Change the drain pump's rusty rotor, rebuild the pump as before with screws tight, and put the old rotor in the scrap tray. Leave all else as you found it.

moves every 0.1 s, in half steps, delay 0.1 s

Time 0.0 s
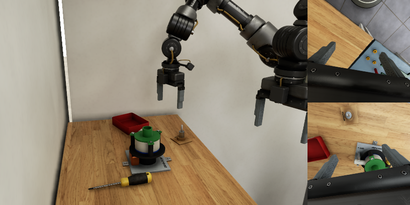C518 R518586500500600500560500420110e550478539 L581571401500600500560500420110e636466384

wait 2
R500498502
R499496506
R500494512498500500500
R499492516496498501500
R500490522494498501500
R501488524494498501500
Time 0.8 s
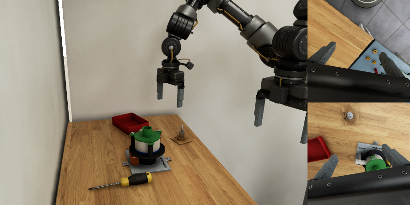C518 R518585502500600499560499420110e551478542 L581571401500600500560500420110e636466384

R504488528494496501500
R506488529492496502500
R508490531490496500500
R509490533490494500500
R513494532488492500500
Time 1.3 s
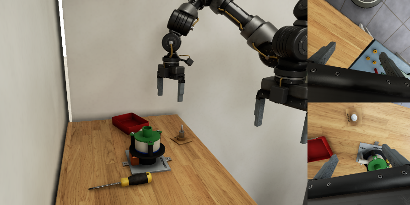C518 R519583508499600492562495422110e556479553 L581571401500600500560500420110e636466384

R516498529485490499500e528530568
R519500523484488499500e528540570
R520504518484486499500e528544566
R525508513482484500500e527550564
R527512505479480498500e525554564
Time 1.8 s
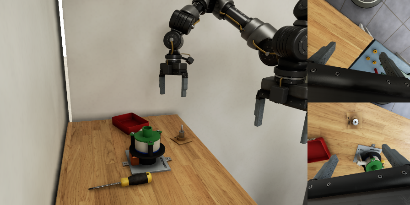C518 R523582515501598480569485429110e563486569 L581571401500600500560500420110e636466384

R529516494477476498500e518564558
R531518483476474501500e515572552
R533518473474470501500e509580545
R535518462472468504500e506582538
R537518452472462504500e496588529
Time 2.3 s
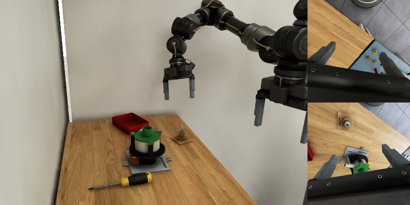C518 R530586513506592462581473448110e568502583 L581571401500600500560500420110e636466384

R537514441471458506500e487592517
R538510433471456508500e481586506
R538504423469452510500e473582495
R541500418470450512500e465580487
R542492414470446514500e456574474
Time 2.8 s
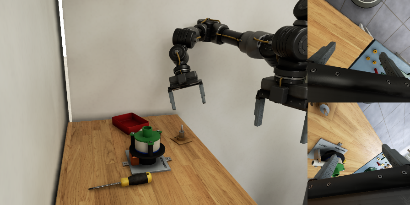C518 R539589499518581445594470487110e565523587 L581571401500600500560500420110e636466384

R544486414471442518500e449566461
R546482413473440520500e446554454
R545476418474440524500e444540446
R545470420475438527500e438526437
R548468425477436529500e437512429
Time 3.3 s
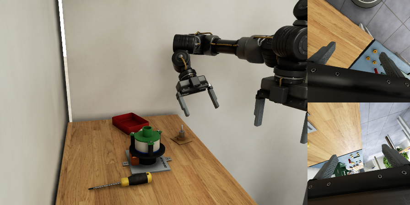C518 R549586479535572440592487537110e553538577 L581571401500600500560500420110e636466384

R546468434479438529500e441496428
R545466442482436530500e446482423
R541466449484438534500e447474421
R538468458487440535500e454460424
R536468466491442535500e460446424
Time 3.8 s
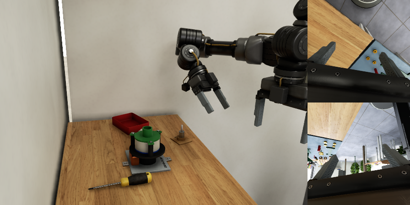C518 R560578463547573450559516579110e539537560 L581571401500600500560500420110e636466384

R530470476493442534500e470436424
R525472483495444536500e476430431
R518474488497448535500e485426436
R513474493501452535500e492420438
R508474498503454534500e499418443
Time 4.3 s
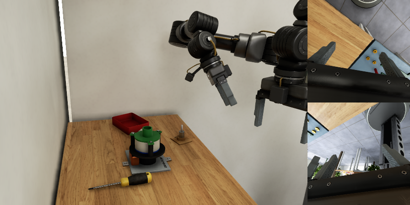C518 R567571457543584467509532594110e532522542 L581571401500600500560500420110e636466384

R505476503505456534500e504418450
R499476506506460531500e512420457
R495476507506464529500e517422462
R492476510507468527500e522424467
R492478512509472527500e524428469
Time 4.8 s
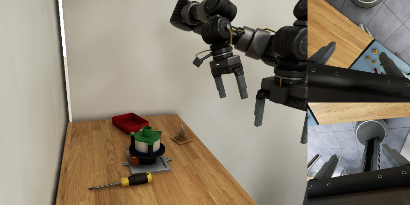C518 R567566458527595483467525591110e533502531 L581571401500600500560500420110e636466384

R491478514509474525500e527434474
R490478512509478523500e527442480
R488480513508480519500e527448484
R490482512507484517500e525454485
R490484512507486515500e522460487
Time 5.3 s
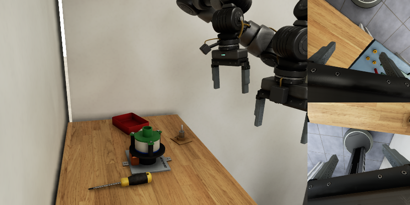C518 R565560461511599494445511583110e540487525 L581571401500600500560500420110e636466384

R492486510507490513500e520466490
R493488507504492509500e519474492
R497490505504494507500
hold
R498498502502498502500
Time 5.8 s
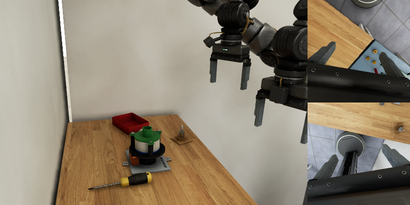C518 R563557463501600499438501578110e544479523 L581571401500600500560500420110e636466384

hold
hold
hold
R498516458500500500493e505486456 L519496474500468500494
R493534414500498500486e502486410 L536492448500436500488
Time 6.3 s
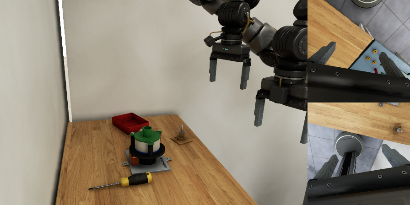C518 R563557463500600500437500578110e544479522 L581571401500600500560500420110e636466384

R490544382 L547490427500414500500e540502414
R491544375500498502484 L547490421500414500489e542510406
R492546379 L546490425500414500500
R490546388498498500493 L548488433500414500494
R490546390 L547488438500414500500e550514423
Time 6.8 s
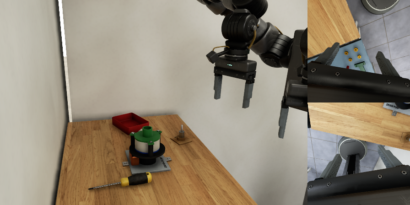C518 R561566439500600501436499577090e544479497 L591569385500600500595500470092e645467366

R491544385498498500493 L548488433500412500494e550518425
R492546381498498500500 L549492427500412498500
R492546379498498500493 L548492425500414500494
R489546384498498500500 L547490429500414500500
R490544388498498502493 L546488436500414500494e556522444
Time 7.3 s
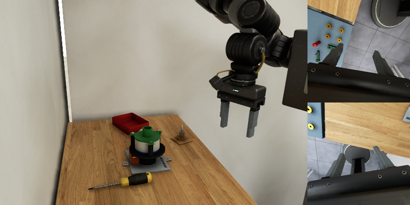C518 R558577412501600501435500576069e548488470 L602566369500600500591500541074e657470350

R489544386 L546488436500414498500e555522448
R491544384498498500494 L547490431500414498494
R490546382498498500500 L547490427500414498500
R492542389498498500500 L547490429500414500494
R495528425 L547488431498414500500
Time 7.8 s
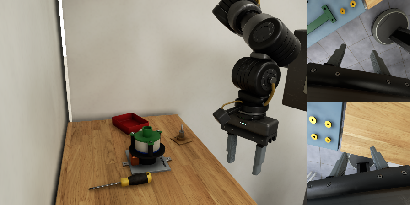C518 R556588384500600501434500575056e561501445 L613564352500600501541499591062e672474338

L544488436498418500500
L529492460498446498500
L511496485500476498500e512498500
hold
hold
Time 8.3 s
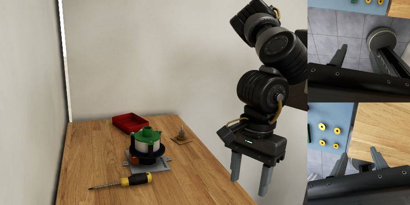C518 R555591375500600500433500574056e569507436 L622562340500600500489500599056e682476333

hold
hold
hold
hold
R500500500 L500500502
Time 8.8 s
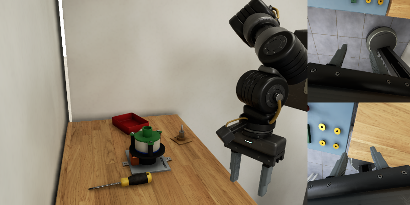C518 R555591375500600500433500574056e568507436 L622562340500600500489500599056e682476333

hold
hold
hold
hold
B500500497
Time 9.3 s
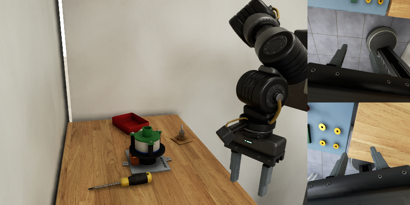C518 R555592375500600500433500574056e569507436 L622562340500600500489500599056e682476333

B501500488
B503500476
R497500503 L496500501 B504500462
B505500450
L495500503 B506500440
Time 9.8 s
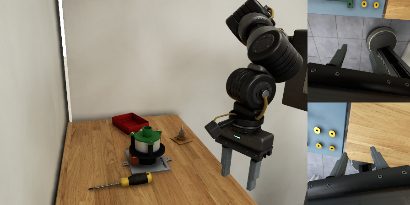C518 R549591381500600500438500578056e566507442 L613562343500600500495500600056e673476332

R497500505 L497498505 B507500433
L499498503 B507499426
B508499422
B508499421
B508499423
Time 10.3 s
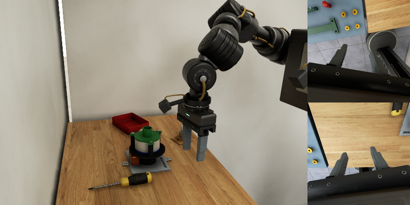C518 R528592414500600500460500591056e559507468 L580562360500600500520500598056e635476335

L501500502 B508499425
B507499430
B506500438
B505500447
L503498497 B505500457
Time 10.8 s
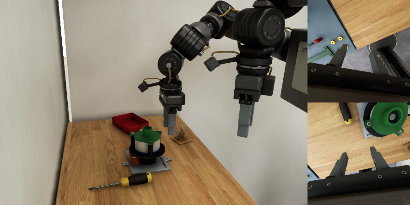C518 R515592452500600500485500599056e560507496 L551562387500600500545500589056e598476348

R503498497 B504500468
R501498496 B502500481
L503500497 B503500494
R501498496 B513500500
B529500501
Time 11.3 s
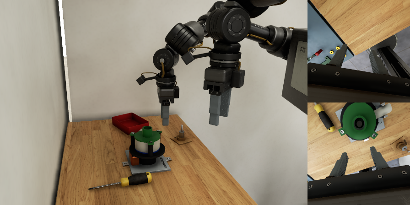C518 R513591468500600500495500600056e562507506 L542562399500600500554500584056e585476355

L493504499 B543500501
B549500501
R490508502 B548500500
B538500500
B523500500
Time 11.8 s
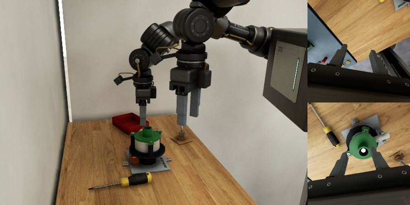C518 R491592468501600500495500600056e541507507 L521563399501600500554500584056e565476355

B508500505
B505500519
B510500537
R500500494 L501500496 B516501552
B519501559
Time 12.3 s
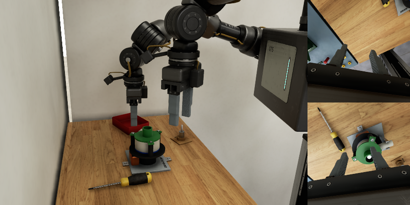C518 R486590461499600500490500599056e531507502 L520561394499600500550501587056e563476352

B518501555
B514500542
B507500523
hold
R500498510 L499496508
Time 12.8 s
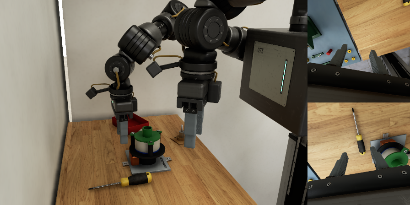C518 R480591433500600500473500596056e520507482 L525562373500600500534500594056e576476340

hold
L494502499
R500500497
hold
hold
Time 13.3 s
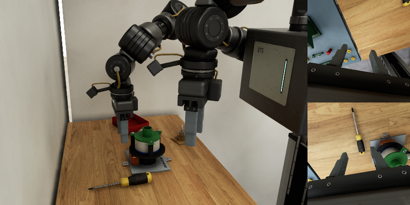C518 R480592435500600500473500596056e519507483 L524562374500600500534500594056e575476341

hold
hold
hold
hold
E510502
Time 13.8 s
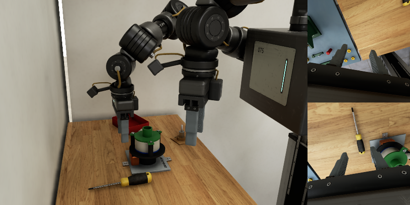C518 R480592435500600500473500596056e519507483 L524562374500600500534500594056e575476341

E534507
E568514
E600520
E619524
E620524
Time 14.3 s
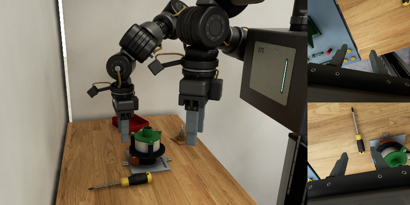C518 R480591435500600500473500596056e519507483 L524562374500600500534500594056e575476341

E603521
E570514
hold
hold
hold
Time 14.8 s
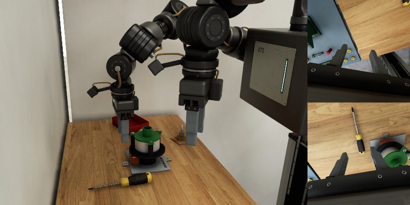C518 R480591435500600500473500596056e519507483 L524562374500600500534500594056e575476341

hold
hold
hold
R500538500
R502578498
R504606498
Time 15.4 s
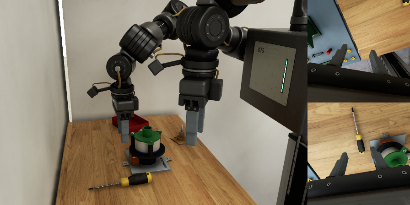C518 R480595435500600500473500596056e518511483 L524562374500600500534500594056e575476341

R502598498
R500566500
hold
R502502500
hold
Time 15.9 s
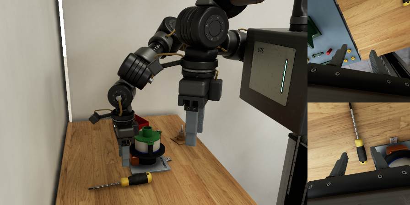C518 R480612434500600500473500596056e516520482 L524562374500600500534500594056e575476341

hold
R498534500
R498570500e494562494
R500596502e499582490
R500594502e501584490
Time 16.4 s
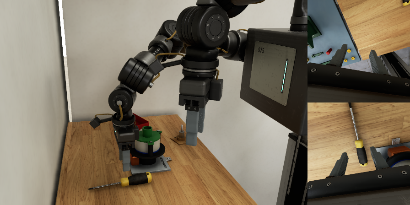C518 R481617434500600500473500596056e516525482 L524562374500600500534500594056e575476341

R500572502e503566490
R500548500e505544490
R498520500
hold
hold
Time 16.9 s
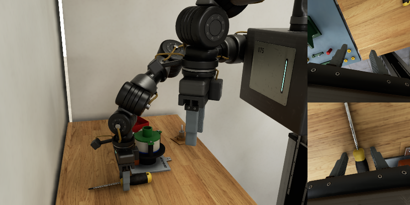C518 R480633435500600500473500596056e517539479 L524562374500600500534500594056e575476341

R502500500500500500460
R500500500500500500460
R500500500500500500460
R500500500500500500460
R502500500500500500465
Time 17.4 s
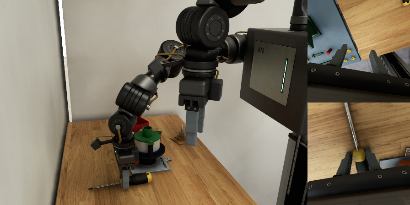C518 R480633435500600500473500596028e517539479 L524562374500600500534500594056e575476341

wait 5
R500500502
hold
hold
R500458502
R500418500498504500500
R500398494484522503500
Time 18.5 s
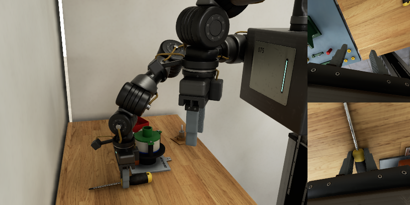C518 R481632435500600500473500596026e517538480 L524562374500600500534500594056e575476341

R505412488468544504500
R503422484454560503500
R501426482448568498500
R501428482444568492500
R503428480443566486500
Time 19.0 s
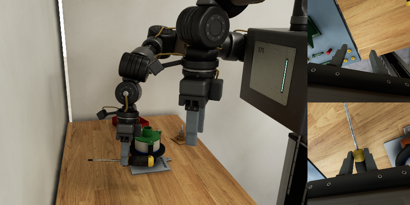C518 R481611432493597475508525596026e507527504 L524562374500600500534500594056e575476341

R506428478443562480500e486536609
R508430476442560476500e493540598 L498496504
R512432475440558472500 L480472525500498500500
R514434473438554468500 L463446548500496500500
R516434471438548464500 L449430565500494500500
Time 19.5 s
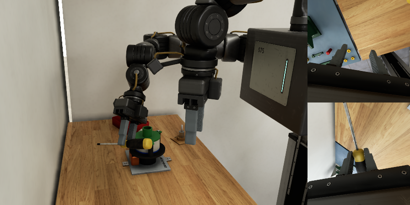C518 R483594426484577439558558558026e504536530 L523560375500600500534500594056e574475342

R518436469437544460500 L447430570500494500500
R522440465435540457500 L445440572500494500500
R525442462435534453500 L441452574500494500500
R529442458435528451500e525596514 L436472578500494500500
R529444458433524449500e528596500 L432488583
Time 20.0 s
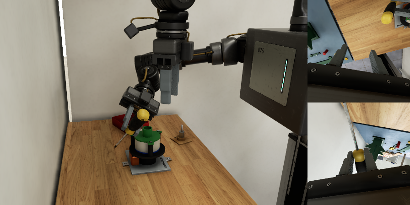C518 R488577417477540411590543496026e508560541 L509544394500600500529500596056e563468366

R533444458434518447500e535604488 L430498587500496500500
R531450462437512450500e540604479 L436500582500494500500
R522464475456506467500 L458500553
L483500521500498502500
R504496496496500498500
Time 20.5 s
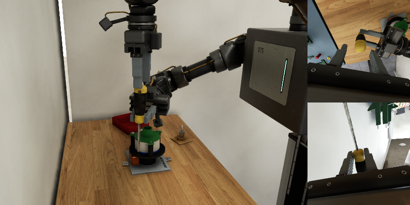C518 R494566410475507403597501475026e515577538 L495544411501600500525500597056e554470384

hold
L502500498
hold
B500500495
B500500480
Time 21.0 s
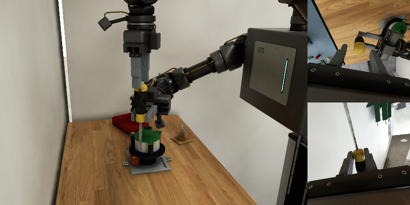C518 R494566409475506403597500475026e515578538 L495544411500600500525500597056e554470384

R500500500 B500500462
L500500506 B500500449
R498498508 B500500447
R500498506 B500500456
B500500475
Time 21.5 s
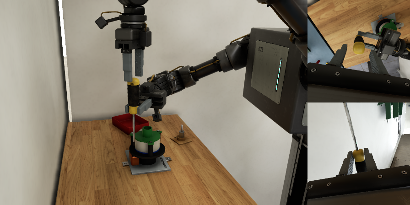C518 R487566428462506408593500462026e526578552 L488544429500600500538500593056e543470395

hold
R503500490 L501500488
hold
R500500500
hold
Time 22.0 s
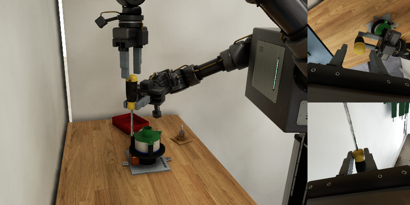C518 R486566433458506409591500458026e529578556 L487544434500600500542500591056e540470398

L502498504
hold
hold
hold
hold
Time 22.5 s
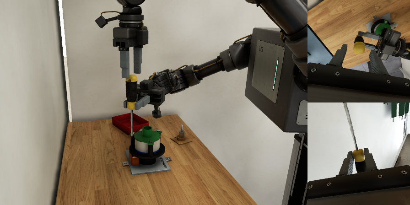C518 R486566433458506409591500458026e529578556 L487543435500600500542500591056e540470398

L500506502
L500540500
L498576500
L498586500
L498570500
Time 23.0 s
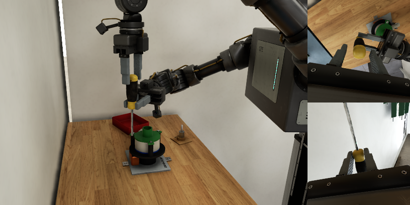C518 R486566434458506409591500458026e529578556 L487550435500600500542500591056e538473396

L500538500
L502514502
hold
L502498500500500500460
L500500500500500500460
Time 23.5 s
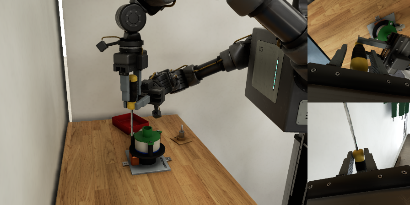C518 R486566434458506409591500458026e529578556 L487560435500600500542500591056e534478393

L500500500500500500460
L500500500500500500460
hold
hold
hold
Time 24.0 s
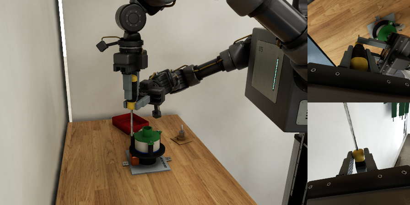C518 R486566433458506409591500458026e529578556 L487560435500600500542500591029e534478393

hold
R500500500500500500524
hold
hold
hold
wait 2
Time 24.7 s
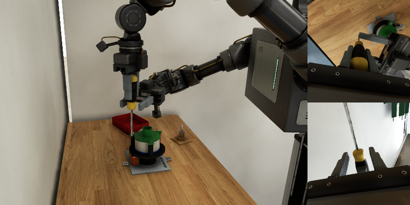C518 R486566433458506409591500458050e529578556 L487560435500600500542500591029e534478393

R508498517
R521498548
R523500564504500500500
R510508559510500501500
R485524550526498501500
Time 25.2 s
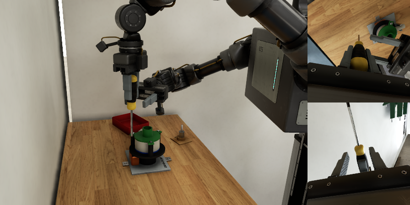C518 R489566442458507409591500458050e532578563 L487560435500600500542500591029e534478393

R456550557546496499500
R437564571562492497500
R431570588568490497500e468380520
R438566597568488497500e473386511 L500498502500518500500
R445562606568488495500e478392502 L502498502500552500500
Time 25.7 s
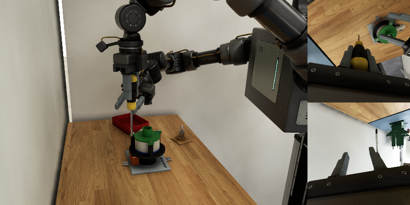C518 R478579458463544418593516467050e528560572 L487560435500600500542500591029e534478393

R454554612564486493500 L502498500500580500500
R458546615560484494500 L502498498500592500500
R462540619557482492500 L500500498500576500500
R467532622555480490500 L500498500500542500500
R471526624553480488500
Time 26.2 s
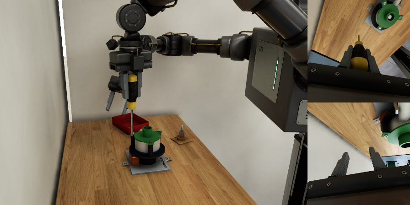C518 R467591486476581446597522489050e524538571 L487560435500600500586500551029e536475395

R475522625551480489500e488428459
R477516625551480487504e488420447
R479510627549480487500e489414435
R480502629547478485506e488430423
R480502631546478483500e486460411
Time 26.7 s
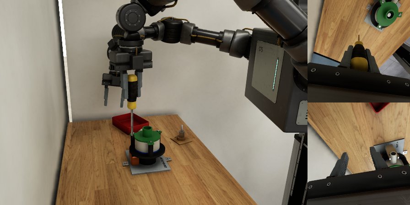C518 R461595517492598480599511513056e521520560 L487560435500600500587500549029e536475395

R483498604537482486500
R490498555521490494500
L500500500
hold
hold
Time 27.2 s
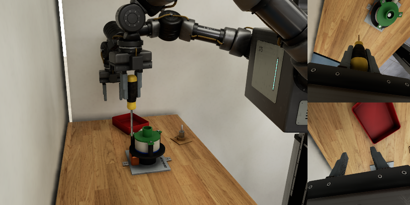C518 R458594533500600499597500523056e518514546 L487560435500600500587500549029e536475395

R500502500
hold
L498502520500508500500
L496506557500520500500
L496510591500532500500
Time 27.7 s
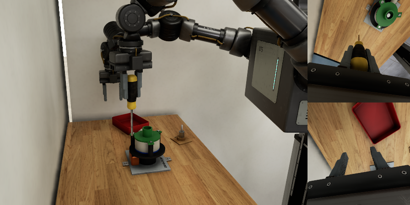C518 R458594533500600500597500523056e518515546 L487560437500600500589500546029e536475396

L495512605500536500500
R500502502 L495514607500536500500
L493514605500536500500
L495512599500536500500
L494510593500534502500
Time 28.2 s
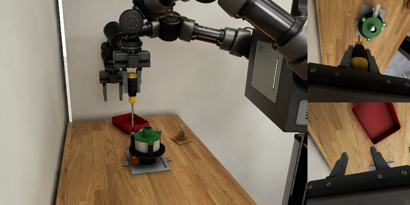C518 R458595533500600500597500523056e518515546 L485563462501600499598499519029e534480418

L496510573500526502500
L499512546500516500500
L498512518500508500500
L498516504
L500514500
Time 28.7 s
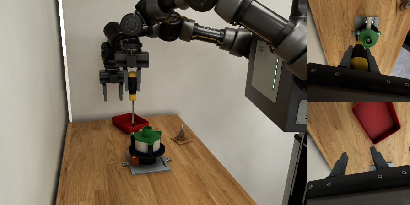C518 R458595534500600500597500523056e518515546 L484566475500600499600500502029e536485433

hold
hold
hold
hold
L500510498
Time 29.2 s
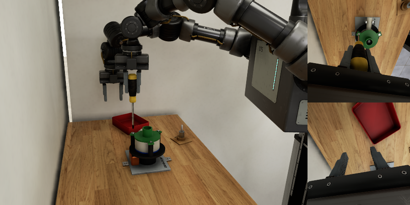C518 R458595534500600500597500523056e518515546 L484568475500600499600500502029e535486433

L500518498
L502526498
L500524498500492500500e485520490
L500516498500454500500e481528488
L500508498500412500500e479532490
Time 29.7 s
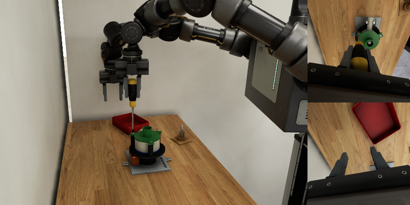C518 R458594533500600500597500523056e518515546 L484572475500600499600500506029e533488432

L500506498500384500500e481530492
L500506498500376500500
L500506498500374500500e487522493
L502506498500374500500e491514495
L502506498500374500500e497504490
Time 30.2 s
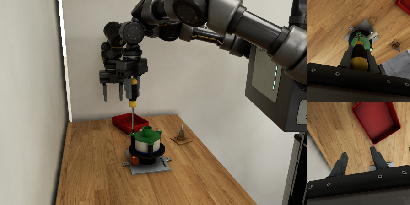C518 R458595533500600500597500523056e518515546 L484572475501600499554500584029e529494431

L502506498500374500500e497502494
L502506498500374498500e498500496
L502506498500372498500e496504500
L502506500500374498500e498502498
L502506500500374498500e498504498
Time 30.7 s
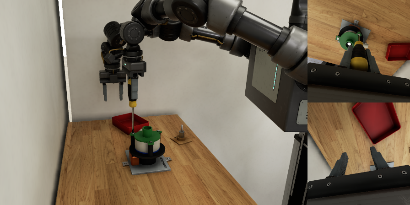C518 R459594533500600500597500523056e518515546 L485572474500600501455499589029e529494429

L502506500500376498500e498502498
L502506500500376498500e500502500
L502506500500374498500e500502500
L502506502500374498500e500502502
L502506502500374498500e498502502
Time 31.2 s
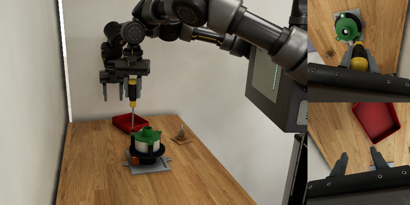C518 R459595533500600500597500523056e518515546 L485572474499600501400499507029e529494428

L502506502500374498500e498504502
L502506502500374498500e500504502
L502506502502382498500e500502502
L502506500502420498500
hold
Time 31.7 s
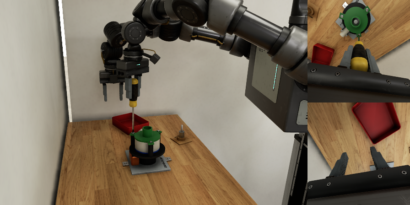C518 R459595533500600500597500523056e518515546 L485572475498600500440499420029e529493429

hold
hold
L500498502500500498500
L498492500500508498500
L498492500500546498500
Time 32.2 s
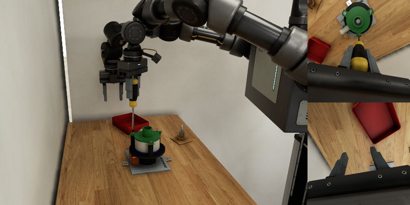C518 R458595533500600500597500523056e518515546 L485572475499600500446500416029e529494428

L500494500500592500500e515474504
L502496500500620500500
L502496498500626500500
L500498498500628500500
L500500500500628500500e506490503
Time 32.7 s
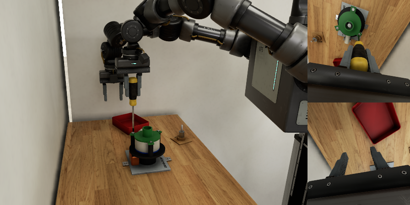C518 R459594533500600500597500523056e518515546 L485571475500600501402500481029e532489430

L500500500500628500500e500498502
L500500500500628500500e498504500
L500500500500630500500
L500500500500628500500e502500504
L500498500500628500500e500502502
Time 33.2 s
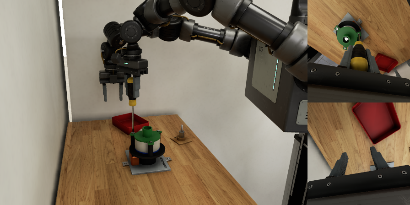C518 R458595533500600500597500523056e518515546 L484571475501600500436500577029e533487431

L500498500502628500500e498504498
L500500500500630500500e500502502
L500500500500628500500e500502502
L502498500500628500500e500498502
L502498500500630500500e502498500
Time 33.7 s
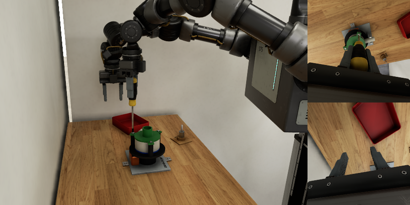C518 R458594533500600500597500523056e518515546 L484571475501600500537500593029e533488432

L502498500500630500500e502498500
L500500500500630500500e500500500
L500500500500628500500e500498500
L500500500500628500500e500500498
L500498500500628500500e502500498
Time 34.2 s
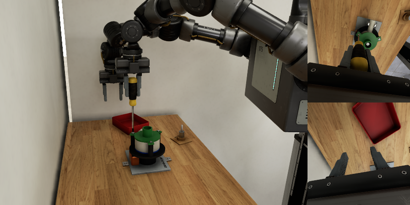C518 R458595533500600500597500523056e518515546 L484571475500600499599500512029e533487432

L502500500500620500500e498502496
L502508500500582500500
L502516500500528498500
L500514500500460498500
L500508500500408500500
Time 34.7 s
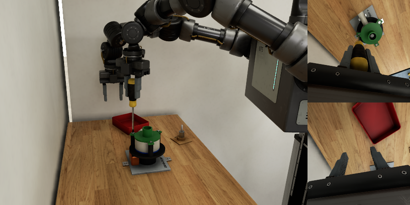C518 R459594533500600500597500523056e518515546 L484572475499600499587500450029e533488431

L500508500502378500500
L500508500502370500500
L500508500502370498500e485526496
L500508500502370500500e490518497
L500508500502370500500e492510497
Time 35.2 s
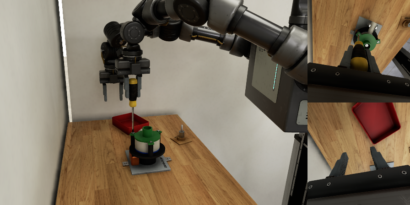C518 R459594533500600500597500523056e518515546 L484572475500600499584500553029e530494431

L500508502500368500500e496508498
L498508500500368498500e498506498
L498508500500368498500e498506500
L500508500500368500500e496506496
L500508502500370500500e495504494
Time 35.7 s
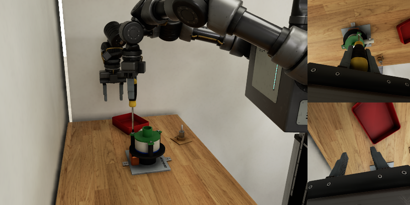C518 R459594533500600500597500523056e518515546 L484572475501600500504500600029e529494431

L500508500500368500500e497500494
L500508500500368500500e499500492
L500508500500368500500e497502494
L500508500500370500500e498504496
L498508500500370500500e496508496
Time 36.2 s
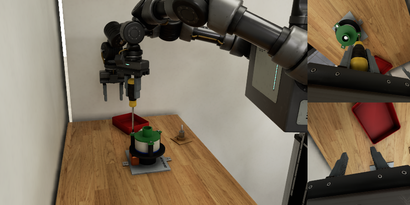C518 R459594533500600500597500523056e518515546 L485572475500600500409500542029e529494430

L500508500500368500500e498504496
L500508500502368500500e495502494
L500508500502368500500e496502496
L498508500500368498500e500504500
L498508500500376498500e500504502
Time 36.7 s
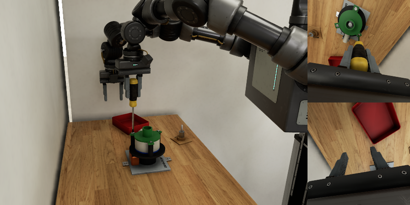C518 R459594533500600500597500523056e518515546 L485572475499600501419500441029e529494429

L500508500500416500500e498504500
L500508500500460500500e498504496
L500508500
hold
hold
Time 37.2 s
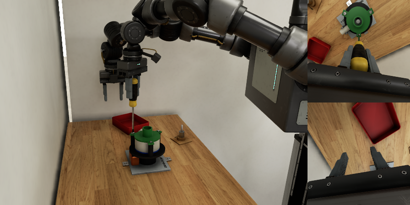C518 R459594533500600500597500523056e518515546 L485572475499600500446500416029e529494429

L500500500
L500492500500508500500
L500492500500546500500
L500492500500592500500
L502496500500620500500
L502498500500626500500
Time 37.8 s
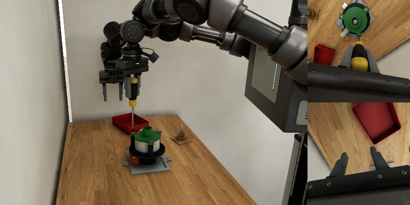C518 R458595533500600500597500523056e518515546 L484571475500600500418500442029e531491430

L500500500500628500500
L500500500500630500500
L500498500500628500500e506492503
L502498500500628500500e500500502
L500498500500628500500e498504502
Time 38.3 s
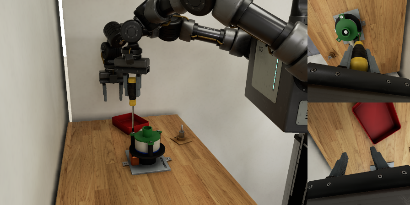C518 R458595533500600500597500523056e518515546 L485571475500600500406500534029e533487431

L500500500500630500500e500502502
L500500500500630500500e500500502
L500500500500630500500e500500502
L500500500500628500500e500500502
L500500500500628500500e500502502
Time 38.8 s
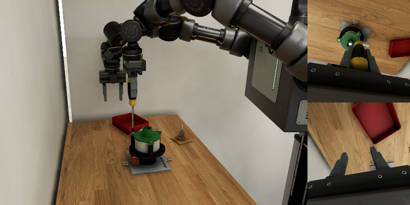C518 R458594533500600500597500523056e518515546 L484571475501600500485500599029e533487431

L500498500500630500500e502500500
L500498500500630500500e500502500
L502498500500630500500
L502500500500628500500e500498498
L502500500500628500500e500500498
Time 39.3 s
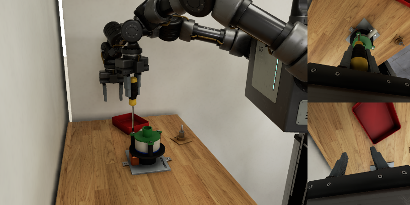C518 R458595533500600500597500523056e518515546 L484571475500600499580500560029e534487432

L500500500500630498500e500502498
L500500498500630500500e500498500
L500500500500622500500e500498498
L502508500500580500500
L502514500500528500500e492514497
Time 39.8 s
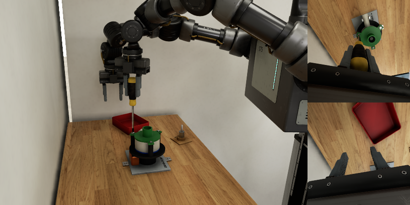C518 R458595533500600500597500523056e518515546 L484571475499600499592500461029e534487431

L500514500500460500500e483526496
L500508500502410498500e477534496
L498508500502378498500e479532494
L500508500502370500500e483528496
L500508500502368500500e486522500
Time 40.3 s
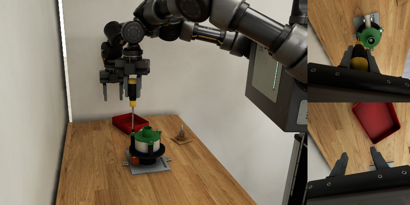C518 R459594533500600500597500523056e518515546 L484572475500600499600500492029e531492431

L500508500500368500500e494514497
L500508500502368500500e494506497
L500508500500370500500e496506496
L500508500500370500500e496508498
L500508500500368498500e498506496
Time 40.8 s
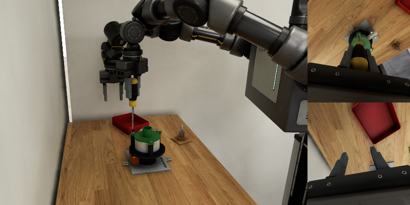C518 R459594533500600500597500523056e518515546 L485572475500600500555500584029e529494430

L500508500500368500500e498504498
L500508500500368500500e498502496
L500508500500370500500e498502498
L498508500500370498500e500502498
L498508500500368498500e500502498
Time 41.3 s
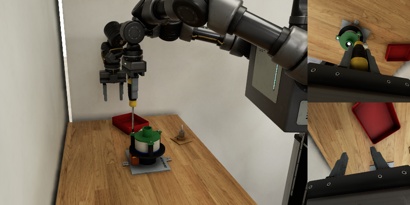C518 R459594533500600500597500523056e518515546 L485572475500600500453500588029e529494430

L500508500500368500500e498504496
L500508500500368500500e495504494
L500508500500368500500e495506494
L500508500500368500500e497504494
L500508500500368500500e498504498
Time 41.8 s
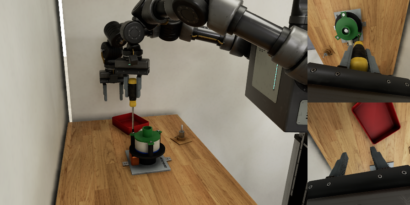C518 R459594533500600500597500523056e518515546 L485572475500600500400500501029e529494429

L500508500500370500500e498504498
L500508500500376498500e500502500
L500508500500416498500
hold
L500508500500490500500
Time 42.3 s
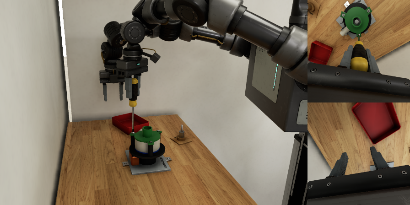C518 R459594533500600500597500523056e518515546 L485572475499600500443500418029e529493429

hold
hold
hold
L500500500
L500494500500506498500
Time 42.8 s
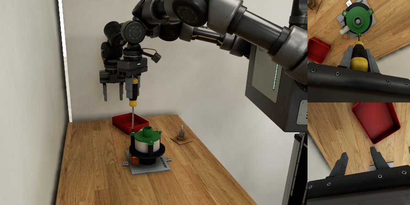C518 R459594533500600500597500523056e518515546 L485572475499600500446500416029e529494429

L500492500500546498500
L500492500500592500500e517474504
L502496500500620500500e519470504
L502498500500626500500
L500500500500628500500
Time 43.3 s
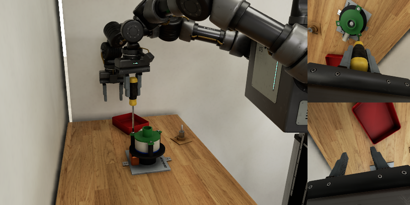C518 R459594533500600500597500523056e518515546 L485571475500600500408500461029e531490430

L498500500500628500500e508490501
L500498500500630500500e502498500
L500500500500628500500e500502498
L500500498500628500500e500500500
L500500500500630500500e500502500
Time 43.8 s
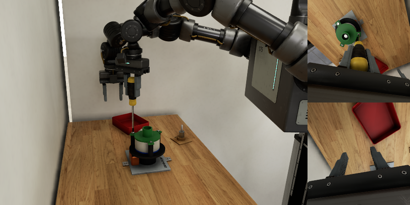C518 R458595533500600500597500523056e518515546 L484571475500600500421500561029e533487431

L500498500500630500500e500500500
L500500500500630500500e502498502
L500498500500628500500e502498500
L502500500500630500500e502500500
L502498500500630500500e500500500
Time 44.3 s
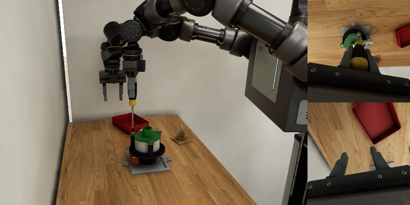C518 R458595533500600500597500523056e518515546 L484571475500600500516500599029e533487431

L502500500500630500500e500500500
L500498500500628500500e500500500
L500500500500628500500e500500500
L500498500500628500500e500500500
L502498500500630500500e500498500
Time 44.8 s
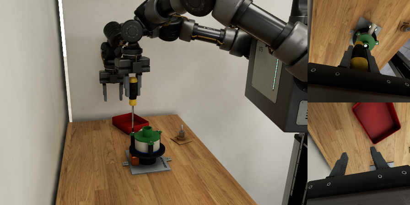C518 R458595533500600500597500523056e518515546 L484571475500600499594500533029e533487431

L502500500500630500500e500500498
L500500498500620500500e500498498
L500508500500582498500
L500514500500528498500
L502514500500460500500e483524496
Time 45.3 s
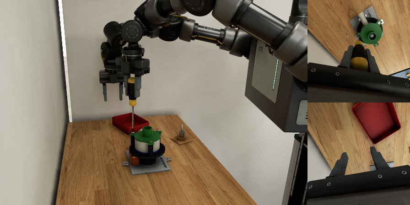C518 R458594533500600500597500523056e518515546 L484571475500600500585500448029e533487431

L502510500500408500500e479530492
L500510500502378500500
L498510500502370498500
L500510500502368498500e488524497
L500510500500368500500e492516497
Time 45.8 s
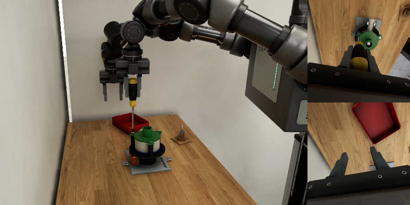C518 R459594533500600500597500523056e518515546 L484572475500600499597500524029e530492431

L502510500500368500500e493510495
L500510500500370500500e496508496
L500510500502370498500e496506496
L500510500500368498500e498506498
L500510500500370498500e498502498
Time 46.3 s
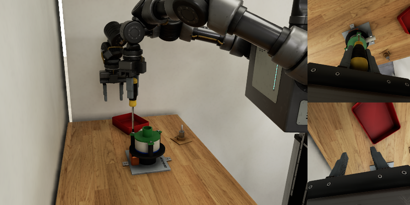C518 R459594533500600500597500523056e518515546 L485571474500600500525500597029e529494430

L500510502500370500500e498502498
L500510500500370500500e498504498
L500510500500368500500e498504498
L500510500502368498500e496504496
L500508500500368498500e496506496
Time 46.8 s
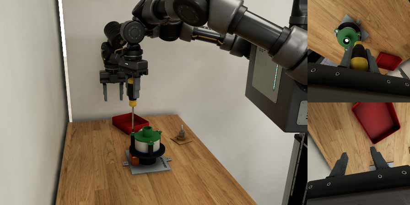C518 R459594533500600500597500523056e518515546 L485571475500600500427500569029e529494430

L500508500500370498500e496508498
L500508500500368500500e496506498
L500508500500368500500e498504496
L500508500500368500500e498504498
L500508500502368498500e498504498
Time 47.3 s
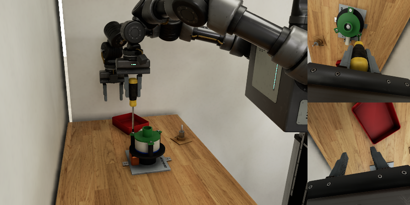C518 R459594533500600500597500523056e518515546 L485571475499600500405499469029e529494429

L500508500500376498500e500504500
L500508500500416500500e498504500
L500508500500462500500e498502498
hold
L500510500
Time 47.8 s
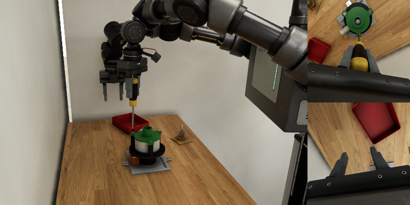C518 R459594533500600500597500523056e518515546 L485571475499600500446500416029e529494429

hold
L500504500500498498500
L500496500
L500492500500524498500
L500492500500570500500
L502494500500608500500
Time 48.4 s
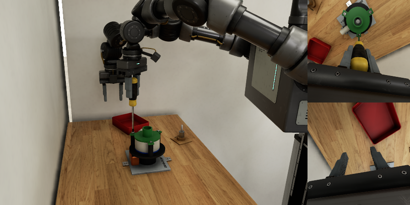C518 R458595533500600500597500523056e518515546 L484571475500600500442500418029e530493430

L502498500500624500500
L502500500500628500500
L500500500500630500500
L500500500500630500500e508486503
L500498500500628500500e502496502
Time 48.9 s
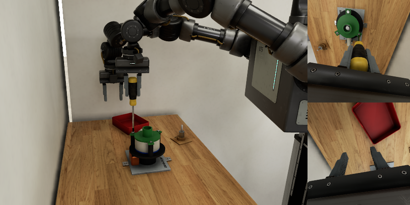C518 R458595533500600500597500523056e518515546 L485571475500600500400500503029e533488431

L500498500500628500500e500502498
L500500500500628500500e502500500
L500500500500630500500e500502500
L500500500500628500500e502498500
L502498500500628500500e500500498
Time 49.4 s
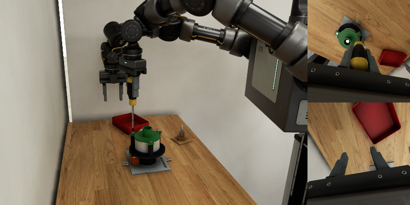C518 R458595533500600500597500523056e518515546 L485571475500600500454500589029e533487431

L502498500500628500500e500500500
L502498500500630500500e500500498
L500500500500630500500e502498500
L500500500500628500500e500500500
L500500500500628500500e500500500
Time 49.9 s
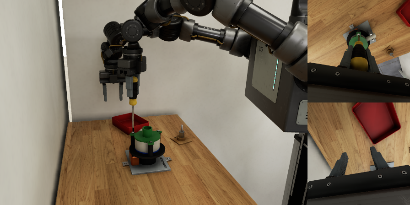C518 R458595533500600500597500523056e518515546 L485570475500600500565500576029e534487431

L500498498500628500500e500500498
L500498498500630500500e502498500
L500498498500630500500e500498500
L502500500500630500500e500498500
L502504500500602500500
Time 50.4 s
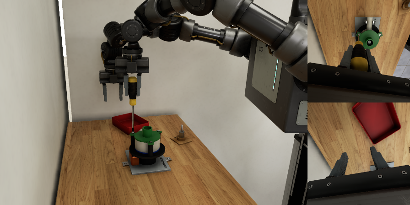C518 R458595533500600500597500523056e518515546 L484570475500600500600500490029e534487431

L502512500500558500500
L500514500500494500500
L500510500500432498500
L500510500500390498500
L500510500502372498500
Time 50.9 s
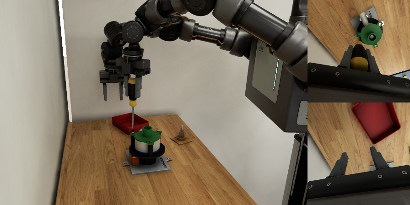C518 R459594533500600500597500523056e518515546 L485571475499600500593501462029e533488431

L500510500502368500500
L500510500502368500500
L500510500502370498500e488520497
L500510500502370498500e494508497
L500510502500368498500e498506498
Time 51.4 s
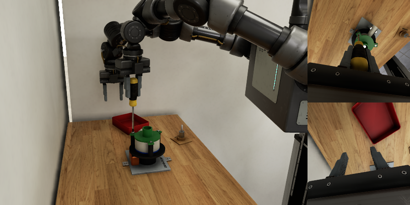C518 R459594533500600500597500523056e518515546 L485571475500600500578500562029e530493430

L500510502500368500500e496508500
L500510502500368500500e496506498
L500510500500368500500e496506498
L498510500502368500500e495504494
L498510500502368498500e496506496
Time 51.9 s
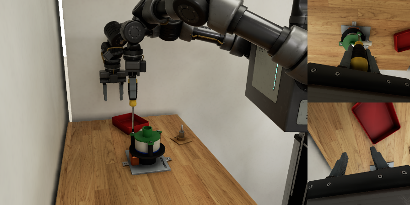C518 R459594533500600500597500523056e518515546 L485571475500600500483500599029e529493430

L498510500500368498500e498506500
L500510500500370500500e496506498
L500510500500370500500e496506496
L500510500500368500500e496506496
L500510500500368498500e498504498
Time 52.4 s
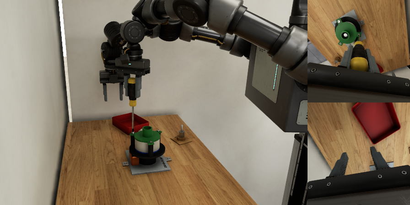C518 R459594533500600500597500523056e518515546 L485571475500600500406500533029e529494430

L500510500500368500500e498502498
L500510500500370500500e498504498
L500510500500368500500e498504498
L500510498502394498500e498502496
L500510498502440498500e496504498
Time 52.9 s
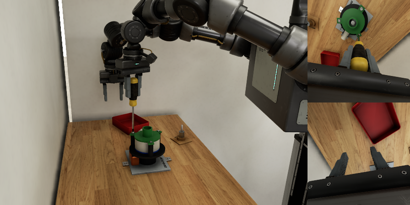C518 R459594533500600500597500523056e518515546 L485571475499600500426499432029e529493430

hold
L500510500
hold
L500508500
L500500500
L500492500500506498500
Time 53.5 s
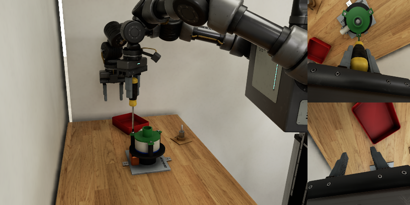C518 R459594533500600500597500523056e518515546 L485571474499600500446500416029e529493429

L500490500500546500500
L502492500500590500500
L502496500500620500500
L502498500500628500500
L500500500500630500500
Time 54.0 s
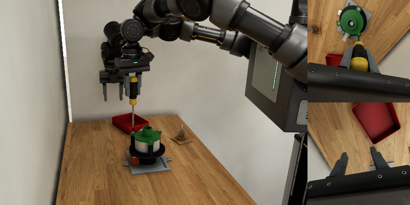C518 R459594533500600500597500523056e518515546 L485570475500600500408500461029e531490430

L500500500500628500500e510484503
L500500500500626500500e504494502
L500500500500628502500e502498500
L500500500500628500500e500502500
L500498500500628500500e500502500
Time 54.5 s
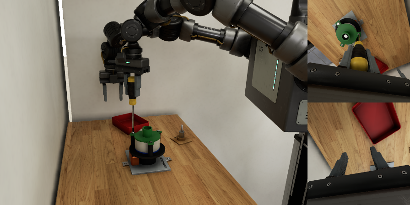C518 R458595533500600500597500523056e518515546 L485570475500600500421500562029e533487431

L500498500500628500500e500500500
L500500500500628500500e502500500
L500500500500630500500e502498502
L502500500500630500500e500500500
L502498500500630500500e500498500
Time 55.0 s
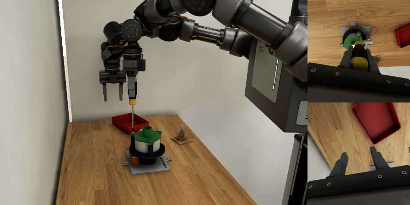C518 R458595533500600500597500523056e518515546 L484570475500600500516500599029e534487431

L502498500500628500500e500500498
L500498500500630500500e502498500
L500500500500630500500e500500500
L500500500500630500500e500498500
L502500500500630500500e500500498
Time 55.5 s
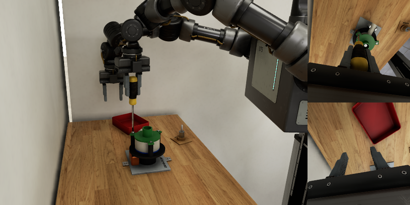C518 R458595533500600500597500523056e518515546 L484570475500600500594500533029e534487431

L502500500500630500500e500500500
L500500498500622500500
L500506500500580500500e498502500
L500514500500528500500
L500514500500460500500e481528494
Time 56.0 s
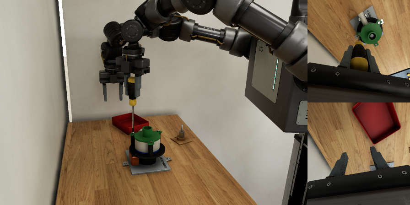C518 R458594533500600500597500523056e518515546 L485571475499600500585500448029e534486431

L500508500502408498500
L500508500502378498500
L500508500502370498500
L500508500500370500500e486524498
L500508500500370500500e492514497
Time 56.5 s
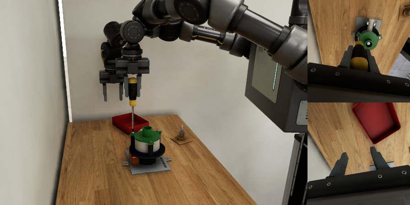C518 R458595533500600500597500523056e518515546 L484571475500600500597500524029e530492431

L500508500500370500500e498504498
L500508500500370500500e498506498
L500508502500368500500e498506498
L500508502500366500500e498504498
L500508500500368500500e498504498
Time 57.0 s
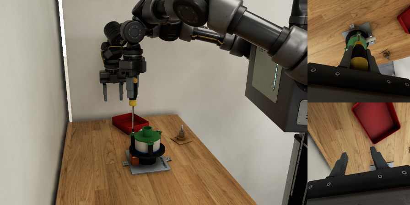C518 R459594533500600500597500523056e518515546 L485571475500600500526500597029e529494430

L500508500502368500500e495504494
L498508500502370500500e496504500
L498508500502368498500e498504500
L498508500500368498500e498504500
L500508500500368500500e496504500
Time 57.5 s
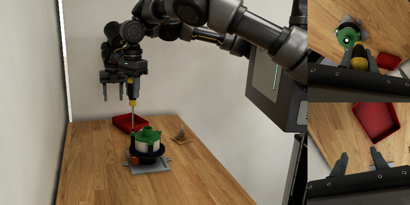C518 R459594533500600500597500523056e518515546 L484571474500600500427500569029e529494430

L500508500500368500500e498502498
L500508500500368500500e500502496
L500508500500368500500e498502498
L500508500500368500500e498504498
L500508500500368500500e498504498
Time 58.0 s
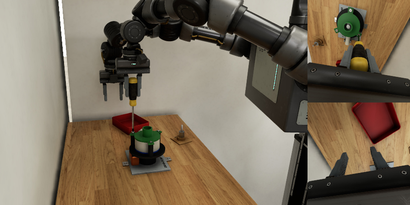C518 R459594533500600500597500523056e518515546 L485571475499600500405499469029e529493430

L500508500500376500500e500502498
L500508500500416498500e500502498
hold
hold
L500508500500498500500
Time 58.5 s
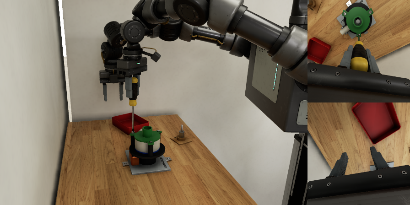C518 R459594533500600500597500523056e518515546 L485571475499600500446500416029e530493430

hold
hold
hold
L500500500
L500492500500506498500
L500492500500546498500
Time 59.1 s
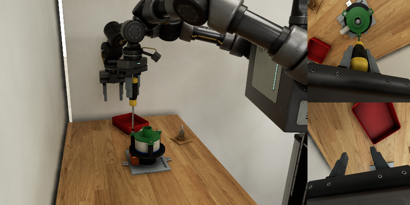C518 R458595533500600500597500523056e518515546 L485571475499600500446500416029e530493430

L500492500500592500500
L502496500500620500500
L502498500500628500500
L500500500500628500500
L500500500500628500500e508486501
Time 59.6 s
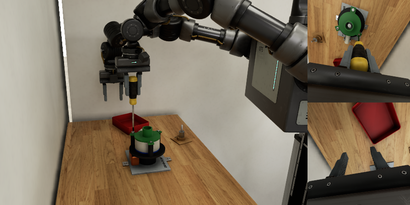C518 R459594533500600500597500523056e518515546 L485570475500600500402500481029e532489431

L500500500500628500500e504494500
L500500500500630500500e500500498
L500500498500628500500e500500500
L500498500500630500500e500500500
L500498500500628500500e502498500
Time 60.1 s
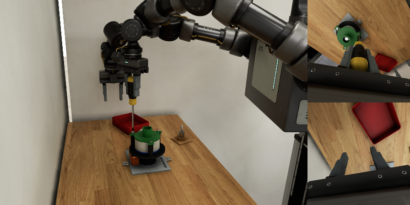C518 R458595533500600500597500523056e518515546 L484570475500600500445500583029e533487431

L500498500500628500500e502500500
L502500500500630500500e502498500
L502500500500630500500e500500498
L500498500500630500500e500498500
L500498500500628500500e500500498
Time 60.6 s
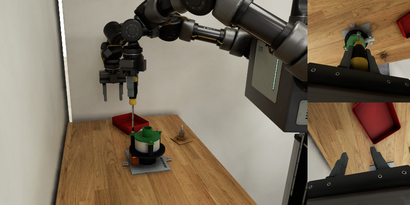C518 R458594533500600500597500523056e518515546 L485570475500600500537500593029e534487431

L500500500500628500500e500500500
L502500500500630500500e502498500
L500500498500630500500e500500500
L502498498500630500500e500498500
L500498500500628500500e498500500
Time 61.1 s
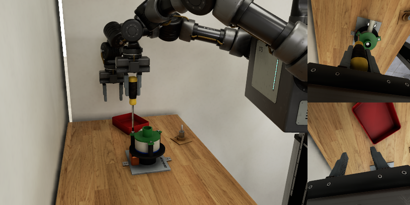C518 R458595533500600500597500523056e518515546 L484570475500600500599500512029e534487431

L500498500500622500500e500498500
L500500500500582500500
hold
hold
hold
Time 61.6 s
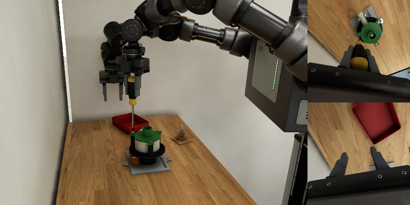C518 R458595533500600500597500523056e518515546 L484570475500600500585500447029e534486431

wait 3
L500498500
hold
hold
L500508500
L500516500500492500500
L500514500500452500500
L500508502500408500500
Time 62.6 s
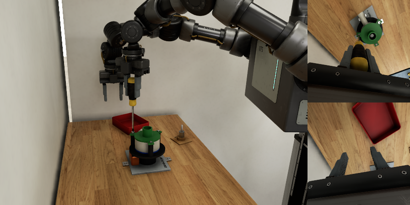C518 R459594533500600500597500523056e518515546 L484571475500600500587500450029e533487431

L500508502500378500500
L500508500502368500500
L500508500502368500500
L500508500502368500500e485524494
L498508500502368500500e492514497
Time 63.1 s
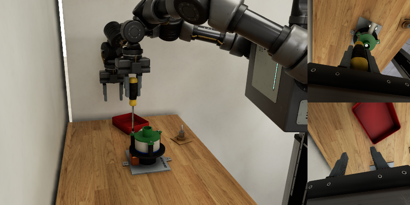C518 R459594533500600500597500523056e518515546 L485571475500600499589501546029e530492431

L500508500502368500500e496504496
L500508502502368500500e498502496
L500508502500368500500e498504498
L498508502502366500500e496506498
L498508502502368500500e496506496
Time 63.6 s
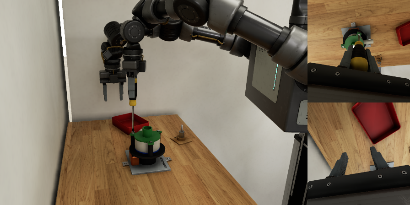C518 R459594533500600500597500523056e518515546 L485571475500600500500500600029e530493431

L498508500502368500500e496504496
L498510502500368500500e498504498
L498510502500368500500e498504496
L498510502500368500500e498504496
L498510500500368500500e497504494
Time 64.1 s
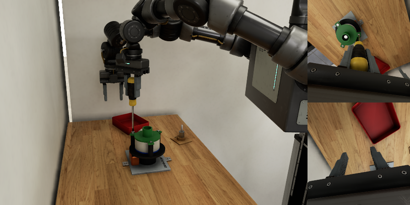C518 R459594533500600500597500523056e518515546 L485571475500600500411500546029e530494431

L498510500500368500500e498504496
L500510500500366500500e497502494
L500510500500368500500e497502494
L500510500500366500500e495506494
L498510500500368500500e496508496
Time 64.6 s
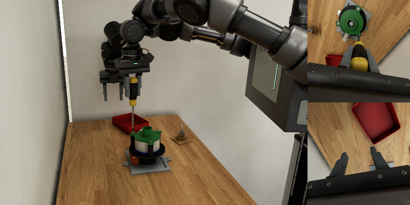C518 R459594533500600500597500523056e518515546 L485571475500600500418500443029e530493430

L498510500500368500500e494510497
L498510500500376500500e494512497
L500510500500414500500
hold
hold
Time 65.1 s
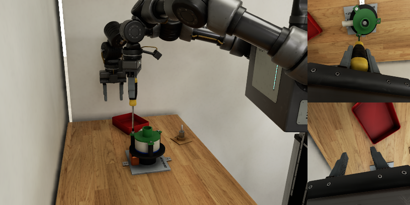C518 R459594533500600500597500523056e518515546 L485571475500600500494500400029e529495430

hold
L498498500
L500490500500506500500
L502486502500546500500
L506488503500590500500
L515492506500618500500e519468504
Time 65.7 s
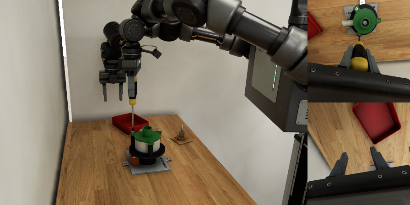C518 R458595533500600500597500523056e518515546 L484570475500600500486500401029e530493430

L519496510500624500500e522464502
L525500511500624500500e520464502
L528500513500624500500e522464502
L534498513500624500500e522466500
L537498512500626500500e518472498
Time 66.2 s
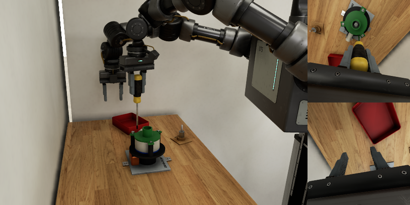C518 R458594533500600500597500523056e518515546 L489569477500600500409500459029e534485431

L539498512500624500500e510482495
L539500510500624500500
L539500508500624498500e513480495
L539498506500626500500e513478495
L537498504500624500500e511482493
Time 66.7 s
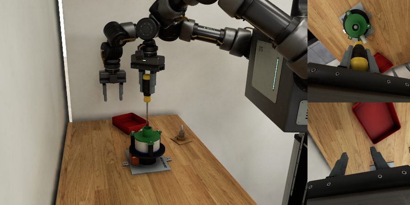C518 R458595533500600500597500523056e518515546 L498569480500600500419500559029e538480430

L534498502500626500500e513480495
L530500501500626500500e512484495
L526500499500626500500e509488493
L518498498500624500500e508490495
L512500499500626498500e506494497
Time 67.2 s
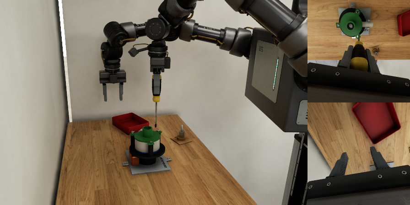C518 R458595533500600500597500523056e518515546 L506569481500600500510500600029e541476428

L506502499500626498500e500498500
L504506500500626500500e498502500
L500506500500626500500e498502500
L500508500500618500500e494506499
L500504500500578500500e494506497
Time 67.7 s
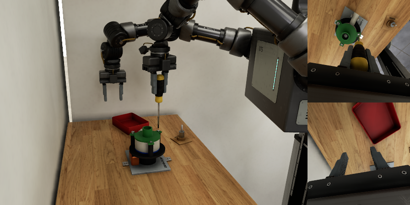C518 R458595533500600500597500523056e518515546 L508570480500600500591500541029e541475428

L500502500500534500500
L500500500500508500500
hold
L502498500
hold
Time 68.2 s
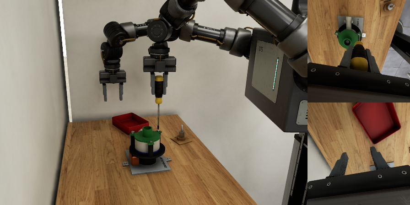C518 R458595533500600500597500523056e518515546 L507570480500600500600500507029e540476428

L502502498
L500508498
L500516498
L500516500500474500500
L502512500500432500500
L502508500500394500500
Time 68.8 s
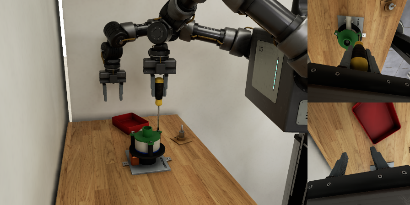C518 R458594533500600500597500523056e518515546 L507572480500600500599500512029e539477428

L500508500500376500500
L498508500502374498500
L498508500502374498500
L500508500502374500500
L500508500500374500500e479528488
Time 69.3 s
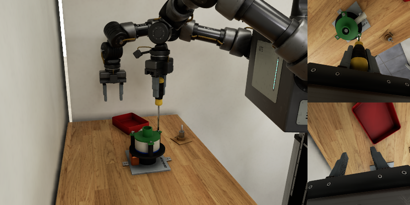C518 R459595533500600500597500523056e518515546 L508572480500600500549500587029e534483425

L500508500502374500500e481526490
L500508500502374500500
L500508500502374500500e485520494
L498508500502374500500e489514495
L498508500502376500500e496506496
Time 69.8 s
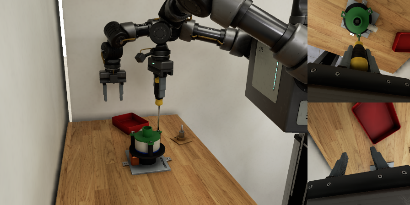C518 R459594533500600500597500523056e518515546 L508572480500600500449500586029e530488423

L500508500500374500500e494510497
L500508500500374500500e498504498
L498508500500374500500e498504498
L498508500500374500500e498504498
L500508500500374500500e500502500
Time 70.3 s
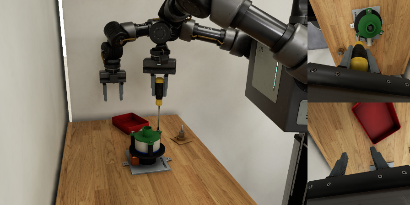C518 R459594533500600500597500523056e518515546 L508572480500600500400500501029e530488423

L500508500500398500500
L500508500500444500500e500500498
hold
hold
hold
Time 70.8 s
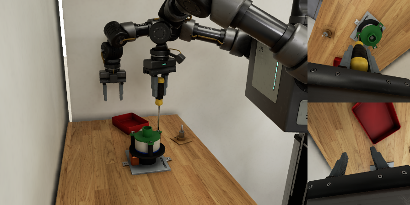C518 R459594533500600500597500523056e518515546 L508572480500600500420500439029e530488423

L500500500
L500492500500508500500
L500490500500546500500
L500492500500592500500
L502496500500620500500e521472508
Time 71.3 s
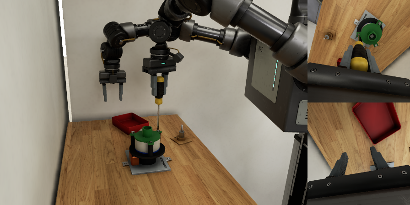C518 R458595533500600500597500523056e518515546 L507571480500600500411500455029e531487423

L502498500500628500500
L500498498500628500500
L500500498500628500500
L500500498500630500500e526470513
L500500500500630502500
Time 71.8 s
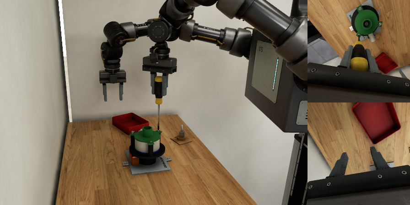C518 R458595533500600500597500523056e518515546 L508571480500600500417500555029e536481425

L502498500500630502500
L502498500500630500500
L500498500500630500500e509492505
L498500500500628500500e502500502
L498500500500626500500e496504498
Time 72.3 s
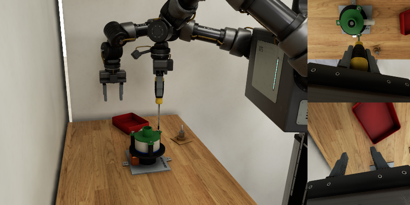C518 R458594533500600500597500523056e518515546 L508571480500600500510500600029e541475428

L500500498500628500500e498502500
L502498500500630500500e500498500
L502500500500628500500e502498500
L500498500500628500500e500500500
L500500500500630500500e500500500
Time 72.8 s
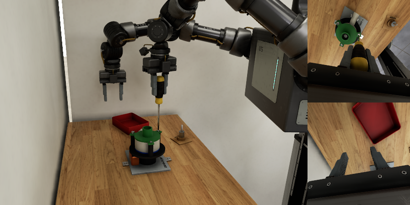C518 R458594533500600500597500523056e518515546 L508571480500600500591500540029e541476428

L500500500500630500500e500500500
L500500500500628500500e500500500
L500500500500628500500e498502498
L500500500500622500500
L500508500500582500500e498504502
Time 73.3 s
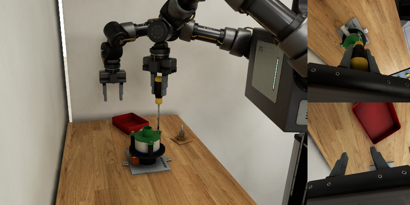C518 R458595533500600500597500523056e518515546 L507571480500600500573500431029e541476428

L502514500500528500500e488514497
L502514500500460500500e472528487
L500508500500408500500
L500508498502378500500
L498508498502370498500
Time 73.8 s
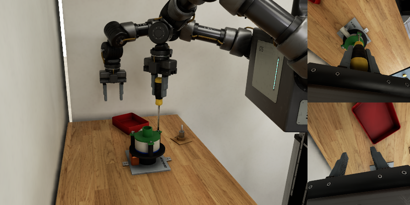C518 R459594533500600500597500523056e518515546 L508572480499600500586500449029e538479427

L498508498502368500500
L500508500500368500500
L500508500500368500500
L500508500502368500500e483524492
L498508498502368500500e483522492
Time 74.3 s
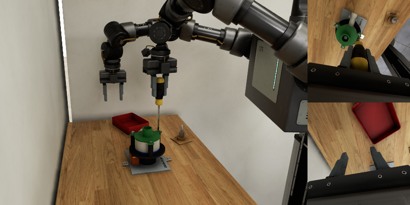C518 R459594533500600500597500523056e518515546 L508572480500600500586501550029e532485424

L500508498502368500500e489514495
L500508500500368500500e490516497
L500508500500368500500e496508500
L498508500500368500500e496508500
L498508500500368500500e498504500
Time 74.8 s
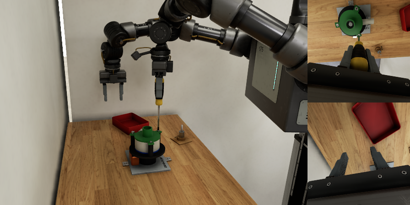C518 R459594533500600500597500523056e518515546 L508572480500600500497500600029e530488423

L500508500500368500500e498504500
L500508500500370500500e498504500
L500508500500370500500e500502500
L498508500500368500500e496506500
L498508500500368500500e498502502
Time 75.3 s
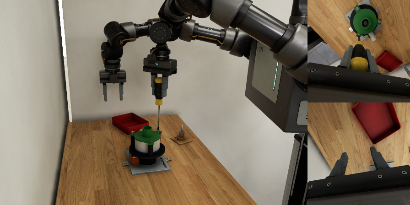C518 R459594533500600500597500523056e518515546 L508572480500600500411500545029e530488423

L498508500500368500500e496506500
L500508500500368500500e498504500
L500508500500376500500e498504500
L500508500500416500500e498504500
L500508500500462500500e498504500
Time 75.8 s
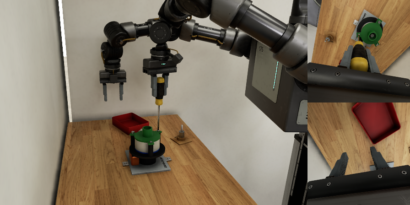C518 R459594533500600500597500523056e518515546 L508572480500600500416500446029e530488423

hold
hold
L500498498
L500492498500506500500
L498490500500546500500
L500492500500590500500
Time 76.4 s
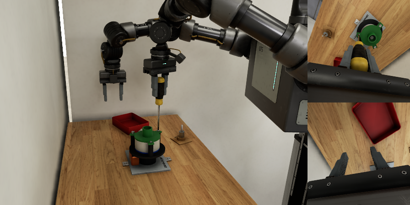C518 R458595533500600500597500523056e518515546 L508571480500600500419500441029e530488423

L502496500500620500500e521470508
L502498500500626500500
L500498500500628500500
L500500500500628500500
L500500498500628500500e523472512
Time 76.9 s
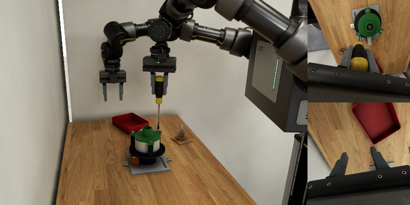C518 R458594533500600500597500523056e518515546 L508570480500600501404500526029e534482424

L500498498500630502500
L500498498500628502500
L500500500500630500500
L500500500500628500500e513488509
L500500500500628500500e506496503
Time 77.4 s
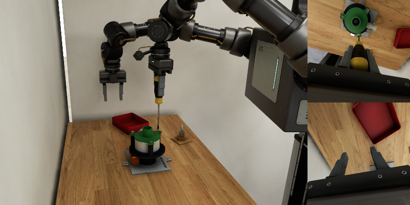C518 R459594533500600500597500523056e518515546 L508571480500600500477500597029e540476427

L500498500500630500500e500502500
L500498500500630500500e500500500
L500498500500628500500e502498502
L500500500500630500500e500500500
L500500500500630500500e500500500
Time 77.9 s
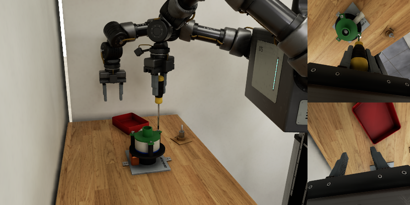C518 R458594533500600500597500523056e518515546 L507570480500600500574500567029e541475428

L500500500500630500500e500500500
L500500500500628500500e502498500
L502500500500628500500e500502498
L502498500500628500500e500500498
L502500500500622500500e500500500
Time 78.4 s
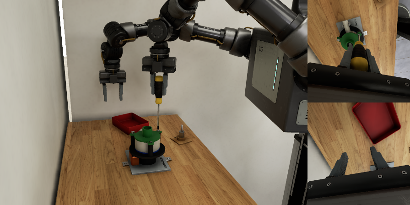C518 R458595533500600500597500523056e518515546 L508571480500600500590500457029e541476428

L500508500500582500500
L500516500500528500500
L500514500500460500500
L500508500500408500500
L500508500500378500500
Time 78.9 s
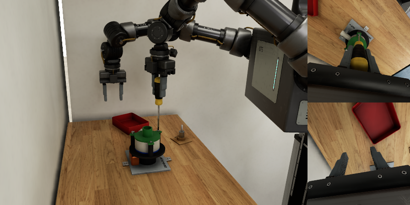C518 R459594533500600500597500523056e518515546 L508572480500600500568500427029e540476428

L500506498502370500500
L500506498502370500500
L500506498502370500500
L500506500502370500500
L500506500500368500500
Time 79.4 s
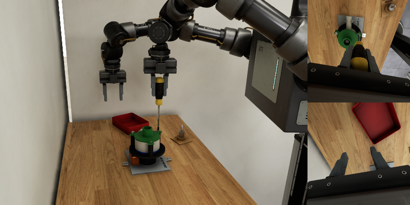C518 R459595533500600500597500523056e518515546 L508572480500600500598500520029e534482425

L498506500500368500500e483522494
L498506500502368500500
L500506498502368500500e487518493
L500506500502370500500e491514495
L500506500502368500500e498504498
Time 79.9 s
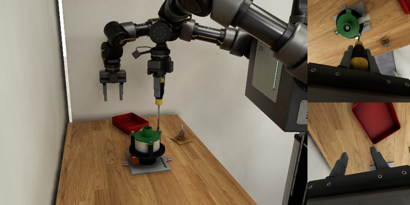C518 R459594533500600500597500523056e518515546 L508572480500600500529500596029e530488423

L500506500500368500500e496506500
L500506500500368500500e498502500
L498506500500368500500e496506500
L498506500500368500500e498504500
L498506500500368500500e498504500
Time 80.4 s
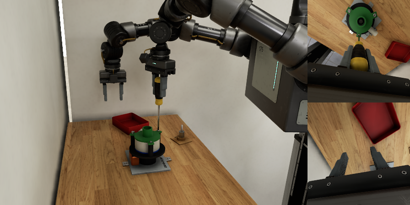C518 R459594533500600500597500523056e518515546 L508572480500600500430500571029e530488423

L500506500500368500500e498504500
L500506500500370500500e500500500
L500506500500370500500e498504500
L500506500500378500500e500500502
L500506500500416500500
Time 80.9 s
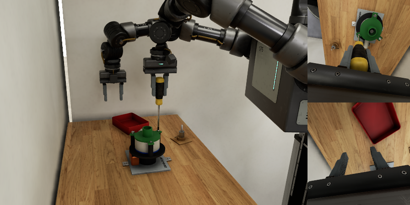C518 R459594533500600500597500523056e518515546 L508572480500600500404500472029e530488423

L500506500500460500500
hold
hold
L500498500
L500492500500506500500
L500490500500546500500
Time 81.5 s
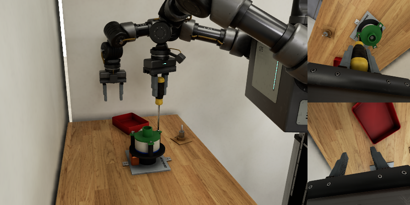C518 R459594533500600500597500523056e518515546 L508572480499600500420500440029e530488423

L500492500500590500500e519472504
L502496500500620500500e523468508
L502498498500628500500
L500500498500628500500
L498500498500630500500
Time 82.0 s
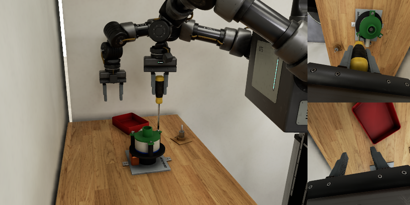C518 R459594533500600500597500523056e518515546 L508570480500600500400500505029e534483424

L500500500500630500500e526472513
L500498500500628500500
L502498500500628500500
L502498500500628500500
L500500500500630500500e509490505
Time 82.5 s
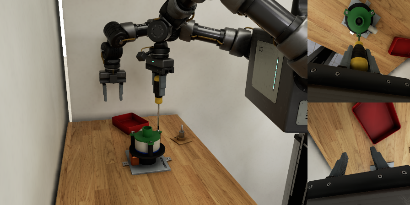C518 R458594533500600500597500523056e518515546 L508570480501600500457500590029e539477427

L498500500500630500500e502496502
L500500500500630500500e498502498
L500500500500628500500e502500500
L500498500500628500500e504498500
L500498500500628500500e502498500
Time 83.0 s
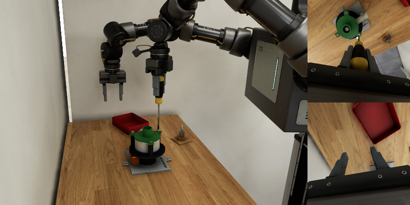C518 R458595533500600500597500523056e518515546 L508571480500600500559500581029e541476428

L500498500500630500500e498500498
L500500500500630500500e498500498
L500500500500628500500e502498500
L502500500500630500500e502498500
L502498500500628500500e502500500
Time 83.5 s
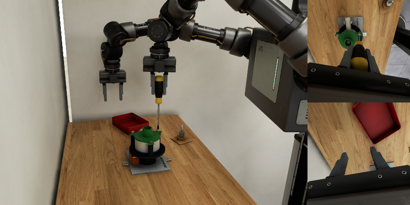C518 R458595533500600500597500523056e518515546 L507571480500600500599500487029e541475428

L500500500500620500500
L500508500500580500500e498504502
L500516500500528500500e486514498
L500514500500460500500e473526489
L500508500500410500500
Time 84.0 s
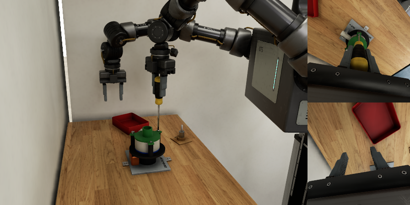C518 R459594533500600500597500523056e518515546 L508572480499600500562500422029e540476428

L500508498500378500500
L498508498502370500500
L498508498502368500500
L500508498502368500500
L500508500500368500500
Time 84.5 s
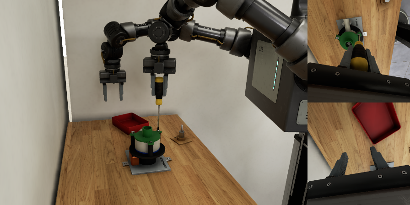C518 R459594533500600500597500523056e518515546 L508572480500600499599500510029e534484425

L500508500500368500500e483524492
L498508500502368500500e483524494
L500508498502368500500e487518493
L498508500502370500500e489516493
L498508500500370500500e496506496
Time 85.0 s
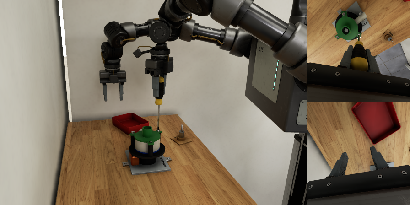C518 R459594533500600500597500523056e518515546 L508572480500600500548500588029e531487424

L498508500500368500500e494508497
L500508500500368500500e498504496
L500508500500368500500e498504496
L500508500500370500500e498504498
L500508500500368500500e498502498
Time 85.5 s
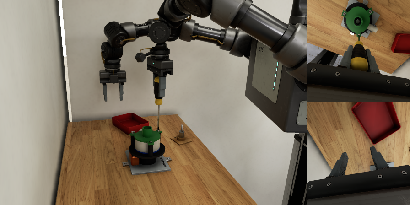C518 R459595533500600500597500523056e518515546 L508572480500600500446500584029e530488423

L500508500500368500500e496506498
L498508500500368500500e498502500
L498508500500368500500e496506500
L498508500500370500500e498504500
L500508500500376500500e498506500
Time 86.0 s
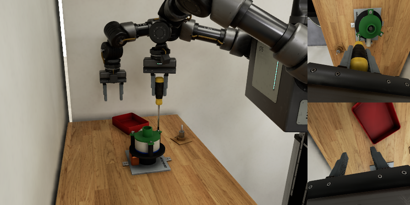C518 R459594533500600500597500523056e518515546 L508572480500600501400500493029e530488423

L500508500500416500500e498504500
hold
hold
hold
L500498500
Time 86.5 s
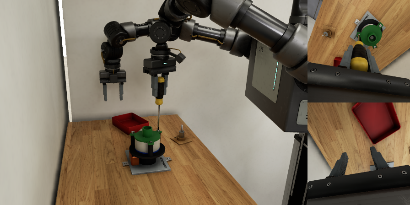C518 R459594533500600500597500523056e518515546 L508571480500600501420500440029e530488423

L500490500500506500500
L500490500500546500500
L500492500500590500500
L502498500500620500500e521472508
L500498498500628500500
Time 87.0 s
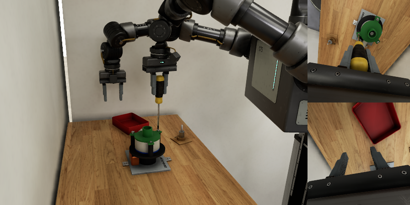C518 R458595533500600500597500523056e518515546 L508570480500600501404500473029e531486423

L500498498500630500500
L500498500500630500500
L500500500500630500500e524472514
L500500500500628502500
L500498500500630502500
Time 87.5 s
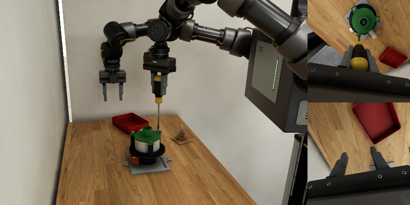C518 R458594533500600500597500523056e518515546 L507570480501600500431500572029e537480425

L500500500500628500500
L500498498500628500500e513488509
L500500500500630500500e504496504
L500500500500630500500e500500500
L500500500500630500500e502500502
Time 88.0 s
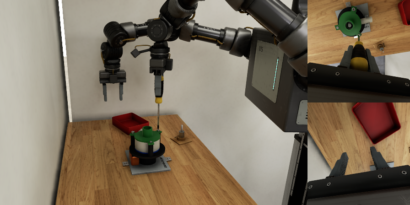C518 R458595533500600500597500523056e518515546 L507570480500600500530500595029e541475428

L500500500500628500500e502500502
L500498500500628500500e500500500
L500498500500630500500e498500498
L500498500500630500500e500498500
L502500500500628500500e502498502
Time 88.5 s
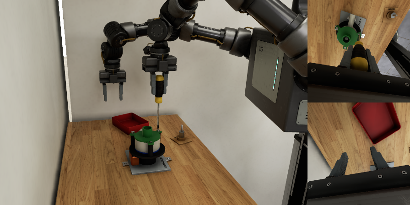C518 R458594533500600500597500523056e518515546 L507570480500600500598500519029e541475428

L502500500500630500500e502500500
L502500500500628500500e502500500
L500500500500620500500e502498500
L500508500500582500500
L500516500500530500500
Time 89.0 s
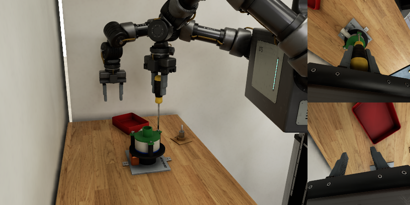C518 R458594533500600500597500523056e518515546 L507570480499600500567500426029e541475428

L500514500500462500500
L500506500500408500500
L500506500500378500500
L498506498502368500500
L498506498502368500500
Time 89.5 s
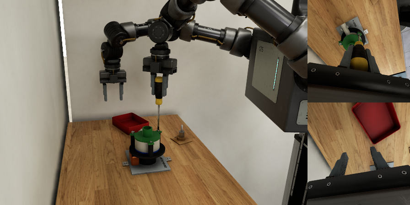C518 R459594533500600500597500523056e518515546 L508571480499600499595500468029e539478428

L500506498502368500500
L500506500500370500500
L500506500500368500500
L500506500502368500500e481524490
L500506498502366500500
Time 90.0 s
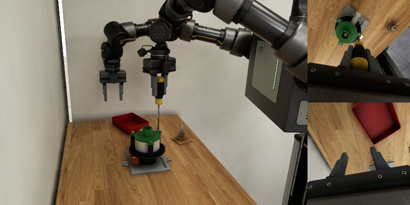C518 R459594533500600500597500523056e518515546 L508571480500600499574501567029e533485425

L500506498502368500500e487518491
L498506500502368500500e489514493
L498506500500370500500e496506498
L500506500500370500500e496506496
L500506500500370500500e498502498
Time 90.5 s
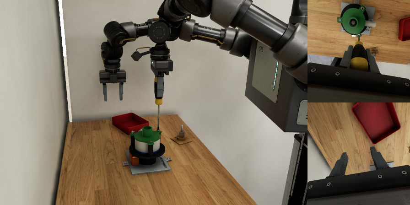C518 R459594533500600500597500523056e518515546 L508571480501600500476500597029e530488423

L500506500500368500500e498504496
L500506500500368500500e498504498
L500506500500368500500e498502498
L500506500500368500500e496504498
L500506500500368500500e498502500
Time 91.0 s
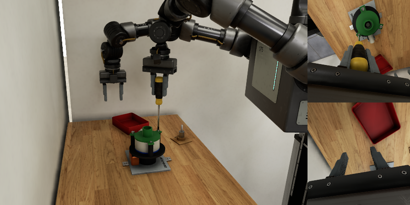C518 R459594533500600500597500523056e518515546 L508571480500600501401500515029e530488423

L498506500500368500500e498506500
L498506500500376500500e500502502
L498506500500416500500
L500506500500460500500
hold
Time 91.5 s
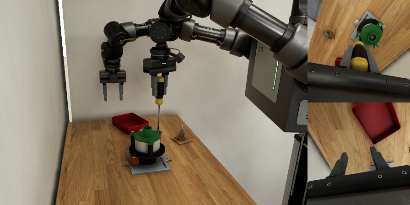C518 R459594533500600500597500523056e518515546 L508571480500600501419500441029e530488423

hold
L500498500500498500500
L500492500500506500500
L500490500500546500500e514478502
L500492498500592500500e519470504
L502496498500620500500e521470506
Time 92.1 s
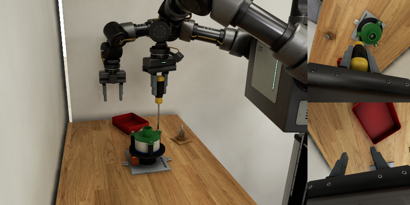C518 R458595533500600500597500523056e518515546 L507570480500600501411500455029e531487423

L502498500500628500500
L500500500500628500500
L498498500500628500500e523472510
L500498498500628500500
L502498498500628500500
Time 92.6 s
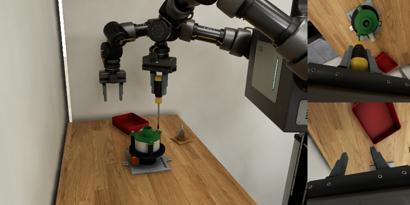C518 R458595533500600500597500523056e518515546 L507570480501600500417500555029e536480425

L502500500500630500500
L500500500500628500500
L498500500502630500500e513490507
L498498500502628500500e506496501
L500498500500628500500e500500500
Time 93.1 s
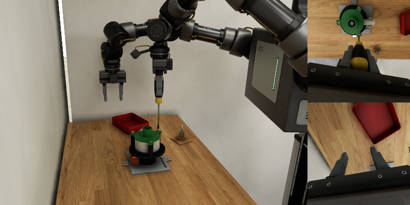C518 R458595534500600500597500523056e518515546 L507570480501600500520500598029e541476428

L500498500500628502500e500500502
L502500500500630500500e498500500
L500500500500630500500e500500502
L500500500500628500500e500500502
L500500500500628500500e500500502
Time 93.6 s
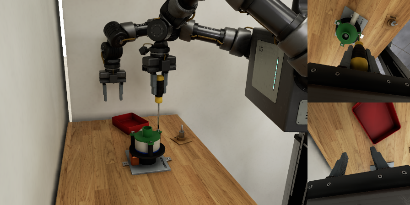C518 R458594533500600500597500523056e518515546 L507570480500600499592500540029e541475428

L502500500500628500500e502498502
L500498502500628500500e502498500
L500500500500630500500e500502498
L500500500500622500500e498502498
L502508500500582500500
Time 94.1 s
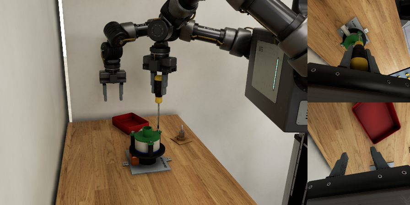C518 R458595533500600500597500523056e518515546 L507570480499600500579500439029e541475428

L502514500500530500500e486514498
L500514500500460500500
L500508500500408500500
L498508498500378500500
L498508498502370500500
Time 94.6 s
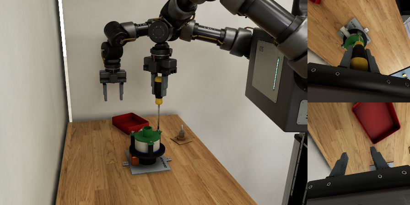C518 R459594533500600500597500523056e518515546 L508571480499600499591500458029e537479427

L498508498502368500500
L500508498502368500500
L500508498500368500500
L500508500500368500500e483524492
L498508500500366500500e485522494
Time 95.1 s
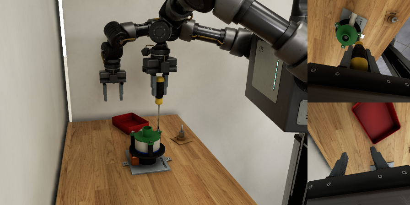C518 R459594533500600500597500523056e518515546 L508571480500600499587500550029e533485424

L500508498502368500500e489514493
L500506498502370500500e489514491
L500506498500370500500e495506494
L500506500500368500500e494508499
L500506500500368500500e498504498
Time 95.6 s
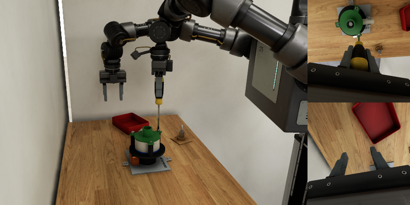C518 R459594533500600500597500523056e518515546 L508571480501600500497500600029e530488423

L500506500500370500500e498504498
L500506500500370500500e498504498
L500506500500370500500e498500500
L500506500500368500500e496504500
L500506500500368500500e500502500
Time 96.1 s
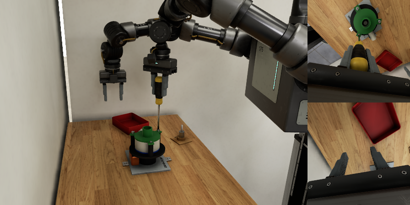C518 R459594533500600500597500523056e518515546 L508571480500600501411500545029e530488422

L498506500500368500500e498504500
L498506500500370500500e500502502
L498506500500376500500e498504502
L500506500500416500500
L500506500500460500500
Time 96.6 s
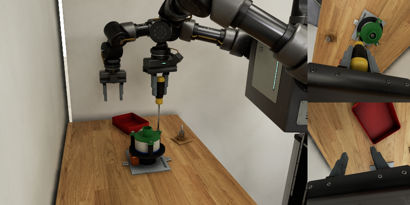C518 R459594533500600500597500523056e518515546 L508571480499600501416500446029e530488422

hold
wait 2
L500500500
L500492500500506500500
L500492498500546500500e512480503
L500492498500592500500e519472504
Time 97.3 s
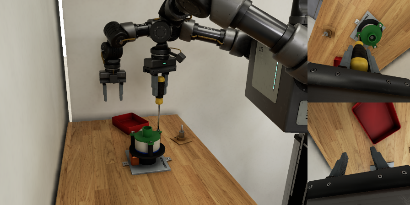C518 R458595533500600500597500523056e518515546 L508571480499600501420500440029e530488422

L502496498500622500500e521470506
L502498500500628500500
L500500500500630500500
L498500500500628500500
L498498498500628500500e524472514
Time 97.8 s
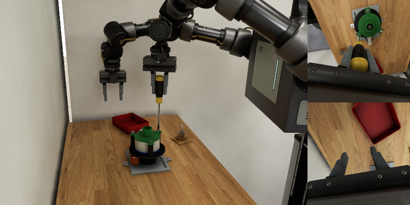C518 R458594533500600500597500523056e518515546 L508570480500600501407500537029e535481424

L500498498500628500500
L500498500500630500500
L502500500500630500500
L500500500500630500500e515486510
L500500500500628500500e506494503
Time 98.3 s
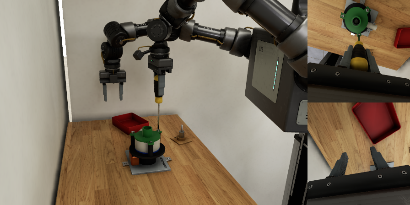C518 R458594533500600500597500523056e518515546 L508570480501600500477500597029e540476427

L498500500500630500500e500500500
L500498500500630500500e498502498
L500500500500628500500
L500500500500628500500e502498502
L500500500500628500500e500500500
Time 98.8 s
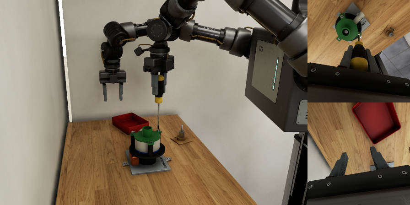C518 R458595533500600500597500523056e518515546 L507570480500600499574500567029e541475429

L502498502500628500500e496504496
L500498500500630500500e502500500
L500498500500630500500e502498500
L500498500500630500500e500498498
L502500502500620500500
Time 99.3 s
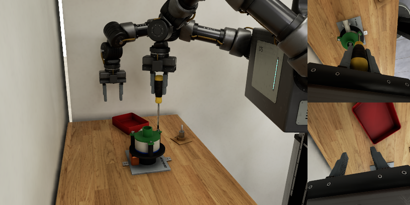C518 R458595533500600500597500523056e518515546 L507570480499600499594500467029e541475429

L502510500500582500500e498504500
L502516500500530500500e488516497
L500514500500462498500e473528489
L500508500500408498500
L498508498502378498500
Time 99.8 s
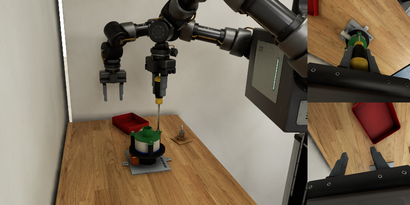C518 R459594533500600500597500523056e518515546 L508571480499600499568500427029e540477428

L500508498502370500500
L500508498502370500500
L500508500500368500500
L500508500500368498500e479530492
L500508500500368500500e483526492
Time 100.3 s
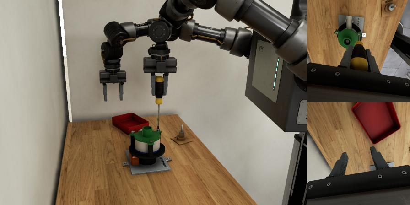C518 R459594533500600500597500523056e518515546 L508571480500600499598501521029e534483425

L500508498502368500500e481526488
L500508498502370500500e485520490
L500508498502368500500e489514491
L500508500500368500500e498504496
L500508502500368500500e498504498
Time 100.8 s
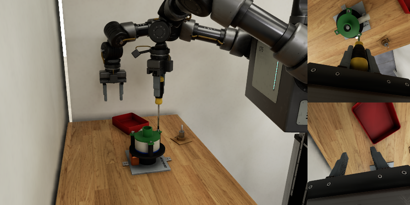C518 R459594533500600500597500523056e518515546 L508571480500600500529500596029e531488423

L500508502500370500500e496506498
L500508500500368500500e498504496
L500508500502368500500e495504494
L500508500500368500500e498502496
L500508502500368500500e496506498
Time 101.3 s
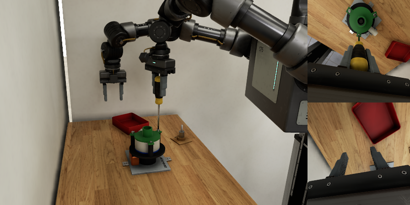C518 R459594533500600500597500523056e518515546 L508571480500600501430500571029e530488423

L500508502500368500500e498504500
L500508500500370500500e498504500
L498508500500370500500e496506500
L498508500500376500500e500502500
L498508500500416500500e502498502
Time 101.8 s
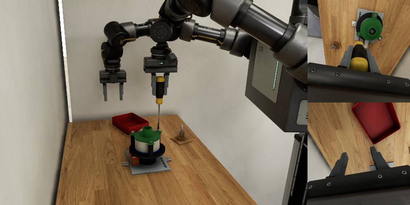C518 R459594533500600500597500523056e518515546 L508571480499600501404500472029e530488423

L500508500500462500500e502498502
hold
hold
L500500500
L500492500500506498500
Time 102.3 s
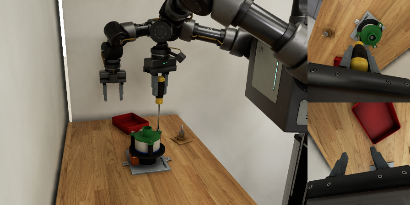C518 R459594533500600500597500523056e518515546 L508571480499600501420500440029e531487423

L500490500500546500500
L500492500500590500500
L502498498500620500500e521472506
L502498498500628500500
L500500498500630500500
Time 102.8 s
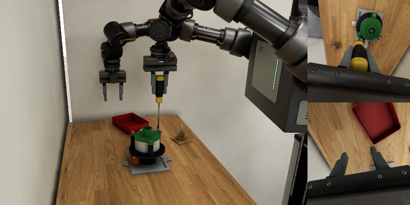C518 R458594533500600500597500523056e518515546 L508570480500600501400500506029e534482424

L500498500500628500500
L498498500500628500500e524472514
L500498500500628500500
L500500500500628500500
L500500500500628500500
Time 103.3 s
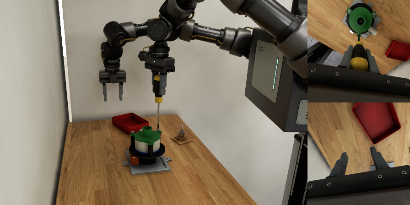C518 R458594533500600500597500523056e518515546 L508570480501600500448500585029e539477426

L500500498500628500500e508494503
L500498500500628500500e502498500
L500500500502628500500e500500500
L498500500500630500500e502498502
L500500500500628500500e498502500
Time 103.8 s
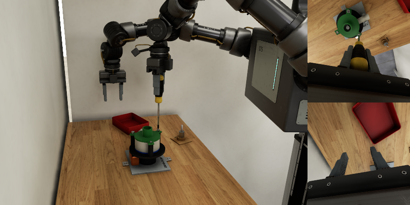C518 R458595533500600500597500523056e518515546 L507570480501600500549500587029e541475428

L500498502500630500500e500502502
L500498502500630500500e502498502
L500500500500630500500e502498502
L502500500500628500500e498500498
L502500500500628500500e500500498
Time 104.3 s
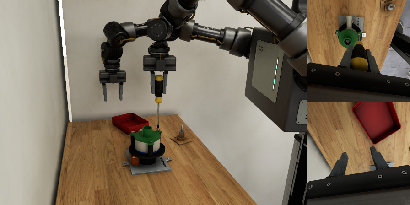C518 R458594533500600500597500523056e518515546 L507570480500600499600500498029e541475429

L502498500500630500500e502498500
L500500500500622500500e500502498
L500508500500580500500
L500516500500530500500
L500514500500468500500
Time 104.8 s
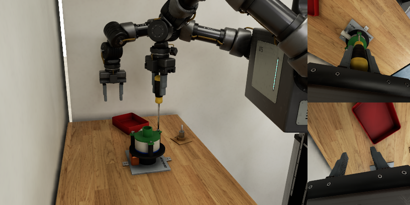C518 R458595533500600500597500523056e518515546 L507571480499600500562500422029e541476428

L500508500500424500500
L500508500500398500500
L498508500500392498500
L500508498500390500500
L500508498502396500500
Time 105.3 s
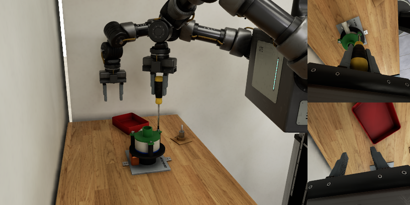C518 R459594533500600500597500523056e518515546 L507571480500600499599500485029e537480427

L500508498502428500500
hold
hold
L500508502500498500500
hold
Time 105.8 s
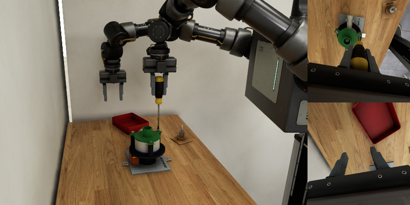C518 R459594533500600500597500523056e518515546 L507571480500600500599500516029e535482425

hold
L500498500
L500488496
L497486476500502500500
L497488450500506500500
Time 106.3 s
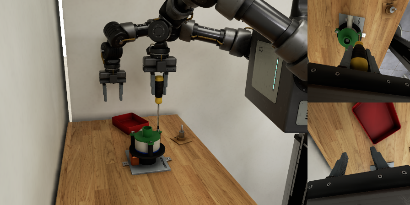C518 R458595533500600500597500523056e518515546 L507570480500600500599500516029e535482425

L487494417500508500500
L475496398500508500500
L468498407500508498500
L468500431500508498500
L480504464498508500500
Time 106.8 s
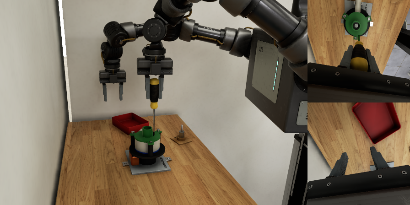C518 R458594533500600500597500523056e518515546 L502569459501600500600499509029e534479408

L493504487498508502500
L500506500500508500500
L502506502500508500500
hold
hold
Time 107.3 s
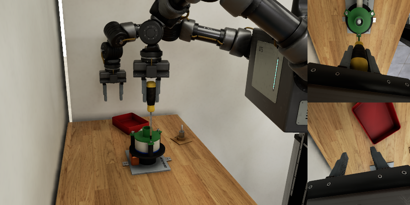C518 R458594533500600500597500523056e518515546 L501570458500600499600500503029e533479407

hold
hold
L500502498
L500506498
L500514498
L502518500500492500500
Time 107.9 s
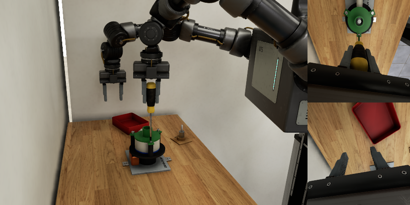C518 R458595533500600500597500523056e518515546 L501571457500600499600500503029e533480407

L502514500500452500500
L500510500500408500500
L500508498502378498500
L498508498502368498500
L500508498502368500500
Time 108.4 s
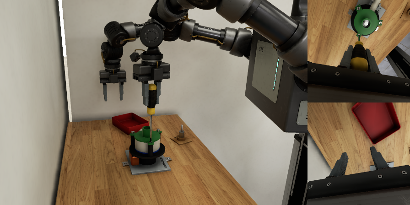C518 R459594533500600500597500523056e518515546 L501572457500600499581501559029e530483405

L502508498500370500500e485526488
L502508500500370500500e493510491
L500508500502370500500e493510493
L500508500502368498500e498504496
L500508500502368498500e495508494
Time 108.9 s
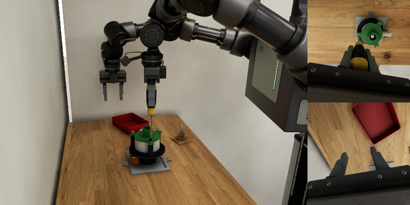C518 R459594533500600500597500523056e518515546 L501572457500600500487500599029e528487403

L500508500500368500500e500502498
L502508502500370500500e496506496
L500508502500370500500e500502498
L500508502500368500500e496506498
L500508500502368500500e498504498
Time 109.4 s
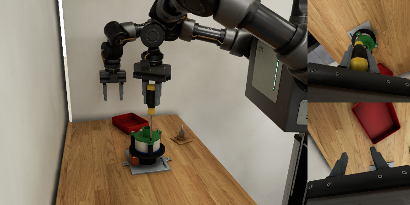C518 R459594533500600500597500523056e518515546 L501572457500600501407500536029e528487402

L500508500502368500500e498504498
L498508500502370500500e498504500
L498508502500378498500e498502504
L498508502500418498500e498502502
L500508500500462500500
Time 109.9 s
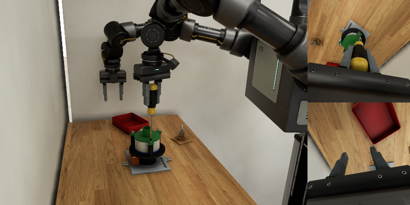C518 R459594533500600500597500523056e518515546 L501572457499600501422500437029e528487402

hold
hold
hold
L500500500
L500492500500508498500
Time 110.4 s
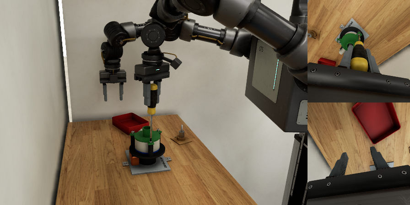C518 R459594533500600500597500523056e518515546 L501572457499600501428500431029e528487402

L500492500500548498500
L500492500500592500500
L502496500500620500500e515476508
L502498498500628500500
L500500498500628500500
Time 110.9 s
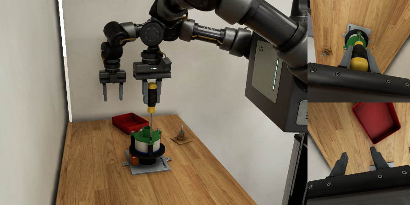C518 R458594533500600500597500523056e518515546 L501571457500600501401500484029e530484403

L498500498500630500500e519474512
L500498500500628500500
L500498500500628500500
L500498500502630500500e520476514
L498500500502630500500
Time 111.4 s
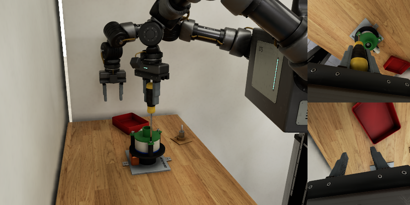C518 R458594533500600500597500523056e518515546 L501571457501600500438501579029e534478407

L500500500500628500500
L500500500500628502500e511486513
L500498500500630500500
L500498500500630500500e502496502
L500498500500630500500e500500502
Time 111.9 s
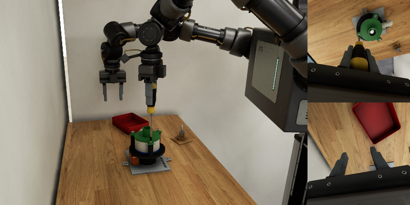C518 R458594533500600500597500523056e518515546 L501571457501600499540500592029e538474410

L500500500502628500500e500502498
L498500500500630500500e500500502
L500500502500628500500e500500502
L500500502500630500500e498500500
L502500502500628500500e500500498
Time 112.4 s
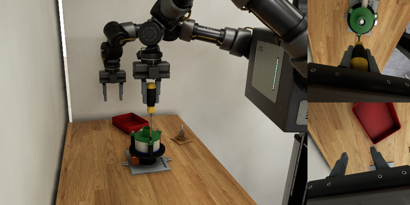C518 R458594533500600500597500523056e518515546 L501571457500600499600500509029e538474411

L500498500500630500500
L502500500500620500500e498502498
L502506500500582500500
L502516500500528500500
L500514500500460500500
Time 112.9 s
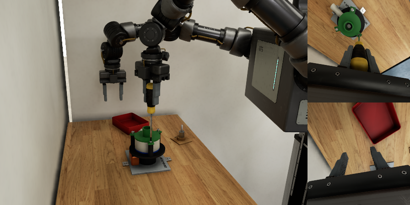C518 R458594533500600500597500523056e518515546 L501572458499600500570500429029e537474410

L500508500500408500500
L498508500500378498500
L498508498502370498500
L500508498502370500500
L500508498502370500500
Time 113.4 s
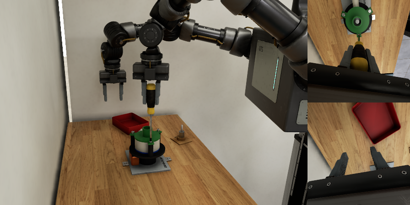C518 R458595533500600500597500523056e518515546 L501572458500600499600500500029e534478408

L500508498502368500500
L500508498502368500500
L500508498500370500500e485524488
L500508500500370500500e489520491
L502508500500368500500e487522491
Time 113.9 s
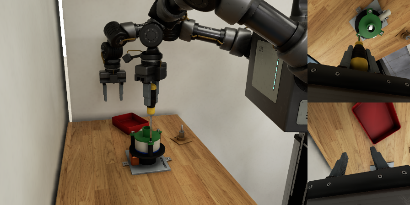C518 R459594533500600500597500523056e518515546 L501572457500600499549500587029e529484404

L502508500500366500500e485526488
L500508500502368500500e491512491
L500508498502368500500e495508492
L500508500502370500500e500502496
L500508500500370500500e496508496
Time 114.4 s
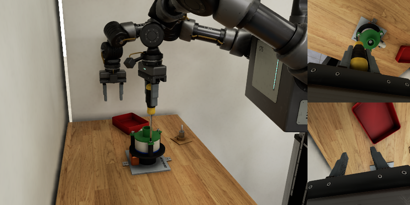C518 R459594533500600500597500523056e518515546 L501572457500600500446500584029e528487403

L500508502500370498500e498504500
L500508502500368500500e496506498
L500508502500368500500e500502500
L500508500500368500500e498506498
L500508500502368500500e500500500
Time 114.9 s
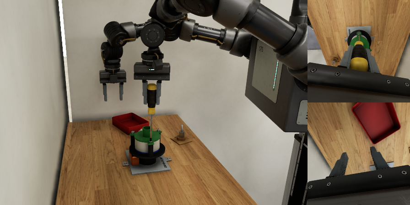C518 R459594533500600500597500523056e518515546 L501572457500600500400500493029e528487403

L500508500502376500500e498502498
L500508500500416500500
L500508500500462498500
hold
L500508500
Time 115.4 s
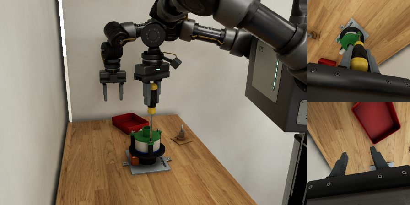C518 R459594533500600500597500523056e518515546 L501572458499600500427500431029e528487403

hold
L500504500
L500496500
L500490500500524500500
L502490500500570500500
L502494498500610500500e515476504
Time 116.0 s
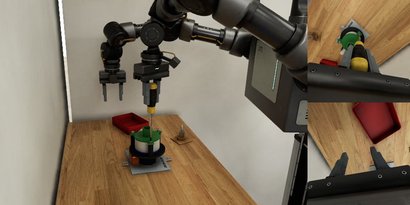C518 R458595533500600500597500523056e518515546 L501571458500600500421500439029e528487403

L502498498500626500500
L500500498500628500500e519472510
L500500500500628500500
L500500500500628500500
L500498500500628500500
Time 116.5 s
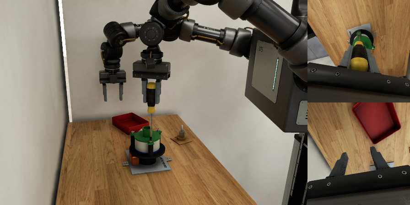C518 R458595533500600500597500523056e518515546 L501571457500600500407500536029e532481405

L500498498500630500500e520474516
L500498498500630500500
L500498500500630500500
L500500500500630500500
L500500500502628500500
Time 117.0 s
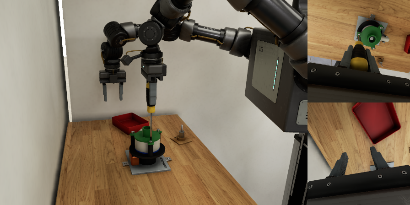C518 R458594533500600500597500523056e518515546 L501571457501600499498501600029e537475409

L500500500502628500500e507492505
L500498500500628500500e502498502
L498500500500630500500e496504498
L498500502500628500500
L500500502500628500500e500500500
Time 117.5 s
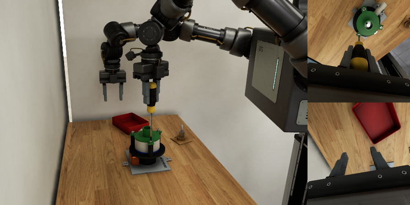C518 R458594533500600500597500523056e518515546 L501571457501600499581500558029e538474410

L502498502500628500500e500500498
L502500500500630500500
L500498500500630500500e502500500
L500498500500628500500
L500504500500604500500e495506494
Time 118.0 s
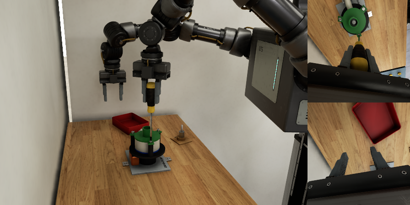C518 R458595533500600500597500523056e518515546 L501571458500600499590500457029e538473411

L500512500500558500500
L500516500500494500500
L500510500500432500500
L500508500500390500500
L500508498500372500500
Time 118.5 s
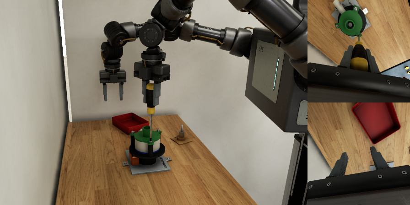C518 R459594533500600500597500523056e518515546 L501572458499600499586500449029e537475410

L500508498502368500500
L500508498502368500500
L500508498502368500500
L500508498502368500500
L500508498502368500500
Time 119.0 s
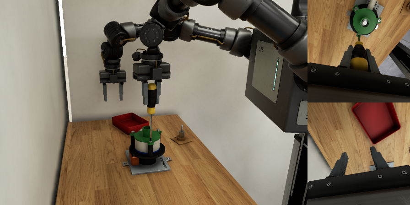C518 R459594533500600500597500523056e518515546 L501572457500600499586501551029e532481406

L500508500502368498500e485522490
L500508500502368498500e487520491
L500508500500368500500
L502508500500368500500e491516493
L500508500500368500500e493512493
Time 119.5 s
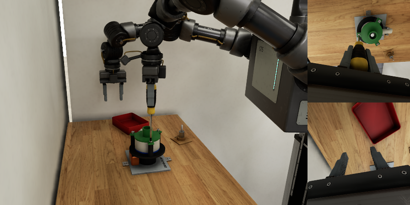C518 R459594533500600500597500523056e518515546 L501572457500600500496500600029e528486403

L500508500502370500500e498502496
L500508500500370500500e496506496
L500508500500368500500e498504496
L500508500500368500500e496508496
L500508500500368500500e498504498
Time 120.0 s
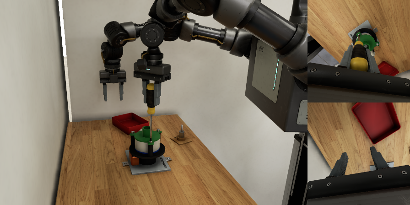C518 R459594533500600500597500523056e518515546 L501572457500600500411500545029e528487403

L500508500500368500500e498504500
L500508500500368500500e496506500
L500508500500370500500e498504500
L500508500500394500500e498504500
L500508500500440500500
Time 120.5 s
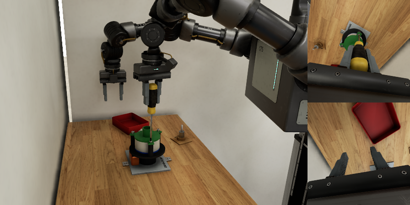C518 R459594533500600500597500523056e518515546 L501572457499600500417500444029e528487402

hold
hold
L500508500500498498500
hold
hold
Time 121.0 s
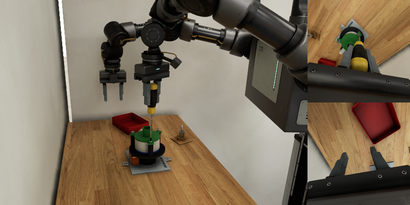C518 R459594533500600500597500523056e518515546 L501572457499600500427500431029e528487402

L500498500
L500492500500506500500
L500490500500546500500
L502492500500592500500
L502496498500622500500e517474506
L502498498500626500500
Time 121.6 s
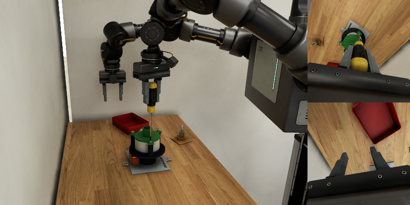C518 R458595533500600500597500523056e518515546 L501571458500600500411500454029e529485403

L500500498500628500500
L500500500500628500500e517474512
L500500498500630500500
L500498498500628500500
L500498500500628500500e520476516
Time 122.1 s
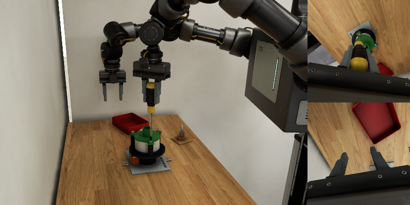C518 R458594533500600500597500523056e518515546 L501571457500600500417500555029e533479405

L500498500500630500500
L500500500500628500500
L500500500500630500500
L498500498500628500500e511488511
L498498500500628500500e502496502
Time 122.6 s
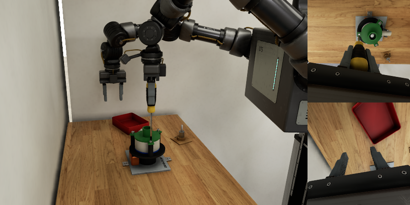C518 R458595533500600500597500523056e518515546 L501571457501600500509500600029e537474410

L500498500500628500500
L500500500500630500500e500500500
L500500500500630500500e500500500
L500500502502628500500e500502498
L500498502500628500500e500500500
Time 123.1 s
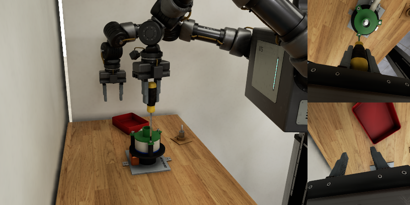C518 R458595533500600500597500523056e518515546 L501571457500600499592500540029e538474410

L502500500500630500500
L502500500500630500500e500500500
L500500500500622500500e498502498
L500508500500580500500
L500514500500528500500e485516496
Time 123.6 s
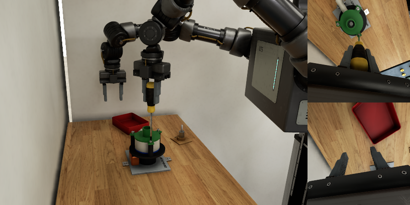C518 R458595533500600500597500523056e518515546 L501571457499600500580500440029e538473410

L500514500500460500500
L500508500500408500500
L500508500502380498500
L500508498502370500500
L500508498502370500500
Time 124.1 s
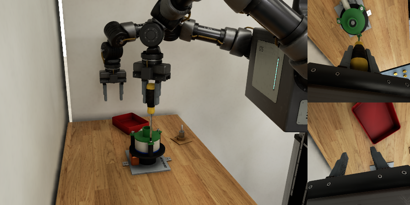C518 R459594533500600500597500523056e518515546 L501572457499600499595500469029e534477408

L500508498502368500500
L500508500502368500500
L500508500502368500500e483526488
L500508500502370500500e489518491
L500508500502368500500e487520491
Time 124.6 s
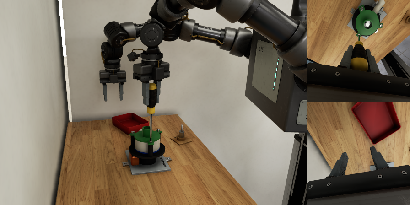C518 R459594533500600500597500523056e518515546 L501572457500600499573501568029e530483405

L500508500500368500500e485524490
L500508500502368500500e489518491
L498508498502370500500e493512491
L500508500502368500500e493510493
L500506500500368500500e496506496
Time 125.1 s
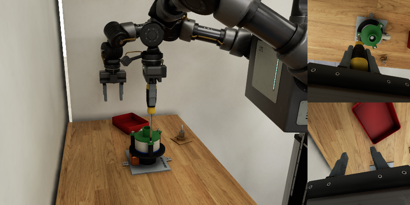C518 R459595533500600500597500523056e518515546 L501572457500600500476500597029e528486403

L500506500500368500500e496506498
L500506500500368500500e500502498
L500506500500368500500e498504498
L500506500500368500500e500500502
L500506500500368500500
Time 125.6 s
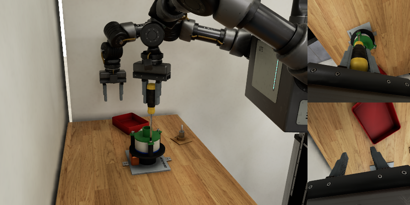C518 R459595533500600500597500523056e518515546 L501572457500600501403500525029e528487402

L500506500500368500500e500500502
L498506500500376500500
L500506500500416500500
hold
hold
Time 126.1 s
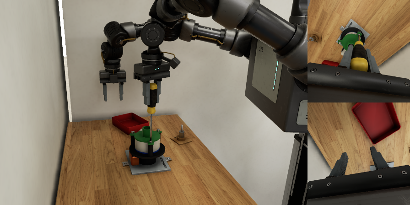C518 R459594533500600500597500523056e518515546 L501572458499600500425500434029e527488402

hold
L500500498
L500492498500506500500
L500492498500546500500e510480503
L500492500500590500500e515474506
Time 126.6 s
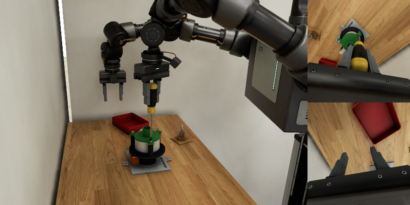C518 R458595533500600500597500523056e518515546 L501571457499600501425500434029e527488402

L502496500500620500500e517472508
L502498500500628500500
L500500498500630500500
L500500498500630500500e517476512
L500500498500628500500
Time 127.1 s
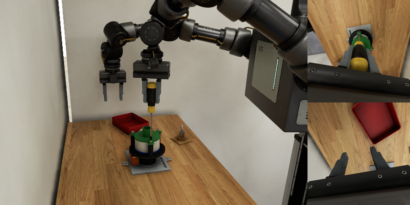C518 R458595533500600500597500523056e518515546 L501571457500600501404500526029e531482404

L500498500500628500500
L500498500500630500500e520476518
L500498500500628500500
L500500500500630500500
L500500500500628500500
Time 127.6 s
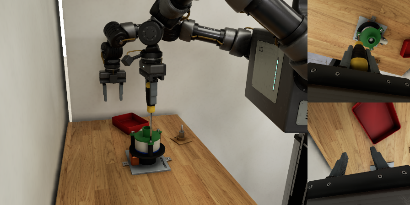C518 R458595533500600500597500523056e518515546 L501571457501600500477500597029e536476408

L498500500500628500500e511486511
L500498500500628500500e505494506
L500498500500628500500
L500500500500628500500e502498502
L500500500500628500500e498502498
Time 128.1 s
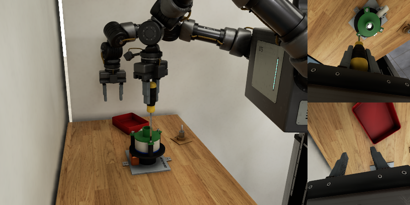C518 R458595533500600500597500523056e518515546 L501571457500600499574500567029e538473411

L500500502500628498500
L500498500500630498500e500500500
L500498502500628500500
L502500502502628500500e497502492
L502502500500620500500
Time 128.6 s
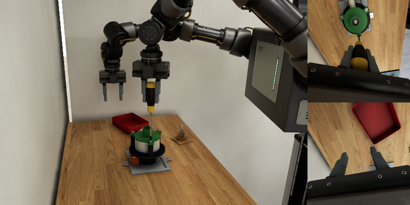C518 R458595533500600500597500523056e518515546 L501571458500600499594500467029e538473411

L502508500500582500500
L500514500500528500500
L500512500500460500500
L500510500500408500500
L500510498500378500500
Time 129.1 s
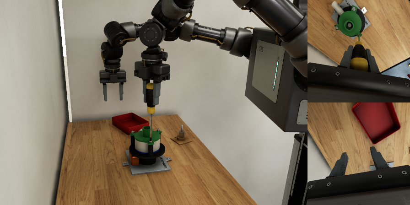C518 R459594533500600500597500523056e518515546 L501572458499600499581500442029e538473411

L498510498502370498500
L498508498502368498500
L500508498502368500500
L500508498500368500500
L500508498500368500500
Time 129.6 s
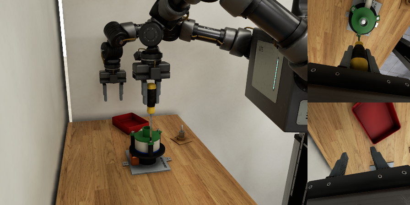C518 R459595533500600500597500523056e518515546 L501572457500600499591500542029e533479407

L500508498500370500500e480528484
L500508498502370500500e484522486
L500508498502370500500e489518489
L500508500500368500500
L500508500500368500500
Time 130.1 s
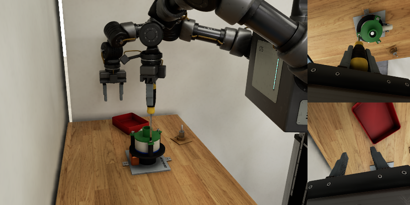C518 R459594533500600500597500523056e518515546 L501572457501600500507500600029e529484404

L500508500500368500500e489516491
L500508500502370500500e493510493
L500508500500368500500e500500496
L500508500500368500500e498506496
L500508500500368500500e500500500
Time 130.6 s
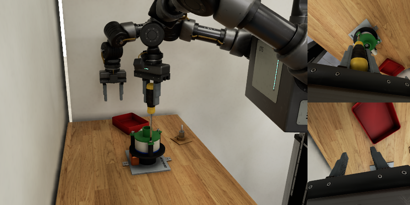C518 R459594533500600500597500523056e518515546 L501571457500600501416500554029e528487402

L500508500500370500500e498506498
L500508500500368500500e498504500
L500508500500368500500e496506500
L500508500500378500500e496504500
L500508500500416500500e498502502
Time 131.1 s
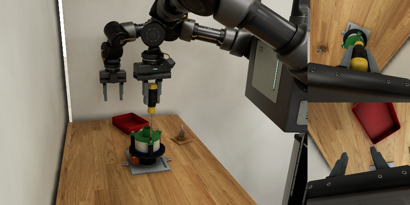C518 R459594533500600500597500523056e518515546 L501571457499600501412500452029e528487402

hold
hold
L498508500500498498500
hold
hold
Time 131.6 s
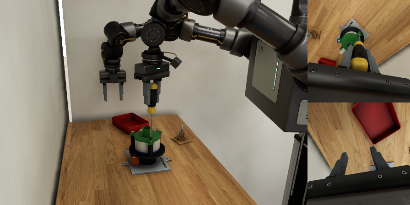C518 R459594533500600500597500523056e518515546 L501571457499600501427500431029e528487403

hold
L500500498
L500492498500506500500
L500490498500546500500
L502492500500590500500
L504498500500620500500e517474508
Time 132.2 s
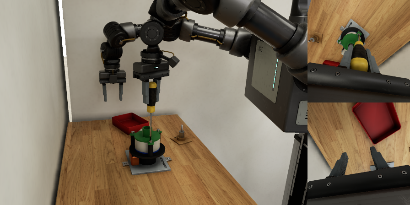C518 R458595533500600500597500523056e518515546 L501570457500600501416500446029e529486402

L502498500500628500500
L500498498500628500500
L498498498500630500500
L500500500500628500500e518474514
L500500500500630500500
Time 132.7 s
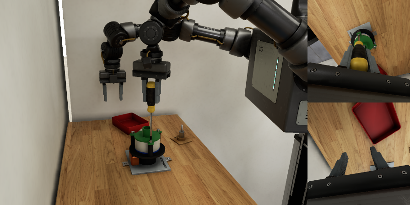C518 R458595533500600500597500523056e518515546 L501570457501600501411500546029e532480404

L500498500500628500500
L500498500502628500500e522476516
L500500500502630500500
L500500498500630500500e516484514
L500498500500630500500
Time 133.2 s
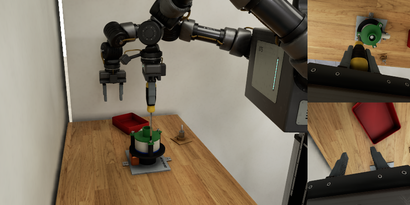C518 R458595533500600500597500523056e518515546 L501570457501600500498500600029e537474409

L500498500500628500500e502498504
L500500502500630500500e498502500
L500500500500628500500
L498500500500630500500e500498502
L500498500500630500500
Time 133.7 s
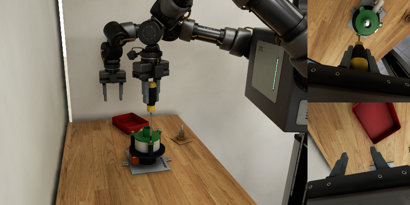C518 R458595533500600500597500523056e518515546 L501570457501600499587500550029e538473411

L502500502502630500500e498502496
L502500500500628500500e498504496
L500500500500628500500
L500500500500620500500e498502498
L500506502500580500500
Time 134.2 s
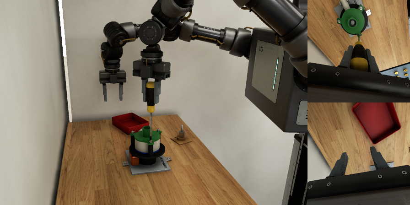C518 R458595533500600500597500523056e518515546 L501570457499600499585500448029e538473411

L502514500500528500500
L500514500500462500500
L500508500500410500500
L500508498500378498500
L498508498502368498500
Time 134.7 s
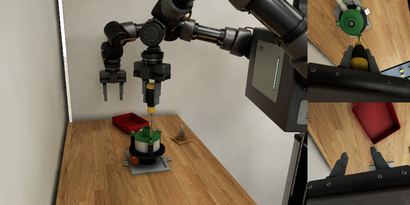C518 R459594533500600500597500523056e518515546 L501571458499600499591500458029e536475410

L500508498502368500500
L500508498500368500500
L500508498500368500500
L500508498502368500500
L500508498502368500500e484522486
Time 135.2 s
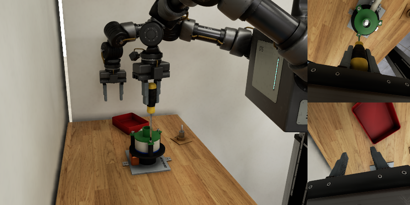C518 R459594533500600500597500523056e518515546 L501571457500600499580500560029e531482406

L500508498500370500500e487520489
L500508500500368500500e487522489
L500508500500370500500e487524489
L500508500500368500500e493512493
L500508498502368500500e493512491
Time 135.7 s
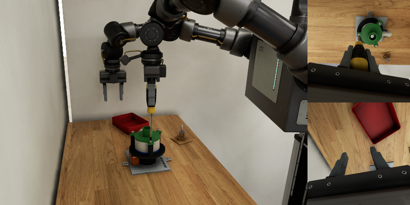C518 R459594533500600500597500523056e518515546 L501571457501600500486500599029e528486403

L500508498500368500500e497504494
L500508500500370500500e495508494
L500508500500370500500e500500500
L500508500500370500500e496506498
L498508500500368500500e498504500
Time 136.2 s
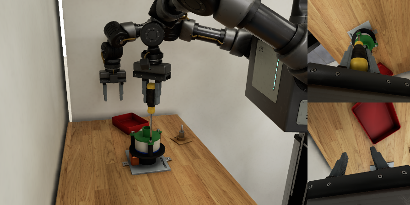C518 R459594533500600500597500523056e518515546 L501571457500600501406500535029e528487402

L498508500500368500500e496506500
L498508500500368500500e500500502
L500508500500376500500e500500502
L500508500500416500500
L500508500500462500500
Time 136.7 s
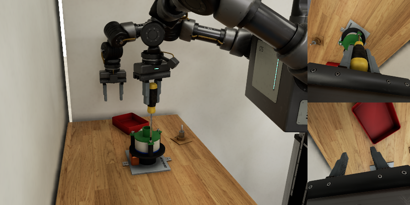C518 R459594533500600500597500523056e518515546 L501571457499600501422500437029e528486402

hold
hold
L500498498
L500492498500506500500
L500490498500546500500
L500492500500592500500
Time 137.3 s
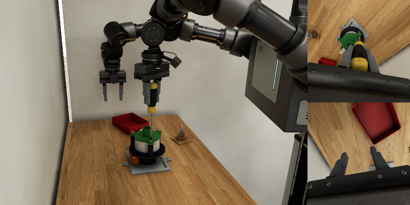C518 R458595533500600500597500523056e518515546 L501571457499600501427500432029e528486402

L502496500500620500500e515476508
L500498500500628500500
L500500498500630500500
L500500498500630500500e517474512
L500498498500628500500
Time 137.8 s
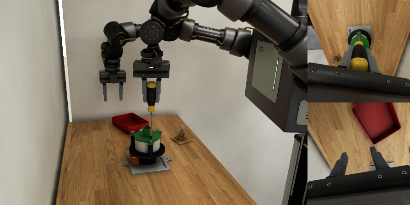C518 R458594533500600500597500523056e518515546 L501570457500600501401500516029e531482404

L500498500500630500500
L500498502500630500500
L498500500500630500500e522476520
L498500500500628500500
L500500500500628500500
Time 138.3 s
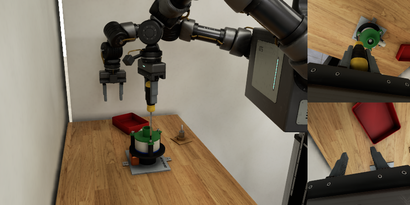C518 R458595533500600500597500523056e518515546 L501570457501600500467500594029e536476408

L500498500502628500500e511488509
L500498500502628500500e502498502
L500500500500628500500e498502498
L500500500500628500500e500500502
L500500500500630500500e500500502
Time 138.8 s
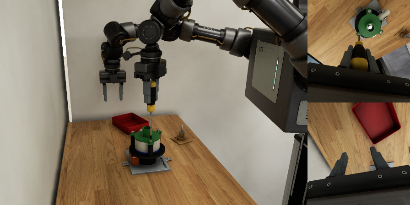C518 R458594533500600500597500523056e518515546 L501570457501600499566500575029e538474410

L502498502500630500500
L502500502500628500500e500498500
L502500500500628500500e500498500
L500500500500630500500e497500494
L500500500500622500500
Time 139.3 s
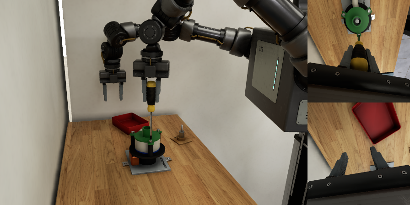C518 R458594533500600500597500523056e518515546 L501570458500600499598500478029e538473411

L500498500500582500500e502500498
L502498500500538500500
hold
hold
hold
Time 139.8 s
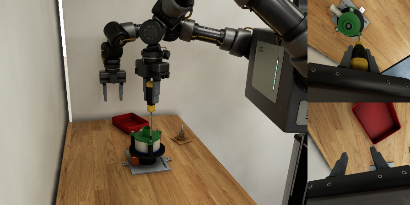C518 R458595533500600500597500523056e518515546 L501570457499600499569500428029e539473411

L500508502
L500516502500492500500
L500514500500452500500
L500508498500406500500
L498508498502376500500
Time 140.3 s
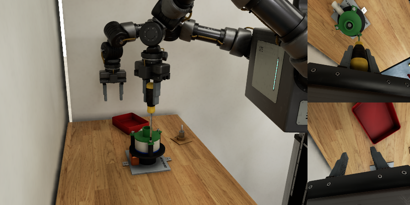C518 R459594533500600500597500523056e518515546 L501571458499600499581500442029e538474411

L498508498502368500500
L500508498502366500500
L500508498500366500500e478526484
L500508498500368500500e480526484
L500508498500368500500e480528484
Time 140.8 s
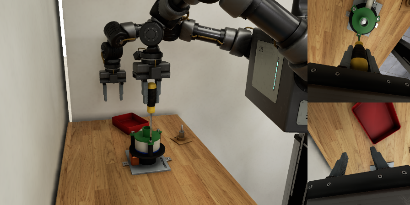C518 R459594533500600500597500523056e518515546 L501571457500600499590500544029e533480407

L500508498502368500500e480530482
L500508498502366500500
L500508498502366500500
L500508498500366500500e489518489
L500508498500368498500e493512493
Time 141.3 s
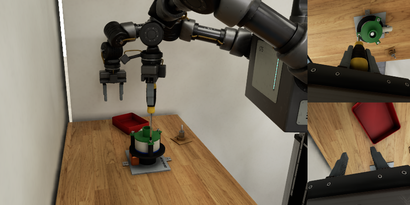C518 R459594533500600500597500523056e518515546 L501571457501600500492500600029e528486403

L500508500500366500500e497504494
L502508500500368500500e495508494
L500508500500366500500e498504496
L500508500500366500500e498506496
L500508500500366498500e500502498
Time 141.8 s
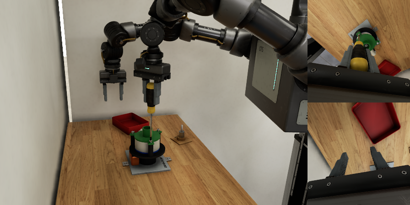C518 R459594533500600500597500523056e518515546 L501571457500600501412500548029e528487402

L500508500500368500500e498504498
L500508500500368500500e496506498
L500508500500366500500e498504500
L500508500500366500500e494510501
L500508500500368500500e498504500
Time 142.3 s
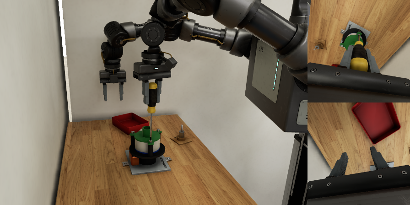C518 R459594533500600500597500523056e518515546 L501571457499600501417500445029e528487402

L498508500500374498500e496506502
L498508500502416498500e498504502
L500508500500462500500e496506500
Le496506498
hold
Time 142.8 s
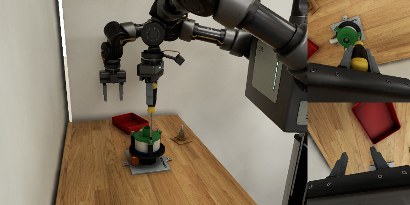C518 R459594533500600500597500523056e518515546 L501571458499600500472500404029e528487402

hold
L500488498
L499468494
L497462488500510500500
R505498493 L498470480500526500500
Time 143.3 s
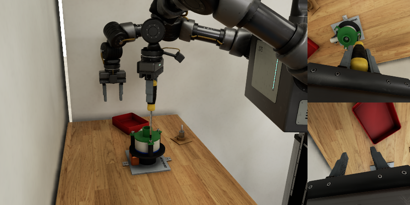C518 R458595533500600500597500523056e518515546 L501568457499600500472500404029e528486402

R522494465e507480509 L496482458500550500500e517476470
R543492431e509468513 L491484439500570498500
R557490409e511462509 L490484425500582498500
R560488403e508468497 L490482423500584500500
R558490405e505476487 L490484423498586500500
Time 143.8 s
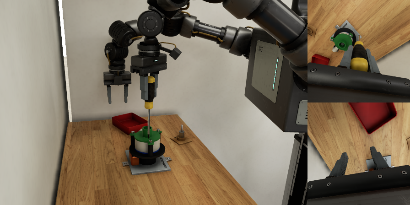C518 R466593521500600500597500523056e520510548 L499563445500600501429500429029e533480394

R558490405e502482478 L488484425498586500500
R558492407e503476468 L488484425498586500500
R558490407e502476462 L490484427500586500500
R560490405e502482458 L490484425500588500500
R558490405e499490454 L490484429500582500500
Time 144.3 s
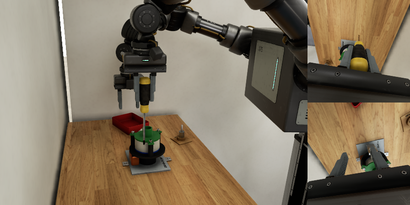C518 R482591496500600500597500523056e521503540 L496559425500600501400500500029e540474380

R558496407 L493490452498554500500e511496475
R559502409 L496494480
R559514411
R556522418 L498500502500500500500
R536516446 L500498502
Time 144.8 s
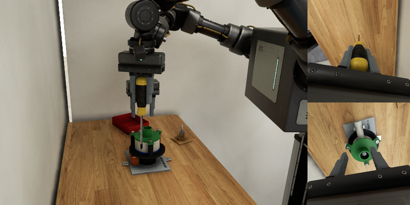C518 R494592476500600500597500523056e520503530 L495558418500600500403500524029e542473377

R518508476
hold
hold
hold
hold
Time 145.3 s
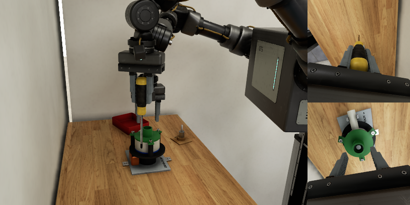C518 R498593471500600500597500523056e520505525 L495558419500600500403500524029e542473377

R500532498
R500562498
R500570500
R498548500
R500524500
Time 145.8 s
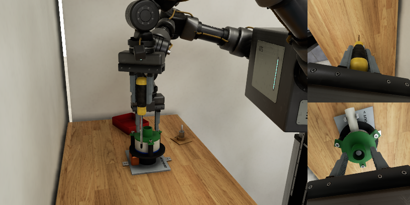C518 R498603471500600500597500523056e518511525 L495558419500600500403500524029e542473377

hold
hold
R502500500500500500460
R500500500500500500460
R500500500500500500460
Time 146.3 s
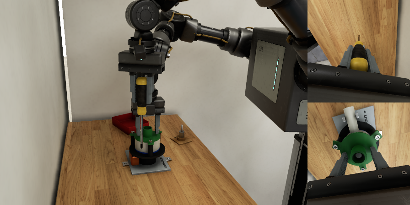C518 R498605471500600500597500523056e518513524 L495558419500600500403500524029e542473377

hold
R500500500500500500460
hold
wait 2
R500494500
R500490500
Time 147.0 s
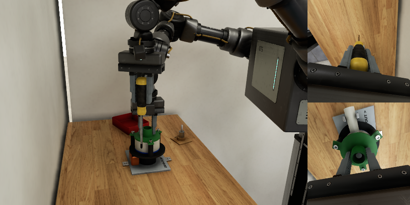C518 R498605471500600500597500523035e518513524 L495558419500600500403500524029e542473377

R500488500
R502488502
hold
hold
hold
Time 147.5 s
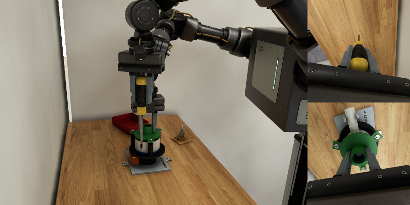C518 R498603471500600500597500523035e518512525 L495558419500600500403500524029e542473377

R500474500
R500450500e510462501
R498440504e513454505
R497452512
R493468527500498500500
R486482540500494500500
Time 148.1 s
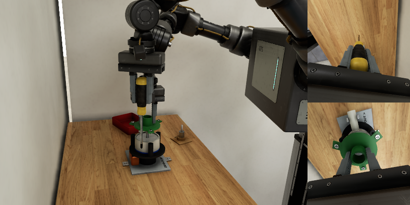C518 R497594471500600500597500523035e520505526 L495558418500600500403500524029e542473377

R477498563500492500500
R471508582500492500500
R468512594500492500500
R468514596500490500500
R468514596500490500500e509500563
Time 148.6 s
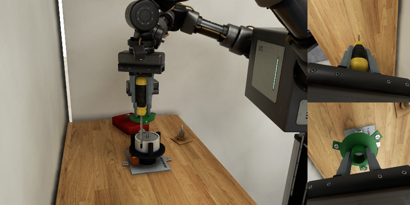C518 R492593487500600500596500529035e520504538 L495558418500600500403500524029e542473377

R468514594500490500500
R466512594502490500500
R466516594500490500500
R468526592500490500500
R469536590500490500500
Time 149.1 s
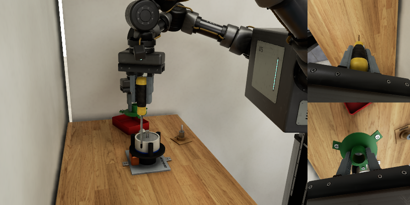C518 R484597510501600500593500537035e522505553 L495558418500600500403500524029e542473377

R471548582500490502500
R474560575500490502500
R479572565502488502500
R482574554500490500500
R490552535500494500500e496544515
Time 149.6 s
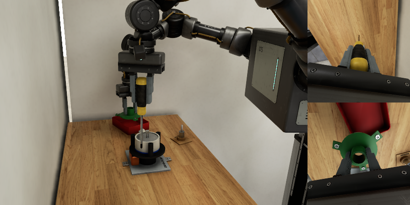C518 R477609529500600500589500545035e523514562 L495558419500600500403500524029e542473377

hold
hold
hold
hold
hold
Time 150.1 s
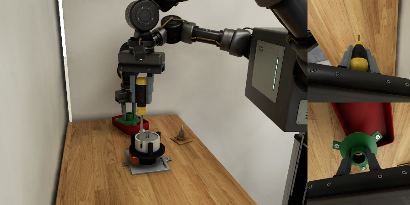C518 R476616533500600500588500548035e522519564 L495558419500600500403500524029e542473377

hold
R498512500
R500524500
R500530500
R500524500
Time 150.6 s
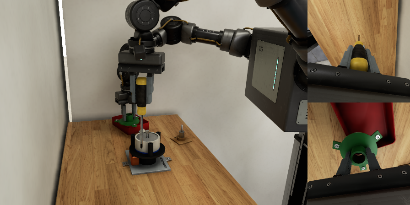C518 R476618533501600500588500548035e522521564 L495558419500600500403500524029e542473377

R500516500
R502510500500498500521
hold
R502502500500500500500
hold
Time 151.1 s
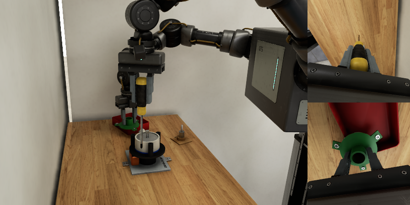C518 R476622533500600500588500548047e521524563 L495558419500600500403500524029e542473377

hold
hold
R500460498
R501428494500500500503
R504422483
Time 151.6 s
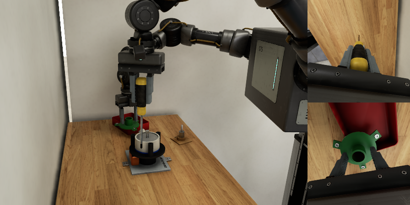C518 R475618533500600500588500548056e522523564 L495558419500600500403500524029e542473377

R513448470500504500511
R522470441500508500500
R531480414500510500509
R537484393500512500500e486488447
R540484387500514500509e485486437
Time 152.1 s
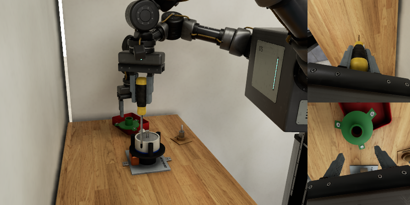C518 R480607520500600499590500543076e522515561 L495558419500600500403500524029e542473377

R540484387500514498500
R540484387500514498508
R542486387500514500500
R540488387500512500509
R540486387500512500500e495488412
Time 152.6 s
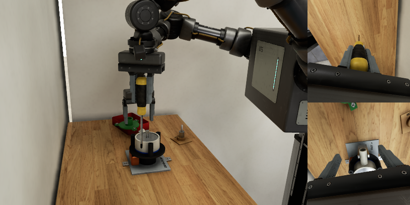C518 R490604493500600500595500532100e519513545 L495558419500600500403500524029e542473377

R538488389500512500504e502476405
R531494414500512500500
R522506439
R513524468498504500500
R506542483
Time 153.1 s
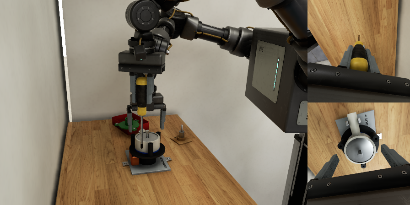C518 R497603472500600500597500524106e518511526 L495558418500600500403500524029e542473377

R504556496
R502558498500500500500
R500542500
hold
R500502500
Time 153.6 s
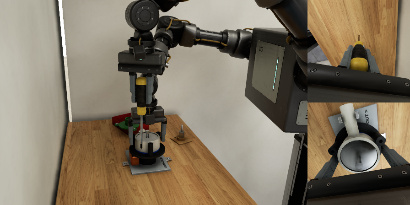C518 R497614471500600500597500524106e517519523 L495558418500600500403500524029e542473377

R502498500500500500479
hold
R500500500
hold
hold
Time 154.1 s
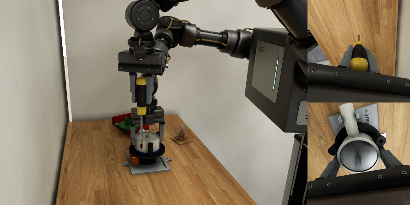C518 R498614471500600500597500524089e517519523 L495558419500600500403500524029e542473377

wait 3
R500478502
R500454502
R500436500
R502434500e510452503
R506440499e510456503
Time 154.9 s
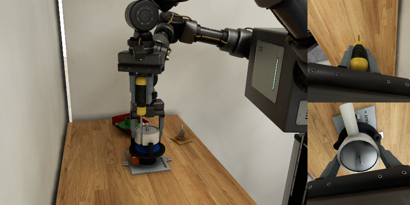C518 R498604471500600500597500524089e518513524 L495558419500600500403500524029e542473377

R512446499e511460505
R522460500e507472511
R536472500e505478512
R566486501e504486516
R593494500e507478511
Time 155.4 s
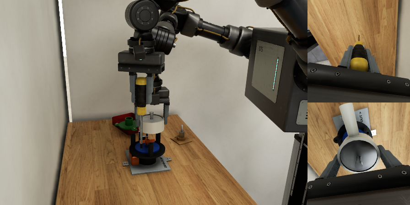C518 R503596471500600500597500524089e519507526 L495558419500600500403500524029e542473377

R607502501e509474505
R607508501e506482497
R597534502e497510488
R587558501
R572582500
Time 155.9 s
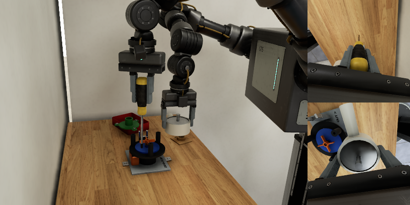C518 R527599471499600500597501524089e520503527 L495558419500600500403500524029e542473377

R560592500
R550600501
R540598500
R526588501
R510572501
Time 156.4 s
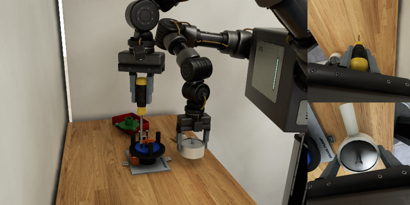C518 R539622471500600500597500524089e517521519 L495558419500600500403500524029e542473377

R502546500
R500524500500500500517
hold
hold
hold
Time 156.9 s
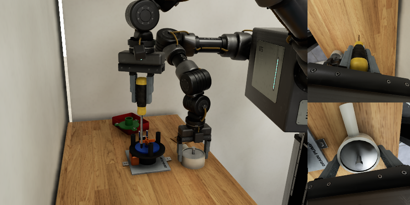C518 R540630471500600500597500524099e516531518 L495558419500600500403500524029e542473377

hold
R500500500
hold
hold
R500456500 L494530539530498495500
R496414500500500500479 L490560577557496488500
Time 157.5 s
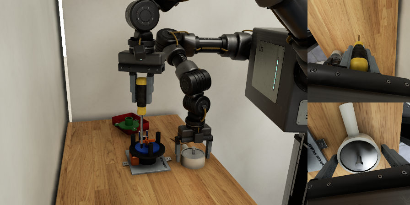C518 R540630471500600500597500524106e516531518 L495558419500600501403500524029e542473377

R484388500 L486580596577494482500
R472392497500500500462 L488578594576494482500
R456406499 L492570579557494488500
R440424502 L499564566534496494500e472582483
R422454504 L504560556
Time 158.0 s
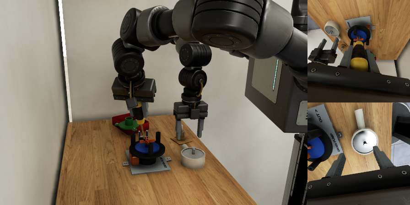C518 R534606470500600500597500524068e518513523 L492576439510586551402500520029e532500360

R406478504 L505556546
R391494500 L505538528
R385500498e500500498 L501518510
R385500498e500500486
R393498499 L502498498
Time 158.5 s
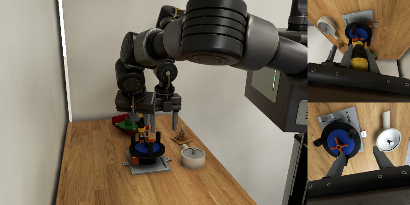C518 R509602471501600500597499523068e519509527 L493585447510584553402500519029e527508363

R430498499
R468500501
hold
hold
hold
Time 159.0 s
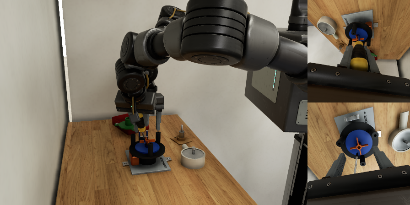C518 R497602471500600500597500524068e519510524 L493585447510584553402500519029e527508363

hold
R500532498 L503516512
R500560498 L504528522
R502568500 L504532522
R500546500500500500460 L502520516
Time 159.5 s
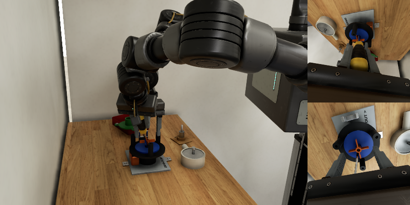C518 R498609471500600500597500523068e518514524 L494588449510584553402500519029e526510364

R500522500500500500460 L503514510
R500508500500500500460 L505516508
R498500500500500500460 L503516508498500498500
R498500502500500500490
R498500500498500500490
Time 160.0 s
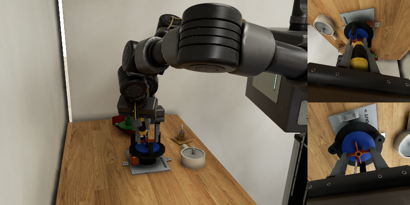C518 R498613470500600500597500524055e517518523 L494589450510583555402499519029e525512365

R498500500498500500490
hold
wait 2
R498494502
R498488502
R498482502
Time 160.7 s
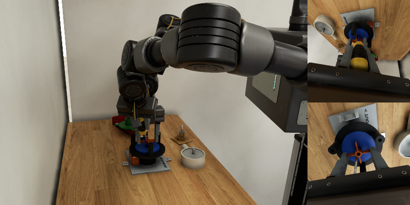C518 R498613470500600500597500524055e517518523 L494589450510583554402500519029e525512365

R498476502
R500472500
R500474502
R500474502
hold
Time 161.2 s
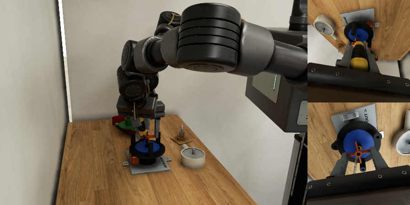C518 R498609470499600500597501523055e517515524 L494589450510583554402499519029e525512365

R498500502
R498512504
hold
hold
R499478506 L498478484
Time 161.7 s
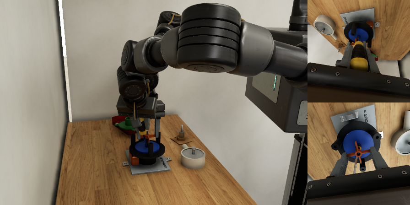C518 R498609470500600500597500523055e517515524 L494589450510583554402500519029e525512365

R497458512e509460509 L494442460
R497454525e508460521 L491408439494502501500
R500468536 L498402426486502503500
R497484563 L505410417465504510500
R492494589 L506418409441504514500e546366553
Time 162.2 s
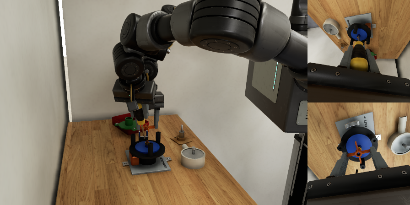C518 R497601475500600500597500523055e519509528 L493574438510587549402500520029e531502360

R488504612 L512422404423506516500
R490510618 L512424408423506516500
R492524612 L511444436447506512500
R492542595502500500500e510518573 L505474467
R494568571 L499498486494500501500
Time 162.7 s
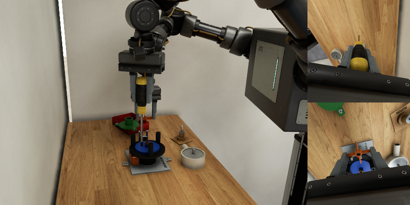C518 R495604501500600499597500523055e520509549 L495557420500600501403499525029e541474376

R491588551
R496604537
R497604528
R502592516
R501572506
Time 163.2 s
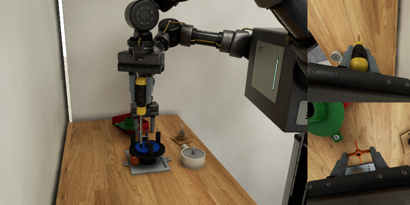C518 R494626512501600500597499523055e519523557 L495558419500600500403500524029e542473377

R500546498 L502500498
R500524498500500500513
R500508498
hold
hold
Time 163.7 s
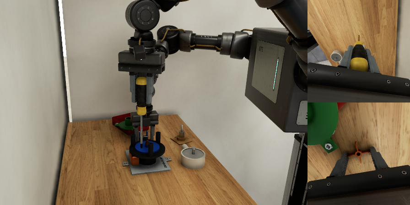C518 R494634512500600500597500523061e519530557 L495558419500600500403500524029e542473377

hold
hold
hold
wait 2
R502456496500500500497e502464500
R503412488500500500481e506432501
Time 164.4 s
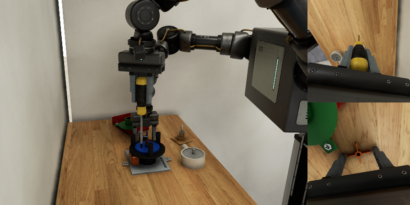C518 R494634512500600500597500523068e519531557 L495558419500600500403500524029e542473377

R503384470e507418489
R507390455500500500475e505428475
R507398437e504432459
R508412423
R508436407
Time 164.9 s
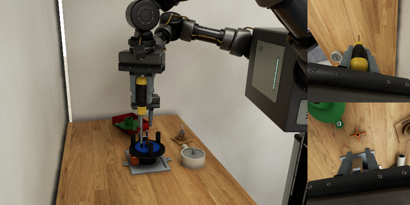C518 R495611504500600500597500523032e520514553 L495558419500600500403500524029e542473377

R509456394
R510478386
R510494388
R509510413e497506418
R506520439e498512442
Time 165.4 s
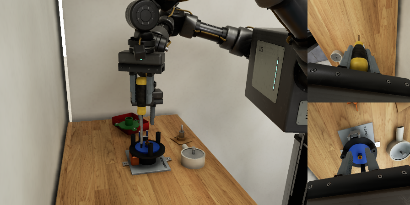C518 R497601477500600500597500523032e518510528 L495558418500600500403500524029e542473377

R503540470
R502560484
R501572494
R500568498
R500544500
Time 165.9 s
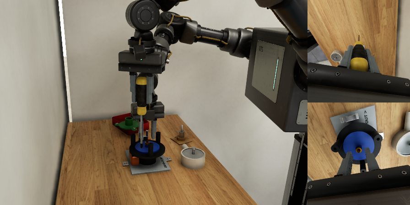C518 R498612471500600500597500523032e517517523 L495558419500600500403500524029e542473377

hold
hold
R502498502500500500468
hold
R500500500
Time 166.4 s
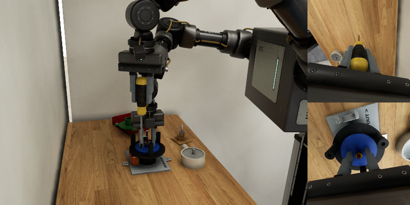C518 R498617471500600500597500523032e516521523 L495558419500600500403500524029e542473377

hold
hold
hold
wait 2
R500476500
R500454500
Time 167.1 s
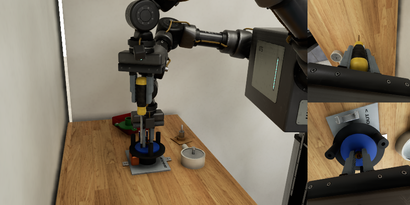C518 R498617471500600500597500523017e516521523 L495558419500600500403500524029e542473377

R500436500
R502436502
R498438502e511454505
R492444505e511456505
R483458510500500500500
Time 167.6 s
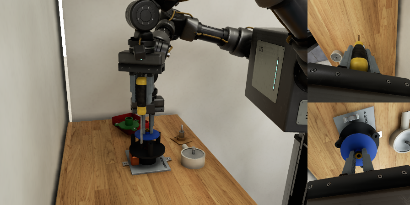C518 R497603471500600500597500523017e518512524 L495558419500600500403500524029e542473377

R469470515
R443484530
R420494543
R405502550
R405510550
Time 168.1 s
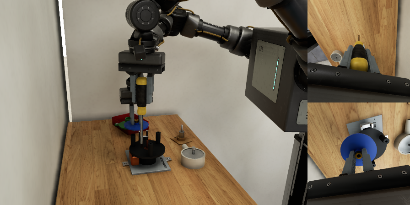C518 R485598477500600500597500523017e519508526 L495558419500600500403500524029e542473377

R412530546
R420554541
R431580535
R441592530
R452602525
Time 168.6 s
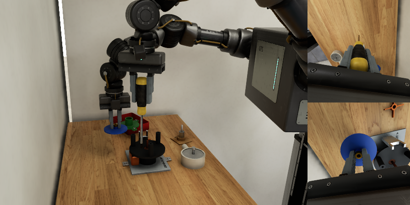C518 R466609488501600499597499523017e517518520 L495558419500600500403500524029e542473377

R464602518
R479592510
R492576503
R498550500
R502526498500500502515
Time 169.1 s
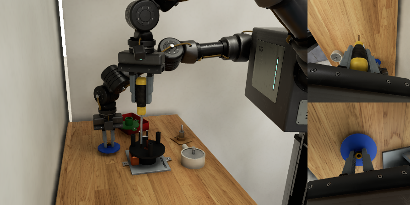C518 R459630491500600500597500523017e517540511 L495558419500600500403500524029e542473377

R500508500
R502504500500500500500
hold
hold
hold
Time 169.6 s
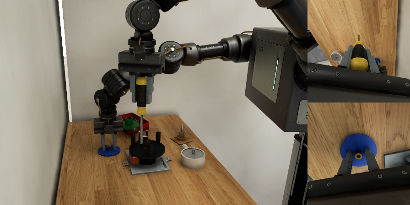C518 R459633491500600500597500523032e518543510 L495558419500600500403500524029e542473377

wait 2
R504454498
R512410495500500500497
R525382487
R548390479500500500494
R565402467
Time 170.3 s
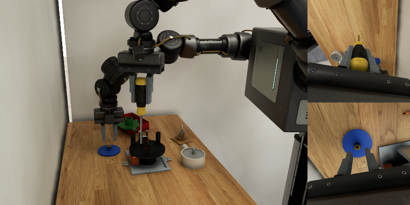C518 R461620490499600500597501523029e516531515 L495558419500600500403500524029e542473377

R576416462
R590442454
R599464449
R607484444e507468507
R601494447e509466491
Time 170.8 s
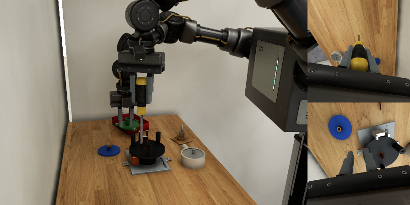C518 R480602480499600500597501523026e517515526 L495558419500600500403500524029e542473377

R582508457
R555520472
R531544485
R515564492
R508576497500500498500
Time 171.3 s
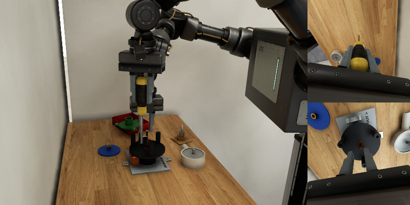C518 R497605471499600500597501523026e518512524 L495558418500600500403500524029e542473377

R504568498
R502544500
hold
hold
R500498500500500500474
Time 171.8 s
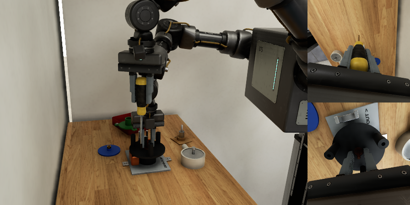C518 R498618471500600500597500523026e516522523 L495558419500600500403500524029e542473377

hold
hold
hold
hold
hold
R500476500
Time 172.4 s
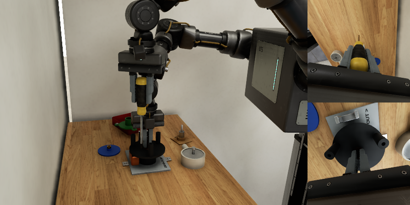C518 R498618471500600500597500523007e516522523 L495558419500600500403500524029e542473377

R500452500
R500434500
R502434502e509452507
R500434502e511450505
R500436502e511454507
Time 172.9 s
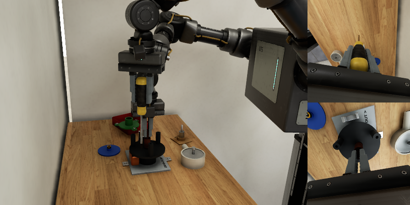C518 R498606471500600500597500523007e517515524 L495558419500600500403500524029e542473377

R499446508e509462511
R496456519e508470519
R488472541e506478538
R483482564e504484556
R475492589e504490574
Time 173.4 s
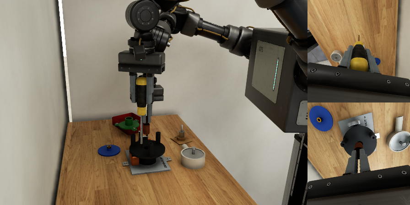C518 R496595476500600500597500523007e519506528 L495558418500600500403500524029e542474377

R471496606e507494586
R470500614e510500589
R470500614e513500587
R470500614e517496581
R468500616
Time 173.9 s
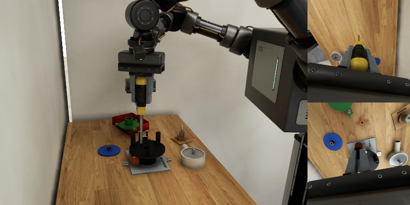C518 R489594501500600500597500523007e521505548 L495558419500600500403500524029e542473377

R468502614
R470508614
R470518614
R470528612
R471538608e513522545
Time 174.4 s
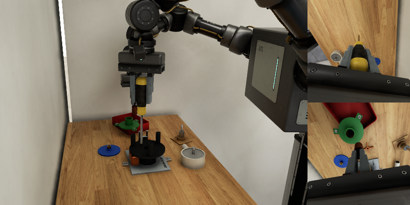C518 R482597529500600500597500523007e526506565 L495558419500600500403500524029e542473377

R471546604e510528539
R473552601
R474552593e506546534
R483536564e505538526
hold
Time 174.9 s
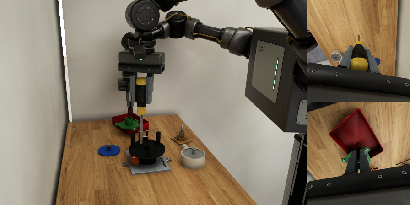C518 R475609553500600500597500523007e528514574 L495558419500600500403500524029e542473377

hold
hold
hold
hold
R500536500
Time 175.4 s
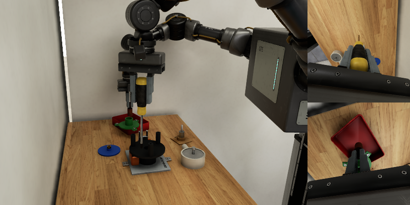C518 R475609554500600500597500523007e528517576 L495558418500600500403500524029e542473377

R500566500
R502572500
R500548500
R500526500
R500514500500500500519
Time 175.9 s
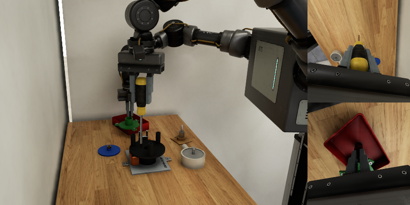C518 R475621554500600500597500523007e526524575 L495558419500600500403500524029e542473377

hold
hold
hold
hold
hold
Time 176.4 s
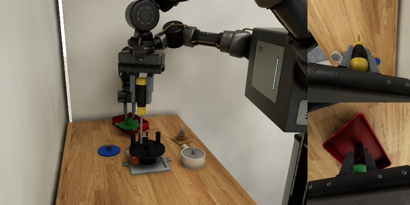C518 R474623554500600500597500523026e526526575 L495558419500600500403500524029e542473377

hold
hold
R502464500
R506430497
R513426493
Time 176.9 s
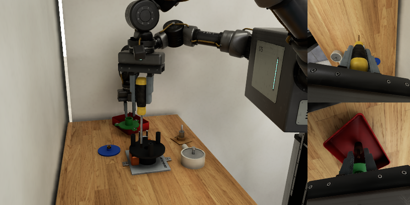C518 R475619554500600500597500523026e526525575 L495558419500600500403500524029e542473377

R525452485
R545474471500500500500e518474522
R566484459e521476526
R589492446
R598492439
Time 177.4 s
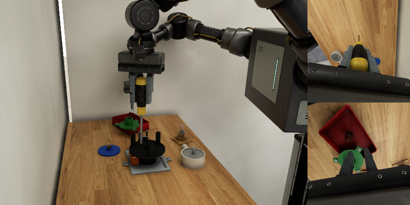C518 R484609548500600500597500523026e530516580 L495558419500600500403500524029e542473377

R602494437
R600494437
R600496437e500492496
R602496437e495488488
R602496437
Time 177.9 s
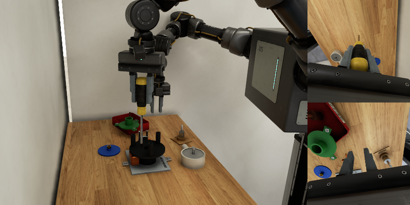C518 R508608533499600500597501523026e533514583 L495558419500600500403500524029e542473377

R602494437
R602494435
R594496442
R564498461
R528500483
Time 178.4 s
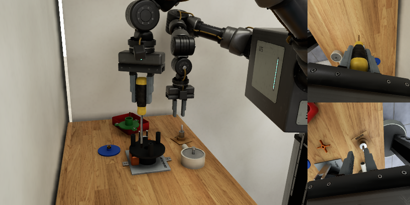C518 R532607519499600500597501523026e529512575 L495558419500600500403500524029e542473377

hold
hold
R500500500
R502520498e493512495
R501556494500498500500e483544490
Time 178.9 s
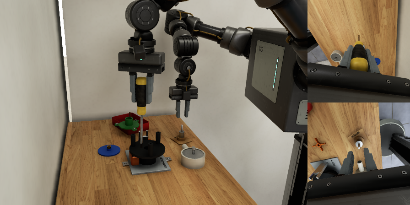C518 R534607518500600500597500523026e527512572 L495558419500600500403500524029e542473377

R502580496e479566488
R500574498e485566490
R500548500e491540495
R502522500
hold
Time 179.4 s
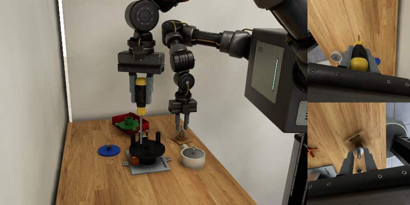C518 R534622517500600500597500524026e524524570 L495558419500600500403500524029e542474377

R502500500
R500500500500500500474
hold
hold
hold
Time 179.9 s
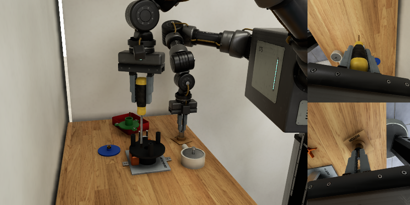C518 R534622517500600500597500524007e524524570 L495558419500600500403500524029e542473377

hold
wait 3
R502476500
R500452500
R498436496
R493432489
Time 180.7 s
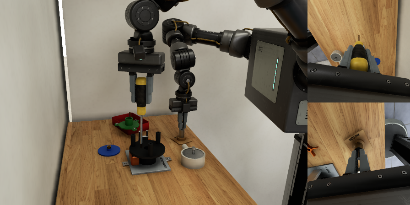C518 R534618517500600500597500524007e525521570 L495558419500600500403500524029e542473377

R481424474
R467420457
R451430439e497440450
R442446424e489454435
R435462414e482474424
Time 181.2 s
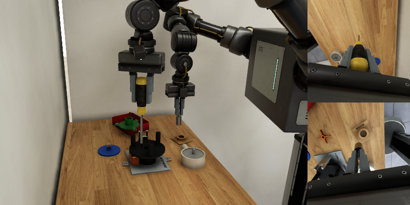C518 R528601510500600500597500524007e526507565 L495558419500600500403500524029e542473377

R432472413e481484420
R432480413e483490415
R432482413e487490413
R432482413
R432482413
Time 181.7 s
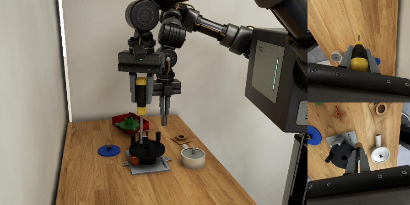C518 R512594489501600500597499524007e522502545 L495558419500600500403500524029e542473377

R442488424
R453496439
R469508459
R481522476
R491550489
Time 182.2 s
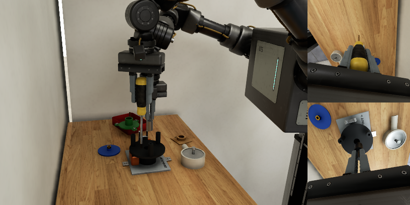C518 R499592472500600500597500524007e521503527 L495558418500600500403500524029e542473377

R496572496
R498570498
R500548500
R500524500
hold
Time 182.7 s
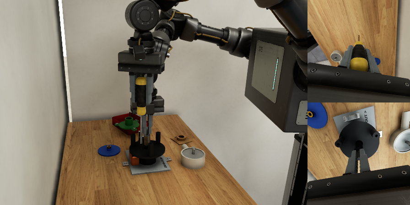C518 R497605470500600500597500524007e518513524 L495558419500600500403500524029e542473377

R502500500
hold
hold
R500500500
R502502500
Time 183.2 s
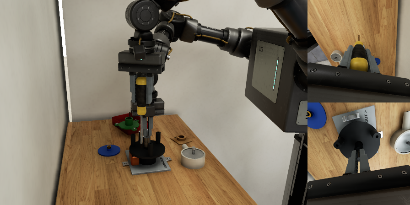C518 R498606470500600500597500524007e518514524 L495558419500600500403500524029e542473377

R502506500
R502510500
R500512500
R500512500e500502498
R500510500
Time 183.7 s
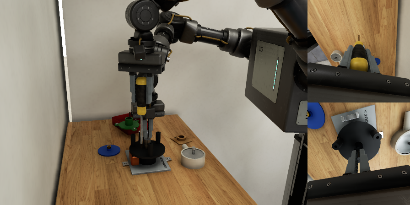C518 R498609470500600500597500524007e517515523 L495558419500600500403500524029e542473377

R500510500
R500512500
R500512500
R500512500
R500512500
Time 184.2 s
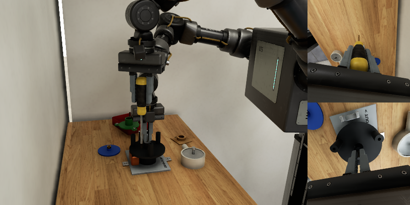C518 R498612470500600500597500524007e517516523 L495558419500600500403500524029e542473377

R502512500
R502512500
R500512500
R500512500
R500510500
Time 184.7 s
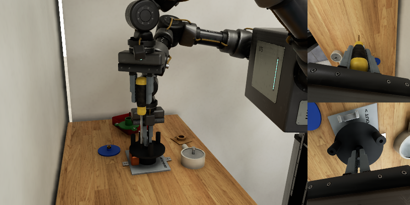C518 R498615470500600500597500524007e517519523 L495558419500600500403500524029e542473377

R500512500
R500512500
R500512500
R502508500
hold
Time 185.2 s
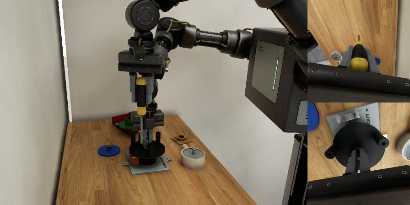C518 R498618470500600500597500524007e516521522 L495558419500600500403500524029e542473377

R500502500
hold
hold
R500502500500500500519
hold
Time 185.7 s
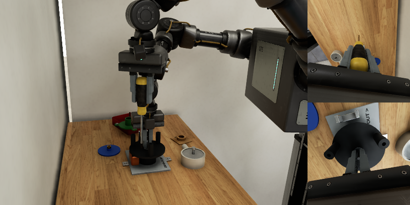C518 R498618470500600500597500524007e516521522 L495558419500600500403500524029e542473377

hold
hold
R502492500
R500456500
R498422502
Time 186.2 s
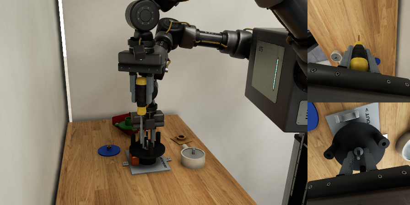C518 R498617470500600500597500524026e516521522 L495558419500600500403500524029e542473377

R494416505
R489438507e509456509
R473464515e507470505
R456478523500502500504
R433490535
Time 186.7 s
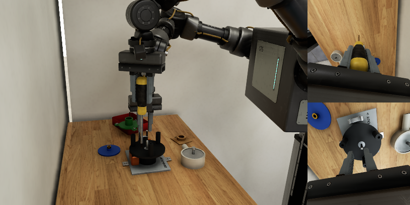C518 R494602472500600500597500524026e518511524 L495558419500600500403500524029e542473377

R414500545500500500506
R405512552
R405526552
R411544548
R416560543
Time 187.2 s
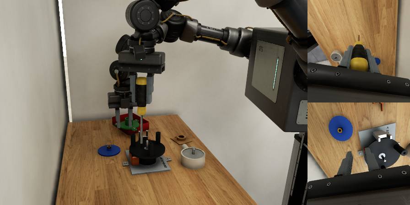C518 R474605483501600500597500524032e518514524 L495558419500600500403500524029e542473377

R426576538
R437580533500502502500
R462556520
R483524508500500502500
hold
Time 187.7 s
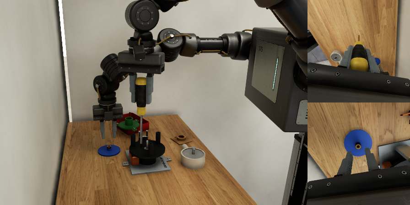C518 R459620491500600499597500523032e517531513 L495558419500600500403500524029e542473377

hold
hold
R500536500
R500566500
R502574500
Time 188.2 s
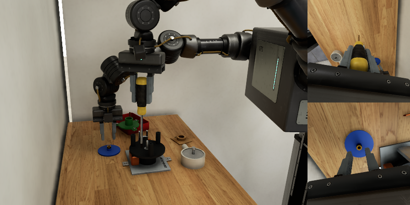C518 R459623491500600499597500524032e517533513 L495558419500600500403500524029e542473377

R500550500
R502526500
hold
hold
R500500500500500500468
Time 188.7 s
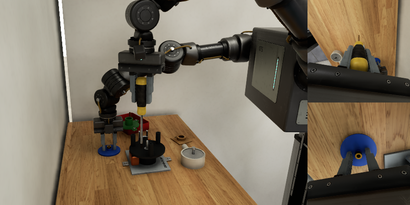C518 R459632491500600500597500524032e518542510 L495558419500600500403500524029e542473377

hold
hold
hold
hold
hold
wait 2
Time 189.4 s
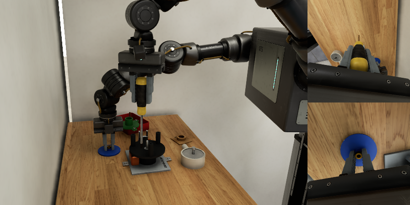C518 R459632491500600500597500524017e518542510 L495558419500600500403500524029e542473377

R504456498
R510412495
R519380490
R533384486
R544398479
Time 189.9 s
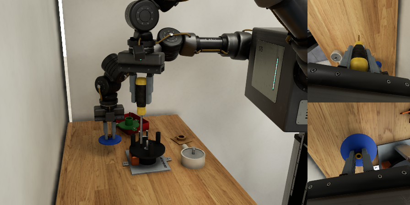C518 R461617490500600500597501523017e516531515 L495558419500600500403500524029e542473377

R553420472
R569452465
R582478457
R593494452
R601496447
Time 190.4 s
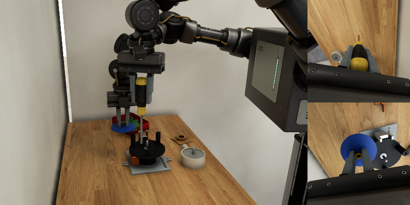C518 R477603482500600500597501523017e517515524 L495558419500600500403500524029e542473377

R603498445e506478499
R597500447e507476489
R567502465e506480483
R534504482e501496492
R508510497
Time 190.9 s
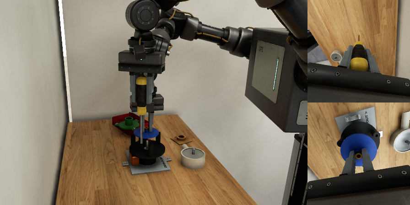C518 R498603470499600500597501524017e518511524 L495558418500600500403500524029e542473377

R502514500
hold
R502504500
R502500500
hold
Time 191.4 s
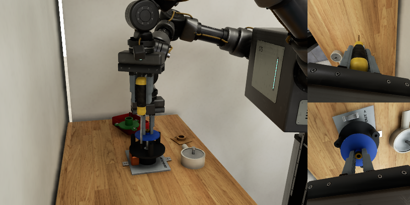C518 R498605470500600500597500524017e518512524 L495558419500600500403500524029e542473377

hold
hold
R498504502
R498506502
R500510502
R500512500
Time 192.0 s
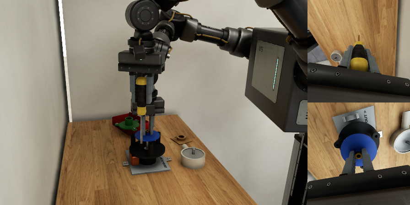C518 R498606471500600500597500524017e518513524 L495558419500600500403500524029e542473377

R500514500
R500512500
R502512500
R502510500
R500512500
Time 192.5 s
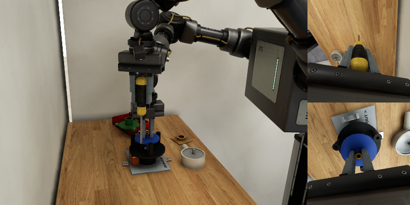C518 R498609471500600500597500524017e517515524 L495558419500600500403500524029e542473377

R500512500
R500512500
R500512500
R500512500
R500512500
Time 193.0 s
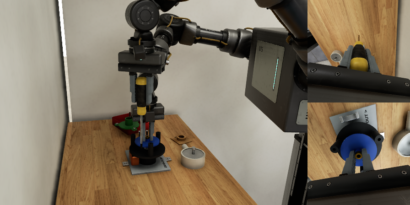C518 R498612471500600500597500524017e517518524 L495558419500600500403500524029e542473377

R500512500
R500512500
R502512500
R502512500
R502512500
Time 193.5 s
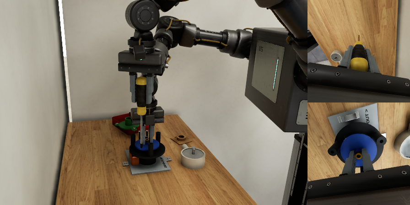C518 R498615471500600500597500524017e517520523 L495558419500600500403500524029e542473377

R500512500
R500512500
R500508502
R500504502
hold
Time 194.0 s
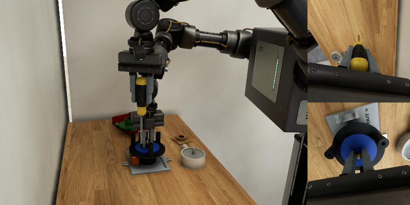C518 R498617470500600500597500524017e516522523 L495558419500600500403500524029e542473377

hold
R500500500
hold
hold
hold
R500500500500500500515
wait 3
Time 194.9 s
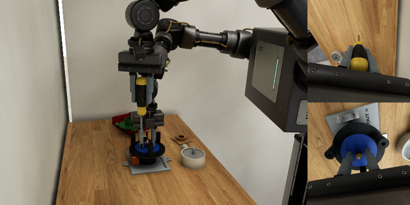C518 R498618470500600500597500524032e516522523 L495558419500600500403500524029e542473377

R500484500
R500448500
R500422504
R501424510
R500448520500500500509
R498470536
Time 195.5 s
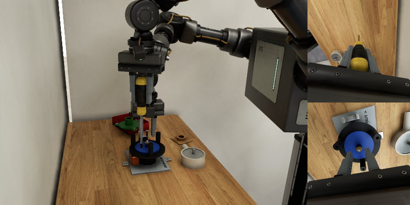C518 R498606471500600500597500523032e517514525 L495558419500600500403500524029e542473377

R494484557500500500522
R491494583e506484574
R489504602500502500514
R490518610
R491534604
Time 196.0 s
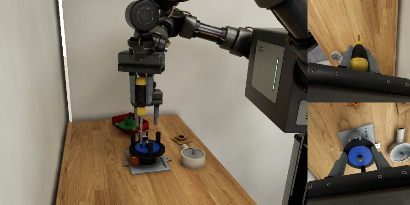C518 R496602487500600500597500523067e519510539 L495558418500600500403500524029e542473377

R492554595
R493570583
R494582573
R494576557
R497546532
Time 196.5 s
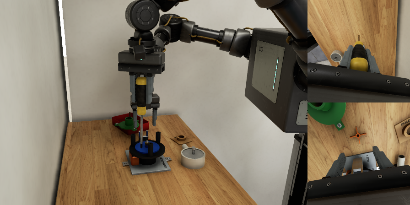C518 R494615508500600499597500523068e520519557 L495558419500600500403500524029e542473377

R499516512
hold
hold
hold
hold
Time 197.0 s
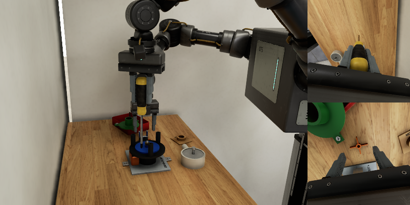C518 R494621513500600500597500523068e520523560 L495558418500600500403500524029e542473377

R500534500e495516488
R500564500
R500572500
R498550500
R500526500
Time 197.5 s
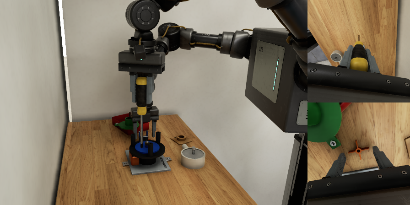C518 R494631513500600500597500523068e519528558 L495558419500600500403500524029e542473377

hold
hold
R500498500500500500460
R500500500502500500460
R500500500502500500460
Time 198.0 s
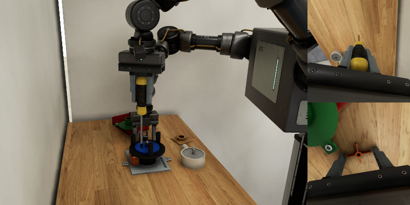C518 R494634513500600500597500523068e519531558 L495558419500600500403500524029e542473377

R500500500500500500460
R500500500500500500490
R500500500500500500490
R500500500500500500490
hold
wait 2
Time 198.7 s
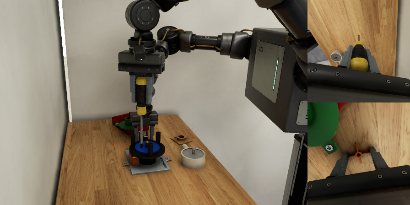C518 R493634513500600500597500523055e519531557 L495558419500600500403500524029e542473377

hold
R502454496
R503408490
R502378480
R505382469e509418487
R507394449e504424465
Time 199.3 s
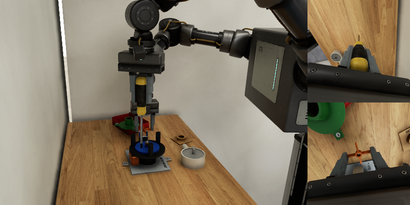C518 R494617510500600500597500523055e520522558 L495558419500600500403500524029e542473377

R508412429
R510440404
R510462388
R511484378
R512496382
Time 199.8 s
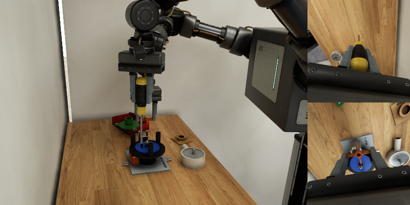C518 R496601490500600500597500523055e519510544 L495558419500600500403500524029e542473377

R509506400e496506408
R508514427
R503522457
R502532482
R500538496
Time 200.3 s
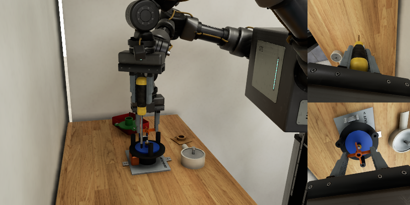C518 R498604471500600500597500523055e518512525 L495558418500600500403500524029e542473377

R500540500
R500528500
hold
hold
hold
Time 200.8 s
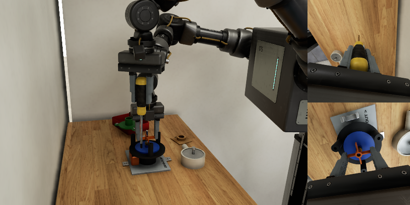C518 R497610470500600500597500523055e517517523 L495558419500600500403500524029e542473377

hold
hold
R500504502500498500500
R502506502
R502510502
R500510500
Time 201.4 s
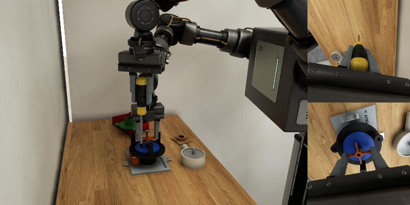C518 R498611471500600500597500524055e517517524 L495558419500600500403500524029e542473377

R500512500
R500512500
R500514500
R500518502
R500520502
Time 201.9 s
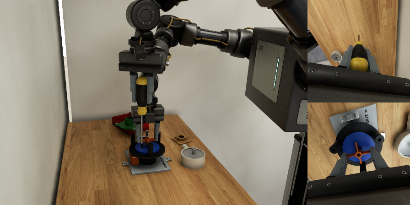C518 R498612471500600500597500524055e517518523 L495558419500600500403500524029e542473377

R500520502
hold
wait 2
R500504502
R500498502
R500496502
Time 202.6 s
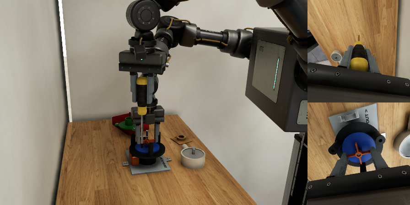C518 R498613470500600500597500524055e517519523 L495558419500600500403500524029e542473377

hold
hold
hold
hold
hold
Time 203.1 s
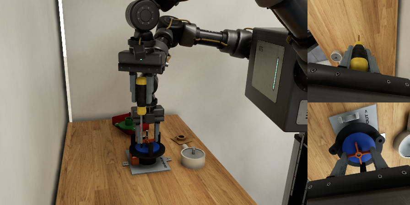C518 R498613471500600500597500524055e517519523 L495558419500600500403500524029e542473377

R500504500
R502508500500500500513
hold
hold
hold
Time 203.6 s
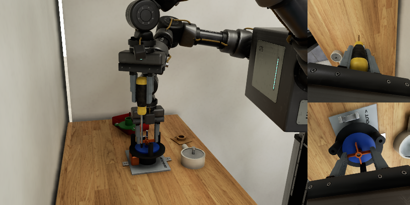C518 R498614471500600500597500524063e517519523 L495558419500600500403500524029e542473377

R500496500
R502460500
R504428500500500500513
R506428499e511448505
R512458501500500500520e508464503
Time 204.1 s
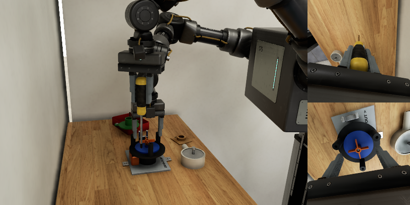C518 R498606471500600500597500524081e517516524 L495558419500600500403500524029e542473377

R522484502
R538494502500500500511
R566498501
R593500500
R608502498e501494506
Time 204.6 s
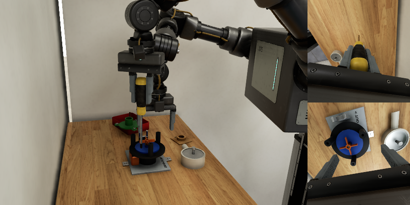C518 R508602471500600500597500524106e518510526 L495558419500600500403500524029e542473377

R613506500e507478489
R609518500500502498500e506484479
R603534501
R587558501
R566572501
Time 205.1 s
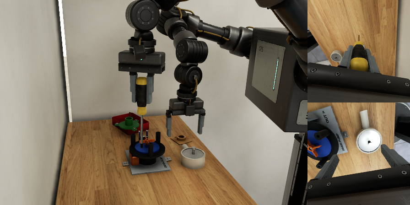C518 R533607471500600500597500523106e519509524 L495558419500600500403500524029e542473377

R538556500
R516526498500500500500
hold
hold
hold
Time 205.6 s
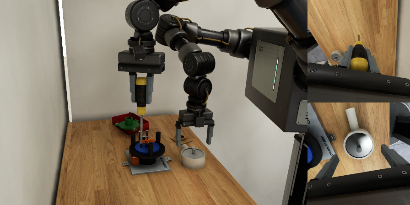C518 R540615471500600500597500523106e517518519 L495558419500600500403500524029e542473377

R500538502
R500574502
R500584502
R498564500
R500534500e499524494
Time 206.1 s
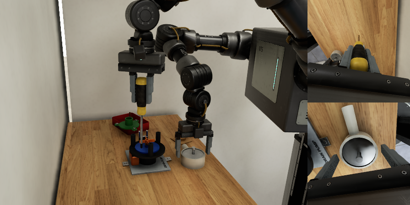C518 R540627471500600500597500523106e516527518 L495558419500600500403500524029e542473377

R502514500
hold
R500498500500500500480
hold
hold
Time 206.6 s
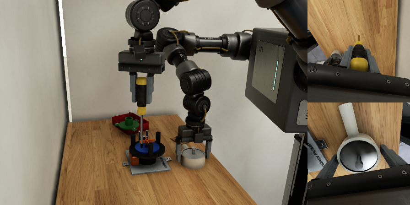C518 R540630471500600500597500523095e516530517 L495558419500600500403500524029e542473377

hold
hold
R502500502500500500496
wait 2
R500500500
hold
R498476500
R492434499
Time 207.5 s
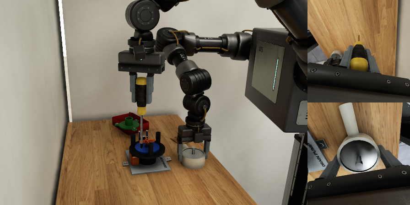C518 R540630471500600500597500523089e516530517 L495558419500600500403500524029e542473377

R484398500
R478384498
R466394500e515408529
R452410501
R436436501
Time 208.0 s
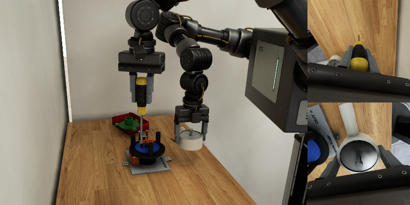C518 R536609471500600500597500523089e518513522 L495558419500600500403500524029e542473377

R420464501500498500500
R405486500
R391496500
R387500500e499502492
R387500500
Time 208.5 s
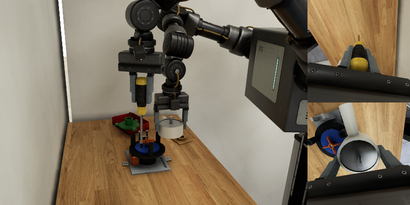C518 R516600471501600500597499524089e519507527 L495558419500600500403500524029e542473377

R409500500
R448502500
R482506500
R498510500
R500510500
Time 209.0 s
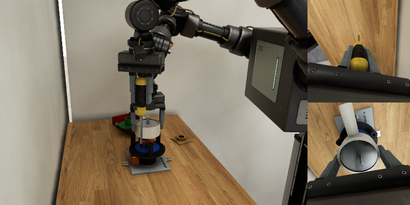C518 R498601471500600500597500524089e519508524 L495558419500600500403500524029e541473377

R500506500
R500502500
hold
hold
hold
R502502500
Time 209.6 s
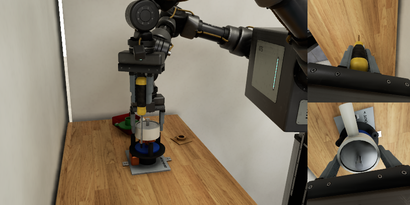C518 R498603471500600500597500524089e519509524 L495558419500600500403500524029e541473377

R502506500500498500500
R502510500
R500510500
R500510500
R500512500
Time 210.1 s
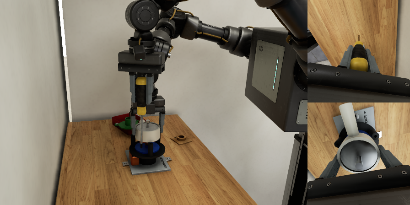C518 R498605471500600500597500524089e518510523 L495558419500600500403500524029e542473377

R500512500
R500512500
R500512502
R502512502
R502512500
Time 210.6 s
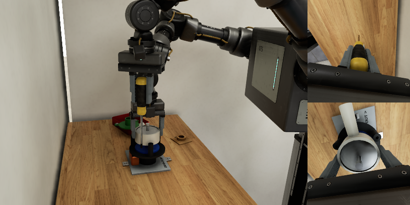C518 R498608471500600500597500524089e518512523 L495558419500600500403500524029e542473377

R502510500
R500512500
R500512500
R500512500
R500512500
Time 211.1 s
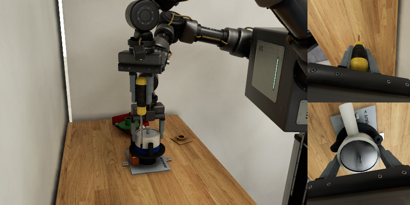C518 R498611471500600500597500524089e517515523 L495558419500600500403500524029e542473377

R500512500
R500512500
R500510500
R500510502
hold
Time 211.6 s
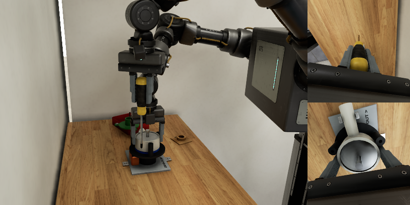C518 R498614471500600500597500524089e517517523 L495558419500600500403500524029e542473377

R500502500
R500502500
hold
hold
R500500500
hold
hold
hold
R500498500
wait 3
R500500500500500500517
hold
hold
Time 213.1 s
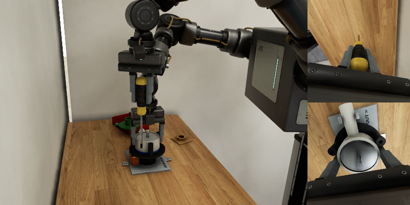C518 R498614471500600500597500524095e517517523 L495558419500600500403500524029e542473377

hold
R502492500
R500460502
R500432504
R497436510
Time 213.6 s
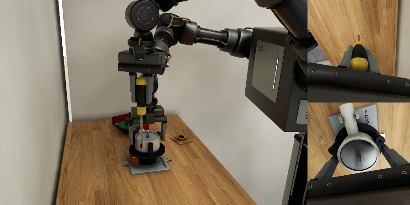C518 R498612471500600500597500524106e517516523 L495558419500600500403500524029e542473377

R494460521500498500492
R486484542500496500500
R477496565500492500484
R467504590500490500500
R463510605500488500489e504496574
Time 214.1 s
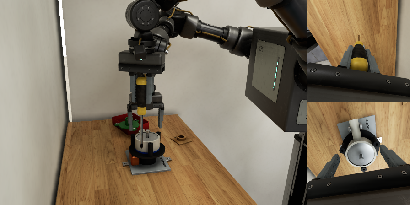C518 R495603478500600500596500527092e518509530 L495558418500600500403500524029e542473377

R462512611500486500500e508494578
R462512611500486500492
R461512609500488500500
R462514611500488500491
R462514611500488500500
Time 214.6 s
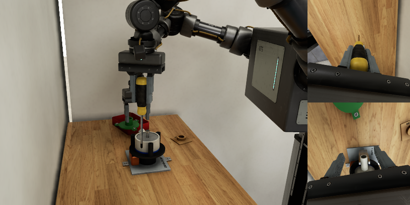C518 R486605504500600500593500537073e520509548 L495558419500600500403500524029e542473377

R460514611500486500491
R460512611502486500500e512518553
R464512600502488502500
R479508565
R491504527
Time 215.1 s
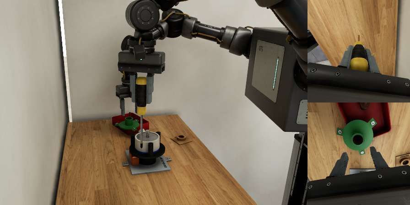C518 R476609530500600500588500547055e523513562 L495558419500600500403500524029e542473377

R498498502500500500500
R500498498
hold
R502522500
R502554498
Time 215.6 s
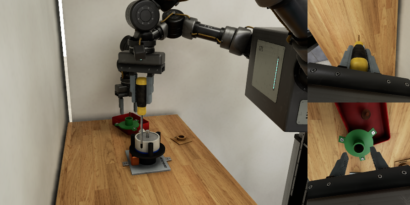C518 R475609533500600500588500548055e523513564 L495558418500600500403500524029e541473377

R502568498e490556501
R500558498e492554503
R500534498
R502514500
hold
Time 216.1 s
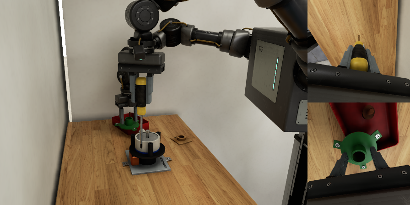C518 R475621533500600500588500548055e521524564 L495558419500600500403500524029e542473377

R502500500500500500460
R500500500500500500460
R500500500500500500460
hold
R500498500500500500460
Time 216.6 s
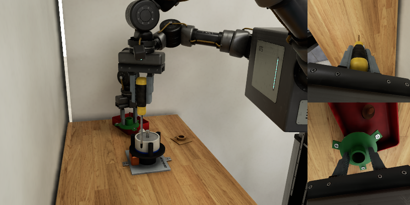C518 R476621533500600500588500548035e521524564 L495558419500600500403500524029e542473377

hold
hold
R500500500
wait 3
R503456492
R508416481500502500500
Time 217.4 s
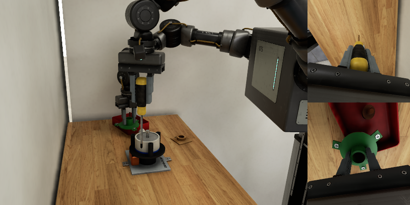C518 R476621533500600500588500548035e522523564 L495558419500600500403500524029e542473377

R514392460500504500500
R524406443500506500500
R528424421500508500500
R532444406500508498500e495462452
R537464395500508498500e490472441
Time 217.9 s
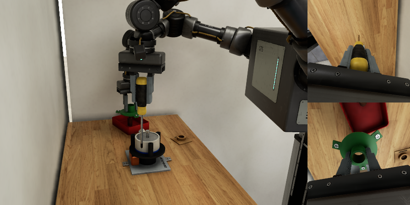C518 R479601523499600500590501544035e523511561 L495558419500600500403500524029e542473377

R539474391500508500500e489478435
R540480389500508500500e490476427
R541482391500508500500e494474422
R539484391500506500500e493482420
R541486391500506498500e495492420
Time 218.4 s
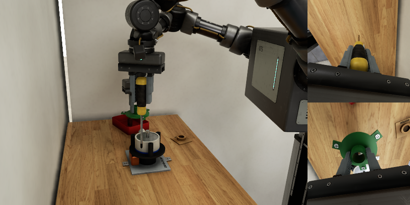C518 R488594497500600500592500538035e521505545 L495558419500600500403500524029e542473377

R537486393498506498500e497494420
R536490402498506500500
R526498427498506500500
R517510454500504500500
R508530479
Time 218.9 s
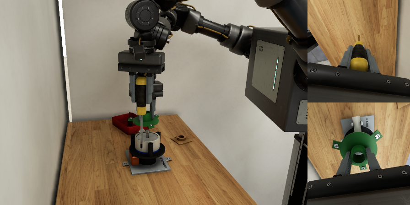C518 R497592473500600500594500534035e520504527 L495558418500600500403500524029e542473377

R503546490
R502550498
R502542498
R502524500
hold
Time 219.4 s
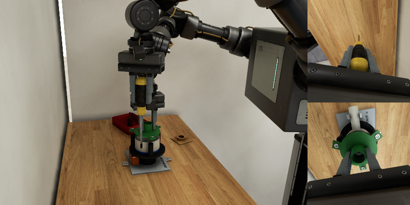C518 R498601470500600500595500533035e518510524 L495558419500600500403500524029e542473377

R500500502
hold
hold
hold
R500500500
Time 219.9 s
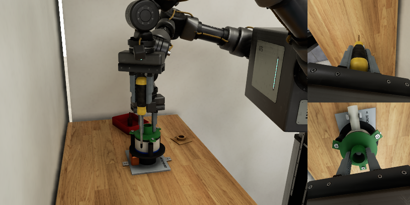C518 R498603470500600500594500533035e518511524 L495558419500600500403500524029e542473377

R498502500500502502500
R498506500
R500510500
R500508500500502500500
R500502500500506500500
R502498500500508500500
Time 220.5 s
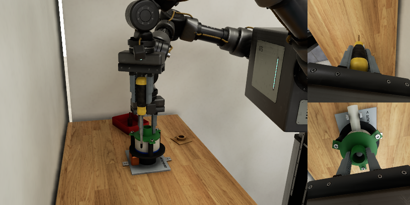C518 R497604470500600500595500531035e518512524 L495558419500600500403500524029e542473377

R502498500500508500500
R502500502500508500500
R500500502500506500500
R500500500500506500500
R502500500500506500500
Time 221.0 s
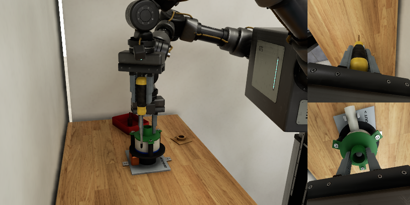C518 R498604470500600500597500525035e518513524 L495558419500600500403500524029e542473377

R502500500
hold
R500502500
R500506500
hold
hold
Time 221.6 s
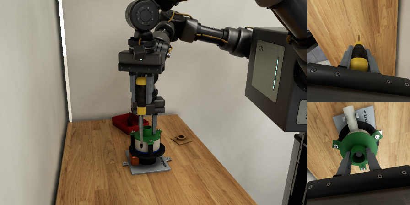C518 R498605470500600500597500523035e518513524 L495558419500600500403500524029e542473377

hold
R500500500500500500521
hold
hold
hold
R502500500
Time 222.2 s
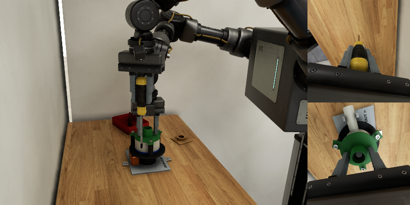C518 R498605470500600500597500523056e518514524 L495558419500600500403500524029e542473377

hold
R500482500
R498446502
R497430506
R495442513e513450511
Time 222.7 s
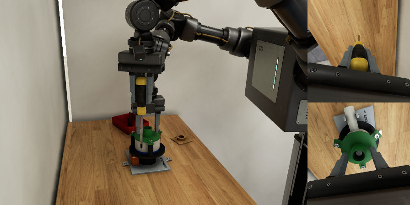C518 R498602470500600500597500523056e518511524 L495558419500600500403500524029e542473377

R487468526e514456515
R471482545e511466527
R457492565e504484542 L503504524
R446498582e502494554 L509514567
R444502593 L517522607
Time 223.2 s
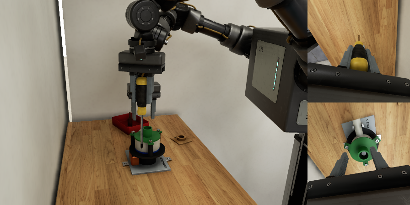C518 R493593478500600500597500523056e521502530 L495558419500600501403500524029e541473377

R440504599 L519526623
R440502597500498500500 L519524625
R440504595 L521526620502498500500
R441504591 L519524601e484514578
R442502593 L514520573
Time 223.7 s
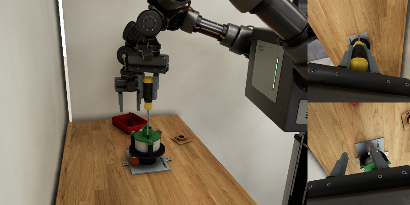C518 R478594501500600500597500524056e521503542 L499564447500600500403500524029e534477396

R442502593 L506518542
R442502593 L504520518
R440502593 L500518504
R439502591
R452502574
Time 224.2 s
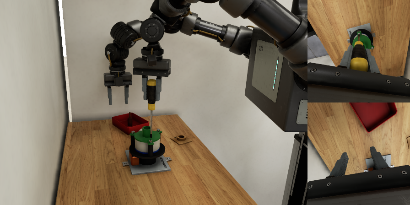C518 R464594523500600500597500524056e520507546 L501569457500600501403500524029e532480404

R474500541
hold
hold
hold
hold
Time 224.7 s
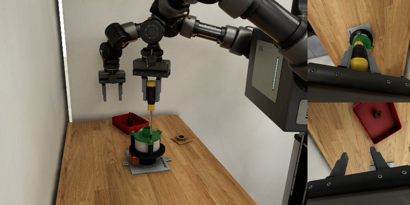C518 R458595533500600500597500524056e519510545 L501569457500600501403500524029e532480404

L500500500
hold
L500502500
hold
L500500500
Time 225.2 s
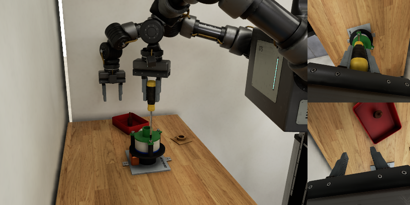C518 R458595533500600500597500524056e519510545 L501569457500600501403500524029e532480404

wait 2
L502500500
L502504500
L502512500
L500518500500508498500
L500514500500546498500
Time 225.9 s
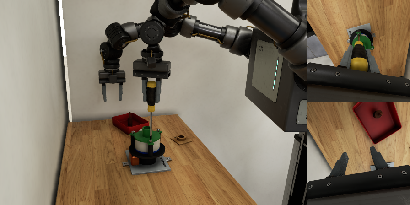C518 R458594533500600500597500524056e519510545 L501570457500600501403500524029e531481404

L500510500500588500500
L502510500500616500500e514482515
L500510500500624500500e516478518
L500510500500626498500e518480518
L498510500500626498500e516482518
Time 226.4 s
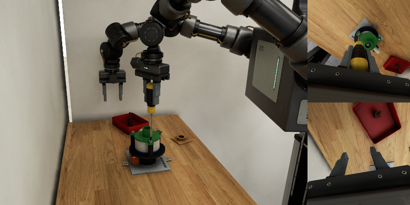C518 R458594533500600500597500524056e519510545 L501571457500600500438500579029e534478407

L500510500500626498500
L500510500500626500500e505494510
L500510500500628500500e501500506
L500510500500626498500e496504502
L498510500502626498500e500502504
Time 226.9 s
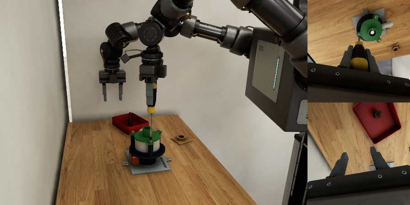C518 R458594533500600500597500524056e519510545 L501571457500600499536501593029e537474410

L500510500502626498500e498502502
L500510500500626498500e496506500
L500510502500626500500e496504500
L500510500500626498500e494508497
L500510500502628498500e496504498
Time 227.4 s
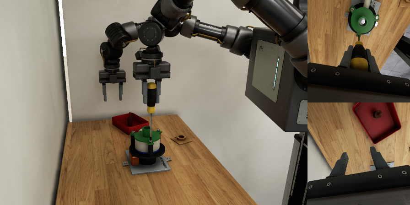C518 R458594533500600500597500524056e519510545 L501571457500600499598500517029e537474411

L500510500502626498500e496506496
L500510500502618498500e500500502
L502510502500580498500
hold
L502510500500510498500
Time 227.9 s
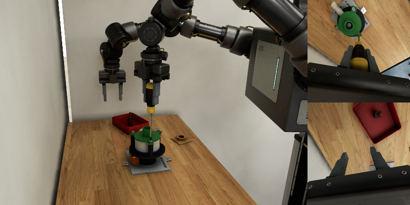C518 R458594533500600500597500524056e519510545 L501571457499600499572500431029e538473411

hold
hold
hold
L500500500
L502492500500492500500
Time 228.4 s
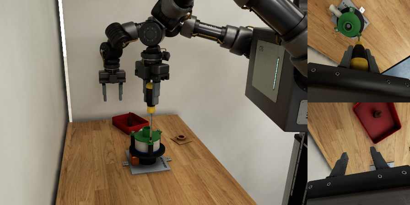C518 R458594533500600500597500524056e519510545 L501571457499600499569500428029e538473411

L500490500500452500500
L500492500500408500500
L500496500500378500500
R500500500 L500498498500372500500
L500500498500372500500
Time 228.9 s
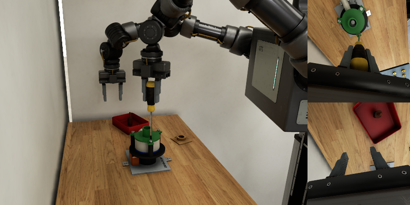C518 R458594533500600500597500524056e519510545 L501570458500600499595500470029e536475409

L500500498500372500500
L502500500498372500500e483522490
L502500500498372500500
L502500500498372500500
L500500500500372500500
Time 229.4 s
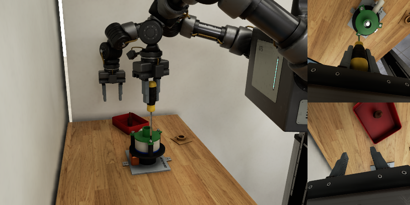C518 R458594533500600500597500524056e519510545 L501570457501600499573500569029e532481406

L500500500500372502500e487522487
L500500498500370500500e493510493
L502500500498370500500e498504496
L502498500500370500500e500500498
L502500500500372500500e500502496
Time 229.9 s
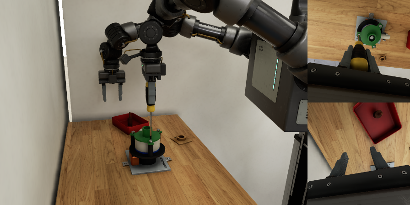C518 R458594533500600500597500524056e519510545 L501570457501600500474500597029e529485403

L502498500500372500500e499502494
L502500500500372500500e500500498
L502500500498372500500e500502500
L500500500500370500500e500498500
L500498502500370500500e500500500
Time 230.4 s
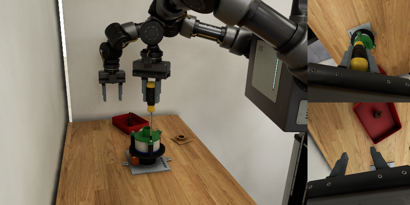C518 R458595533500600500597500524056e519510545 L501570457501600501403500525029e529485402

L500498502500372500500e502496502
L502500500500378500500
L502508500500418500500
L500516500500470500500
L500514500500540500500
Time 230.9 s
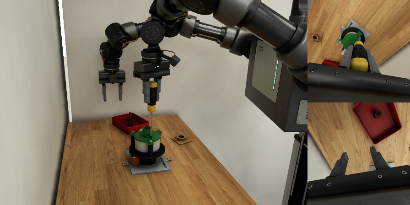C518 R458595533500600500597500524056e519510545 L501570457500600501425500434029e528487402

L502508500500592500500e509484507
L502508500500622500500e511482507
L500508500500630498500e509486507
L500508500500632498500e509488509
L500508498500632498500e511484511
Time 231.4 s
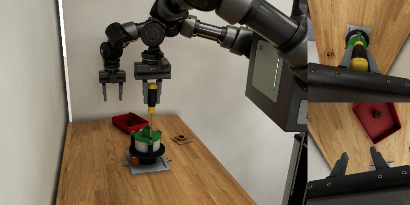C518 R458594533500600500597500524056e519510545 L501571457499600501400500494029e529484403

L500508500500630498500e513480513
L500508500500632498500e514480515
L500508500500632498500e516480518
L500508500500630498500e516480516
L500508500500632498500e516480518
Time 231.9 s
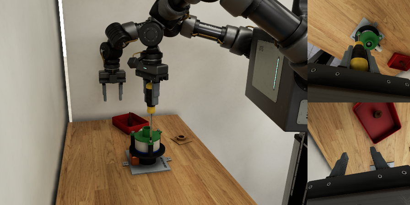C518 R458594533500600500597500524056e519510545 L501571457501600500447500585029e533479406

L500508500500632500500e518480520
L500508500502632498500e514486517
L500508500500632498500e507494511
L500508500500632498500e498500504
L500508500500632498500e500500504
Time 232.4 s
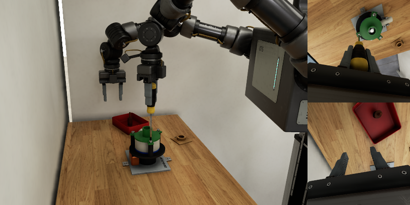C518 R458594533500600500597500524056e519510545 L501571457501600499549500587029e537474411

L500508500502632498500e498502500
L502508500502632498500e496506498
L502508500502630498500e496504498
L502508500500632498500e498502500
L502508500500632498500e496504498
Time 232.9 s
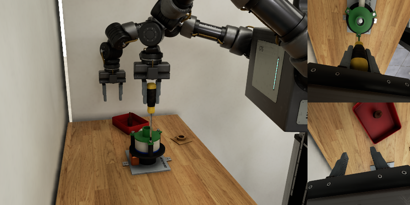C518 R458594533500600500597500524056e519510545 L501571457500600499600500500029e537474411

L502508500500624498500e498502500
L500508500500584498500e500500502
L500508500500540498500
hold
hold
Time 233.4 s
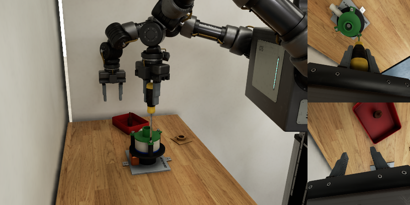C518 R458594533500600500597500524056e519510545 L501571458499600499570500429029e538473411

hold
L500500498
L500492498502494498500
L500490498502454498500
L500492500500408500500
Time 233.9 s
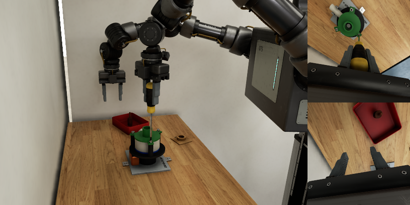C518 R458595533500600500597500524056e519510545 L501571458500600499572500431029e538473411

L502496500498380500500
L500498500498374500500
L500500500500372500500
L500500498500372502500e484520486
L500500498500370502500
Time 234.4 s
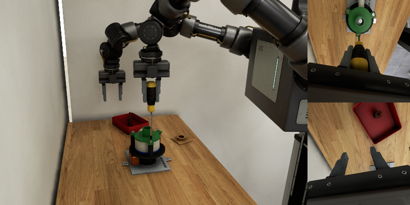C518 R458595533500600500597500524056e519510545 L501570458501600499595500532029e533479407

L502500498500372500500
L502500500500370500500
L500500500498372500500
L500500500498372500500
L500500500500372500500e493512493
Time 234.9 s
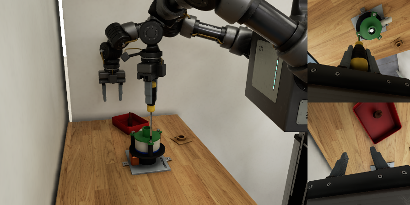C518 R458594533500600500597500524056e519510545 L501570457501600499528500596029e530484404

L502498500500372500500e497504494
L502498500500372500500e502496498
L504498500500370500500e500500496
L502500500500370500500e502498498
L502500500500372500500e500500498
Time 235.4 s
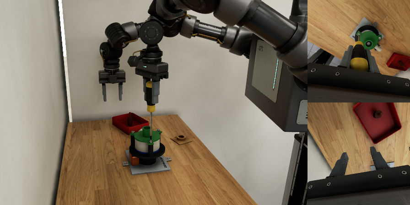C518 R458595533500600500597500524056e519510545 L501570457501600501429500570029e529485403

L500500500498370500500e500498500
L500500500500372500500e500500500
L500500502500370500500e498502500
L502498500500372500500e500500500
L502500500500378500500
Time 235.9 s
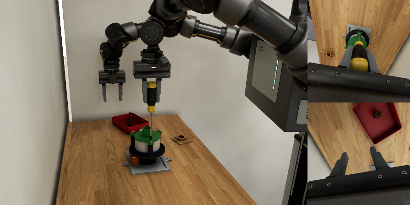C518 R458595533500600500597500524056e519510545 L501570457500600501404500471029e529486402

L500508500500418500500
L500516500500472500500
L500514500500540500500e502496504
L502508500500592500500e511484507
L502508500500622500500e509486507
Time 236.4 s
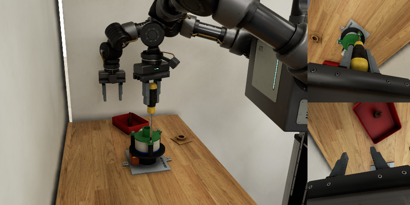C518 R458594533500600500597500524056e519510545 L501571457500600501416500445029e528487402

L500508500500630498500
L500508498500632498500
L500508498500632498500
L500508498500630500500
L500508500500632498500e516478518
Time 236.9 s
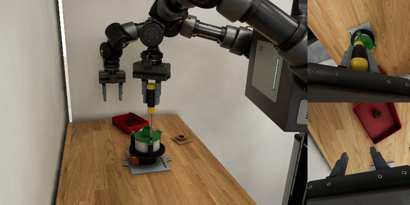C518 R458594533500600500597500524056e519510545 L501572457500600501411500545029e530483404

L500508500500632498500e518476520
L500508500500632500500e518476520
L500508500500632500500e516480518
L500508500500630500500e516480522
L500508500500632498500
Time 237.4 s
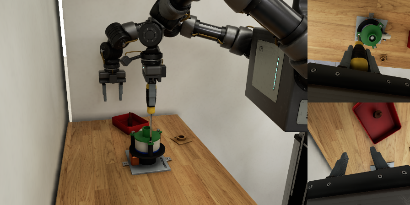C518 R458594533500600500597500524056e519510545 L501572457501600500498500600029e535477408

L500508500500630498500e507492513
L500508500500632498500e498504504
L500508500500632498500e498504502
L500508500502632498500e496504498
L500508500502632498500e498502500
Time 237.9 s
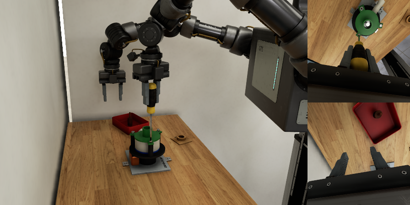C518 R458595533500600500597500524056e519510545 L501572457501600499586500551029e537474411

L502508500502634498500e498502498
L502508500500632498500e500500500
L502508500500630498500e496504496
L502508500500622498500e498504498
L500508500502582498500e500502500
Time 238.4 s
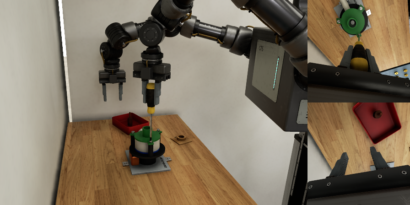C518 R458594533500600500597500524056e519510545 L501572458499600499586500448029e537474411

L500508500502540498500e500502500
hold
hold
hold
L502500500
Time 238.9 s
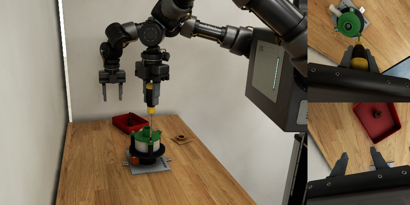C518 R458594533500600500597500524056e519510545 L501572458499600499569500428029e538474411

L502492500500494498500
L500490500500454498500
L500492500500408500500
L500496498500378502500
L500498498500374502500
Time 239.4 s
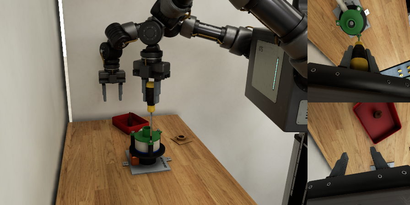C518 R458594533500600500597500524056e519510545 L501570458500600499592500460029e537475410

L500500498500372500500
L500500500500372500500
L500500500500370500500e483522490
L502500500500372500500
L502500500498372500500
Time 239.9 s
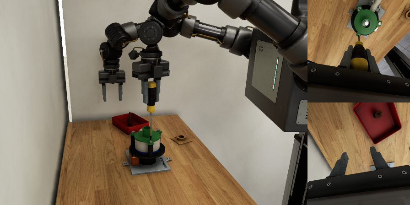C518 R458595533500600500597500524056e519510545 L501570457501600499573500569029e531481405

L502500498498372500500
L500500498500372500500
L500500500500370500500e493510491
L502500500500372500500e498502496
L504498500498372500500e504494500
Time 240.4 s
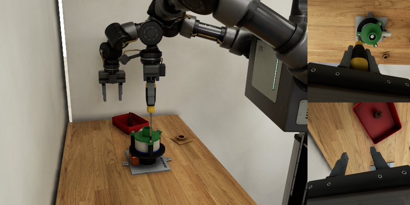C518 R458595533500600500597500524056e519510545 L501571457501600500485500599029e528486403

L504498500498372500500e500502496
L500498500500372500500e500500496
L500500500500370500500e498502496
L500500500500370500500e502498498
L502500502500370500500e500500500
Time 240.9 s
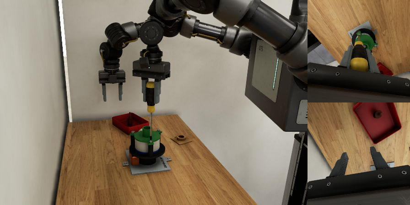C518 R458595533500600500597500524056e519510545 L501570457501600501406501535029e528486402

L502498502500372500500e502498500
L502498502500372500500e500500500
L500502500498378500500
L500508500500418500500
L500516500500472500500
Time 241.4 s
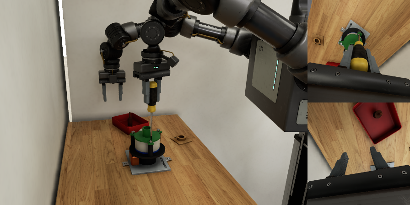C518 R458594533500600500597500524056e519510545 L501571457500600500422500437029e528486402

L500512498500540500500
L502508500500592500500e509484507
L502508500500622500500
L500508500500630498500
L500508498500630498500
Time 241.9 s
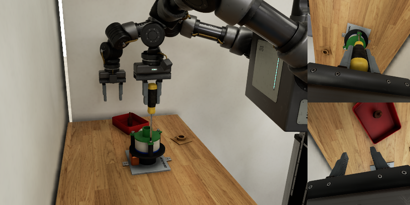C518 R458594533500600500597500524056e519510545 L501572457499600501401499483029e529485403

L500508498500630498500
L500508498500632500500
L500508500500632500500
L500508500500632498500
L500508500500632498500e518478522
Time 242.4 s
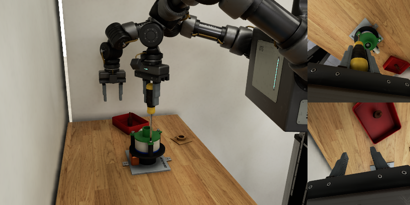C518 R458594533500600500597500524056e519510545 L501572457501600501437500578029e532481405

L500508500500632498500e520476522
L500508500500632500500e518478522
L500508500500632500500
L500508500500632498500e507492513
L500508500500632498500e501500508
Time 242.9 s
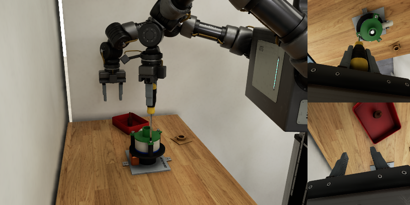C518 R458594533500600500597500524056e519510545 L501572457501600499539500592029e536475410

L500508500500632498500e500502504
L500508500502632498500e498504500
L500508500502632498500e500500502
L502508500500630498500e496502498
L502508500500632498500e498502498
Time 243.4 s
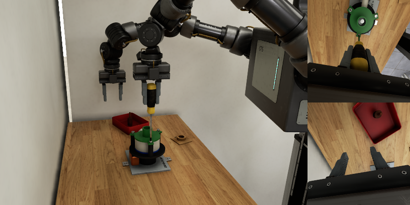C518 R458594533500600500597500524056e519510545 L501572457500600499600500510029e537474411

L502508500500632498500e493506495
L500508500502624498500e498504496
L500508500502582498500e498502498
L500508500500538498500
hold
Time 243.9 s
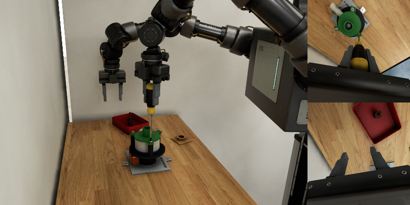C518 R458594533500600500597500524056e519510545 L501572457499600499571500429029e537474411

hold
hold
L502500498
L502492498502494500500
L500490498500454498500
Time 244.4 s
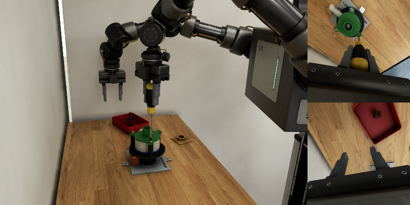C518 R458595533500600500597500524056e519510545 L501572458499600499570500428029e538474411

L500492500500408498500
L500496500500380500500
L500500500500374502500
L500500498498372500500
L500500500498370500500
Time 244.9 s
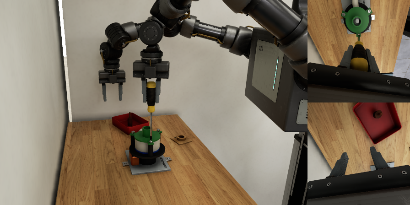C518 R458594533500600500597500524056e519510545 L501571457500600499600500500029e535477408

L500498500500372500500
L502500500500372502500e484522486
L502500498500370500500
L502500500498370500500
L500500500500372500500
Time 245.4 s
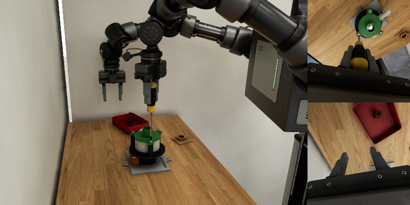C518 R458595533500600500597500524056e519510545 L501571457501600499547500588029e530483405

L500500500498372500500e495508492
L502500500500370500500
L502498500500372500500e504494498
L502498500500370500500
L500498498498372500500e504492500
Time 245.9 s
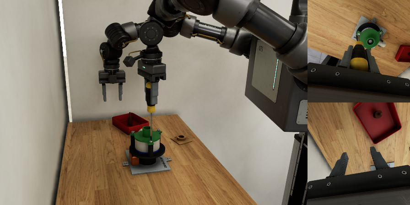C518 R458595533500600500597500524056e519510545 L501571457501600501445500584029e528486403

L502500500500372500500e500500498
L502500502498370500500e502496500
L502500502500370500500e500502498
L500498500500372500500e502498500
L500500500500372500500e500500500
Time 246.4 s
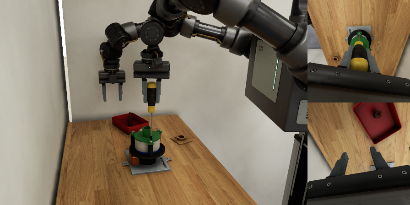C518 R458595533500600500597500524056e519510545 L501571457500600501400500492029e528486402

L500500500500380500500
L502508500500420500500
L500516500500470500500
L500514500500538500500
L502508500500592500500
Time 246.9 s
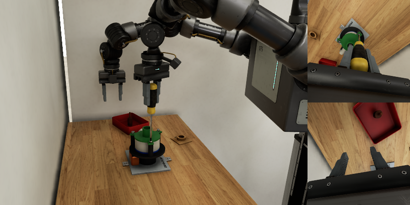C518 R458594533500600500597500524056e519510545 L501572457499600501425500434029e527488402

L502508500500622500500
L500508500500632498500
L500508500500632498500
L500508500500632498500e513478513
L500508500500632498500e516476514
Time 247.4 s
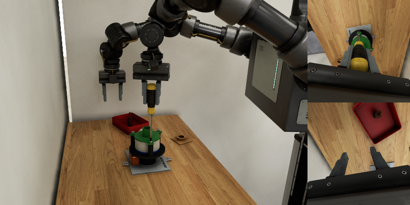C518 R458595533500600500597500524056e519510545 L501572457500600501403500526029e529485403

L500508500500630498500e516478516
L500508500500632498500e516480516
L500508500500632498500e516480518
L500508500500630498500e516480518
L500508500500632500500e518480520
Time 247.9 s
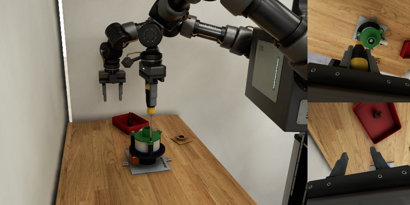C518 R458594533500600500597500524056e519510545 L501572457501600500476500597029e533479407

L500508500500634500500e518480522
L500508500500632498500e509490513
L500508500500632498500e501498506
L500508500500632498500e498502502
L500508500502632498500e498504500
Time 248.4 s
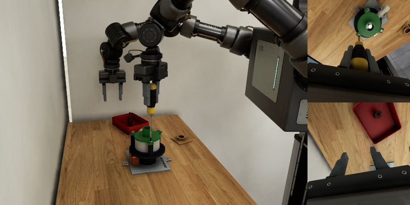C518 R458594533500600500597500524056e519510545 L501572457501600499574501568029e537475411

L500508500502632498500e500500502
L502508500500632498500e498502500
L502508500500632498500e500500502
L502508500500632498500e498504498
L500508500500624498500e498504496
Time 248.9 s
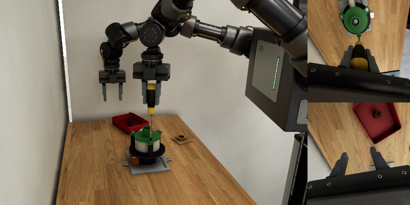C518 R458594533500600500597500524056e519510545 L501572458499600498594500467029e537474411

L502508500500582498500
L500508498502538498500
hold
L500508500500504498500
hold
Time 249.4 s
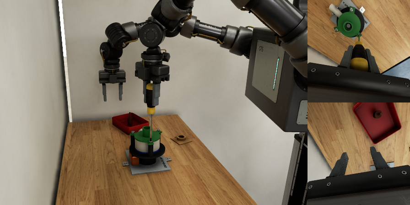C518 R458594533500600500597500524056e519510545 L501572457499600499570500428029e537474410

hold
L502498500
L500490498500492498500
L500488498502452498500
L500492500500408500500
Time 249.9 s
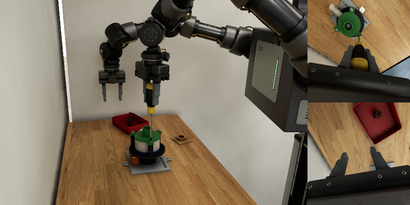C518 R458595533500600500597500524056e519510545 L501571457500600499572499431029e538474411

L502498500500380502500
L500500500498372500500
L500500500500372500500
L500500500500372500500
L500500498500372502500e485520488
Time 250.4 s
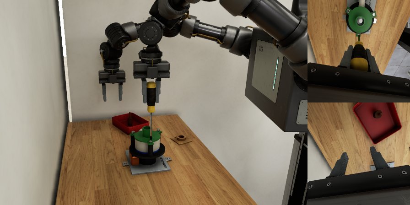C518 R458595533500600500597500524056e519510545 L501571458501600499595500532029e532480407

L500500498500372500500
L500500500500370500500
L502500500500372500500
L502500500498370500500e487522489
L502498498498370500500e495506494
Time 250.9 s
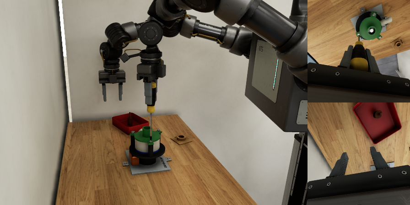C518 R458595533500600500597500524056e519510545 L501571457501600500528500596029e529485404

L502498500498370500500e498502496
L502498500500372500500e502496496
L502500500500372500500
L500500500500372500500e502498496
L500500500500370500500
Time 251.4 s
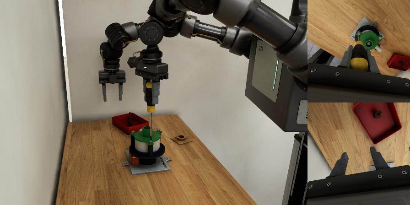C518 R458595533500600500597500524056e519510545 L501571457501600501429500570029e528486403

L500500500500372500500e504494500
L502500502500372500500
L502498500498372500500e504492504
L502498500498370500500e500500502
L500500500500378500500
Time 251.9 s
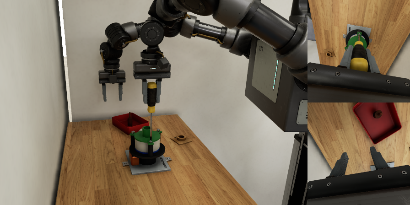C518 R458594533500600500597500524056e519510545 L501571457500600501404500472029e528487402

L502510502500418500500
L500516500500472500500
L500514500500540500500
L502506498500592500500
L502506498500622500500
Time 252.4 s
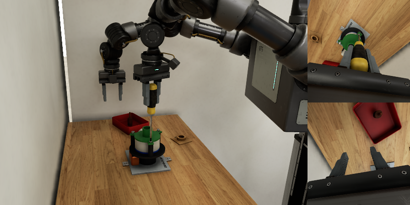C518 R458594533500600500597500524056e519510545 L501572457499600501416500445029e527488402

L500506498500628498500
L498506498500632498500
L500506500500632498500e514476515
L500506500500632500500
L502508500500632500500
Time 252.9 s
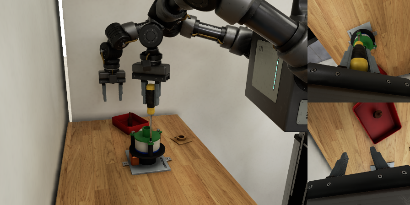C518 R458594533500600500597500524056e519510545 L501572457501600501411500546029e529484403

L500508500500630500500e516478518
L500508500500632500500e518476522
L500508500500632498500e518478522
L500508500500632498500e518480522
L500508500500632498500
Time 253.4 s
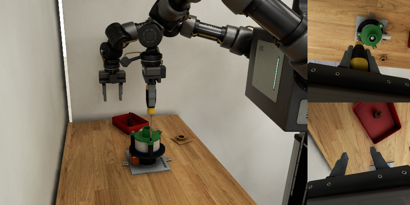C518 R458594533500600500597500524056e519510545 L501572457501600500497500600029e534478407

L500508500500630500500e509492513
L500508500500632500500e505496510
L500508500500632498500e498502504
L500508500500634498500e498500504
L500508500500632498500e498502502
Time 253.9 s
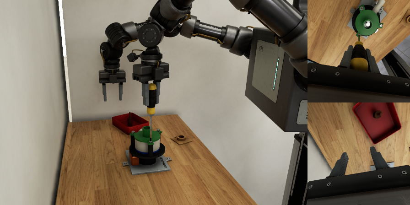C518 R458594533500600500597500524056e519510545 L501572457500600499591500541029e537475411

L502508500500632498500e498502500
L502508500500630498500
L502508500500632498500e500500500
L502508500500622498500e495506494
L500508500500582498500e493508493
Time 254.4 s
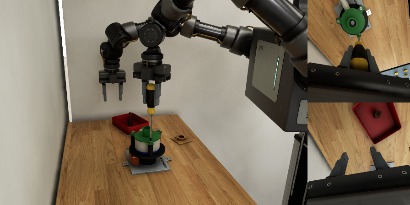C518 R458594533500600500597500524056e519510545 L501572458499600498585500448029e537474412

L500508498502538498500
hold
hold
hold
L500498500500502498500
L500490500500494498500
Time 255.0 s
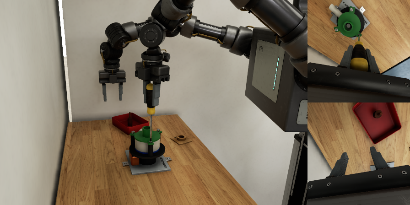C518 R458594533500600500597500524056e519510545 L501572457499600499570500428029e537474410

L500490500500454498500
L500492500500408500500
L502498498498380500500
L500500498498372500500
L500500500500372500500
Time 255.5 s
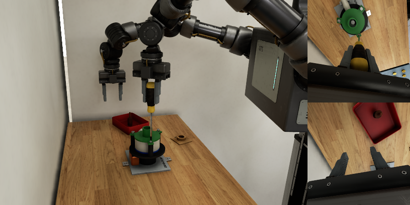C518 R458594533500600500597500524056e519510545 L501571457500600499595499470029e535477409

L500500500500372502500
L502498500500372502500
L502498498498370500500e487520489
L500500498500372500500
L500500500500372500500
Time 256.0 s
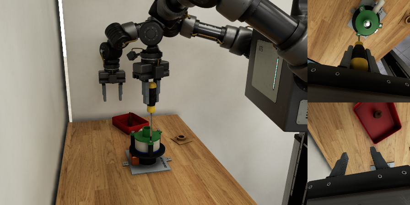C518 R458595533500600500597500524056e519510545 L501571457501600499565500576029e530484405

L500500500500372500500e489518491
L502500498498372500500e495506494
L502500498498370500500e500500496
L504498500500372500500e500500496
L502498502500372500500e497504494
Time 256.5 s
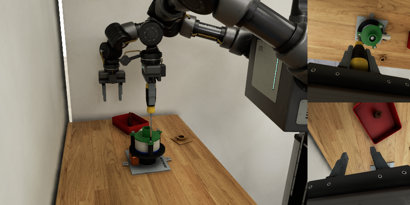C518 R458594533500600500597500524056e519510545 L501571457501600500475501597029e528486403

L502498502500372500500e500500496
L500500500500372500500e500502498
L500500500500372500500e502498498
L500500500500372500500e500500498
L502498502500372500500e502494502
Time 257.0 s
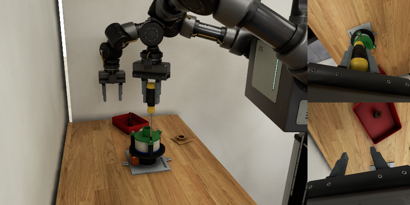C518 R458595533500600500597500524056e519510545 L501571457501600501403500524029e528486402

L502500502500372500500
L500500502498380500500
L500508500500418500500
L500516500500470500500
L502514498500540500500
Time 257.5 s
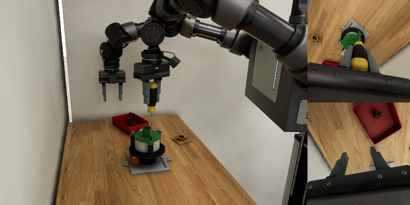C518 R458595533500600500597500524056e519510545 L501571458499600501425500434029e527488402

L502506498500594500500
L502506498500624500500
L500506498500632498500e513480509
L500506500500632498500
L500506500500634498500
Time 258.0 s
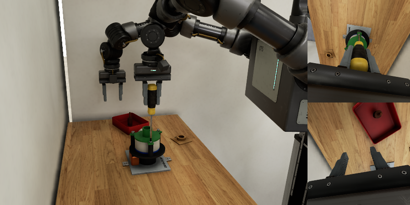C518 R458594533500600500597500524056e519510545 L501572457500600501400500494029e528486402

L500508500500634500500e514478519
L500508500500634500500e516476518
L500508500500634500500e516476518
L500508500500634500500e516478520
L498508500500634498500e516478520
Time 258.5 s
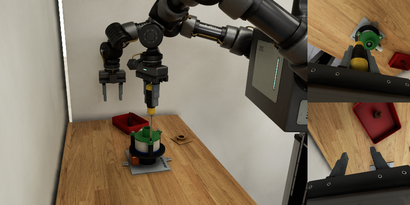C518 R458594533500600500597500524056e519510545 L501572457501600500459500591029e533479407

L498508500500632498500e516480522
L500508502500632500500e516480522
L500508500500634500500e509490513
L500508500500636500500e505496510
L500508500502636498500e500502502
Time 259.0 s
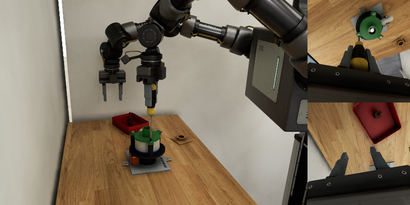C518 R458594533500600500597500524056e519510545 L501572457501600499552501585029e536475411

L500508500502634498500e500502502
L500508502500634498500e500500502
L502508502500634498500e498502500
L502508502500626498500e498500500
L502508500502584498500
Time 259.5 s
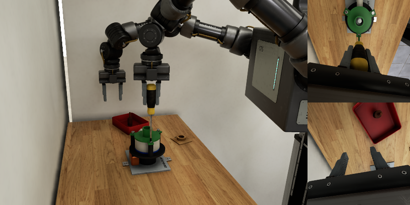C518 R458594533500600500597500524056e519510545 L501572458500600498600500493029e537474412

L500508500502540498500
hold
hold
hold
L502508500500532498500e496506496
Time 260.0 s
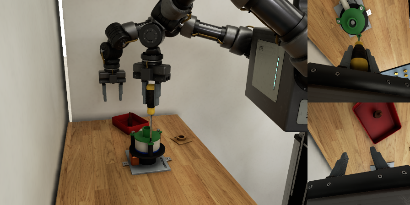C518 R458594533500600500597500524056e519510545 L501572458499600499591500458029e537474412

L502508500500560498500e496506496
L502508500500576498500
L502508500502574498500
L502508500500554498500
hold
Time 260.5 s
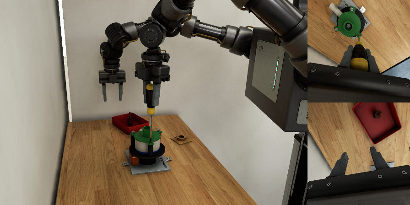C518 R458594533500600500597500524056e519510545 L501572458499600499567500426029e538474412

hold
hold
hold
L500492500502500498500
L500478500500486498500
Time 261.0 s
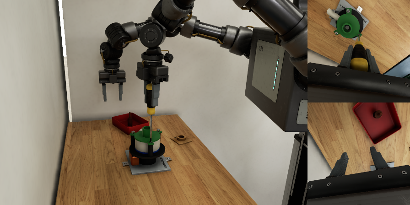C518 R458594533500600500597500524056e519510545 L501572458499600499559500419029e538473412

L502474504500448498500
L507482507500408500500
L511494513500384502500
L512498519500378500500
L513500527498376500500
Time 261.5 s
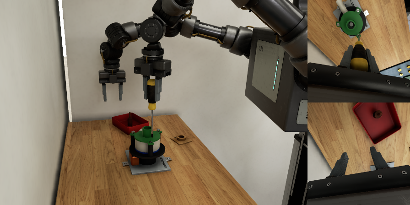C518 R458594533500600500597500524056e519510545 L502569459500600499591500458029e537474410

L516500535500376500500
L516500538498376500500
L516500540500376500500e486524522
L514500541500376500500
L513500543500376502500
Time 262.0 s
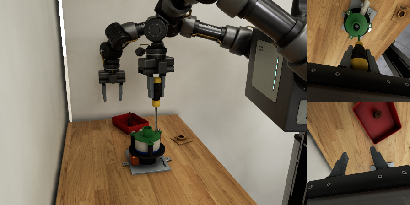C518 R458595533500600500597500524056e519510545 L505569467502600499582499557029e533480414

L510500541498376500500
L508500539498376500500e497516532
L506500536500376500500e499510528
L503498532500376502500e505502524
L502498522500376500500e502504516
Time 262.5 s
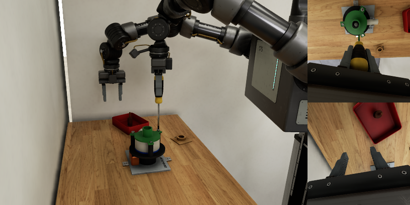C518 R458595533500600500597500524056e519510545 L507569477502600500494500600029e531485420

L501500514500376500500e503500512
L501500506500376500500e500500502
L502502502500376500500e498502498
L502500500500376500500e498502498
L502500500500384500500e498504498
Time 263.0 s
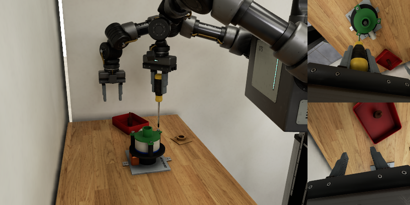C518 R458595533500600500597500524056e519510545 L508569480501600501411500546029e531486422

L500500500500422500500
L500500500500466500500
L500500500500492500500
hold
hold
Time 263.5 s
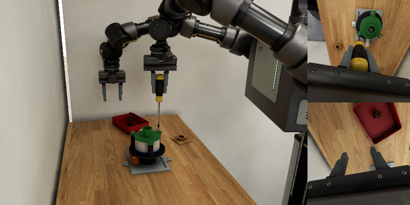C518 R458595533500600500597500524056e519510545 L508569480500600501400500493029e531487422

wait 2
L500502500
L500506500
L500514500
L500518500498508500500
L500514500500546500500
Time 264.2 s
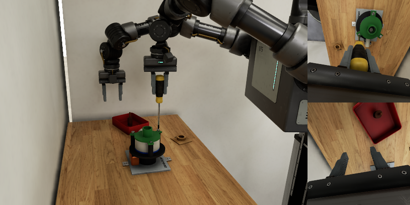C518 R458595533500600500597500524056e519510545 L508571480500600501400500492029e530488422

L502508500500588500500
L500508498500618500500e517476508
L500508500500624500500e519474512
L500508500500626500500e520474514
L500508500498626500500e520478516
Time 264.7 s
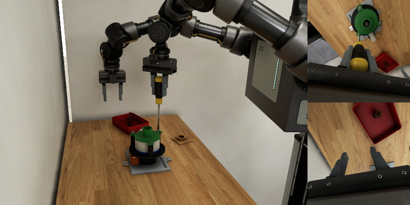C518 R458594533500600500597500524056e519510545 L508571480501600501417500556029e533484423

L500508500500628500500e520478518
L500508500500626500500e522478518
L498508500500626500500
L500508500500626500500
L500508500500628500500e509494513
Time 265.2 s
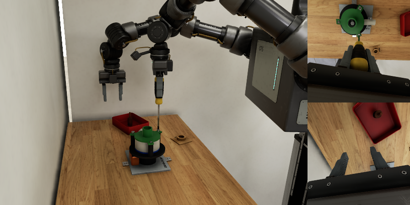C518 R458594533500600500597500524056e519510545 L508571480501600500506500600029e538478427

L500510502500626500500e503500508
L498510502500626500500e496506504
L498510500500626498500e496506502
L500510500500628498500e496506500
L500510500500626498500e496506498
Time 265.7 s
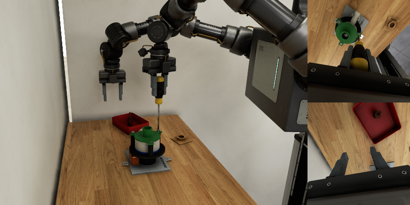C518 R458594533500600500597500524056e519510545 L507571480500600499589500545029e540476429

L500510502500626500500e494506499
L500510500500626498500e498502498
L500510500500626498500e498502498
L500510500500620498500e498502496
L502510500500580498500e496504496
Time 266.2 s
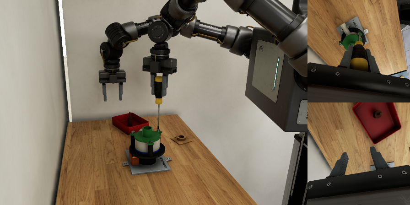C518 R458594533500600500597500524056e519510545 L507571480499600499585500447029e540476429

hold
hold
L500510500500502498500
hold
hold
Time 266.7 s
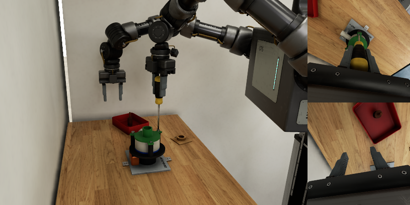C518 R458594533500600500597500524056e519510545 L508571480499600499561500421029e540476429

L502500500500500500500
L502490500500492500500
L500488500500452500500
L500490500500408500500
L502498498500380500500
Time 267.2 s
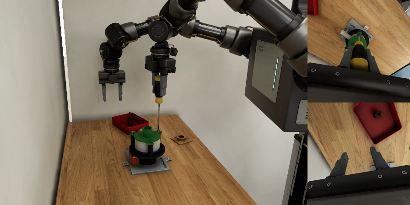C518 R458595533500600500597500524056e519510545 L507570481499600499569500427029e540476429

L500500498500374500500
L498500498500372500500
L500500500500372500500
L502500500500372500500
L502500500498372502500
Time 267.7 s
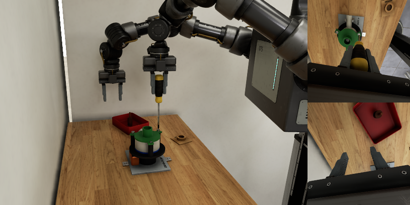C518 R458595533500600500597500524056e519510545 L507570480501600498598500522029e534482426

L502500498498372500500e487518493
L500500498500370500500e491510493
L500498500500372500500e497502492
L502500500500372500500e495504492
L502500500500372500500e497500494
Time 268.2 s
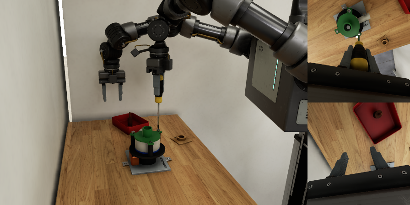C518 R458595533500600500597500524056e519510545 L507570480502600499528500596029e531486424

L502500500500372500500e497502492
L502498500498372500500e499500494
L502500500498372500500e500500496
L502498500500370500500e497502494
L502500500500370502500e500500496
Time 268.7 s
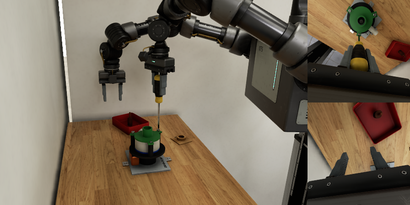C518 R458595533500600500597500524056e519510545 L508570480502600501430501571029e531487423

L502500500500370500500e498502496
L500498500500370500500e500498500
L500498502500370500500e500498502
L500500502500378500500e502498502
L500508500500418500500
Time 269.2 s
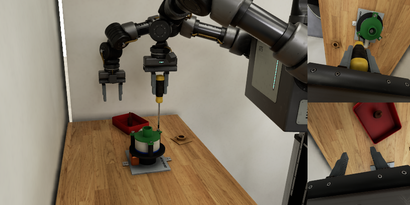C518 R458595533500600500597500524056e519510545 L508570480500600501404500472029e530487422

L500516500500470500500
L500514498500540500500
L502508498500592500500
L502506498500622500500
L500506500500630500500
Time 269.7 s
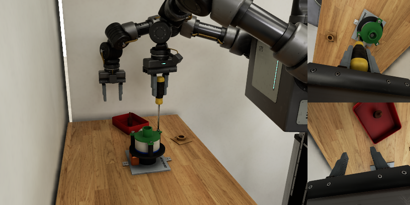C518 R458594533500600500597500524056e519510545 L508571480499600502407500463029e531487422

L498506500500632498500
L500506500500632500500
L500506500500632500500e522474518
L500508500500632500500
L500508502500632500500
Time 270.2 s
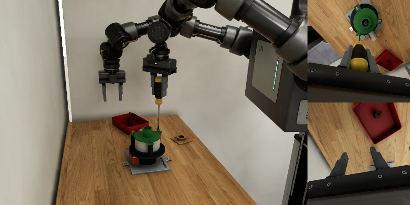C518 R458594533500600500597500524056e519510545 L508571480501600501422500563029e535481424

L500508502500632500500
L500508502500632500500
L500508500500632500500e509496511
L500508502500634500500e501504506
L500508502500632500500e498504504
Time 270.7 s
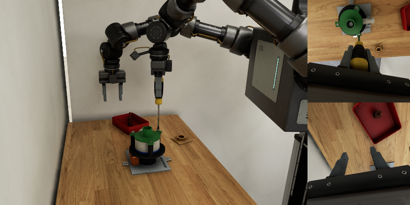C518 R458594533500600500597500524056e519510545 L508571480502600499518500598029e540477429

L500508500502630498500e498502502
L500508500502632498500e496504498
L500508500502632498500e496506498
L500508502500632498500e498502502
L502508502500632498500e498502500
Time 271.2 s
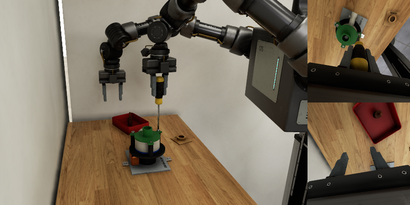C518 R458594533500600500597500524056e519510545 L507572480500600498595500530029e540477429

L502508502500630500500e498500498
L502508500502632498500e495504494
L500508500500624498500e500500498
L500508500500586498500
hold
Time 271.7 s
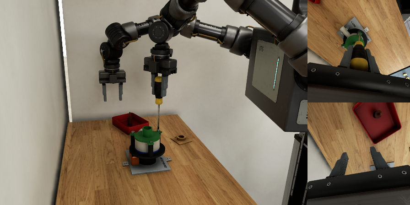C518 R458594533500600500597500524056e519510545 L508572480498600499573500432029e540476429

hold
hold
L500498500
L500490500500494500500
L500490500500454500500
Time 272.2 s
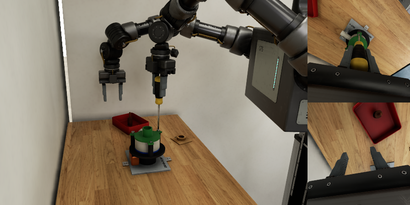C518 R458595533500600500597500524056e519510545 L508571481498600499561500421029e541476430

L500492500500410500500
L502498498500380500500
L500500498500372500500
L500500498500370500500
L498500500500370500500
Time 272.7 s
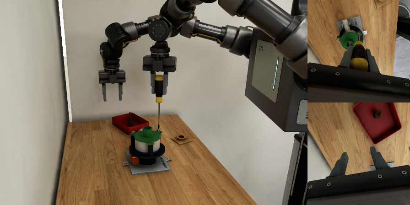C518 R458594533500600500597500524056e519510545 L508570480500600498599500490029e537479428

L500500500500372500500
L500500498500372500500
L502500498498372500500
L502500498498372500500e491512495
L502500500498370500500e497504494
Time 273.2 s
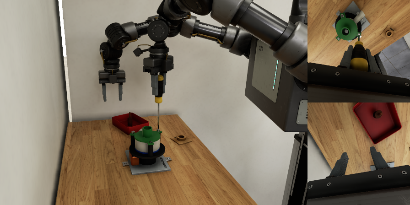C518 R458595533500600500597500524056e519510545 L507570480502600499557500582029e531486425

L502498500500372502500e499498492
L502498500500370502500e497502490
L502498498500372500500e495502490
L500500498500370500500e497500494
L500500500500370500500e497502494
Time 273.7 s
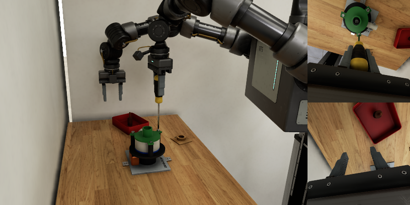C518 R458594533500600500597500524056e519510545 L508570480502600501455500589029e531487423

L502500502500372500500e500498496
L504498502500372500500e498502496
L502498500500372500500e500498498
L502500500500370500500e502498498
L500500500500370500500e500500500
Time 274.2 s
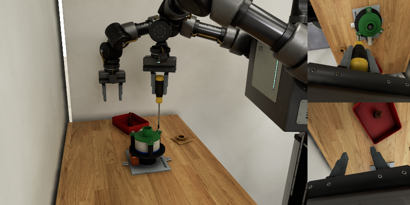C518 R458595533500600500597500524056e519510545 L508570480500600502400500503029e530487422

L500500500500380500500
L500508500500420500500
L500516500500470500500
L500514500500538500500
L502506500500592500500
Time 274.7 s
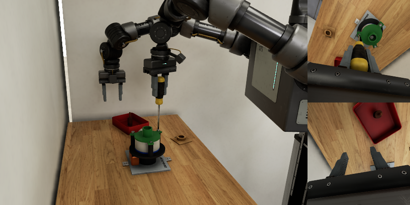C518 R458595533500600500597500524056e519510545 L508572480499600501418500443029e529490422

L500506500500622500500
L500508500500630500500
L500508500500632498500
L500508500500632500500e519476512
L500508500500632500500e522474514
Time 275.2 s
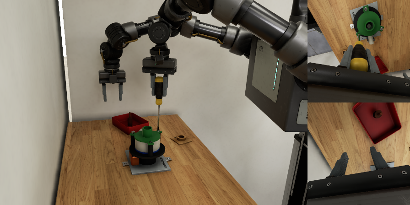C518 R458594533500600500597500524056e519510545 L508572480501600502407500536029e531486422

L500508500500632500500e522474516
L500508500500632500500e522476518
L500508500500632500500
L500508502500630500500
L500508502500632500500e516488518
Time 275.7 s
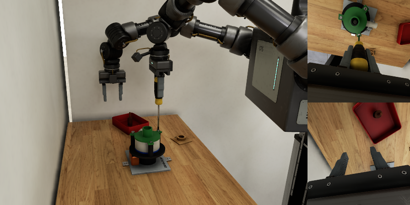C518 R458594533500600500597500524056e519510545 L508572480502600500487500599029e537479426

L500508502500632500500e509496513
L500508502500634498500e503502508
L500508502500632498500e501502506
L500508500502632498500e496504502
L500508500502632498500e494504499
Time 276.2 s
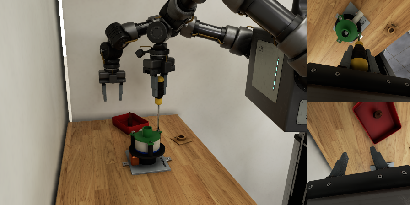C518 R458594533500600500597500524056e519510545 L507572480501600498581501559029e540477430

L500508500502632498500e496504498
L502508502500632498500e498502500
L502508502500634498500e502500500
L502508502500632498500e500500498
L502508500500624498500e498500496
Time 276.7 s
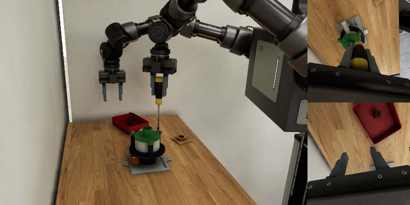C518 R458594533500600500597500524056e519510545 L508572480499600498590500457029e540477430

L502508500500584498500e495502494
L500508500502540498500e496504496
L500508500e496504498
L500508500500504498500e498504498
hold
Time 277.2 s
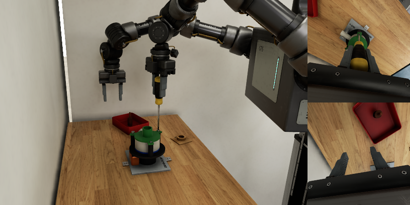C518 R458594533500600500597500524056e519510545 L508572480498600499561500421029e540476429

hold
hold
L502498500
L502490500500494500500
L500490500500454500500
L500492500500408500500
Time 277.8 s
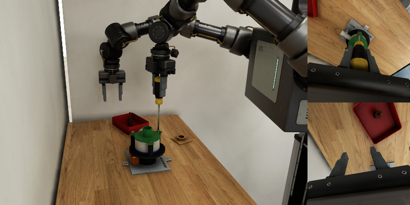C518 R458595533500600500597500524056e519510545 L508571481498600498562500421029e541476429

L500498500500378500500
L500500498500372500500
L498500498500372500500
L500500498500372500500
L502500500498372500500
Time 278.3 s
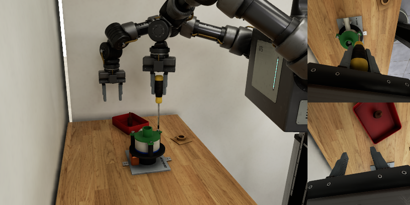C518 R458595533500600500597500524056e519510545 L507571480500600498600500500029e536481427

L502500500498372500500
L502500500500370500500e485520492
L500500498500372502500e491510489
L502498498500370502500e495502490
L502498498500370500500e493504491
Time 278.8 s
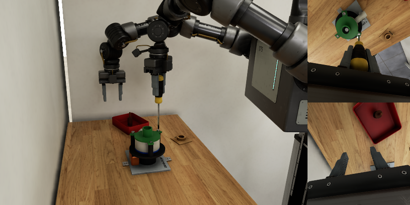C518 R458595533500600500597500524056e519510545 L507571480502600499548500588029e531487425

L502498498500372500500e497500490
L502500500500370500500e497502490
L502500500500370500500e497500492
L502500500500372500500e497500492
L502498500500372500500e497502494
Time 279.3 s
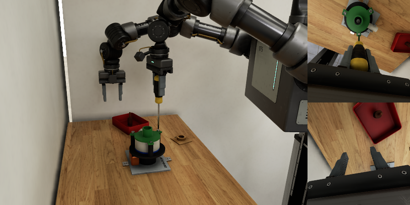C518 R458595533500600500597500524056e519510545 L508571480502600501446500584029e530487422

L502498500500372500500e500500496
L500498500500370500500e500500496
L500500500500370500500e502496500
L502500502500372500500e502498502
L502502502500380500500e502498504
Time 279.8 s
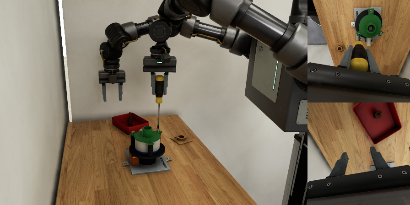C518 R458595533500600500597500524056e519510545 L508570480500600502400500493029e530487421

L502508500500418500500
L500514500500470500500
L500512498500540500500
L500508498500592498500
L500508498500622500500
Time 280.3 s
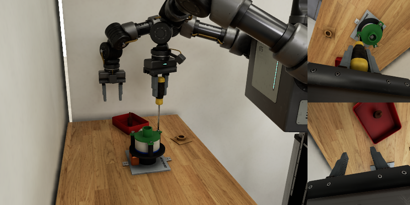C518 R458594533500600500597500524056e519510545 L508572480499600502411500455029e530487421

L500508500500628500500
L500508500500630498500
L498508500500630498500
L500508500500632500500e522474520
L500508502500632500500
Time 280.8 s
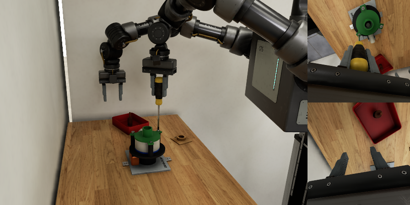C518 R458594533500600500597500524056e519510545 L508572480501600502411500546029e533483423

L500508502500632500500
L500508502500630500500
L500508502500632500500e516488518
L500508502500632500500e507496513
L500508502500632498500e501504510
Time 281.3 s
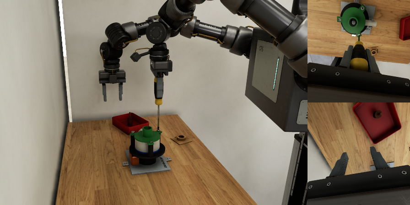C518 R458594533500600500597500524056e519510545 L508572480502600500497500600029e539477428

L500508502500632498500e499506506
L500508500502630498500e498504504
L500508500502632498500e498504502
L500508502502630498500e498502502
L502508502500630498500e498504502
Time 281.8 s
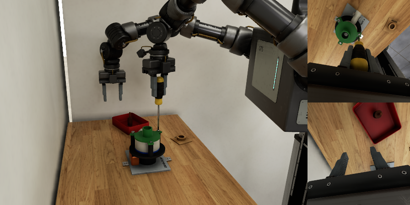C518 R458594533500600500597500524056e519510545 L507572480501600498587500550029e540477430

L502508502500632498500e498502500
L502508502500632498500e500500498
L502508500500632498500e498500496
L502508500500624498500e497502494
L502508500500586498500e495504494
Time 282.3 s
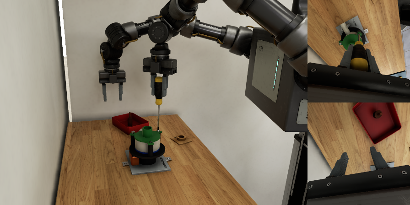C518 R458594533500600500597500524056e519510545 L508572481498600498586500448029e540477430

L500508500500540498500e496504498
hold
hold
hold
L502498500
L502492500500494500500
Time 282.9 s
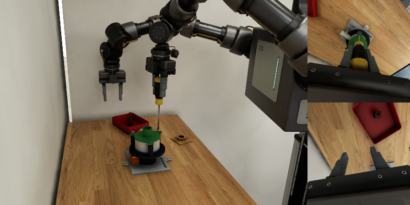C518 R458594533500600500597500524056e519510545 L508572481498600498561500421029e540476429

L500490500500454500500
L500492500500408500500
L500496500500380500500
L500500500500372500500
L498500500500372500500
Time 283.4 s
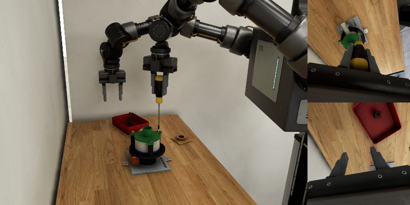C518 R458594533500600500597500524056e519510545 L508571481499600498595500469029e538479428

L500500498500372500500
L500500498500372500500
L500500498500372500500
L500500498500370500500e489514493
L500500498498370500500
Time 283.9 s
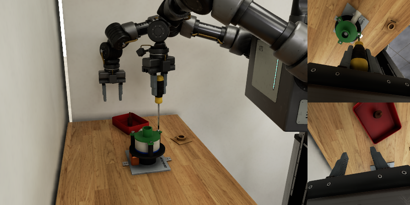C518 R458595533500600500597500524056e519510545 L507571480502600499565500576029e531487425

L502500498498372500500e497502492
L504498500500372500500e495504490
L502498500500370502500e497500488
L502498500500372500500e497500488
L502500498500372500500e495502490
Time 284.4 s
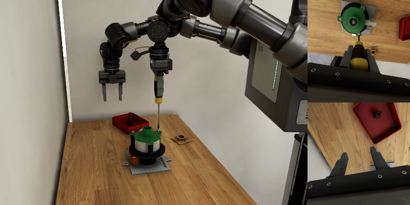C518 R458595533500600500597500524056e519510545 L508571480502600500475500597029e530487423

L502500500500372500500e499498492
L502500500500370500500e497502492
L502498500500370500500e500498496
L502498500500370500500e500500496
L502500500500372500500e500500500
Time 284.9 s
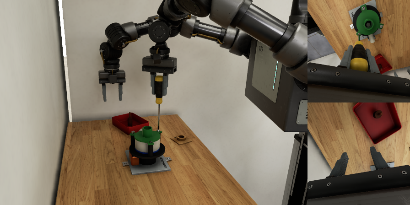C518 R458595533500600500597500524056e519510545 L508571480501600502403500525029e530488421

L502500500500370500500e502496502
L500500502500380500500
L500508502500418500500e496506504
L500516500500472500500
L500514498500540500500
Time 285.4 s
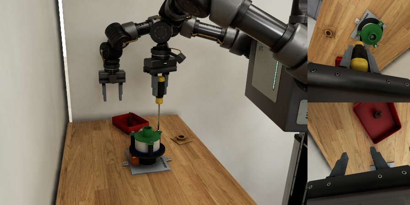C518 R458594533500600500597500524056e519510545 L508572480499600502420500441029e530488421

L502508498500592500500
L500508498500622500500
L500508500500630498500
L498508500498632498500
L500508500498632500500
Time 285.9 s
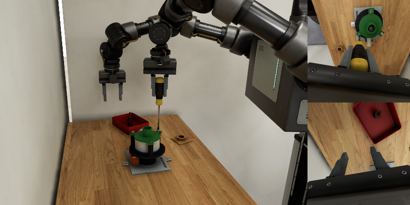C518 R458594533500600500597500524056e519510545 L508572480500600503401500515029e531485421

L500508500500632500500
L500508500500632500500e522476520
L498508500500632498500e525476524
L498508500500632500500e527476525
L500508502500632500500e518488522
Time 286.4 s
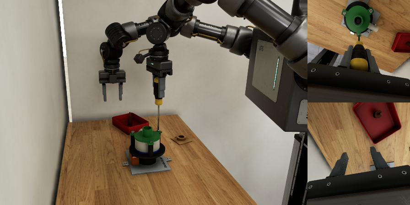C518 R458594533500600500597500524056e519510545 L508572480503600501466500594029e536480426

L500508502500632500500e508498515
L500508502500634500500e503502512
L500508500500632498500e501502508
L500508500502632498500e498504504
L500508502502630498500e494506501
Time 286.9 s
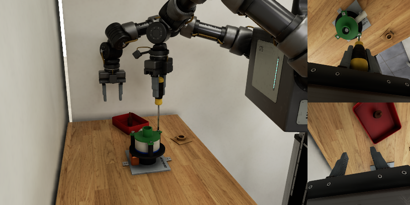C518 R458594533500600500597500524056e519510545 L507572480502600498567501575029e540477430

L500508502500632498500e496506502
L502508502500632498500e500502502
L502508502500632498500e500502498
L502508500502632498500e500500498
L502508500502632498500e495502494
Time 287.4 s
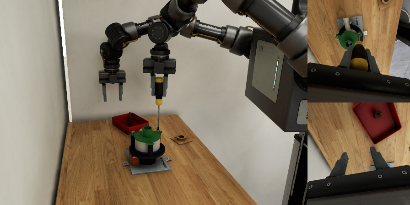C518 R458594533500600500597500524056e519510545 L508572480499600497594500467029e540477430

L502508500500624498500e500498496
L502508502500584498500e500498500
L502508500500540498500
hold
hold
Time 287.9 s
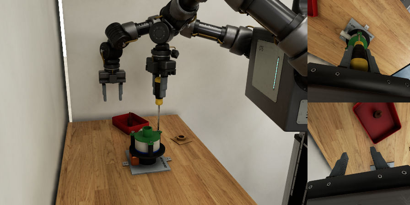C518 R458594533500600500597500524056e519510545 L508572480497600498561500421029e541476430

L500498500
L500492500500494498500
L500490500500454500500
L500492500500408500500
L500496500500380500500
L500500500500372500500
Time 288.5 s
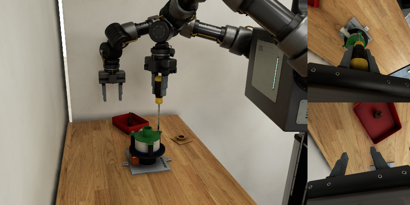C518 R458595533500600500597500524056e519510545 L508571481498600498580500440029e540477429

L498500500498370500500
L500500498498370500500
L500500498500372500500
L502500498500372502500
L500500498500372500500e483524488
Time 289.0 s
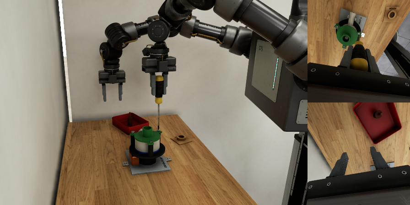C518 R458595533500600500597500524056e519510545 L507571480502600497591500542029e534484427

L500500498500372500500e491512491
L500500498498372500500e495506490
L502498500498372500500e495504488
L504498500500372500500e495502488
L502498500500372500500e494504485
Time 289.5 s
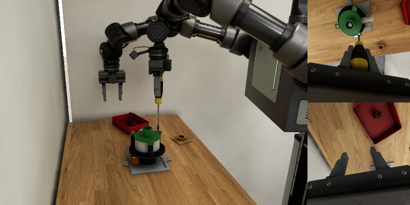C518 R458594533500600500597500524056e519510545 L507571480503600499507500600029e531488424

L502500498500372500500e497500486
L502500500500372500500e497502488
L502500500500370500500e497498490
L502498500500370500500e499498494
L502498500500372500500e500498496
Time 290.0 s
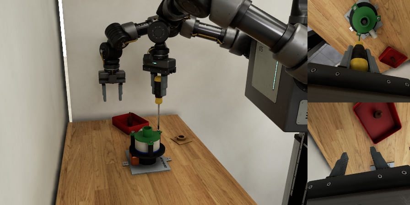C518 R458595533500600500597500524056e519510545 L508571480502600503416500554029e530488421

L502500500500370500500e502498500
L502500502500372500500
L500502502500378500500
L500508500500418500500
L500514498500470500500
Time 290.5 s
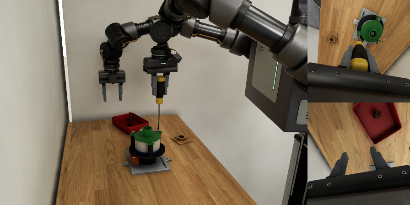C518 R458595533500600500597500524056e519510545 L508571480499600503411500454029e529489420

L502514498500540500500
L502508500500592500500
L500508500500622500500
L498508500498630498500e515476508
L498508500498630498500e517474512
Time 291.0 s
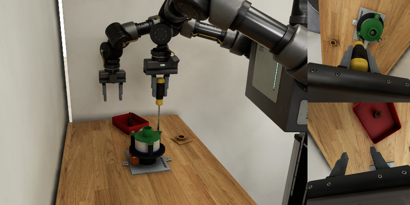C518 R458594533500600500597500524056e519510545 L508572480499600503401500484029e529489420

L500508500500632500500e520474516
L500508500500632500500e520476516
L500508500500632500500e522476520
L498508500500632500500
L498508502500630500500
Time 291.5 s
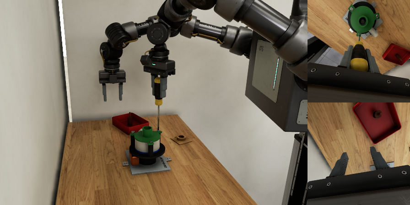C518 R458594533500600500597500524056e519510545 L508572480502600502438500579029e534482424

L498508502500630500500
L500508502500632500500
L500508502500632500500e512492519
L500508502500632500500e503502514
L500508502500632498500e501504510
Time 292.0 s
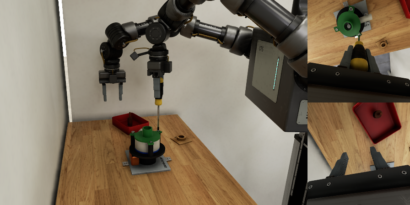C518 R458594533500600500597500524056e519510545 L507572480502600499539500592029e539478429

L500508500500632498500e501504506
L500508500500632498500e498504502
L500508500500630498500e498502500
L500508500500630498500e500500500
L502508502500632498500e500498498
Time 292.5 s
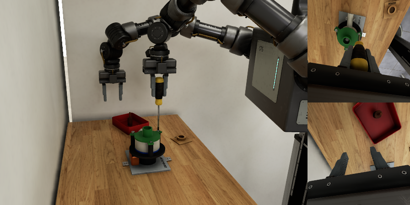C518 R458594533500600500597500524056e519510545 L507572480500600496600500499029e540478431

L502508500500632498500e500500496
L502508500500624498500e499498494
L502508500500584498500e497500494
L500508500500538498500e498502498
L500508500
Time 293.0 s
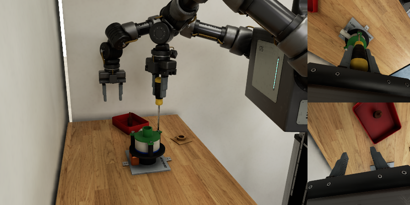C518 R458594533500600500597500524056e519510545 L508572481497600498564500423029e540477430

hold
hold
L502498500500502500500
L502490500500494500500
L500490500500454500500
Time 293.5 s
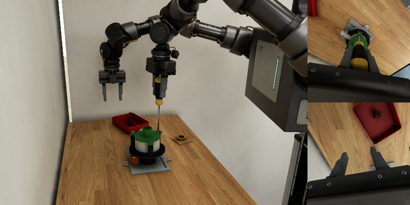C518 R458595533500600500597500524056e519510545 L508572481497600498561500421029e540477430

L500492500500408500500
L498498500500380500500
L498500500500374500500
L498500498500372500500
L500500498500370500500
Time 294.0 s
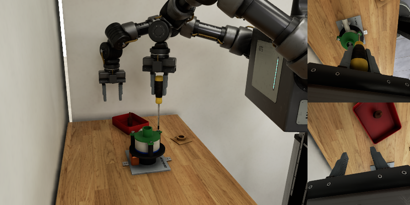C518 R458594533500600500597500524056e519510545 L507571481500600496599500489029e537480429

L502498498500370500500
L500500498500372502500
L500500498498372502500e487516491
L500500500498372500500e493508493
L502498500500372500500e497502490
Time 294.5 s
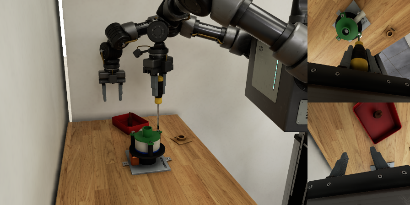C518 R458595533500600500597500524056e519510545 L507571480503600498548500588029e531487426

L502498500500372500500e495502487
L502500498500370500500e494504485
L502500498500370500500e496500484
L502500498500372500500
L502498500500372500500e497500486
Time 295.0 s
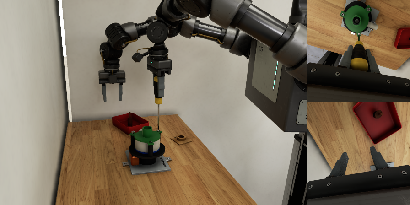C518 R458595533500600500597500524056e519510545 L508571480503600501455500589029e530488423

L502500500500372500500e495502490
L502500500500370500500e499496494
L502498500500370500500e499498494
L502498500500372500500e502498498
L502500500500372500500e502496502
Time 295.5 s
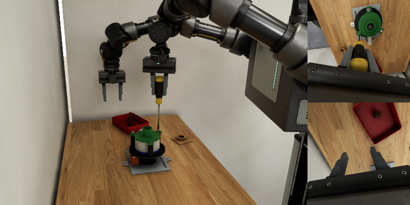C518 R458595533500600500597500524056e519510545 L508571480500600503400500503029e529488420

L502502502500380500500e500500504
L502508502500418500500
L502514500500470500500
L500514500500540500500
L500508500500594498500
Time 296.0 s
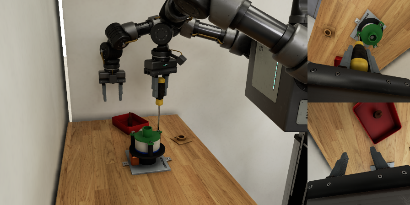C518 R458595533500600500597500524056e519510545 L508572480498600503418500443029e529489421

L500506500500624500500
L500506500500632500500
L498506500500632498500
L498506500500632498500
L500508500500634498500e522476520
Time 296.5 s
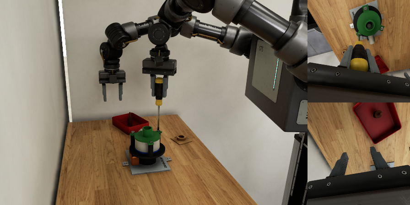C518 R458595533500600500597500524056e519510545 L508572480501600503407500537029e531485422

L500508500500636500500e525474524
L500508500500636500500e527474525
L500508502500634500500e525478527
L500508502500634498500e519486524
L500508502500634498500e508498519
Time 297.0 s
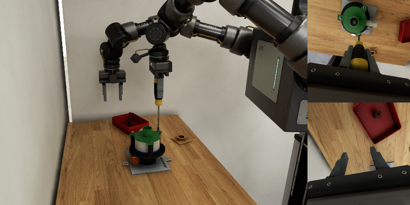C518 R458594533500600500597500524056e519510545 L508572480503600500491500600029e537479427

L500508502500634498500e501504512
L500508500500634498500e499506508
L500508500502634498500e498504504
L500508500502634498500e500504502
L502508502500634498500e500502502
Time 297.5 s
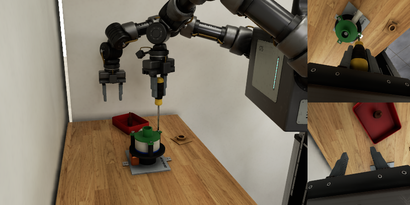C518 R458594533500600500597500524056e519510545 L507573480502600497584500554029e539478430

L502508502500626498500e498502500
L502508502500586498500e496504498
L500508500502542498500e496504496
Le498504498
hold
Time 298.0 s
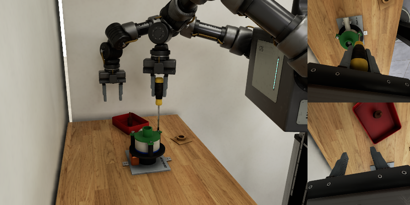C518 R458594533500600500597500524056e519510545 L508573480499600496599500488029e540478431

hold
L502508502500532500500
L502508502500560500500e498502500
L502508502500578500500e496502498
L502508500500576498500e489508493
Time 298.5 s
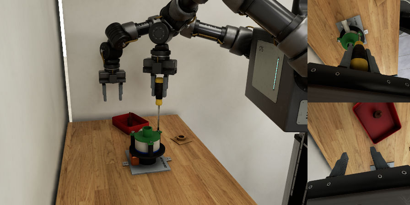C518 R458594533500600500597500524056e519510545 L508573481498600496594501466029e540477431

L500508500500554498500e491508495
hold
hold
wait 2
L500492500500500498500
L500478500500486498500
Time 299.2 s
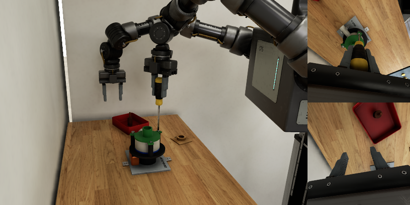C518 R458594533500600500597500524056e519510545 L508573481497600497581500442029e539478430

L494474501500446500500
L490480499500404500500
L480494498500382500500
L466498500500374500500
L456502499500372502500
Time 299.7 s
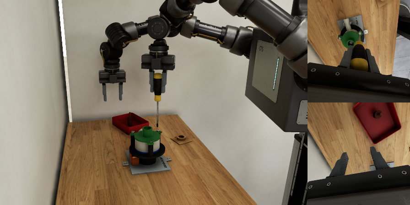C518 R458594533500600500597500524056e519510545 L506569481500600496599500490029e538480430

L453500495500374502500
L453500491498374500500
L452498487500374500500e485530512
L452500485500374500500e491520509
L454500481498374502500e494512501
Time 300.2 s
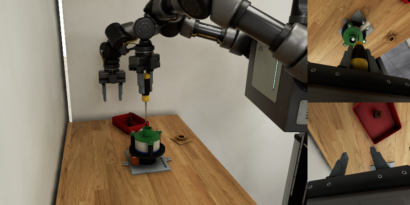C518 R458594533500600500597500524056e519510545 L495569479504600498558500582029e532490432

L460500482498372502500e492514499
L468498483498374502500e491512493
L476500484500374500500e491508487
L485500488500372500500e492502483
L493500495500374500500e494500481
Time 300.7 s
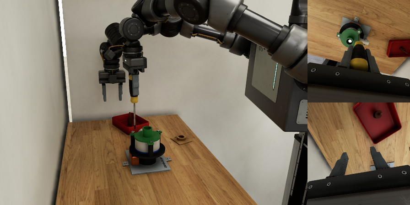C518 R458595533500600500597500524056e519510545 L485569475504600501457500590029e530492431

L500498498500372502500e494496483
L502500500500374500500e496498482
L502500500500380500500e497500488
L502500502500420500500
L500500500500462500500
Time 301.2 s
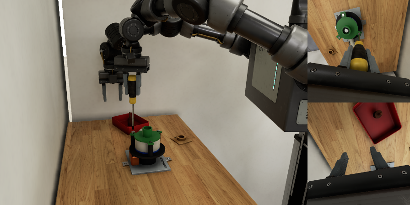C518 R458595533500600500597500524056e519510545 L485569474500600504400500501029e529492427

L500500500
hold
hold
hold
L502498500
hold
L502498500
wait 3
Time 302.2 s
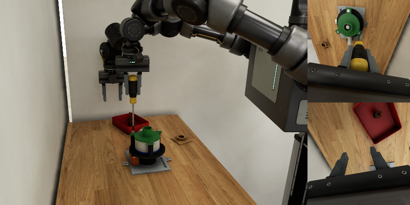C518 R458595533500600500597500524056e519510545 L485569475500600504400500493029e529493427

L500502498
L500506498
L500514498
L502520500500506500500
L502516500500546500500
L500508500498590500500
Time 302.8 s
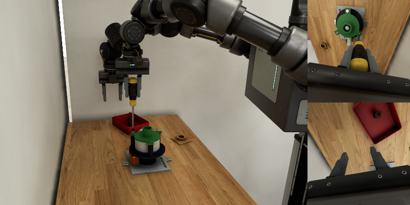C518 R458594533500600500597500524056e519510545 L485571474500600504400500496029e528494426

L500508500498620500500
L498508500498626500500e518476520
L498508500500626500500e518476520
L500508500500628500500e514484521
L500508502498628500500e508500519
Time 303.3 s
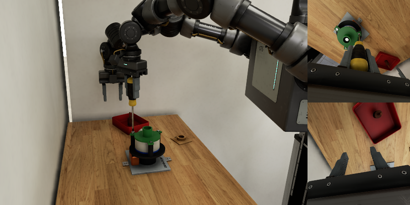C518 R458594533500600500597500524056e519510545 L485571474503600502448500586029e532488430

L500508502498628500500e504506518
L498508502500628498500e502510516
L498508500500628498500e501506512
L500508500500628498500e501504510
L500508502500628500500e501502506
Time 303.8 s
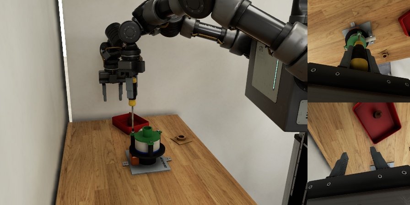C518 R458594533500600500597500524056e519510545 L484571475503600498539500592029e533489433

L500508502500628500500e498506504
L500508502500628498500e498508502
L500508502500628498500e500502496
L502508500500630498500e497500492
L502508500500628498500e497498488
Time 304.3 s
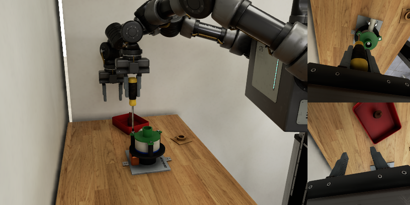C518 R458594533500600500597500524056e519510545 L484571475500600496599501512029e534489435

L502508500500620498500e495500488
L500508500500580498500
L500508500500538498500
hold
hold
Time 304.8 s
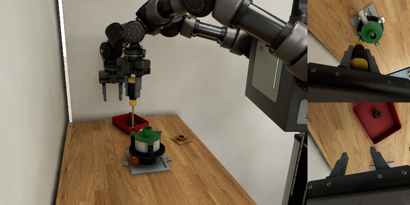C518 R458594533500600500597500524056e519510545 L485571475498600497585500447029e533488433

hold
L502500500
L500492500500492500500
L500492500500454500500
L500492500500408500500
L500498500500380500500
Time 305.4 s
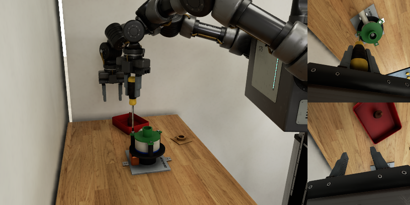C518 R458595533500600500597500524056e519510545 L484571475498600497590500456029e534488433

L500498498500372500500
L500500498500372500500e491522507
L500500498500370500500e496510504
L500500498500372500500e500502498
L502498498500372500500e497500494
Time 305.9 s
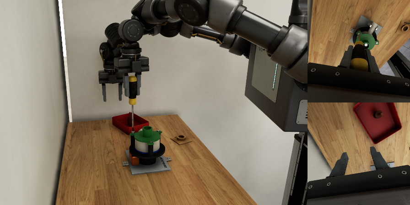C518 R458595533500600500597500524056e519510545 L484570475502600497584500555029e531494435

L502498498500372502500e495498487
L502498498500370500500e492500485
L502500498500372500500e494498483
L502500498500372500500e494498481
L502500500500372500500e494498479
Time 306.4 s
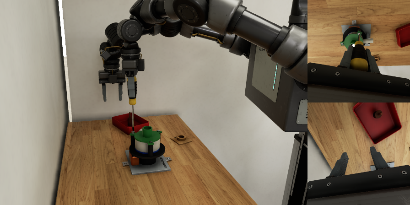C518 R458595533500600500597500524056e519510545 L484570474504600500493500600029e530493432

L502498500500370500500e494498481
L502500500500372500500e496498480
L502500500500370500500e496498482
L502500500500372500500e499496486
L502498500500372500500e499496490
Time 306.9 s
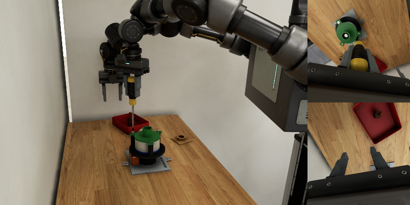C518 R458595533500600500597500524056e519510545 L485571474501600503409500541029e529493427

L502498502500372500500e499496494
L502498502500370500500e500496498
L502500502500372500500e500500500
L500502502500378500500
L500508502500418500500
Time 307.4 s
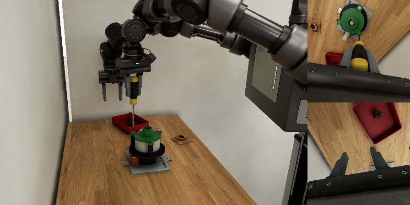C518 R458595533500600500597500524056e519510545 L485570475498600503420500440029e528492426

L500514500500472500500
L500512498500540500500
L502508498500592500500
L502508498500622498500
L500508498500630498500
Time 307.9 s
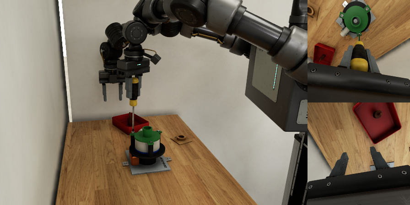C518 R458594533500600500597500524056e519510545 L485572475497600503426499433029e528493425

L498508500500630498500e515478510
L500508500498632500500e518476516
L500508500498634500500e516482518
L500508500500632500500e508496515
L498508500500632498500e504504516
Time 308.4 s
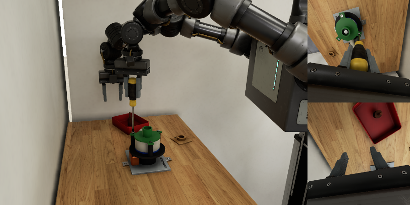C518 R458594533500600500597500524056e519510545 L485572474501600503406499533029e531488427

L498508500500632498500e502508518
L500508500500632500500e498510516
L500510500500632500500e502508516
L500510502500632500500e502508516
L498510502500632498500e502510516
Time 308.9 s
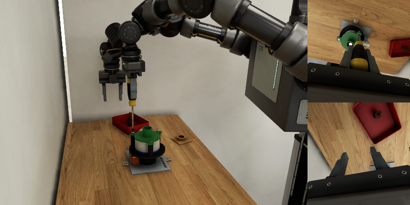C518 R458594533500600500597500524056e519510545 L484572474503600500483500599029e532489431

L500510502500632498500e501508512
L500510502500630498500e501506508
L500510502500630500500e500502504
L500510502500630498500e500502500
L500510500500634498500e498502496
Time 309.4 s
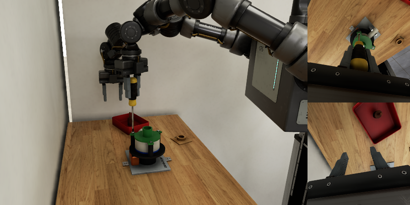C518 R458594533500600500597500524056e519510545 L484572475502600497578501562029e534489435

L500510500500632498500e495504492
L500510500500630498500e495502488
L502510500500624498500e495502488
L502510500500584498500e495502490
L500510500500540498500
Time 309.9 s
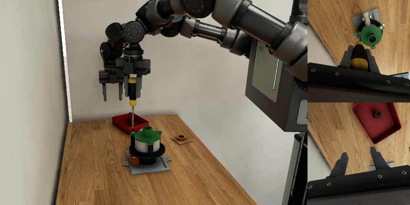C518 R458594533500600500597500524056e519510545 L485572475498600496592501462029e533488434

hold
hold
hold
L500500500
L500490500500494498500
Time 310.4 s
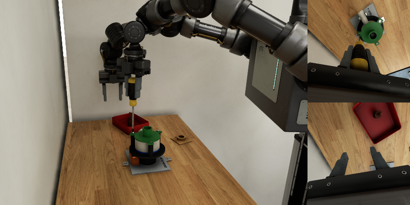C518 R458594533500600500597500524056e519510545 L485572475497600496585500447029e533488433

L500488500500454500500
L500490500500408500500
L502498500500380500500
L500500498500372500500
L498502498500370500500e492516505
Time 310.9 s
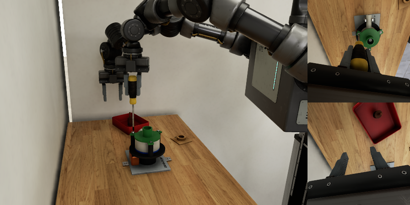C518 R458594533500600500597500524056e519510545 L485570475500600496600500504029e532491435

L498500498500372500500e498504500
L500498498500372500500e500498496
L502498498500372502500e497500490
L502498498500372502500e495500487
L502498498500372500500e494500485
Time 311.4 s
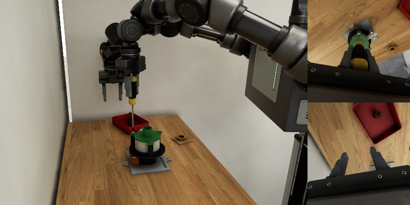C518 R458595533500600500597500524056e519510545 L484570475503600498544500590029e531493435

L502500498500370500500e492498483
L502500498500370500500e492498481
L502500498500372500500e492498479
L504500500500372500500e494500479
L502500500500372500500e494500479
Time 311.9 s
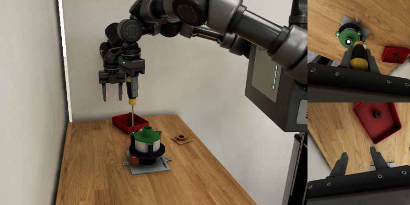C518 R458595533500600500597500524056e519510545 L484570474503600502443500582029e529493430

L502498500500370500500e496498480
L502498500500372500500e498496484
L502500502500370500500e499498488
L502500502500372500500e501494492
L502500502500370500500e502496496
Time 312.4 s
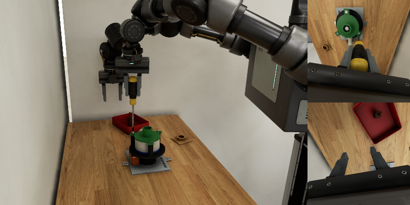C518 R458595533500600500597500524056e519510545 L485570474499600504401500489029e528493426

L502498500500370500500e504494500
L502500500500378500500e502498502
L500508500500418500500
L500514502500470500500
L500514500500538500500
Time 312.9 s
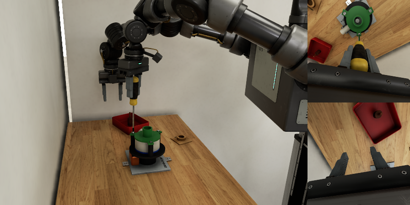C518 R458594533500600500597500524056e519510545 L485572475497600502445500416029e528493426

L500508498500592500500
L500506498500624500500
L500506498500632500500
L498506500500630498500
L498506500500630498500
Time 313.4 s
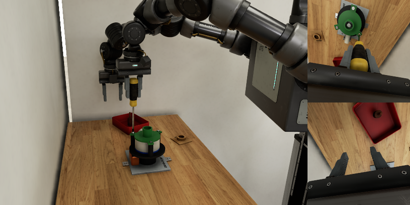C518 R458594533500600500597500524056e519510545 L485572474499600504402500480029e530490425

L500506502498632500500
L500506500500632500500e505500513
L500506500500632500500e499510514
L498506500500632498500e498514514
L498506500500632498500e502510518
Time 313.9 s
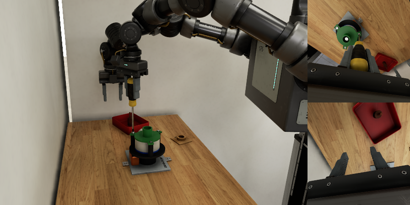C518 R458594533500600500597500524056e519510545 L484572474503600502435500576029e532488429

L500506502500632500500e504506518
L500506502500632500500e504506516
L500506502500632500500e501506514
L500506502500632498500e501506512
L500508502500632498500e501506510
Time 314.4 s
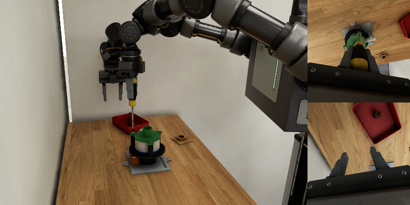C518 R458594533500600500597500524056e519510545 L484572475503600498536501593029e533489434

L500508502500632498500e501504506
L502508502500632498500e498504500
L502508500500630498500e498502496
L502508500500632498500e497500492
L502508500500632498500e497498488
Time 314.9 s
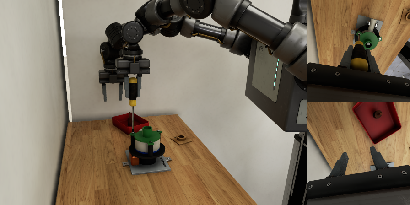C518 R458594533500600500597500524056e519510545 L485572475499600496599501513029e534489435

L502508500500624498500e495500488
L500508500500582498500e495502490
L500508500500538498500e496506496
Le496504500
L500508500500504498500
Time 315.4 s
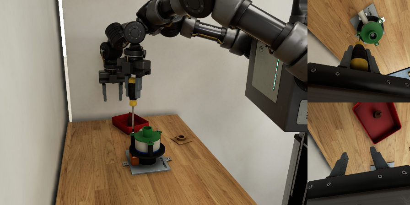C518 R458594533500600500597500524056e519510545 L485572475497600496585501448029e533488433

hold
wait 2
L500498500
L500490500500492498500
L500488500502454498500
L500490500500408500500
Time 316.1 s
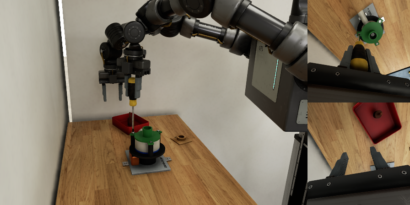C518 R458595533500600500597500524056e519510545 L484572475498600496585500448029e533488433

L500496498500380500500
L500500498500372500500
L498500498500372500500e494516503
L500500498500372500500e500504502
L502498498498372500500e502500498
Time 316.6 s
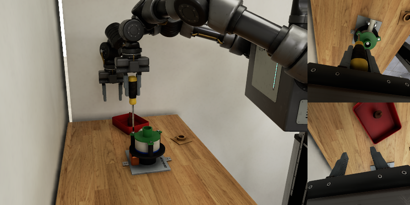C518 R458595533500600500597500524056e519510545 L484571475502600497589499545029e531494435

L502498498498372502500e497500492
L500500498500372500500e495500488
L500500498500372500500e494500485
L502500498500372500500e494498481
L502498498500370500500e494498479
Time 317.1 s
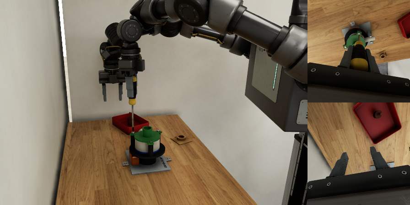C518 R458595533500600500597500524056e519510545 L484570475504600500514500599029e530494433

L502500498500370500500e493498477
L504500500500372500500e494498479
L502500500500370500500e496494480
L502498500500370500500e496496482
L502498500500370500500e497498486
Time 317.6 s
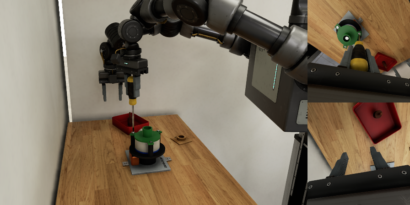C518 R458594533500600500597500524056e519510545 L485570474502600503420500560029e529493428

L502498502500372500500e497500488
L502500502500372500500e499498492
L502500500500372500500e502494498
L502500502500370500500e504494502
L502500502500378500500e502500504
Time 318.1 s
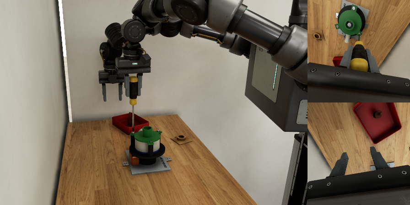C518 R458595533500600500597500524056e519510545 L485570474498600503409500458029e528492426

L500508502500418500500
L500514500500470500500
L500514498500540500500
L502506498500592500500
L502506498500622500500
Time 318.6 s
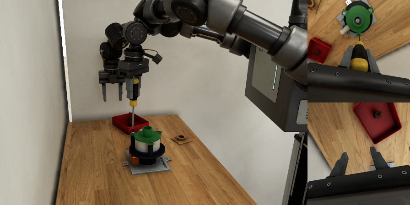C518 R458594533500600500597500524056e519510545 L485572475497600502439499421029e528493426

L500506500500630498500
L498506500500632498500
L500506500498632498500
L500506500500630500500
L500506500500632500500e505498513
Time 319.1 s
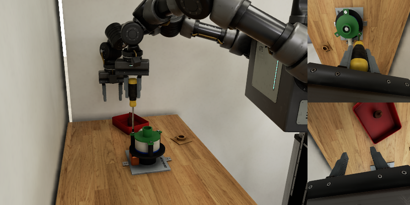C518 R458595533500600500597500524056e519510545 L485572474500600504401500512029e531488427

L500506500500632500500e501506514
L500506500500632498500e500510516
L500506500500630498500e500510516
L500506502500632498500e502508518
L500506502500632500500e502508518
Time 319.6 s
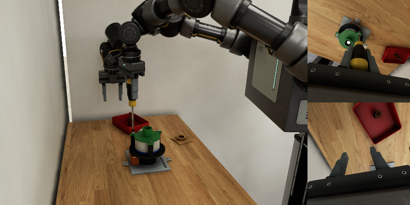C518 R458594533500600500597500524056e519510545 L484572474503600501463500593029e532488430

L500506502500632498500e501508514
L500506502500632498500e501508512
L500506502500630498500e501506508
L502506500500630498500e500504504
L502506500500632498500e500502500
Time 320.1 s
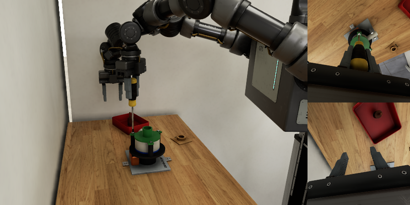C518 R458595533500600500597500524056e519510545 L484572475502600497564501577029e533489435

L502506500500632498500e500500498
L502506500500632498500e497500494
L502506500500630498500e495500492
L502506500500624498500e493502491
L500506500500586498500
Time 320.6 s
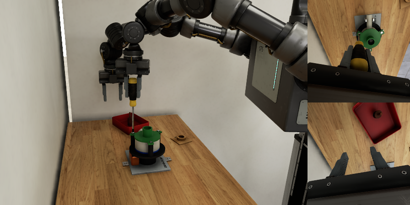C518 R458594533500600500597500524056e519510545 L485572475498600496598501482029e533489434

L500506500
hold
hold
L500498500
L500492500500494498500
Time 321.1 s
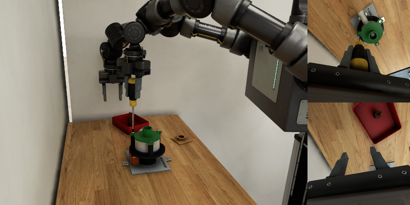C518 R458594533500600500597500524056e519510545 L485572475497600497585500447029e533488433

L500490500500454498500
L500492500500408500500
L502496500500380502500
L500500498500374502500
L500500496500372500500e492516505
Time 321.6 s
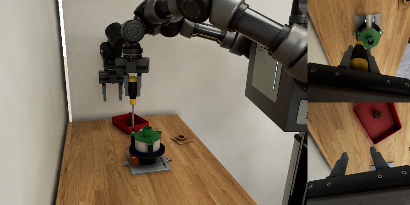C518 R458594533500600500597500524056e519510545 L485571475500600496600500504029e532491434

L500500496500372500500e498506502
L500498498500372500500e500500498
L502498500500372500500e497502492
L500500498500372500500e495502488
L500500498500372500500e494498485
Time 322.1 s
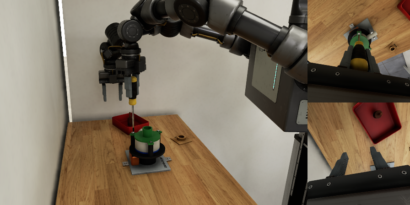C518 R458594533500600500597500524056e519510545 L484571475503600498544500590029e531494434

L502500498500372500500e494498483
L502498500500372500500e494498481
L504498500500370500500e494498479
L502498500500372500500e496496480
L502500500500370500500e496496480
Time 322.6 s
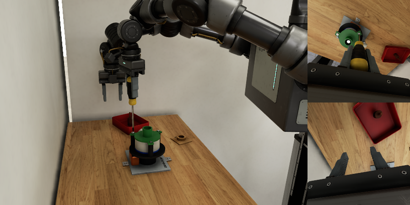C518 R458595533500600500597500524056e519510545 L485571474503600502443500582029e529493430

L502500500500370500500e496496482
L502500500500372500500e494498485
L502500500500372500500e497500488
L502498502500370500500e499498494
L502500502500370500500e502496498
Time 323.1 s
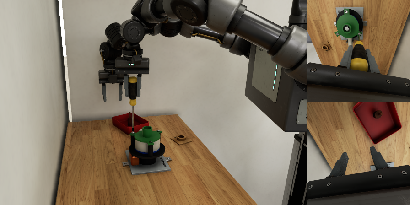C518 R458595533500600500597500524056e519510545 L485571474499600504401500489029e528493426

L502498502500372500500e502496502
L502500500500380500500e502498504
L500508500500420500500
L500516500500470500500
L500514500500538500500
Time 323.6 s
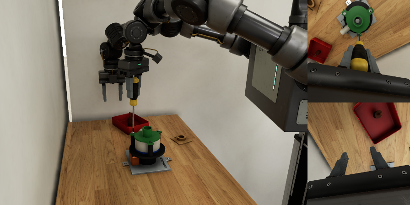C518 R458595533500600500597500524056e519510545 L485572475497600502445500416029e528493426

L502508498500592500500
L500508498500622498500
L500508500500632498500
L498508500498630498500
L500508500500630500500
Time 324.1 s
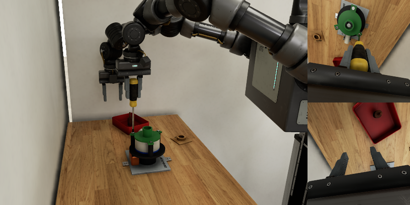C518 R458594533500600500597500524056e519510545 L485572474499600504402500480029e530490426

L500508500500632500500
L500508500500632500500e503500514
L500508500500632498500e500508518
L498508500500630498500e498512516
L498508500500630498500e500512516
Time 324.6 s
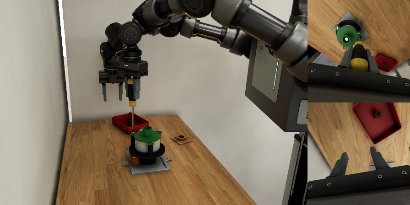C518 R458594533500600500597500524056e519510545 L485572474502600502435500576029e532488429

L500508502500632500500e502510518
L500508502500634500500e502508516
L500508502500634500500e501506510
L500508502500632498500e499508510
L500508502500630498500e501506510
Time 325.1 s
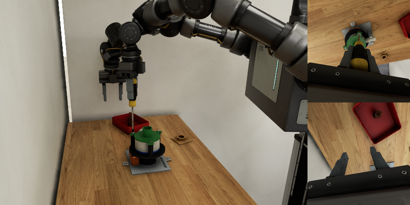C518 R458594533500600500597500524056e519510545 L484572475503600498536501593029e533489433

L500508502500632498500e499506506
L500508502500632498500e500504500
L500508502500632498500e498504496
L500508500502632498500e497498492
L502508500502630498500e495498488
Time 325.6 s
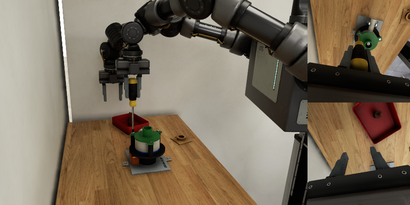C518 R458594533500600500597500524056e519510545 L484572475500600496599501513029e533489435

L502508500500624498500e493502487
L502508502500586498500e493506491
L500508500
hold
hold
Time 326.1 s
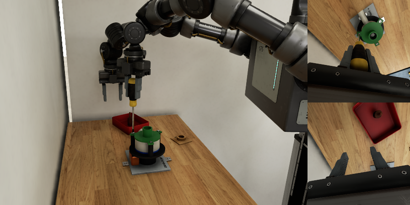C518 R458594533500600500597500524056e519510545 L485572475497600497585500447029e533489433

L500500500
L500492500500494498500
L500490500500454498500
L500492500500410500500
L500498500500382502500
L500500498500374500500
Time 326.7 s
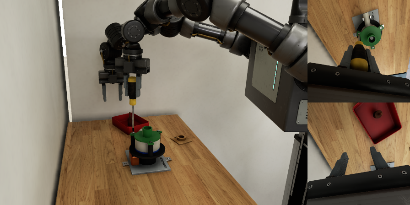C518 R458594533500600500597500524056e519510545 L484571475499600496598500483029e532491434

L500500498500370500500e494514505
L500500498500370500500e498504502
L500498498498370502500e502498496
L502498498500372502500e497500492
L502498498500372500500e495502490
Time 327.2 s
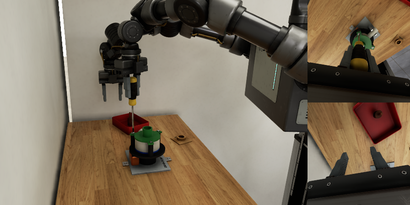C518 R458595533500600500597500524056e519510545 L484571475503600497562501578029e531494435

L500498498502372500500e492500485
L500500498500372500500e494498483
L502500498500372500500e494496479
L504500500500370500500e494496479
L504498500500372500500e494496479
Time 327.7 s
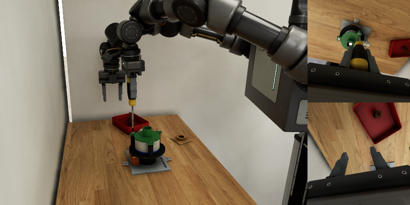C518 R458595533500600500597500524056e519510545 L484571474503600501462500592029e529494431

L502500500500370500500e496496480
L502498500500372500500e496498482
L502500500500372500500e496498484
L502498500500370500500e497498488
L502500500500370500500e499498492
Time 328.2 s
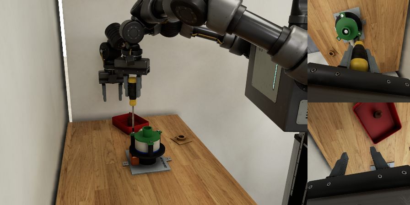C518 R458595533500600500597500524056e519510545 L485571474500600504401500511029e528493426

L502500502500370500500e502496498
L502498502500372500500e504496502
L500500502500380500500e502498504
L502508502500418500500
L500514500500470500500
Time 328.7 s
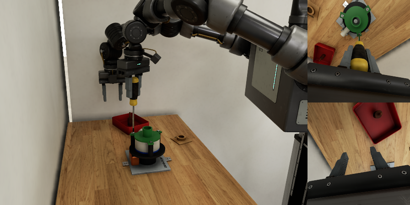C518 R458594533500600500597500524056e519510545 L485571475497600502440500420029e528493426

L500514498500540500500
L500508498500592498500
L500508498500622500500
L500508500500630500500
L500508500500632500500
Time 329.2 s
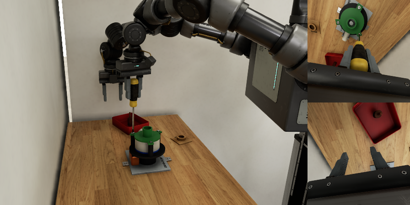C518 R458594533500600500597500524056e519510545 L485572474498600504408500460029e529491425

L500508500498630498500
L500508500498632500500
L500508500500632498500e506502515
L500508500500632498500e500510516
L498508500500630498500e498514516
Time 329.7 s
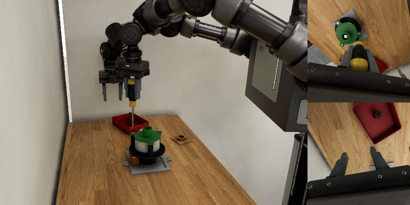C518 R458594533500600500597500524056e519510545 L485572474502600503421500561029e532488428

L500508500500632498500e498512516
L500508500500632500500e500510516
L500508502500632500500e502508516
L500508502500632498500e502508516
L500508502500632498500e501508514
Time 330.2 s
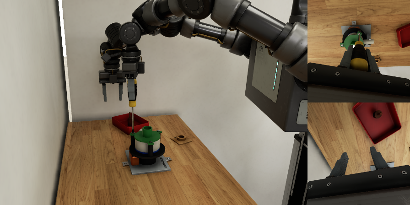C518 R458594533500600500597500524056e519510545 L484572474503600499515500599029e532489432

L500508502500632498500e501506510
L500508500500632498500e500504504
L500508500500630498500e500502502
L500508500500630498500e498502498
L502508500500632498500e495502494
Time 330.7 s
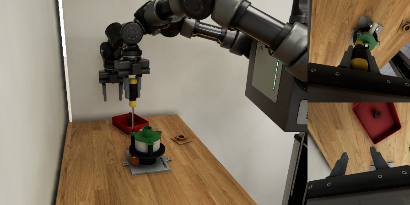C518 R458594533500600500597500524056e519510545 L484572475500600496597501524029e533489435

L502508500500632498500e495500490
L502508500500622498500e497498490
L500508500500582498500e497500494
L500508500500540498500
hold
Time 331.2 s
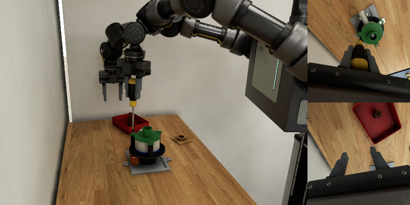C518 R458594533500600500597500524056e519510545 L485572475497600497586501449029e533489433

hold
hold
L500500500
L500492500500494498500
L500490500500454498500
L500492500500408500500
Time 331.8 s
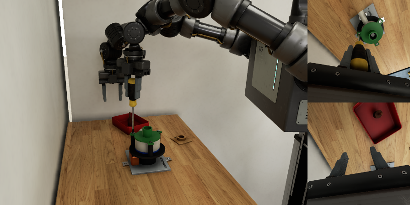C518 R458595533500600500597500524056e519510545 L484572475498600496590500455029e533489433

L500498500500380502500
L500500498500372500500
L500500498500372500500e492520505
L500500498500372500500e496508504
L500498498500372500500e498500498
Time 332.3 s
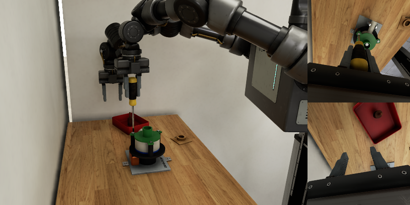C518 R458595533500600500597500524056e519510545 L484572475502600497589500545029e531494435

L502498498500372500500e497498492
L500498496500370502500e495500487
L500500498500372502500e494498485
L500500498500372500500e494498483
L502500498500372500500e494498481
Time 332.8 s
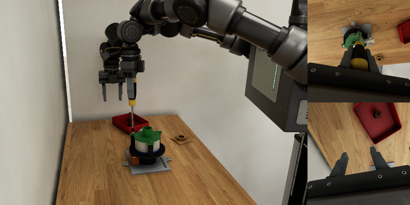C518 R458595533500600500597500524056e519510545 L484571474503600500503500600029e530494433

L504498498500372500500e492500479
L504498500500372500500e494500479
L504500500500370500500e494498481
L502500500500370500500e496496482
L502500502500372500500e500494482
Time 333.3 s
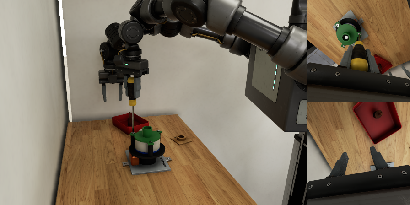C518 R458595533500600500597500524056e519510545 L485571474502600503414500550029e528494428

L502498502500372500500e501496488
L502498500500372500500e501496492
L500498500500372500500e500500496
L500500502500370500500e500502500
L500502502500378500500
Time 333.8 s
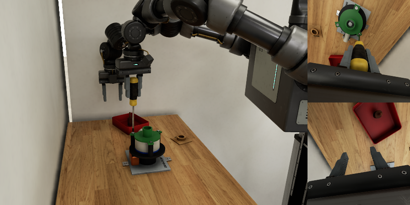C518 R458594533500600500597500524056e519510545 L485571474498600503414500449029e528493425

L502508502500418500500
L502514500500472500500
L500514498500540500500
L502508498500592500500
L500508498500622500500
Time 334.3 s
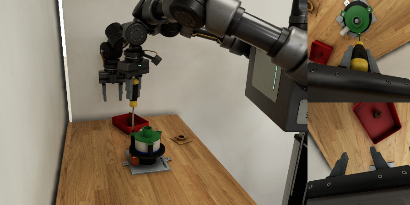C518 R458594533500600500597500524056e519510545 L485572475497600502432500427029e527495426

L500508498500628498500e515476504
L498508500498632498500
L500508500498632500500
L500508500498632500500
L500508500500632498500e506498515
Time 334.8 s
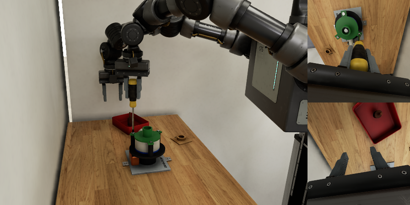C518 R458594533500600500597500524056e519510545 L485573474500600504403499522029e530489427

L498508500500632498500e502506518
L498508500500632498500e500510516
L500508500500632500500e500510516
L500508500500632500500e502508516
L500508502500632500500e504506516
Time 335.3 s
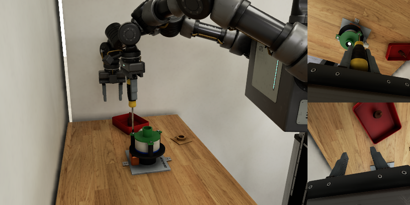C518 R458595533500600500597500524056e519510545 L484573474503600501473500596029e532489431

L500508500500630498500e502506516
L500508502500632498500e501508512
L500508502500632498500e501506510
L500508502500632498500e503502506
L502508500500630498500e498504500
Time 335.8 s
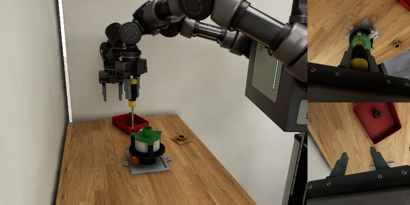C518 R458594533500600500597500524056e519510545 L484573475502600497579501562029e533490435

L502508500500632498500e498504496
L502508500500626498500e495504494
L500508500500584498500
L500508500500540498500
hold
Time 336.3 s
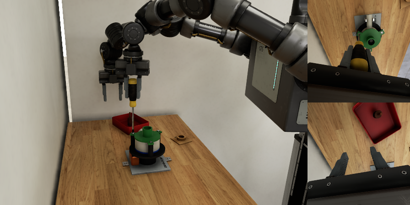C518 R458594533500600500597500524056e519510545 L484573475499600496599501489029e533490434

hold
L500508500500532498500
L502508500500560498500e497500492
L502508500500580498500e493506489
L502508500500578498500
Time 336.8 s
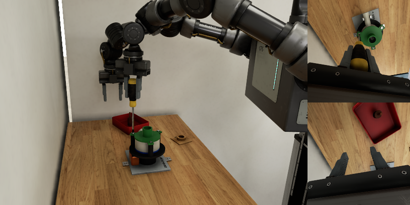C518 R458594533500600500597500524056e519510545 L485573475498600496594501466029e533489434

L500508500500556498500
hold
hold
hold
L500494500500500498500
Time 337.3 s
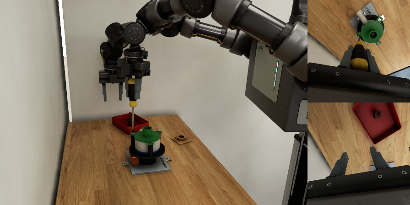C518 R458594533500600500597500524056e519510545 L485573475497600497581500441029e533489433

L502476500500494498500
L502448500500494500500
R503498492496500502500 L502430498500494500500
R511500453485508506500 L503442494500494500500
R516500408469514511497 L503466490500488500500
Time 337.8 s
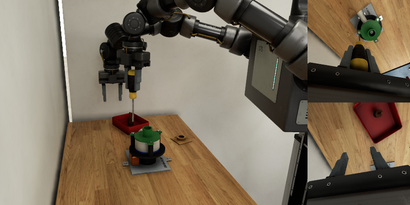C518 R458595532499600499597501523056e519510545 L485563475498600497583500444029e536485434

R519500377459518514500 L501488476502468500500
R518496371456520517500 L500496458502446500500
R520492371453520515500 L502498441502428500500
R524488371451520513497 L505500431502418500500
R527480372451518511500 L506500429502414500500
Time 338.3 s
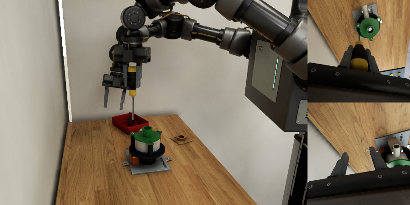C518 R462594504485593468598518505050e522515561 L485560466499600497598500479029e535482427

R531474372449518510500 L506500427500412500500e486496423
R533468376447518510500 L506500429500412500500e492494428
R536462382445518508500 L506498429500412500500e501488432
R540456385440516506500 L506498429500410500500e501492432
R544448387438516507500 L505498429500412500500e505490435
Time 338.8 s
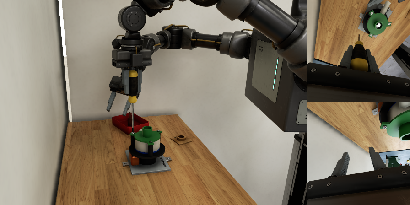C518 R470587474471571436596522481050e524528570 L486561449501600498587500550029e532481408

R551444392436514505500e507582513 L504500429500410498500e503496433
R558440399436512503500e508586503 L505500433500418498500e504496441
R565434409434510503500 L503500455500444498500e504496461
R570432418432508501500 L502500480e504498483
R558442438442504502500
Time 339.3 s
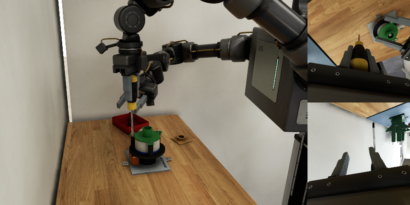C518 R483573450461530413592510462050e525548572 L487561434503600499542499591029e532480394

R539458452456502501500
R515474456474502501500 L500498502
R499490452
R487498449
R485502451498498502460
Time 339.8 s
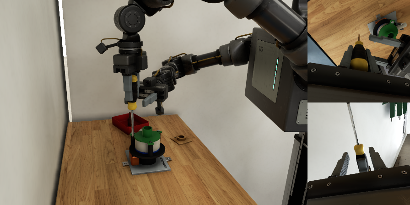C518 R488565437459506409591500459050e526564563 L487561435503600499541500591029e533480394

R489502471500500500460
R495502488500500500460
R498500500500500500460
R502500500500500500467
R502500500500500500500
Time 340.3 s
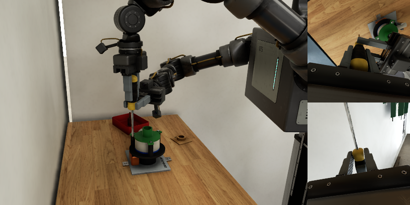C518 R486565433459506409591500459026e524565559 L487561435503600499541500591029e533480394

hold
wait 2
L500500500500500502527
hold
L500498500
hold
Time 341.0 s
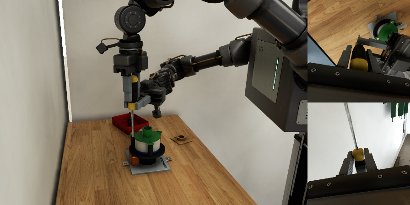C518 R487566433459506409591500459026e525565559 L487561435502600499541500591043e533480393

hold
hold
L517490492
L546468479
L561456469e541454453
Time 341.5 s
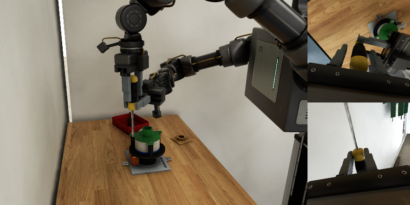C518 R486566433459506409591500459026e525565559 L491558433502600499541500591056e534478390

L553462470e542456463
L533476468
L512486463
L494490442
L485488419
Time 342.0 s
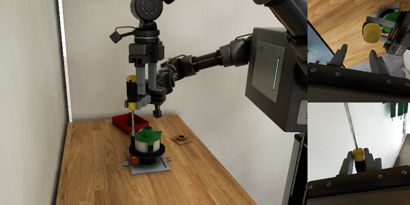C518 R487565433459506409591500459026e525565559 L498552426502600499541500591056e541472383

L483486401
L483486393500500502500
L481486395
L479488398500500502500
L479488398500500502500
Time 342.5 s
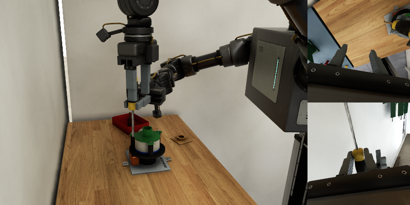C518 R487565433459506409591500459026e524565559 L493549402501600500541500591056e546472370

L479486396e522496465
L485488415e518494478
L493494454
hold
hold
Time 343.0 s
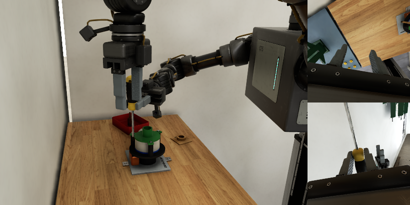C518 R487565432459506409591500459026e525565559 L490547383500600500541500591056e550471363

hold
hold
hold
B500500505
B500500519
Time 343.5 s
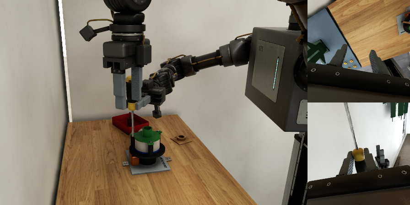C518 R487565433459506409591500459026e525565559 L490547384500600500541500591056e550471363

L500498498 B500500538
L501500494 B500500552
R504498492 L503500490502498502500 B500500554
B500500544
B500500526
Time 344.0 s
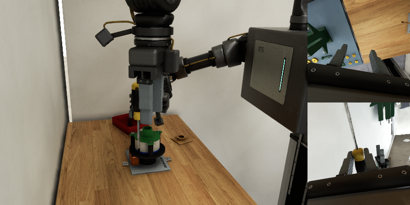C518 R493565411473506404596500473026e513565544 L504547363500600500526500596056e564471354

R498500508 L497498510
R495500510 L495498512
hold
hold
hold
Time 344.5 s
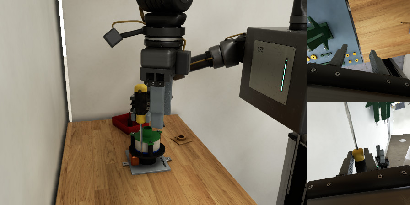C518 R494566409476506403597500476026e510565539 L506547361500600500524500597056e570471351

hold
hold
hold
hold
hold
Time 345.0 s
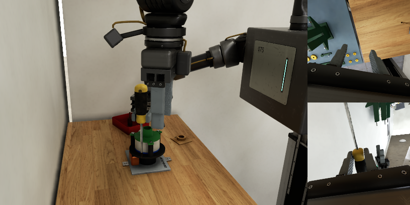C518 R495565408476506403597500476026e510565539 L506547361500600500524500597056e570471351

hold
R489522515526496522500
R475546534553490544500
R464558548570484559500
R466562548570478557500e480384503
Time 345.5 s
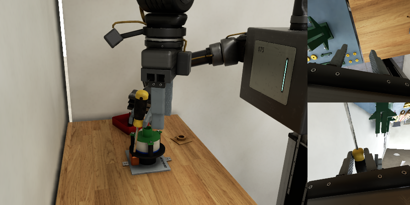C518 R492571412477522405596522482026e508558541 L507547360500600500524500597056e570471351

R469562544570472555500e483384489
R471562542570466551500
R475566540569460547500
R479566539567454545500
R483570535567448541500
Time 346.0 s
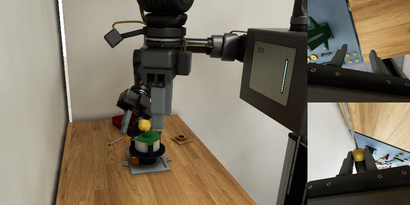C518 R485586422482563424575559531026e504533537 L507547360500600500524500597056e570472351

R486570531566444535500
R488572527564440531500e509442400
R492574525562436525500
R494576524561434520500
R496578524559430514500
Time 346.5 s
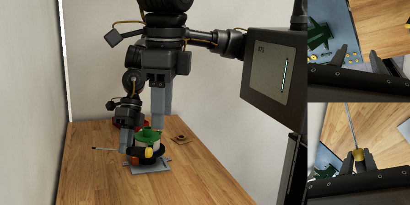C518 R482604430491591459529541586026e506519516 L507547360500600500524500597056e570471351

R496576524558426506500
R497574520554428502500e544546359
R497584514538448499500e538582392
R501592508522468498500e525600430
R502570506510486499500e517574465
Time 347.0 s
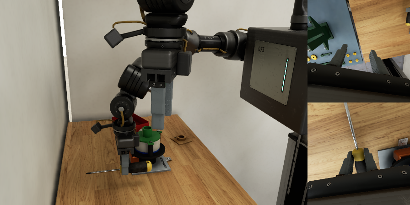C518 R480623434500600497477503597026e514525485 L507547360500600500524500597056e570471351

R500532504504494500500
hold
hold
hold
R502510500
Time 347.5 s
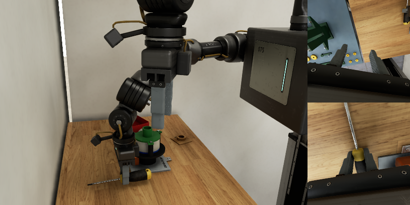C518 R481630435500600500473500596026e516535480 L507547360500600500524500597056e570471351

R500520502
R500522502
R500514500500500500530e504522498
hold
hold
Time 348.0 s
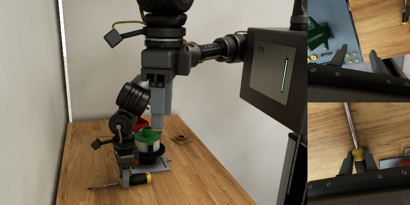C518 R481633435500600500473500596034e516538480 L507547360500600500524500597056e570471351

hold
hold
hold
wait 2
R500462500
R500422500
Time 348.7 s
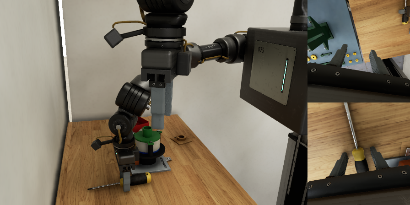C518 R481633435500600500473500596056e517539480 L507547360500600500524500597056e570471351

R500394500
R502394502
R502396502
R500402500
R500436500
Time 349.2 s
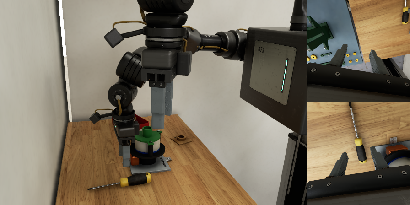C518 R481609435500600500473500596056e515523483 L507547360500600500524500597056e570471351

R502472500
hold
hold
hold
hold
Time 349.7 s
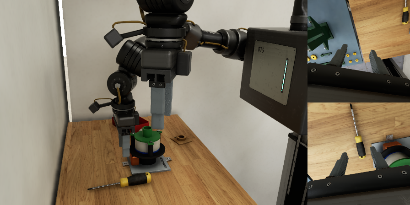C518 R481603435500600500473500596056e516518484 L507547360500600500524500597056e570471351

hold
hold
hold
hold
hold
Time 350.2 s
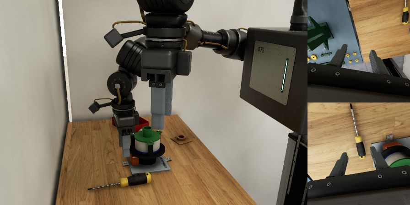C518 R481603435500600500473500596056e516518484 L507547360500600500524500597056e570471351

hold
hold
hold
hold
hold
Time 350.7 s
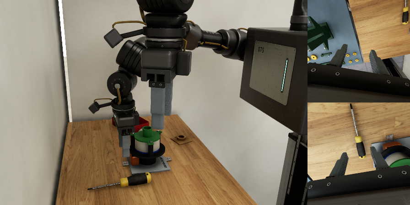C518 R481603435500600500473500596056e516518484 L507547360500600500524500597056e570471351

done
